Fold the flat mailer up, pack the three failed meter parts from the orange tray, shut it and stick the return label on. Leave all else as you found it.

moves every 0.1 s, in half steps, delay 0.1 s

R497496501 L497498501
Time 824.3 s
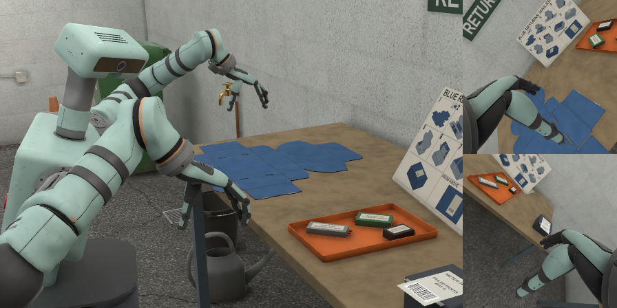C518 R485603484500600500599500517081t513490603i518589604m503590605e418597434 L504600672500600500401500483081t513510603i518411604m503411605e423591699

Lt500501500i500498500
Lt500507497i500492496m500495498
R498498499 L498496499t500513493i500486493m500489494
Lt499517489i500482488m500483489
Lt499514489i500485489
Lt499509492i500490492m500491493
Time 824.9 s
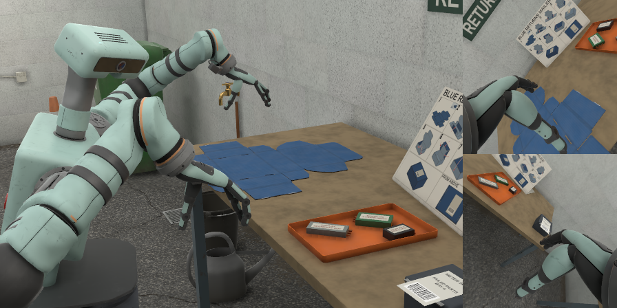C518 R485603484500600500599500517081t513490603i518589604m503590605e418597434 L504600672500600500401500483081t512525595i518397597m503397598e423591699

Li500493494m500494495
Li500495495
Lt501501499i500496496
Li500497495
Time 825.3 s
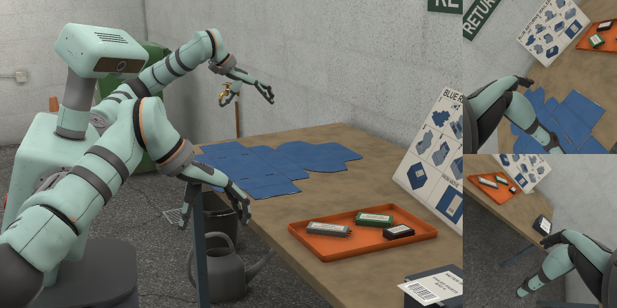C518 R485603484500600500599500517081t513490603i518589604m503590605e418597434 L504600672500600500401500483081t512531590i518391593m503390591e423591699

Li500497495
Li500498496
Li500500499
Rt500499500i500502500
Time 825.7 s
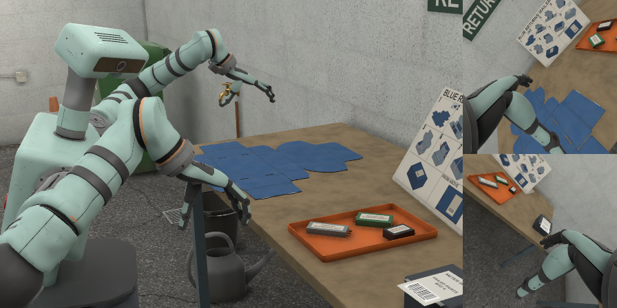C518 R485603484500600500599500517081t513490603i518589604m503590605e418597434 L504600672500600500401500483081t512531589i518389589m503389591e423591699

Rt500493497i500508496m500505498
Rt499487493i500515491m500512493
Rt500483489i500518488m500516490
Rt499486489i500516489m500515489
Rt499491492i500512490m500511491
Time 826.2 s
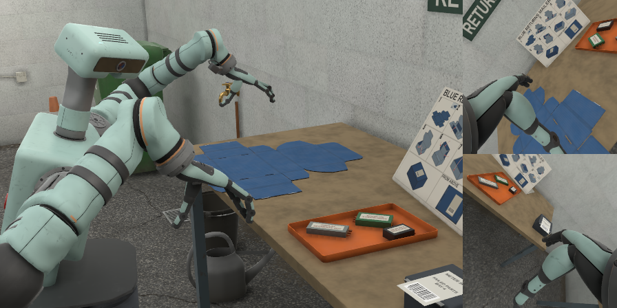C518 R485603484500600500599500517081t512475595i518602598m503603598e418597434 L504600672500600500401500483081t512531589i518390589m503389591e423591699

Ri500508492
Rt501498498i500506494
Ri500504495
Ri500503496
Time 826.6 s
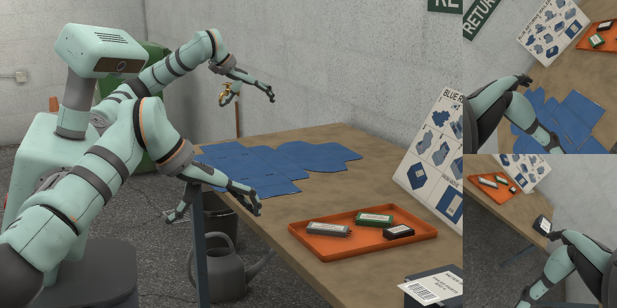C518 R485603484500600500599500517081t512469589i517610592m503611591e418597434 L504600672500600500401500483081t512531589i518390589m503389591e423591699

Ri501502496
hold
hold
Ri500499500
B501505501
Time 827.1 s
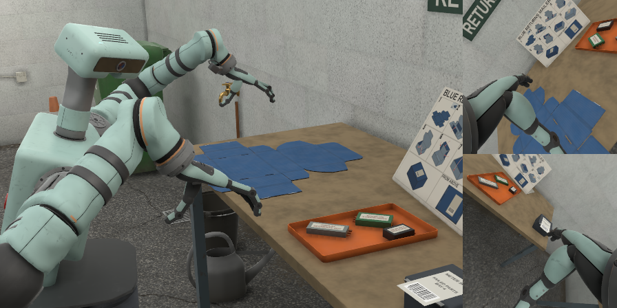C518 R485603484500600500599500517081t513469589i518612589m503611591e418597434 L504600672500600500401500483081t512531589i518390589m503389591e423591699

B502514503
B504523506
B505531508
B506539510
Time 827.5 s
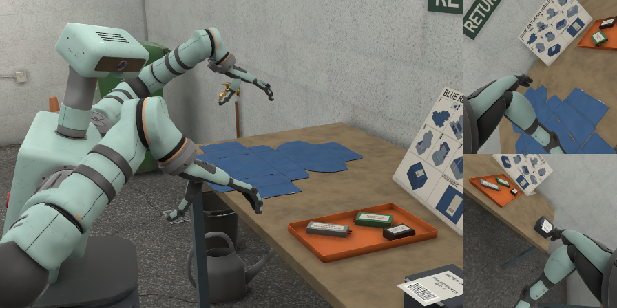C518 R486603489500600501598500518081t513469589i518610590m503611591e419597440 L503600677500600501402500482081t512531589i518390589m503389591e421591705

B507547512
B508553513
B509558514
B510563516
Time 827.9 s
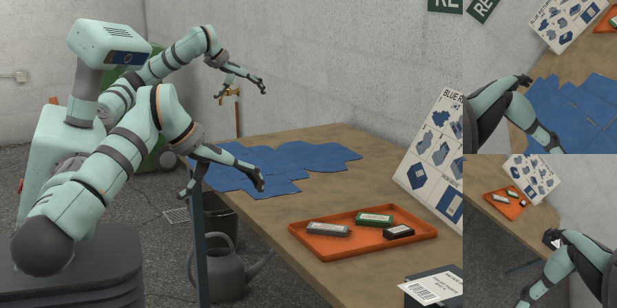C518 R488603518500600500598500522081t513469589i518610590m503611591e424597469 L497600706500600500402500478081t512531589i518390589m503389591e414591734

B510566517
B510567517
B510568517
B510568517
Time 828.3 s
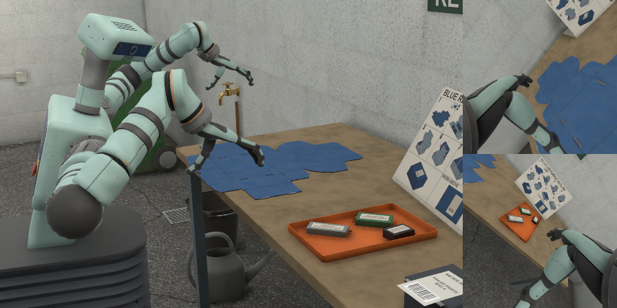C518 R489603549500600500596500526081t513469589i518610590m503611591e427597493 L490600737500600500403500474081t512531589i518390589m503389591e407591757

B509566517
B509562516
B509558514
B508552513
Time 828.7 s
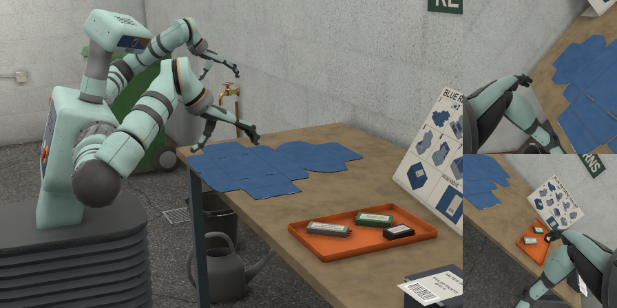C518 R488602588500600500595500532081t513469589i518610590m503611591e430597531 L479600776500600500405500468081t512531589i518390589m503389591e393591794

B507546512
B506539510
B505531508
B504522506
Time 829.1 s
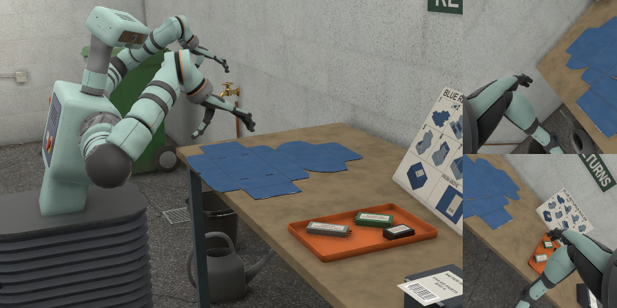C518 R487603609500600500594500535081t513469589i518610590m503611591e431597547 L472600797500600500406500465081t512531589i518390589m503389591e387591809

B503514503
hold
hold
hold
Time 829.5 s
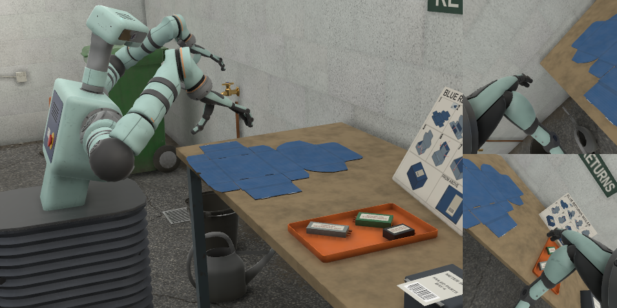C518 R487603617500600500593500536081t513469589i518610590m503611591e431598555 L469601805500600500407500464081t512531589i518390589m503389591e385591816

hold
hold
hold
R497490501 L496490500
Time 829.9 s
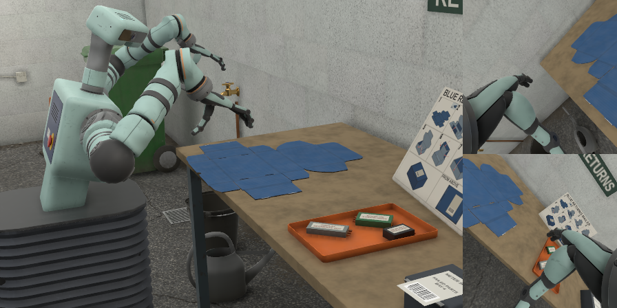C518 R487603617500600500593500536081t513469589i518610590m503611591e431597555 L469600804500600500407500464081t512531589i518390589m503389591e385591816

R495478497501500498500e494476499 L495476497501500498500e493474496
R493464496e487456495 L495460497e488452493
R490452497e487438495 L492446498e489442491
R492444498e490432497 L492444498e494442490
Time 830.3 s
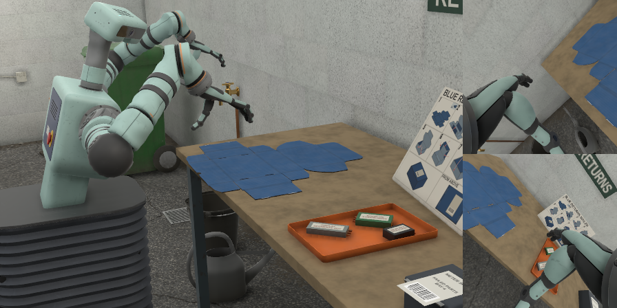C518 R486597616500600500593499536081t513469589i518610590m503611590e429589554 L469594804501600500407501464081t512531589i518390589m503389591e382582814

R498444499e497438498 L497446501e501448491
R501454503e498446499 L502456501e501456491
R501462503e495452497 L502464501e497462494
R500464500e495454497 L498464499e497462494
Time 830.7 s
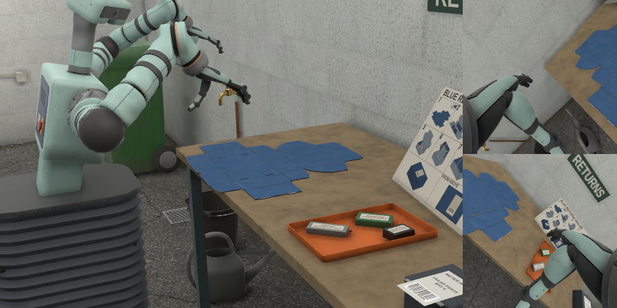C518 R486587616500600501593500536081t513469589i518610590m503611590e428579553 L468584804501600500407501464081t512531589i518390589m503389591e382573813

R498460499e495452497 L498460499e497460494
R497458498e495450497 L498460499e500458493
R497458501e497446498 L498460499e500456493
R501458503e496444500 L499458502e498454492
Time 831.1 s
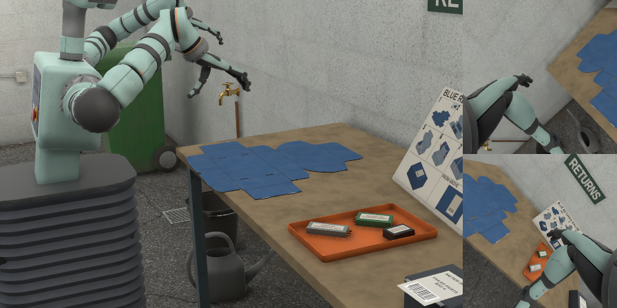C518 R486579616500600500593500536081t513469589i518610590m503611590e426569553 L469576804500600500406501465081t512531589i518390589m503389591e381564811

R502464501e498452499 L502466501e501460494
R502474501e497458498 L502476501e500466493
R500484500500500500500 L502488501500500500500e498476496
R498496499 L500498500
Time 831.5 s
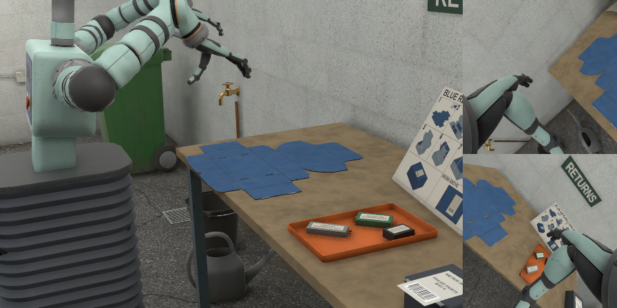C518 R487572616500600500593500536081t513469589i518610590m503611590e425558553 L469569804500600500407500464081t512531589i518390589m503389591e380554810

hold
R500496500500500500500 L499496502500500500500
R497494501
hold
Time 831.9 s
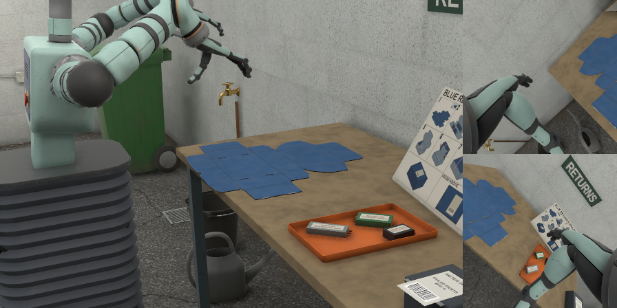C518 R487572616500600500593500536081t513469589i518610590m503611590e425557552 L470569804500600500406500465081t512531589i518390589m503389591e380553809

Re508508502
Re517522503
Re519522504
Re522524506
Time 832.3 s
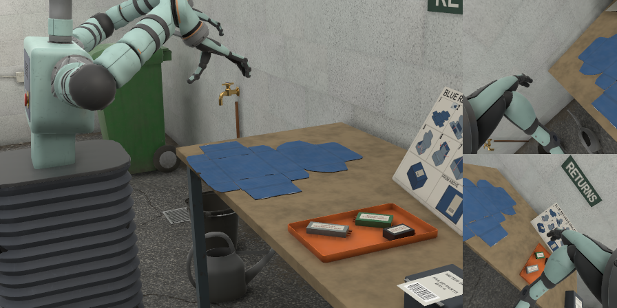C518 R487571616500600500593500536081t513469589i518610590m503611590e428560553 L469569804500600500407500465081t512531589i518390589m503389591e380553809

Re524528507
R499498502t500503502i500495503m500496503e524528507 L498498499t500497503i500504503m500504503
R506506510501500498500t500509507i500490508m500491508 L502504497501502498500t500491507i500509507m500510507
R515518522502498497500t500511509i500488509m500488509 L509516492500502496500t500489508i500512509m500513509
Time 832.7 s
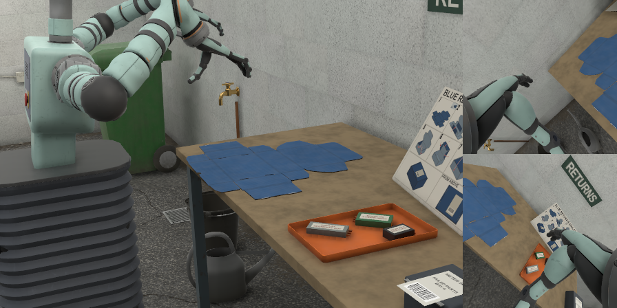C518 R487572617500600500593500536081t513469590i518609591m503610591e431565554 L470569804500600500406500465081t513531590i517390590m503390592e380553809

R530534540502496492500t500509507i500488508m500488508 L518534485501504494500t500491507i500512509m500512509
R541548556504494489500t500506504i500487508m500487508 L527548481503506490500t500494504i500512508m500512507
R548556565506494490500t500504502i500488506m500488506 L535560479503508488500t500496502i500513507m500512505
R550558566507494488500t500505502i500487504m500488503e532464521 L537564475501508487500t500496502i500515505m500513503
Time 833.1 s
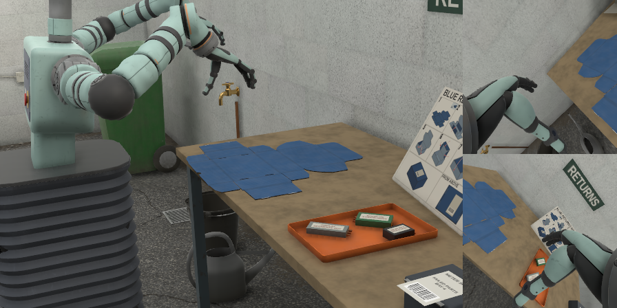C518 R495581627505600502592494539081t513481599i518593602m503594603e437561557 L475578801506600502405506468081t513519599i517406602m503407603e382560810

R549558563508494486500t500506503i500488502m500488501e542486524 L538566474501508487500t500494503i500513502m500511501
R549558563508494486500t500507504i500497500m500494500e562542529 L538566474504510486500t500493504i500506501m500506501
R551558564507492488500t500507503m500495500e572598539 L538566474504510486500t500493503i500502499m500504500
R552558569507492488500t500510502i500500499e570622552 L539564472503508488500t500490503
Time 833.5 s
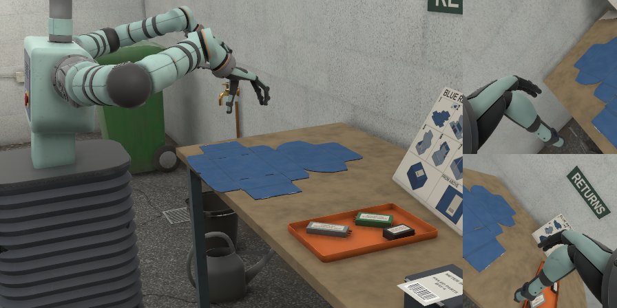C518 R505593639512599506590486541081t513487602i518580606m503582605e444562561 L483592796514599503405515474081t513513602i517420606m503418605e385568809

R551560568507494488500t500504501i500498500e555612557 L538564474503508488500t500496501i500502500
R549560567507494488500t500520503i500485500m500492500e543600562 L536566474504508486500t500479504i500513501m500507500
R549558567507494488500t500505501i500498500m500499500 L536566474504508486500t500495500i500501500m500501500
R549560567507494488500t501519500i500491500m500495500 L537566475502508485500t500485501i500508500m500504500
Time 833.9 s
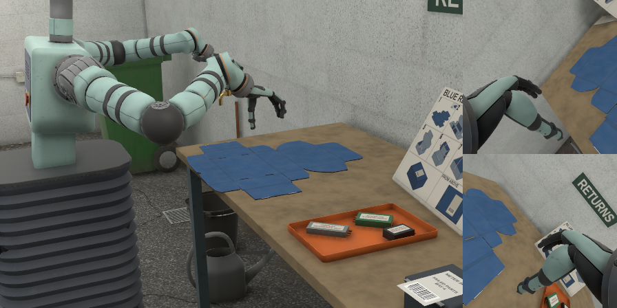C518 R519608656520597512586476546061t513501606i518573606m503576605e459590576 L494609789525597504405525481061t512499606i517427606m503423605e391582806

R550560566505494487500t500496498i500507499m500504500 L537566475502510485500t500504498i500493499m500497500
R550560566505494487500 L537566475503510488500m500497500
R550560566508494486500 L537566475503508488500
R551562564508494486500t500495500i500503500 L537568475503506488500
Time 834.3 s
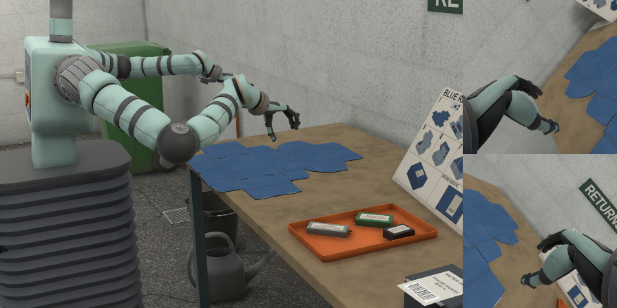C518 R529620669527595516582469548061t513504605i518577605m503578605e462600587 L502622785533594503407534488063t512497605i517423605m503422605e394591802

R550564561507494488500 L537568480504506489500
R549568556506496490500 L535570488503506490500
R544574544504498493500 L530566496501504494500
R538574531503498495500 L522558501
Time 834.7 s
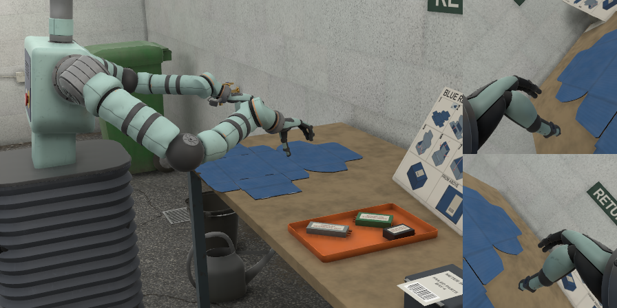C518 R542637684534591523576459550068t513499605i518580605m503580605e465611605 L512640781541591503409541494067t512500604i517421605m503420605e401603792

R525558517 L515540502
R513538505 L508522502
R505516499 L502506501
hold
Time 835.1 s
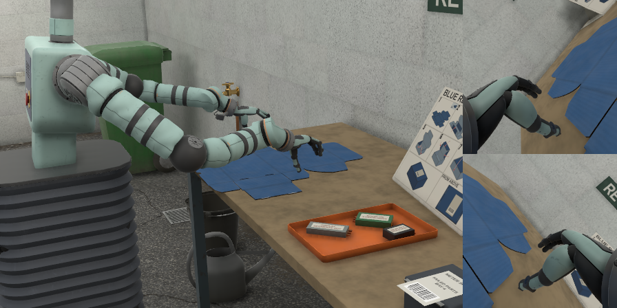C518 R547648688535591524575458551068t513499605i518580605m503580605e465613611 L515649781542591503409542494067t512501604i517421605m503420605e403606789

hold
hold
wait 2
R496494500 L497494498
hold
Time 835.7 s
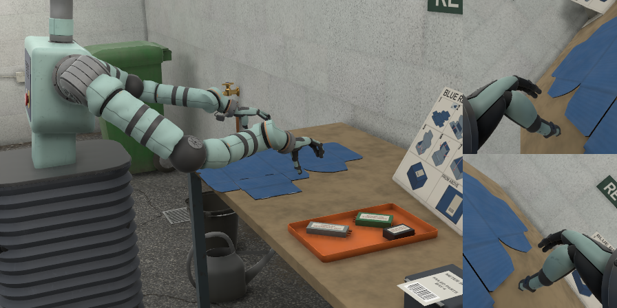C518 R548649687535591524575458550068t513499605i518580605m503580605e465613611 L515649781542591503409542494067t512501604i517421605m503420605e404606788

L496494500
hold
hold
R497498498 L497498498
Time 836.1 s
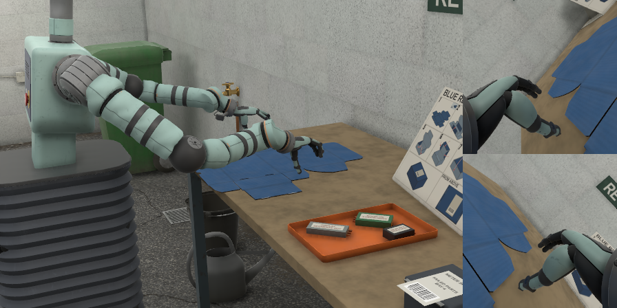C518 R547648687535591524575458550068t513499605i518580605m503580605e464613611 L515648781542591503409542494067t512501604i517421605m503420605e403606789

R492508498 L493508496
R489518498 L489518496
R489522498 L489522496
R492522498498498499500 L492522498501500498500
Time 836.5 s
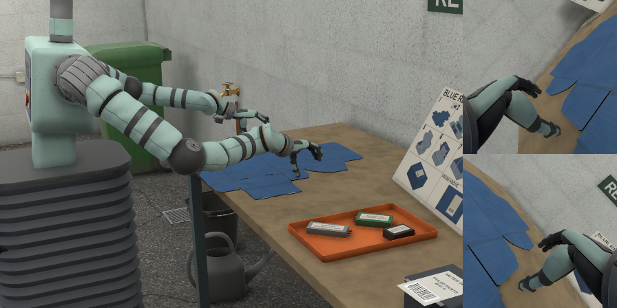C518 R546652687535591524575458550068t513499605i518580605m503580605e463615611 L514652781542591503409542494067t512501604i517421605m503420605e402608788

R494516499 L494518499
R496510500500500500500 L496512500
R498504499
L498502499
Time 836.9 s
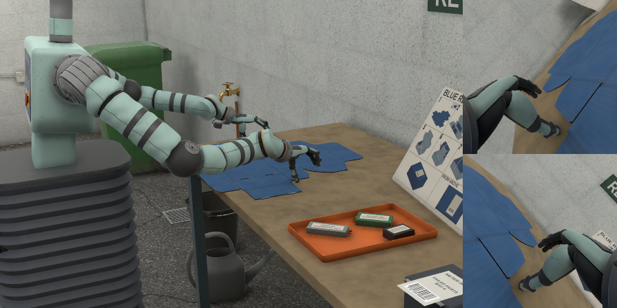C518 R545655687535591523575458551068t513499605i518580605m503580605e462616611 L513655781542591503410542494067t512500605i517421605m503420605e402610787

Lt500502500
hold
L498502499t501502500
R495500497 L492502498
R489500496 L486502496t501503499
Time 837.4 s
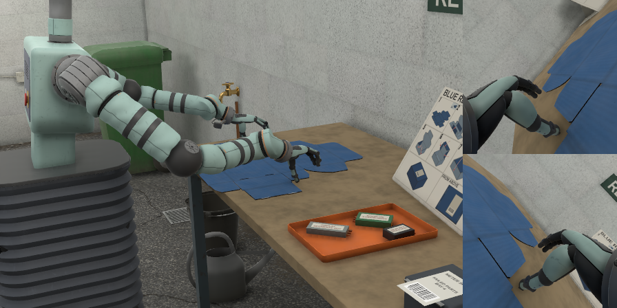C518 R545655687535591523575458551067t513500605i518580605m503580605e462616611 L513655780542591503410542494065t512498605i517421605m503420605e401610787

R479500492 L476500493t502505499
R473498491 L468500488498498499500t502507499
R473498491t500495499 L468500488t501507499
R474498492 L473500491t501507499
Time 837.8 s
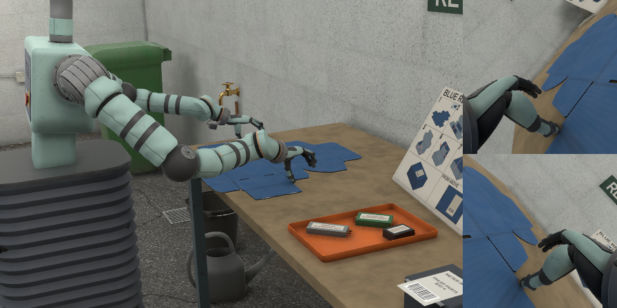C518 R541655685535591523575458551065t512502605i518580605m503580605e460618609 L508655779542591503410542493065t513498604i517421605m503420605e397612788

R475500490500498500500t501495499 L470500492t501507499
R475500490 L467500490500498500500t501507499
R474500492500498500500t501495499 L469502489t501507499e476512502
R474500492 L471502490501498498500e478510501
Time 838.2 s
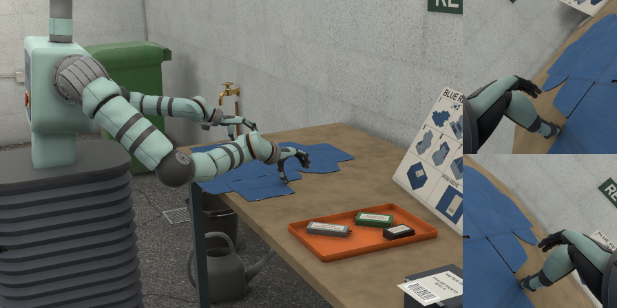C518 R536655684535591524574458552067t512500604i518580605m503580605e457620605 L502655777542591503410542492067t513500604i517421605m503420605e391615789

R474500492500498500500t501495499 L468502491
R473498491 L467502490500498500500
R474498492500498500500t501495499 L469502489t500507499
R476500493t500495500 L471502490500498500500
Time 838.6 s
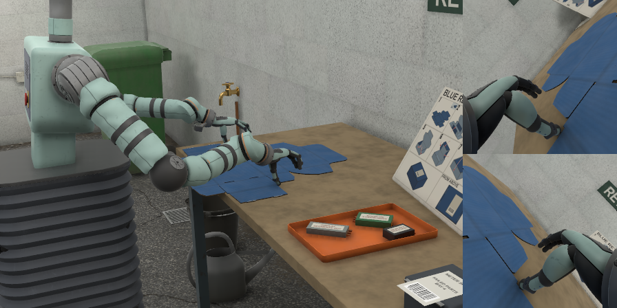C518 R530655682534591524574458553069t513498604i518580605m503580605e453622601 L495655774542591504410542491067t513501604i517421605m503420605e384618790

R475500490501498498500 L471502490
R474500489e489500480 L467502490500498500500
R469500489500498500500e489500480 L461502487
R467500490 L460502486500498500500t500506499
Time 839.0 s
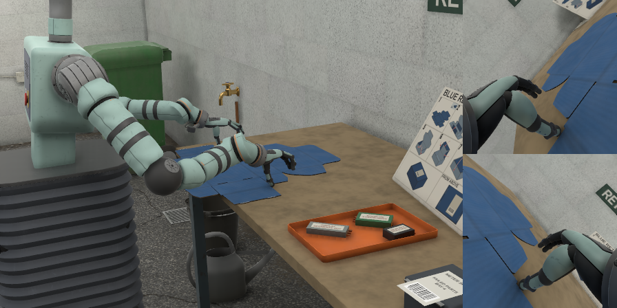C518 R525655680535591525573458554068t512499605i518580605m503580605e451622597 L489655773542591505410542490068t513501604i517421605m503420605e380620790

R473500491500498500500 L467504490
R482502494 L478504494501498498500t500505499
R492502498t501496499
L496502500t500505499
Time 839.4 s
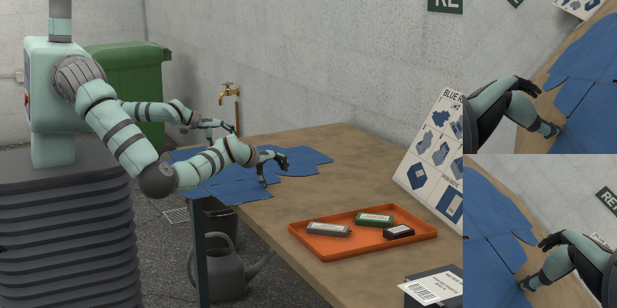C518 R521655679534591525572458555067t512500605i518580605m503580605e448623594 L484655771542590505410543489067t512500604i517421605m503420605e374622789

hold
hold
R497484501 L498486499
R497466501500498500500 L497468498t501505500
R497458505500494500500t501500500 L488452489499502497500t501500500
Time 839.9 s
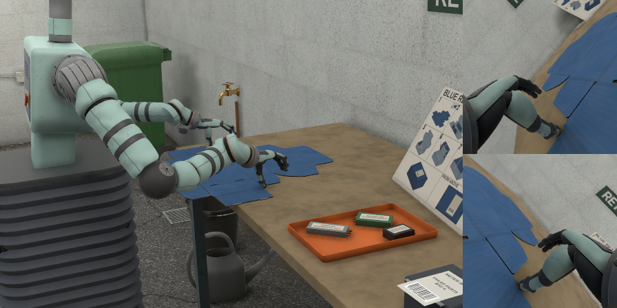C518 R521653679534591525572458555071t513496604i518580605m503580605e449622593 L484653771542591505410542489071t513504604i517421605m503420605e373621790

R494462510497486501500t500503500 L475452472500506496500t500497501
R493478519492478502500 L456470449500510493500
R494492527488470505500 L440490428498514487500
R495500529487466506500 L432500417499516486500e441526478
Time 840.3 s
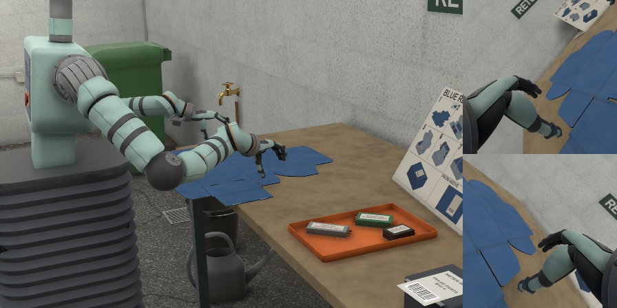C518 R520647682530592525567461563069t513498604i518580605m503580605e454616592 L478646764545589503411545493069t513502604i517421605m503420605e369621790

R493502528487464506500 L429502415499518486500
R492504530486464504500 L429502415498518487500
R494504531486466504500 L430502413498518487500
R494502531487466506500 L430502413497518485500
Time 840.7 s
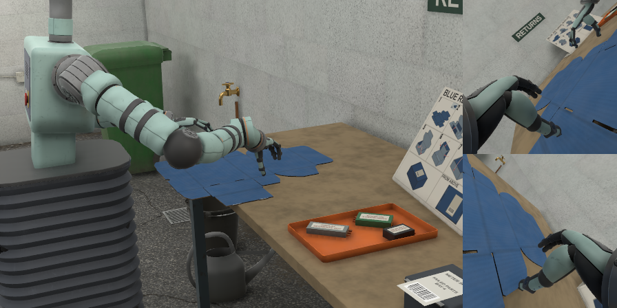C518 R519649688521595522549470582068t513498604i518580605m503580605e465603595 L463646746554584496416554503068t513501605i517421605m503420605e355627784

R492502530487464506500 L430502413497518485500
R492502530487464506500 L429502415498518487500e437514457
R492502530485466505500 L429502415498518487500e440508456
R493502533486466504500 L431504416499518486500e438506451
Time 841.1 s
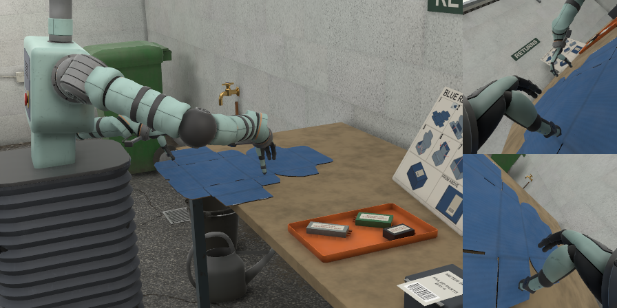C518 R517650695512598517526481595068t513498604i518580605m503580605e473594603 L448647727562578488424563513068t513501605i517421605m503420605e340632774

R490502533488464505500 L436510422498516487500e440502444
R490502533487464506500 L457526443499512490500e453504445
R491502532488466505500 L478544466499508495500
R491506532486466504500 L494548487
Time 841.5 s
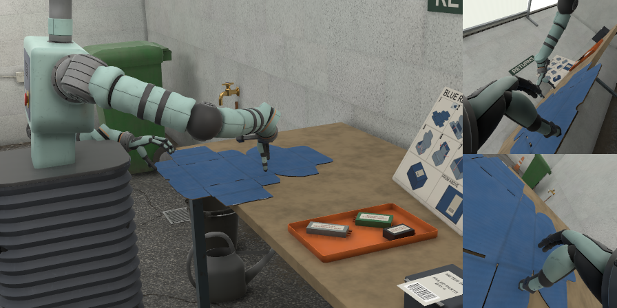C518 R515652702504600508497492600068t513498604i518580605m503580605e477595620 L435651710568571480432571521068t513501605i517421605m503420605e326633759

R492506530486468504500 L503538499
R494516522491478504500 L502522504
R495528513495486501500
R496532502
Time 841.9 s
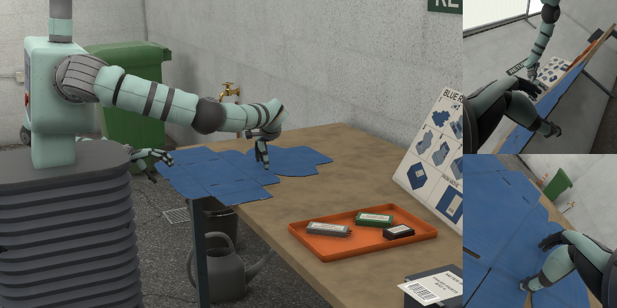C518 R514655708500600500477500597068t513498604i518580605m503580605e476596633 L436658709567571479433571521068t513501605i517421605m503420605e325634755

R498526499
R498514499
hold
Rm500501501
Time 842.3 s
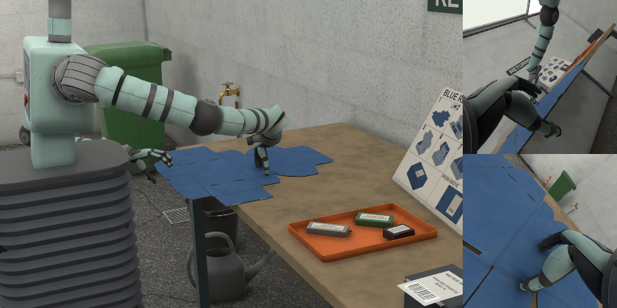C518 R514659708500600501475499597068t513498604i517580605m503579604e475597635 L435658709568571479433571521068t513501605i517421605m503420605e325634755

Rt500501501
Rm500501502
hold
Rm500502502
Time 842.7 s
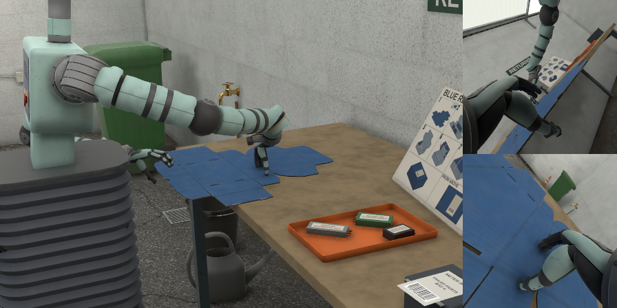C518 R514659709500600501475499597068t513498605i518579605m504579605e475597635 L435658709567571479433571521068t513501605i517421605m503420605e325634755

Rt499501500 L503498499
hold
Rm500503502
Rt499502500
hold
Rm500504502 L507496504
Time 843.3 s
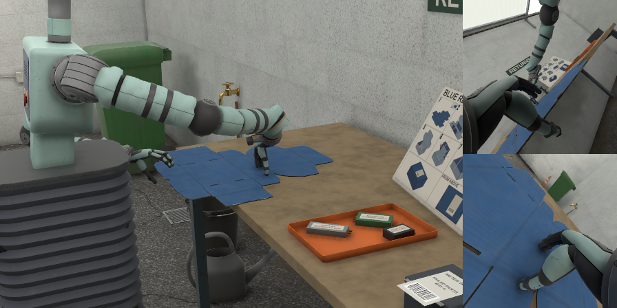C518 R514659709500600501475499597068t513499605i518579605m504579605e475597635 L436658709567571479433571521068t513501605i517421605m503420605e325634755

R499512497 L522498510
L531494513
L533484514500502500500
Rm499504501 L528470512
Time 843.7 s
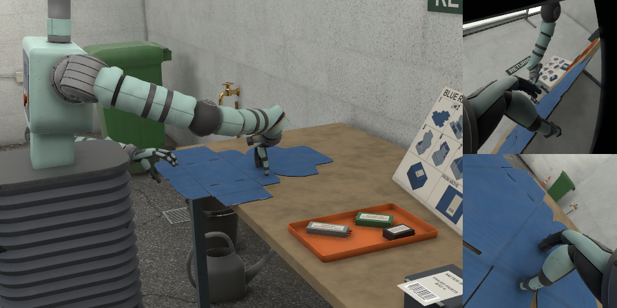C518 R514659708500600502475498597068t513499604i518579605m504579605e475597634 L440658711567571479433571521068t513501605i517421605m503420605e330635758

L517456507
Rt498501500 L510450506t498496500
L510454503
L511450502t497493501
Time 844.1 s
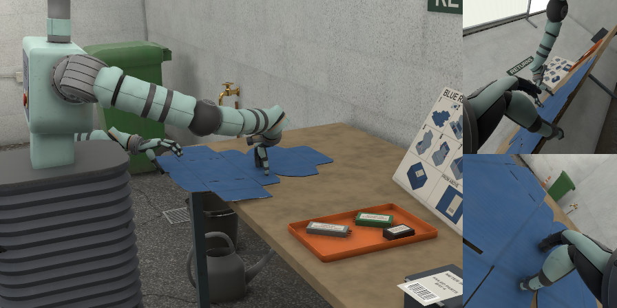C518 R514659708500600502475499597067t513499604i518579605m503579605e475597635 L443650712567571478432570522073t515506604i517421605m503420605e337635767

L514440504t497493501e537492535
Rm501504501 L518438506t497493501e544490537
Rm501505501 L519446507t497493501e540492530
Rt499501500 L521450508499500497500t497493501e537494524
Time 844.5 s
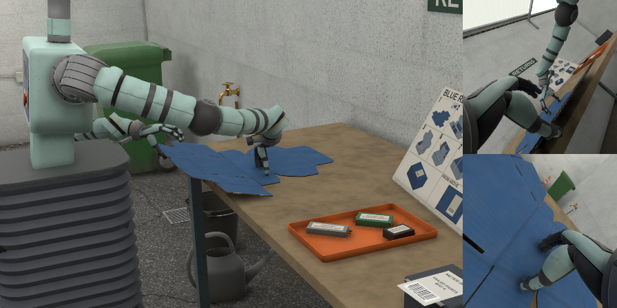C518 R514659708500600501475499597067t513499604i518579605m503579605e475597635 L445638713567571478432570522070t513503604i517421605m503420605e344633774

L522448510497502494500e534492524
L524446511494506490500
Rt499500500 L526446515491510488500t498495500
Rm501505501 L526450515490510490500
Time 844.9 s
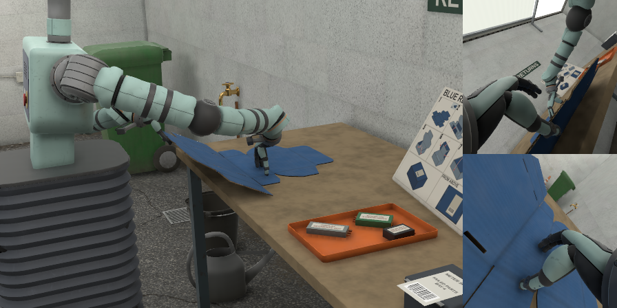C518 R514659708500600501475499597067t513499604i518579605m503579605e475597635 L450626715569567474436574521067t512500605i517421605m503420605e353629781

L529456514492510493500
L534458513496508500500t498499500
L542456515500504507500
L544456516504500509500t499500500
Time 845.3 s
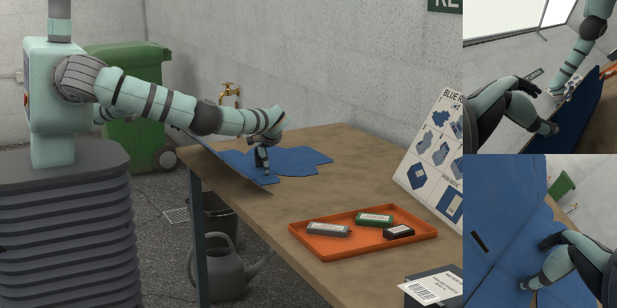C518 R514659708500600501475499597067t513499604i518579605m504579605e475597635 L456617718570564467440577521065t512498604i517421605m503420605e360625787

L537464512508496507500
L539468513509490505500t499500500
L552464518510486503500t499501500e565478503
Rt498500500 L555464520508488502500e562472505
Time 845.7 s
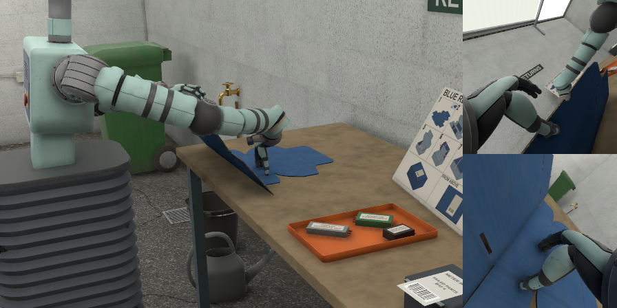C518 R514659708500600501476499597067t513499604i518579605m504579605e475597634 L465610721567569472435572523066t512499604i517421605m503420605e375618792

L545470519e543474506
L520486509e517488503
Rm500506501 L490504497e492508498
Rt497500500 L464522486498504499500t499499500e466522494
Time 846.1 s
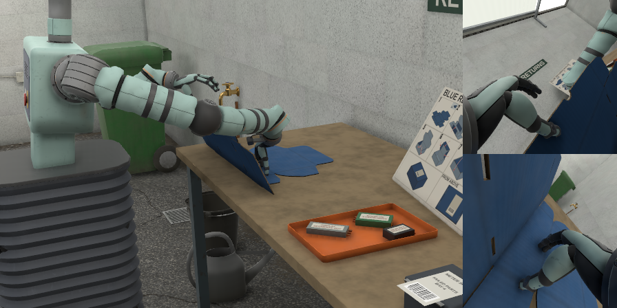C518 R514659708500600501475499597068t513499604i518579605m504579605e475597634 L473604724567571478433571522068t512501604i517421605m503420605e383614793

L443536479492510498500e440526496
L437542477490514494500
Rt498499500 L444542481491512492500
L452540484493506492500t500499500
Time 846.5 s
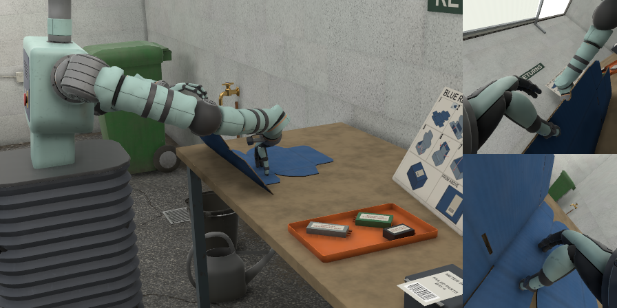C518 R514659708500600501475499597068t512499605i518579605m503579605e475597634 L463611720567568471436573523068t512501604i517421605m503420605e372619792

L458542485498498492500
R499504497 L463546484504494498500t500500501
R499490497 L466550483509490505500
R493468500t501500500 L472552484508490509500
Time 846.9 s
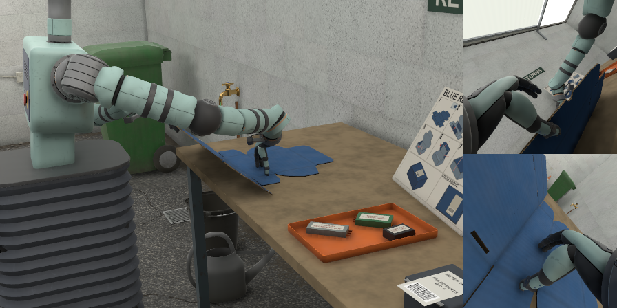C518 R514658708500600501475499597069t511499605i518579605m504581606e475597634 L453622716570565471439576522068t512501605i517421605m503420605e354629782

R484444500m500500499 L476548486508492509500
R460444498500498500500m500496499 L476550486507494508500t501499500
R429464499500496500500m500495499 L475558488t501500499
R410484499502494501500 L478560490e459506474
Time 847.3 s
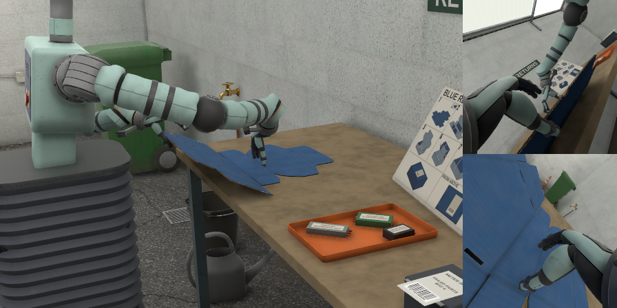C518 R508649709501600500474500597069t512499605i518579605m504582605e478593625 L448634714568570479433571522068t513501605i517421605m503420605e345633774

R403498500501494503500 L483554493e467506477
R417510496501496503500 L487560495e466508467
R444520493 L489580496e460514449
R464530491 L489580496e463514444
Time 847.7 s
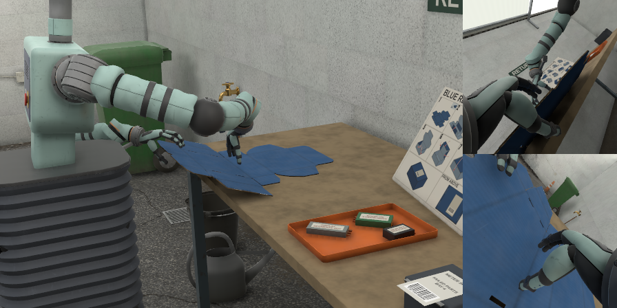C518 R490650708500600500471500596068t512499605i518579605m504580605e476594618 L444648713568570478433571522068t513501604i517421605m503420605e336635766

R471542490 L490560497e476510454
R482542492500498500500 L494534499e490506473
R490534497 Le499502490
R496522500
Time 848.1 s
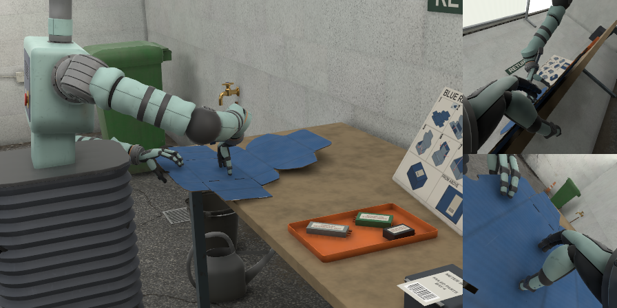C518 R485657706500600501471500596068t512499605i518579605m504580605e475598617 L443660712568570478433571522068t513501604i517421605m503420605e333636759

L500498500
hold
Rt501502500m500502501
hold
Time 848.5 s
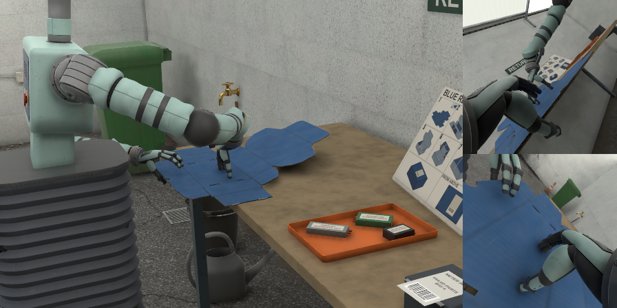C518 R485659707500600501470499596069t512498604i518579605m503578604e474599617 L443660712568571479433571522068t513501604i517421605m503420605e333636759

Rt501503500m500502502 L499490502
Rm500503502 L500476504500502500500
L501462505
L503454506
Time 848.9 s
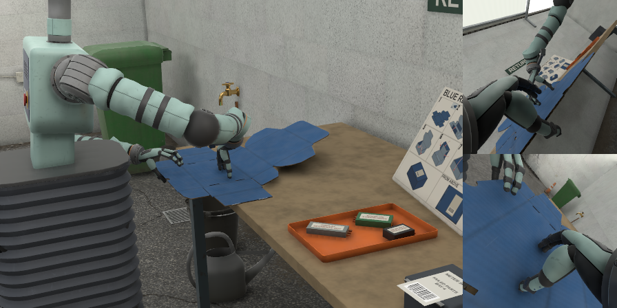C518 R485659707500600501470499595069t512498604i518580605m503579605e474599617 L443658712567571478433571522068t514501604i517421605m503420605e334636761

Rt502503501 L507452508t498499500
Rt502504501 L512456507t497497501
L517460507
Rm501503502 L521464508t497495501
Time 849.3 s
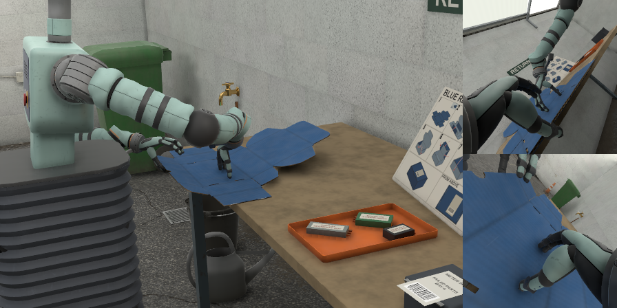C518 R485659707500600502471499596068t512498604i518580605m503579605e474599617 L445648714567571478433571522072t515505604i517421605m503420605e340633771

L525468510t496493501
Rm501503501 L530470512t496492501
L533476514t496492501
L536480514t496492501
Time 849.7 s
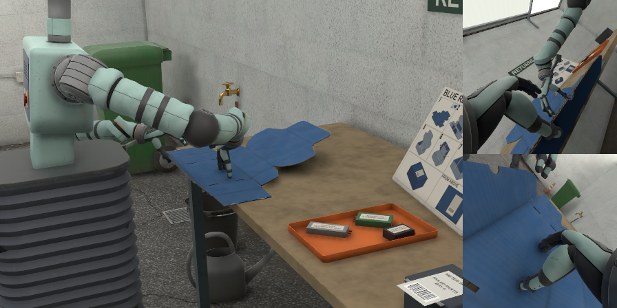C518 R485659707501600502471498596068t512499604i518580605m503579605e474599617 L450642716567571478433571522070t514503604i517421605m503420605e347632776

Rm502503501 L536484514
L538490515t496492501e541490521
L539496516e538492517
L539502516e533496510
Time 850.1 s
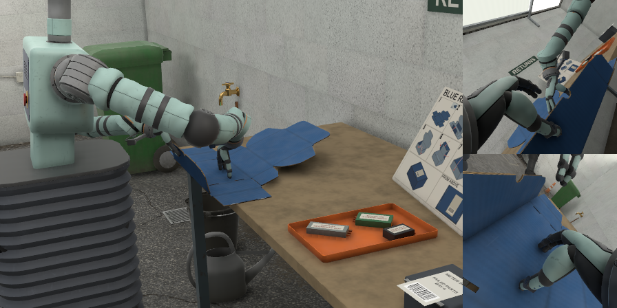C518 R485659707501600502471499596068t513499604i518580605m503580605e474599617 L457639719567571478433570522068t513501605i517421605m503420605e356631780

L538506515t497495500
L536512514
L531516513t497496500
L526516511t497496500
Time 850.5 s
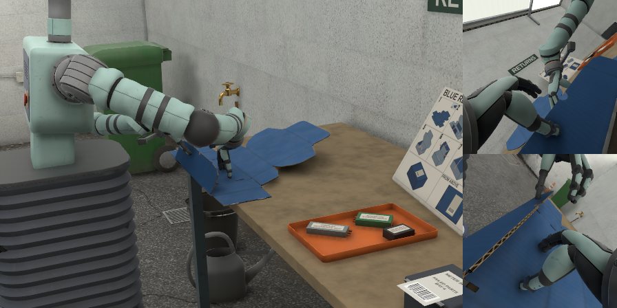C518 R485659707500600502471499596068t513499604i518580605m503580605e474599617 L464641721567571478433570522067t513500605i517421605m503420605e360630781

L515508506501504498500
L497496498504506500500
Rm502503501 L478488490509510505500t497497500
L461482484512516507500
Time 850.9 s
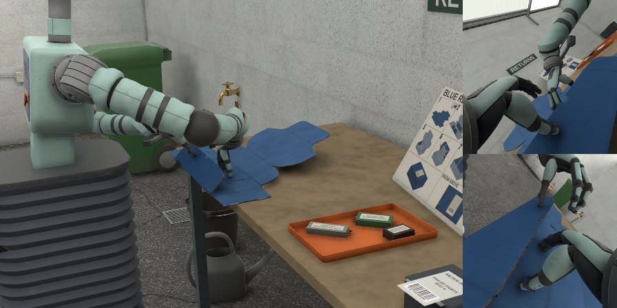C518 R485659707500600502471499596068t513499604i518580605m503580605e474599617 L466642722565572477433569526065t512498605i517421605m503420605e363628784

L455484486514518508500t498500499
Rm502503501 L463490492510516506500t498501499
L463492500510516506500t498502499
L453492505514518508500t499502500
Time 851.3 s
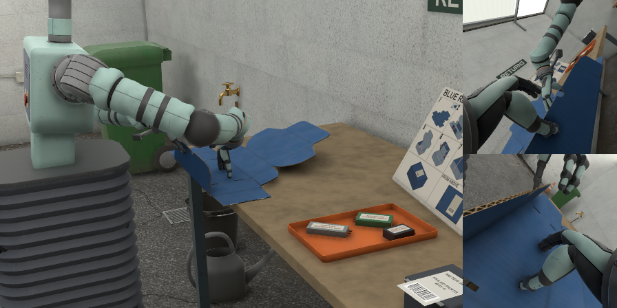C518 R485659707500600501471499596068t513499605i518580605m504580605e474599617 L457639720559577477433563539065t511498604i517421605m503420605e364619793

L443490511516522512500t499502500
L437488517520526514500t500502500
L438490527520528514500t502501500
L446492538515530513500
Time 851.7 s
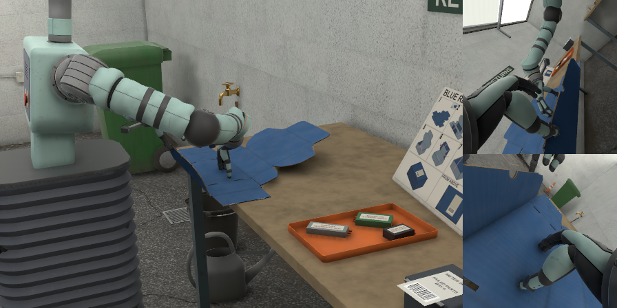C518 R485659707500600501471499596068t514500605i518580605m504580605e474599617 L444638723548585478437551558067t511500604i517421605m503420605e364600806

Rm501502501 L452496546515530513500
Rt500502500 L454498552517528514500
L455500555520528514500
Rt499502500 L455500557521526512500
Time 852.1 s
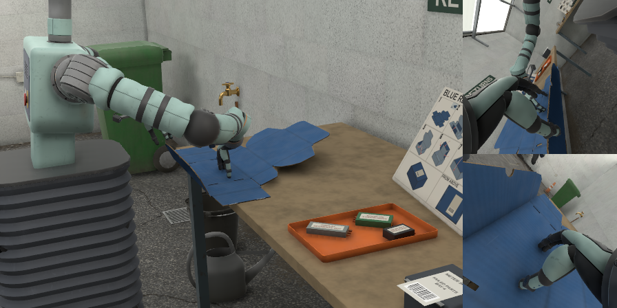C518 R485659707500600501471499596068t514500605i518580605m504580605e474599617 L434638732537591480445539574068t512501604i517421605m503420605e364579811

L456500556521524512500
Rt499501501m500501501 L458500552521522512500
L466500543520518509500
L478498531515512506500
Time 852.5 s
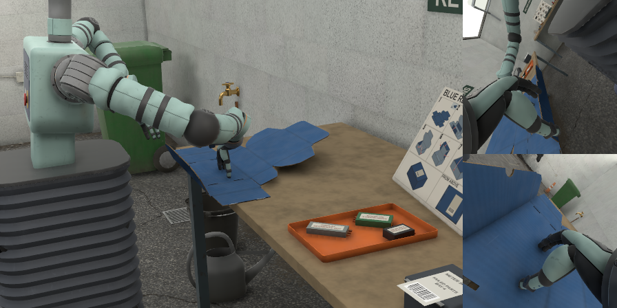C518 R485659707500600501471499596068t514500605i518580605m504580605e474599617 L423638745526596490459521589068t512501604i517421605m503420605e369549810

Rt499501500 L487500518509508505500
Ri500499500m500500501
Rt499508501i500493501m500497501
Rt500516501i500488501m500494500
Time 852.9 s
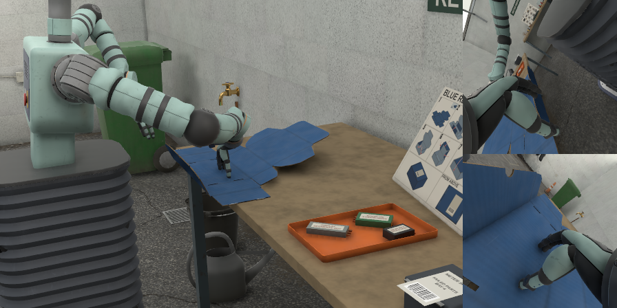C518 R485659707500600501471499596068t513500605i518579605m504580605e474599617 L421638749524597494463515592068t512501604i517421605m503420605e371545809

Rt500517501m500493500
Rt500516500i500493500
Rt500513500i500495500m500497500
Rt500508500i500498500m500501500
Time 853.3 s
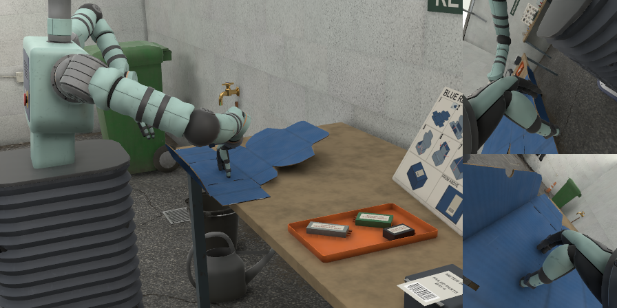C518 R485658707500600500470500596057t514505606i518574606m504575605e474599617 L421638749523597494463515592068t512501604i517421605m503420605e371545809

Rt499504500i500501500m500502500
Rt499500500i500502500m500503500
Rt499499500i500503500
Rt499497500m500503500
Rt499496499i500504499 L500500500
L502514501502502501500
L504532505
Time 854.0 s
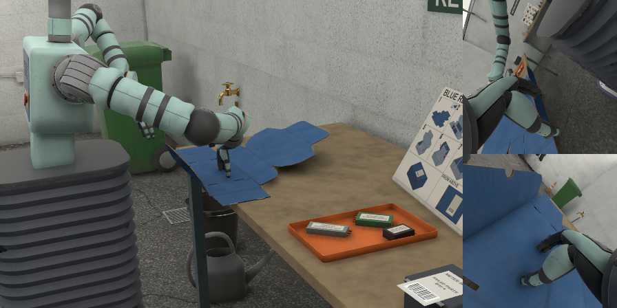C518 R485658707500600500470500595059t514505605i518574606m504578605e474599618 L421639749523597494463515592068t512501604i517421605m503420605e372546809

Rt499496500i500503500 L517558510501502498500
L530576512
L538568515500502500500
L542546515
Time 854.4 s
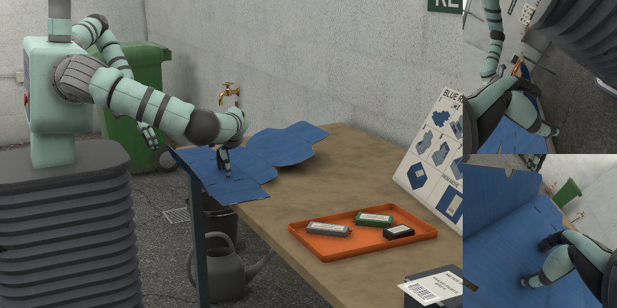C518 R485659707500600500470500596061t514504605i518579605m504577605e474599618 L424651751523597494465514592068t512501604i517421605m503420605e376556811

L540516518500500500500
L535492520499500502500
L534482517499500506500
Rm500502501 L538480515498500511500
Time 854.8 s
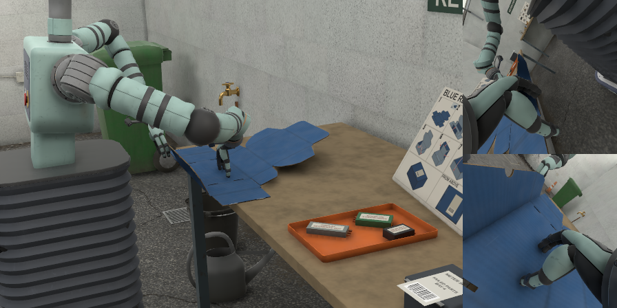C518 R485659707500600500470500596061t514504605i518579605m504577605e474599618 L432656755522597493465515593068t512501604i517421605m504420605e385558809

L542480508497498512500
L546482501496498511500
L546482492496500511500e550486473
L546482485497500512500e544492475
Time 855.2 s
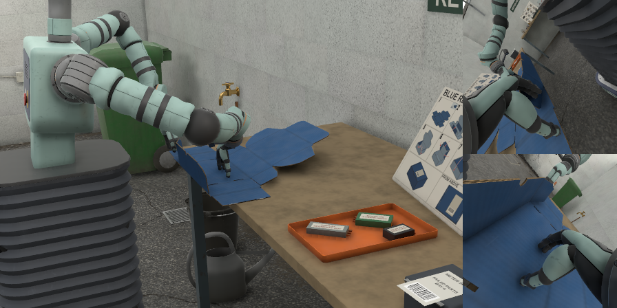C518 R485659707500600500470500596061t514504605i518579605m504577605e474599618 L441653757514598490464515592068t512501604i517421605m504421605e397551803

L542486476496500511500m499499500e542498476
L537490468498500508500e535502479
L529492461500500504500e529502482
L521496459e525506484
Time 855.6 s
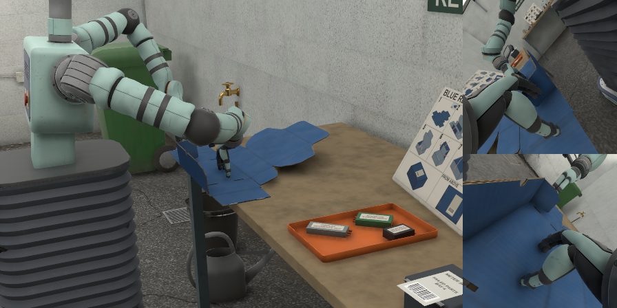C518 R485659707500600500470500596061t514504605i518579605m504577605e474599617 L451650752506599488463514592067t512501604i517421605m503421605e407550797

L514498460e521510487
L508500458m500498500e518510489
L502504457e513514494
L497506457m500499500e513518494
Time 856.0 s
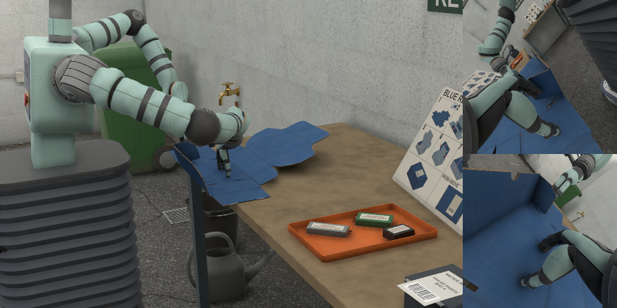C518 R485659707500600500470500596061t514504605i518579605m504577605e475599617 L453650744505599488463514592067t512501604i517422605m503420605e410551795

L491510460i501498500m500501500e508522498
L487512462e503524502
L486510469e504522500
L486508476e502516501
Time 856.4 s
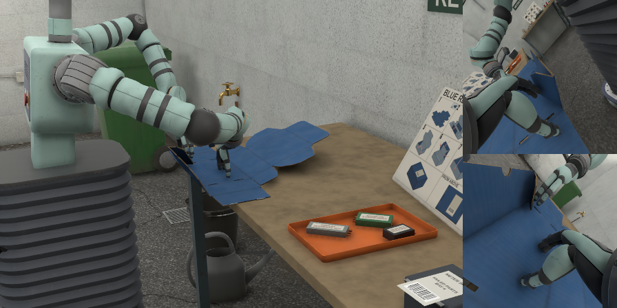C518 R485659707500600500470500596061t514504605i518579605m504577605e474599617 L451653736506599488463514592068t512501604i518421605m503420605e412555795

L492504486e498510503
L498498496e500502500
L506490510e501488498
L512478523e500472496
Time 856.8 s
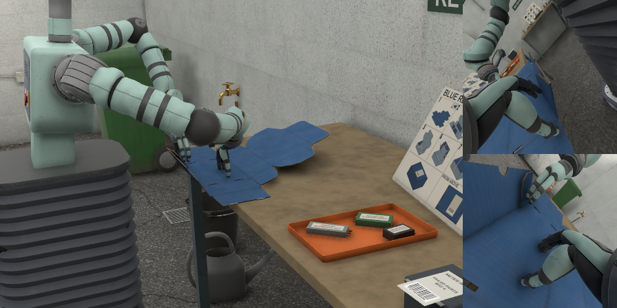C518 R485659707500600500470500596061t514504605i518579605m504577605e474599617 L450654733506599487463514592068t512501604i518420605m503420605e412557795

L516464539i500500501
L517456551
L510462547500500500500
L504470541i500501500
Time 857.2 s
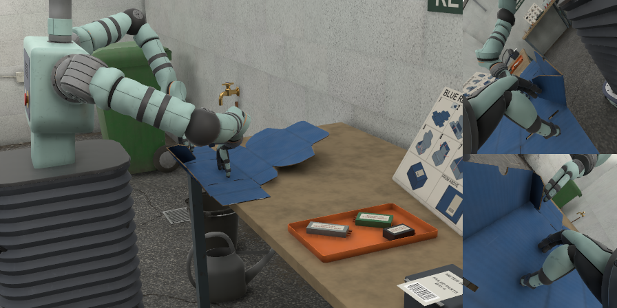C518 R485659707500600500470500596061t514504605i518579605m504577605e474599617 L453647741506599487463514592068t512501604i518419606m503420605e410548795

L499474557
L500476576500498500500e462488522
L511482578497496498500e456512532
L523488569491490495500e460528533
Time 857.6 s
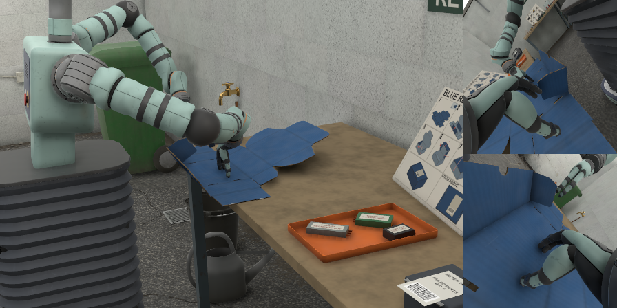C518 R485659707500600500470500596061t514504605i518579605m504577605e474599617 L453641754506599487462515591068t512501604i518421606m503420605e404543798

Re498504499 L540494546487484490500e468546528
L555500525483478486500e480558523
L560500516481474485500e488558516
L561502510479474484500e497558510
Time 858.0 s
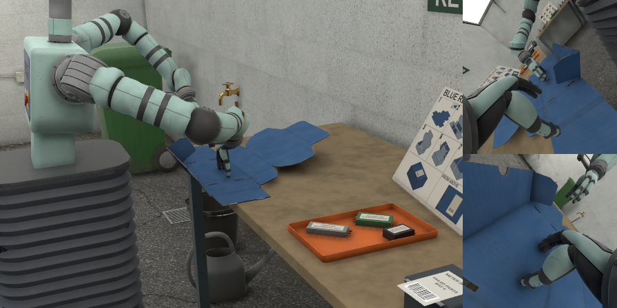C518 R485659707501600500470500596061t514504605i518579605m504577605e475598617 L461640765515597478454526585068t512501604i518420606m503420605e397552804

L564500509478474483500e499560506
L564502509478474483500
L565504512480472482500
L563504511480472482500
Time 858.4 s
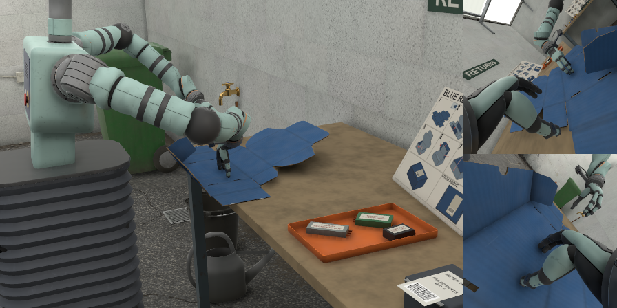C518 R485659707501600500470500596061t514504605i518579605m504577605e475598617 L477640768533588467442547567068t512501604i518420606m503420605e396568805

L561512507481476485500
L558524503485480487500
L549544496490486490500
L539556488496492495500
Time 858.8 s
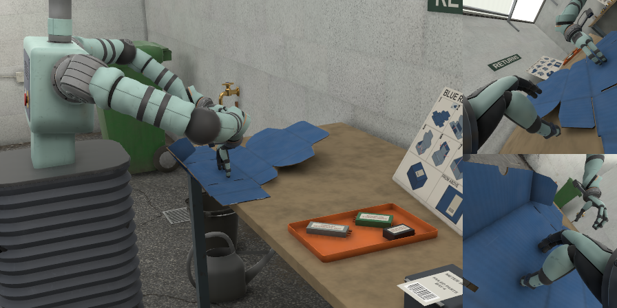C518 R485659707501600500470500596061t514504605i518579605m504577605e475598617 L490644770547580462438560550068t512501604i518420606m503420605e400582801

L529542473
L521518459
L511498460500500500500
L502484464500504500500
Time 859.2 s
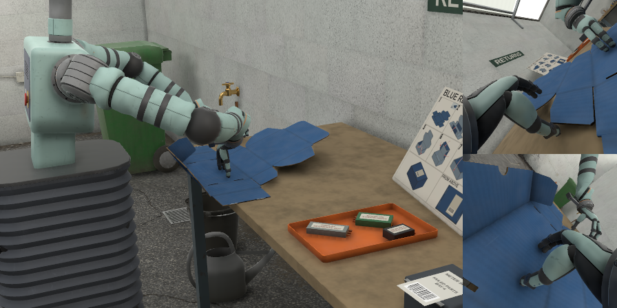C518 R485659707500600500470500596061t514504605i518579605m504577605e475598617 L496652766549579462438562548068t512501604i518420606m503420605e404588797

L494474471502506501500t501499501
L491468472502508504500
L490466469504510505500t505498501
L490468464506510506500t506496502
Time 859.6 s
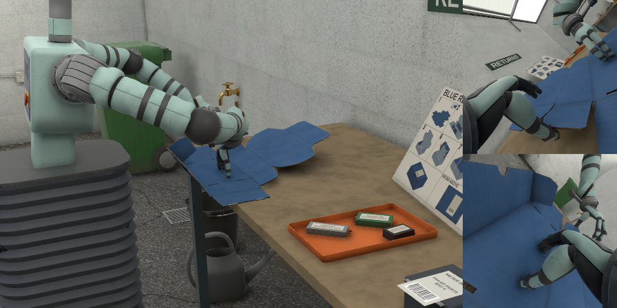C518 R485659707500600500470500596063t514502605i518579605m503576605e475598617 L494646760546580461440560553071t509504604i518420606m503420605e404582799

L493470459505510507500t506496501
L496474459505510507500
L500482456505510507500
L504486456508508507500
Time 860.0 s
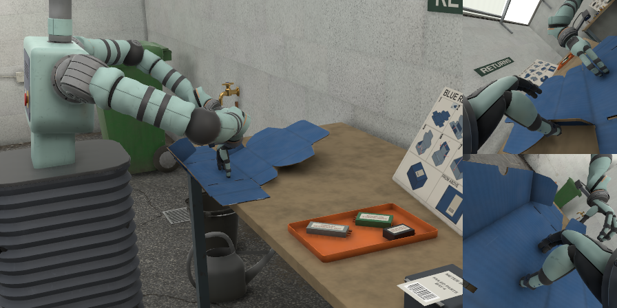C518 R485659707500600500471500596062t514502605i518579605m503576605e475598617 L493641753540583462441555559067t514500605i518420606m503420605e406576799

L508492458508508507500t501499500
L511496458506510506500
L514502460506510506500t500499500
L516508461506508506500
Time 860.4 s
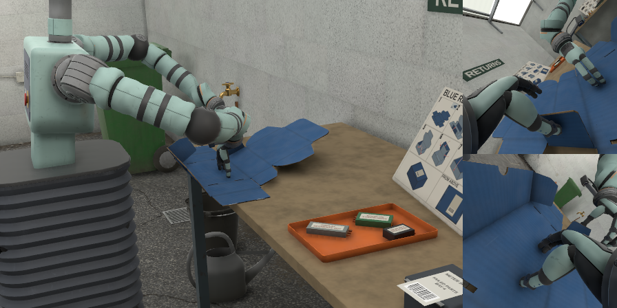C518 R485659707500600500470500596062t514502605i518579605m503576605e475598617 L495640743532587463443549566068t514501605i518420606m503420605e414571793

L516514463508508507500
L517518466508508507500t500499500
L518524469506508506500
L517526475507508504500t499499500
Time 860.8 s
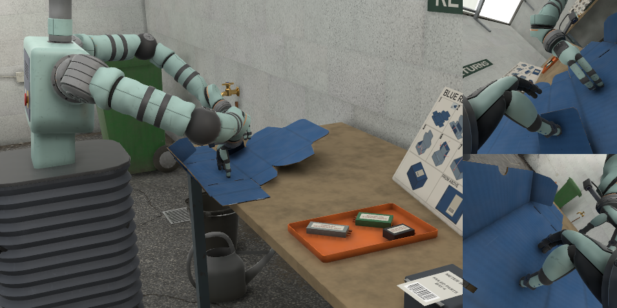C518 R485659707500600500470500596062t514502605i518579605m503576605e475598617 L498644736526591466445542572068t514501605i518420606m503420605e422571785

L514524480507506504500
L511520485505506503500
L505512491e515504478
hold
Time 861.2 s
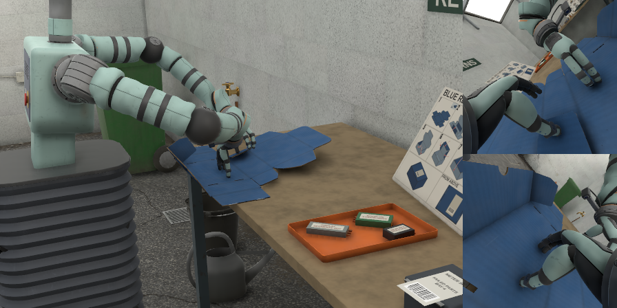C518 R485659707500600500470500596062t514503605i518579605m503576605e475598617 L501649732522592469448538576068t513501605i518420606m503420605e426573780

hold
hold
hold
L493486508498496499500t499503500i500497500m500497500
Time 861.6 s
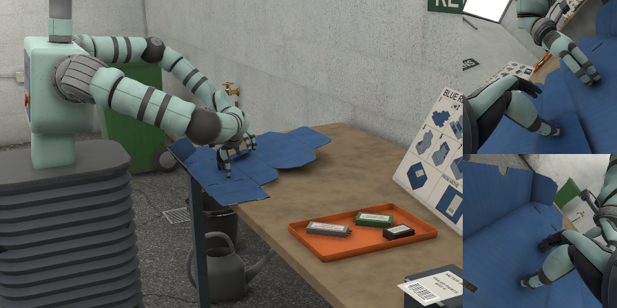C518 R485659707500600500470500596062t514503605i518579605m503576605e475598617 L501650732522593469448538577068t513501605i518420606m503420605e427573779

L487472518495492497500t499509499i500491499m500491500
L480464530492490493500t500512498i500491499m500490500
L474462538491488492500t500510497
L475470536491492495500t500504499
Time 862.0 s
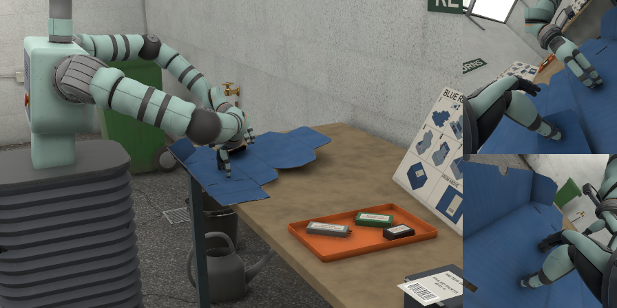C518 R485659707500600500470500596062t514503605i518579605m503577605e475598617 L498645736526591467445542573081t512509604i518412605m503413606e422570786

L476484530497498498500t501500500
L473496519507506504500t500498501
L470504508517514510500
L469510501524518514500
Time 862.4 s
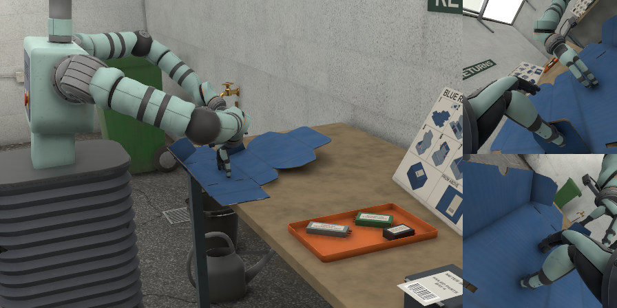C518 R485659707500600500471500596062t514502605i518579605m503576605e475598617 L492641742528590467445543571081t513512603i518412605m503410605e415567793

L469514498526520515500
L466514499527522518500
L466514499527522518500
L466514499526522515500
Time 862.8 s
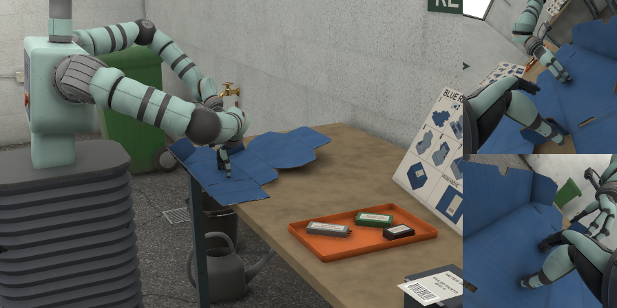C518 R485659707500600500471500596062t514503605i518579605m503576605e475598617 L485645743514597481453523585081t512511603i518412605m503410605e420557787

R500510496 L463516497524520514500
R500498496 L453526489519514511500e513490482
R500478496 L444538481512508507500
R498440499 L445544482
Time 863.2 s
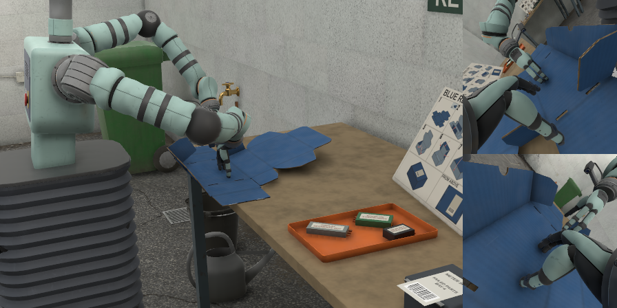C518 R485658707500600500470500596064t513502605i518579605m504578605e475598617 L476650743502600497464504593081t512511603i518412605m503410605e424551781

R496410500t500498500i500501500m500501500 L457544487
R493406496 L474540492
R491418488 L490530497
R482448464504500498500 L497522498
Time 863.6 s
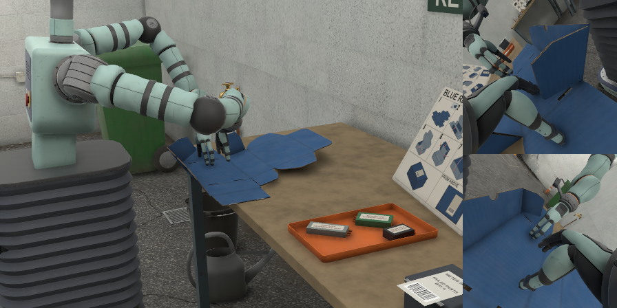C518 R485643706501600501470500596067t513500605i518579605m504579605e478589614 L467659740502600499465502594081t512511603i518412605m503410605e423557784

R472476440506498497500 L497520498502502504500m501501501
R464494419509498496500 Lt501499500i500498499
R456500408510498494500 Lt502499501m503501502
R454500404508498493500 Lt502498501i500497499
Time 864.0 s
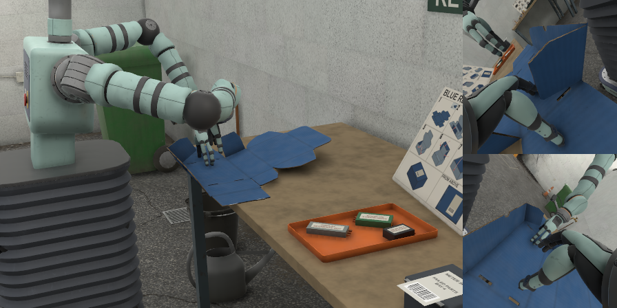C518 R479635694504600505470496595068t513499605i518580605m504580605e475585599 L467659740502600498465503594081t512512603i518413605m502410604e423558784

R451500405507498495500 Lt502497502m503500503
R451500405507498495500 Li500496499
R453500406508498493500 Lt502496501
R454500407510498494500 Li501500500
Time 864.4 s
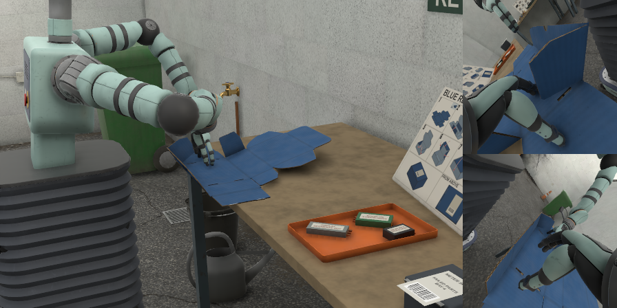C518 R467635671510599513468491594068t513499605i518580605m504580605e458577572 L467659740502600497465503594081t513512602i518410604m503410604e423558785

R456500412509498496500 Li500501500m503500503
R468500435505498496500 Lt501495502
R482500460502498497500 Li500499500
R492500482 Li500497499
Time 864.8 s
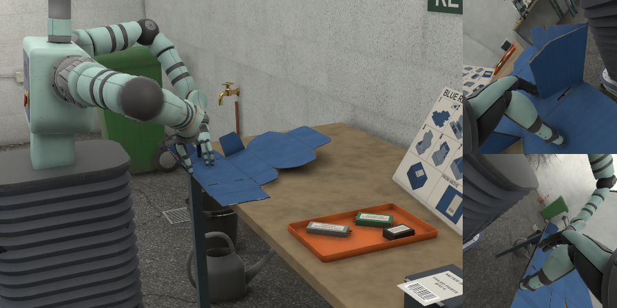C518 R459635656514597519467487593068t513499605i518580605m504580605e447567562 L467659740503600497465504594081t513512603i518414605m503410605e423558785

R499498495
Lm504500501
Lt502496501
Lt501495501
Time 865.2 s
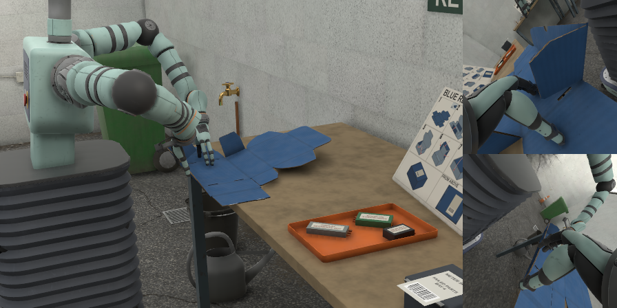C518 R458635653514597519466487593068t513499605i518580605m504580605e445564561 L467659740503600497465504594081t513511603i518411604m503410606e422558785

hold
R500500500
hold
R502500501
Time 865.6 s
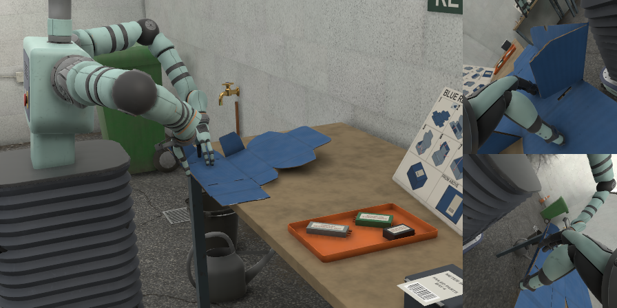C518 R458636653514597519466487593068t513499605i518580605m504580605e445564561 L467659740503600497465504593081t513511603i518411604m504410605e423558785

Lt501494502
hold
Lt501493501
R497506501
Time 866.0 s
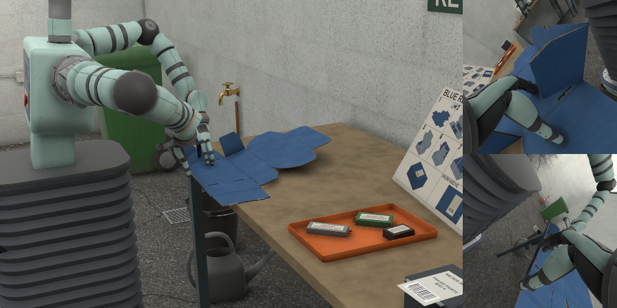C518 R459636653514597519466487593068t513499605i518580605m504580605e445564561 L467659740503600497465504593081t513511603i518411604m504410605e423558785

R494520499501500498500
R495544497503500495500
R495570497504500493500 Lt501495501
R507580504504502493500 Lt500497501i500501500m502502501
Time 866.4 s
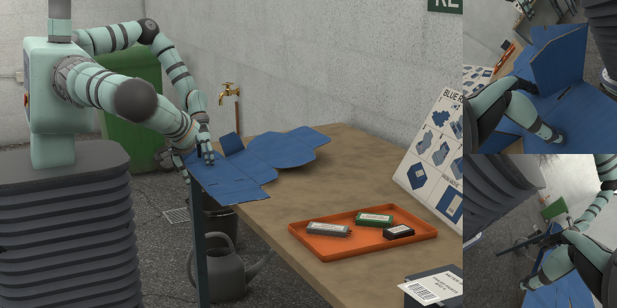C518 R458643653516597521466486593068t513499605i518580605m504580605e445568561 L467659740502600498465503594081t513510603i518411604m504409605e423558784

R527576513e516570521 Lt500489503i500508502m500506501
R539554516499500497500 Lt500478503i499514503m500509501
R541522510 L496520500t501471504i499516503m501510502
R538496506497500501500 Lt501478504i500508502m501507502
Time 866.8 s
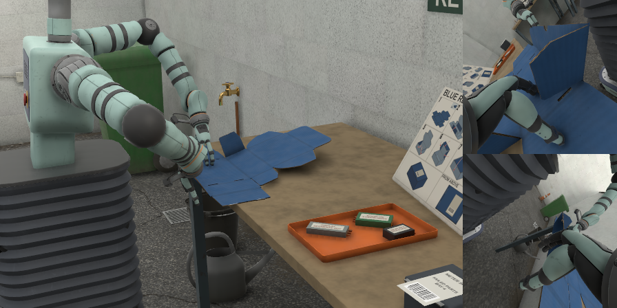C518 R464658655519596522466486593068t513499605i518580605m504580605e448582564 L467659740502600498465503594081t512510603i517417606m502411604e423558784

R541482505496500507500 Lt501486503i500503501m501504501
R541476512496500511500 Lt501493502i501500500m501502501
R538474517495500513500 Lt501497501i500498499
R534476522495500513500 Lt501499500i501497499m501501501
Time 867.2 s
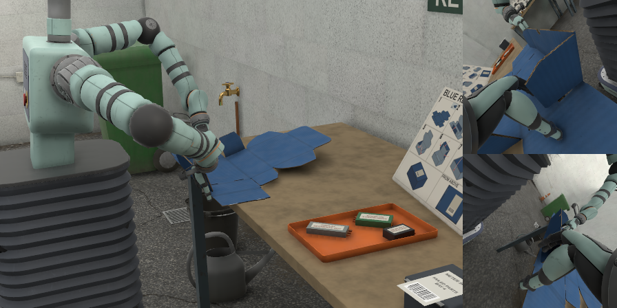C518 R472655657513597519466486593068t513499605i518580605m504580605e452583567 L467659739501600499465501594078t512505605i517418606m502412604e424557783

R529478526495502513500 Lt501501500i501496499m501500501
R523480532495502513500 Lt501501500i500496499
R520482537494500515500 Lt501502499i500497499
R513484542495500513500m499501499 Li500497499m501499501
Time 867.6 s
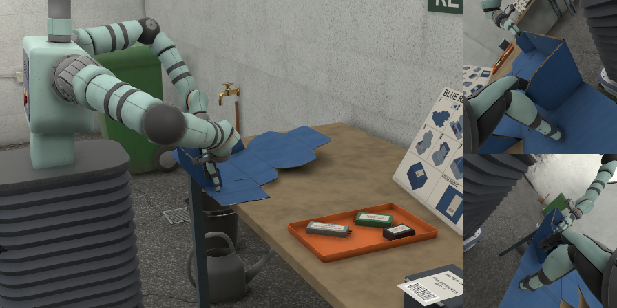C518 R478650662503599515468486594068t513499605i518580605m504579606e458584573 L467659739502600499465502594081t512506604i518414605m502412604e424557783

R505488547497502510500
R500490548499502506500 Lt501502500
R494494547498500503500
R485498542
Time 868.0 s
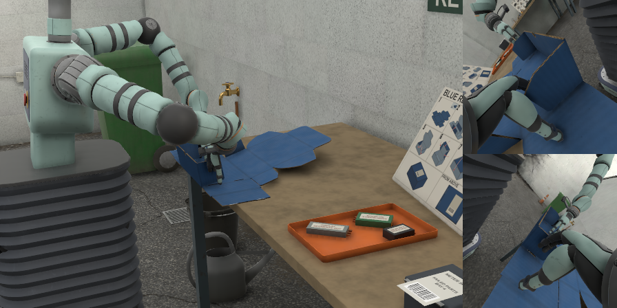C518 R479648672496599513469486594067t513499605i518580605m503579605e464586580 L467659739502600499465501594081t512507604i518412604m502412604e424557783

R481502537
R477506533
R475508532m500500501
R472510525
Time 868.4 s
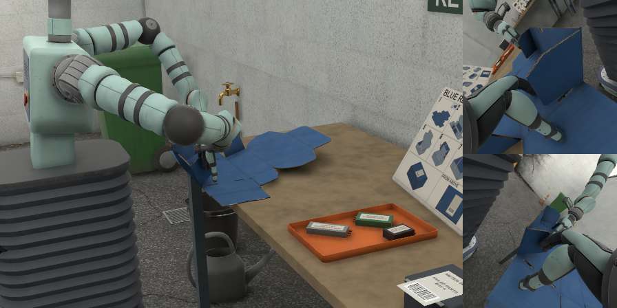C518 R474650680496599513469487594067t513499605i518578605m503580605e467589587 L467659739502600499465502594081t512507604i518412604m502412604e424557783

R467512520i500502500e505508512
R469512517e504508509
R473512515e502510508
R481508510 Lt501502499
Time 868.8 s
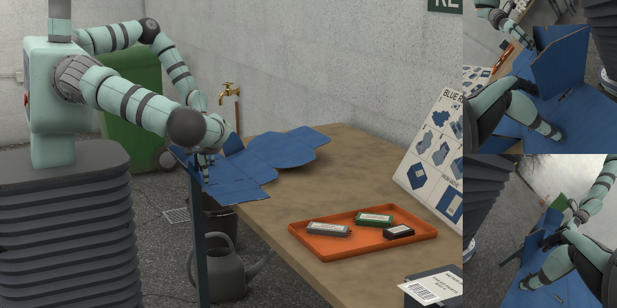C518 R468653683496599513469487594068t513499605i517580605m503580605e468591589 L467659739502600499465502594081t512507604i518412604m502412604e424557783

hold
R504494500
R516484496
R530470485i501500500
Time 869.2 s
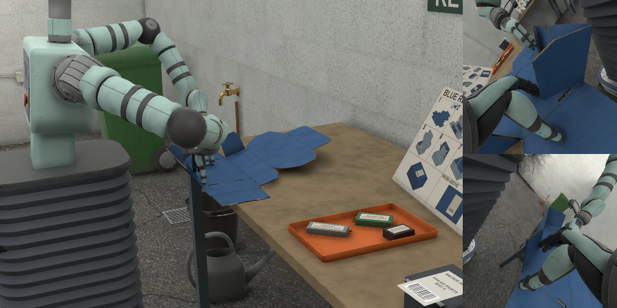C518 R468652683496599513469487594068t513499605i517580605m503580606e468591589 L467659739502600499465502594081t512508604i518412604m502412604e424557783

R542456476
R542454471
R530464471
R529472466
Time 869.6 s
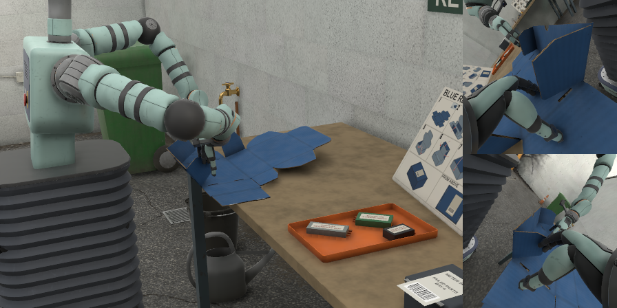C518 R476643677496599513469486594068t513499605i518580605m503580606e467584584 L467659739502600499465502594081t512508603i518412604m502412604e424557783

R542474451
R555478444503502499500
R562484453507506500500i499499500
R562492476511512502500
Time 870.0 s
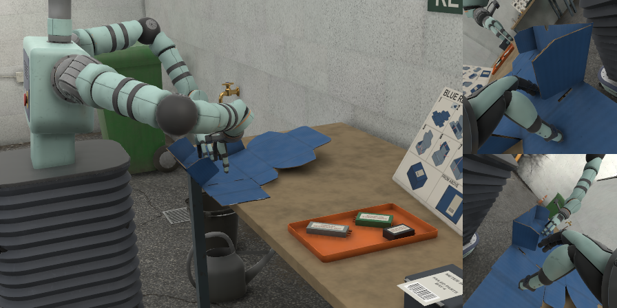C518 R486639667496599515471485594068t513499605i518580605m503580606e464581579 L467659739502600499465502594081t512508603i518412604m502412604e424557783

R560500504518520501500
R559502525523524500500
R558504531525526501500e502538517
R559506534527526502500e502542520
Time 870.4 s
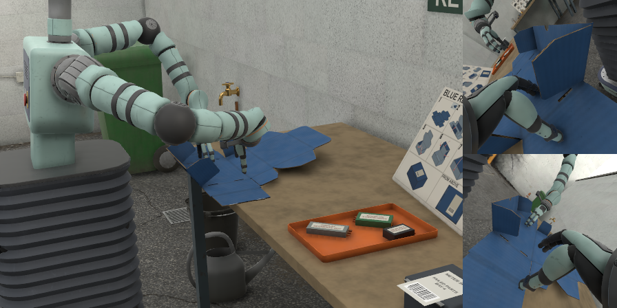C518 R499639668498595530485470594068t513499605i517579605m503580606e463585579 L467659739502600499465502594081t512508603i518412604m502412604e424557783

R558504536527526502500
R558504536526526499500
R558504536526526499500e492564534
R556510535525526501500e488570541
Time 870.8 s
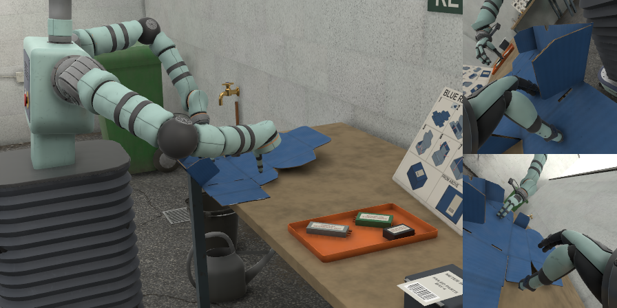C518 R514640676506586550505450586068t513499605i517579605m503580606e462599586 L467659739502600499465502594081t512508603i518412604m502412604e424557783

R553518535523524500500e487572550
R545534535518518501500e489568559
R532554532509512501500
R517552535
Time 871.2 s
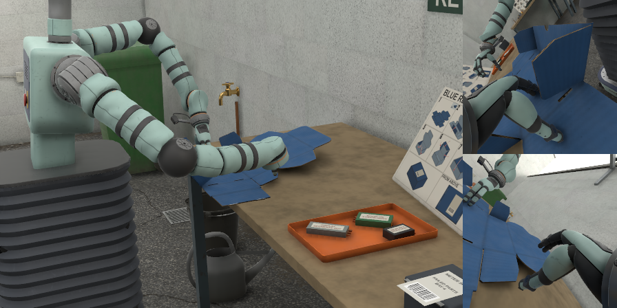C518 R525647683512579560516439577068t513499605i517579605m503580606e460612598 L467659739502600499465502594081t512508603i518412604m502412604e424557783

R498532543
R487510543
R483494534500498500500
R479482525500494500500
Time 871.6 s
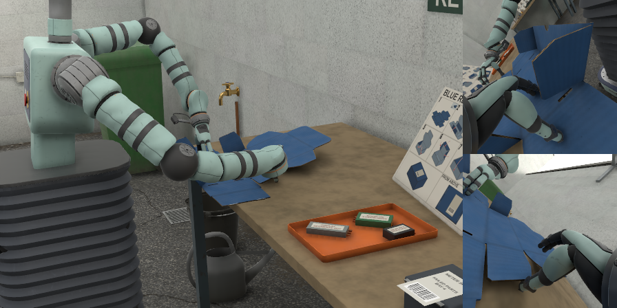C518 R524652690513579560516439577070t512497604i517579605m503580606e460615603 L467659739502600499465502594081t512508603i518412604m502412604e424557783

R476474518496492500500t502503500
R474468517495492501500t505506501
R472466521495490501500t507507501
R472468525492490502500t507506501
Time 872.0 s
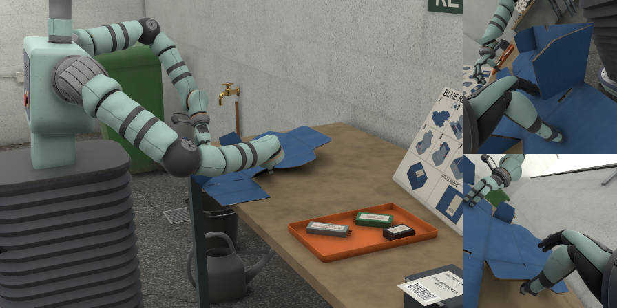C518 R519646693509581558512441580070t510497604i517579605m503580606e462612601 L467659739502600499465502594081t512508603i518412604m502413604e423557784

R472474528490490501500
R473478531490490501500
R475482536490490501500e523470513
R478488538490492501500e523474520
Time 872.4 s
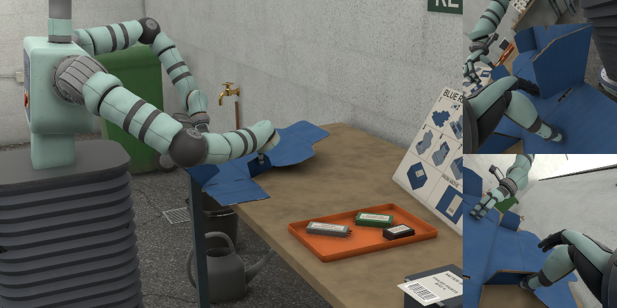C518 R512641700504585552505448585066t514501604i517579605m503580606e468604601 L467659739502600499465502594081t512508603i518412604m502412604e424557783

R480494539491492499500e519482527
R483502541493492500500t501501501e518488533
R487506539493492500500
R489512540490490501500t500500501
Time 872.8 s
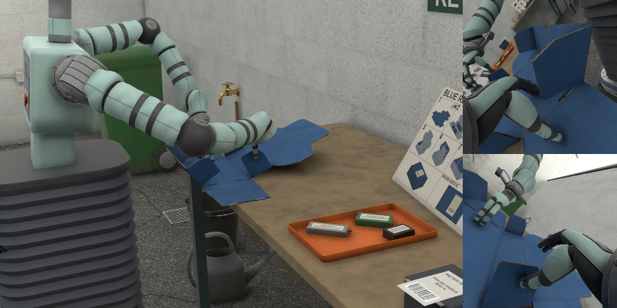C518 R509641707501588548500452588067t514500605i517579605m503580606e471602606 L467659739502600499465502594081t512508603i518412604m502412604e424557783

R491518539490492501500
R492522534491492499500
R493526533491492499500t500501500
R495522525494494499500
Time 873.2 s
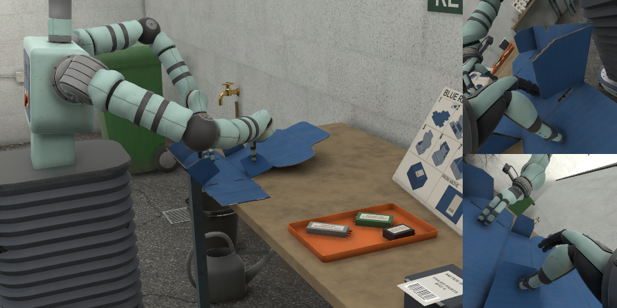C518 R507646715497591540494460591068t514499605i517579605m503580606e473602617 L467659739502600499465502594081t512508603i518412604m502412604e424557783

R497510512497496498500
Rt499501499
hold
hold
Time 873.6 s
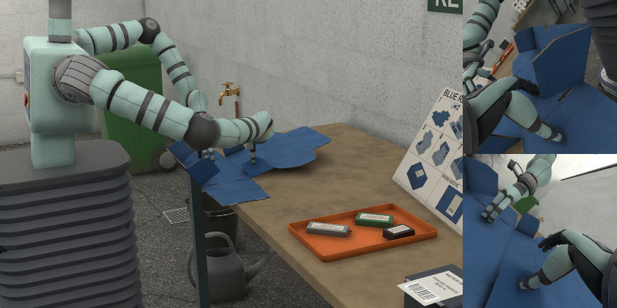C518 R507648716497592539492461592067t513500604i517579605m503580606e473602619 L467659739502600499465502594081t512508603i518412604m502412604e424557783

hold
Rt499500500
R501500503
hold
hold
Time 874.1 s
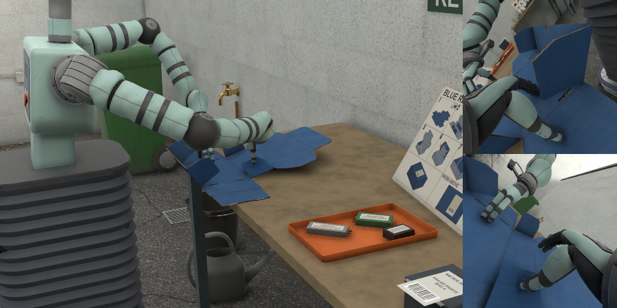C518 R507648716497592539492461592067t513500604i517579605m503580606e473602619 L467659739502600499465501594081t512508603i518412604m502412604e424557783

R499508509497498501500
R496516514496496500500
R498512511
Rt500500501
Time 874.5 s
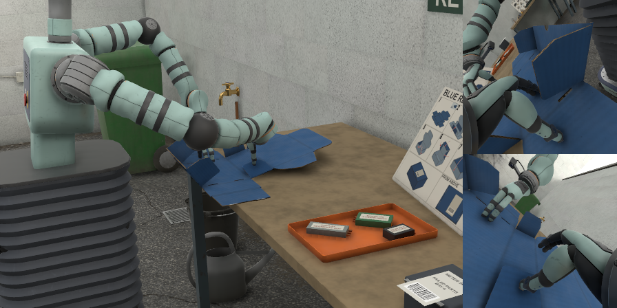C518 R506650718497593537490463592068t512499604i517579605m503580606e473603622 L467659739502600499465501594081t512508603i518412604m502412604e424557783

R499498502
hold
hold
R502494497502502501500i500498500m500498500
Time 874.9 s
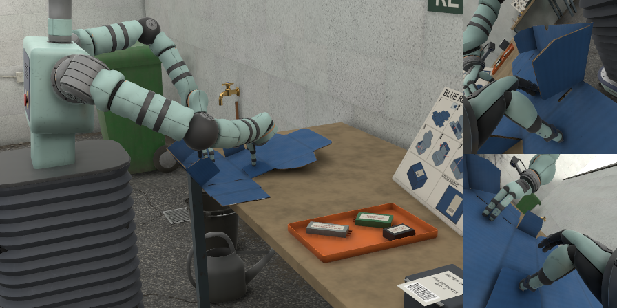C518 R506650718497593537490463592068t512499605i517579605m503580606e473603622 L467659739502600499465501594081t512508603i518412604m502412604e424557783

R502486492503504502500t500502500i500496500m500495500
R503478483504504500500i500496500
R504474477504504500500i500496500m500495500
R507476476500502500500t500502500i500496500m500495500
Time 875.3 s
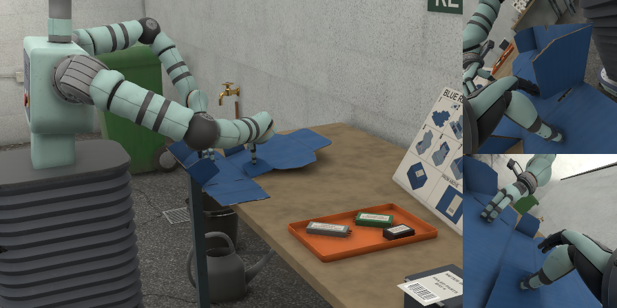C518 R507648716497592539492461592062t512501605i517576605m503576606e473602619 L467659739502600499465501594081t512508603i518412604m502412604e424557783

R507484476494498499500t500502499i501496500m500495500
R506492478488492497500i501496500m500495500
R505498480483488497500t500502500i500495500m500495500
R505500480480486495500t500505500i500495500m500495500
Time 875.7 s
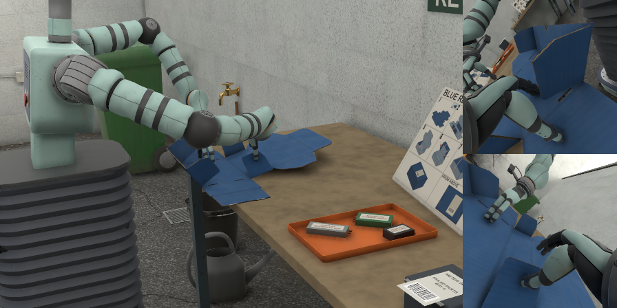C518 R508644710498593536490464593055t513503605i518571605m503570606e474599615 L467659739502600499465501594081t512508603i518412604m502412604e424557783

R503500479480486495500t500505500i500495500m500495500
R504500477479486497500i500495500m500494500
R504500477479486497500t500504500i500495500m500494500
R505500480479486497500t500505500i500495500m500494500e513470514
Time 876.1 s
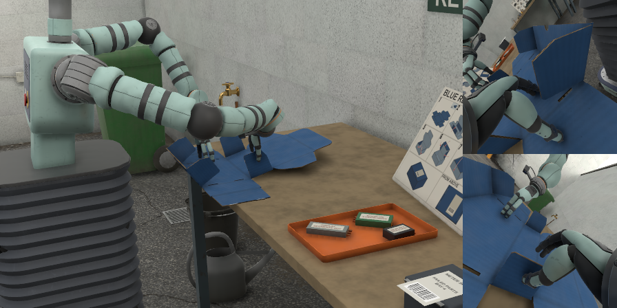C518 R509645704498598521480479596044t513508604i518565605m503564606e476594616 L467659739502600499465501594081t512508603i518412604m502412604e424557783

R505502480479486497500t500505500i500495500m500494500e512472516
R504500481481488496500t500505500i500495500m500494500e508480514
R503500483484490495500t500505500i500495500m500494500
R503498488488492497500t500505500i500494500m500494500
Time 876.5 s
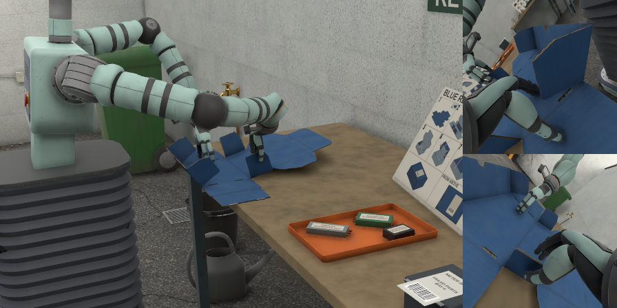C518 R511645698499600505469495595031t513514605i518558605m503555606e479587618 L467659739502600499465501594081t512508603i518412604m502412604e424557783

R501500494491496499500t500505500i500494500m500494500
Rt500505500i500494500m500494500
R499498502t500505500i500494500m500494500
Rt500506500i500494500m500494500
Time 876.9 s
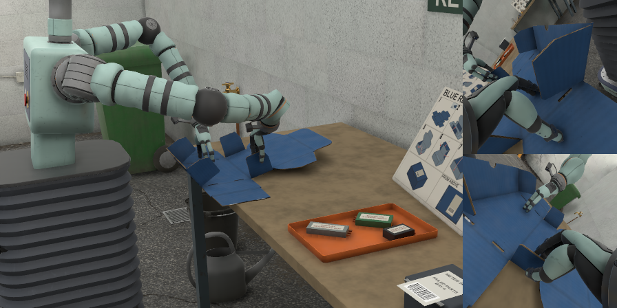C518 R511646697500600500466500594018t513519605i518551606m503548606e479586619 L467659739502600499465501594081t512508603i518412604m502412604e424557783

Rt500506500i500494500m500494500
Rt500506500i500494500
Rt500506500i500495499m500498499
Rt500506500i500496499
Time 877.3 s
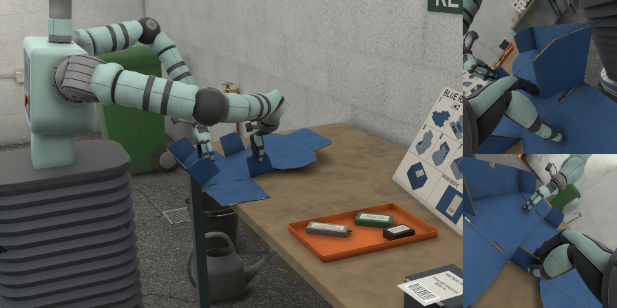C518 R511646697500600500466500594005t513526605i518545606m503542606e479586619 L467659739502600499465501594081t512508603i518412604m502412604e424557783

Rt500506500
Rt500507498i499496499m501496499
Rt501513495i499490496m501493497
Rt502519491i498486493m501490495
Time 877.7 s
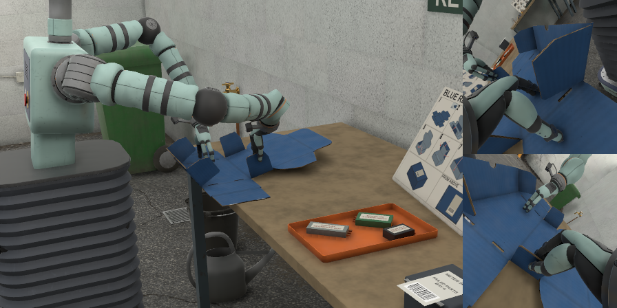C518 R511646697500600500466500594000t513530605i518542605m504542606e479586619 L467659739502600499465501594081t512508603i518412604m502412604e424557783

Rt502518492
Rt502520492m500491496
Ri497489495
R497498501m498492496
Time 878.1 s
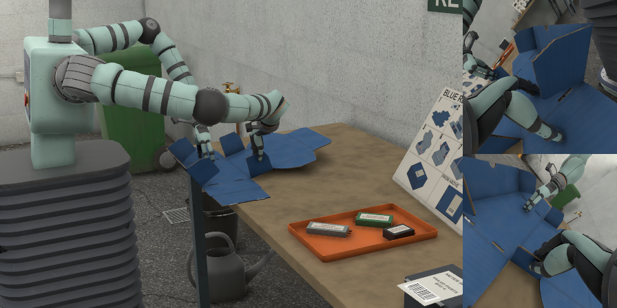C518 R511646697500600500466500594000t513529604i519539604m506540605e479586619 L467659739502600499465501594081t512508603i518412604m502412604e424557783

R488494497
R476490493
R467492490
R463494488
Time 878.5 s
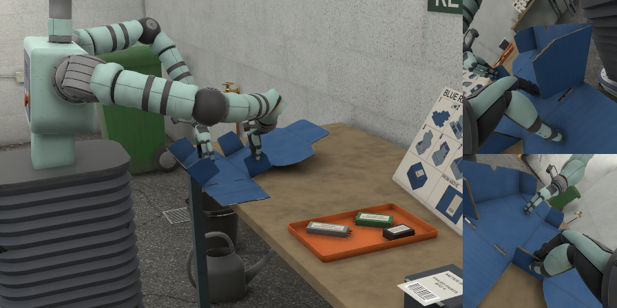C518 R508645696500600500466500594000t513529604i519539605m505540605e479586616 L467659739502600499465501594081t512508603i518412604m502412604e424557783

R463498488t503521492
R463502488
R465508489
R465512489t505522491
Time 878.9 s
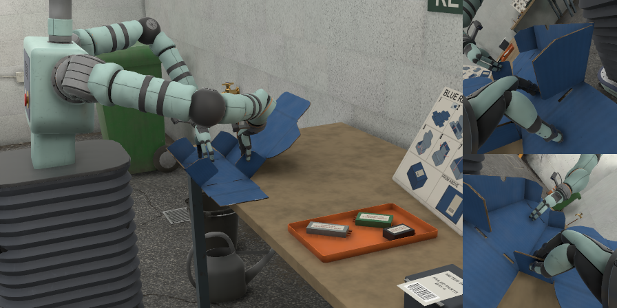C518 R501644693501600500466500594000t512529604i519539604m505540605e478585610 L467659739501600499466502594081t512508603i518412604m503412604e424557783

R468518488
R469522489
R473524491
R476524493
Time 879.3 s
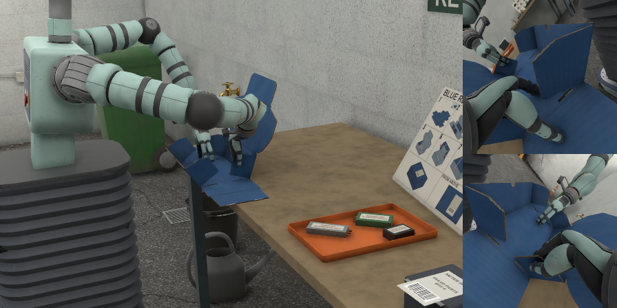C518 R493648690501600500466500594000t511529604i519539604m505540605e476587604 L467659739502600499466502594081t512508603i518412604m503412604e424557783

R486516496t507521491m499491495
hold
R497504501
hold
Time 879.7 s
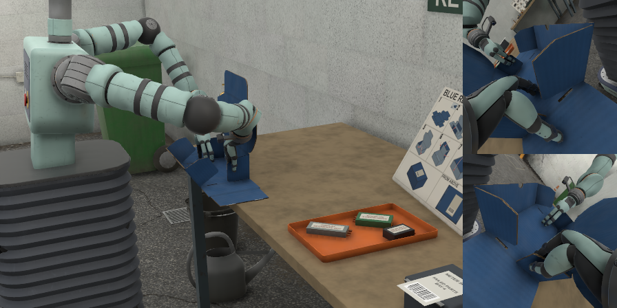C518 R491650689501600500466500594000t512529604i519539604m504540605e476587604 L467659739502600499466502594081t512508603i518412604m503412604e424557783

hold
L495506504501502503500t501502500i500499500m501498501
L498492503502504504500t501508498i500494498m501493499
Rt508521492m500492496 L508490502t500515493i500485492m501485493
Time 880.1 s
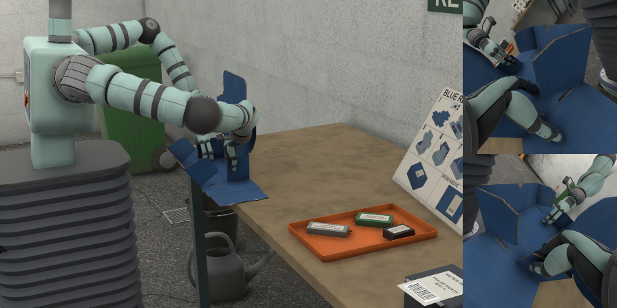C518 R491651690500600500466500594000t512529604i519539604m504540605e476588603 L467659740501600499466501594081t512510603i518411604m502410604e424556783

L518492501t500519488i500481487m500483489
L526498499t499515488m500487490
L530502501501500498500t500509492i500491491m500492493
L522510501i500496496
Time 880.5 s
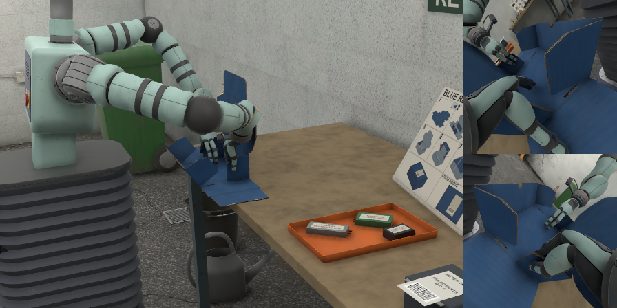C518 R491650690500600500466500594000t513529604i519539605m504540605e476587603 L471658740500600500467500594081t513526594i518394594m503394595e426556780

L513514501
L506516501
L500516500
L498514499
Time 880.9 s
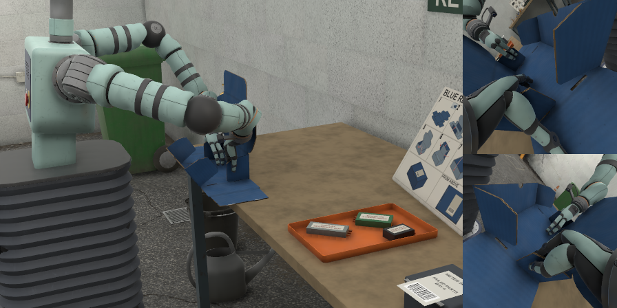C518 R491650690500600500466500594000t513529604i519539605m504540605e476587603 L475661741500600500467500594081t512531590i518390590m503390591e428560778

L497512501
L497516501
L497518501
L497518501
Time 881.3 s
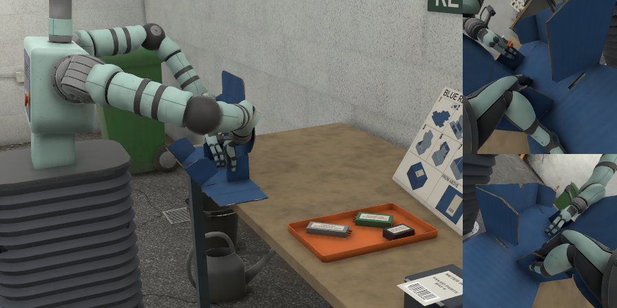C518 R491651690500600500466500594000t513529604i519539605m504540606e476588603 L475663740502600500467501594081t512531590i518390590m503389590e427562779

Lt501500500m501501502
Li500501500
Lt501499500m501502503
Rt506517494i497491496m500493496
R502496501t502506499i499497499m500498499
R502494501t500499500i501500500m500501500 Lm500503504
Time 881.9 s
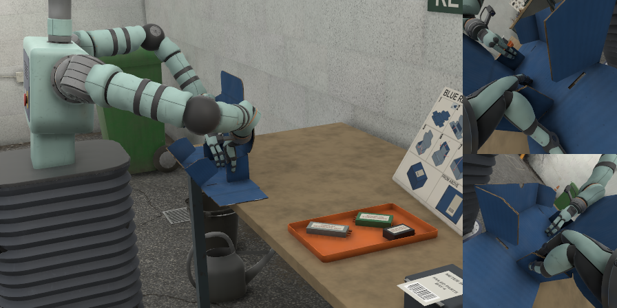C518 R491651690500600500466500594000t513529605i517539605m504540606e476588604 L475663740502600500467501594081t512531588i518390590m503388590e427562779

R502494501500500500500t500499500i502501501 Lm500504504
R500488500t500499500i501502501m500502500 Lt501499501
R498470499t500499500i501503501m500502500
R497452498t500495499i501507500m501507499 Lt501499502m500505504
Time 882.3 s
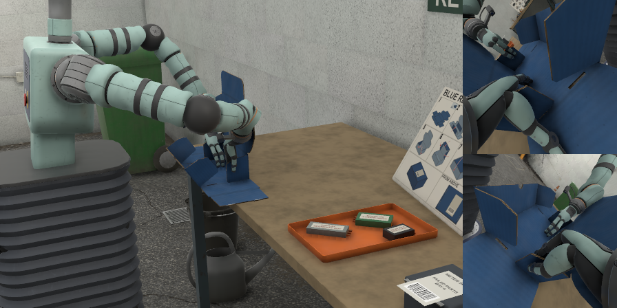C518 R491649689500600500466500594003t513527605i519541605m504542606e476586603 L475663740502600499467502594081t512531588i518391590m504388590e427562779

R494442490502504501500t500491500i500516501m500514500e501460478
R491440476505510503500t500487499i500519500m500514499
R489462455510518506500t500484500i499520500m499516500
R489488438516526509500t500482500i499518499m499518500 Lt501499501m500506504
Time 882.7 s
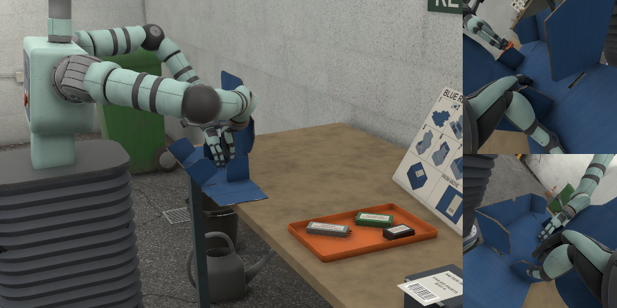C518 R489637685499600503471497596027t513517605i519557606m504556605e474578594 L475663740502600499467501594081t513531589i518391590m503388590e427562779

R488502429516530512500t500482500i499518499m500521500
R487506426516530512500t500482499i499518500m500520500
R487508426517530510500t500482496i499517499m500519500 Lt501498501m500507504
R486510425517532510500t500489497
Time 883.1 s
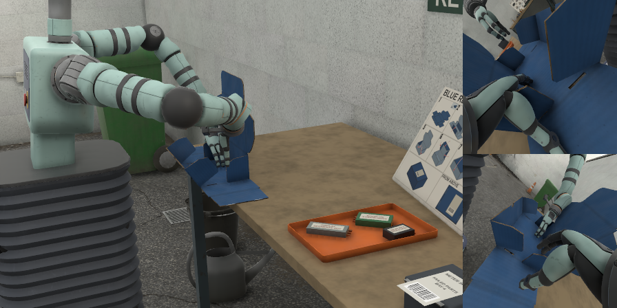C518 R486637672495599514491485598068t513497605i518578606m504577605e465577580 L475663740502600499467501594081t513531589i518391590m503389590e427562779

R485518422517532510500t500496499i500505499 Lm500507505
R482528418517530510500t500501501 Lt501498502
R481538413517530510500
R479546412517530510500t500502501
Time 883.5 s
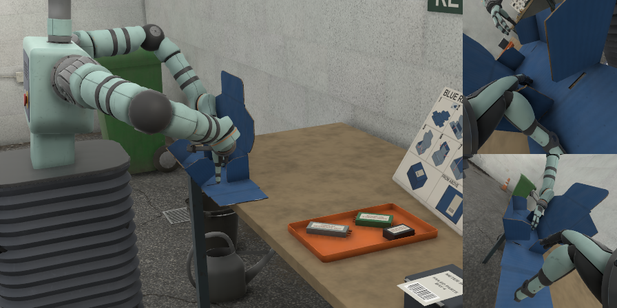C518 R482642652493595531519471594081t513488603i518589604m504589605e445576561 L475663740502600499467502594081t513531589i518391590m503389591e427562779

R478550409516532512500e397556455 Lt502498503m500508505
R479552407517532510500e380574461
R477554411517532510500e375582477
R478556425516532509500e380588496 Lt501498502
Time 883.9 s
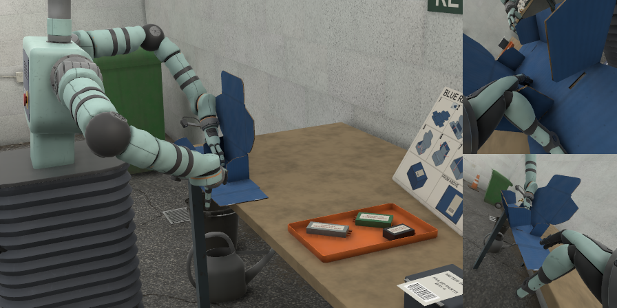C518 R479651635494590544540462583081t513489603i518589604m504589605e428585554 L475663740502600499467501594081t513531589i518391590m504389591e427562779

R483564462516530509500e402596518
R486570501514526508500e429598535
R491556532511522509500e455580539 L498518503m500509505
R496534546508518507500
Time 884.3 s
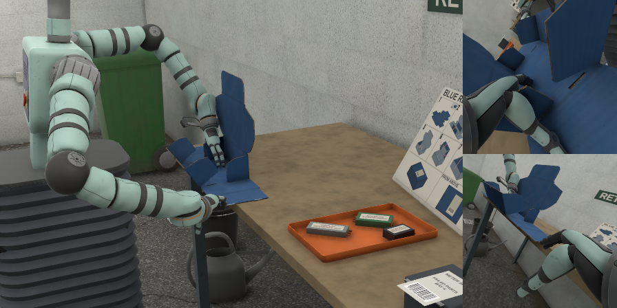C518 R475665626500583555559456567081t513489603i518589604m504589605e406605557 L475663740502600499467501594081t513531589i518391590m503389591e427562779

R498516552507514504500 Lm500509506
R497502554507512504500
R496480546509514505500
R496458535510518506500 Lm500510506
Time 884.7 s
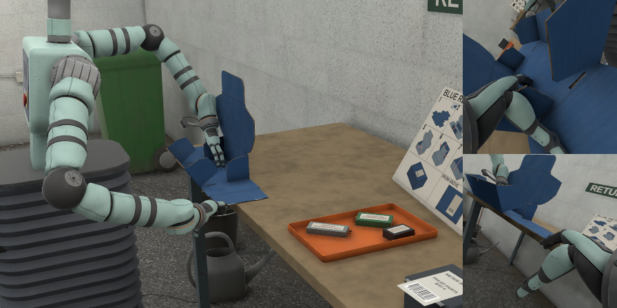C518 R474670636503580560569455557081t513489603i518589604m504589605e403614562 L475663740502600499467501595081t513531589i518391590m504389591e427562779

R490440529512524507500
R487432531514526508500
R483434541517526507500
R483440550517528507500i500501500
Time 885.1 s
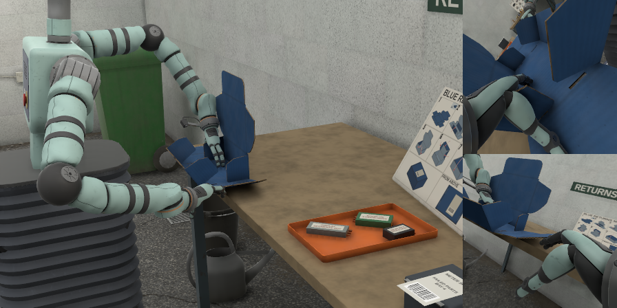C518 R472656644511574567581454537081t513489603i518588605m503589605e402608558 L475663740502600499467502594081t513531589i518391590m504389591e427562779

R480450558517528507500i500502499e512502503 Lt500497502
R478460566517528507500e505530519 Lm500511505
R475472571517530510500e492556537
R476482574517530510500i501501500e476576558
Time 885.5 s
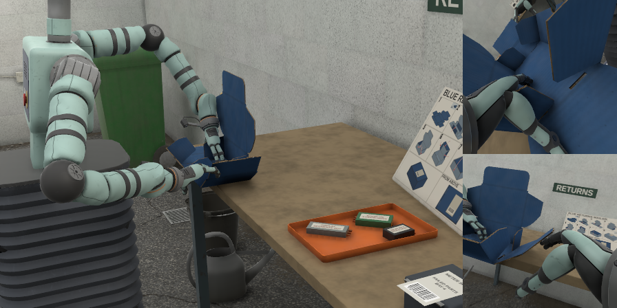C518 R467646657522566572589456513081t513489603i517590604m503589605e403613562 L475663740502600499467502594081t513531589i518391590m504389591e427562779

R480492574517530510500e460588578
R487498571517528507500e451584589
R495498557512522500500i502498501e453564581
R500492539508514491500i502497501e459540564 Lm500510506
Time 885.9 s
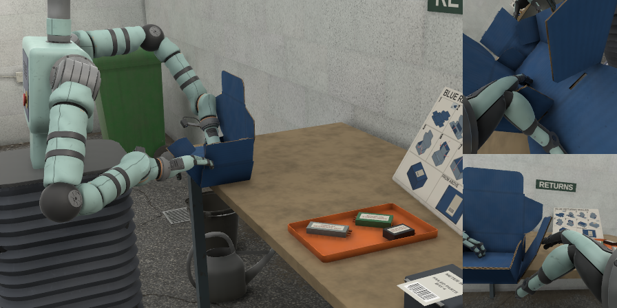C518 R464645671533559574592461489081t513489603i517592603m503589605e396628575 L475663740502600499467502594081t513531589i518391590m504390591e427563779

R507488525505506484500e469524542
R513484517504502481500 Lt500497503
R526480515501498487500i501499500 Lm500511506
R534480517499496495500
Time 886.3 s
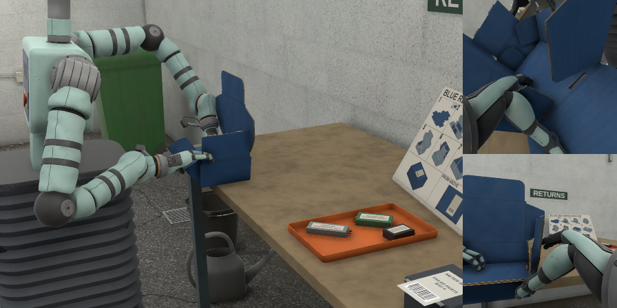C518 R466642677544551574586453481081t513489603i518589604m503589605e388634586 L475663740502600499467502594081t513531589i518391590m503389591e427562779

R536486518498494499500
R533492519496492500500
R520494521489486496500i500501500
R508494523483482490500t501502501
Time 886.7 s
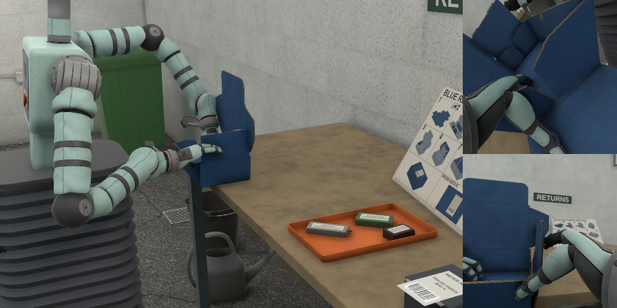C518 R472639681542551575586450485081t512488603i519588604m503589605e400635586 L475663740502600499467502594081t513531589i518391590m503389591e427562779

R499494525478482485500i500499500 Lm500512507
R496494528474482485500t501503501i500497500
R496496530471482490500i500497501
R497500529467482497500t501503501i500496501e578480501
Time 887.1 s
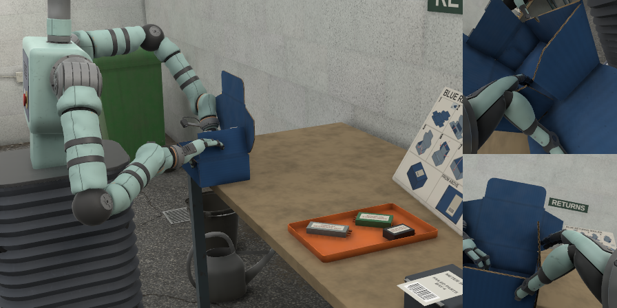C518 R472638686537561570580441508081t513488603i517588604m503589605e417632583 L475663740502600499467502594081t513531589i518391590m504389591e427562779

R498502527467482504500i501495502e586474503
R499506525467482509500t501504502i501494502e592466505
R501508522468480512500i502494502e593458507
R502508517469480514500i502494501e587454509
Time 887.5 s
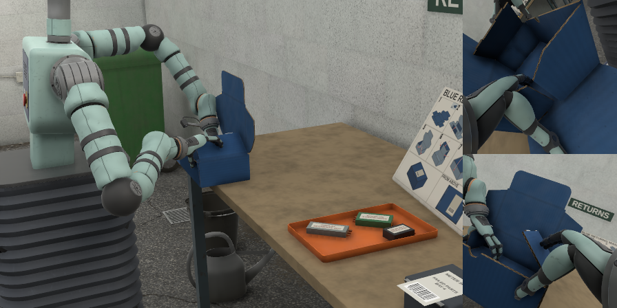C518 R472640690529575560579447529081t513489603i517585605m503589605e431627584 L475663740502600499467502594081t513531589i518391590m504390591e427563779

R500508512470480515500t500503501e582452510
R499508509470480515500e581442512
R498506508476482514500e602408515
R495502509482484511500t499500500i500498501e627356527
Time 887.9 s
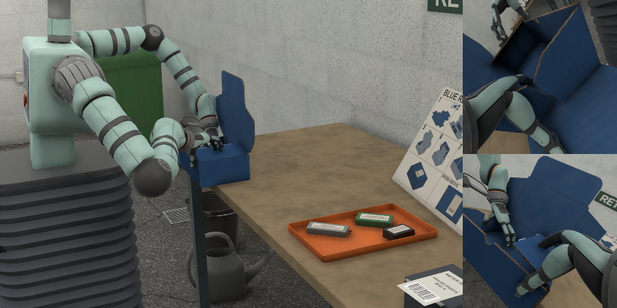C518 R471642692511590543577465553081t514492604i518580606m503590605e455611587 L475663740502600499467502594081t513531589i518391590m504389591e427562779

R495504504483486509500t499498500i500498501e631318553 Lm499512506
R498504499482488511500t499498499e612300583
R499502495481488512500i499501499m500498500e581300604
R497498489481488512500i499508498e544320615
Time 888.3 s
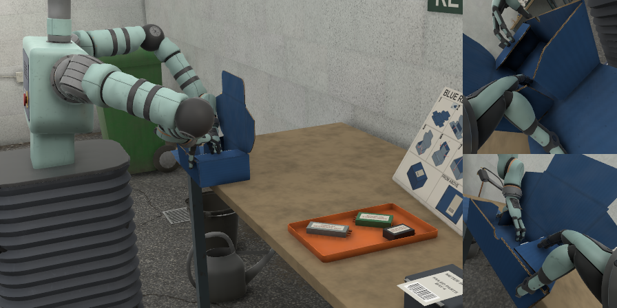C518 R470643692503594534574475563081t513491604i518579607m504592605e475581598 L475663740502600499467502594081t513531589i518391590m504390591e427562779

R498498487482484511500t500499500i500510498m500496501e517354600
R499502486484476504500m499495501e500412556
R497504485485468498500i500503499
R496506486489466496500m499494501 Lm499513506
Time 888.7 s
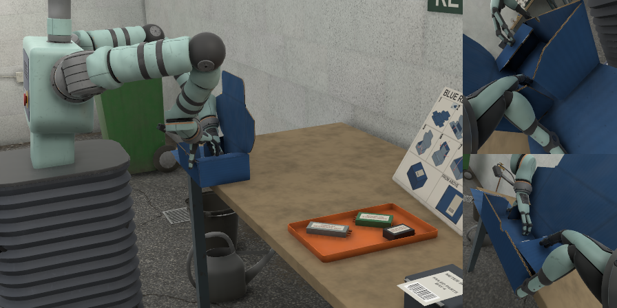C518 R469643689495597523566486574081t513489603i518588605m504593604e480552615 L475663740502600499467502595081t513531589i518391590m504389591e427562779

R498506487491464495500
R503508490492464493500m499493501
R506508494491464492500i500503499
R511508497491464492500m500493502
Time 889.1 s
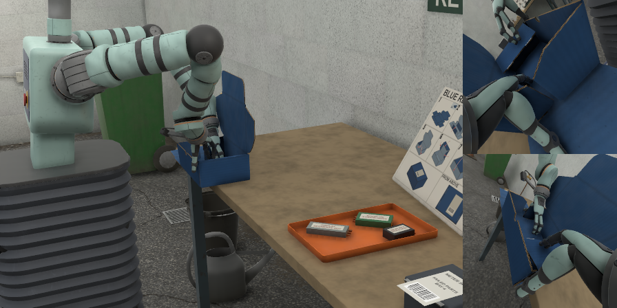C518 R470645686495599515543488590081t513489603i518586605m503592604e479548614 L475663740502600499467502595081t513531589i518391590m503390591e427562779

R516508500493468492500e500488512
R511506502496480495500e501492510
Re500500507
hold
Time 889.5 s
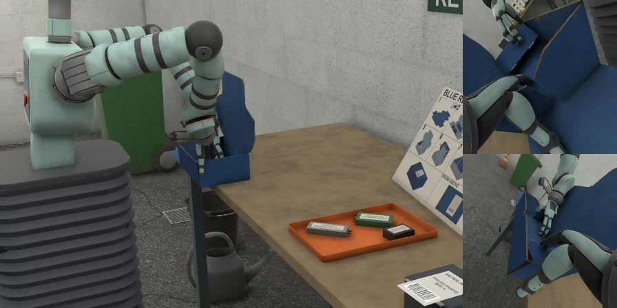C518 R472646685498600510521491597081t513489603i518588605m503587606e479546616 L475663740502600499467502595081t513531589i518391590m503390591e427562779

Rm500499500
hold
Rm501500500
R503502502500498500500t500503501i500496501
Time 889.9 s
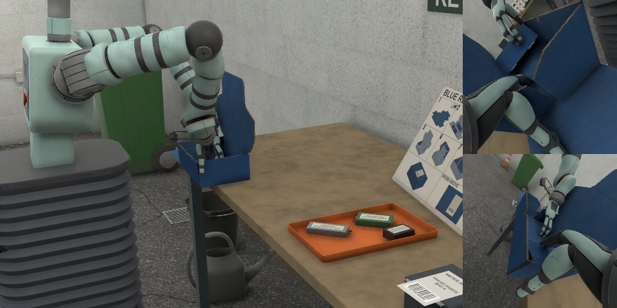C518 R472646685498600510521491597081t513489603i518588605m503587606e479546616 L475663740502600499467502595081t513531589i518391590m503390591e427562779

R511504502498484496500t500509502i500491501m500501500
R517508503494470494500t500511501i500489500e502500513
R522510506493464496500t500510501i500494500
R527512506492464498500t500502500i500502500
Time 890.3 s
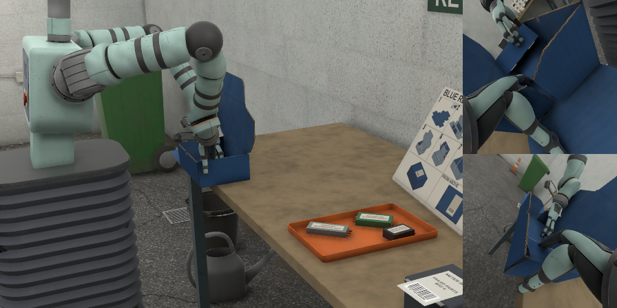C518 R474647686500600507505493600073t513499605i518580605m504588606e480547616 L475663740502600499467502595081t513531589i518391590m503390591e427562779

R529510505492464498500t500502501i500500501m500498500
R529514505492466498500e506552482 Lm500513507
R528524507494472499500t500505501i499494501m500495500e505560487
R525532505496478500500t500504500
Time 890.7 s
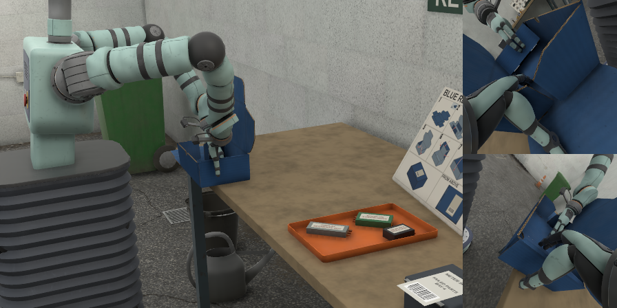C518 R481650687500600502479498598071t513501606i519583606m504587605e481558613 L475663740502600499467502595081t513531589i518391590m503390591e427562779

R519530504498482499500m500498500
R512524503498488499500
R508514502i500496500m500499500
Rt500501500i500496500
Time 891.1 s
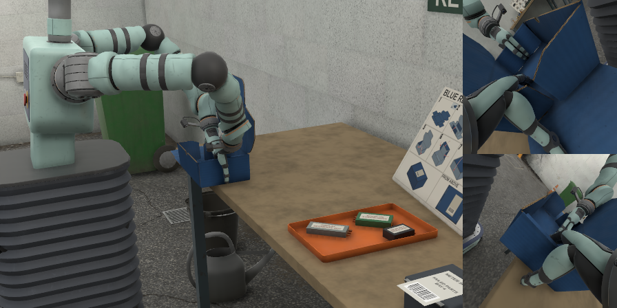C518 R484656687500600500468500595064t513505606i518580606m504584605e481565613 L475663740502600499467502594081t513531589i518391590m504390591e427562779

Ri500496500
Rm500499500
Rt500501500i500496500m500499500
Rm500499500
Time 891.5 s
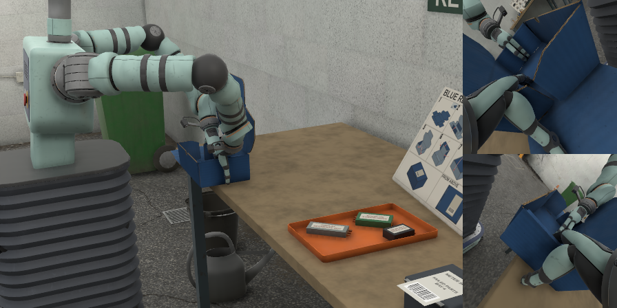C518 R484657687500600500468500595062t513506606i518578606m504583605e481565613 L475663740502600499467502594081t513531589i518391590m504390591e427562779

Rt500501499m500499500
Rt500502499i499496500m500498500
hold
Rt500503500i500494500m500496500
Rt500504500i500493500m500496500 Lm499514506
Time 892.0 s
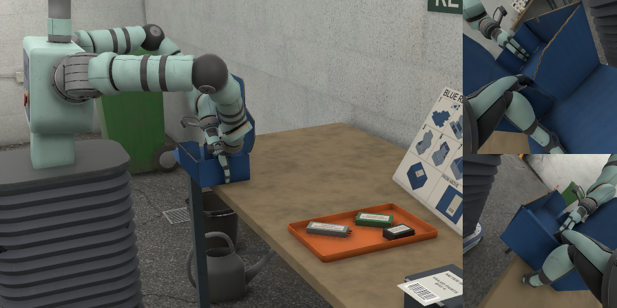C518 R484657687500600500468500595058t513508605i518577605m504581605e481565613 L475663740502600499467502594081t513531589i518391590m504390591e427562779

Rt501510500i500501500m500488500 Lt499497502
Rt502520500i500502500m500484501
Ri500488500m499483500
Ri501484501m499481496 Lm499514507
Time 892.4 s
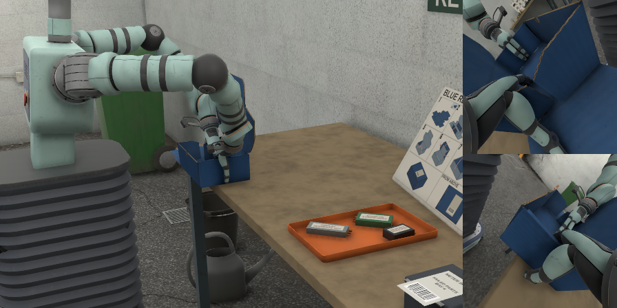C518 R484657687500600500468500595044t514517605i518576605m504572606e481565613 L475663740502600499467502595081t513531589i518391590m503390591e427562779

Ri501481499m499479493
Ri501482498m500479493 Lt500497503
Rt500505498i500479495m501480492
Rt500509497i499479494m502481492
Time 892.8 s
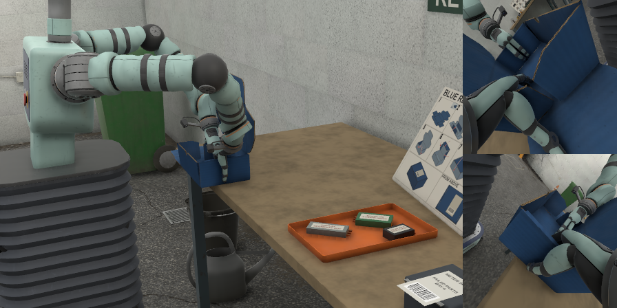C518 R484657688500600500467500595023t515526606i519562606m501562605e481565613 L475663740502600499467502595081t513531589i518391590m503389591e427562779

Rt500510496i498480493m503482491
Rt500513495i497481491m502484492
Rt500514494i497483492
Rt499515494
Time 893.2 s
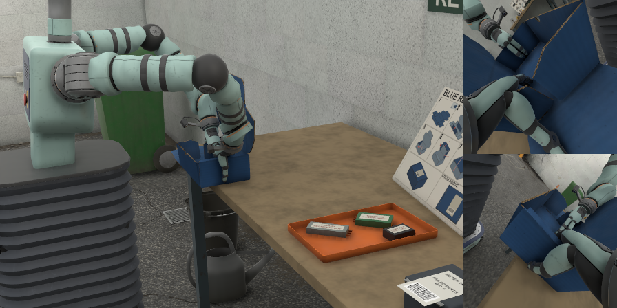C518 R484657687500600500468500595004t514529604i518546602m503546599e481566613 L475663740502600499467502595081t513531589i518391590m503390591e427562779

hold
R500498500i502491496
R501500503500500500500
R500504504
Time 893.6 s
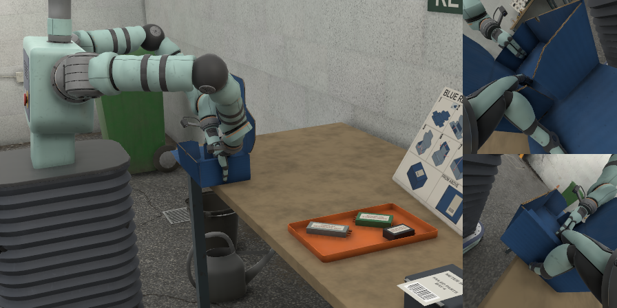C518 R484657687500600500467500595004t513529604i514545602m502546599e481565613 L475663740502600499467502595081t513531589i518391590m503390591e427562779

R500510504 Lm500515507
R501516503
R502518501
R500520500 Lm501514507
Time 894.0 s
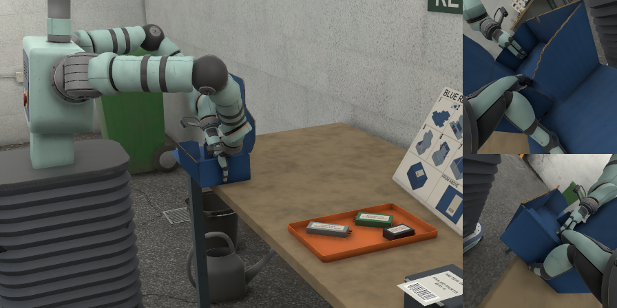C518 R484658688500600500467500594004t513527604i515544601m503544598e481566614 L475663740502600499467502594081t513531589i518391590m503390591e427562779

R500520500
hold
R501516498
hold
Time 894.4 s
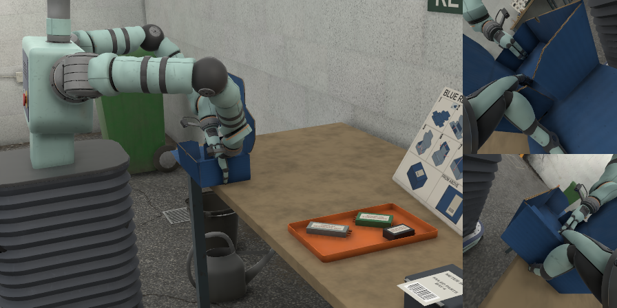C518 R484659688500600500467500594004t513527604i515543601m503544598e481568614 L475663740502600499467502594081t513531589i518391590m503390591e427563779

R501516498
hold
Lm502515507
hold
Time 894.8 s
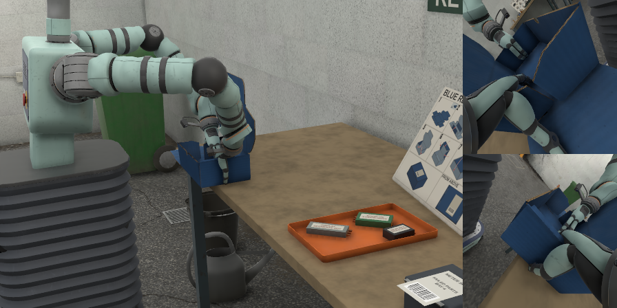C518 R484659688501600500467500594004t513527604i515543601m503544598e481568614 L475663740502600499467502594081t513531589i518391590m503389591e427563779

Rt500509498i500497499m501497499 L497512505t500499501i500505505m501510507
R500514500t500501500i500499500m500499500 L497498505i500510508m501513509
R500510500t500499500i500501500m500501500 L495474504t501500500i500512509m501513510
R499508497t500499500i500502500m499502500 L492446502i500514509m500515510
R499502497500500500500t500498500i500502500m499503500 L488418500t500500499i500513507m500513507
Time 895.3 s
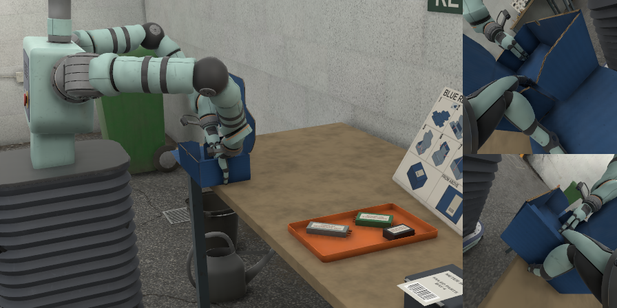C518 R484659688500600500467500594006t513525604i515544601m503544598e481567614 L475660740501600499467501594081t513530590i518399597m504397598e427560779

R498492496t499497500i500503501m499503501 L484404500i500512506m500514505
R497466498t499489500i500514503m500512504 L476410509497498501500i500512503m500513502
R498432499t500485500i501522504m500520506 L464430526494494499500i500510502m500511501
R495410504t500483500i502525503m500525505 L451456545490492497500t500493506i500503501m500503500
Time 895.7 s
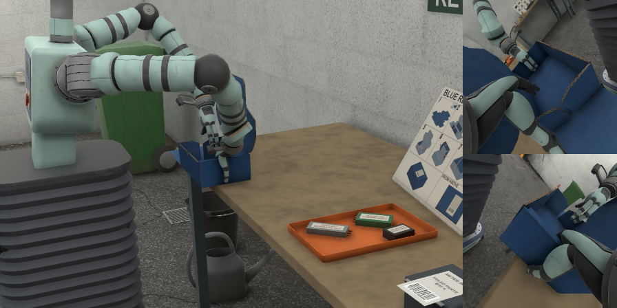C518 R485654688500600500467501594022t512518604i515553603m502553601e481561613 L471640742501600499466502594081t513530589i517417605m503416605e419540784

R491404508t500483500i502523501m501524503 L437480565487488495500t500479513i500512503m500507500
R481420526499504502500t500484500i502518500m501520501 L430494577483486493500t500497504i500502500m500502500e404522583
R465450549499508502500m501511501 L429500579483484493500t500498501i500500499e394538580
R457484563500508500500m501505500 L430504577483484493500t500497501e389544568
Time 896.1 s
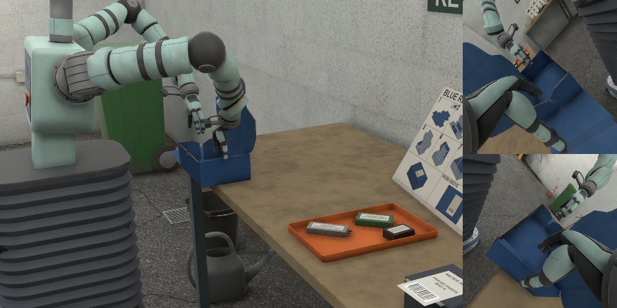C518 R483637690500600500469500595066t513500605i517579606m502579605e479551612 L459636754506599490458511590081t513518600i517425607m504422605e404541797

R458512561498508499500 L430510577483484493500t500490505i500498499e394544552
R469546542500508500500 L431522571482484492500t500492505e401550540
R484576521 L431534564483484490500t500495503e411552530
R494592503 L431548560485482489500t500494502
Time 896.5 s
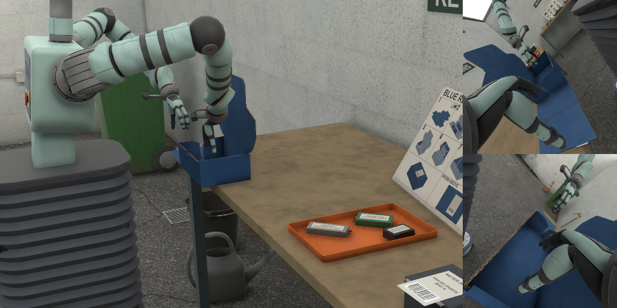C518 R475640703500600499475501597077t513494605i518584605m503584605e480546628 L444639771515597478449526582081t513514602i518421606m504421605e379550809

R498584496500500500500 L436554555485482489500t500489502
R499566495 L438556552485484489500t500487503i500507501m500504500
R499544497 L439556550487484490500t501469503i500519500m500510499
R499524497 L448548542489486491500t500497500i500499500m500499500
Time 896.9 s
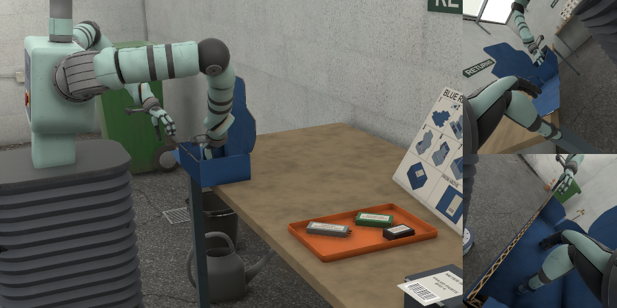C518 R474659704500600499475501597077t513494605i518584605m504583604e482561633 L429652785527591469441541569065t513501605i518425606m504423605e364563812

R499520495 L463534527492490493500i500492499
R500518496m500502502 L482518515
L494506506500498500500
Rt501501500m500503503
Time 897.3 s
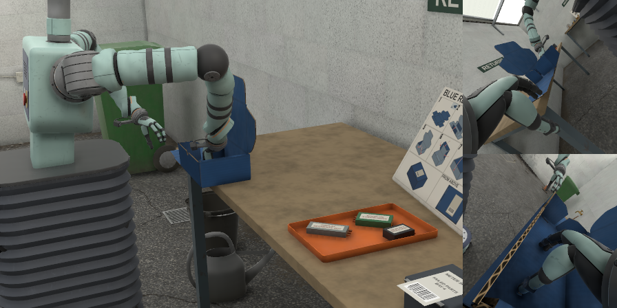C518 R474659704500600501475499597077t512494604i518584605m504583604e482562632 L422658791533588466439547563066t513499605i518421606m503421605e362568812

hold
Rt500502500 Lt500501500
Rm499504503 L505506496
L509520489
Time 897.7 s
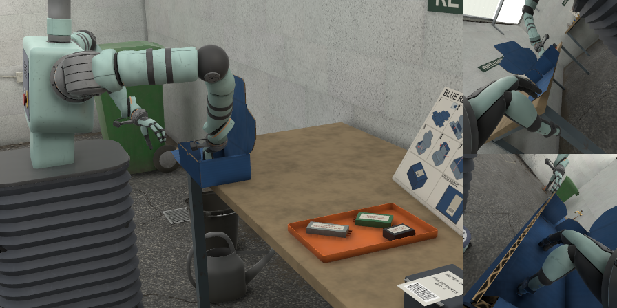C518 R474659704500600502475499597077t513493604i518584605m504583604e482563632 L422658791533588467438547563067t513501605i518421605m503421605e362567812

L515534481
Rt500503501m499505503 L523548472
L528542468
L533522463e525522496
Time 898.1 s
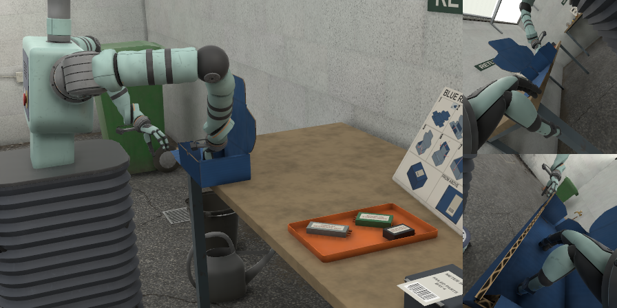C518 R474659704500600502475498597077t513494604i518584605m504583605e482563631 L425666787533588466438547563068t513501605i518421605m503421605e367574812

Rm499506502 L531498462500498500500e522502499
L526476467
L522454469m501494500
Rm499509502 L520436470m502487500
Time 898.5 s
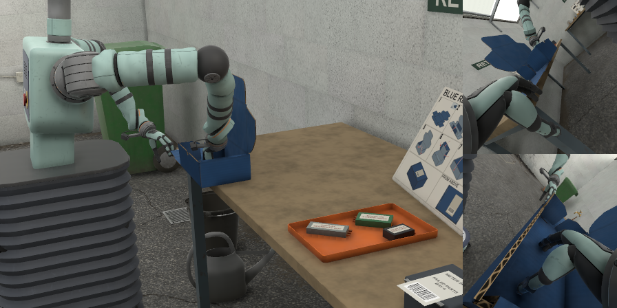C518 R474659704501600503475498597074t513495604i518584605m503580606e482563631 L431666780534588467438547562061t513501605i518423606m502433605e369574812

Rm500512501 L517432471i499496499m502482500
Rm500515501 L515444474502504504500i499495499m502481500
Rm500515501 L511452481504504505500i500498500m502488499
Rm500515500 L509452484i501500500
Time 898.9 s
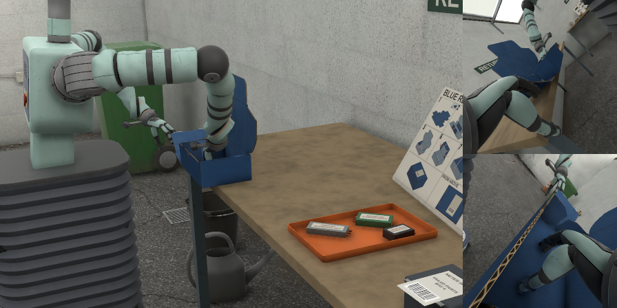C518 R474659704500600502476498597072t513498605i518584605m503580606e482562631 L434653775533589467438546563071t513501605i517419605m504416605e367565812

Rt500498500m500515500 L513450482502504501500i500501500m501497499
Rt500497500m500516500 L518452476502506504500m500500499
Rm500517499 L522456474502508504500m500502500
Rt500497499 L523462476502510501500m499503500
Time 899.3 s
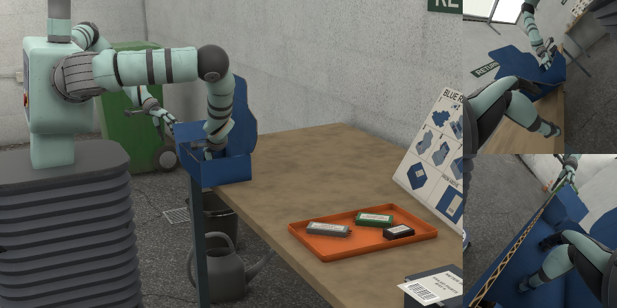C518 R474659704501600502476498597073t513497605i518584605m503580606e482562631 L436644771530590468439544566072t513501605i518420605m505414604e366560812

Rm500518499 L526468478502512501500m499503501
Rt500497499 L533470475500516500500m499503500
Rt500497499m501519498 L538472474500518500500m499503500
Rm501519498 L541476473499520502500
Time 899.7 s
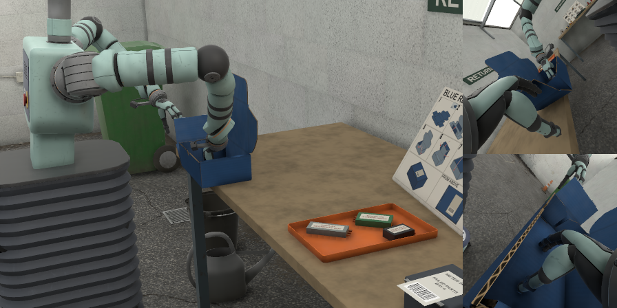C518 R474659704501600502476498597075t513495605i518584605m503581606e482563631 L442637766527590467445543572070t513501605i518420605m504418605e371556811

Rt500498500m501520498 L538480474499520502500
L536484477500518500500e554490487
Rt500503501i500499500m500506499 L537488475501516498500m500500501
Rt500511502i500494501m499491501 L542490467499518497500
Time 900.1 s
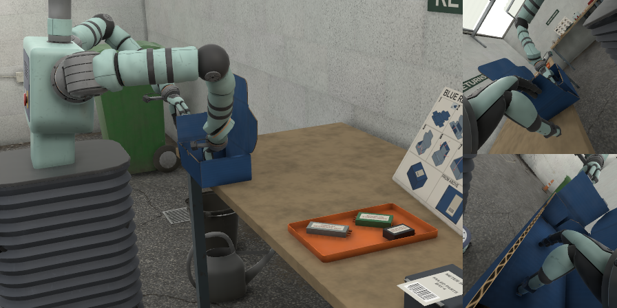C518 R474659704500600501475499597081t513493604i518584605m504600604e482563632 L451633760520591463457542580068t513501605i518420605m503421605e385553808

Rt501519502i500489502m499485502 L542492464498520499500
Rt501523502i500486502m500486502 L538494466498516499500m500499500
L531498470497512498500
L525502468494506499500
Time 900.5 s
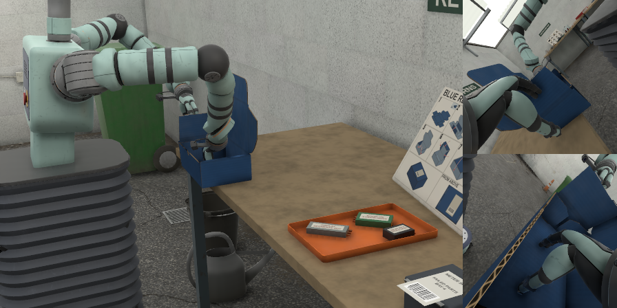C518 R474659704500600500475500597079t512496605i517583605m503592604e482562632 L459632753516590460467544584068t513501605i518420605m503421606e394555805

Rt501518501 L520508465494502499500
L518514464495500497500
Rt501511501i500493501 L515518465495500497500
Rt501506501i500496501m500497501 L513522466497500498500
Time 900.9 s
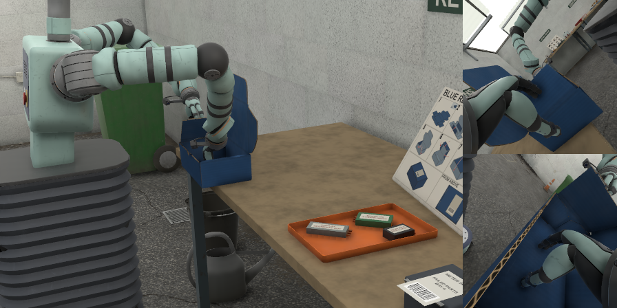C518 R474658704500600500475500597066t512504606i517579606m504588605e482561633 L463633746516588455471548583068t513501605i518421605m503420606e400559803

Rt501501500i501499500 L512528470
Rt500498500i501501500m500500501 L511532474502498501500
L508532479508498502500m500498500
Rt500497499i500502500 L506532485511500504500
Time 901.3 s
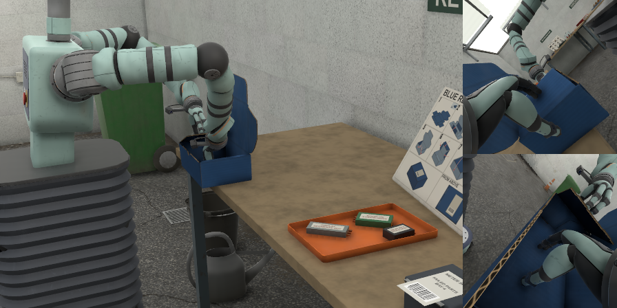C518 R474658704500600500475500597065t513505606i517578606m504586605e482561633 L466640739517587454471549582068t513501605i518420605m503422605e405566800

Rm500501500 L505530491515500506500m500498500
Rt500499500i500501500m499500500 L503524495521500508500
Rt500498500 L502520497523500509500
Rt500496500i501502500 L502518497525500510500
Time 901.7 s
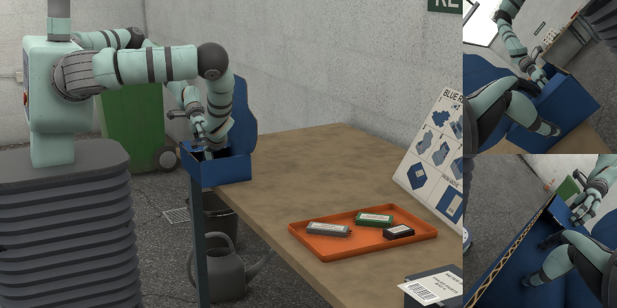C518 R474658704500600500475500597065t512505606i517578607m504587605e482561633 L466646738513592464469539587069t513501605i518420605m503419605e409565798

Rt500494499i501503499m500501500 L501516498525500510500m500501500
Ri501504499 L500514500526500508500i500501501
L501518503526500508500i500502501
Rt500493499 L501524505526500511500
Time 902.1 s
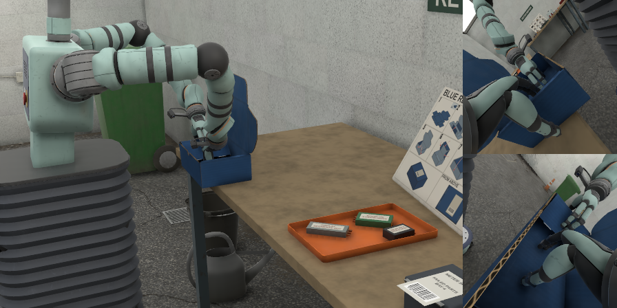C518 R474658704500600499475501597065t512505606i517578606m504587605e482561633 L466650738507598481467521592070t513501605i517419605m503419605e415559793

L502528508525500510500m500502500
Rt500492499i501504499 L502526508519500507500i501503500
L501518505513500505500
Ri500504500 L501508503m500502500
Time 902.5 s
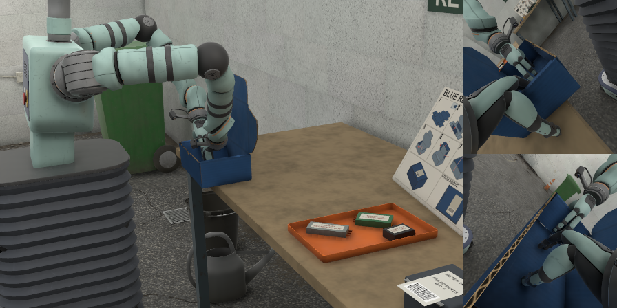C518 R474658704500600499475501597066t512505606i517579606m504587605e482561633 L466656740502600497466503594069t513501605i518420606m503420605e421555785

Rt500492499i500502500 Li500502500
hold
Lm500501501
L504498498
L507498495
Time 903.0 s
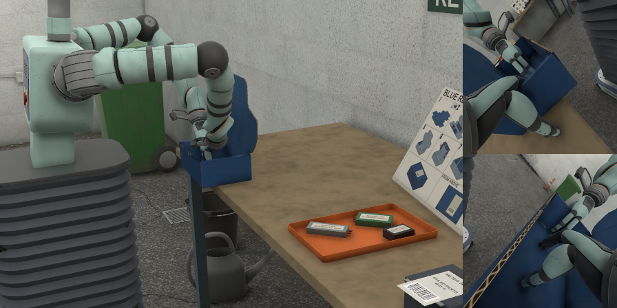C518 R474659705501600499475501597068t512504606i518583606m504586604e482561634 L466657741500600500466500594068t513501605i518421605m503421605e423555784

L506498494500502500500i499501500
Lm500501500
hold
L503500499i499500501
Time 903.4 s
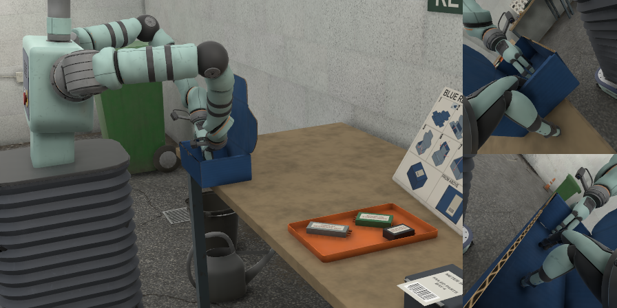C518 R474659705501600499475501597068t513504606i518583606m504586604e482561634 L467657740500600500467501595068t513501605i518421605m503421606e423555783

hold
hold
Lm500500499
Lt501494500i501499500
Lt503482500i501499499
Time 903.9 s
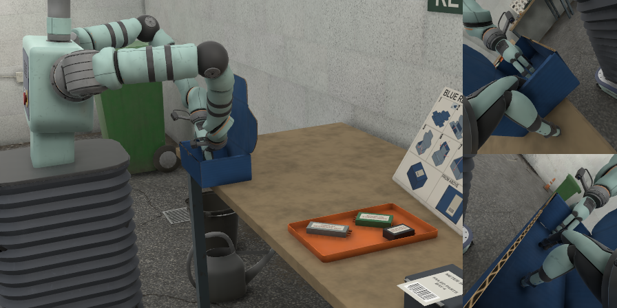C518 R474659705501600499475501597068t513504606i518583606m504586604e482561634 L467657740500600500467501595068t513501605i517420606m504420605e423555783

Lt503471500
Li500511500m500513500
Li500521501m500515501
Li502521500
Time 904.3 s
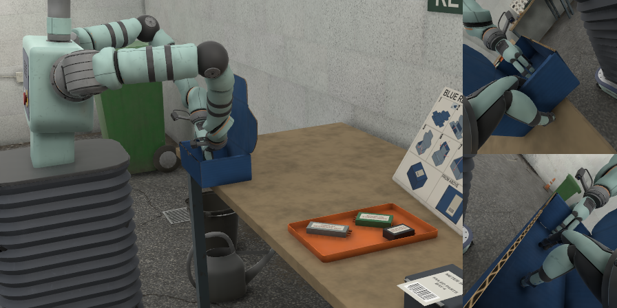C518 R474659705501600499475501597068t513504606i518583606m504586604e482561634 L467657740500600500467501595043t515477605i518421605m504422605e423555783

Li502522497
Lt500498500i502522496
Lt500496499i500522495
Lt500492497m500502499
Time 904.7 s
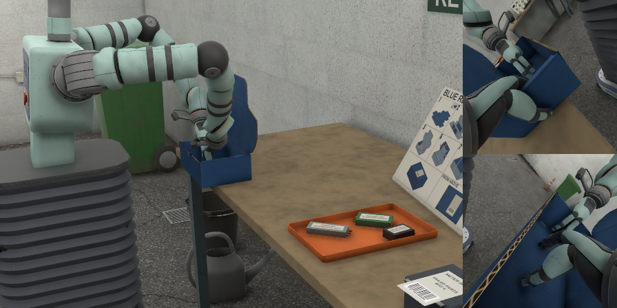C518 R474659704501600499475501597068t513504606i518583606m504586604e482560634 L467657740500600500467501594026t516473605i521435606m504433606e423555783

Lt499490496m500503499
Lt498488496i497520495
Lt498486495m500504500
hold
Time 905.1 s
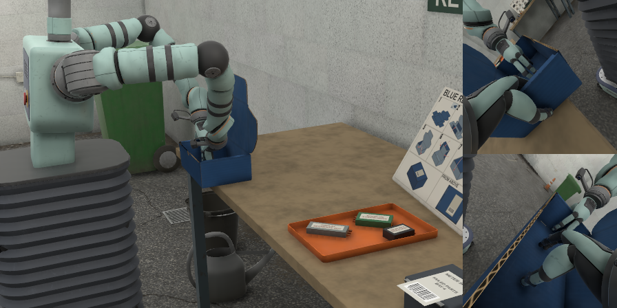C518 R474659704501600499475501597068t513504606i518583605m504586604e482560634 L467657740501600499467501594023t516472604i522438606m504436605e423555783

Lt495497500m500504500
Lm500505499
Lt494495500
Lt496493498m500504499
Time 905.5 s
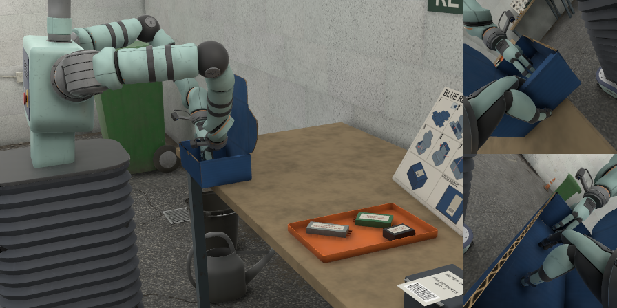C518 R474659705501600499475501597068t513504606i518583605m504586604e482560634 L467657740501600500467501594019t513472605i522442606m504440605e423555783

Lt497490497m500504499
Lt498489496
hold
hold
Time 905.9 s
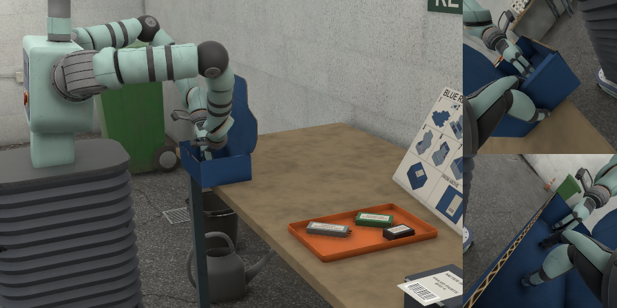C518 R474659705501600499475501597068t513504606i518583605m504586604e482560634 L467657740500600500467500594016t511471605i522444605m504442605e423555783

L499496502
L498496503
L498494503
L498492503
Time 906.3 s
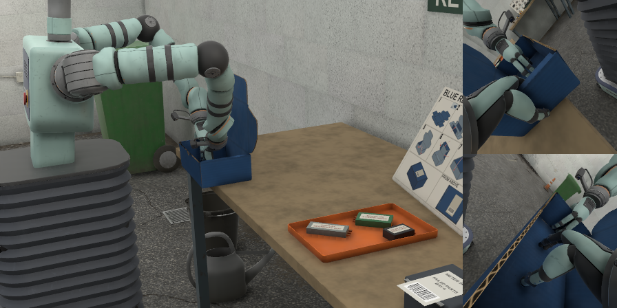C518 R474659705501600499475501597068t513504606i518583605m504586604e482560634 L467657741500600500467500594014t510470604i522444605m504443604e423555783

L498490503
L498490503
L499490502
hold
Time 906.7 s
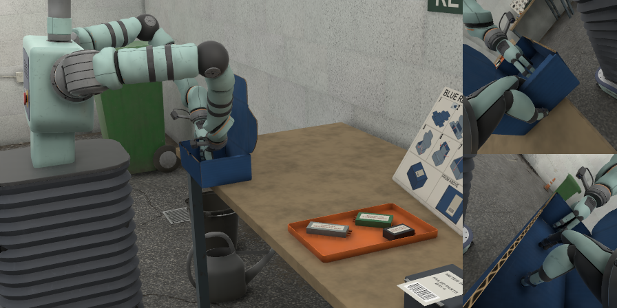C518 R474659705501600499475501597068t513504606i518583605m504586604e482560634 L467656741500600500467500594012t509468604i522444605m504443604e423554784

hold
hold
L500500500t505488495i495509497m500503499
L501506498t507473486i495519493m500509497
L500504500t509464476i495527488m500513495
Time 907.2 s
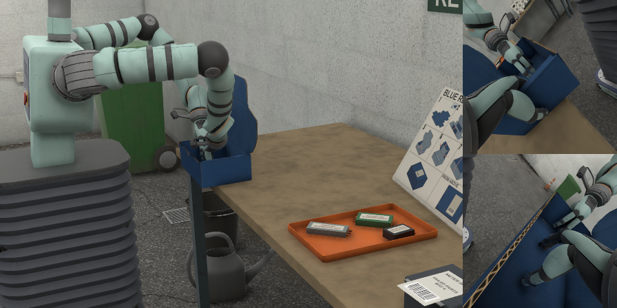C518 R474659705501600499475501597068t513504606i518583605m504586604e482560634 L466656741500600500467500594011t509467603i521444605m504443604e423554784

L499500502t509465477
L500496500
L500494500t508468479
L500492500
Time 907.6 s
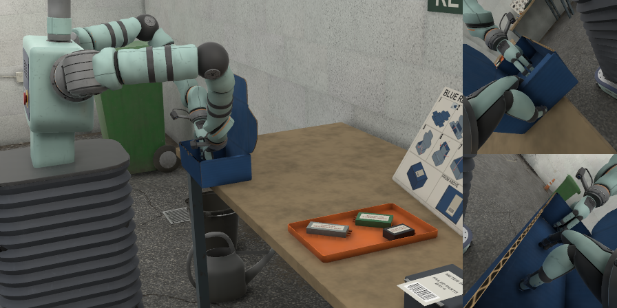C518 R474659704501600500475500597075t512498605i518584605m504587604e482561633 L466656742500600500467501594003t510463602i519448604m503447603e422554784

L500490500
hold
hold
Rt501501500 L499498497t505474484i497520491m501508496
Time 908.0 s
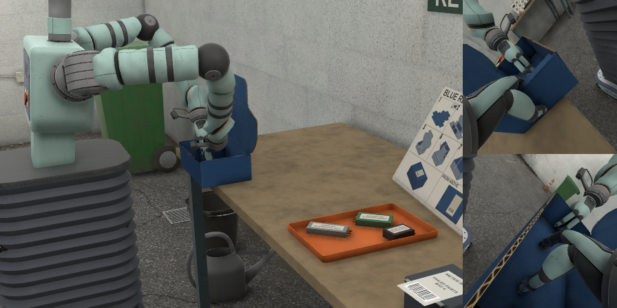C518 R474659704500600500475500597077t512496605i518584605m504587604e482562633 L466656742500600500467500594003t510463602i519447605m503447604e422554784

L500504496t504478488i498517493m501507497
L502508497t504481490i500515494m500505498
Rt501500500 L502514497t504483492
L501518498t503484493i499512496m500504499
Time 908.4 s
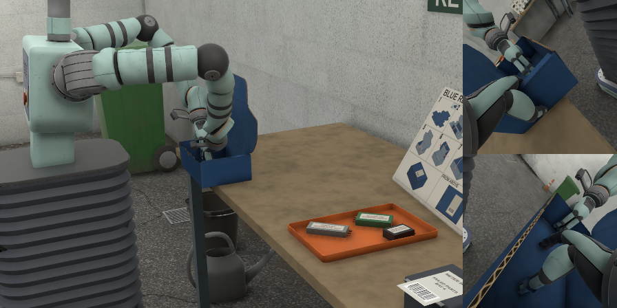C518 R474659704501600501475500597077t511496605i518584605m503587604e482562633 L466656742501600499467501594004t510464602i519448604m504447603e423555784

L499522497t502485494i498510497m500503500
L498522499t502485494i499509497m500502500
L500518500t502485494
L500518500t506484493i499509497
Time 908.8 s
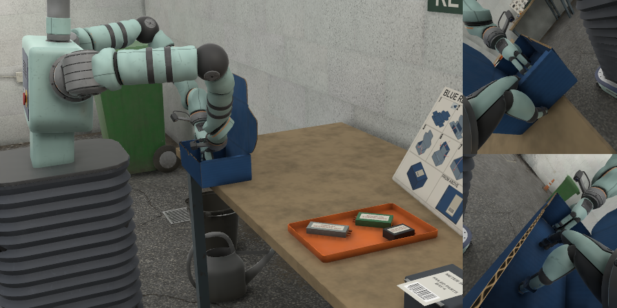C518 R474659704501600501475500597077t511496605i517584605m503587604e482562633 L467658741501600500467501594005t509466603i519449604m503448604e423556784

hold
L499518502i499508497
Lt505484494m500501500
Lt504485494
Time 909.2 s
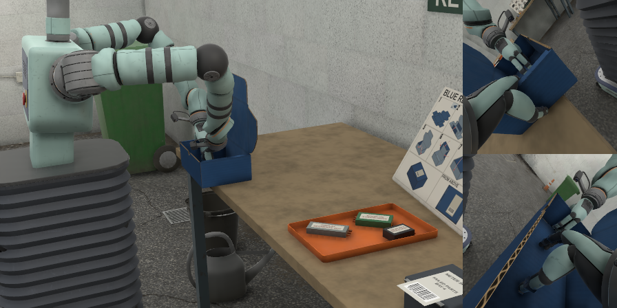C518 R474659704501600501475500597077t511496605i517584605m503587604e482562633 L467658741501600500467500594005t510466603i518449604m503448604e423556784

hold
R499516495 Lt505482492i499510497m500502499
R499504495 L497508501t505479490i499512496m500503499
R500492496 L497500501t505478489i499512495
R499490497 L498500499t505477489i499514495m500504499
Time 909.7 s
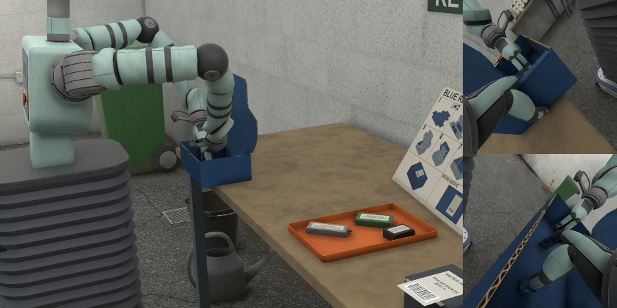C518 R474659704501600500475500597077t511496605i518584605m503588604e482562633 L467658741501600500467500594005t510465603i518449604m503448604e423556784

Rt501503501i500498501m500498501 L498500499500500500500m500504498
Rt500499500i500501500m500496500
hold
hold
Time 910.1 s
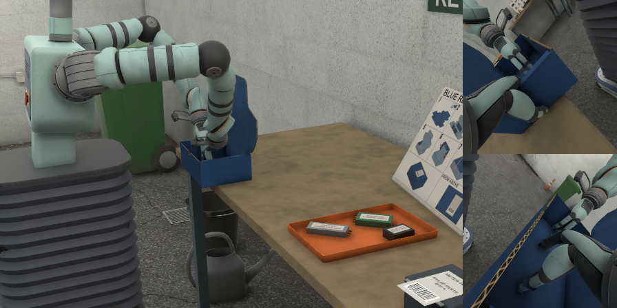C518 R474658704500600499475501597075t513497605i518583606m503585605e482559633 L467658741501600500467500594004t510465603i518449605m503448604e423555784

hold
R498498496
Rt500499500
hold
hold
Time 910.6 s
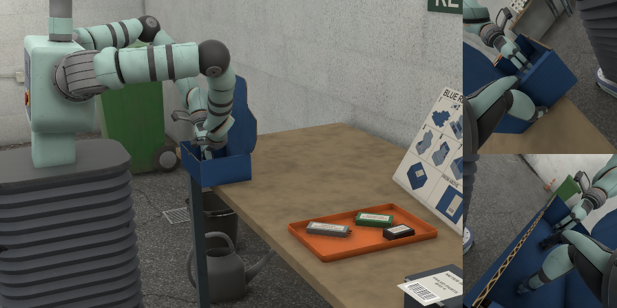C518 R474658703500600499475501597077t512494605i518584605m503584605e482559633 L467658741500600500467500594004t510465603i518449605m503448604e423555784

B501498500
B504491500
R499498497 B509481500
B514471500
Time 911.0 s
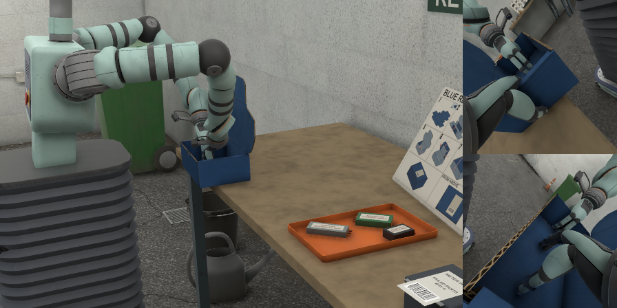C518 R476657701501600498475502597077t512494605i518584605m503584605e485559630 L469658739501600500467500594004t510465603i519449605m503447604e426555780

B518462500
B521454500
R499498497 B523449500
B525445500
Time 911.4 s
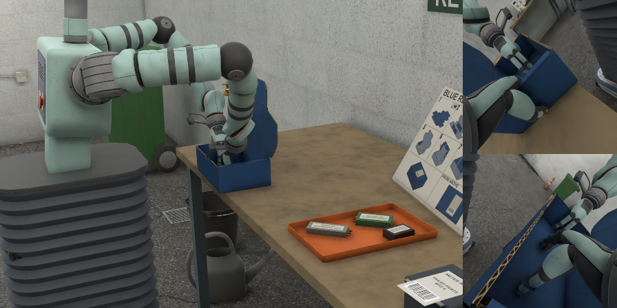C518 R490658687500600499475501597077t512495605i518584605m503584605e496560619 L483658726500600500467500594004t510465603i518449605m503448604e437555770

B527442500
B528441500
B527441500
B526443500
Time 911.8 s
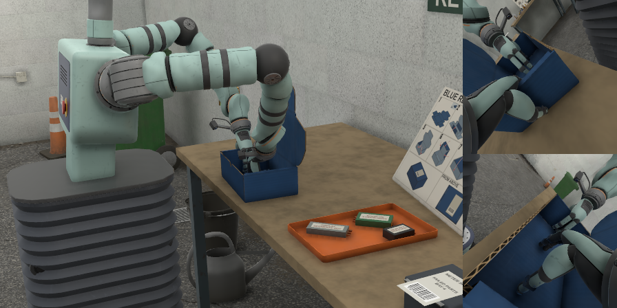C518 R513658666500600499475501597077t512495605i518584605m503584605e521559595 L506658704500600500467500594004t510465603i518449605m503448604e462555746

B524448500
B521454500
B518461500
B514470500
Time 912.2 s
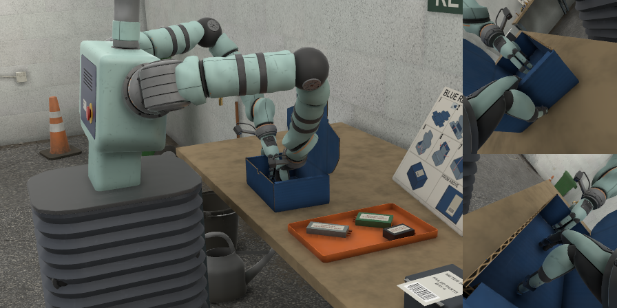C518 R528658650500600499475501597077t512495605i518584605m503584605e534559582 L521658689500600501467499594004t510465603i519449605m503447604e475555733

B510479500
B505489500
hold
hold
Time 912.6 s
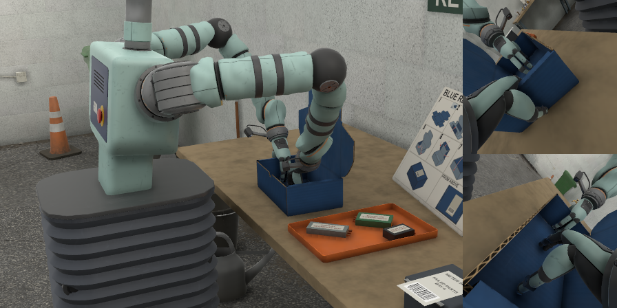C518 R534658644500600499475501597077t512495605i518584605m503584605e541559575 L527658683500600501467500594004t510465603i519449605m503447604e482555726

hold
hold
Lt506478489i498515493m501505498
hold
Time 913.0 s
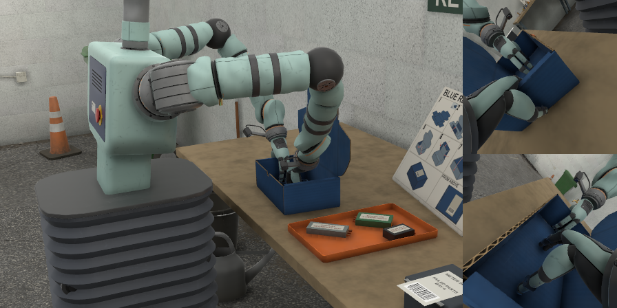C518 R534658645500600499475501597077t512495605i518584605m503584605e541559575 L526658683500600500467500594004t510465603i518449604m503447604e483555725

hold
hold
R498502499 L498496499t505483493i500511496m500504499
R498508499 L498494499t502494498i500504499m500501500
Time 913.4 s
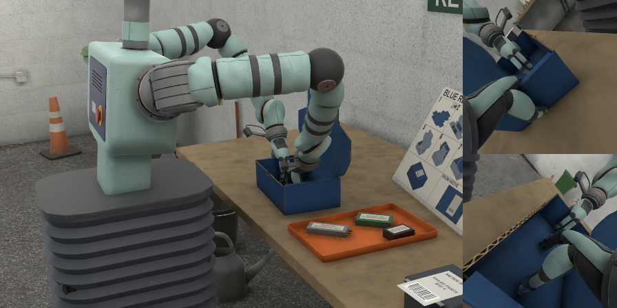C518 R534658645500600499475501597077t512495605i518584605m503584605e541559575 L526658683500600500467500594004t510465603i517449604m504447604e483555725

R498510499 L498492499t500501500i500499500m500499500
R497510498 L498490499t500501500i500499500
R497512498 L498482499t500501500i500498500m500498500
R497514498m500500502 L500472500t500501500i500498500m500497500
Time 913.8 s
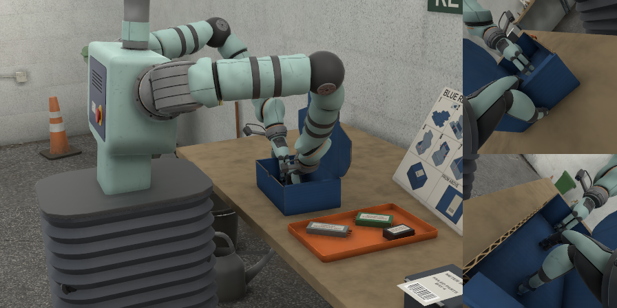C518 R534659645500600500475500597077t512494605i518584605m503584604e542561574 L526656683500600500467500594009t509468604i517447605m504446604e482553725

Rm500501502 L500446500t501507500i500494500m500494500
R499514497 L500418500t502518500i500488501m500488501
L498402499500494500500t502522500i501483501m500483501
Rt501501500m500501503 L497400498498488499500i501488501m500488501
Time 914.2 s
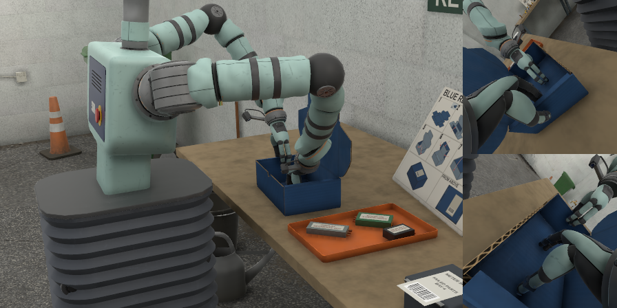C518 R534659645500600501475499597077t512494605i518584605m504584604e542562573 L526643683501600500466500594028t511478604i517439605m504437605e480545725

Ri500499500 L495410497495480497500t501509500i501495500m500495500
L495424497496470495500m500501500
L494432494494466494500
Rt500502500i500501500m499502502 L492432493494464494500t501500500
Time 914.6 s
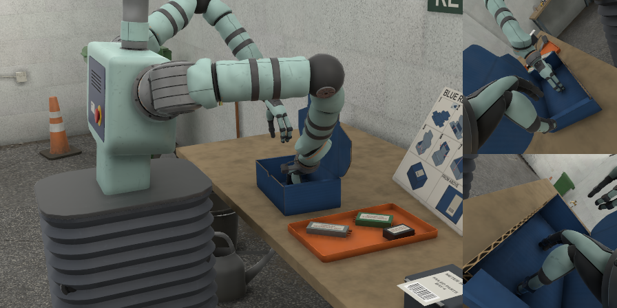C518 R534659645500600502475498597077t513494604i518583605m504583605e542562573 L525622682505600498447505585049t512491604i518431606m504430605e469526727

Ri500501500 L492432493494464494500
L492430493494464494500
L492430493492464493500
L492432493492464493500
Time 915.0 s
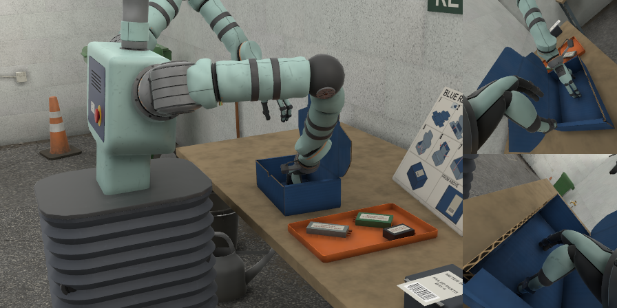C518 R534659645500600502475498597077t513494604i518584605m504584605e542562573 L523607680511599495426512566048t513491604i518431606m504430605e458517728

Rm499502502 L492434493494464494500
L494432494494464494500
L494432494495464493500
Rm498503502 L493432492495464493500
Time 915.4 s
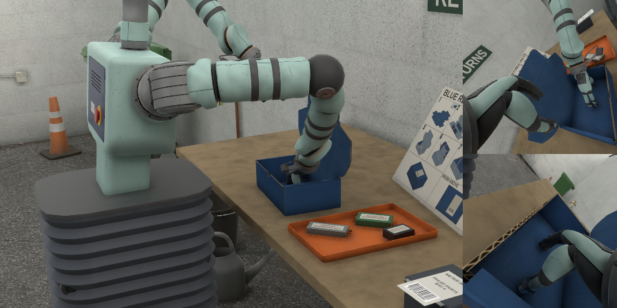C518 R534659645500600502475498597077t513495604i518584605m504584605e542563573 L522593679518598495411518543048t513491604i518431606m504430605e448508725

L501436491494464494500e468468479
Rt500501501 L509444492496464495500e483480481
L525458489497464498500e509486477
Rm499503502 L543472486498462499500e535492472
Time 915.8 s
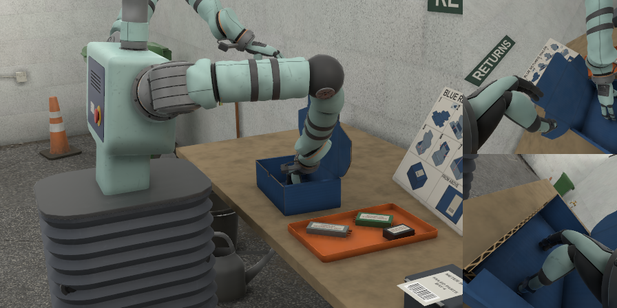C518 R534659645500600502475498597076t512495605i518584605m503584605e542563572 L524581676522597497404523516048t513491604i518431606m504430605e444502720

R498516499 L561486482498462499500e560500463
L573496482499464502500e573508457
Rm499504501 L578500480498464503500e579514455
L574504480499466502500e574516448
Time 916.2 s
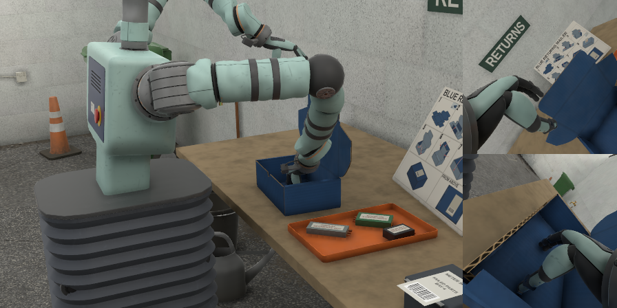C518 R534659645500600502475498597076t513495605i518584605m503584606e542562573 L539579672521598502403521488048t513491604i518431606m504430605e459503710

Rm499504501 L556504486500474500500
Rt500500499 L537502491500484500500
L517498498500492500500
L503498502
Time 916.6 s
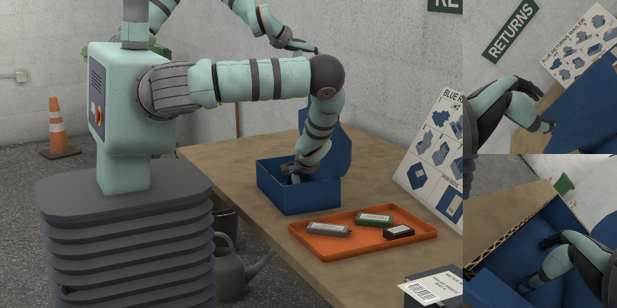C518 R534659645500600502475498597076t513495605i518584605m504584605e542562573 L548580670519598505405520475048t513491604i518431606m504430605e466504703

hold
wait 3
Rt501500501 L500500504
Rm499504501 L500500507
hold
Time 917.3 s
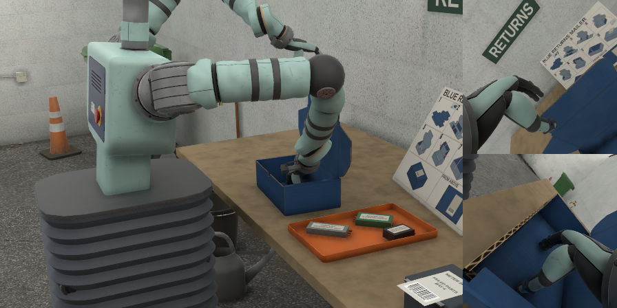C518 R534659645500600502475498597077t513495604i518584605m503584605e542562573 L548580670519598505405520474048t513491604i518431606m504430605e467504702

hold
hold
L501514503
L504532505
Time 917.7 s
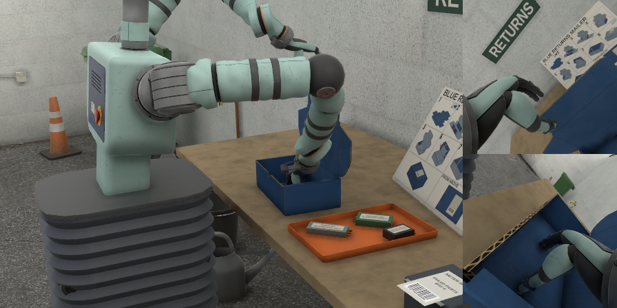C518 R534659645500600502475498597077t513495605i518584605m503584605e542562573 L548580670520598505405520474048t513491604i518431606m504430605e468505703

L509550505501500498500
L511562504
Rt500500499 L513564505500500496500
L517560507
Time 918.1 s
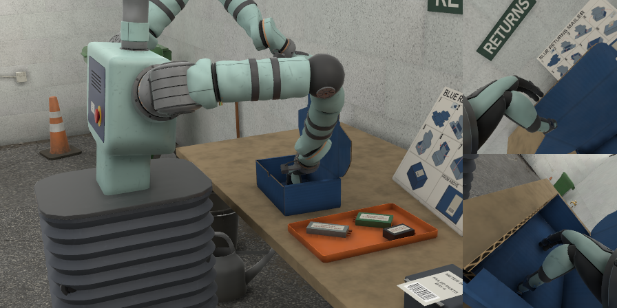C518 R534659645500600502475498597077t513495605i518584605m503584605e542562573 L550592671520598506406521474048t513491604i518431606m504430605e475512703

Rt500499499 L520542509501500494500
L525526510502500489500
L529516510502500489500
Rm499505502 L531512511502500489500
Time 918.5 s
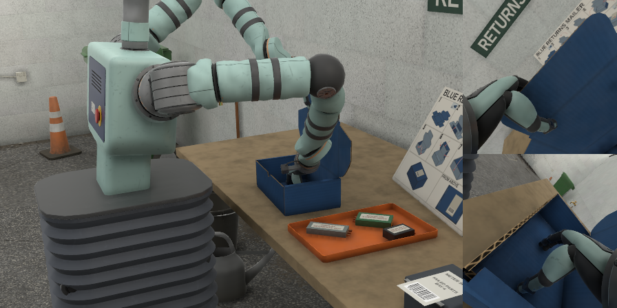C518 R534659645500600502475498597077t513494604i518584605m503584605e542562573 L555601672525597507407526475048t513491604i518431606m504430605e480518703

L529512510503500488500e518522497
Rt500500501 L529512510504500489500e518524497
L525510510505500484500e516534512
L520512509506500478500t500498501e517550526
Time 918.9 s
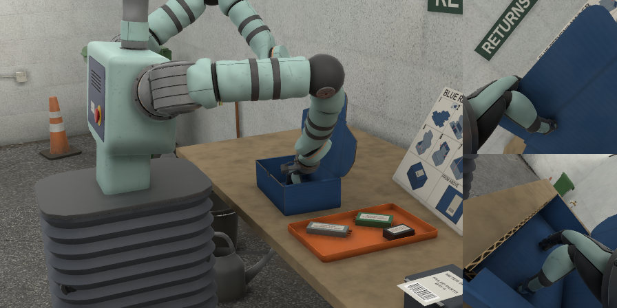C518 R534659645501600502475498597078t513494604i518584605m503584606e542562573 L562603674534594510410535475050t512493604i518431606m504430605e484524704

L514514508507500472500t500497501e519566534
L510514506510500467500t501495501e519578539
Rt501501500e499506518 L504516505510500462500e518588540
L501520503511500460500t501495500e515598538
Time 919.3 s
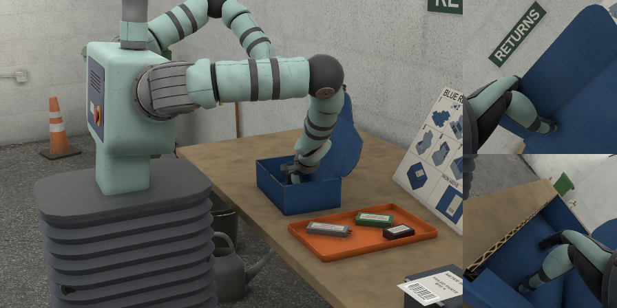C518 R534659645501600502475498597077t512494605i518584605m503584606e542563572 L565603675552584514419554478050t512493605i518431606m504430605e487538712

Rm500505500 L498520503511500465500t501496500e511592529
L496522502507500472500t500498500e506580522
L495528501504500481500t500501500e504576516
Rt500501500 L493536500502500489500t500502500e501570514
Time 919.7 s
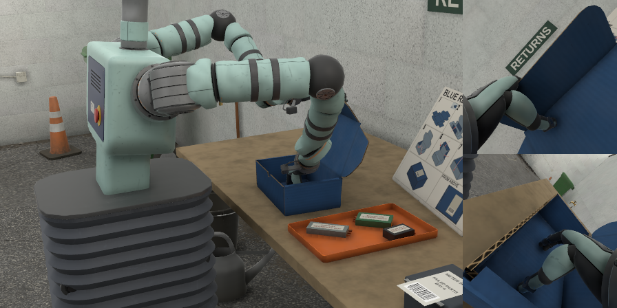C518 R534659645500600502475498597077t513494604i518584605m504585605e542563573 L565606675569570519433572482046t513489605i518431606m504430605e488554718

Rm499504501 L493540500501500494500e497566512
L495538501e497558510
L496538502e498548503
L498538503e496546502
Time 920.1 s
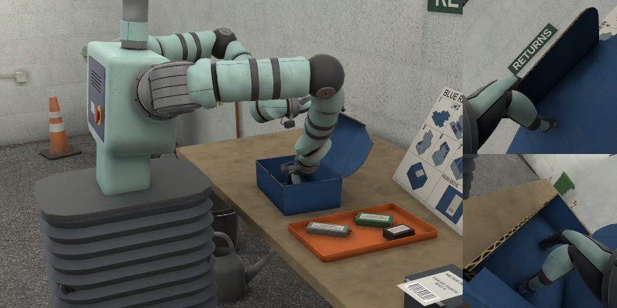C518 R534659645500600502475498597078t513494604i518584605m504584605e542562573 L564613675572567519435574482048t513490605i518430606m504430605e487564720

L498542503501500503500e495546501
L498546503500500504500i500507500m500507500
L498546503t500498500i499506501m500503500
L501548503500500504500t501490499i499515501m500509499
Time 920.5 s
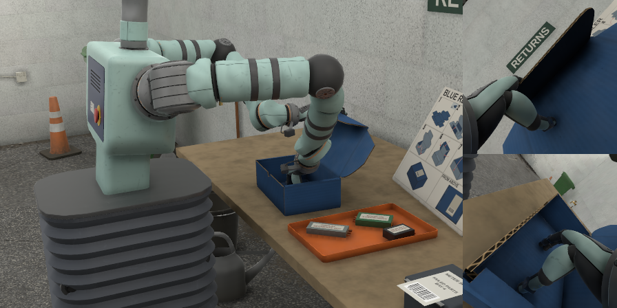C518 R534659645501600502475499597078t513494604i518584605m503585605e542563573 L564618675571567519435574482056t513486604i518418604m504419606e487571720

Rm500503502 L501530503502500501500t501483497i499525502m500516499
Rt501502501m501503502 L496502502502500497500t502481495i499532501m500522499
L494476503501500494500t502482496i499532502e497494505
L490456501501498494500e498478508
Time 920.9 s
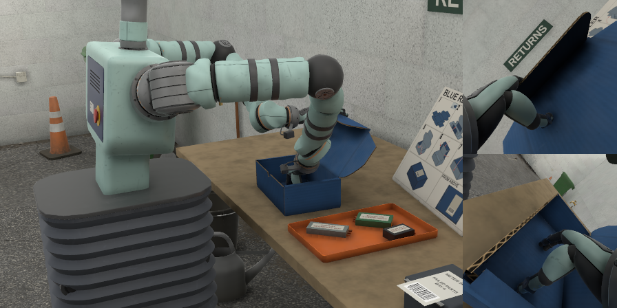C518 R534659645500600502475498597078t513494604i518584605m503584605e542563573 L563619674570569519434573482050t513477603i518414604m504414605e486572721

L477438496t500498500i500519500m500510499e492472514
L465426493501500498500t498524505i500503500m500505501e487466518
L452418491t498527505i501494500m500499501e484462521
L445418491500500500500e483464522
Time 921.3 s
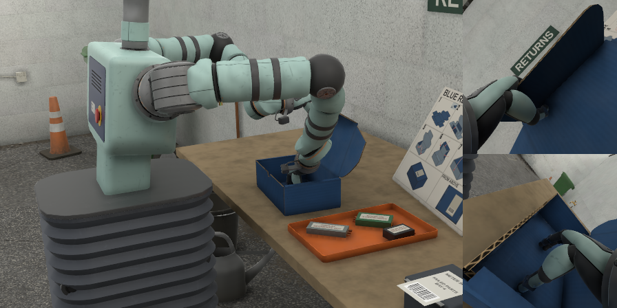C518 R534659645500600502475498597077t513495605i518584605m504584605e542562573 L559606673572567519435574482022t514470602i517438605m504431605e484565724

Rm499503502 L451434502495502504500i500496500e475462527
L461458519488504509500e464464535
Rt499501500m499503501 L472480541480506514500e447462548
L479500557474508517500e431466555
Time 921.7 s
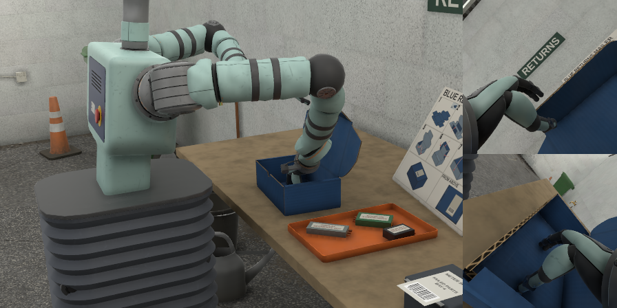C518 R534659645500600502475498597077t513495605i518584605m504584606e542562573 L548592675569571513432570479048t512491605i518431605m504430605e475555733

L484506564470508520500
L485506565470510520500
Rt500501500 L485512565470510520500
L486510564470510520500
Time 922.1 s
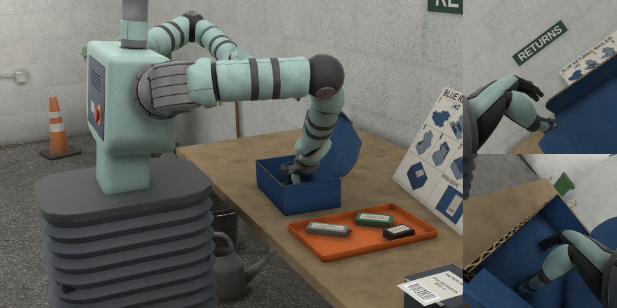C518 R534659645500600502475498597077t512494605i518584605m503584605e542563573 L544594688558581492421554471048t512491605i518431605m504430605e457550744

L487512562472510521500
L487514559471510522500
Rt500502500 L488518553469510521500
L490522545470510520500e467482504
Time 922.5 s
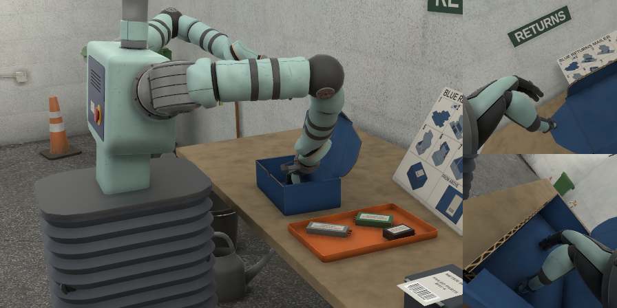C518 R534659645500600502475498597077t513494604i518584605m503584605e542563572 L541598700543585470412533467048t512491605i518431605m504430605e443547749

L491528536470510520500
L492532530470510520500
L493530524471508518500e521452480
L496530519474508517500e553420457
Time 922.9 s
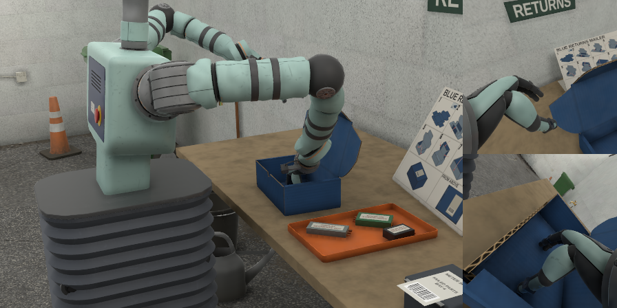C518 R534659645500600502475498597077t513495604i518584605m503584605e542562573 L538603707530582451406515469048t512491605i518431605m504430605e441544749

Rm499504502 L497526526477508517500e568416442
L494526534474506517500e561454454
Rt500501501m499505502 L489534531472508521500e546502480
L489540531471510522500e533530498
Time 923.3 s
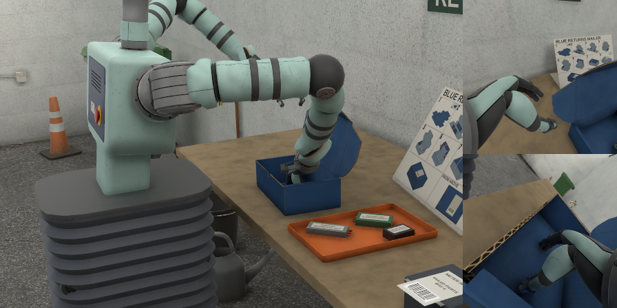C518 R534659645500600502475498597076t513496604i518584605m503584605e542562573 L537610712515571431404495474048t512491605i518431605m504430605e455531739

Rm499504501 L492540530472510521500e536544502
Rt500499500 L499540525473508519500e538552501
L521542519478506515500e544564500
L549546512485506510500e550582494
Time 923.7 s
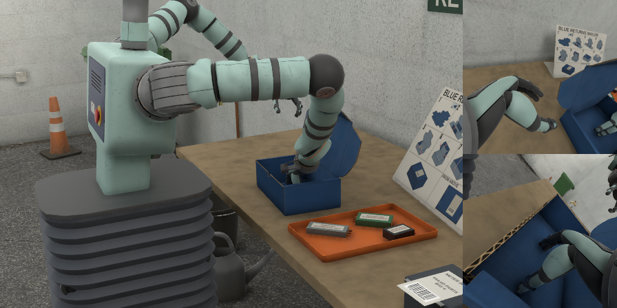C518 R534659645500600502475498597076t512495605i518584605m503583606e542562572 L535617718501558419404478483048t512491605i518431605m504430605e460538739

L571548504492502507500e554594487
Rm499505501 L584548498e555598476
L575544481e546586471
Rm499506501 L553534457e533554475
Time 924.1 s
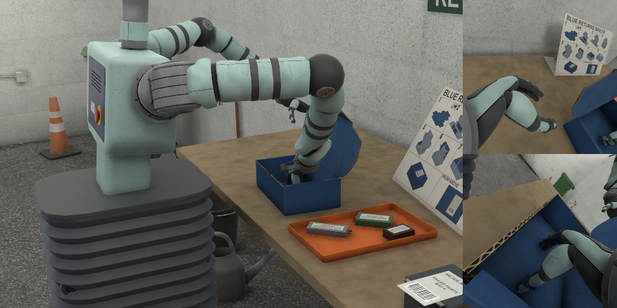C518 R534659645500600502475498597076t513495605i518584605m503583605e542562573 L551629718495552414405470488048t512491605i518431605m504430605e474562735

Rt501499499 L530522448
L514512452
Rt500499499 L505506468
hold
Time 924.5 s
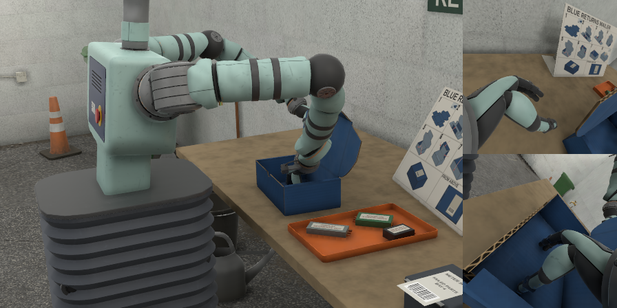C518 R534659645500600502475498597077t513495604i518584605m503584605e542562573 L557634708496552415405471487048t512491605i518431605m504430605e477564732

Rm499506501
hold
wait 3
L499498497
hold
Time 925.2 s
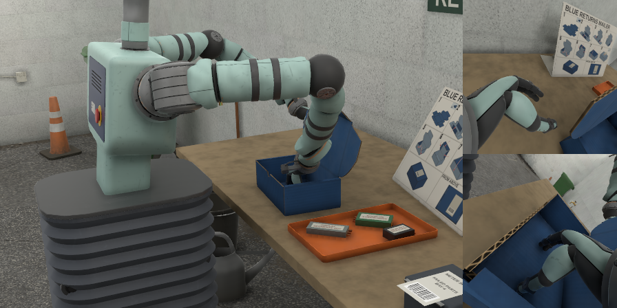C518 R534659645500600502475498597077t513495604i518584605m503584605e542562572 L557634708497552415405471486048t512491605i518431605m504430605e477564732

hold
Rt500499501
hold
hold
Rm499506500 L497496489501500498500
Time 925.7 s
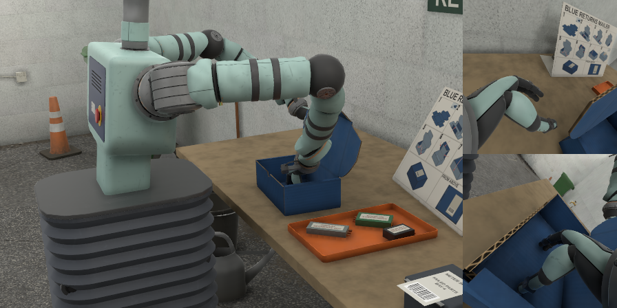C518 R534659645500600502475498597077t513494604i518584605m503584605e542562572 L557634707497552415405471486048t512491605i518431605m504430605e477564732

L492494477501502494500
L484490472502504492500
L475490472501504491500
L469488478501506487500
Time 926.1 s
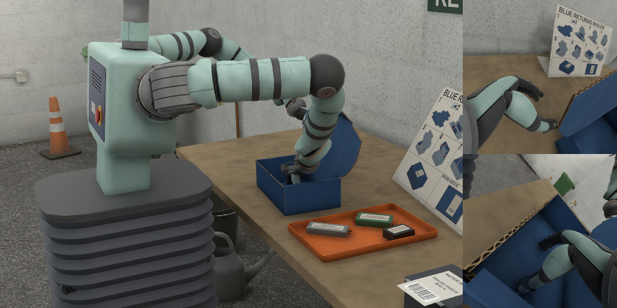C518 R534659645500600502475498597078t513494605i518584605m503584604e542562573 L555633702498553415404476488048t512491605i518431605m504430605e474562735

Rt501500500m499506501 L466488483503510483500t501500500
L469488482503512483500
Rm499506502 L473492480501512487500
Rt500501500 L476494477500512493500t502503500
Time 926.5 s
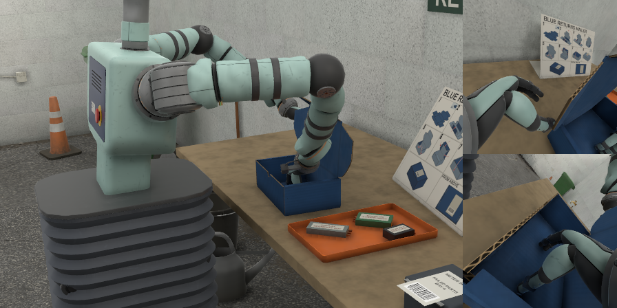C518 R534659645500600502475499597077t513494605i518584605m503584604e542562573 L549631699498555417401487493046t512489604i518431605m504430605e468561740

L478494474499512497500t502504500
L484494468496510502500t502505500
L490496464496506507500t503506500
L499496458496498514500
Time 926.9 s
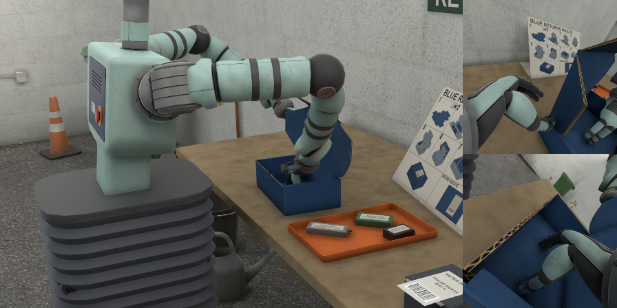C518 R534659645500600502475498597077t513494604i518584605m503584605e542562573 L544630692492554416401489502046t511489604i518431605m504430605e468561740

Rm499507501 L505496455495490520500t504505501
L511498460495482520500
L516500472494472518500
L518500480495468516500
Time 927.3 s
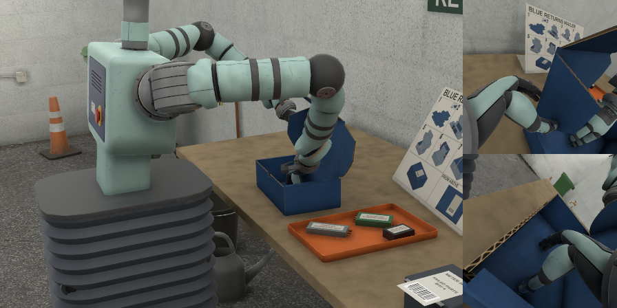C518 R534659645500600502475498597077t513494604i518584605m503584605e542562573 L545629684492551414403477496051t512494605i518431605m504430605e471558737

L519504488497466517500t503499500
L521506491497466517500t503498500
L523506492498466515500t502497500
L524508495501466514500t502497500
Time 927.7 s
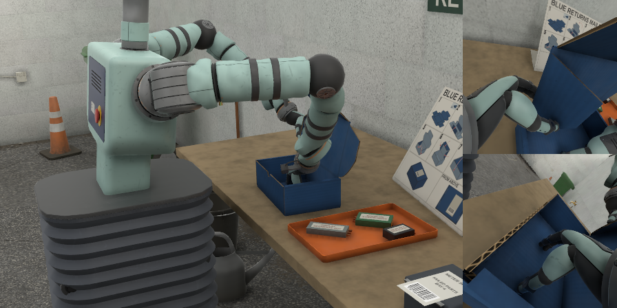C518 R534659645500600502475498597077t513494604i518584605m503584605e542562573 L550630681509548413411464471052t514494605i518431605m504430605e473557736

L524510498501466514500t501496500
L525510501502468513500
L525512505504472509500t500496500e506528497
L524512507504480505500t500496500e506530497
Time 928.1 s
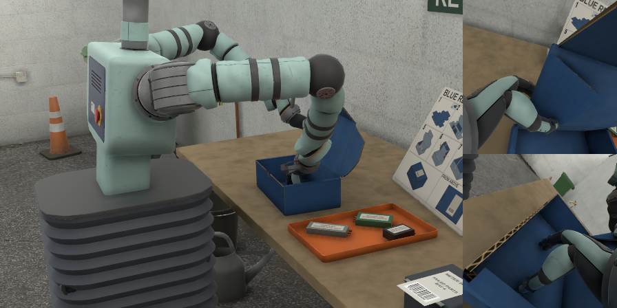C518 R534659645500600502475498597077t513495604i518584605m503584605e542562573 L556633680524550417424456451050t514493605i518431605m504430605e475560734

L519510507502490501500e509516492
L508502502501500498500t499495500
L494494499500510496500
L479488500497522494500
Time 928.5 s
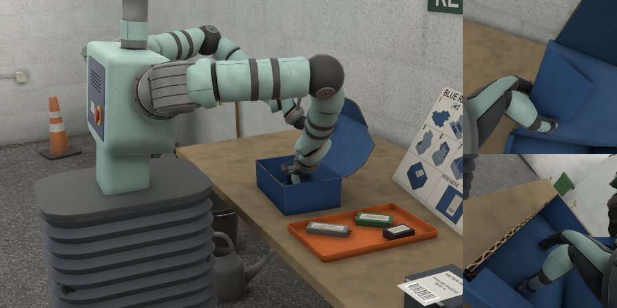C518 R534659645500600502475498597077t513495604i518584605m503585605e542563572 L559634681528551419428456447050t514493605i518431605m504430605e476561733

L470482499495530493500t499495500
L468480503496534491500t499496499
Rm499506501 L474482506499536490500
L479484509499536490500
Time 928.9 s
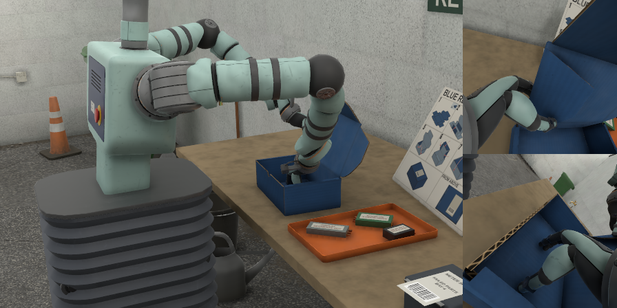C518 R534659645500600502475498597077t513495604i518584605m503585605e542563572 L552630681512548413415460466046t513489604i518431605m504430605e475554733

R498512499 L480486511499536490500t500499500
R498500499m499505501 L482488520499536490500t500501500
R497480501 L484490528498534492500
R496444502 L485490535500528493500t500502501
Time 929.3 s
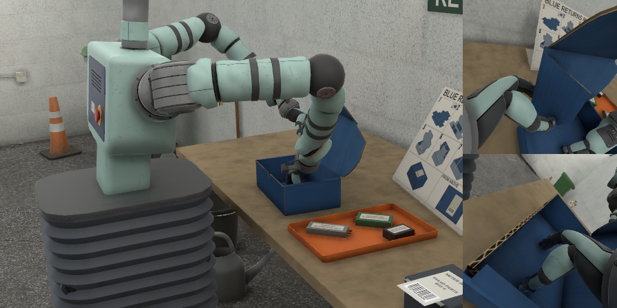C518 R534658645500600501475499597078t513495605i518584605m503587606e542562572 L548628683494548412407466488045t512488604i518431605m504430605e476551732

R496412500m501497499 L484488539500520496500t500502501
R495400493m501495499e489426480 L483488550500512496500t501502500e486516517
R498406483500502500500 L482488555501506494500e473518526
R506432462499504502500 L476486546509506489500
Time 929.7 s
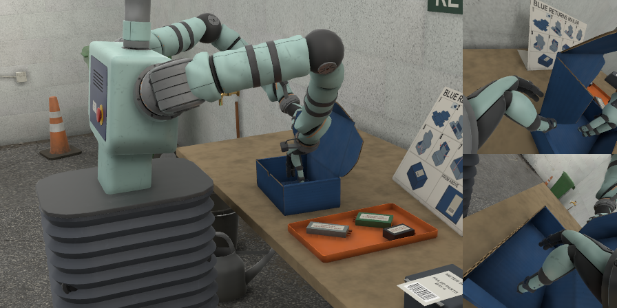C518 R534643645501600499475501597078t513495605i518584605m503586606e540547571 L545626693482548414405470503047t512490605i518431605m504430605e474552734

R518458437499508502500 L470484529515508486500
R524478414500512500500 L462482517520510481500
R526488399500512500500 L457478514523510476500
R525492397500512500500e475510400 L454478515526510476500
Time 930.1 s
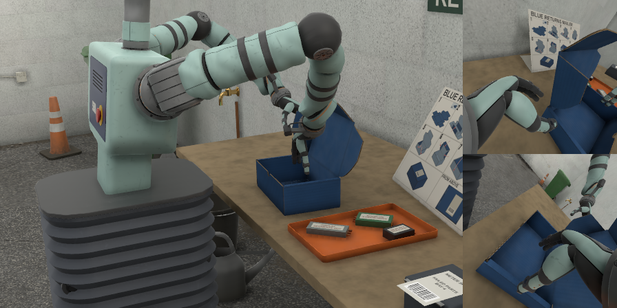C518 R538632629500600500482501598077t513495605i518584605m504585605e535540549 L537623702484560422402483507048t513491604i518431605m504430605e463547741

R527494398500514500500e467510405 L453478517526512476500
R532494401499516502500 L452478519526512476500
R539496407497518501500 L454480520526512476500
R554496423498522499500 L455478518525512477500
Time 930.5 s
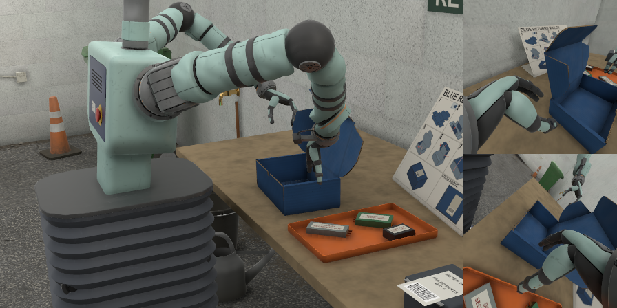C518 R545631607500600500494500600077t513495605i518584605m504585605e527542528 L527620706492577436401500513048t513491604i518431605m504430605e449542746

R564498440500524500500 L455480518525512477500
R557498466500522500500 L453480517523512476500
R547500486498518499500 L452480519523510476500
R556506500498520499500 L451480520526510476500
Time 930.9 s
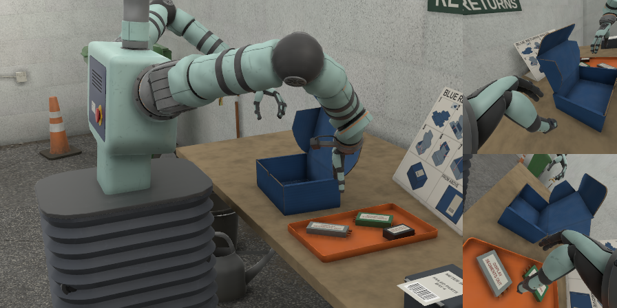C518 R556631596500600500508500600077t513495605i518584605m504585605e524545523 L519616710501587450403513521048t513491604i518431605m504430605e439539748

R566514506501526498500 L452480519525512477500
R565532519501528498500 L453480517525512477500e425512505
R557546528501526498500 L453480517525512477500e422522503
R539542529501518498500e532532544 L453482517525512477500e425520498
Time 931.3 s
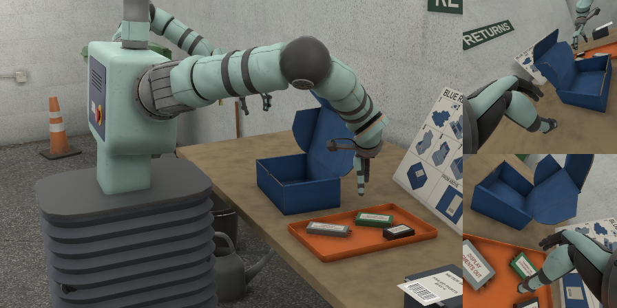C518 R570635598499600500526500597077t513495605i518584605m504585605e529548529 L510613715515593467409526533048t513491604i518431605m504430605e422540749

R522530522499512497500e521526531 L456484516522510478500e430518494
R509514512e510514515 L463486511516508484500
Re505506507 L475488507510504490500
L490492501506502494500
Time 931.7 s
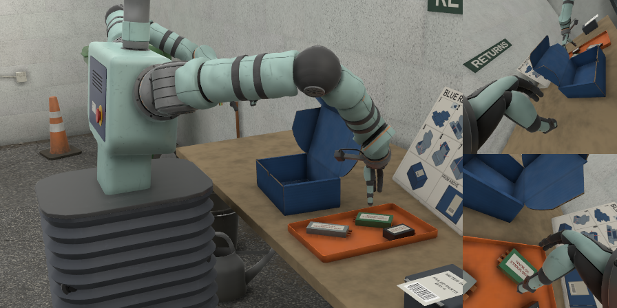C518 R576642602500600500536500593077t513495605i518584605m504585605e533553536 L501610719528594481417534544048t513491604i518431605m504430605e406544748

hold
hold
L498496499
hold
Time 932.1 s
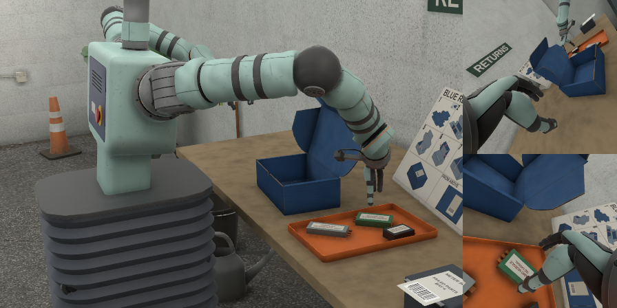C518 R576642603500600500535500594077t513495605i518584605m504585605e533553536 L500609719530594483418535546048t513491604i518431605m504430605e404544748

L497496498
hold
hold
L498496496
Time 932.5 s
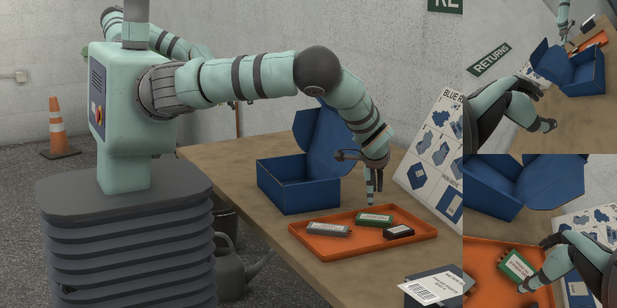C518 R576642603500600500535500594077t513495605i518584605m504585605e533553536 L500609719530594483418535546048t513491604i518431605m504430605e404544748

hold
hold
hold
R498508499t500505500i500495500m500495500
R498520499
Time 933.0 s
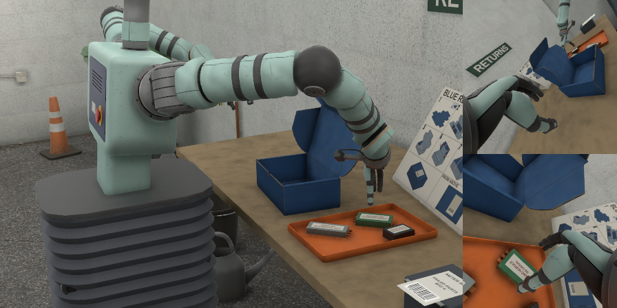C518 R576642603500600500535500594077t513495605i518584605m504585605e533553536 L500609719530594483418535546048t513491604i518431605m504430605e404544748

R501536498m500495500
R501546498t500503500i500499500m500498500
R498544499t500512501i500493501m500495500
R498534499t500499500i500499500m500499500
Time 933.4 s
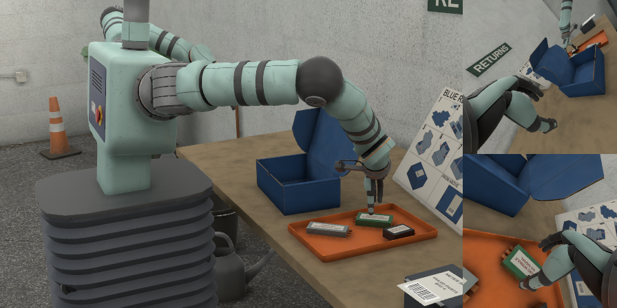C518 R577651603500600500535500594065t513501605i518579606m504579605e535561537 L500609719530594483418535546048t513491604i518431605m504430605e404544748

R498524499t500497500
R497518498m500502500
R497510498
hold
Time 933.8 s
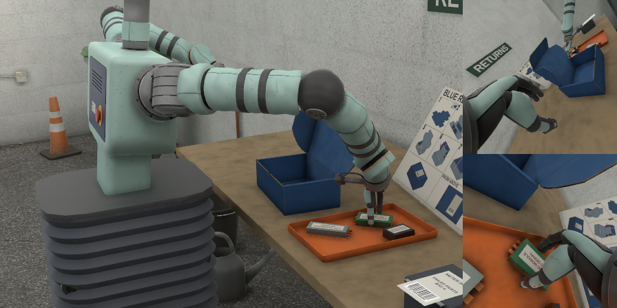C518 R577657602500600500535500594064t513501605i518578606m504578605e535565538 L500609719530594483418535546048t513491604i518431605m504430605e404544748

hold
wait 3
R500494500
hold
R498496499
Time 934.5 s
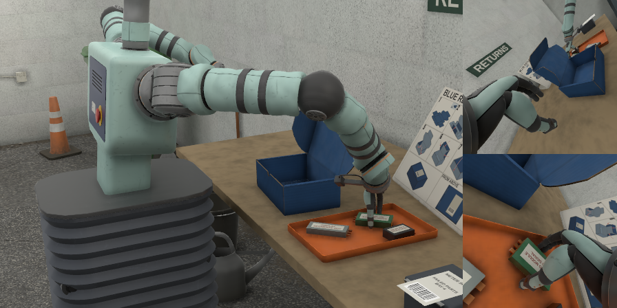C518 R577657602500600500535500594066t513500605i518578606m504579605e535565538 L500609719530594483418535546048t513491604i518431605m504430605e404544748

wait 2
Rt500501500i500498500m500497500
Rt500503500i500496500m500495500
Ri500496500m500495500
Ri500496500m500495500
Rt500502500i500496500m500495500
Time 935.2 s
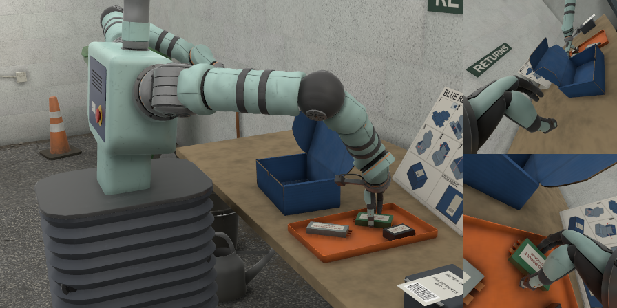C518 R577657602500600500535500594060t513502605i518575606m504574605e535565538 L500609719530594483418535546048t513491604i518431605m504430605e404544748

Rt500502500i500496500m500495500
Ri500496500m500495500
Rt500502500i500496500m500495500
Rt500502500i500495500m500495500
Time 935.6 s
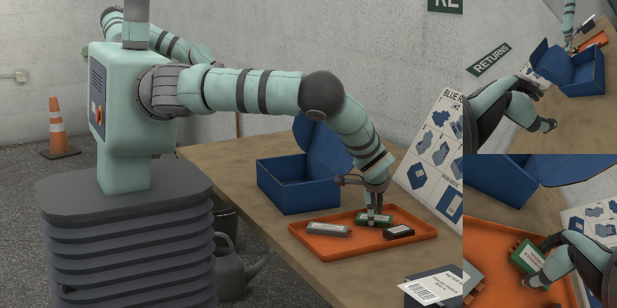C518 R577657602500600500535500594052t513504605i518570606m504568605e535565538 L500609719530594483418535546048t513491604i518431605m504430605e404544748

Rt500502500i500495500m500495500
Rt500498500i500495500m499500500
Ri500495500m500501500
Rt500502500i500498500m500498500
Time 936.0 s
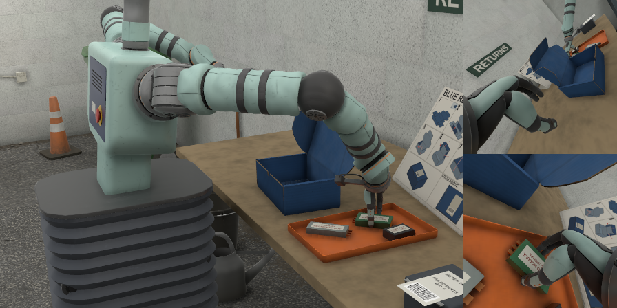C518 R577657602500600500535500594049t513504605i518565606m503565605e535565538 L500609719530594483418535546048t513491604i518431605m504430605e404544748

Rt500511500i500496499m500496499
Rt501518499i500492498m500494498
Rt501517499i500491498
Rt501517498i500490498m500494498
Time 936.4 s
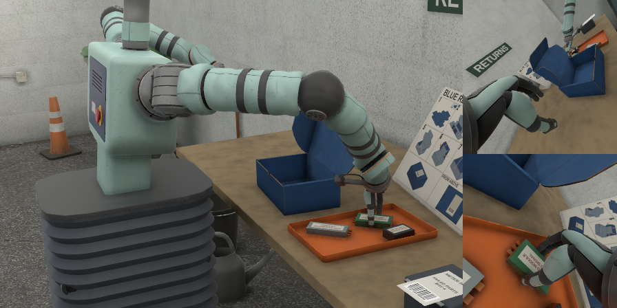C518 R577657602500600500535500594045t513506605i518563605m503564605e535565538 L500609719530594483418535546048t513491604i518431605m504430605e404544748

Rm500494499
hold
hold
hold
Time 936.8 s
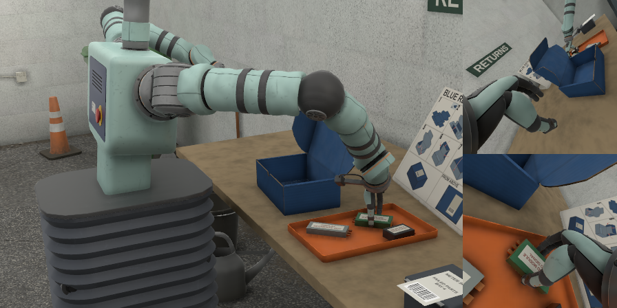C518 R577657602500600500535500594045t513506605i518563605m503564605e535565538 L500609719530594483418535546048t513491604i518431605m504430605e404544748

R498482499
R497464498
R492446498500498500500e496460495
R483434497500494500500e492452491
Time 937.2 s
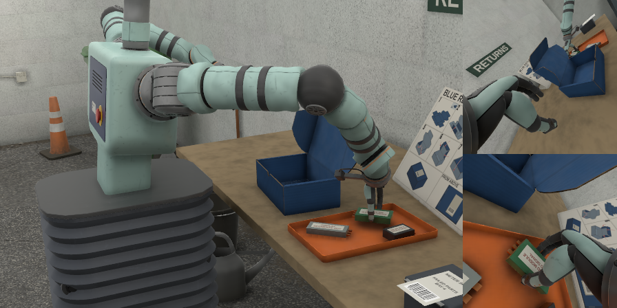C518 R576650602500600500535500594045t513506604i518563605m503564605e535559537 L500609719530594483418535546048t513491604i518431605m504430605e404544748

R465424493500484500500e481454473
R445422491500474500500e472458461
R430436490499468502500e469470457
R422454487501466503500e471484462
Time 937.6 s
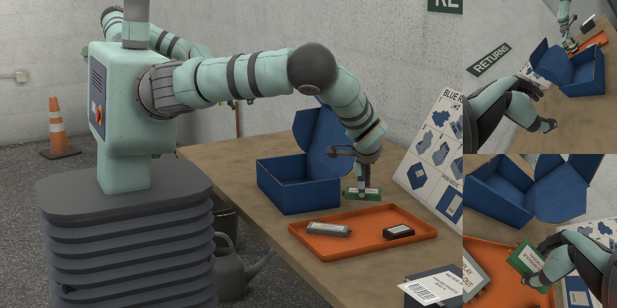C518 R566635601501600499519500598045t513506604i518563605m503564605e529549529 L500609719530594483418535546048t513491604i518431605m504430605e404544748

R421470494501464503500
R422478503499464502500
R431484532500468500500
R441490563500472500500
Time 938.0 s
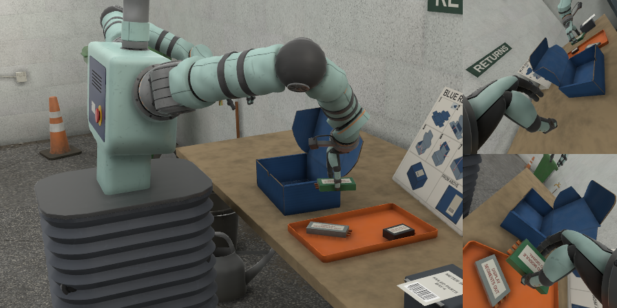C518 R550631603501600500493500600045t513506604i518563605m503564605e526547525 L500609719530594483418535546048t513491604i518431605m504430605e404544748

R456494585499478502500e541498565
R470498596501486503500e546494584
R477498600502488501500
R477498600500490500500
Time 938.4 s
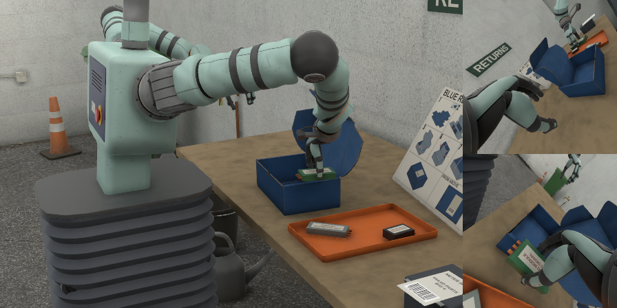C518 R543630620500600500481500598045t513506604i518563605m503564605e533546537 L500609719530594483418534546048t513491604i518431605m504430605e404544748

R478500591501492498500
R481504577503492499500
R488510549503494499500
R493514519e507514527
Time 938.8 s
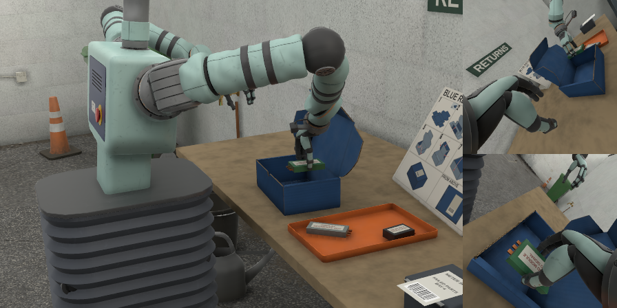C518 R539632639500600500475500597045t513506604i518563605m503564605e539547556 L500609719530594483418535546048t513491604i518431605m504430605e404544748

R498508503e503506511
Re501504505
hold
hold
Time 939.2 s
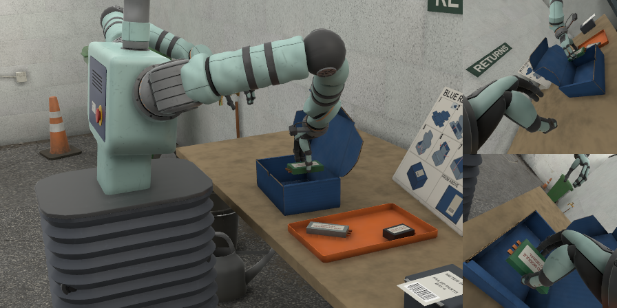C518 R539634641500600500474500597045t513506604i518563605m503564605e540548559 L500609719530594483418535546048t513491604i518431605m504430605e404544748

hold
hold
R498498496
hold
hold
R499496497
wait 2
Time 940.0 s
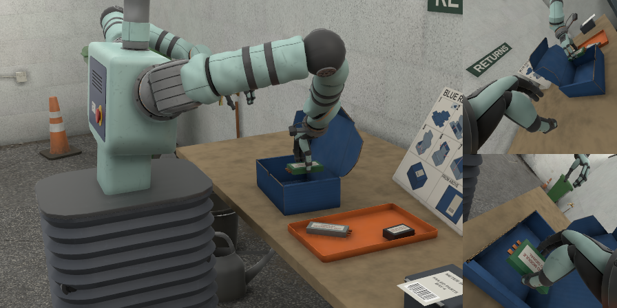C518 R539634641500600500474500597045t513506604i518563605m503564605e540548559 L500609719530594483418535546048t513491604i518431605m504430605e404544748

R498508499
R500524500
R500542500
R498558499
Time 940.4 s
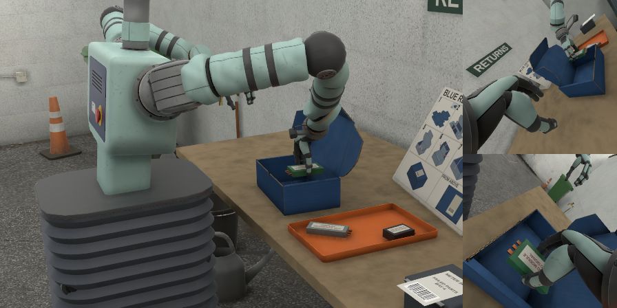C518 R539636641500600500474500597045t513506604i518563605m503564605e540550560 L500609719530594483418535546048t513491604i518431605m504430605e404544748

R497564498
R498562496500500500500e505546519
R499548497e503538511
R499534497e502532508
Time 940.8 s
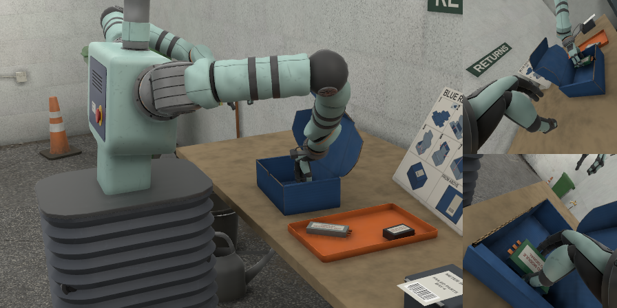C518 R539650641500600500474500597045t513506604i518563605m503564605e542560563 L500609719530594483418535546048t513491604i518431605m504430605e404544748

R497524498
R498516499
hold
R498500496
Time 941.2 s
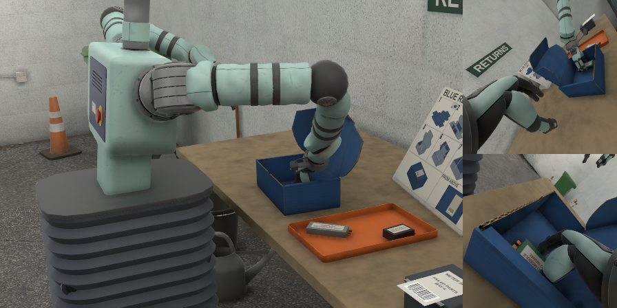C518 R539657641500600500474500597045t513506604i518563605m503564605e542565564 L500609719530594483418535546048t513491604i518431605m504430605e403544748

hold
hold
R498494499t500512500i499492499m501495499
R498492499t500504500i500497500m500498500
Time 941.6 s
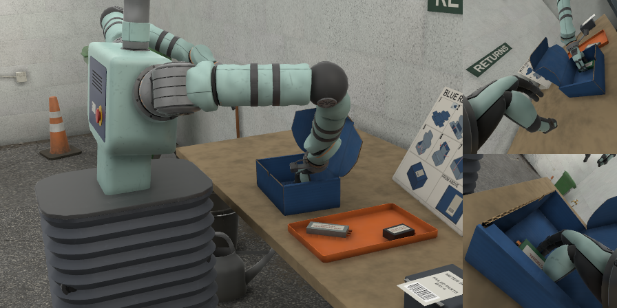C518 R539657641500600500474500597045t513506604i518563605m503564605e542565564 L500609719530594483418535546048t513491604i518431605m504430605e403544748

R499492497t500499500i500501500m500501500
R499488497t500499500m500502500
R498472499t500499500i500502500m500502500
R498454499t500498500i500503500m500503500
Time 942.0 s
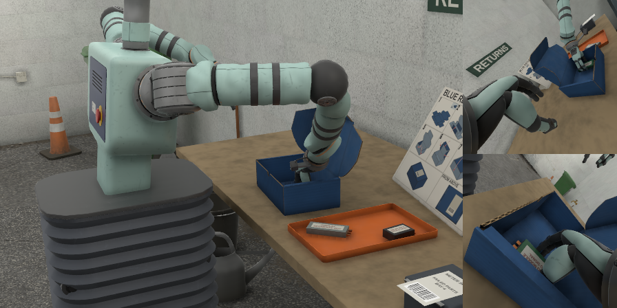C518 R539656641500600500474500597048t513504604i518565605m503565605e542564564 L500609719530594483418535546048t513491604i518431605m504430605e404544748

R498428499t500498500i500503500m500503500
R499406495t500501500i500506500m500506500
R500408484500502500500t500503500e487438470
R504424465500504500500t500504500e485450459
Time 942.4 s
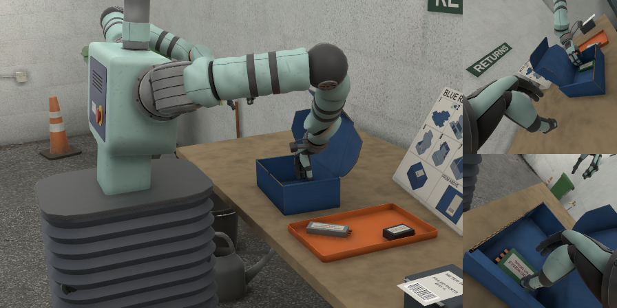C518 R539639640500600500475500597054t513503604i518570605m503570605e540550559 L500609719530594483418535546048t513491604i518431605m504430605e404544748

R510454434499508502500e481472433
R516480408499512502500e476492413
R520492394500514500500e466500402
R520496389500514500500e459504403
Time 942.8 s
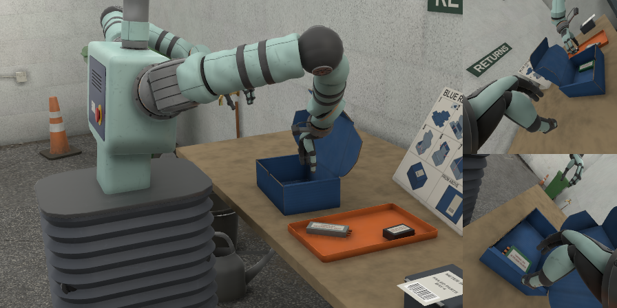C518 R541631628500600500480500598053t513506604i518572605m503572605e536546546 L500609719530594483418535546048t513491604i518431605m504430605e404544748

R519496391500516500500e453506409
R519494395499520502500e448500417
R512494415499528502500
R506496441498534499500
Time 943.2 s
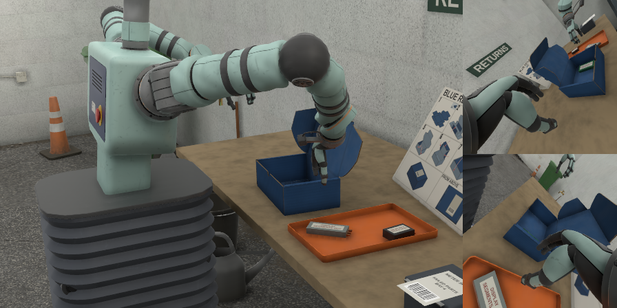C518 R546630604500600500493500600053t513506604i518572605m503572605e525546525 L500609719530594483418535546048t513491604i518431605m504430605e404544748

R502502464498536499500
R500514477498538499500e490488494
R499540486500534500500e507512504
R497560489500528500500e515538502 L498496499
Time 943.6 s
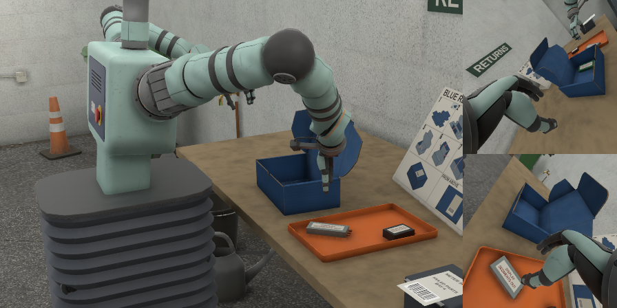C518 R547632594501600500521500598053t513506604i518572605m503572605e519543519 L500609719530594483418535546048t513491604i518431605m504430605e404544748

R496556491500520500500
R499540495501514498500
R499520497
R499504497500502500500
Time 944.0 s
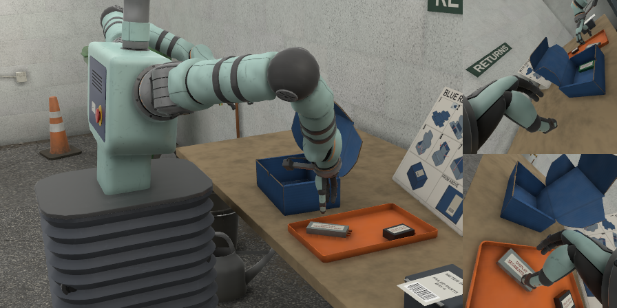C518 R547644593500600500537500593053t513506604i518572605m503572605e521553518 L500609719530594483418534546048t513491604i518431605m504430605e404544748

R498498499
hold
R498500499t500499500i500502500m500502500
R498512499
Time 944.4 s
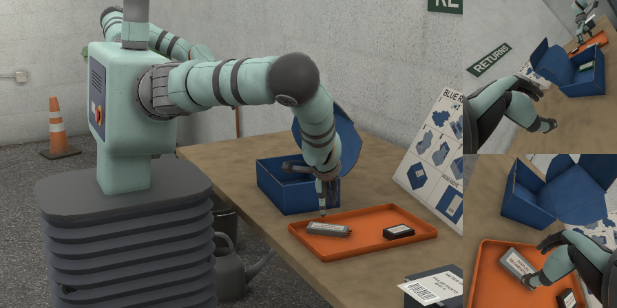C518 R547644593500600500537500593053t513506604i518572605m503572605e521553518 L500609719530594483418535546048t513491604i518431605m504430605e404544748

R499528497500502500500
R501538498
R500542500501502498500
R498538499
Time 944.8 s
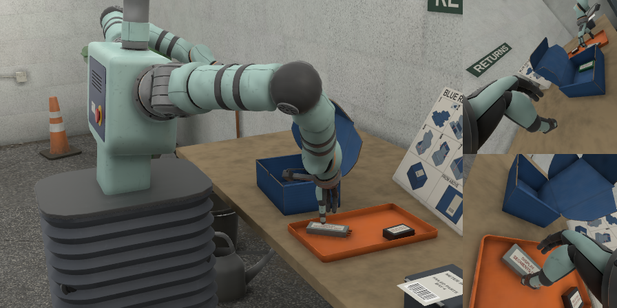C518 R547650592500600500538501593056t513505605i518573605m503574605e523558519 L500609719530594483418535546048t513491604i518431605m504430605e404544748

R497528498
R498512499500500500500
hold
R498498499
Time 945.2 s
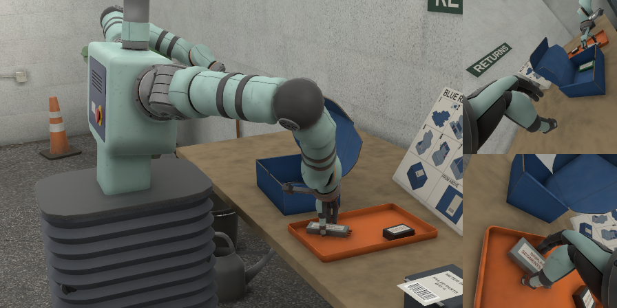C518 R547657592500600500538500592056t513505605i518574605m503574605e523564519 L500609719530594483418535546048t513491604i518431605m504430605e404544748

hold
Rt500503500i500497500m500497500
Rt500505500i500495500m500495500
Rm500495500
Rt500505500i500495500m500495500
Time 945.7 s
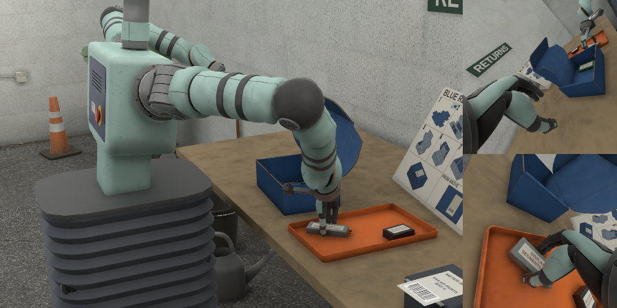C518 R547657592500600500538500592049t513508605i518570605m503570605e523564519 L500609719530594483418535546048t513491604i518431605m504430605e404544748

Rt500504500i500495500m500495500
Rt500504500i500495500m500495500
Rt499504500i500495500m500495500
Rt499504500i500495500m500495500
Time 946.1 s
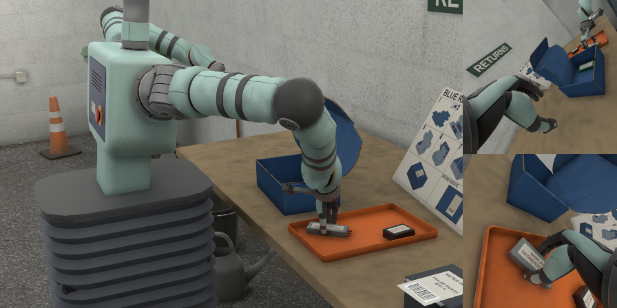C518 R547657592500600500538500592039t513513605i518565605m504565605e523564519 L500609719530594483418535546048t513491604i518431605m504430605e404544748

Rt499500500i500499500m500499500
Rt501506499i500497499m500499499
Rt501513498i500493499m500497499
Rt502518497i500490498m500495499
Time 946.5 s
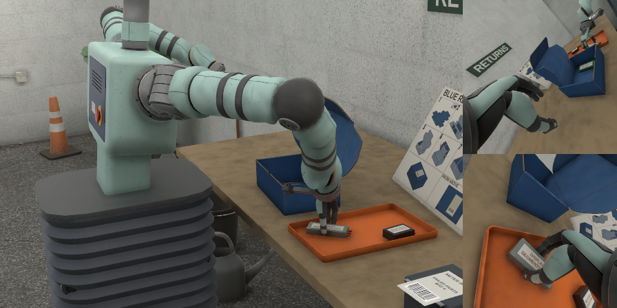C518 R547657592500600500538500592036t513514604i518563605m504563605e523564519 L500609719530594483418535546048t513491604i518431605m504430605e404544748

Rt501516497
Rt501517497i499488498m500493499
Rm500493498
Rm500493498
hold
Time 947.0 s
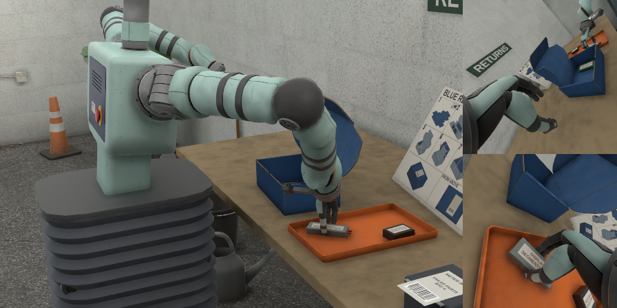C518 R547657592500600500538500592035t513515605i518562605m503563605e523564519 L500609719530594483418535546048t513491604i518431605m504430605e404544748

hold
hold
hold
R499498502
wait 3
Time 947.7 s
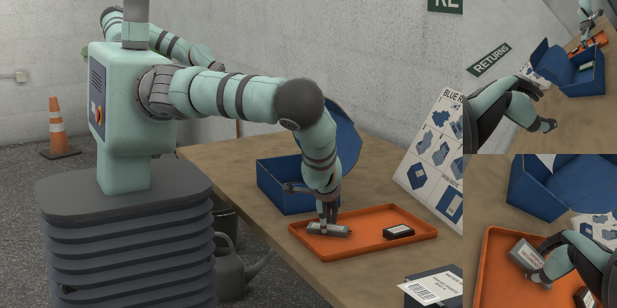C518 R547657593500600500538500592035t513515605i517562606m503562605e523564519 L500609719530594483418535546048t513491604i518431605m504430605e404544748

R498482499
R498464499
R497442501500496500500
R496430502500492500500
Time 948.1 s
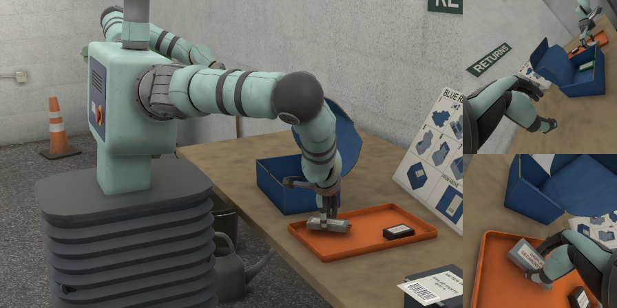C518 R547650593500600500537500593035t513515605i517562606m503562605e523558518 L500609719530594483418534546048t513491604i518431605m504430605e404544748

R496430507500484500500
R498436508500478500500e504426530
R502442508498476499500e496454514
R502454513498470499500
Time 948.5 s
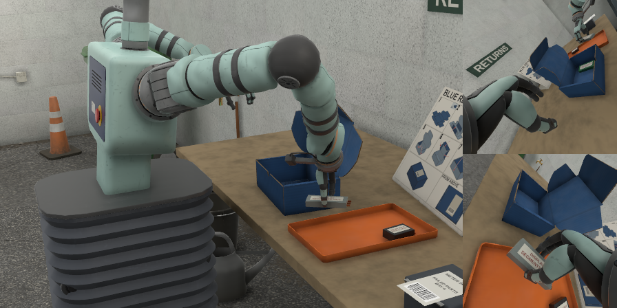C518 R547638594500600500526500597035t513515605i517562606m503562605e522546521 L500609719530594483418535546048t513491604i518431605m504430605e404544748

R497466517500464500500
R495476525501462503500
R492482542502464501500
R486486568502472501500
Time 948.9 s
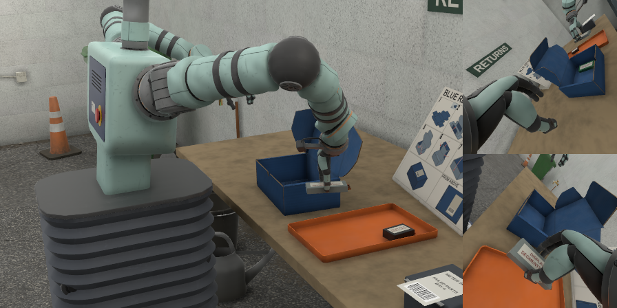C518 R547631599500600500500500600035t513515605i517562606m503562605e522546521 L500609719530594483418535546048t513491604i518431605m504430605e404544748

R480490588500478500500e549500572
R477496600500484500500e550492586
R475498603500490500500
R475498603501492498500
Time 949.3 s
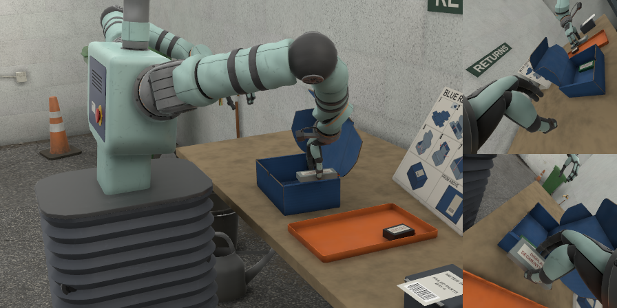C518 R543631619500600499484501599035t513515605i517562606m503562605e532546535 L500609719530594483418534546048t513491604i518431605m504430605e404544748

R476496602501492498500
R476496602503492499500e523500604
R475498599502494501500
R479500592500494500500
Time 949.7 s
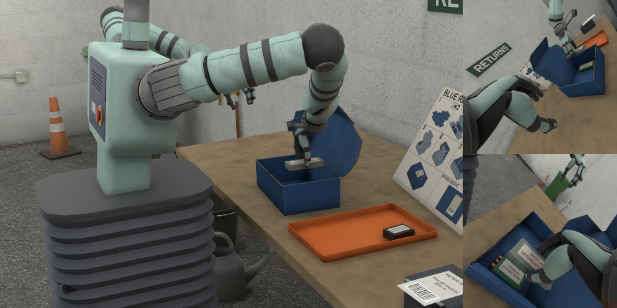C518 R537631644500600499477501597035t513515605i517562606m503562605e539545562 L500609719530594483418535546048t513491604i518431605m504430605e404544748

R483506573501494498500
R489512542
R495514513
hold
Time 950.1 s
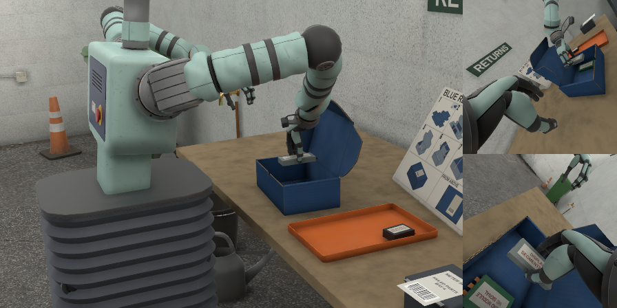C518 R535633655500600499474501597035t513515605i517562606m503562605e540548573 L500609719530594483418535546048t513491604i518431605m504430605e404544748

R499500497
hold
hold
R499514497
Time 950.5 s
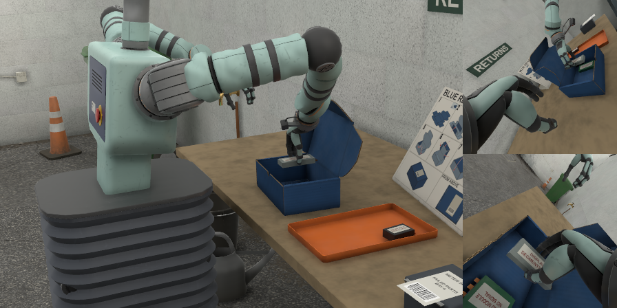C518 R535634655500600500475500597035t513515605i517562606m503562605e540548574 L500609719530594483418535546048t513491604i518431605m504430605e404544748

R498534496
R498558496e505542515
R499576497e505556519
R499572497e503558518
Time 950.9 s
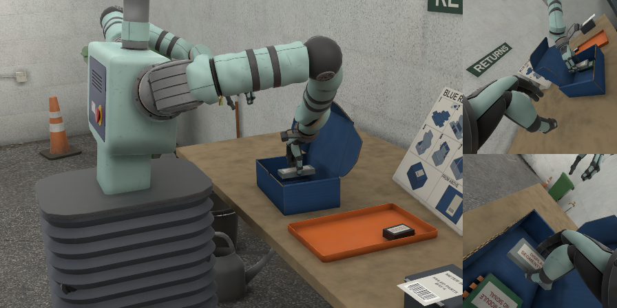C518 R535647655500600500475500597035t513515605i517562606m503562605e541557576 L500609719530594483418535546048t513491604i518431605m504430605e404544748

R499558497e501550510
R498540496e500538507
R498524496e500526504
R497510498e499514502
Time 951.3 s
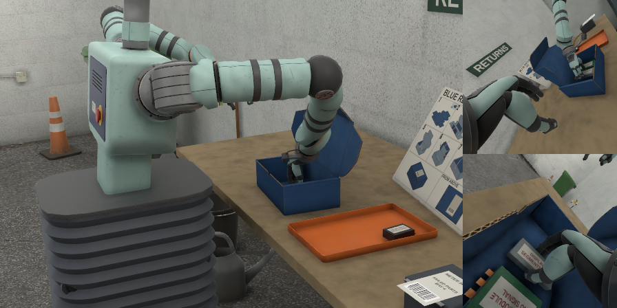C518 R535656655500600500475501597035t513515605i517562606m503562605e541564578 L500609719530594483418535546048t513491604i518431605m504430605e404544748

R498500499e499506502
Re500504500
hold
Rt501513497i500492498m500496499
R499496497t500504500i500497500m500498500
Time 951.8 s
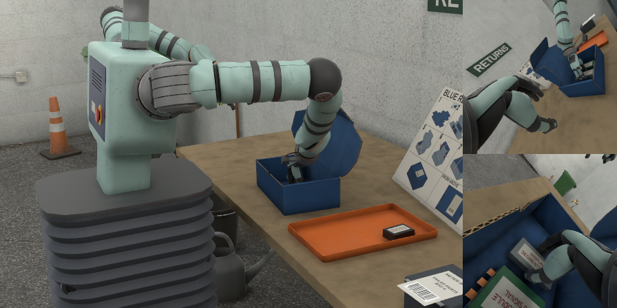C518 R535657655500600500475500597035t513514605i518562605m503563605e541565578 L500609719530594483418535546048t513491604i518431605m504430605e404544748

R499494497t500499500i500501500m500501500
R499490497t500499500i500501500m500501500
R497486498t500499500i500502500m500502500
R497472498t500498500i500502500m500503500
R498454499t500497500i500503500
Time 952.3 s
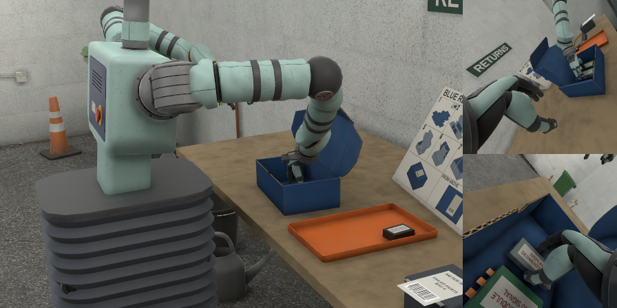C518 R535655655500600500475500597039t513512605i518564606m503564606e541563578 L500609719530594483418535546048t513491604i518431605m504430605e404544748

R498428499t500499500i500503500e499452486
R499408495e496436479
R501410482t500501500e495444465
R504424465e495458449
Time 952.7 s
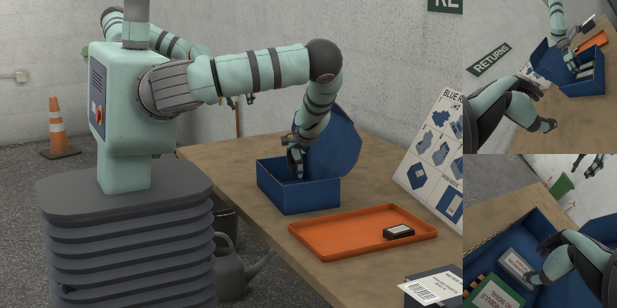C518 R535639655501600500475500597044t513511605i518567606m503567606e540550573 L500609719530594483418535546048t513491604i518431605m504430605e404544748

R512452435501498503500t500501500e496482426
R518478409501496503500e495504405
R521492395500496500500e488516392
R522498390e480518394
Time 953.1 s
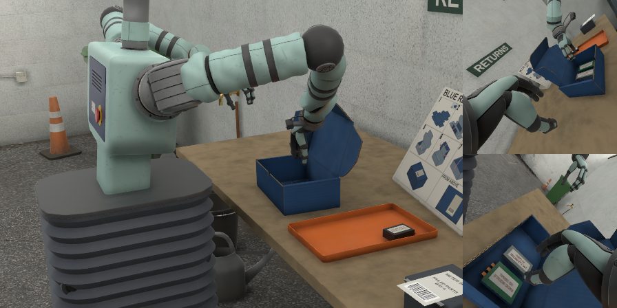C518 R538631642500600500474500596043t513511605i518567606m503567606e539547559 L500609719530594483418535546048t513491604i518431605m504430605e404544748

R521498387497496501500e472518396
R520498389499496502500e465516404
R526498390500496500500
R533498394498496499500
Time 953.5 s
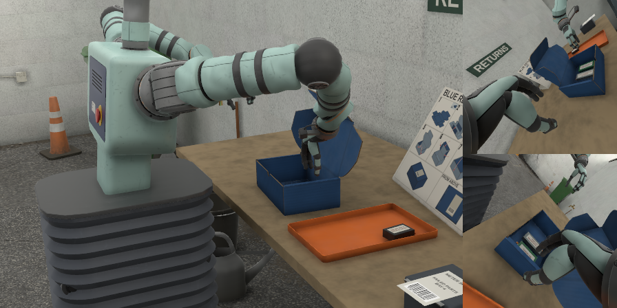C518 R542630619500600501471500596043t513512605i518567606m503567606e533550536 L500609719530594483418535546048t513491604i518431605m504430605e404544748

R549498403497494501500
R568496414499494502500
R585496433499492502500
R596496449498490499500
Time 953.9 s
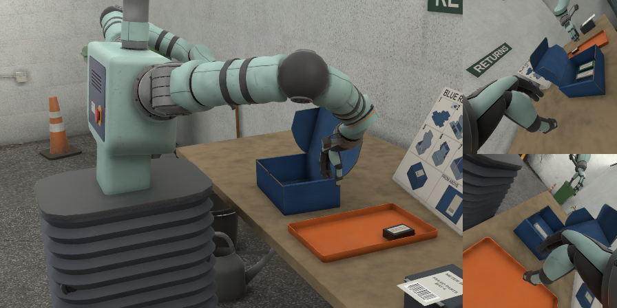C518 R556629596500600501467499594043t513512605i518567606m503567606e526554524 L500609719530594483418535546048t513491604i518431605m504430605e404544748

R599506460498490499500e525548528
R596522465498492499500e531568539
R585546468498494499500e530582547
R573560473499494497500e527586557
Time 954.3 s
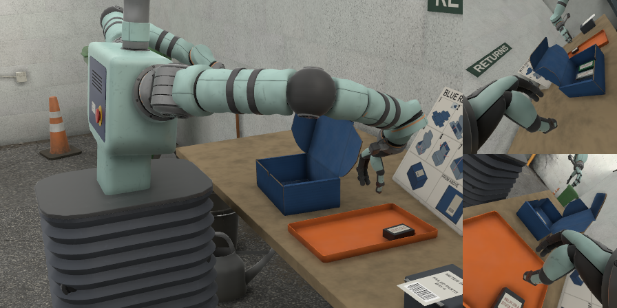C518 R577633587499600500460499592043t513512605i518567606m503567606e532568532 L500609719530594483418535546048t513491604i518431605m504430605e403544748

R550554481499496497500e518572552
R528538488e512550539
R509520496498500499500e505526524
R500506500e503510511
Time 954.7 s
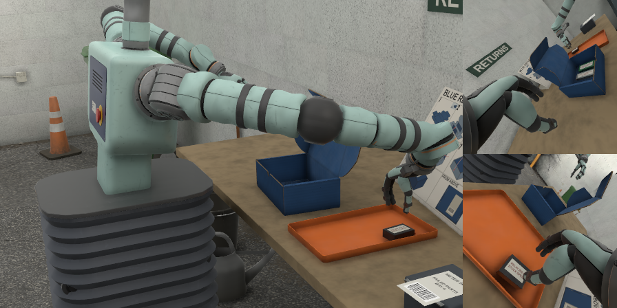C518 R587642583500600501457499590043t513512605i518567606m503567606e535578539 L500609719530594483418534546048t513491604i518431605m504430605e404544748

hold
hold
R501514498t500498500i500502500m500503500
R502530497500498500500t500496500i500504500m500504500e500534521
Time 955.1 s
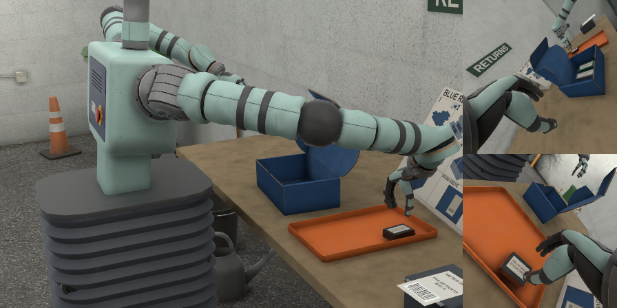C518 R587643583500600500457500591043t513512605i518567606m503567606e535579539 L500609719530594483418535546048t513491604i518431605m504430605e404544748

R499536497m500504500e498542520
R498534499e498536520
R498528499e499528518
R497520498e498522515
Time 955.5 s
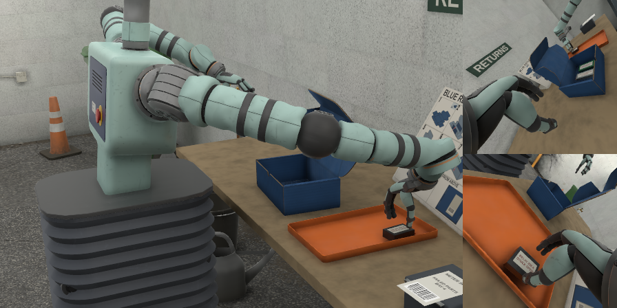C518 R588651583499600500457500590050t513508605i518571606m503571606e535586543 L500609719530594483418534546048t513491604i518431605m504430605e404544748

R497516498e499518513
R498512499e499514513
Re501508510
R498498499
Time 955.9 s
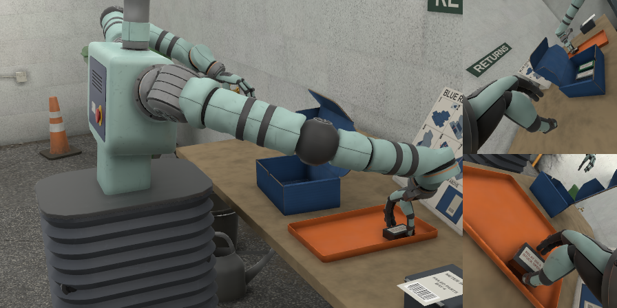C518 R588656583500600500457500590050t513508605i518571606m503571606e534590545 L500609719530594483418535546048t513491604i518431605m504430605e403544748

hold
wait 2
Rt500503500i500498500m500497500
Rt500505500i500496500m500495500
Rm500495500
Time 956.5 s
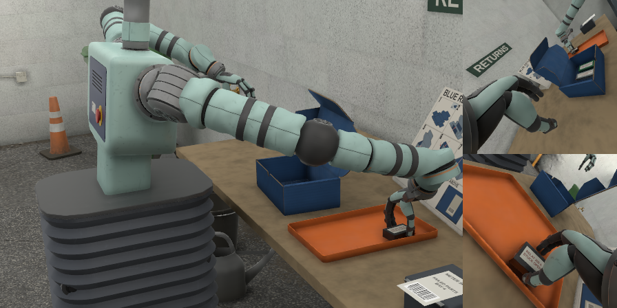C518 R588656583500600500457500590048t513509605i518570606m503570606e534590545 L500609719530594483418535546048t513491604i518431605m504430605e403544748

Rt500505500i500496500m500495500
Rt500504500i500495500m500494500
Rt500499500i500495500m500494500
Ri500494500m500500499
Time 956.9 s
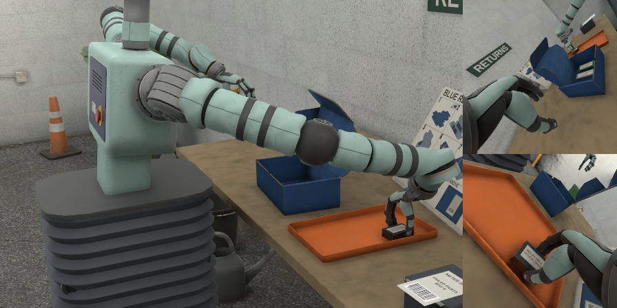C518 R588656583500600500457500590040t513512605i518565606m503564606e534590545 L500609719530594483418535546048t513491604i518431605m504430605e403544748

Rt500505499i500498499m500499499
Rt501514498i500496499m500498499
Rt501520497i500492498m501494499
Rt501518497i500490498
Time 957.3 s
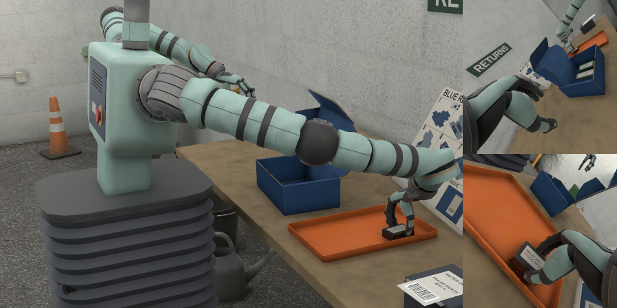C518 R588656583500600500457500590038t513513604i518563605m503564605e534590545 L500609719530594483418535546048t513491604i518431605m504430605e403544748

Ri500489498m500492498
hold
hold
R497482501
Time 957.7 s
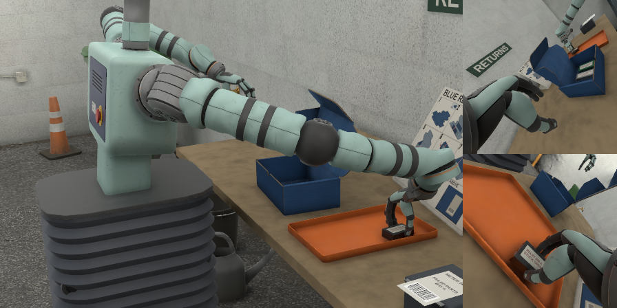C518 R588656583500600500457500590037t513514605i518563605m503564605e534590545 L500609719530594483418535546048t513491604i518431605m504430605e403544748

R496464500e498494487
R490446501e493486473
R478432506
R457426514500504500500
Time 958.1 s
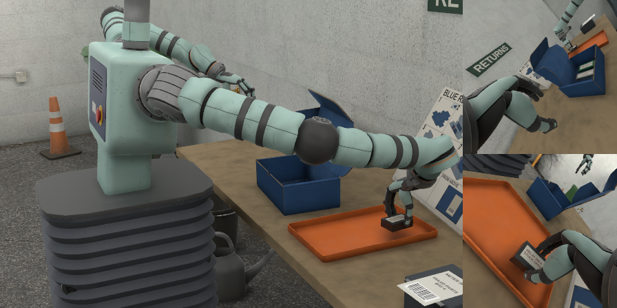C518 R586648584500600500457500590037t513514605i518563605m503563605e533588541 L500609719530594483418535546048t513491604i518431605m504430605e403544748

R434430522500506500500
R417442528500508500500
R408456532502510501500
R403470536503510502500
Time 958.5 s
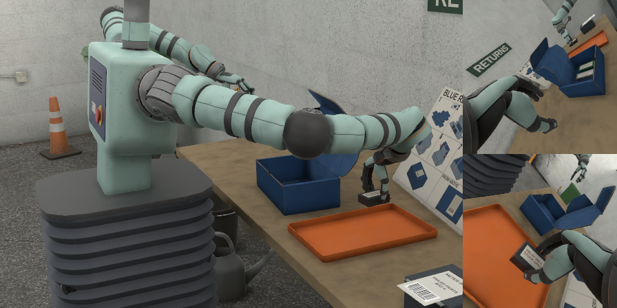C518 R569633590501600499462501593037t513514605i518563605m503563605e526578523 L500609719530594483418535546048t513491604i518431605m504430605e403544748

R401480540501510503500
R408486551501508503500
R416488565502508501500
R434492579502506501500e520504525
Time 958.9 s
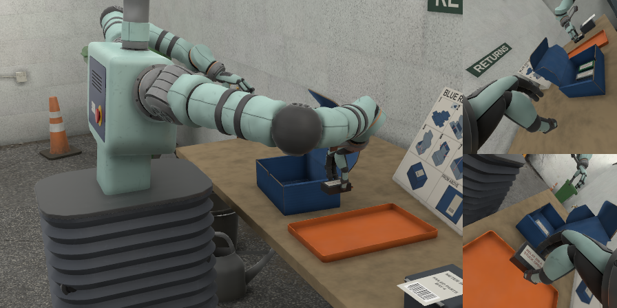C518 R552631599501600499468501595037t513514605i518563605m503563605e522575518 L500609719530594483418535546048t513491604i518431605m504430605e404544748

R450494591501504503500e535512548
R464494599501504503500
R473496602
R476496602503502499500
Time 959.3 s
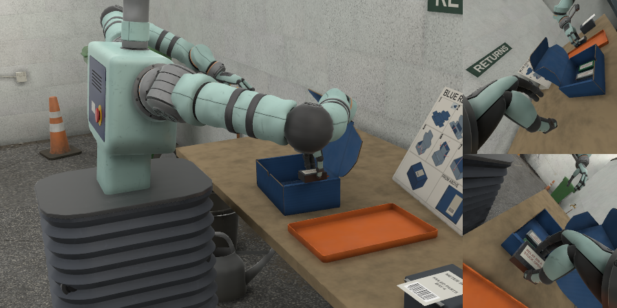C518 R542630622500600499471501596037t513514605i518563605m503563605e531579531 L500609719530594483418534546048t513491604i518431605m504430605e404544748

R475494603503502499500
R473494602
R474496601501502498500
R476496602
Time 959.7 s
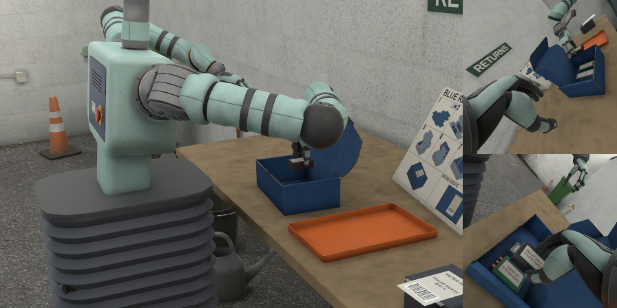C518 R536630645500600499473501596037t513514605i518563605m503563605e538582551 L500609719530594483418534546048t513491604i518431605m504430605e404544748

R477496600502502501500
R478500594502504501500
R481502581
R486508552
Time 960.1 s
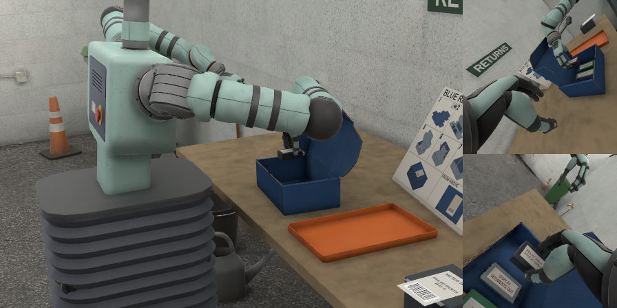C518 R532630663499600499474501597037t513514605i518563605m503563605e539584567 L500609719530594483418535546048t513491604i518431605m504430605e404544748

R494514522
R498510503
hold
hold
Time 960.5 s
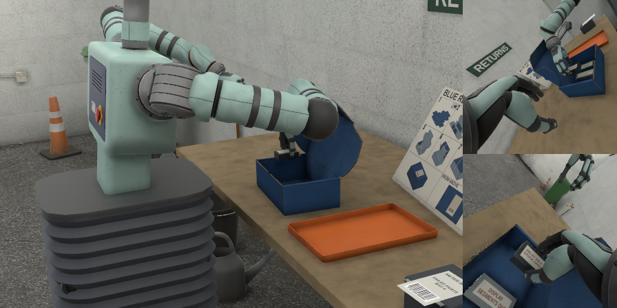C518 R531633669500600500475500597037t513514605i518563605m503563605e539586574 L500609719530594483418535546048t513491604i518431605m504430605e404544748

hold
R499514497
R499534497
R499558497
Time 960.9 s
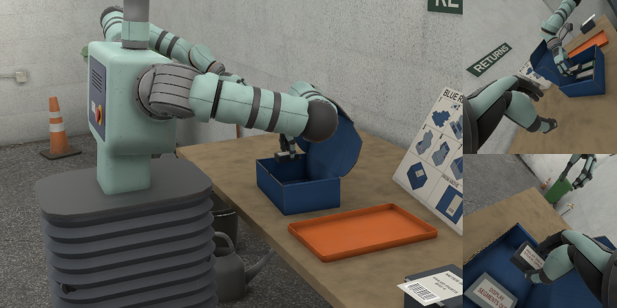C518 R531636669500600500474500597037t513514605i518563605m503563605e538587574 L500609719530594483418535546048t513491604i518431605m504430605e404544748

R499576497
R500572496
R498558496
R498540496
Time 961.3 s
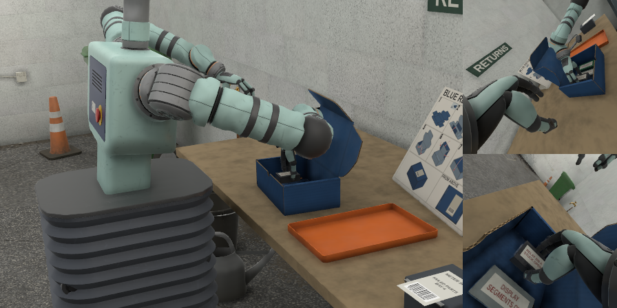C518 R532651668500600500475500597037t513514605i518563605m503563605e535596574 L500609719530594483418535546048t513491604i518431605m504430605e404544748

R497524498
R499510497
R499500497
hold
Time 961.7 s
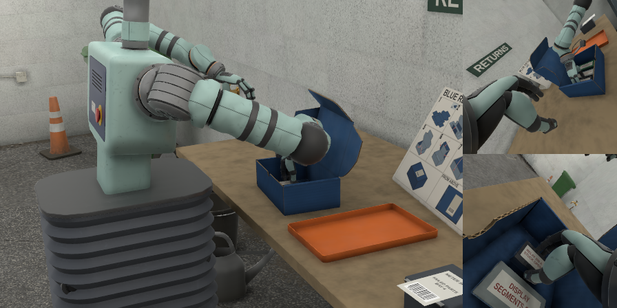C518 R531656668500600500475500597037t513514605i518563605m503563605e533600575 L500609719530594483418535546048t513491604i518431605m504430605e404544748

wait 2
Rt500513498i499492499m501494499 Lt500497500i500503500m500503500
R499492497t500504500i500497500m500498500 Lt500491500i500508500m500508500
R499490497t500499500i500501500m500501500 Lt500487500i500512500m500512500
R498488499t500499500i500501500m500501500 Lt500489500i500512500m500512500
R498474499t500499500i500502500m500502500 Lt500490500i500511500m500511500
R499456497t500498500i500502500m500502500 Lt500493500i500506500m500506500
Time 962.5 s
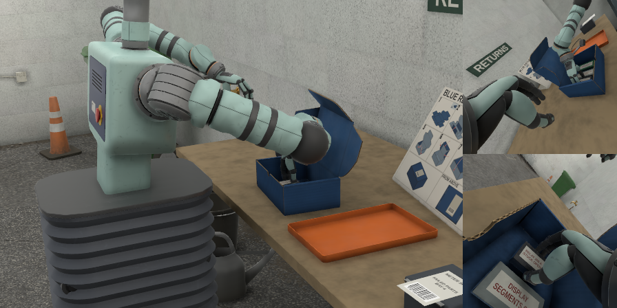C518 R531655668500600500475500597040t513512605i518564606m503565606e534599575 L500609719530594483418535546026t513480604i518442606m504441606e404544748

R499432497i500503500m500503500 Lt500498500i500504500m500504500
R499412495i500503500 Lt500498500
R502408480501504503500 Lt500496499i500505499m500503499
R506420462500510507500 Lt500499500i500500499m500501500
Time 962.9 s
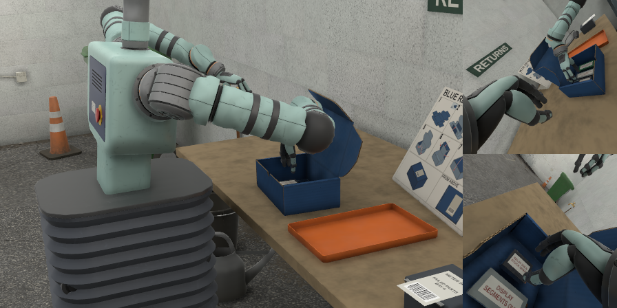C518 R531641668500600500475500597045t513510605i518567606m503567606e537591573 L500609719530594483418535546014t513475604i518448606m504448606e404544748

R512446431502516513500 Lt500499500i500499500
R515472405504520516500t500501500 Lm500499500
R518488393503522518500
R520494389502524520500
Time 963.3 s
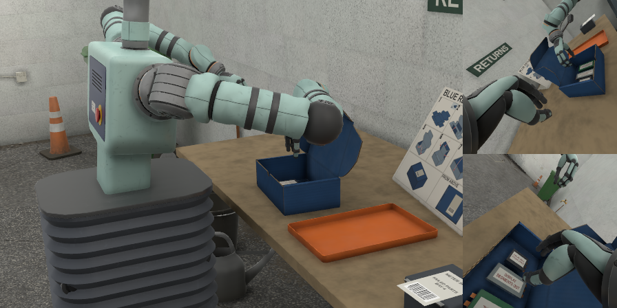C518 R534629652491600503488496599045t513510605i518568606m503568606e538584552 L500609719530594483418535546012t513473604i518448605m504449605e404544748

R520494389504524521500
R519496391504524521500
R520496394502524520500
R520496396502526520500
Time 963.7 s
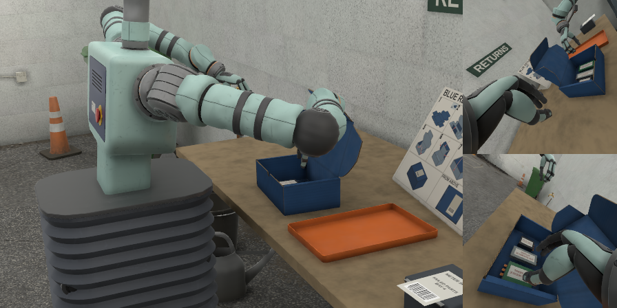C518 R538628631479597508505492600045t513511605i518568606m503568606e531582533 L500609719530594483418535546012t513473604i518448605m504448605e404544748

R524494414504528521500
R524492438505528524500
R526492459505528524500
R526492476503530523500
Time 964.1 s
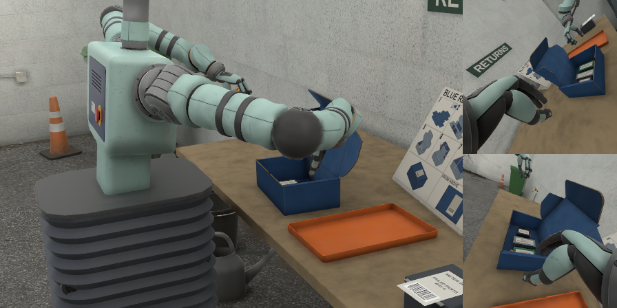C518 R542627613466592517527492596045t513511605i518568606m503568606e522577518 L500609719530594483418535546012t513473604i518448605m504448605e404544748

R525492484503530523500
R525492484504528521500 L499498497
R523490483504528521500 L503502483502504504500
R523490483506530522500e495488493 L511508465506508506500
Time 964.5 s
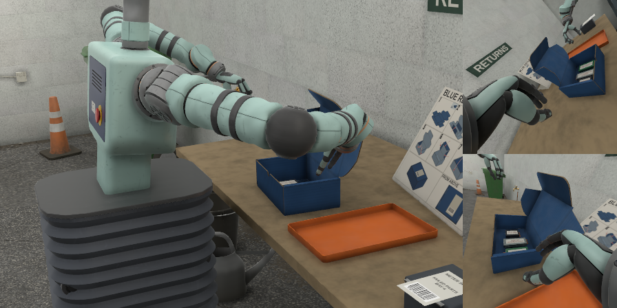C518 R548625609456585529548496587045t513511605i518568606m503568606e519576515 L500609719530594483418535546012t513473604i518448605m504448605e404544748

R526492483506530522500 L525520441508512509500e572486511
R526492483505530524500 L536530417510516515500e617466505
R523490483503528523500 L540532403512518516500
R524492482504528521500 L538532402513518517500
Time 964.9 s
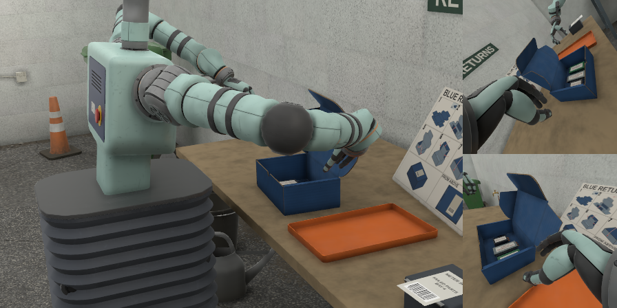C518 R554623606449574544569504572045t513511605i518568606m503568606e517573513 L506615704519597487421523556012t513473604i518448605m504448605e430536748

R524490482506530522500 L536532401513520517500
R522490482506530522500 L538534402514520515500
R519490483504528521500 L539536405513516514500
R520490486504528521500 L540536406509514512500e621502406
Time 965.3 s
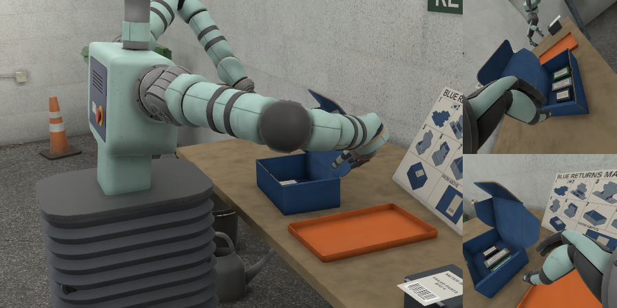C518 R560621602449563558582514556045t513511605i518568606m503568606e516571511 L515623683506600496428507569012t513473604i518448605m504448605e465524728

R525492489504528521500 L542540407507510508500e602522415
R531498495503526518500 L545544410502506504500e588534419
R544512512504520514500 L546548416e577546422
R560526528502512508500 L545552426e563554435
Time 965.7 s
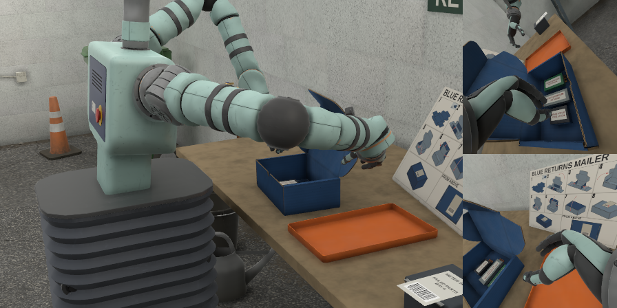C518 R566620600453555569588525541045t513511605i518568606m503568606e516570511 L523632666500600500432499574012t513473604i518448605m504448605e481528714

R571536541500506504500 L533566450e552568458
R567542552 L519578474e538578478
R539536564 L507570492e526570492
R507528568 L500550500e514558504
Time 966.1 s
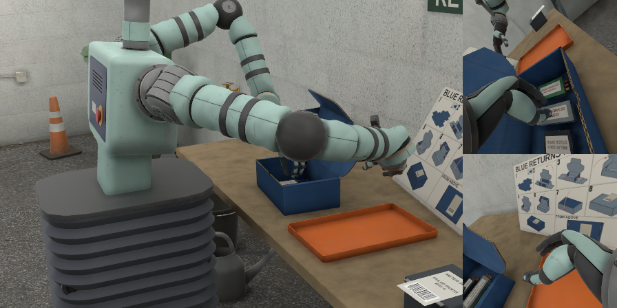C518 R581629608453551572588529536045t513511605i518568606m503568606e525580523 L531647654499600500433499574012t513473604i518448605m504448605e492541703

R489516556 L497532501
R483508538 L496522500
R488500521 L497510501
hold
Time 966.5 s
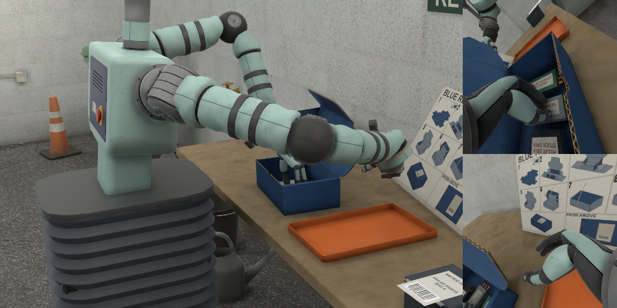C518 R581633620454552572589529536045t513511605i518568606m503568606e529584530 L532655654500600500432500574012t513473604i518449605m504448605e494549703

L497510501
hold
hold
hold
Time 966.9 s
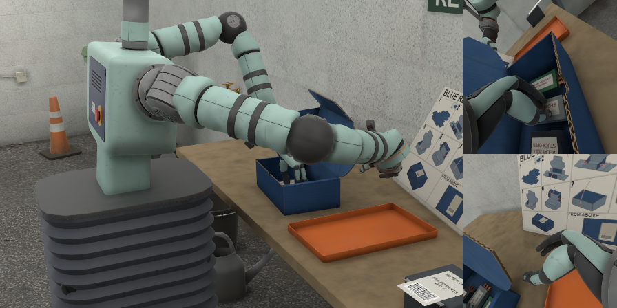C518 R580634621454552572589528536045t513511605i518568606m503568606e530584531 L532655654500600500432500574012t513473604i518449605m504448605e494549703

Lt500500501
Li500499500
R498498503
hold
R499496502
hold
R496496507t500498500i500501500m500502500
R488496516501500498500
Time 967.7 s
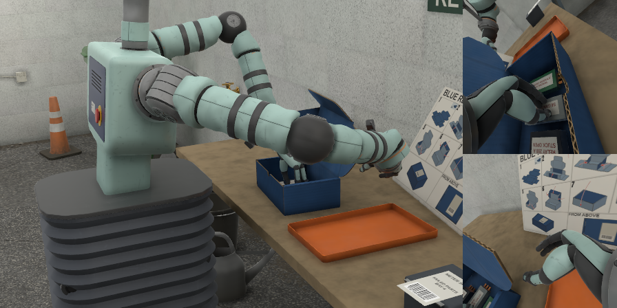C518 R580634621454552572589528536045t513511605i518568606m503568606e530584531 L532655654500600500432500574012t513472605i518448605m504448605e494549703

R478494522502498497500
R472492521502496497500
R465488512502494492500
R461484503506490485500 Lt500501500
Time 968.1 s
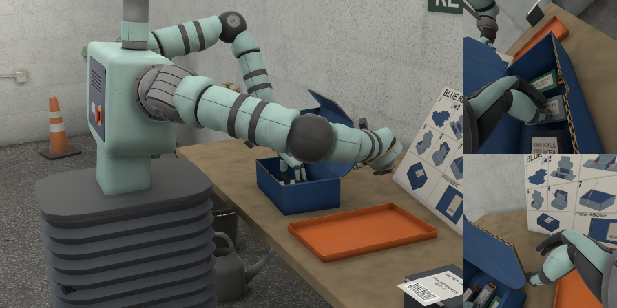C518 R575633625454552572589526538047t513509605i518569606m503570606e529583530 L532655654500600500432500574012t513472605i518448605m504448605e494549703

R462486501507490483500
R466490503505490487500
R468492507503488490500
R467492513503486495500
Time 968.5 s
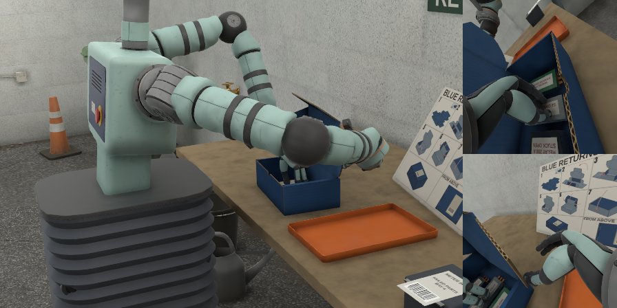C518 R568631625455555571588514546045t512511605i518569606m503570606e526584526 L532655654500600500432500574012t513473604i518449605m504449605e494549703

R466492519502488501500t502496500
R467494525500492507500 Lt500501501
R474494533497498512500t504495500e518486522 Li500500501
R480494544494506518500t504495500e526472531
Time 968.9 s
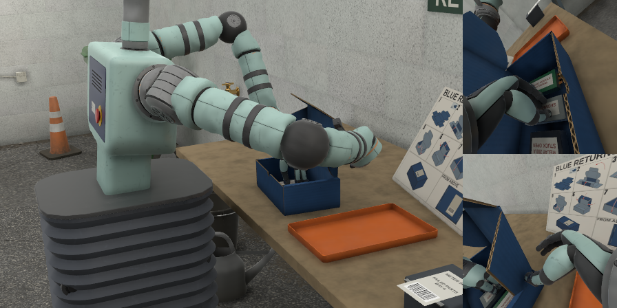C518 R562630628449553568584514552046t510511604i518569606m503570606e527585527 L532655654500600500432500574012t513473604i518449605m504449605e494549703

R486496545493514519500e530460536 L496510502
R494498538494524518500t504497500
R501500531494528515500t504499500 Li501499500
R499502525495526513500t504500500
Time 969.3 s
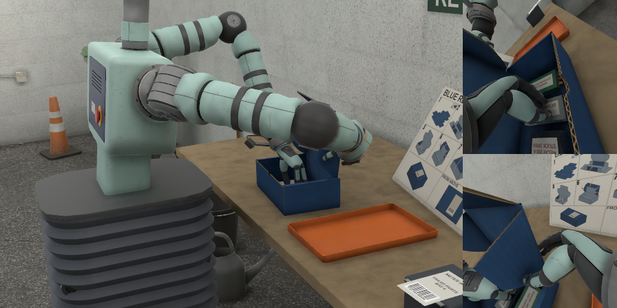C518 R559630637449549571586527543050t512507604i518569606m503570606e533576533 L532655654500600500432500574012t513473605i517449606m504449605e494549703

R499504522496522511500
R509500512494524510500t502502500e522380610 Li500499500
R522498510492530509500t502503500 Lt500501500i500499500
R523502513490534510500t501503500
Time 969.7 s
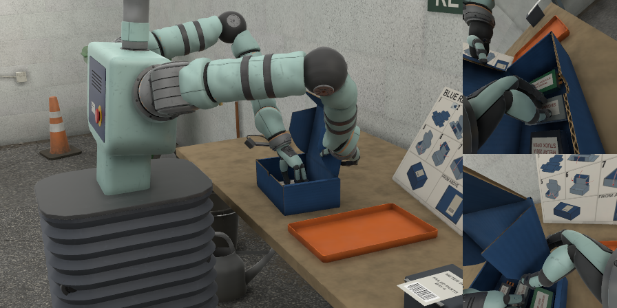C518 R560630642460547579590538523051t514506604i518569606m503570606e539548556 L532655654500600500432500574012t513472605i518448605m504449605e494549703

R522508515489534512500t501504501
R523510513491534508500
R524510511492532502500t500505500 Li499499500
R524510511492524498500
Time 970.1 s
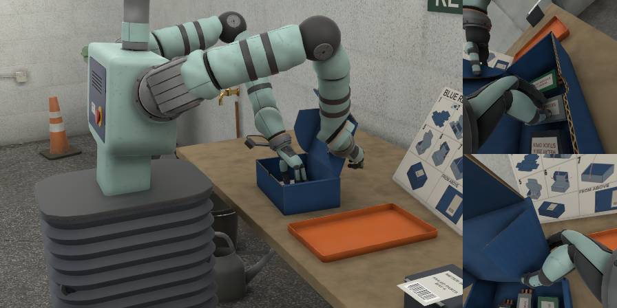C518 R566632644477549584589545498050t515506605i518569606m503570606e538540574 L532655654500600500432500574012t513473604i518448605m504449605e494549703

R522512510495514497500t499505500
R513508505498504499500t499505500
R500500500500494500500t498506500
R487490495503484499500
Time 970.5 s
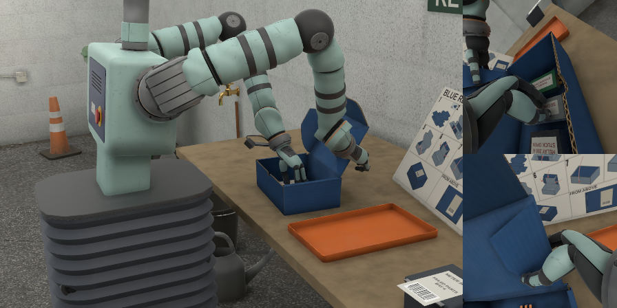C518 R569634645484551584589544490050t515507605i518569606m503570606e537540578 L532655654500600500432500574012t512472604i517448605m504449605e494549703

R474484489505474499500 Lt500502501
R470480488508468498500t499505500
R474480485509464496500 Lt500503501i500500501
R477484487509464496500
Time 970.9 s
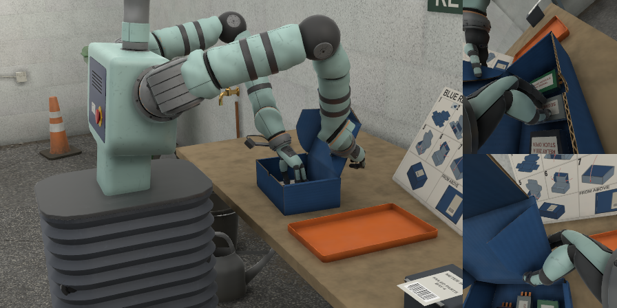C518 R564631644470549582590544507046t512511605i518569606m503570606e539543566 L532655654500600500432500574011t513472604i517448605m504449605e494549703

R485488489506468494500t500501500
R496488484505474491500 Li501499500
R504486472506474490500t500499500 L496498502
R505486464506470490500t501498500 L495480501
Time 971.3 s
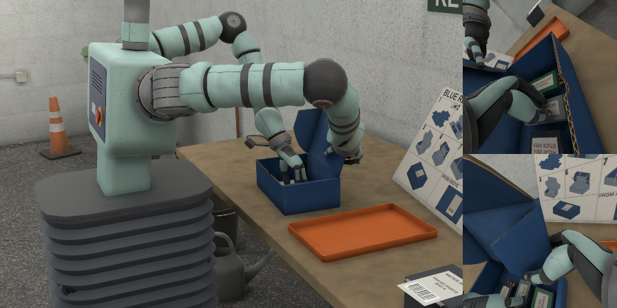C518 R561629640452547574587539532044t512512605i518569606m503570606e535571537 L532655654500600500432500574012t513473605i518449605m504449605e494549703

R504486461507472492500 L493446500
R506486457506478494500t501498500 L490414501t500499500
R510488450505486496500t500498500 L485408510
R516488444502492497500 L481416521498502499500
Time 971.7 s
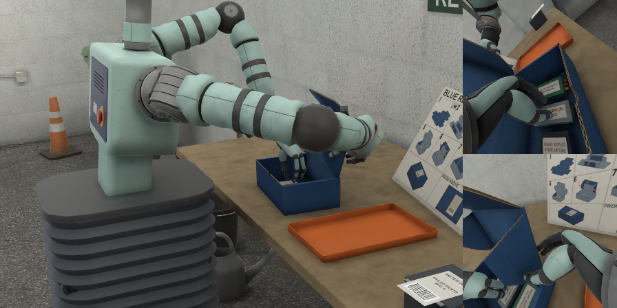C518 R563627631441547566581532549046t513510605i518569606m503570606e530580529 L531642654500600500432500574014t513474605i518448605m504449605e489535704

R515482458495496493500 L475440548497504498500
R511472481489500487500 L467464578495506497500
R508462498480500482500 L461478595493508496500
R507454504476500477500 L457484600493508496500
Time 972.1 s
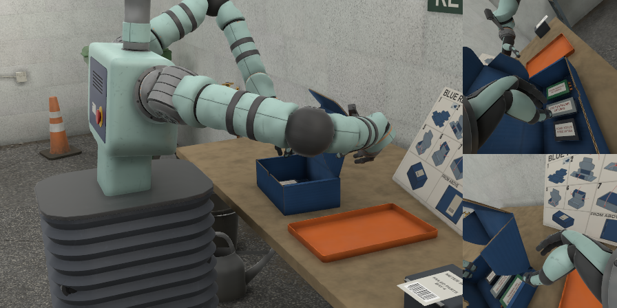C518 R566623623443552563582529550047t513509605i518569606m503570606e528577526 L526631663502600498434503575013t513474605i518448605m504449605e480530717

R507450504474502473500 L456486601493508496500
R506448501474502473500 L458486598494508494500e390554598
R507450500476502474500 L468492595493510496500
R509452501476502474500 L484500592494512499500
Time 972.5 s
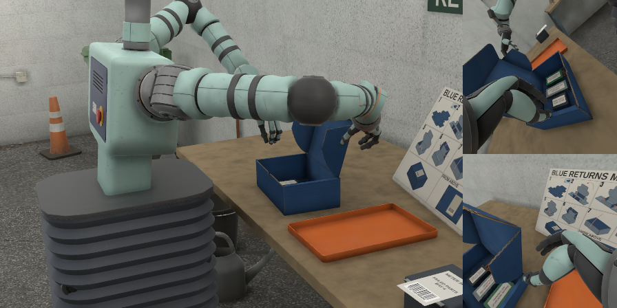C518 R568614623455573552587523544047t513509605i518569606m503570606e530563527 L517628685506599492439510579013t513474605i518448605m504449605e458538741

R511452502474502473500 L517516579490516501500
R511450502474502473500 L552530558487520506500
R510452503473502475500 L576540537486520508500
R509452505475502476500 L589546521489520507500
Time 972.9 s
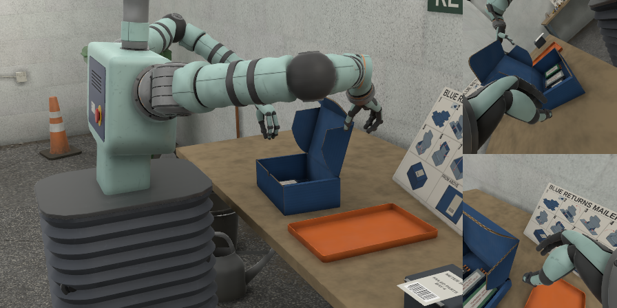C518 R571604623472589537591513539047t513509605i518569606m503570606e531553531 L521631702503599484449516585013t513474605i518448605m504449605e450554748

R502446520478502478500 L590546512489522507500
R498440540481502480500 L586542508490520506500
R493438565489500487500 L566534506493514505500
R487444583496500495500 L543522502496510502500
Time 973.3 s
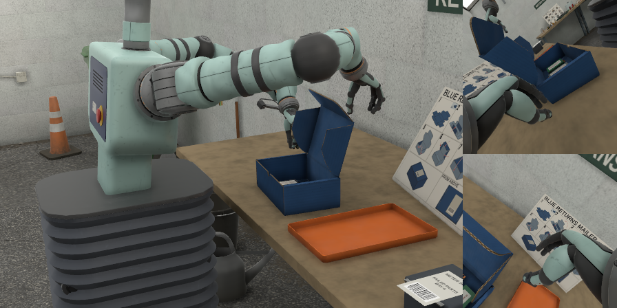C518 R573593628489597521593503536047t513509605i518569606m503570606e533546539 L540641706494596474462522590013t513474605i518448605m504449605e472572737

R479462592498500499500e520476590 L522508499500506500500
R473482600
R471498599
R471508594
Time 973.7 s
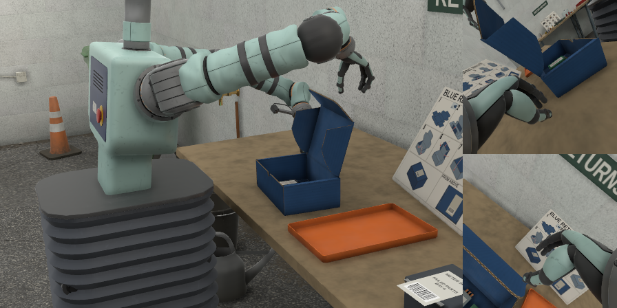C518 R570585647490598518593503536047t513509605i518569606m503570606e537540557 L546645707491596472466523591013t513474605i518448605m504449605e480579728

R479510573
R485506547
R490500522 L498496496
R495498504 L498496496
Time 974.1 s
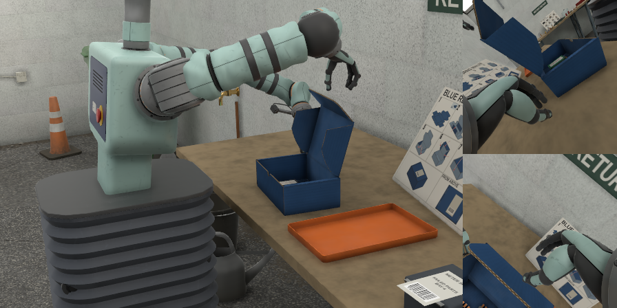C518 R565587664490598518593503536047t513509605i518569606m503570606e538541573 L546645707491596473466523591013t513474605i518448605m504449605e480578728

hold
hold
hold
hold
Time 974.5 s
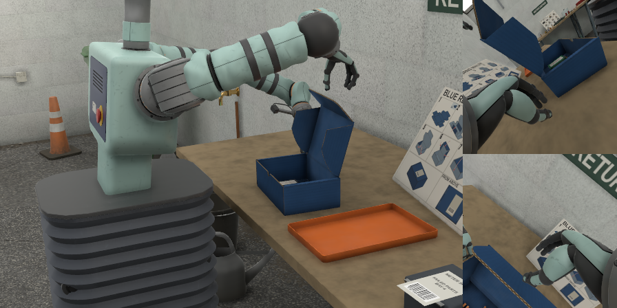C518 R565587665490598518593502536047t513509605i518569606m503570606e538541573 L546645707491596473466523591013t513474605i518448605m504449605e480578727

hold
R498498496 L495496497
hold
R498496496
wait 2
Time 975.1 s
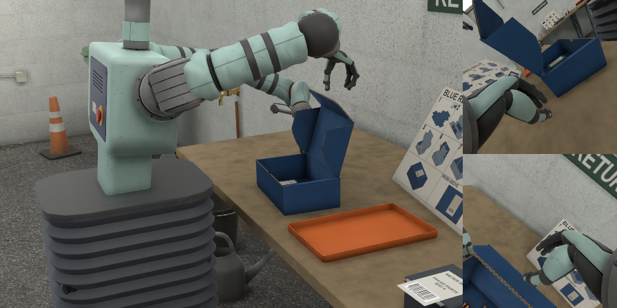C518 R565587665490598519593502536047t513509605i518569606m503570606e538541573 L546645707491596473466523591013t513474605i518448605m504449605e480578728

R499512497t500495500i500505500m500504500 Lt500503499i499497500m500496500
R498526496t500494500i500507500m500506500 Lt500509499i499491500m500490500
R485530494499500502500 L498496496t500514500i500486500m500486500
R468528491497500505500t500497500 Lt500515500i500486500m500486500
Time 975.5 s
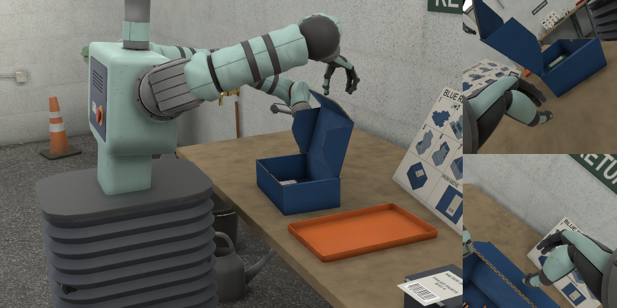C518 R564592664490598518593503536058t512505605i518575606m503575606e539543573 L546645707491596473466523591029t513481604i518440606m504440605e480578728

R452520486497500510500
R443514483496500511500 L496496495
R438512483496500511500t500499500 L499498486
R440512484496500511500 L504500470
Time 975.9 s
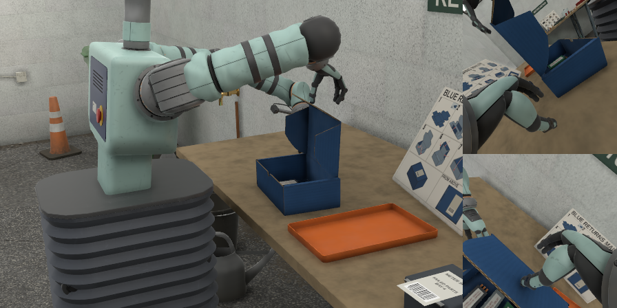C518 R552597661483597515593511535059t512504605i518576606m503576606e539542571 L546645706491596473466523591047t513491604i518431606m504431605e480578727

R443516483497500510500 L510504446
R445524482498500508500t500498500 L515508426
R447530483 L519512411
R449534484 L521512408
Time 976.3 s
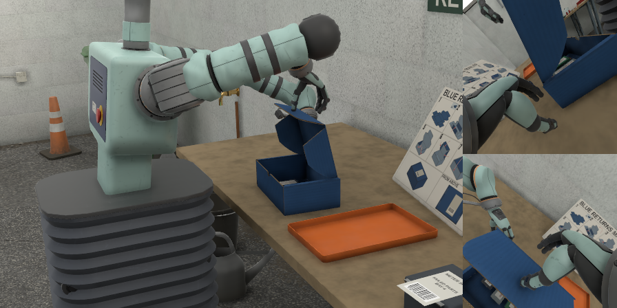C518 R542601658478596514592516535060t513503605i518576606m503576606e539542570 L550647694491596473466523591048t513491604i518431606m504431605e482579725

R451536485 L520510410
R454536487499500497500 L516508417
R464532491503500490500t500500499 L507506432
R472526493507500481500 L499504449
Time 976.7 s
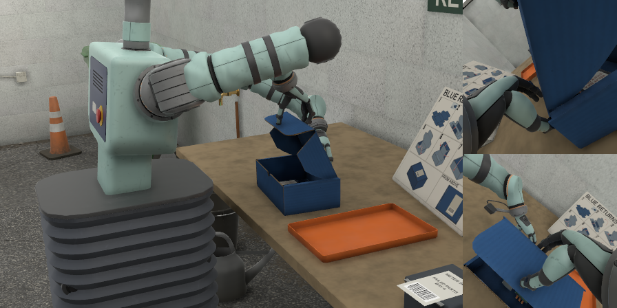C518 R531610655481597515593513535062t513501604i518576606m503576605e539544572 L554650674491596473466523591048t513491604i518431606m504431605e488582716

R476526493509500473500t500504500i500497500m500498500 L496500463
R476530493511500469500t500507501i500496500m500497500 L494498474
R482534494512500470500t500509501i500495500m500496500 L496498484
R489538496512500470500i499495500m500496500
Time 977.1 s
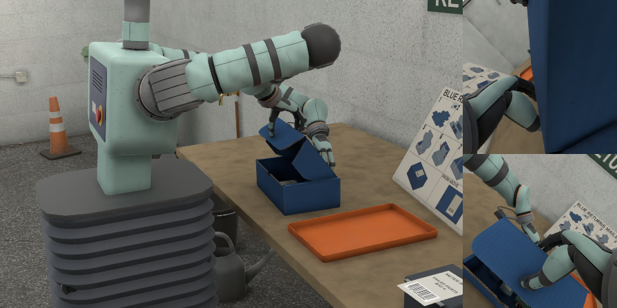C518 R528616654499598521593493535059t513503604i518574605m503575605e540547575 L554651668491596473466523591048t512492604i518431606m504431605e488582715

R492540498511500474500t500507500
R497540501509500477500t500505500i500498500 Lt502499500i500499500
R500538500506500482500t500503500i500499500m500499500e504572505
R503536499505500484500t500502500i501500500e504580493
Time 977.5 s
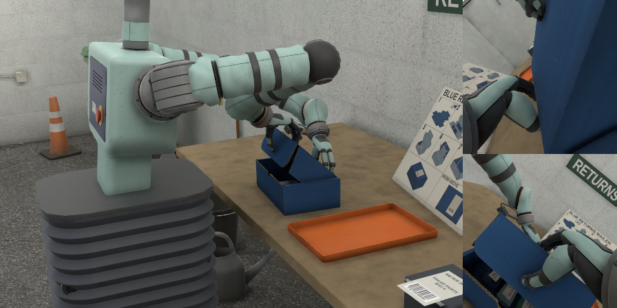C518 R527624654517594529590473534055t513505605i518572605m503573605e540556581 L554651667491596473466523591048t512492604i518431605m504431605e489582714

R503532499505500487500t500501500i500501500e501568494
R503526499504500489500e499552495
R503514499m500501500e498530496 Lt503499501
Rt500502500
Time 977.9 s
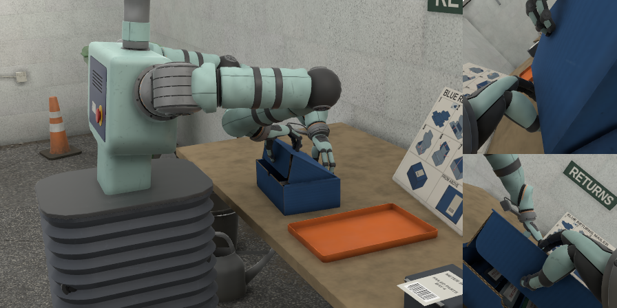C518 R528630654525592532587465534057t513503604i518573605m503573605e541571580 L554651667491596473466523591049t512491604i517430605m504431605e488582714

hold
Lt503498500
hold
R502500501501500498500i500501500 Lt502493500i500505500m500503500
R498506499501502494500 Lt502485498i500511499m500505499
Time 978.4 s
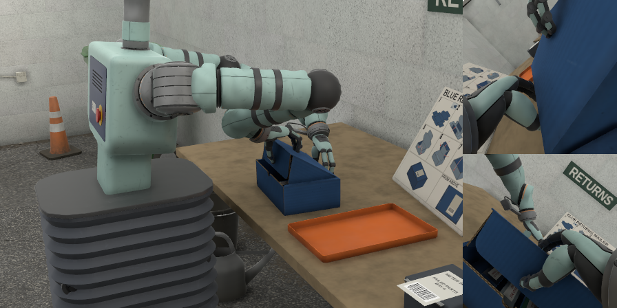C518 R528630654525592532587465534059t513502604i518573605m503574605e541572580 L554651667491596473466523591048t512491605i518430605m504431605e489582714

R493512496502502492500e494542499 Lt502483497i500511498m500505499
R489514496m500499500e494544494 Lt501492498i500504499m500502499
R486512496499502502500e494534494 Lt500502500i500498500m500499500
R483506497495502513500e497524489 Lt500507501i500495501m500497501
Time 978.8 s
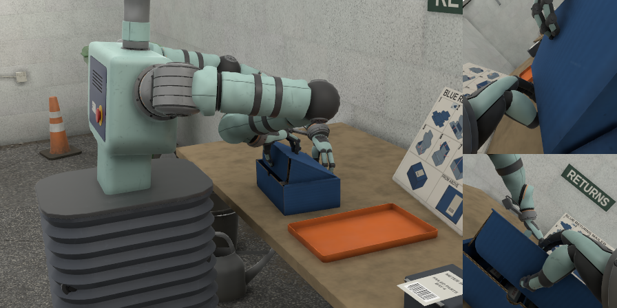C518 R526632654528590533586461533061t513502604i518575605m503576605e540578579 L554651667491596473466523591027t513477603i517440604m504435604e489582714

R481498496490500522500e499516481 Lt500509502i500494501m500497501
R483496497488500530500t499503500e501512478
R486498496488500532500e501508478 Lt500508500i500496500m500498500
R486502496487500534500e503498483 Lt500506500i500497500m500498500
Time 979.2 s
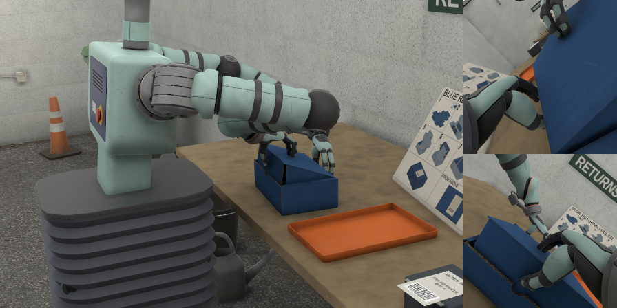C518 R522633653514595527591476534060t513504604i518575605m503578605e539582576 L554651667491596473466523591039t513485604i517434605m504432605e488582714

R486504496487500534500t500499500i500502500m500498500 L497494501
R486504496488500532500 L501484505
R486508496488500528500i500501500 L506470513500502500500
R486510496492500521500m500498500 L504452533
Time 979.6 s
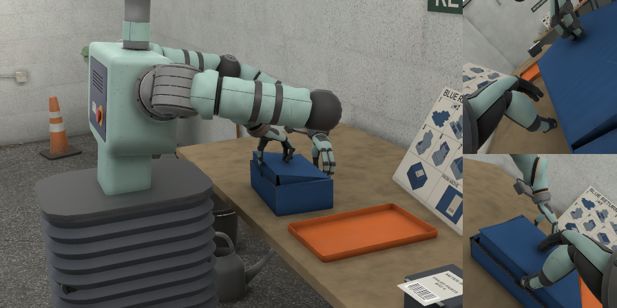C518 R519634652490598519594503535060t512504604i518575605m503577605e540581573 L554650668491596473466523591047t513491604i517431605m504431605e489581715

R486514496494500515500 L496438551
R488514497497500510500m500497500 L484434564
R489512498499500506500 L475436576
L468440579e471458543
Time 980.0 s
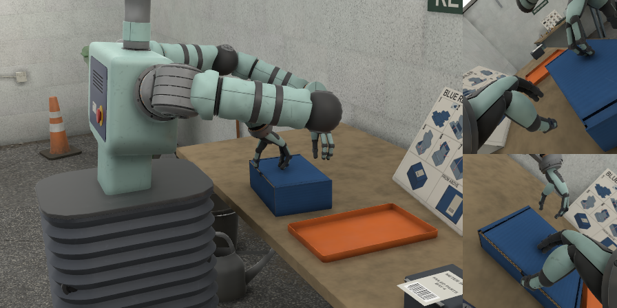C518 R516637652478597514593516534060t512503604i518575605m503576605e540582573 L554638678491596473467523592047t513491604i517431605m504431605e486573721

R497500498 L465440577500498500500e465456545
R497488498m500498501 L455444574499492497500e447454555
R498468499 L443450567499484497500e425458565
R501438498m500500501 L431456552500476496500e406458568
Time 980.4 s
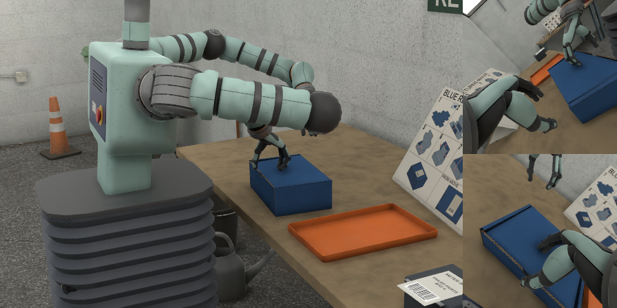C518 R516637652477596514592517534059t512503604i518575605m504575605e540582573 L546626696493596473464523591047t513491604i517431605m504431605e476563733

R503422490499500497500m500501500 L423466541501470491500e392460563
R520430470501500491500 L421472533501466491500
R536450449503500483500m500501500 L422476527500466493500
R551474432501500478500m500501500 L426476524500468493500
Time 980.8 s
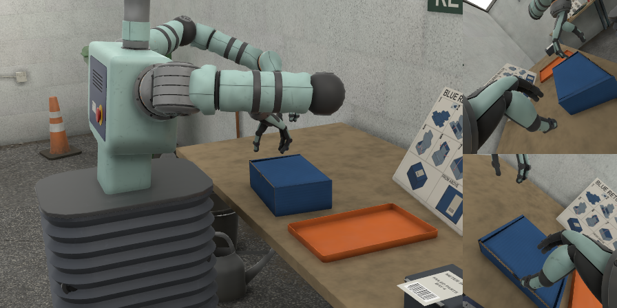C518 R518623649480597514593514534059t513503604i518575605m504575605e542570570 L531619706505596473447526581047t513491604i517431605m504431605e452553747

R559492421501500475500 L427474527502468492500
R563502419499502478500 L426474529502466492500
R563502419495502481500 L425476526501466491500
R562502420493500484500 L426476524501468491500
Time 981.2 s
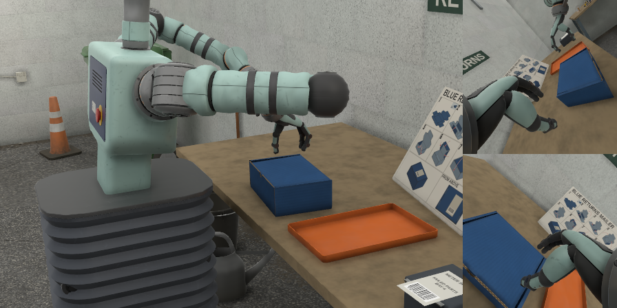C518 R533621631498599515594497534060t513503604i518575605m504576605e538568545 L513613714520595478427530562047t513491604i517431605m504431605e421546751

R562502420495498488500 L431478523500472493500
R563502419502496485500 L450482519500480496500
R562502420509494480500 L468488512499486497500
R555504428513494473500 L486494504
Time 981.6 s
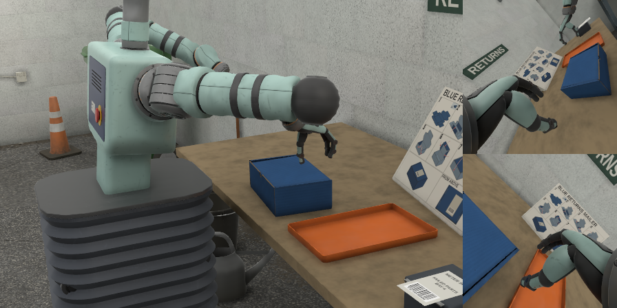C518 R547621614509599514592486536060t513503604i518575605m504576605e527565523 L501609719529594483419534547047t513491604i517431605m504431605e404544748

R545504438513498469500
R533502450509504468500
R528500459504508470500e480502479
R531500458502508473500
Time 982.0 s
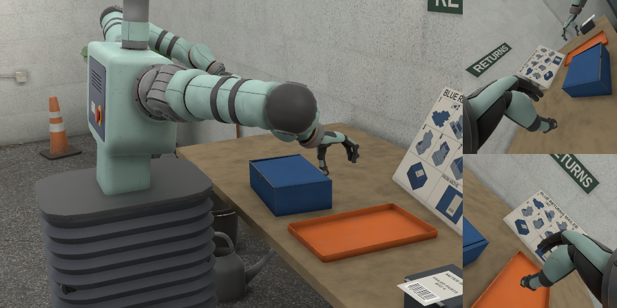C518 R557622601531593521587464534060t513503604i518575605m504576605e518565513 L500609719530594483418534546047t513491604i517431605m504431605e404544748

R537502452502506476500
R545502438502504476500
R549502431502502476500 L497496498
R539502444502500480500
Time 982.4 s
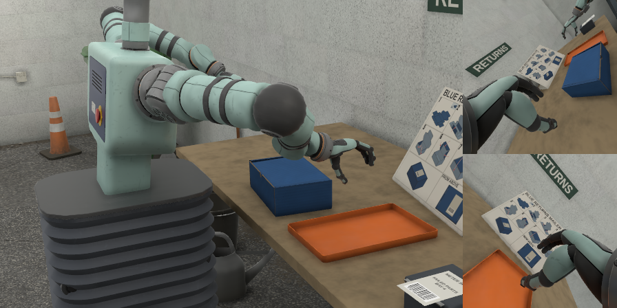C518 R566623591546586521581449531060t513503604i518575605m504576605e513564509 L500609719530594483418534546047t513491604i517431605m504431605e404545748

R526500467501500487500
R513498485
hold
hold
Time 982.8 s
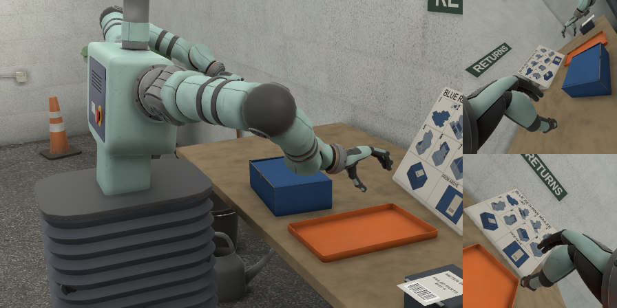C518 R572624583555581522575441530060t513503604i518575605m504576605e510563506 L500609719530594483418534546047t513491604i517431605m504431605e403544748

hold
hold
hold
L500498500
hold
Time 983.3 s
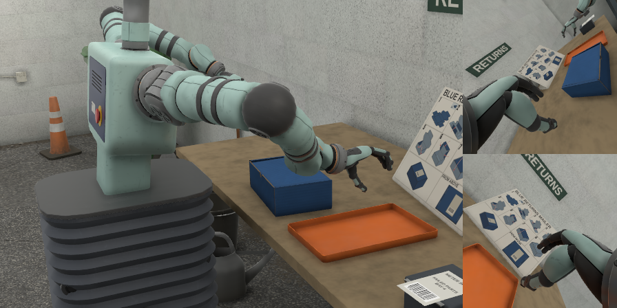C518 R572624583555581522575441530060t513503604i518575605m504576605e510563506 L500609719530594483418534546047t513491604i517431605m504431605e404545748

hold
hold
B499498500
B496492500
B491484500
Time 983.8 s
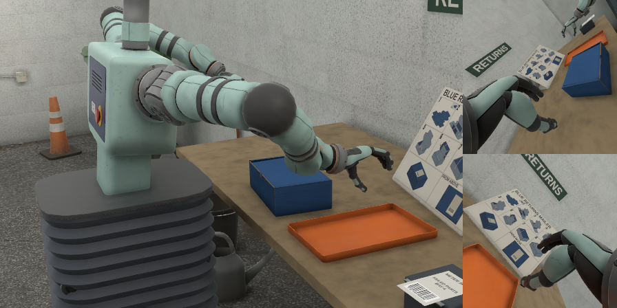C518 R572623582555581521575441530060t513503604i518575605m504576605e510563505 L500609719530594483418534546047t513491604i517431605m504431605e403545746

B486475500
L497492489503500499500 B481467500
R497498489 B477461499
B474455499
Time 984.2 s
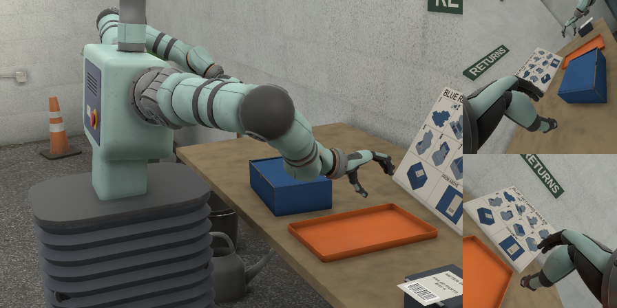C518 R571623571555581521575441530060t513503604i518575605m504576605e508563494 L498609708530594483418534546047t513491604i517431605m504431605e402544736

L499496497 B471449500
B469445500
B467443499
B467442499
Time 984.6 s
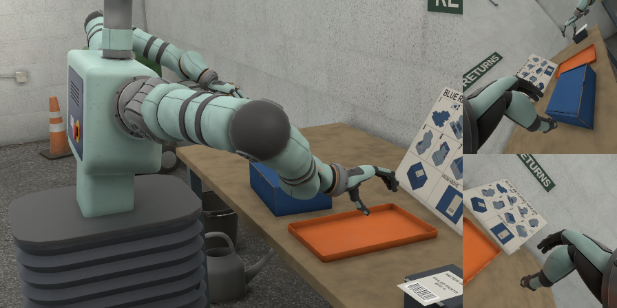C518 R566623542555581521575441530060t513503604i518575605m504576605e503563462 L494609679530594483418534546047t513491604i517431605m504431605e397544704

B466441499
B467443499
B469446500
B471450500
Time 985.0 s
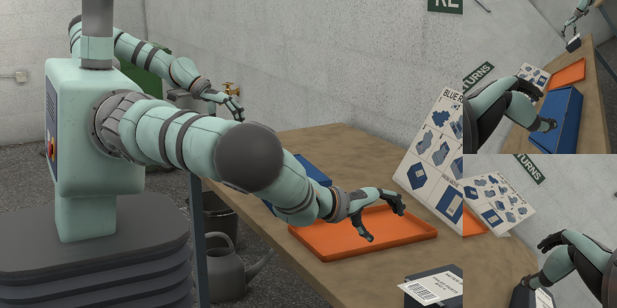C518 R562624516555581521575441530060t513503604i518575605m504576605e499563440 L490609652530594483418534546047t513491604i517431605m504431605e394545682

B474454499
B478460499
B481467500
B485475500
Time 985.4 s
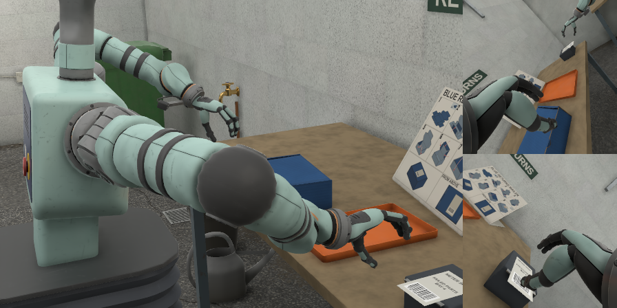C518 R558624492555581521575441529060t513503604i518575605m504576605e495563417 L487609629530594483418534547047t513491604i517431605m504431605e391545659

B490483500
B495491500
hold
hold
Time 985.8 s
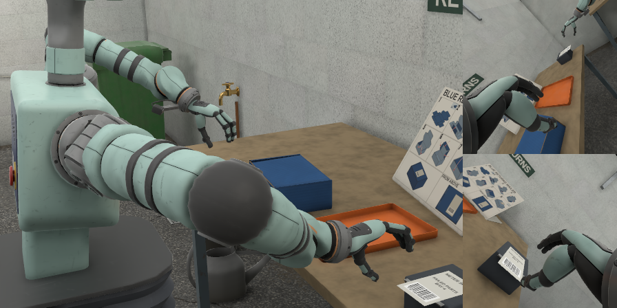C518 R556624483555581522575441529060t513503604i518575605m504576605e494563407 L485609619530594483418534547047t513491604i517431605m504431605e389545650

hold
hold
hold
hold
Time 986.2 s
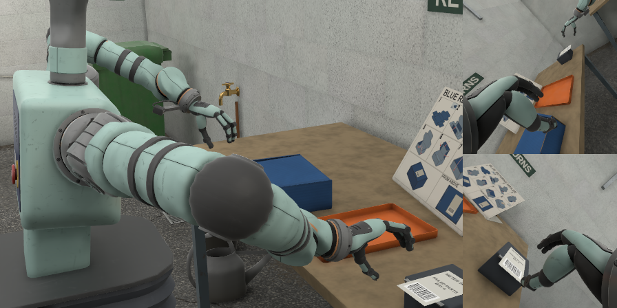C518 R557624484555581521575441530060t513503604i518575605m504576605e494563407 L485609620530594483418534546047t513491604i517431605m504431605e389545650

hold
hold
hold
R498498499t500502500
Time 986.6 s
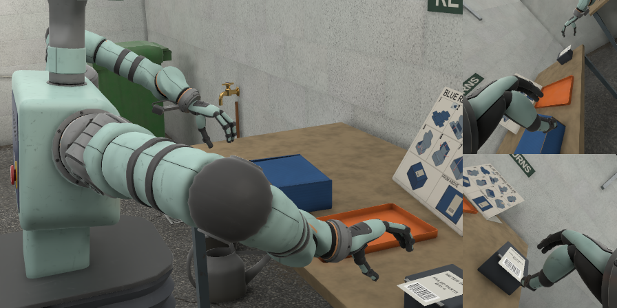C518 R557624483555581521575441530060t513503604i518575605m504576605e494563407 L485609620530594483418534546047t513491604i517431605m504431605e389545650

R498506499503500495500t500508500i500494500m500494500
R498516499505500487500t500513500i500488500m500488500
R500532500508500479500t500513500i500488500m500488500
R499546502512500472500t500511500i500488500m500488500
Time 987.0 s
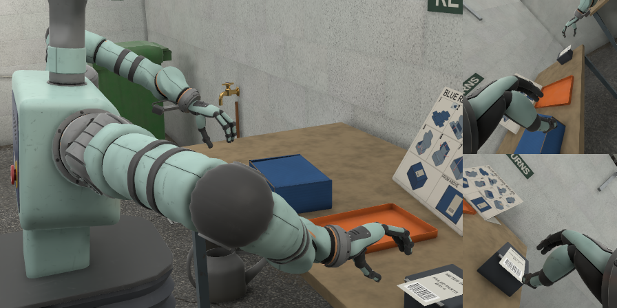C518 R557626483558578523573437528048t513510604i518570605m504570606e494566407 L485609620530594483418534546047t513491604i517431605m504431605e389545650

R499554502513500466500t500502500i500498500m500499500
R501554503514500464500t501507499i500495499m500497499
R510548506515498465500t500501500i500497500m500496500e505588528
R521538512514498467500t500501500i500497500m500498500
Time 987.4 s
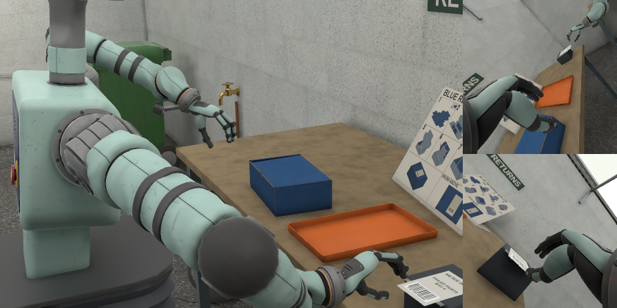C518 R558638484577557530553418521028t513520604i518560605m504562605e495588412 L485609620530594483418534546047t513491604i517431605m504431605e389545650

R529526514510500475500t500507499i500494499m500496499
R533514514505502484500t500500501i500499500m500499500
R530504512502500492500t500506499i500496499m500497499
R525498510t500497501i500502501m500500501
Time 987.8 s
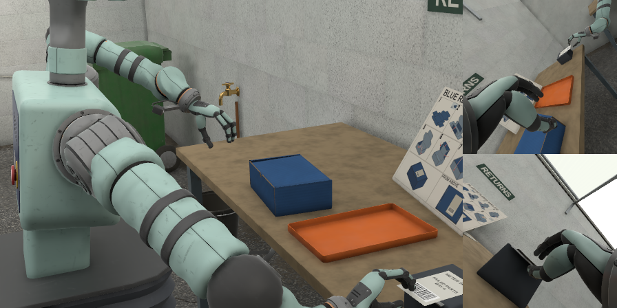C518 R565643487584542534539409516020t513524604i518555605m504558605e496598417 L485609620530594483418534546047t513491604i517431605m504431605e389545650

R513496505t500498500
hold
hold
Rt500503500i500496500m500496500
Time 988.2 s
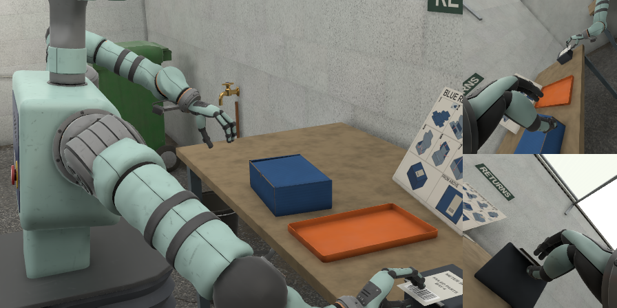C518 R568643489585541534538409515023t513521604i518557606m504558606e498599419 L485609620530594483418534546047t513491604i517431605m504431605e389545650

Rt500505500i500494499m500494499
Ri500494499m500494499
Rt500504500i500494500m500494500
Rt500504500m500495500
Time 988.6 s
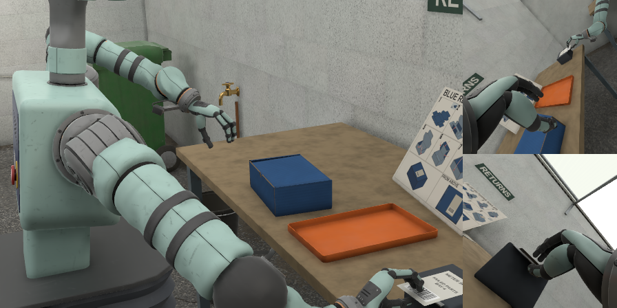C518 R568643489585541534538409515013t513526604i518551605m504552605e498599419 L485609620530594483418534546047t513491604i517431605m504431605e389545650

Rt500504500i500496500m500495500
Rt500504500i500494500m500495500
Rt500504500m500495500
Rt500504500i500495500m500495500
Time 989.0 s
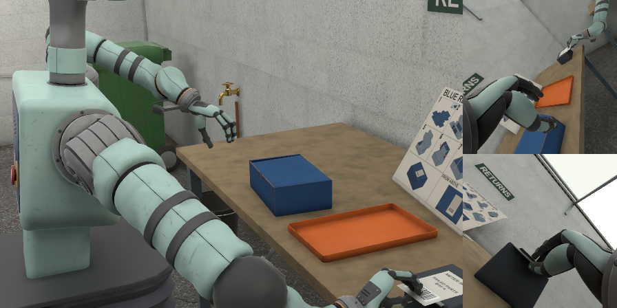C518 R568643489585541534538409515002t513531604i518545606m504545606e498599419 L485609620530594483418534546047t513491604i517431605m504431605e389545650

Rt500504500i500499499m500499499
Rt500503499i500496499m500498499
Rt501509497i499492497m500496498
Rt501516493i499488495m500494497
Rt502518492i498487494m500493497
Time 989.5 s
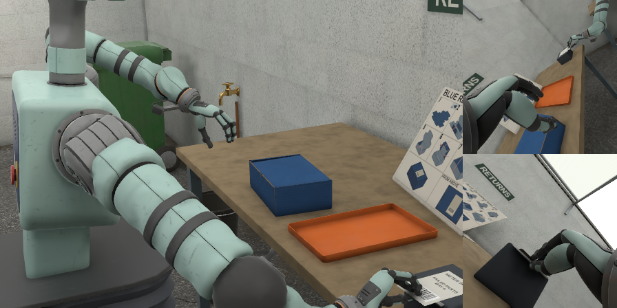C518 R568643489585541534538409515000t513533604i518543606m503544605e498599419 L485609620530594483418534546047t513491604i517431605m504431605e389545650

hold
R498498499 Lt500496500i500503500m500502500
R501488498t502516493 Lt500494500i500505500m500505500
R503474499
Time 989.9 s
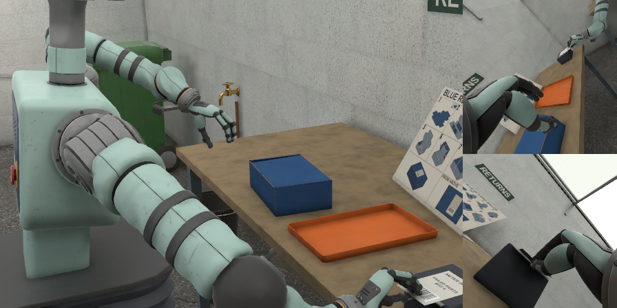C518 R568642489585541534538409515000t512534604i514542605m502544605e498598419 L485609620530594483418534546045t513489605i517432605m504432605e389545650

R503462499 Lt500495500i500505500m500505500
R503452499e508468491 Lt500498500i500502500m500501500
R500440500e507460488 Lt501489498i500507499m500503499
R499430502i502487494m501496497e504456486 Lt500499500i500501500m500501500
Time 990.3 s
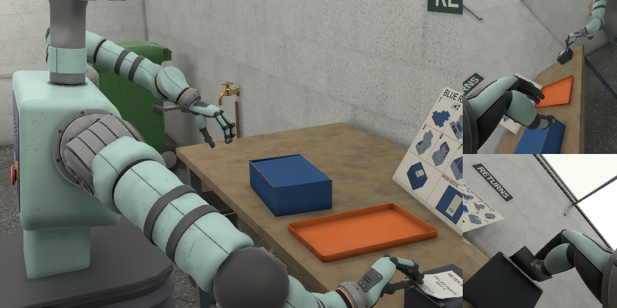C518 R569635489585541534538409515000t513535603i514542605m503542605e499594417 L485609620530594483418534546035t513484605i517437605m504436605e389545650

R498424503e502456485 Lt501490498i500507499m500504500
R493426508e503460490 L499498497t499504501i500498501m500501501
R481442528501502498500t500515494i498489495 L509498492502504501500
R470462552501504498500 L523500483503510502500
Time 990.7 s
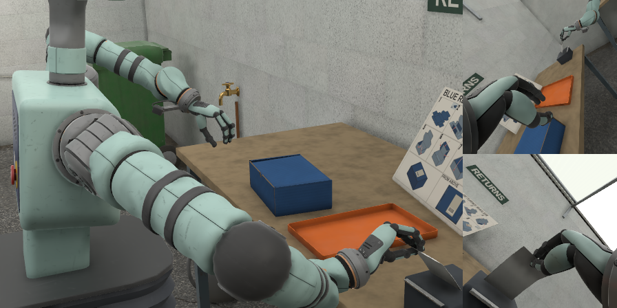C518 R568618491585541534538409515000t514535603i519542605m503543605e499583414 L485609620529594483418534547027t513479604i517441605m504439605e390545650

R461482572500504500500 L545504470507518504500
R452494583500504500500e522554545 L563506458509524508500
R449496588501504498500e524562558 L572508451511528509500
R449496588501504498500e521566568 L576508449511530509500
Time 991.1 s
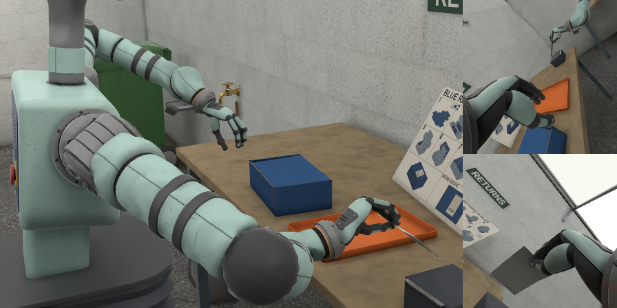C518 R560615505586541531539409514000t513535603i517542605m503543605e502591420 L494611614524596484424529558032t513483605i517439606m504439605e403545652

R447498587500506500500e517568574 L577508447512532507500
R447498587e510568582 L575508446510532506500
R447496587500504500500e505564588 L575508446510530506500
R447496587500504500500e501560595 L575508446512530507500
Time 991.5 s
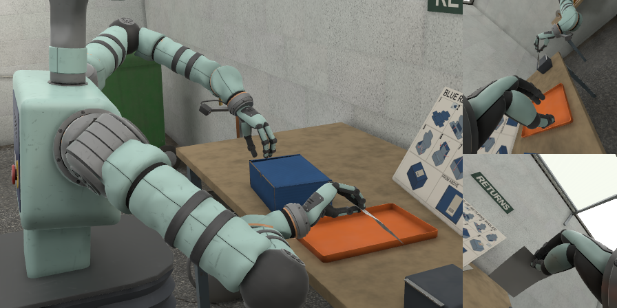C518 R549616525587541528539409512000t513535603i516542605m503543605e506606436 L511613603514598488439518577032t512483605i517439606m504439605e429546650

R449498588500504500500e494554598 L577508447512530507500
R449498588501504498500e488548601 L577508447511530509500
R448496586501504498500t500514494i500488494e483538601 L573508450512528507500
R452496579500504500500e481530593 L566508453510526506500
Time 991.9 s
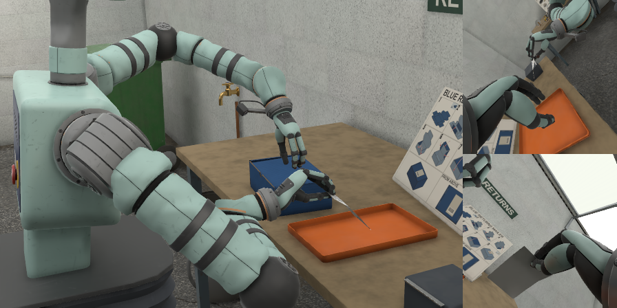C518 R537616547588540523539408510000t513535603i516542605m503543605e503621463 L530616590503600495460506592032t512483605i517439606m504439605e459550635

R464496558e483518569 L549504463507520504500
R477498535e489508542 L528500475504512500500
R487498515500500500500e495502520 L511498488503506499500
R494496503
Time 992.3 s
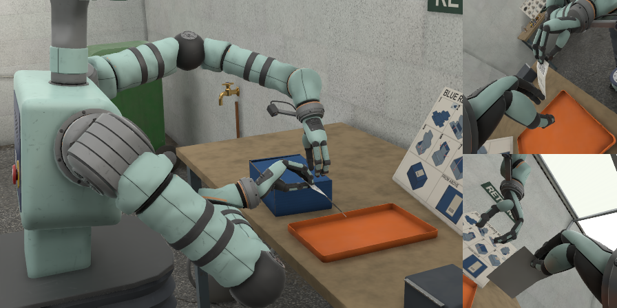C518 R531616558589540522539409510000t513535603i517543605m503543605e500623473 L540618584500600499472501596032t512483605i517439606m504439605e468553626

L498498499
hold
hold
B502505500
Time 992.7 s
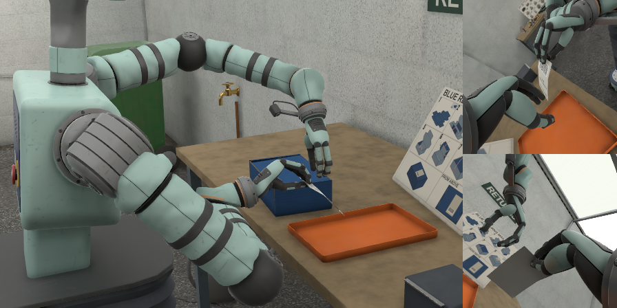C518 R530615558589541521539409510000t513535603i517543605m503543605e500623474 L540618584500600499473501596032t512483605i517439606m504439605e469554625

B505514500
R498498503500500500500 B508524500
B511534500
B514543500
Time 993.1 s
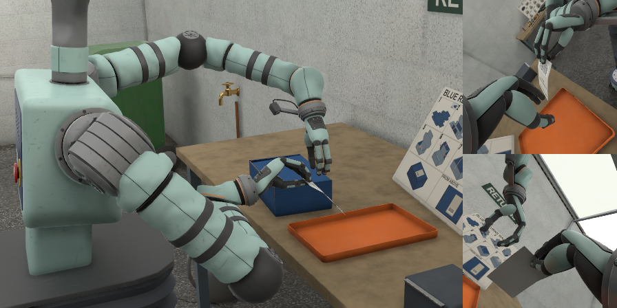C518 R530615563589541522539409509000t513535603i517543605m503543605e500623480 L540618588500600500473500596032t512483605i517439606m504439605e469554631

B516550501
B518555501
B520559500
Rt499514494m501494497 B521561500
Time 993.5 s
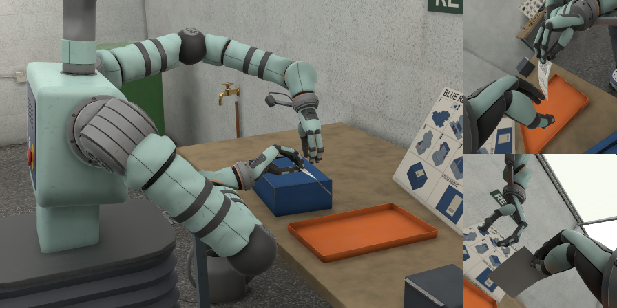C518 R529615587589541522539409510000t513535603i517543605m503543605e499623502 L539618612500600499473501596032t512483605i517439606m504439605e467554653

R499498502 B521563501
B520562501
B519560500
B518556500
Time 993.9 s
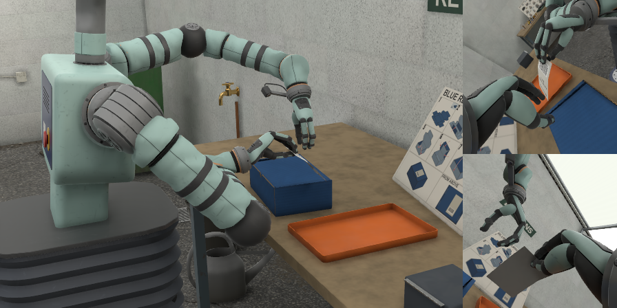C518 R528616620589541522539409510000t513535603i517543605m504543605e498623538 L538618645500600499473501596032t512483605i517439606m504439605e466554689

B517550501
B514543501
B512535500
B509526500
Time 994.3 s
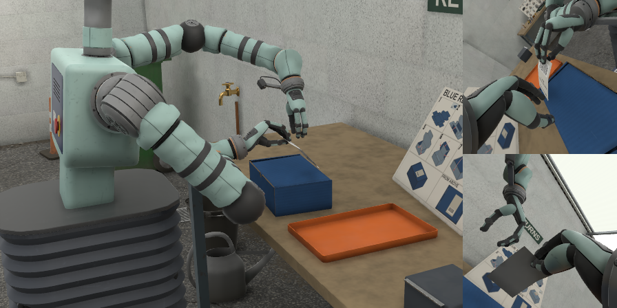C518 R527616642589541522539409510000t513535603i517543605m504543605e497623558 L536618668500600499473501596032t512483605i517439606m504439605e465553709

B505517500
hold
hold
hold
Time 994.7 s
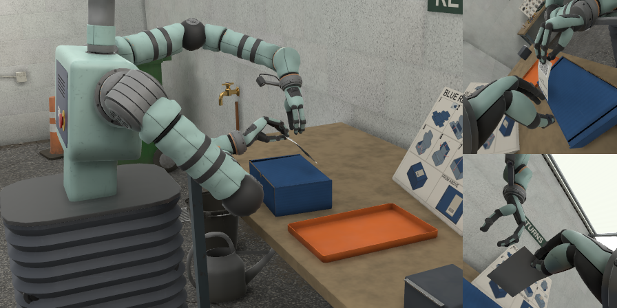C518 R526616649589541522539409510000t513535603i517543605m504543605e497623563 L536618674500600499473501596032t512483605i517439606m504439605e465553714

hold
hold
hold
hold
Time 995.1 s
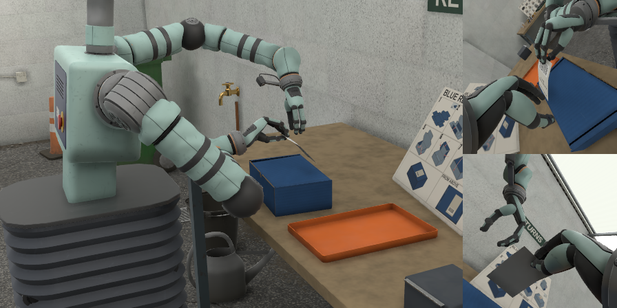C518 R526616647589541522539409510000t513535603i517543605m504543605e497623563 L536618673500600499473501596032t512483605i517439606m504439605e465554714

hold
hold
hold
R497512501
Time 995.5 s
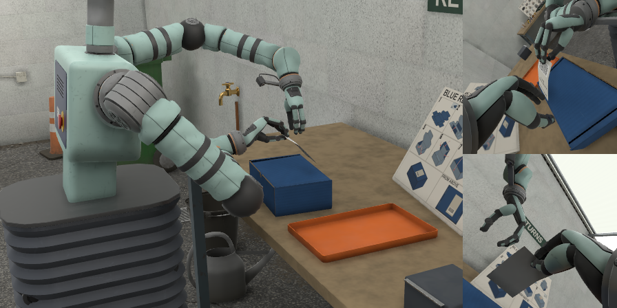C518 R526616647589541522539409510000t513535603i517543605m504543605e497623563 L536618673500600499473501596032t512483605i517439606m504439605e465554714

R497526505 L499498497
R498532503 L501502487
R496534500 L503508471
R487538495 L509518448
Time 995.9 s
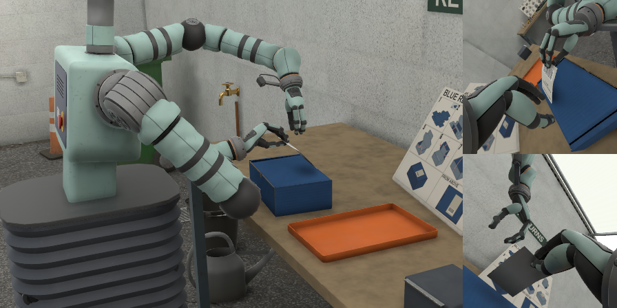C518 R526622648589541522539409510000t513535603i517543605m504543605e494626563 L537619671500600499473501596032t512483605i517439606m504439605e466554712

R479540492e486512496 L514526427
R477538491 L515536421
R479534492 L516544428
R484530495 L508552454
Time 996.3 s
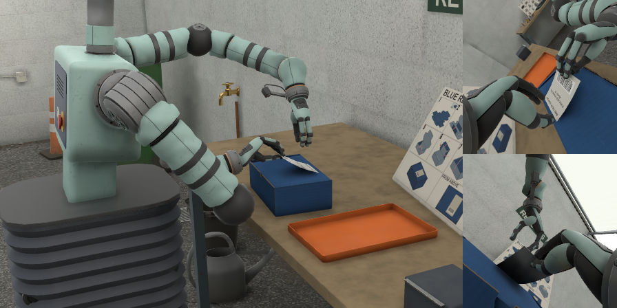C518 R522631647589540522539409510000t513535603i517543605m504543605e490629562 L540626656500600499473500596032t512483605i517439606m504439605e473560703

R489524498 L500558479
R493512500 L499550495
L498536499
L497524501
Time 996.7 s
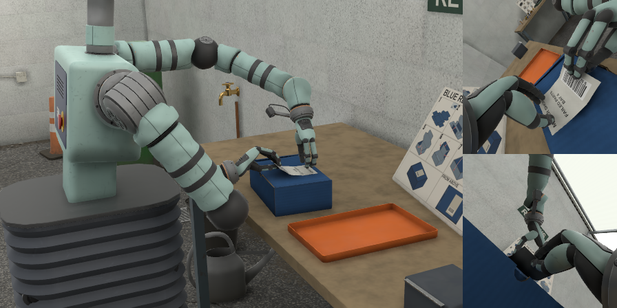C518 R521635647589541522539409510000t512535603i517543605m504543605e488630562 L541638652500600499473501596032t512483605i517439606m504439605e474568699

L496520500
hold
L497520501t500499500i501499499
Lm500499500
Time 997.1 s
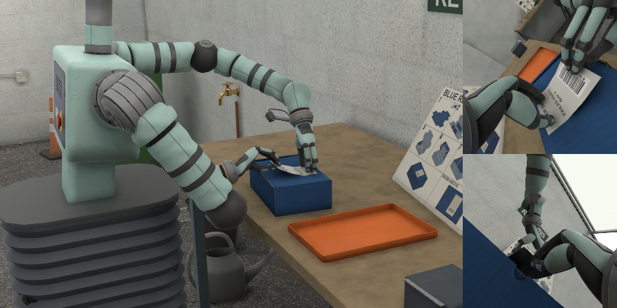C518 R520635647589540522539409510000t512535603i517543605m504543605e488630562 L541639652501600500473501596032t512484605i517439606m504439605e474568699

hold
Rt499510496i500491497m500495498 Lt500498500
Rt500504499i500497499m500498499 Lt501494499i500502500m500501500
Rt500499500i500501500m500501500 Lt501485498i499508499m500504500
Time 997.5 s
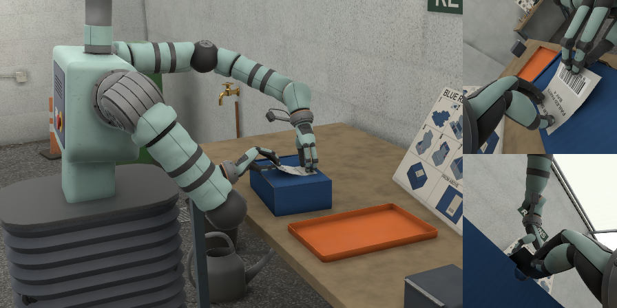C518 R520635647589540522539409510000t512535603i517543605m504543605e488630562 L541639652500600500473500596033t513484604i518438605m504439604e475568698

Rt500499500 Lt502476494i499514497m500507499
Rt500498500i500502500m500502500 L497518501t503473492i499515496m500508498
Rt500498500i500503500m500503500 Lt502479494i500507498m500504499
Rt501494500i500507500m500507500 Lt500497500i500498501m500499501
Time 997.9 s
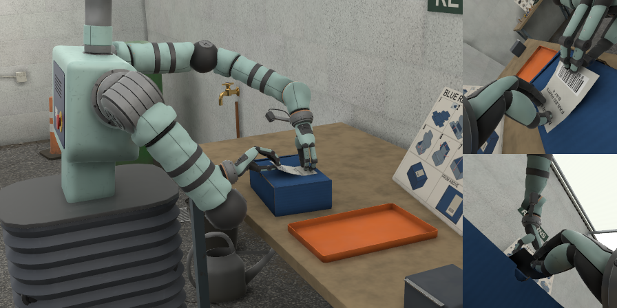C518 R520635647589541522539409510000t512533604i517544605m504545605e488630562 L541639652500600500473500596010t514470601i517450602m504445603e475569698

Rt500490500i500508500m500508500 Lt498519506i500486505m500491505
Rt500490500 Lt498520505i500482505m500488505
Rt500491500 Lt498523505i501479505m500487505
Ri501502500 Lt498522503i501479503m500487504
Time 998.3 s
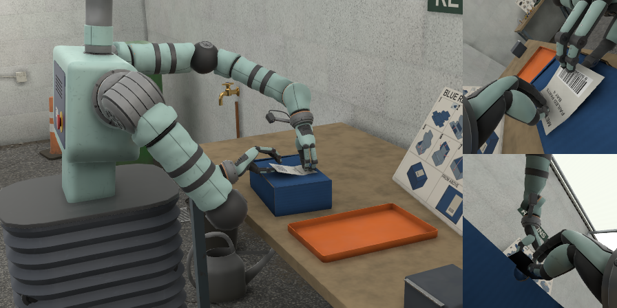C518 R520635647589541522539409510015t513524604i517552605m504552605e488630562 L541639652501600499473501596009t514469601i517449603m504445603e474569699

Lt498521503i501480503m500487504
Rt500499501 L498516499502500501500t498520502i501480502m499488503
Rt500500501 Lt498517501
Rt500501501
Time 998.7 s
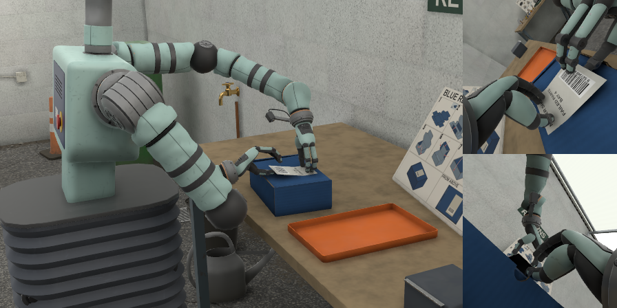C518 R520635647589540522539409510022t513519604i518554605m504553605e488630562 L541639652501600499473501596035t513484604i518436606m504438605e474569699

Rt500502500 Lt499510500i500493499
Rt500503500 Lt499507500i500499499
R504500500t500503500 Lt499504500i500503499
R505500503t499503500 Lt499502501i499509500
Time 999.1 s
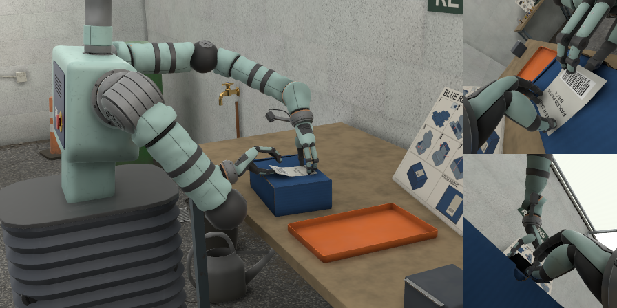C518 R520635647589541522539409510019t513521605i518554605m504553605e488630562 L541639651501600500472500596046t512490605i518427605m503437605e475568698

Lt500501501i499510500m500494503
Lt500500501i500509500
Lt500498501i500507500
Lt500497500
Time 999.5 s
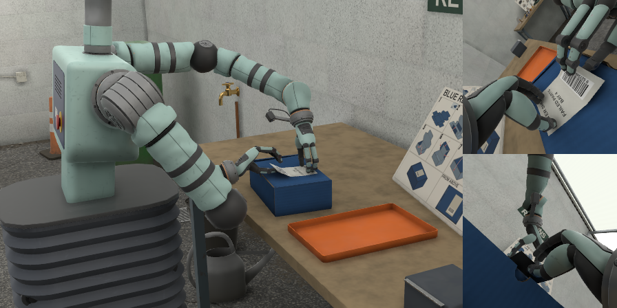C518 R520635647589541522539409510016t512524605i518554605m504553605e488630562 L541639651501600500472500596041t512490605i518436605m503437605e475568698

R501498498t500499500 Lt500496500i500501500
R495498497t501500500 Lt500495499i500499500m501495502
R488498497t500501500 Lt500494499
R481496496 Lt500493499m501496502
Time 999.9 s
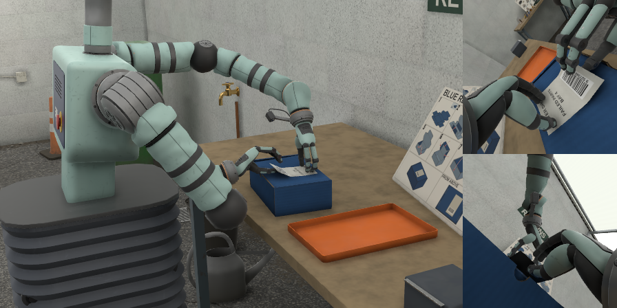C518 R520635647589541522539409510017t513524605i518554605m504553605e488631562 L541639652501600500472500596039t513489605i518439605m504436605e474568699

R478494494t500501500 Lt500492499m500497502
R474496492 Lt500491499
R465496489e489508496 Lt500490499m500498502
R452496486e482510494 Lm500499502
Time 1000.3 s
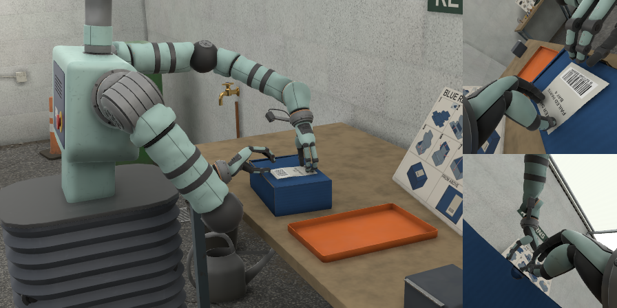C518 R514635645589541522539409510016t513525605i518554605m504553605e485632561 L541639652501600500472501596037t513487604i518438605m504436605e474568699

R452496486e477514496 Lt500491499
R460498489e479512497 Lm500499502
R473498494 Lm500500502
Lt500494500
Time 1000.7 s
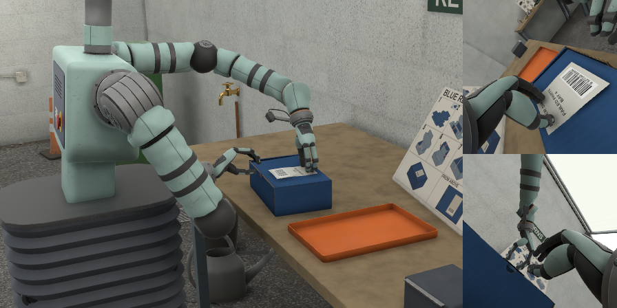C518 R504634643589541522539409510016t513525605i518554605m504553605e481635560 L541639652501600499473501596032t513482604i518439605m504436605e474569699

Lm500500502
Lt500496500m500500502
Lt500497500
R501504498501500503500 Lm500501502
R500516500498500508500 Lt500498500
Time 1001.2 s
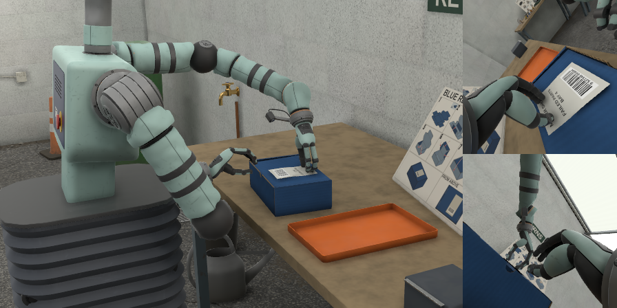C518 R504634643589541522539409510016t513525605i518554605m504553605e480635560 L541639652501600499473501596031t513481604i518439605m504437605e474568699

R500534500495500516500
R500554500495498525500 Lt500498500
R503562502493498528500 L493518500t500499500m500501502
R511550504493500528500e498502499 L488512500
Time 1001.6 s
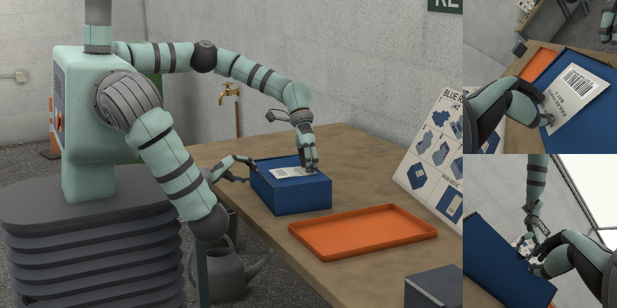C518 R503644643582553521552415513016t513525605i518554605m504553605e477637559 L541639651502600499473501596031t513481605i518439605m503438606e474568699

R519530504493500524500 L479510500501498503500m500501501
R520512505495500516500 L466508494t501500500
R513502505497500510500 L457508491m501500501
L452506491t502502500
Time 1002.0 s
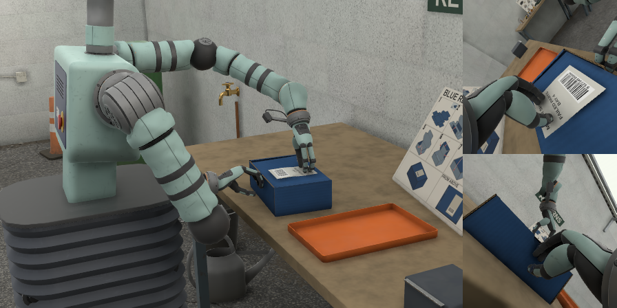C518 R507651644573565519563424516015t513525605i518554605m504552605e478636559 L538639651501600499471501596029t511480604i518439605m503440606e473566702

Rm500504501 L453508489m501498501
Rm500504502 L455508490t502502500
Rm500505502 L457506491t502502500m501497501
Rm500506502 L455506490
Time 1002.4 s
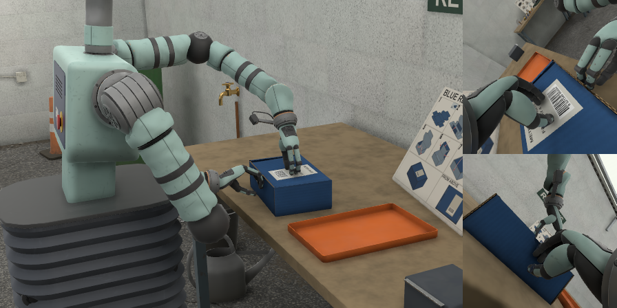C518 R507650644572567518565425516014t513525605i518554605m504550604e478636559 L529639649501600499471501596030t512482604i518438605m503441605e470562707

Rm500506502 L457506491m500496501
L462506490t500501500
Rm500507502 L472506493m500496501
hold
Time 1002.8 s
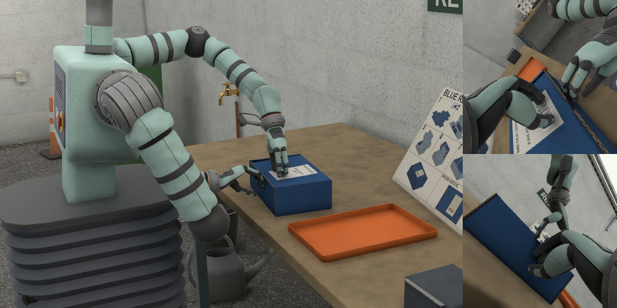C518 R507651644572567518565425516015t513525605i518554605m504551604e478636559 L521639646501600499471501596032t513483604i518438605m503439605e468558710

Rm500508502
Lm501497501
hold
Rm500508503 Lt500500501
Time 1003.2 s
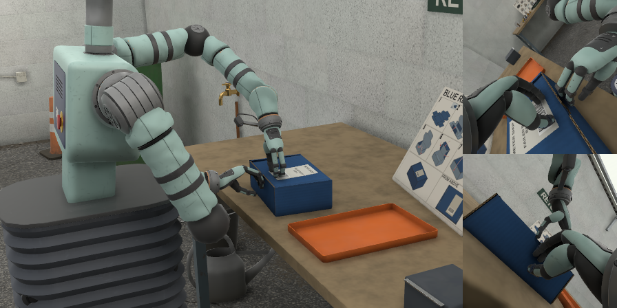C518 R507651644572567518565426516015t513525605i518554605m504552605e478636559 L519639646501600499471501596033t513484604i518438605m504438605e468558710

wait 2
Lm500498501
R500496500t500496500i500504500m500512501 L496498500t501505500i500495500m500493500
R492494498t500490500i500510500m500519500 L496482500t502512500i500490500m500486500
R481490493t500485500i500515500m500524498 L495460504t501517499i500485500m500479499
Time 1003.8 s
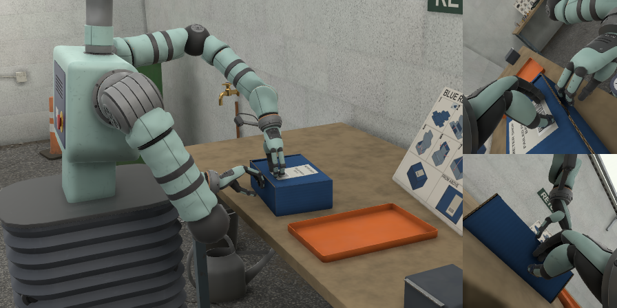C518 R507651644572567518565426516018t512524605i518554605m503556606e478636559 L519639646500600500472500596035t512484605i518437605m504436606e468557710

R467484486t500482500i500517500m500525496 L488436514498496499500t500514499i500486499m500487499
R466476476t500482500i500517500m500515498 L475432532495488497500i500491500m500495500
R478470462m500503500 L459448559492480493500m500501500
R495468449m500496501e512492456 L447464580491472492500i500499500
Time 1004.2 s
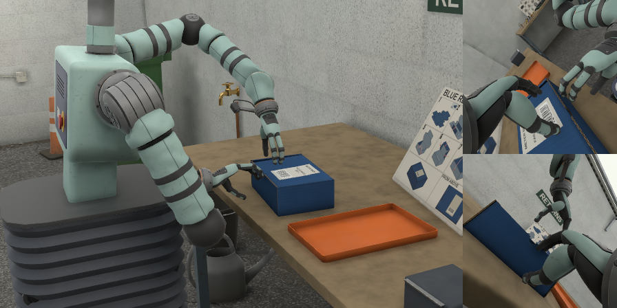C518 R501647640572567518565426517065t512503605i518576606m503585604e475638554 L516627652503600497466504594069t513501604i518420605m504419605e459546719

R511466441m500495501 L443470587490470494500
R518464437 L443472587488470493500
R518462432 L443472587489470491500
R517462431e519474435 L440472588491470492500
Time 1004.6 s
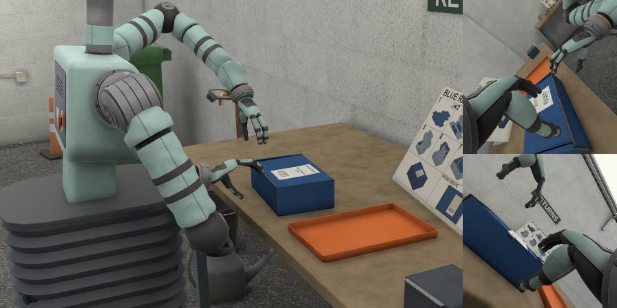C518 R503641629572567519565426517069t512499605i518579605m503580605e478635545 L506621668509599491448513585069t513501604i518420605m504420605e442542730

R518464432e521470436 L440472588491470492500
R519464435e516468436 L440474588488468493500
R518464437e513466438 L442474589488468493500
R515468442501504494500e507466444 L442474589491470492500
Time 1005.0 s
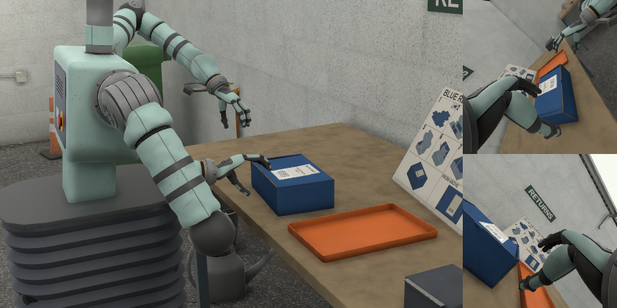C518 R507633614572567519565426517068t512499605i518579605m503580605e481629530 L493615687519597486431524569069t513501604i518420605m504420605e414542740

R511474449503506488500e502474457 L444474585491472492500
R508478458504506486500e499480469 L452476572492474493500
R506486473503506488500 L467484550495482497500
R505492484502504492500 L481490528497490498500
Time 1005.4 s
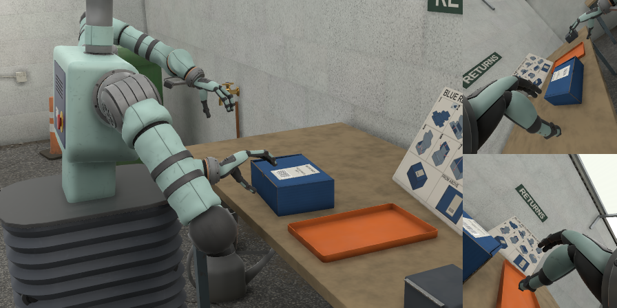C518 R510627603577562518560421514068t512499605i518579605m503580605e482622519 L482610706528594484420533550069t513501604i518420605m504420605e388545739

L493496512
hold
hold
hold
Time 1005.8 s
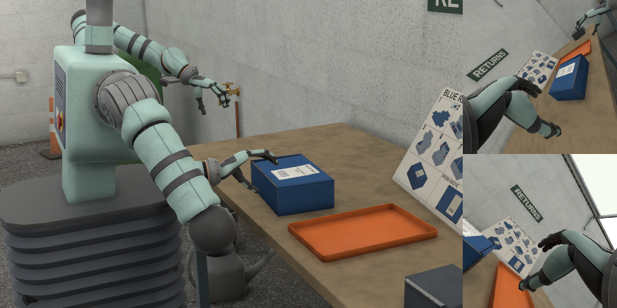C518 R511626601579559517558419512068t512499605i518579605m503580605e482622518 L479609710530594483418534546069t513501604i518420605m504420605e383545738

hold
hold
R497498498
R495496497
hold
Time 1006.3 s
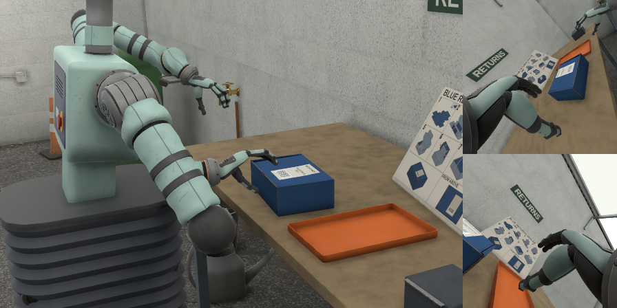C518 R510626601579559517558419512068t512499605i518579605m503580605e482622518 L479609710530594483418534546069t513501604i518420605m504420605e383545738

hold
hold
hold
hold
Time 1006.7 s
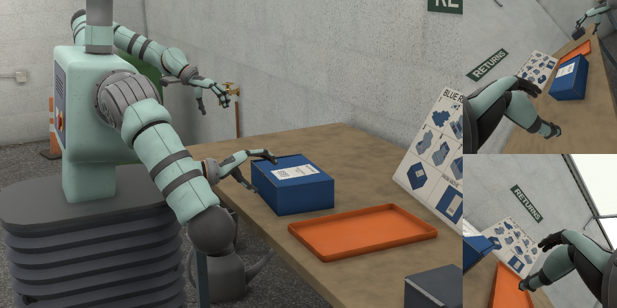C518 R510626601579559517558419512068t512499605i518579605m503580605e482622518 L479609710530594483418534546069t513501604i518420605m504420605e383545738

hold
hold
hold
hold
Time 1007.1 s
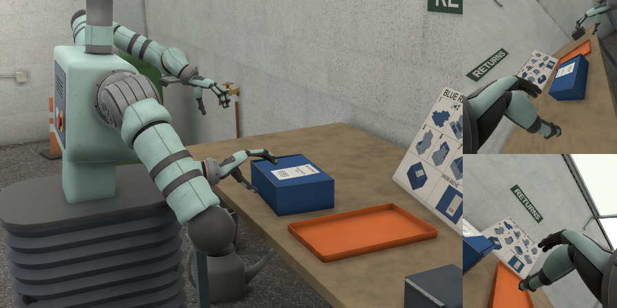C518 R510626601579559517558419512068t512499605i518579605m503580605e482622518 L479609710530594483418534546069t513501604i518420605m504420605e383545738

done
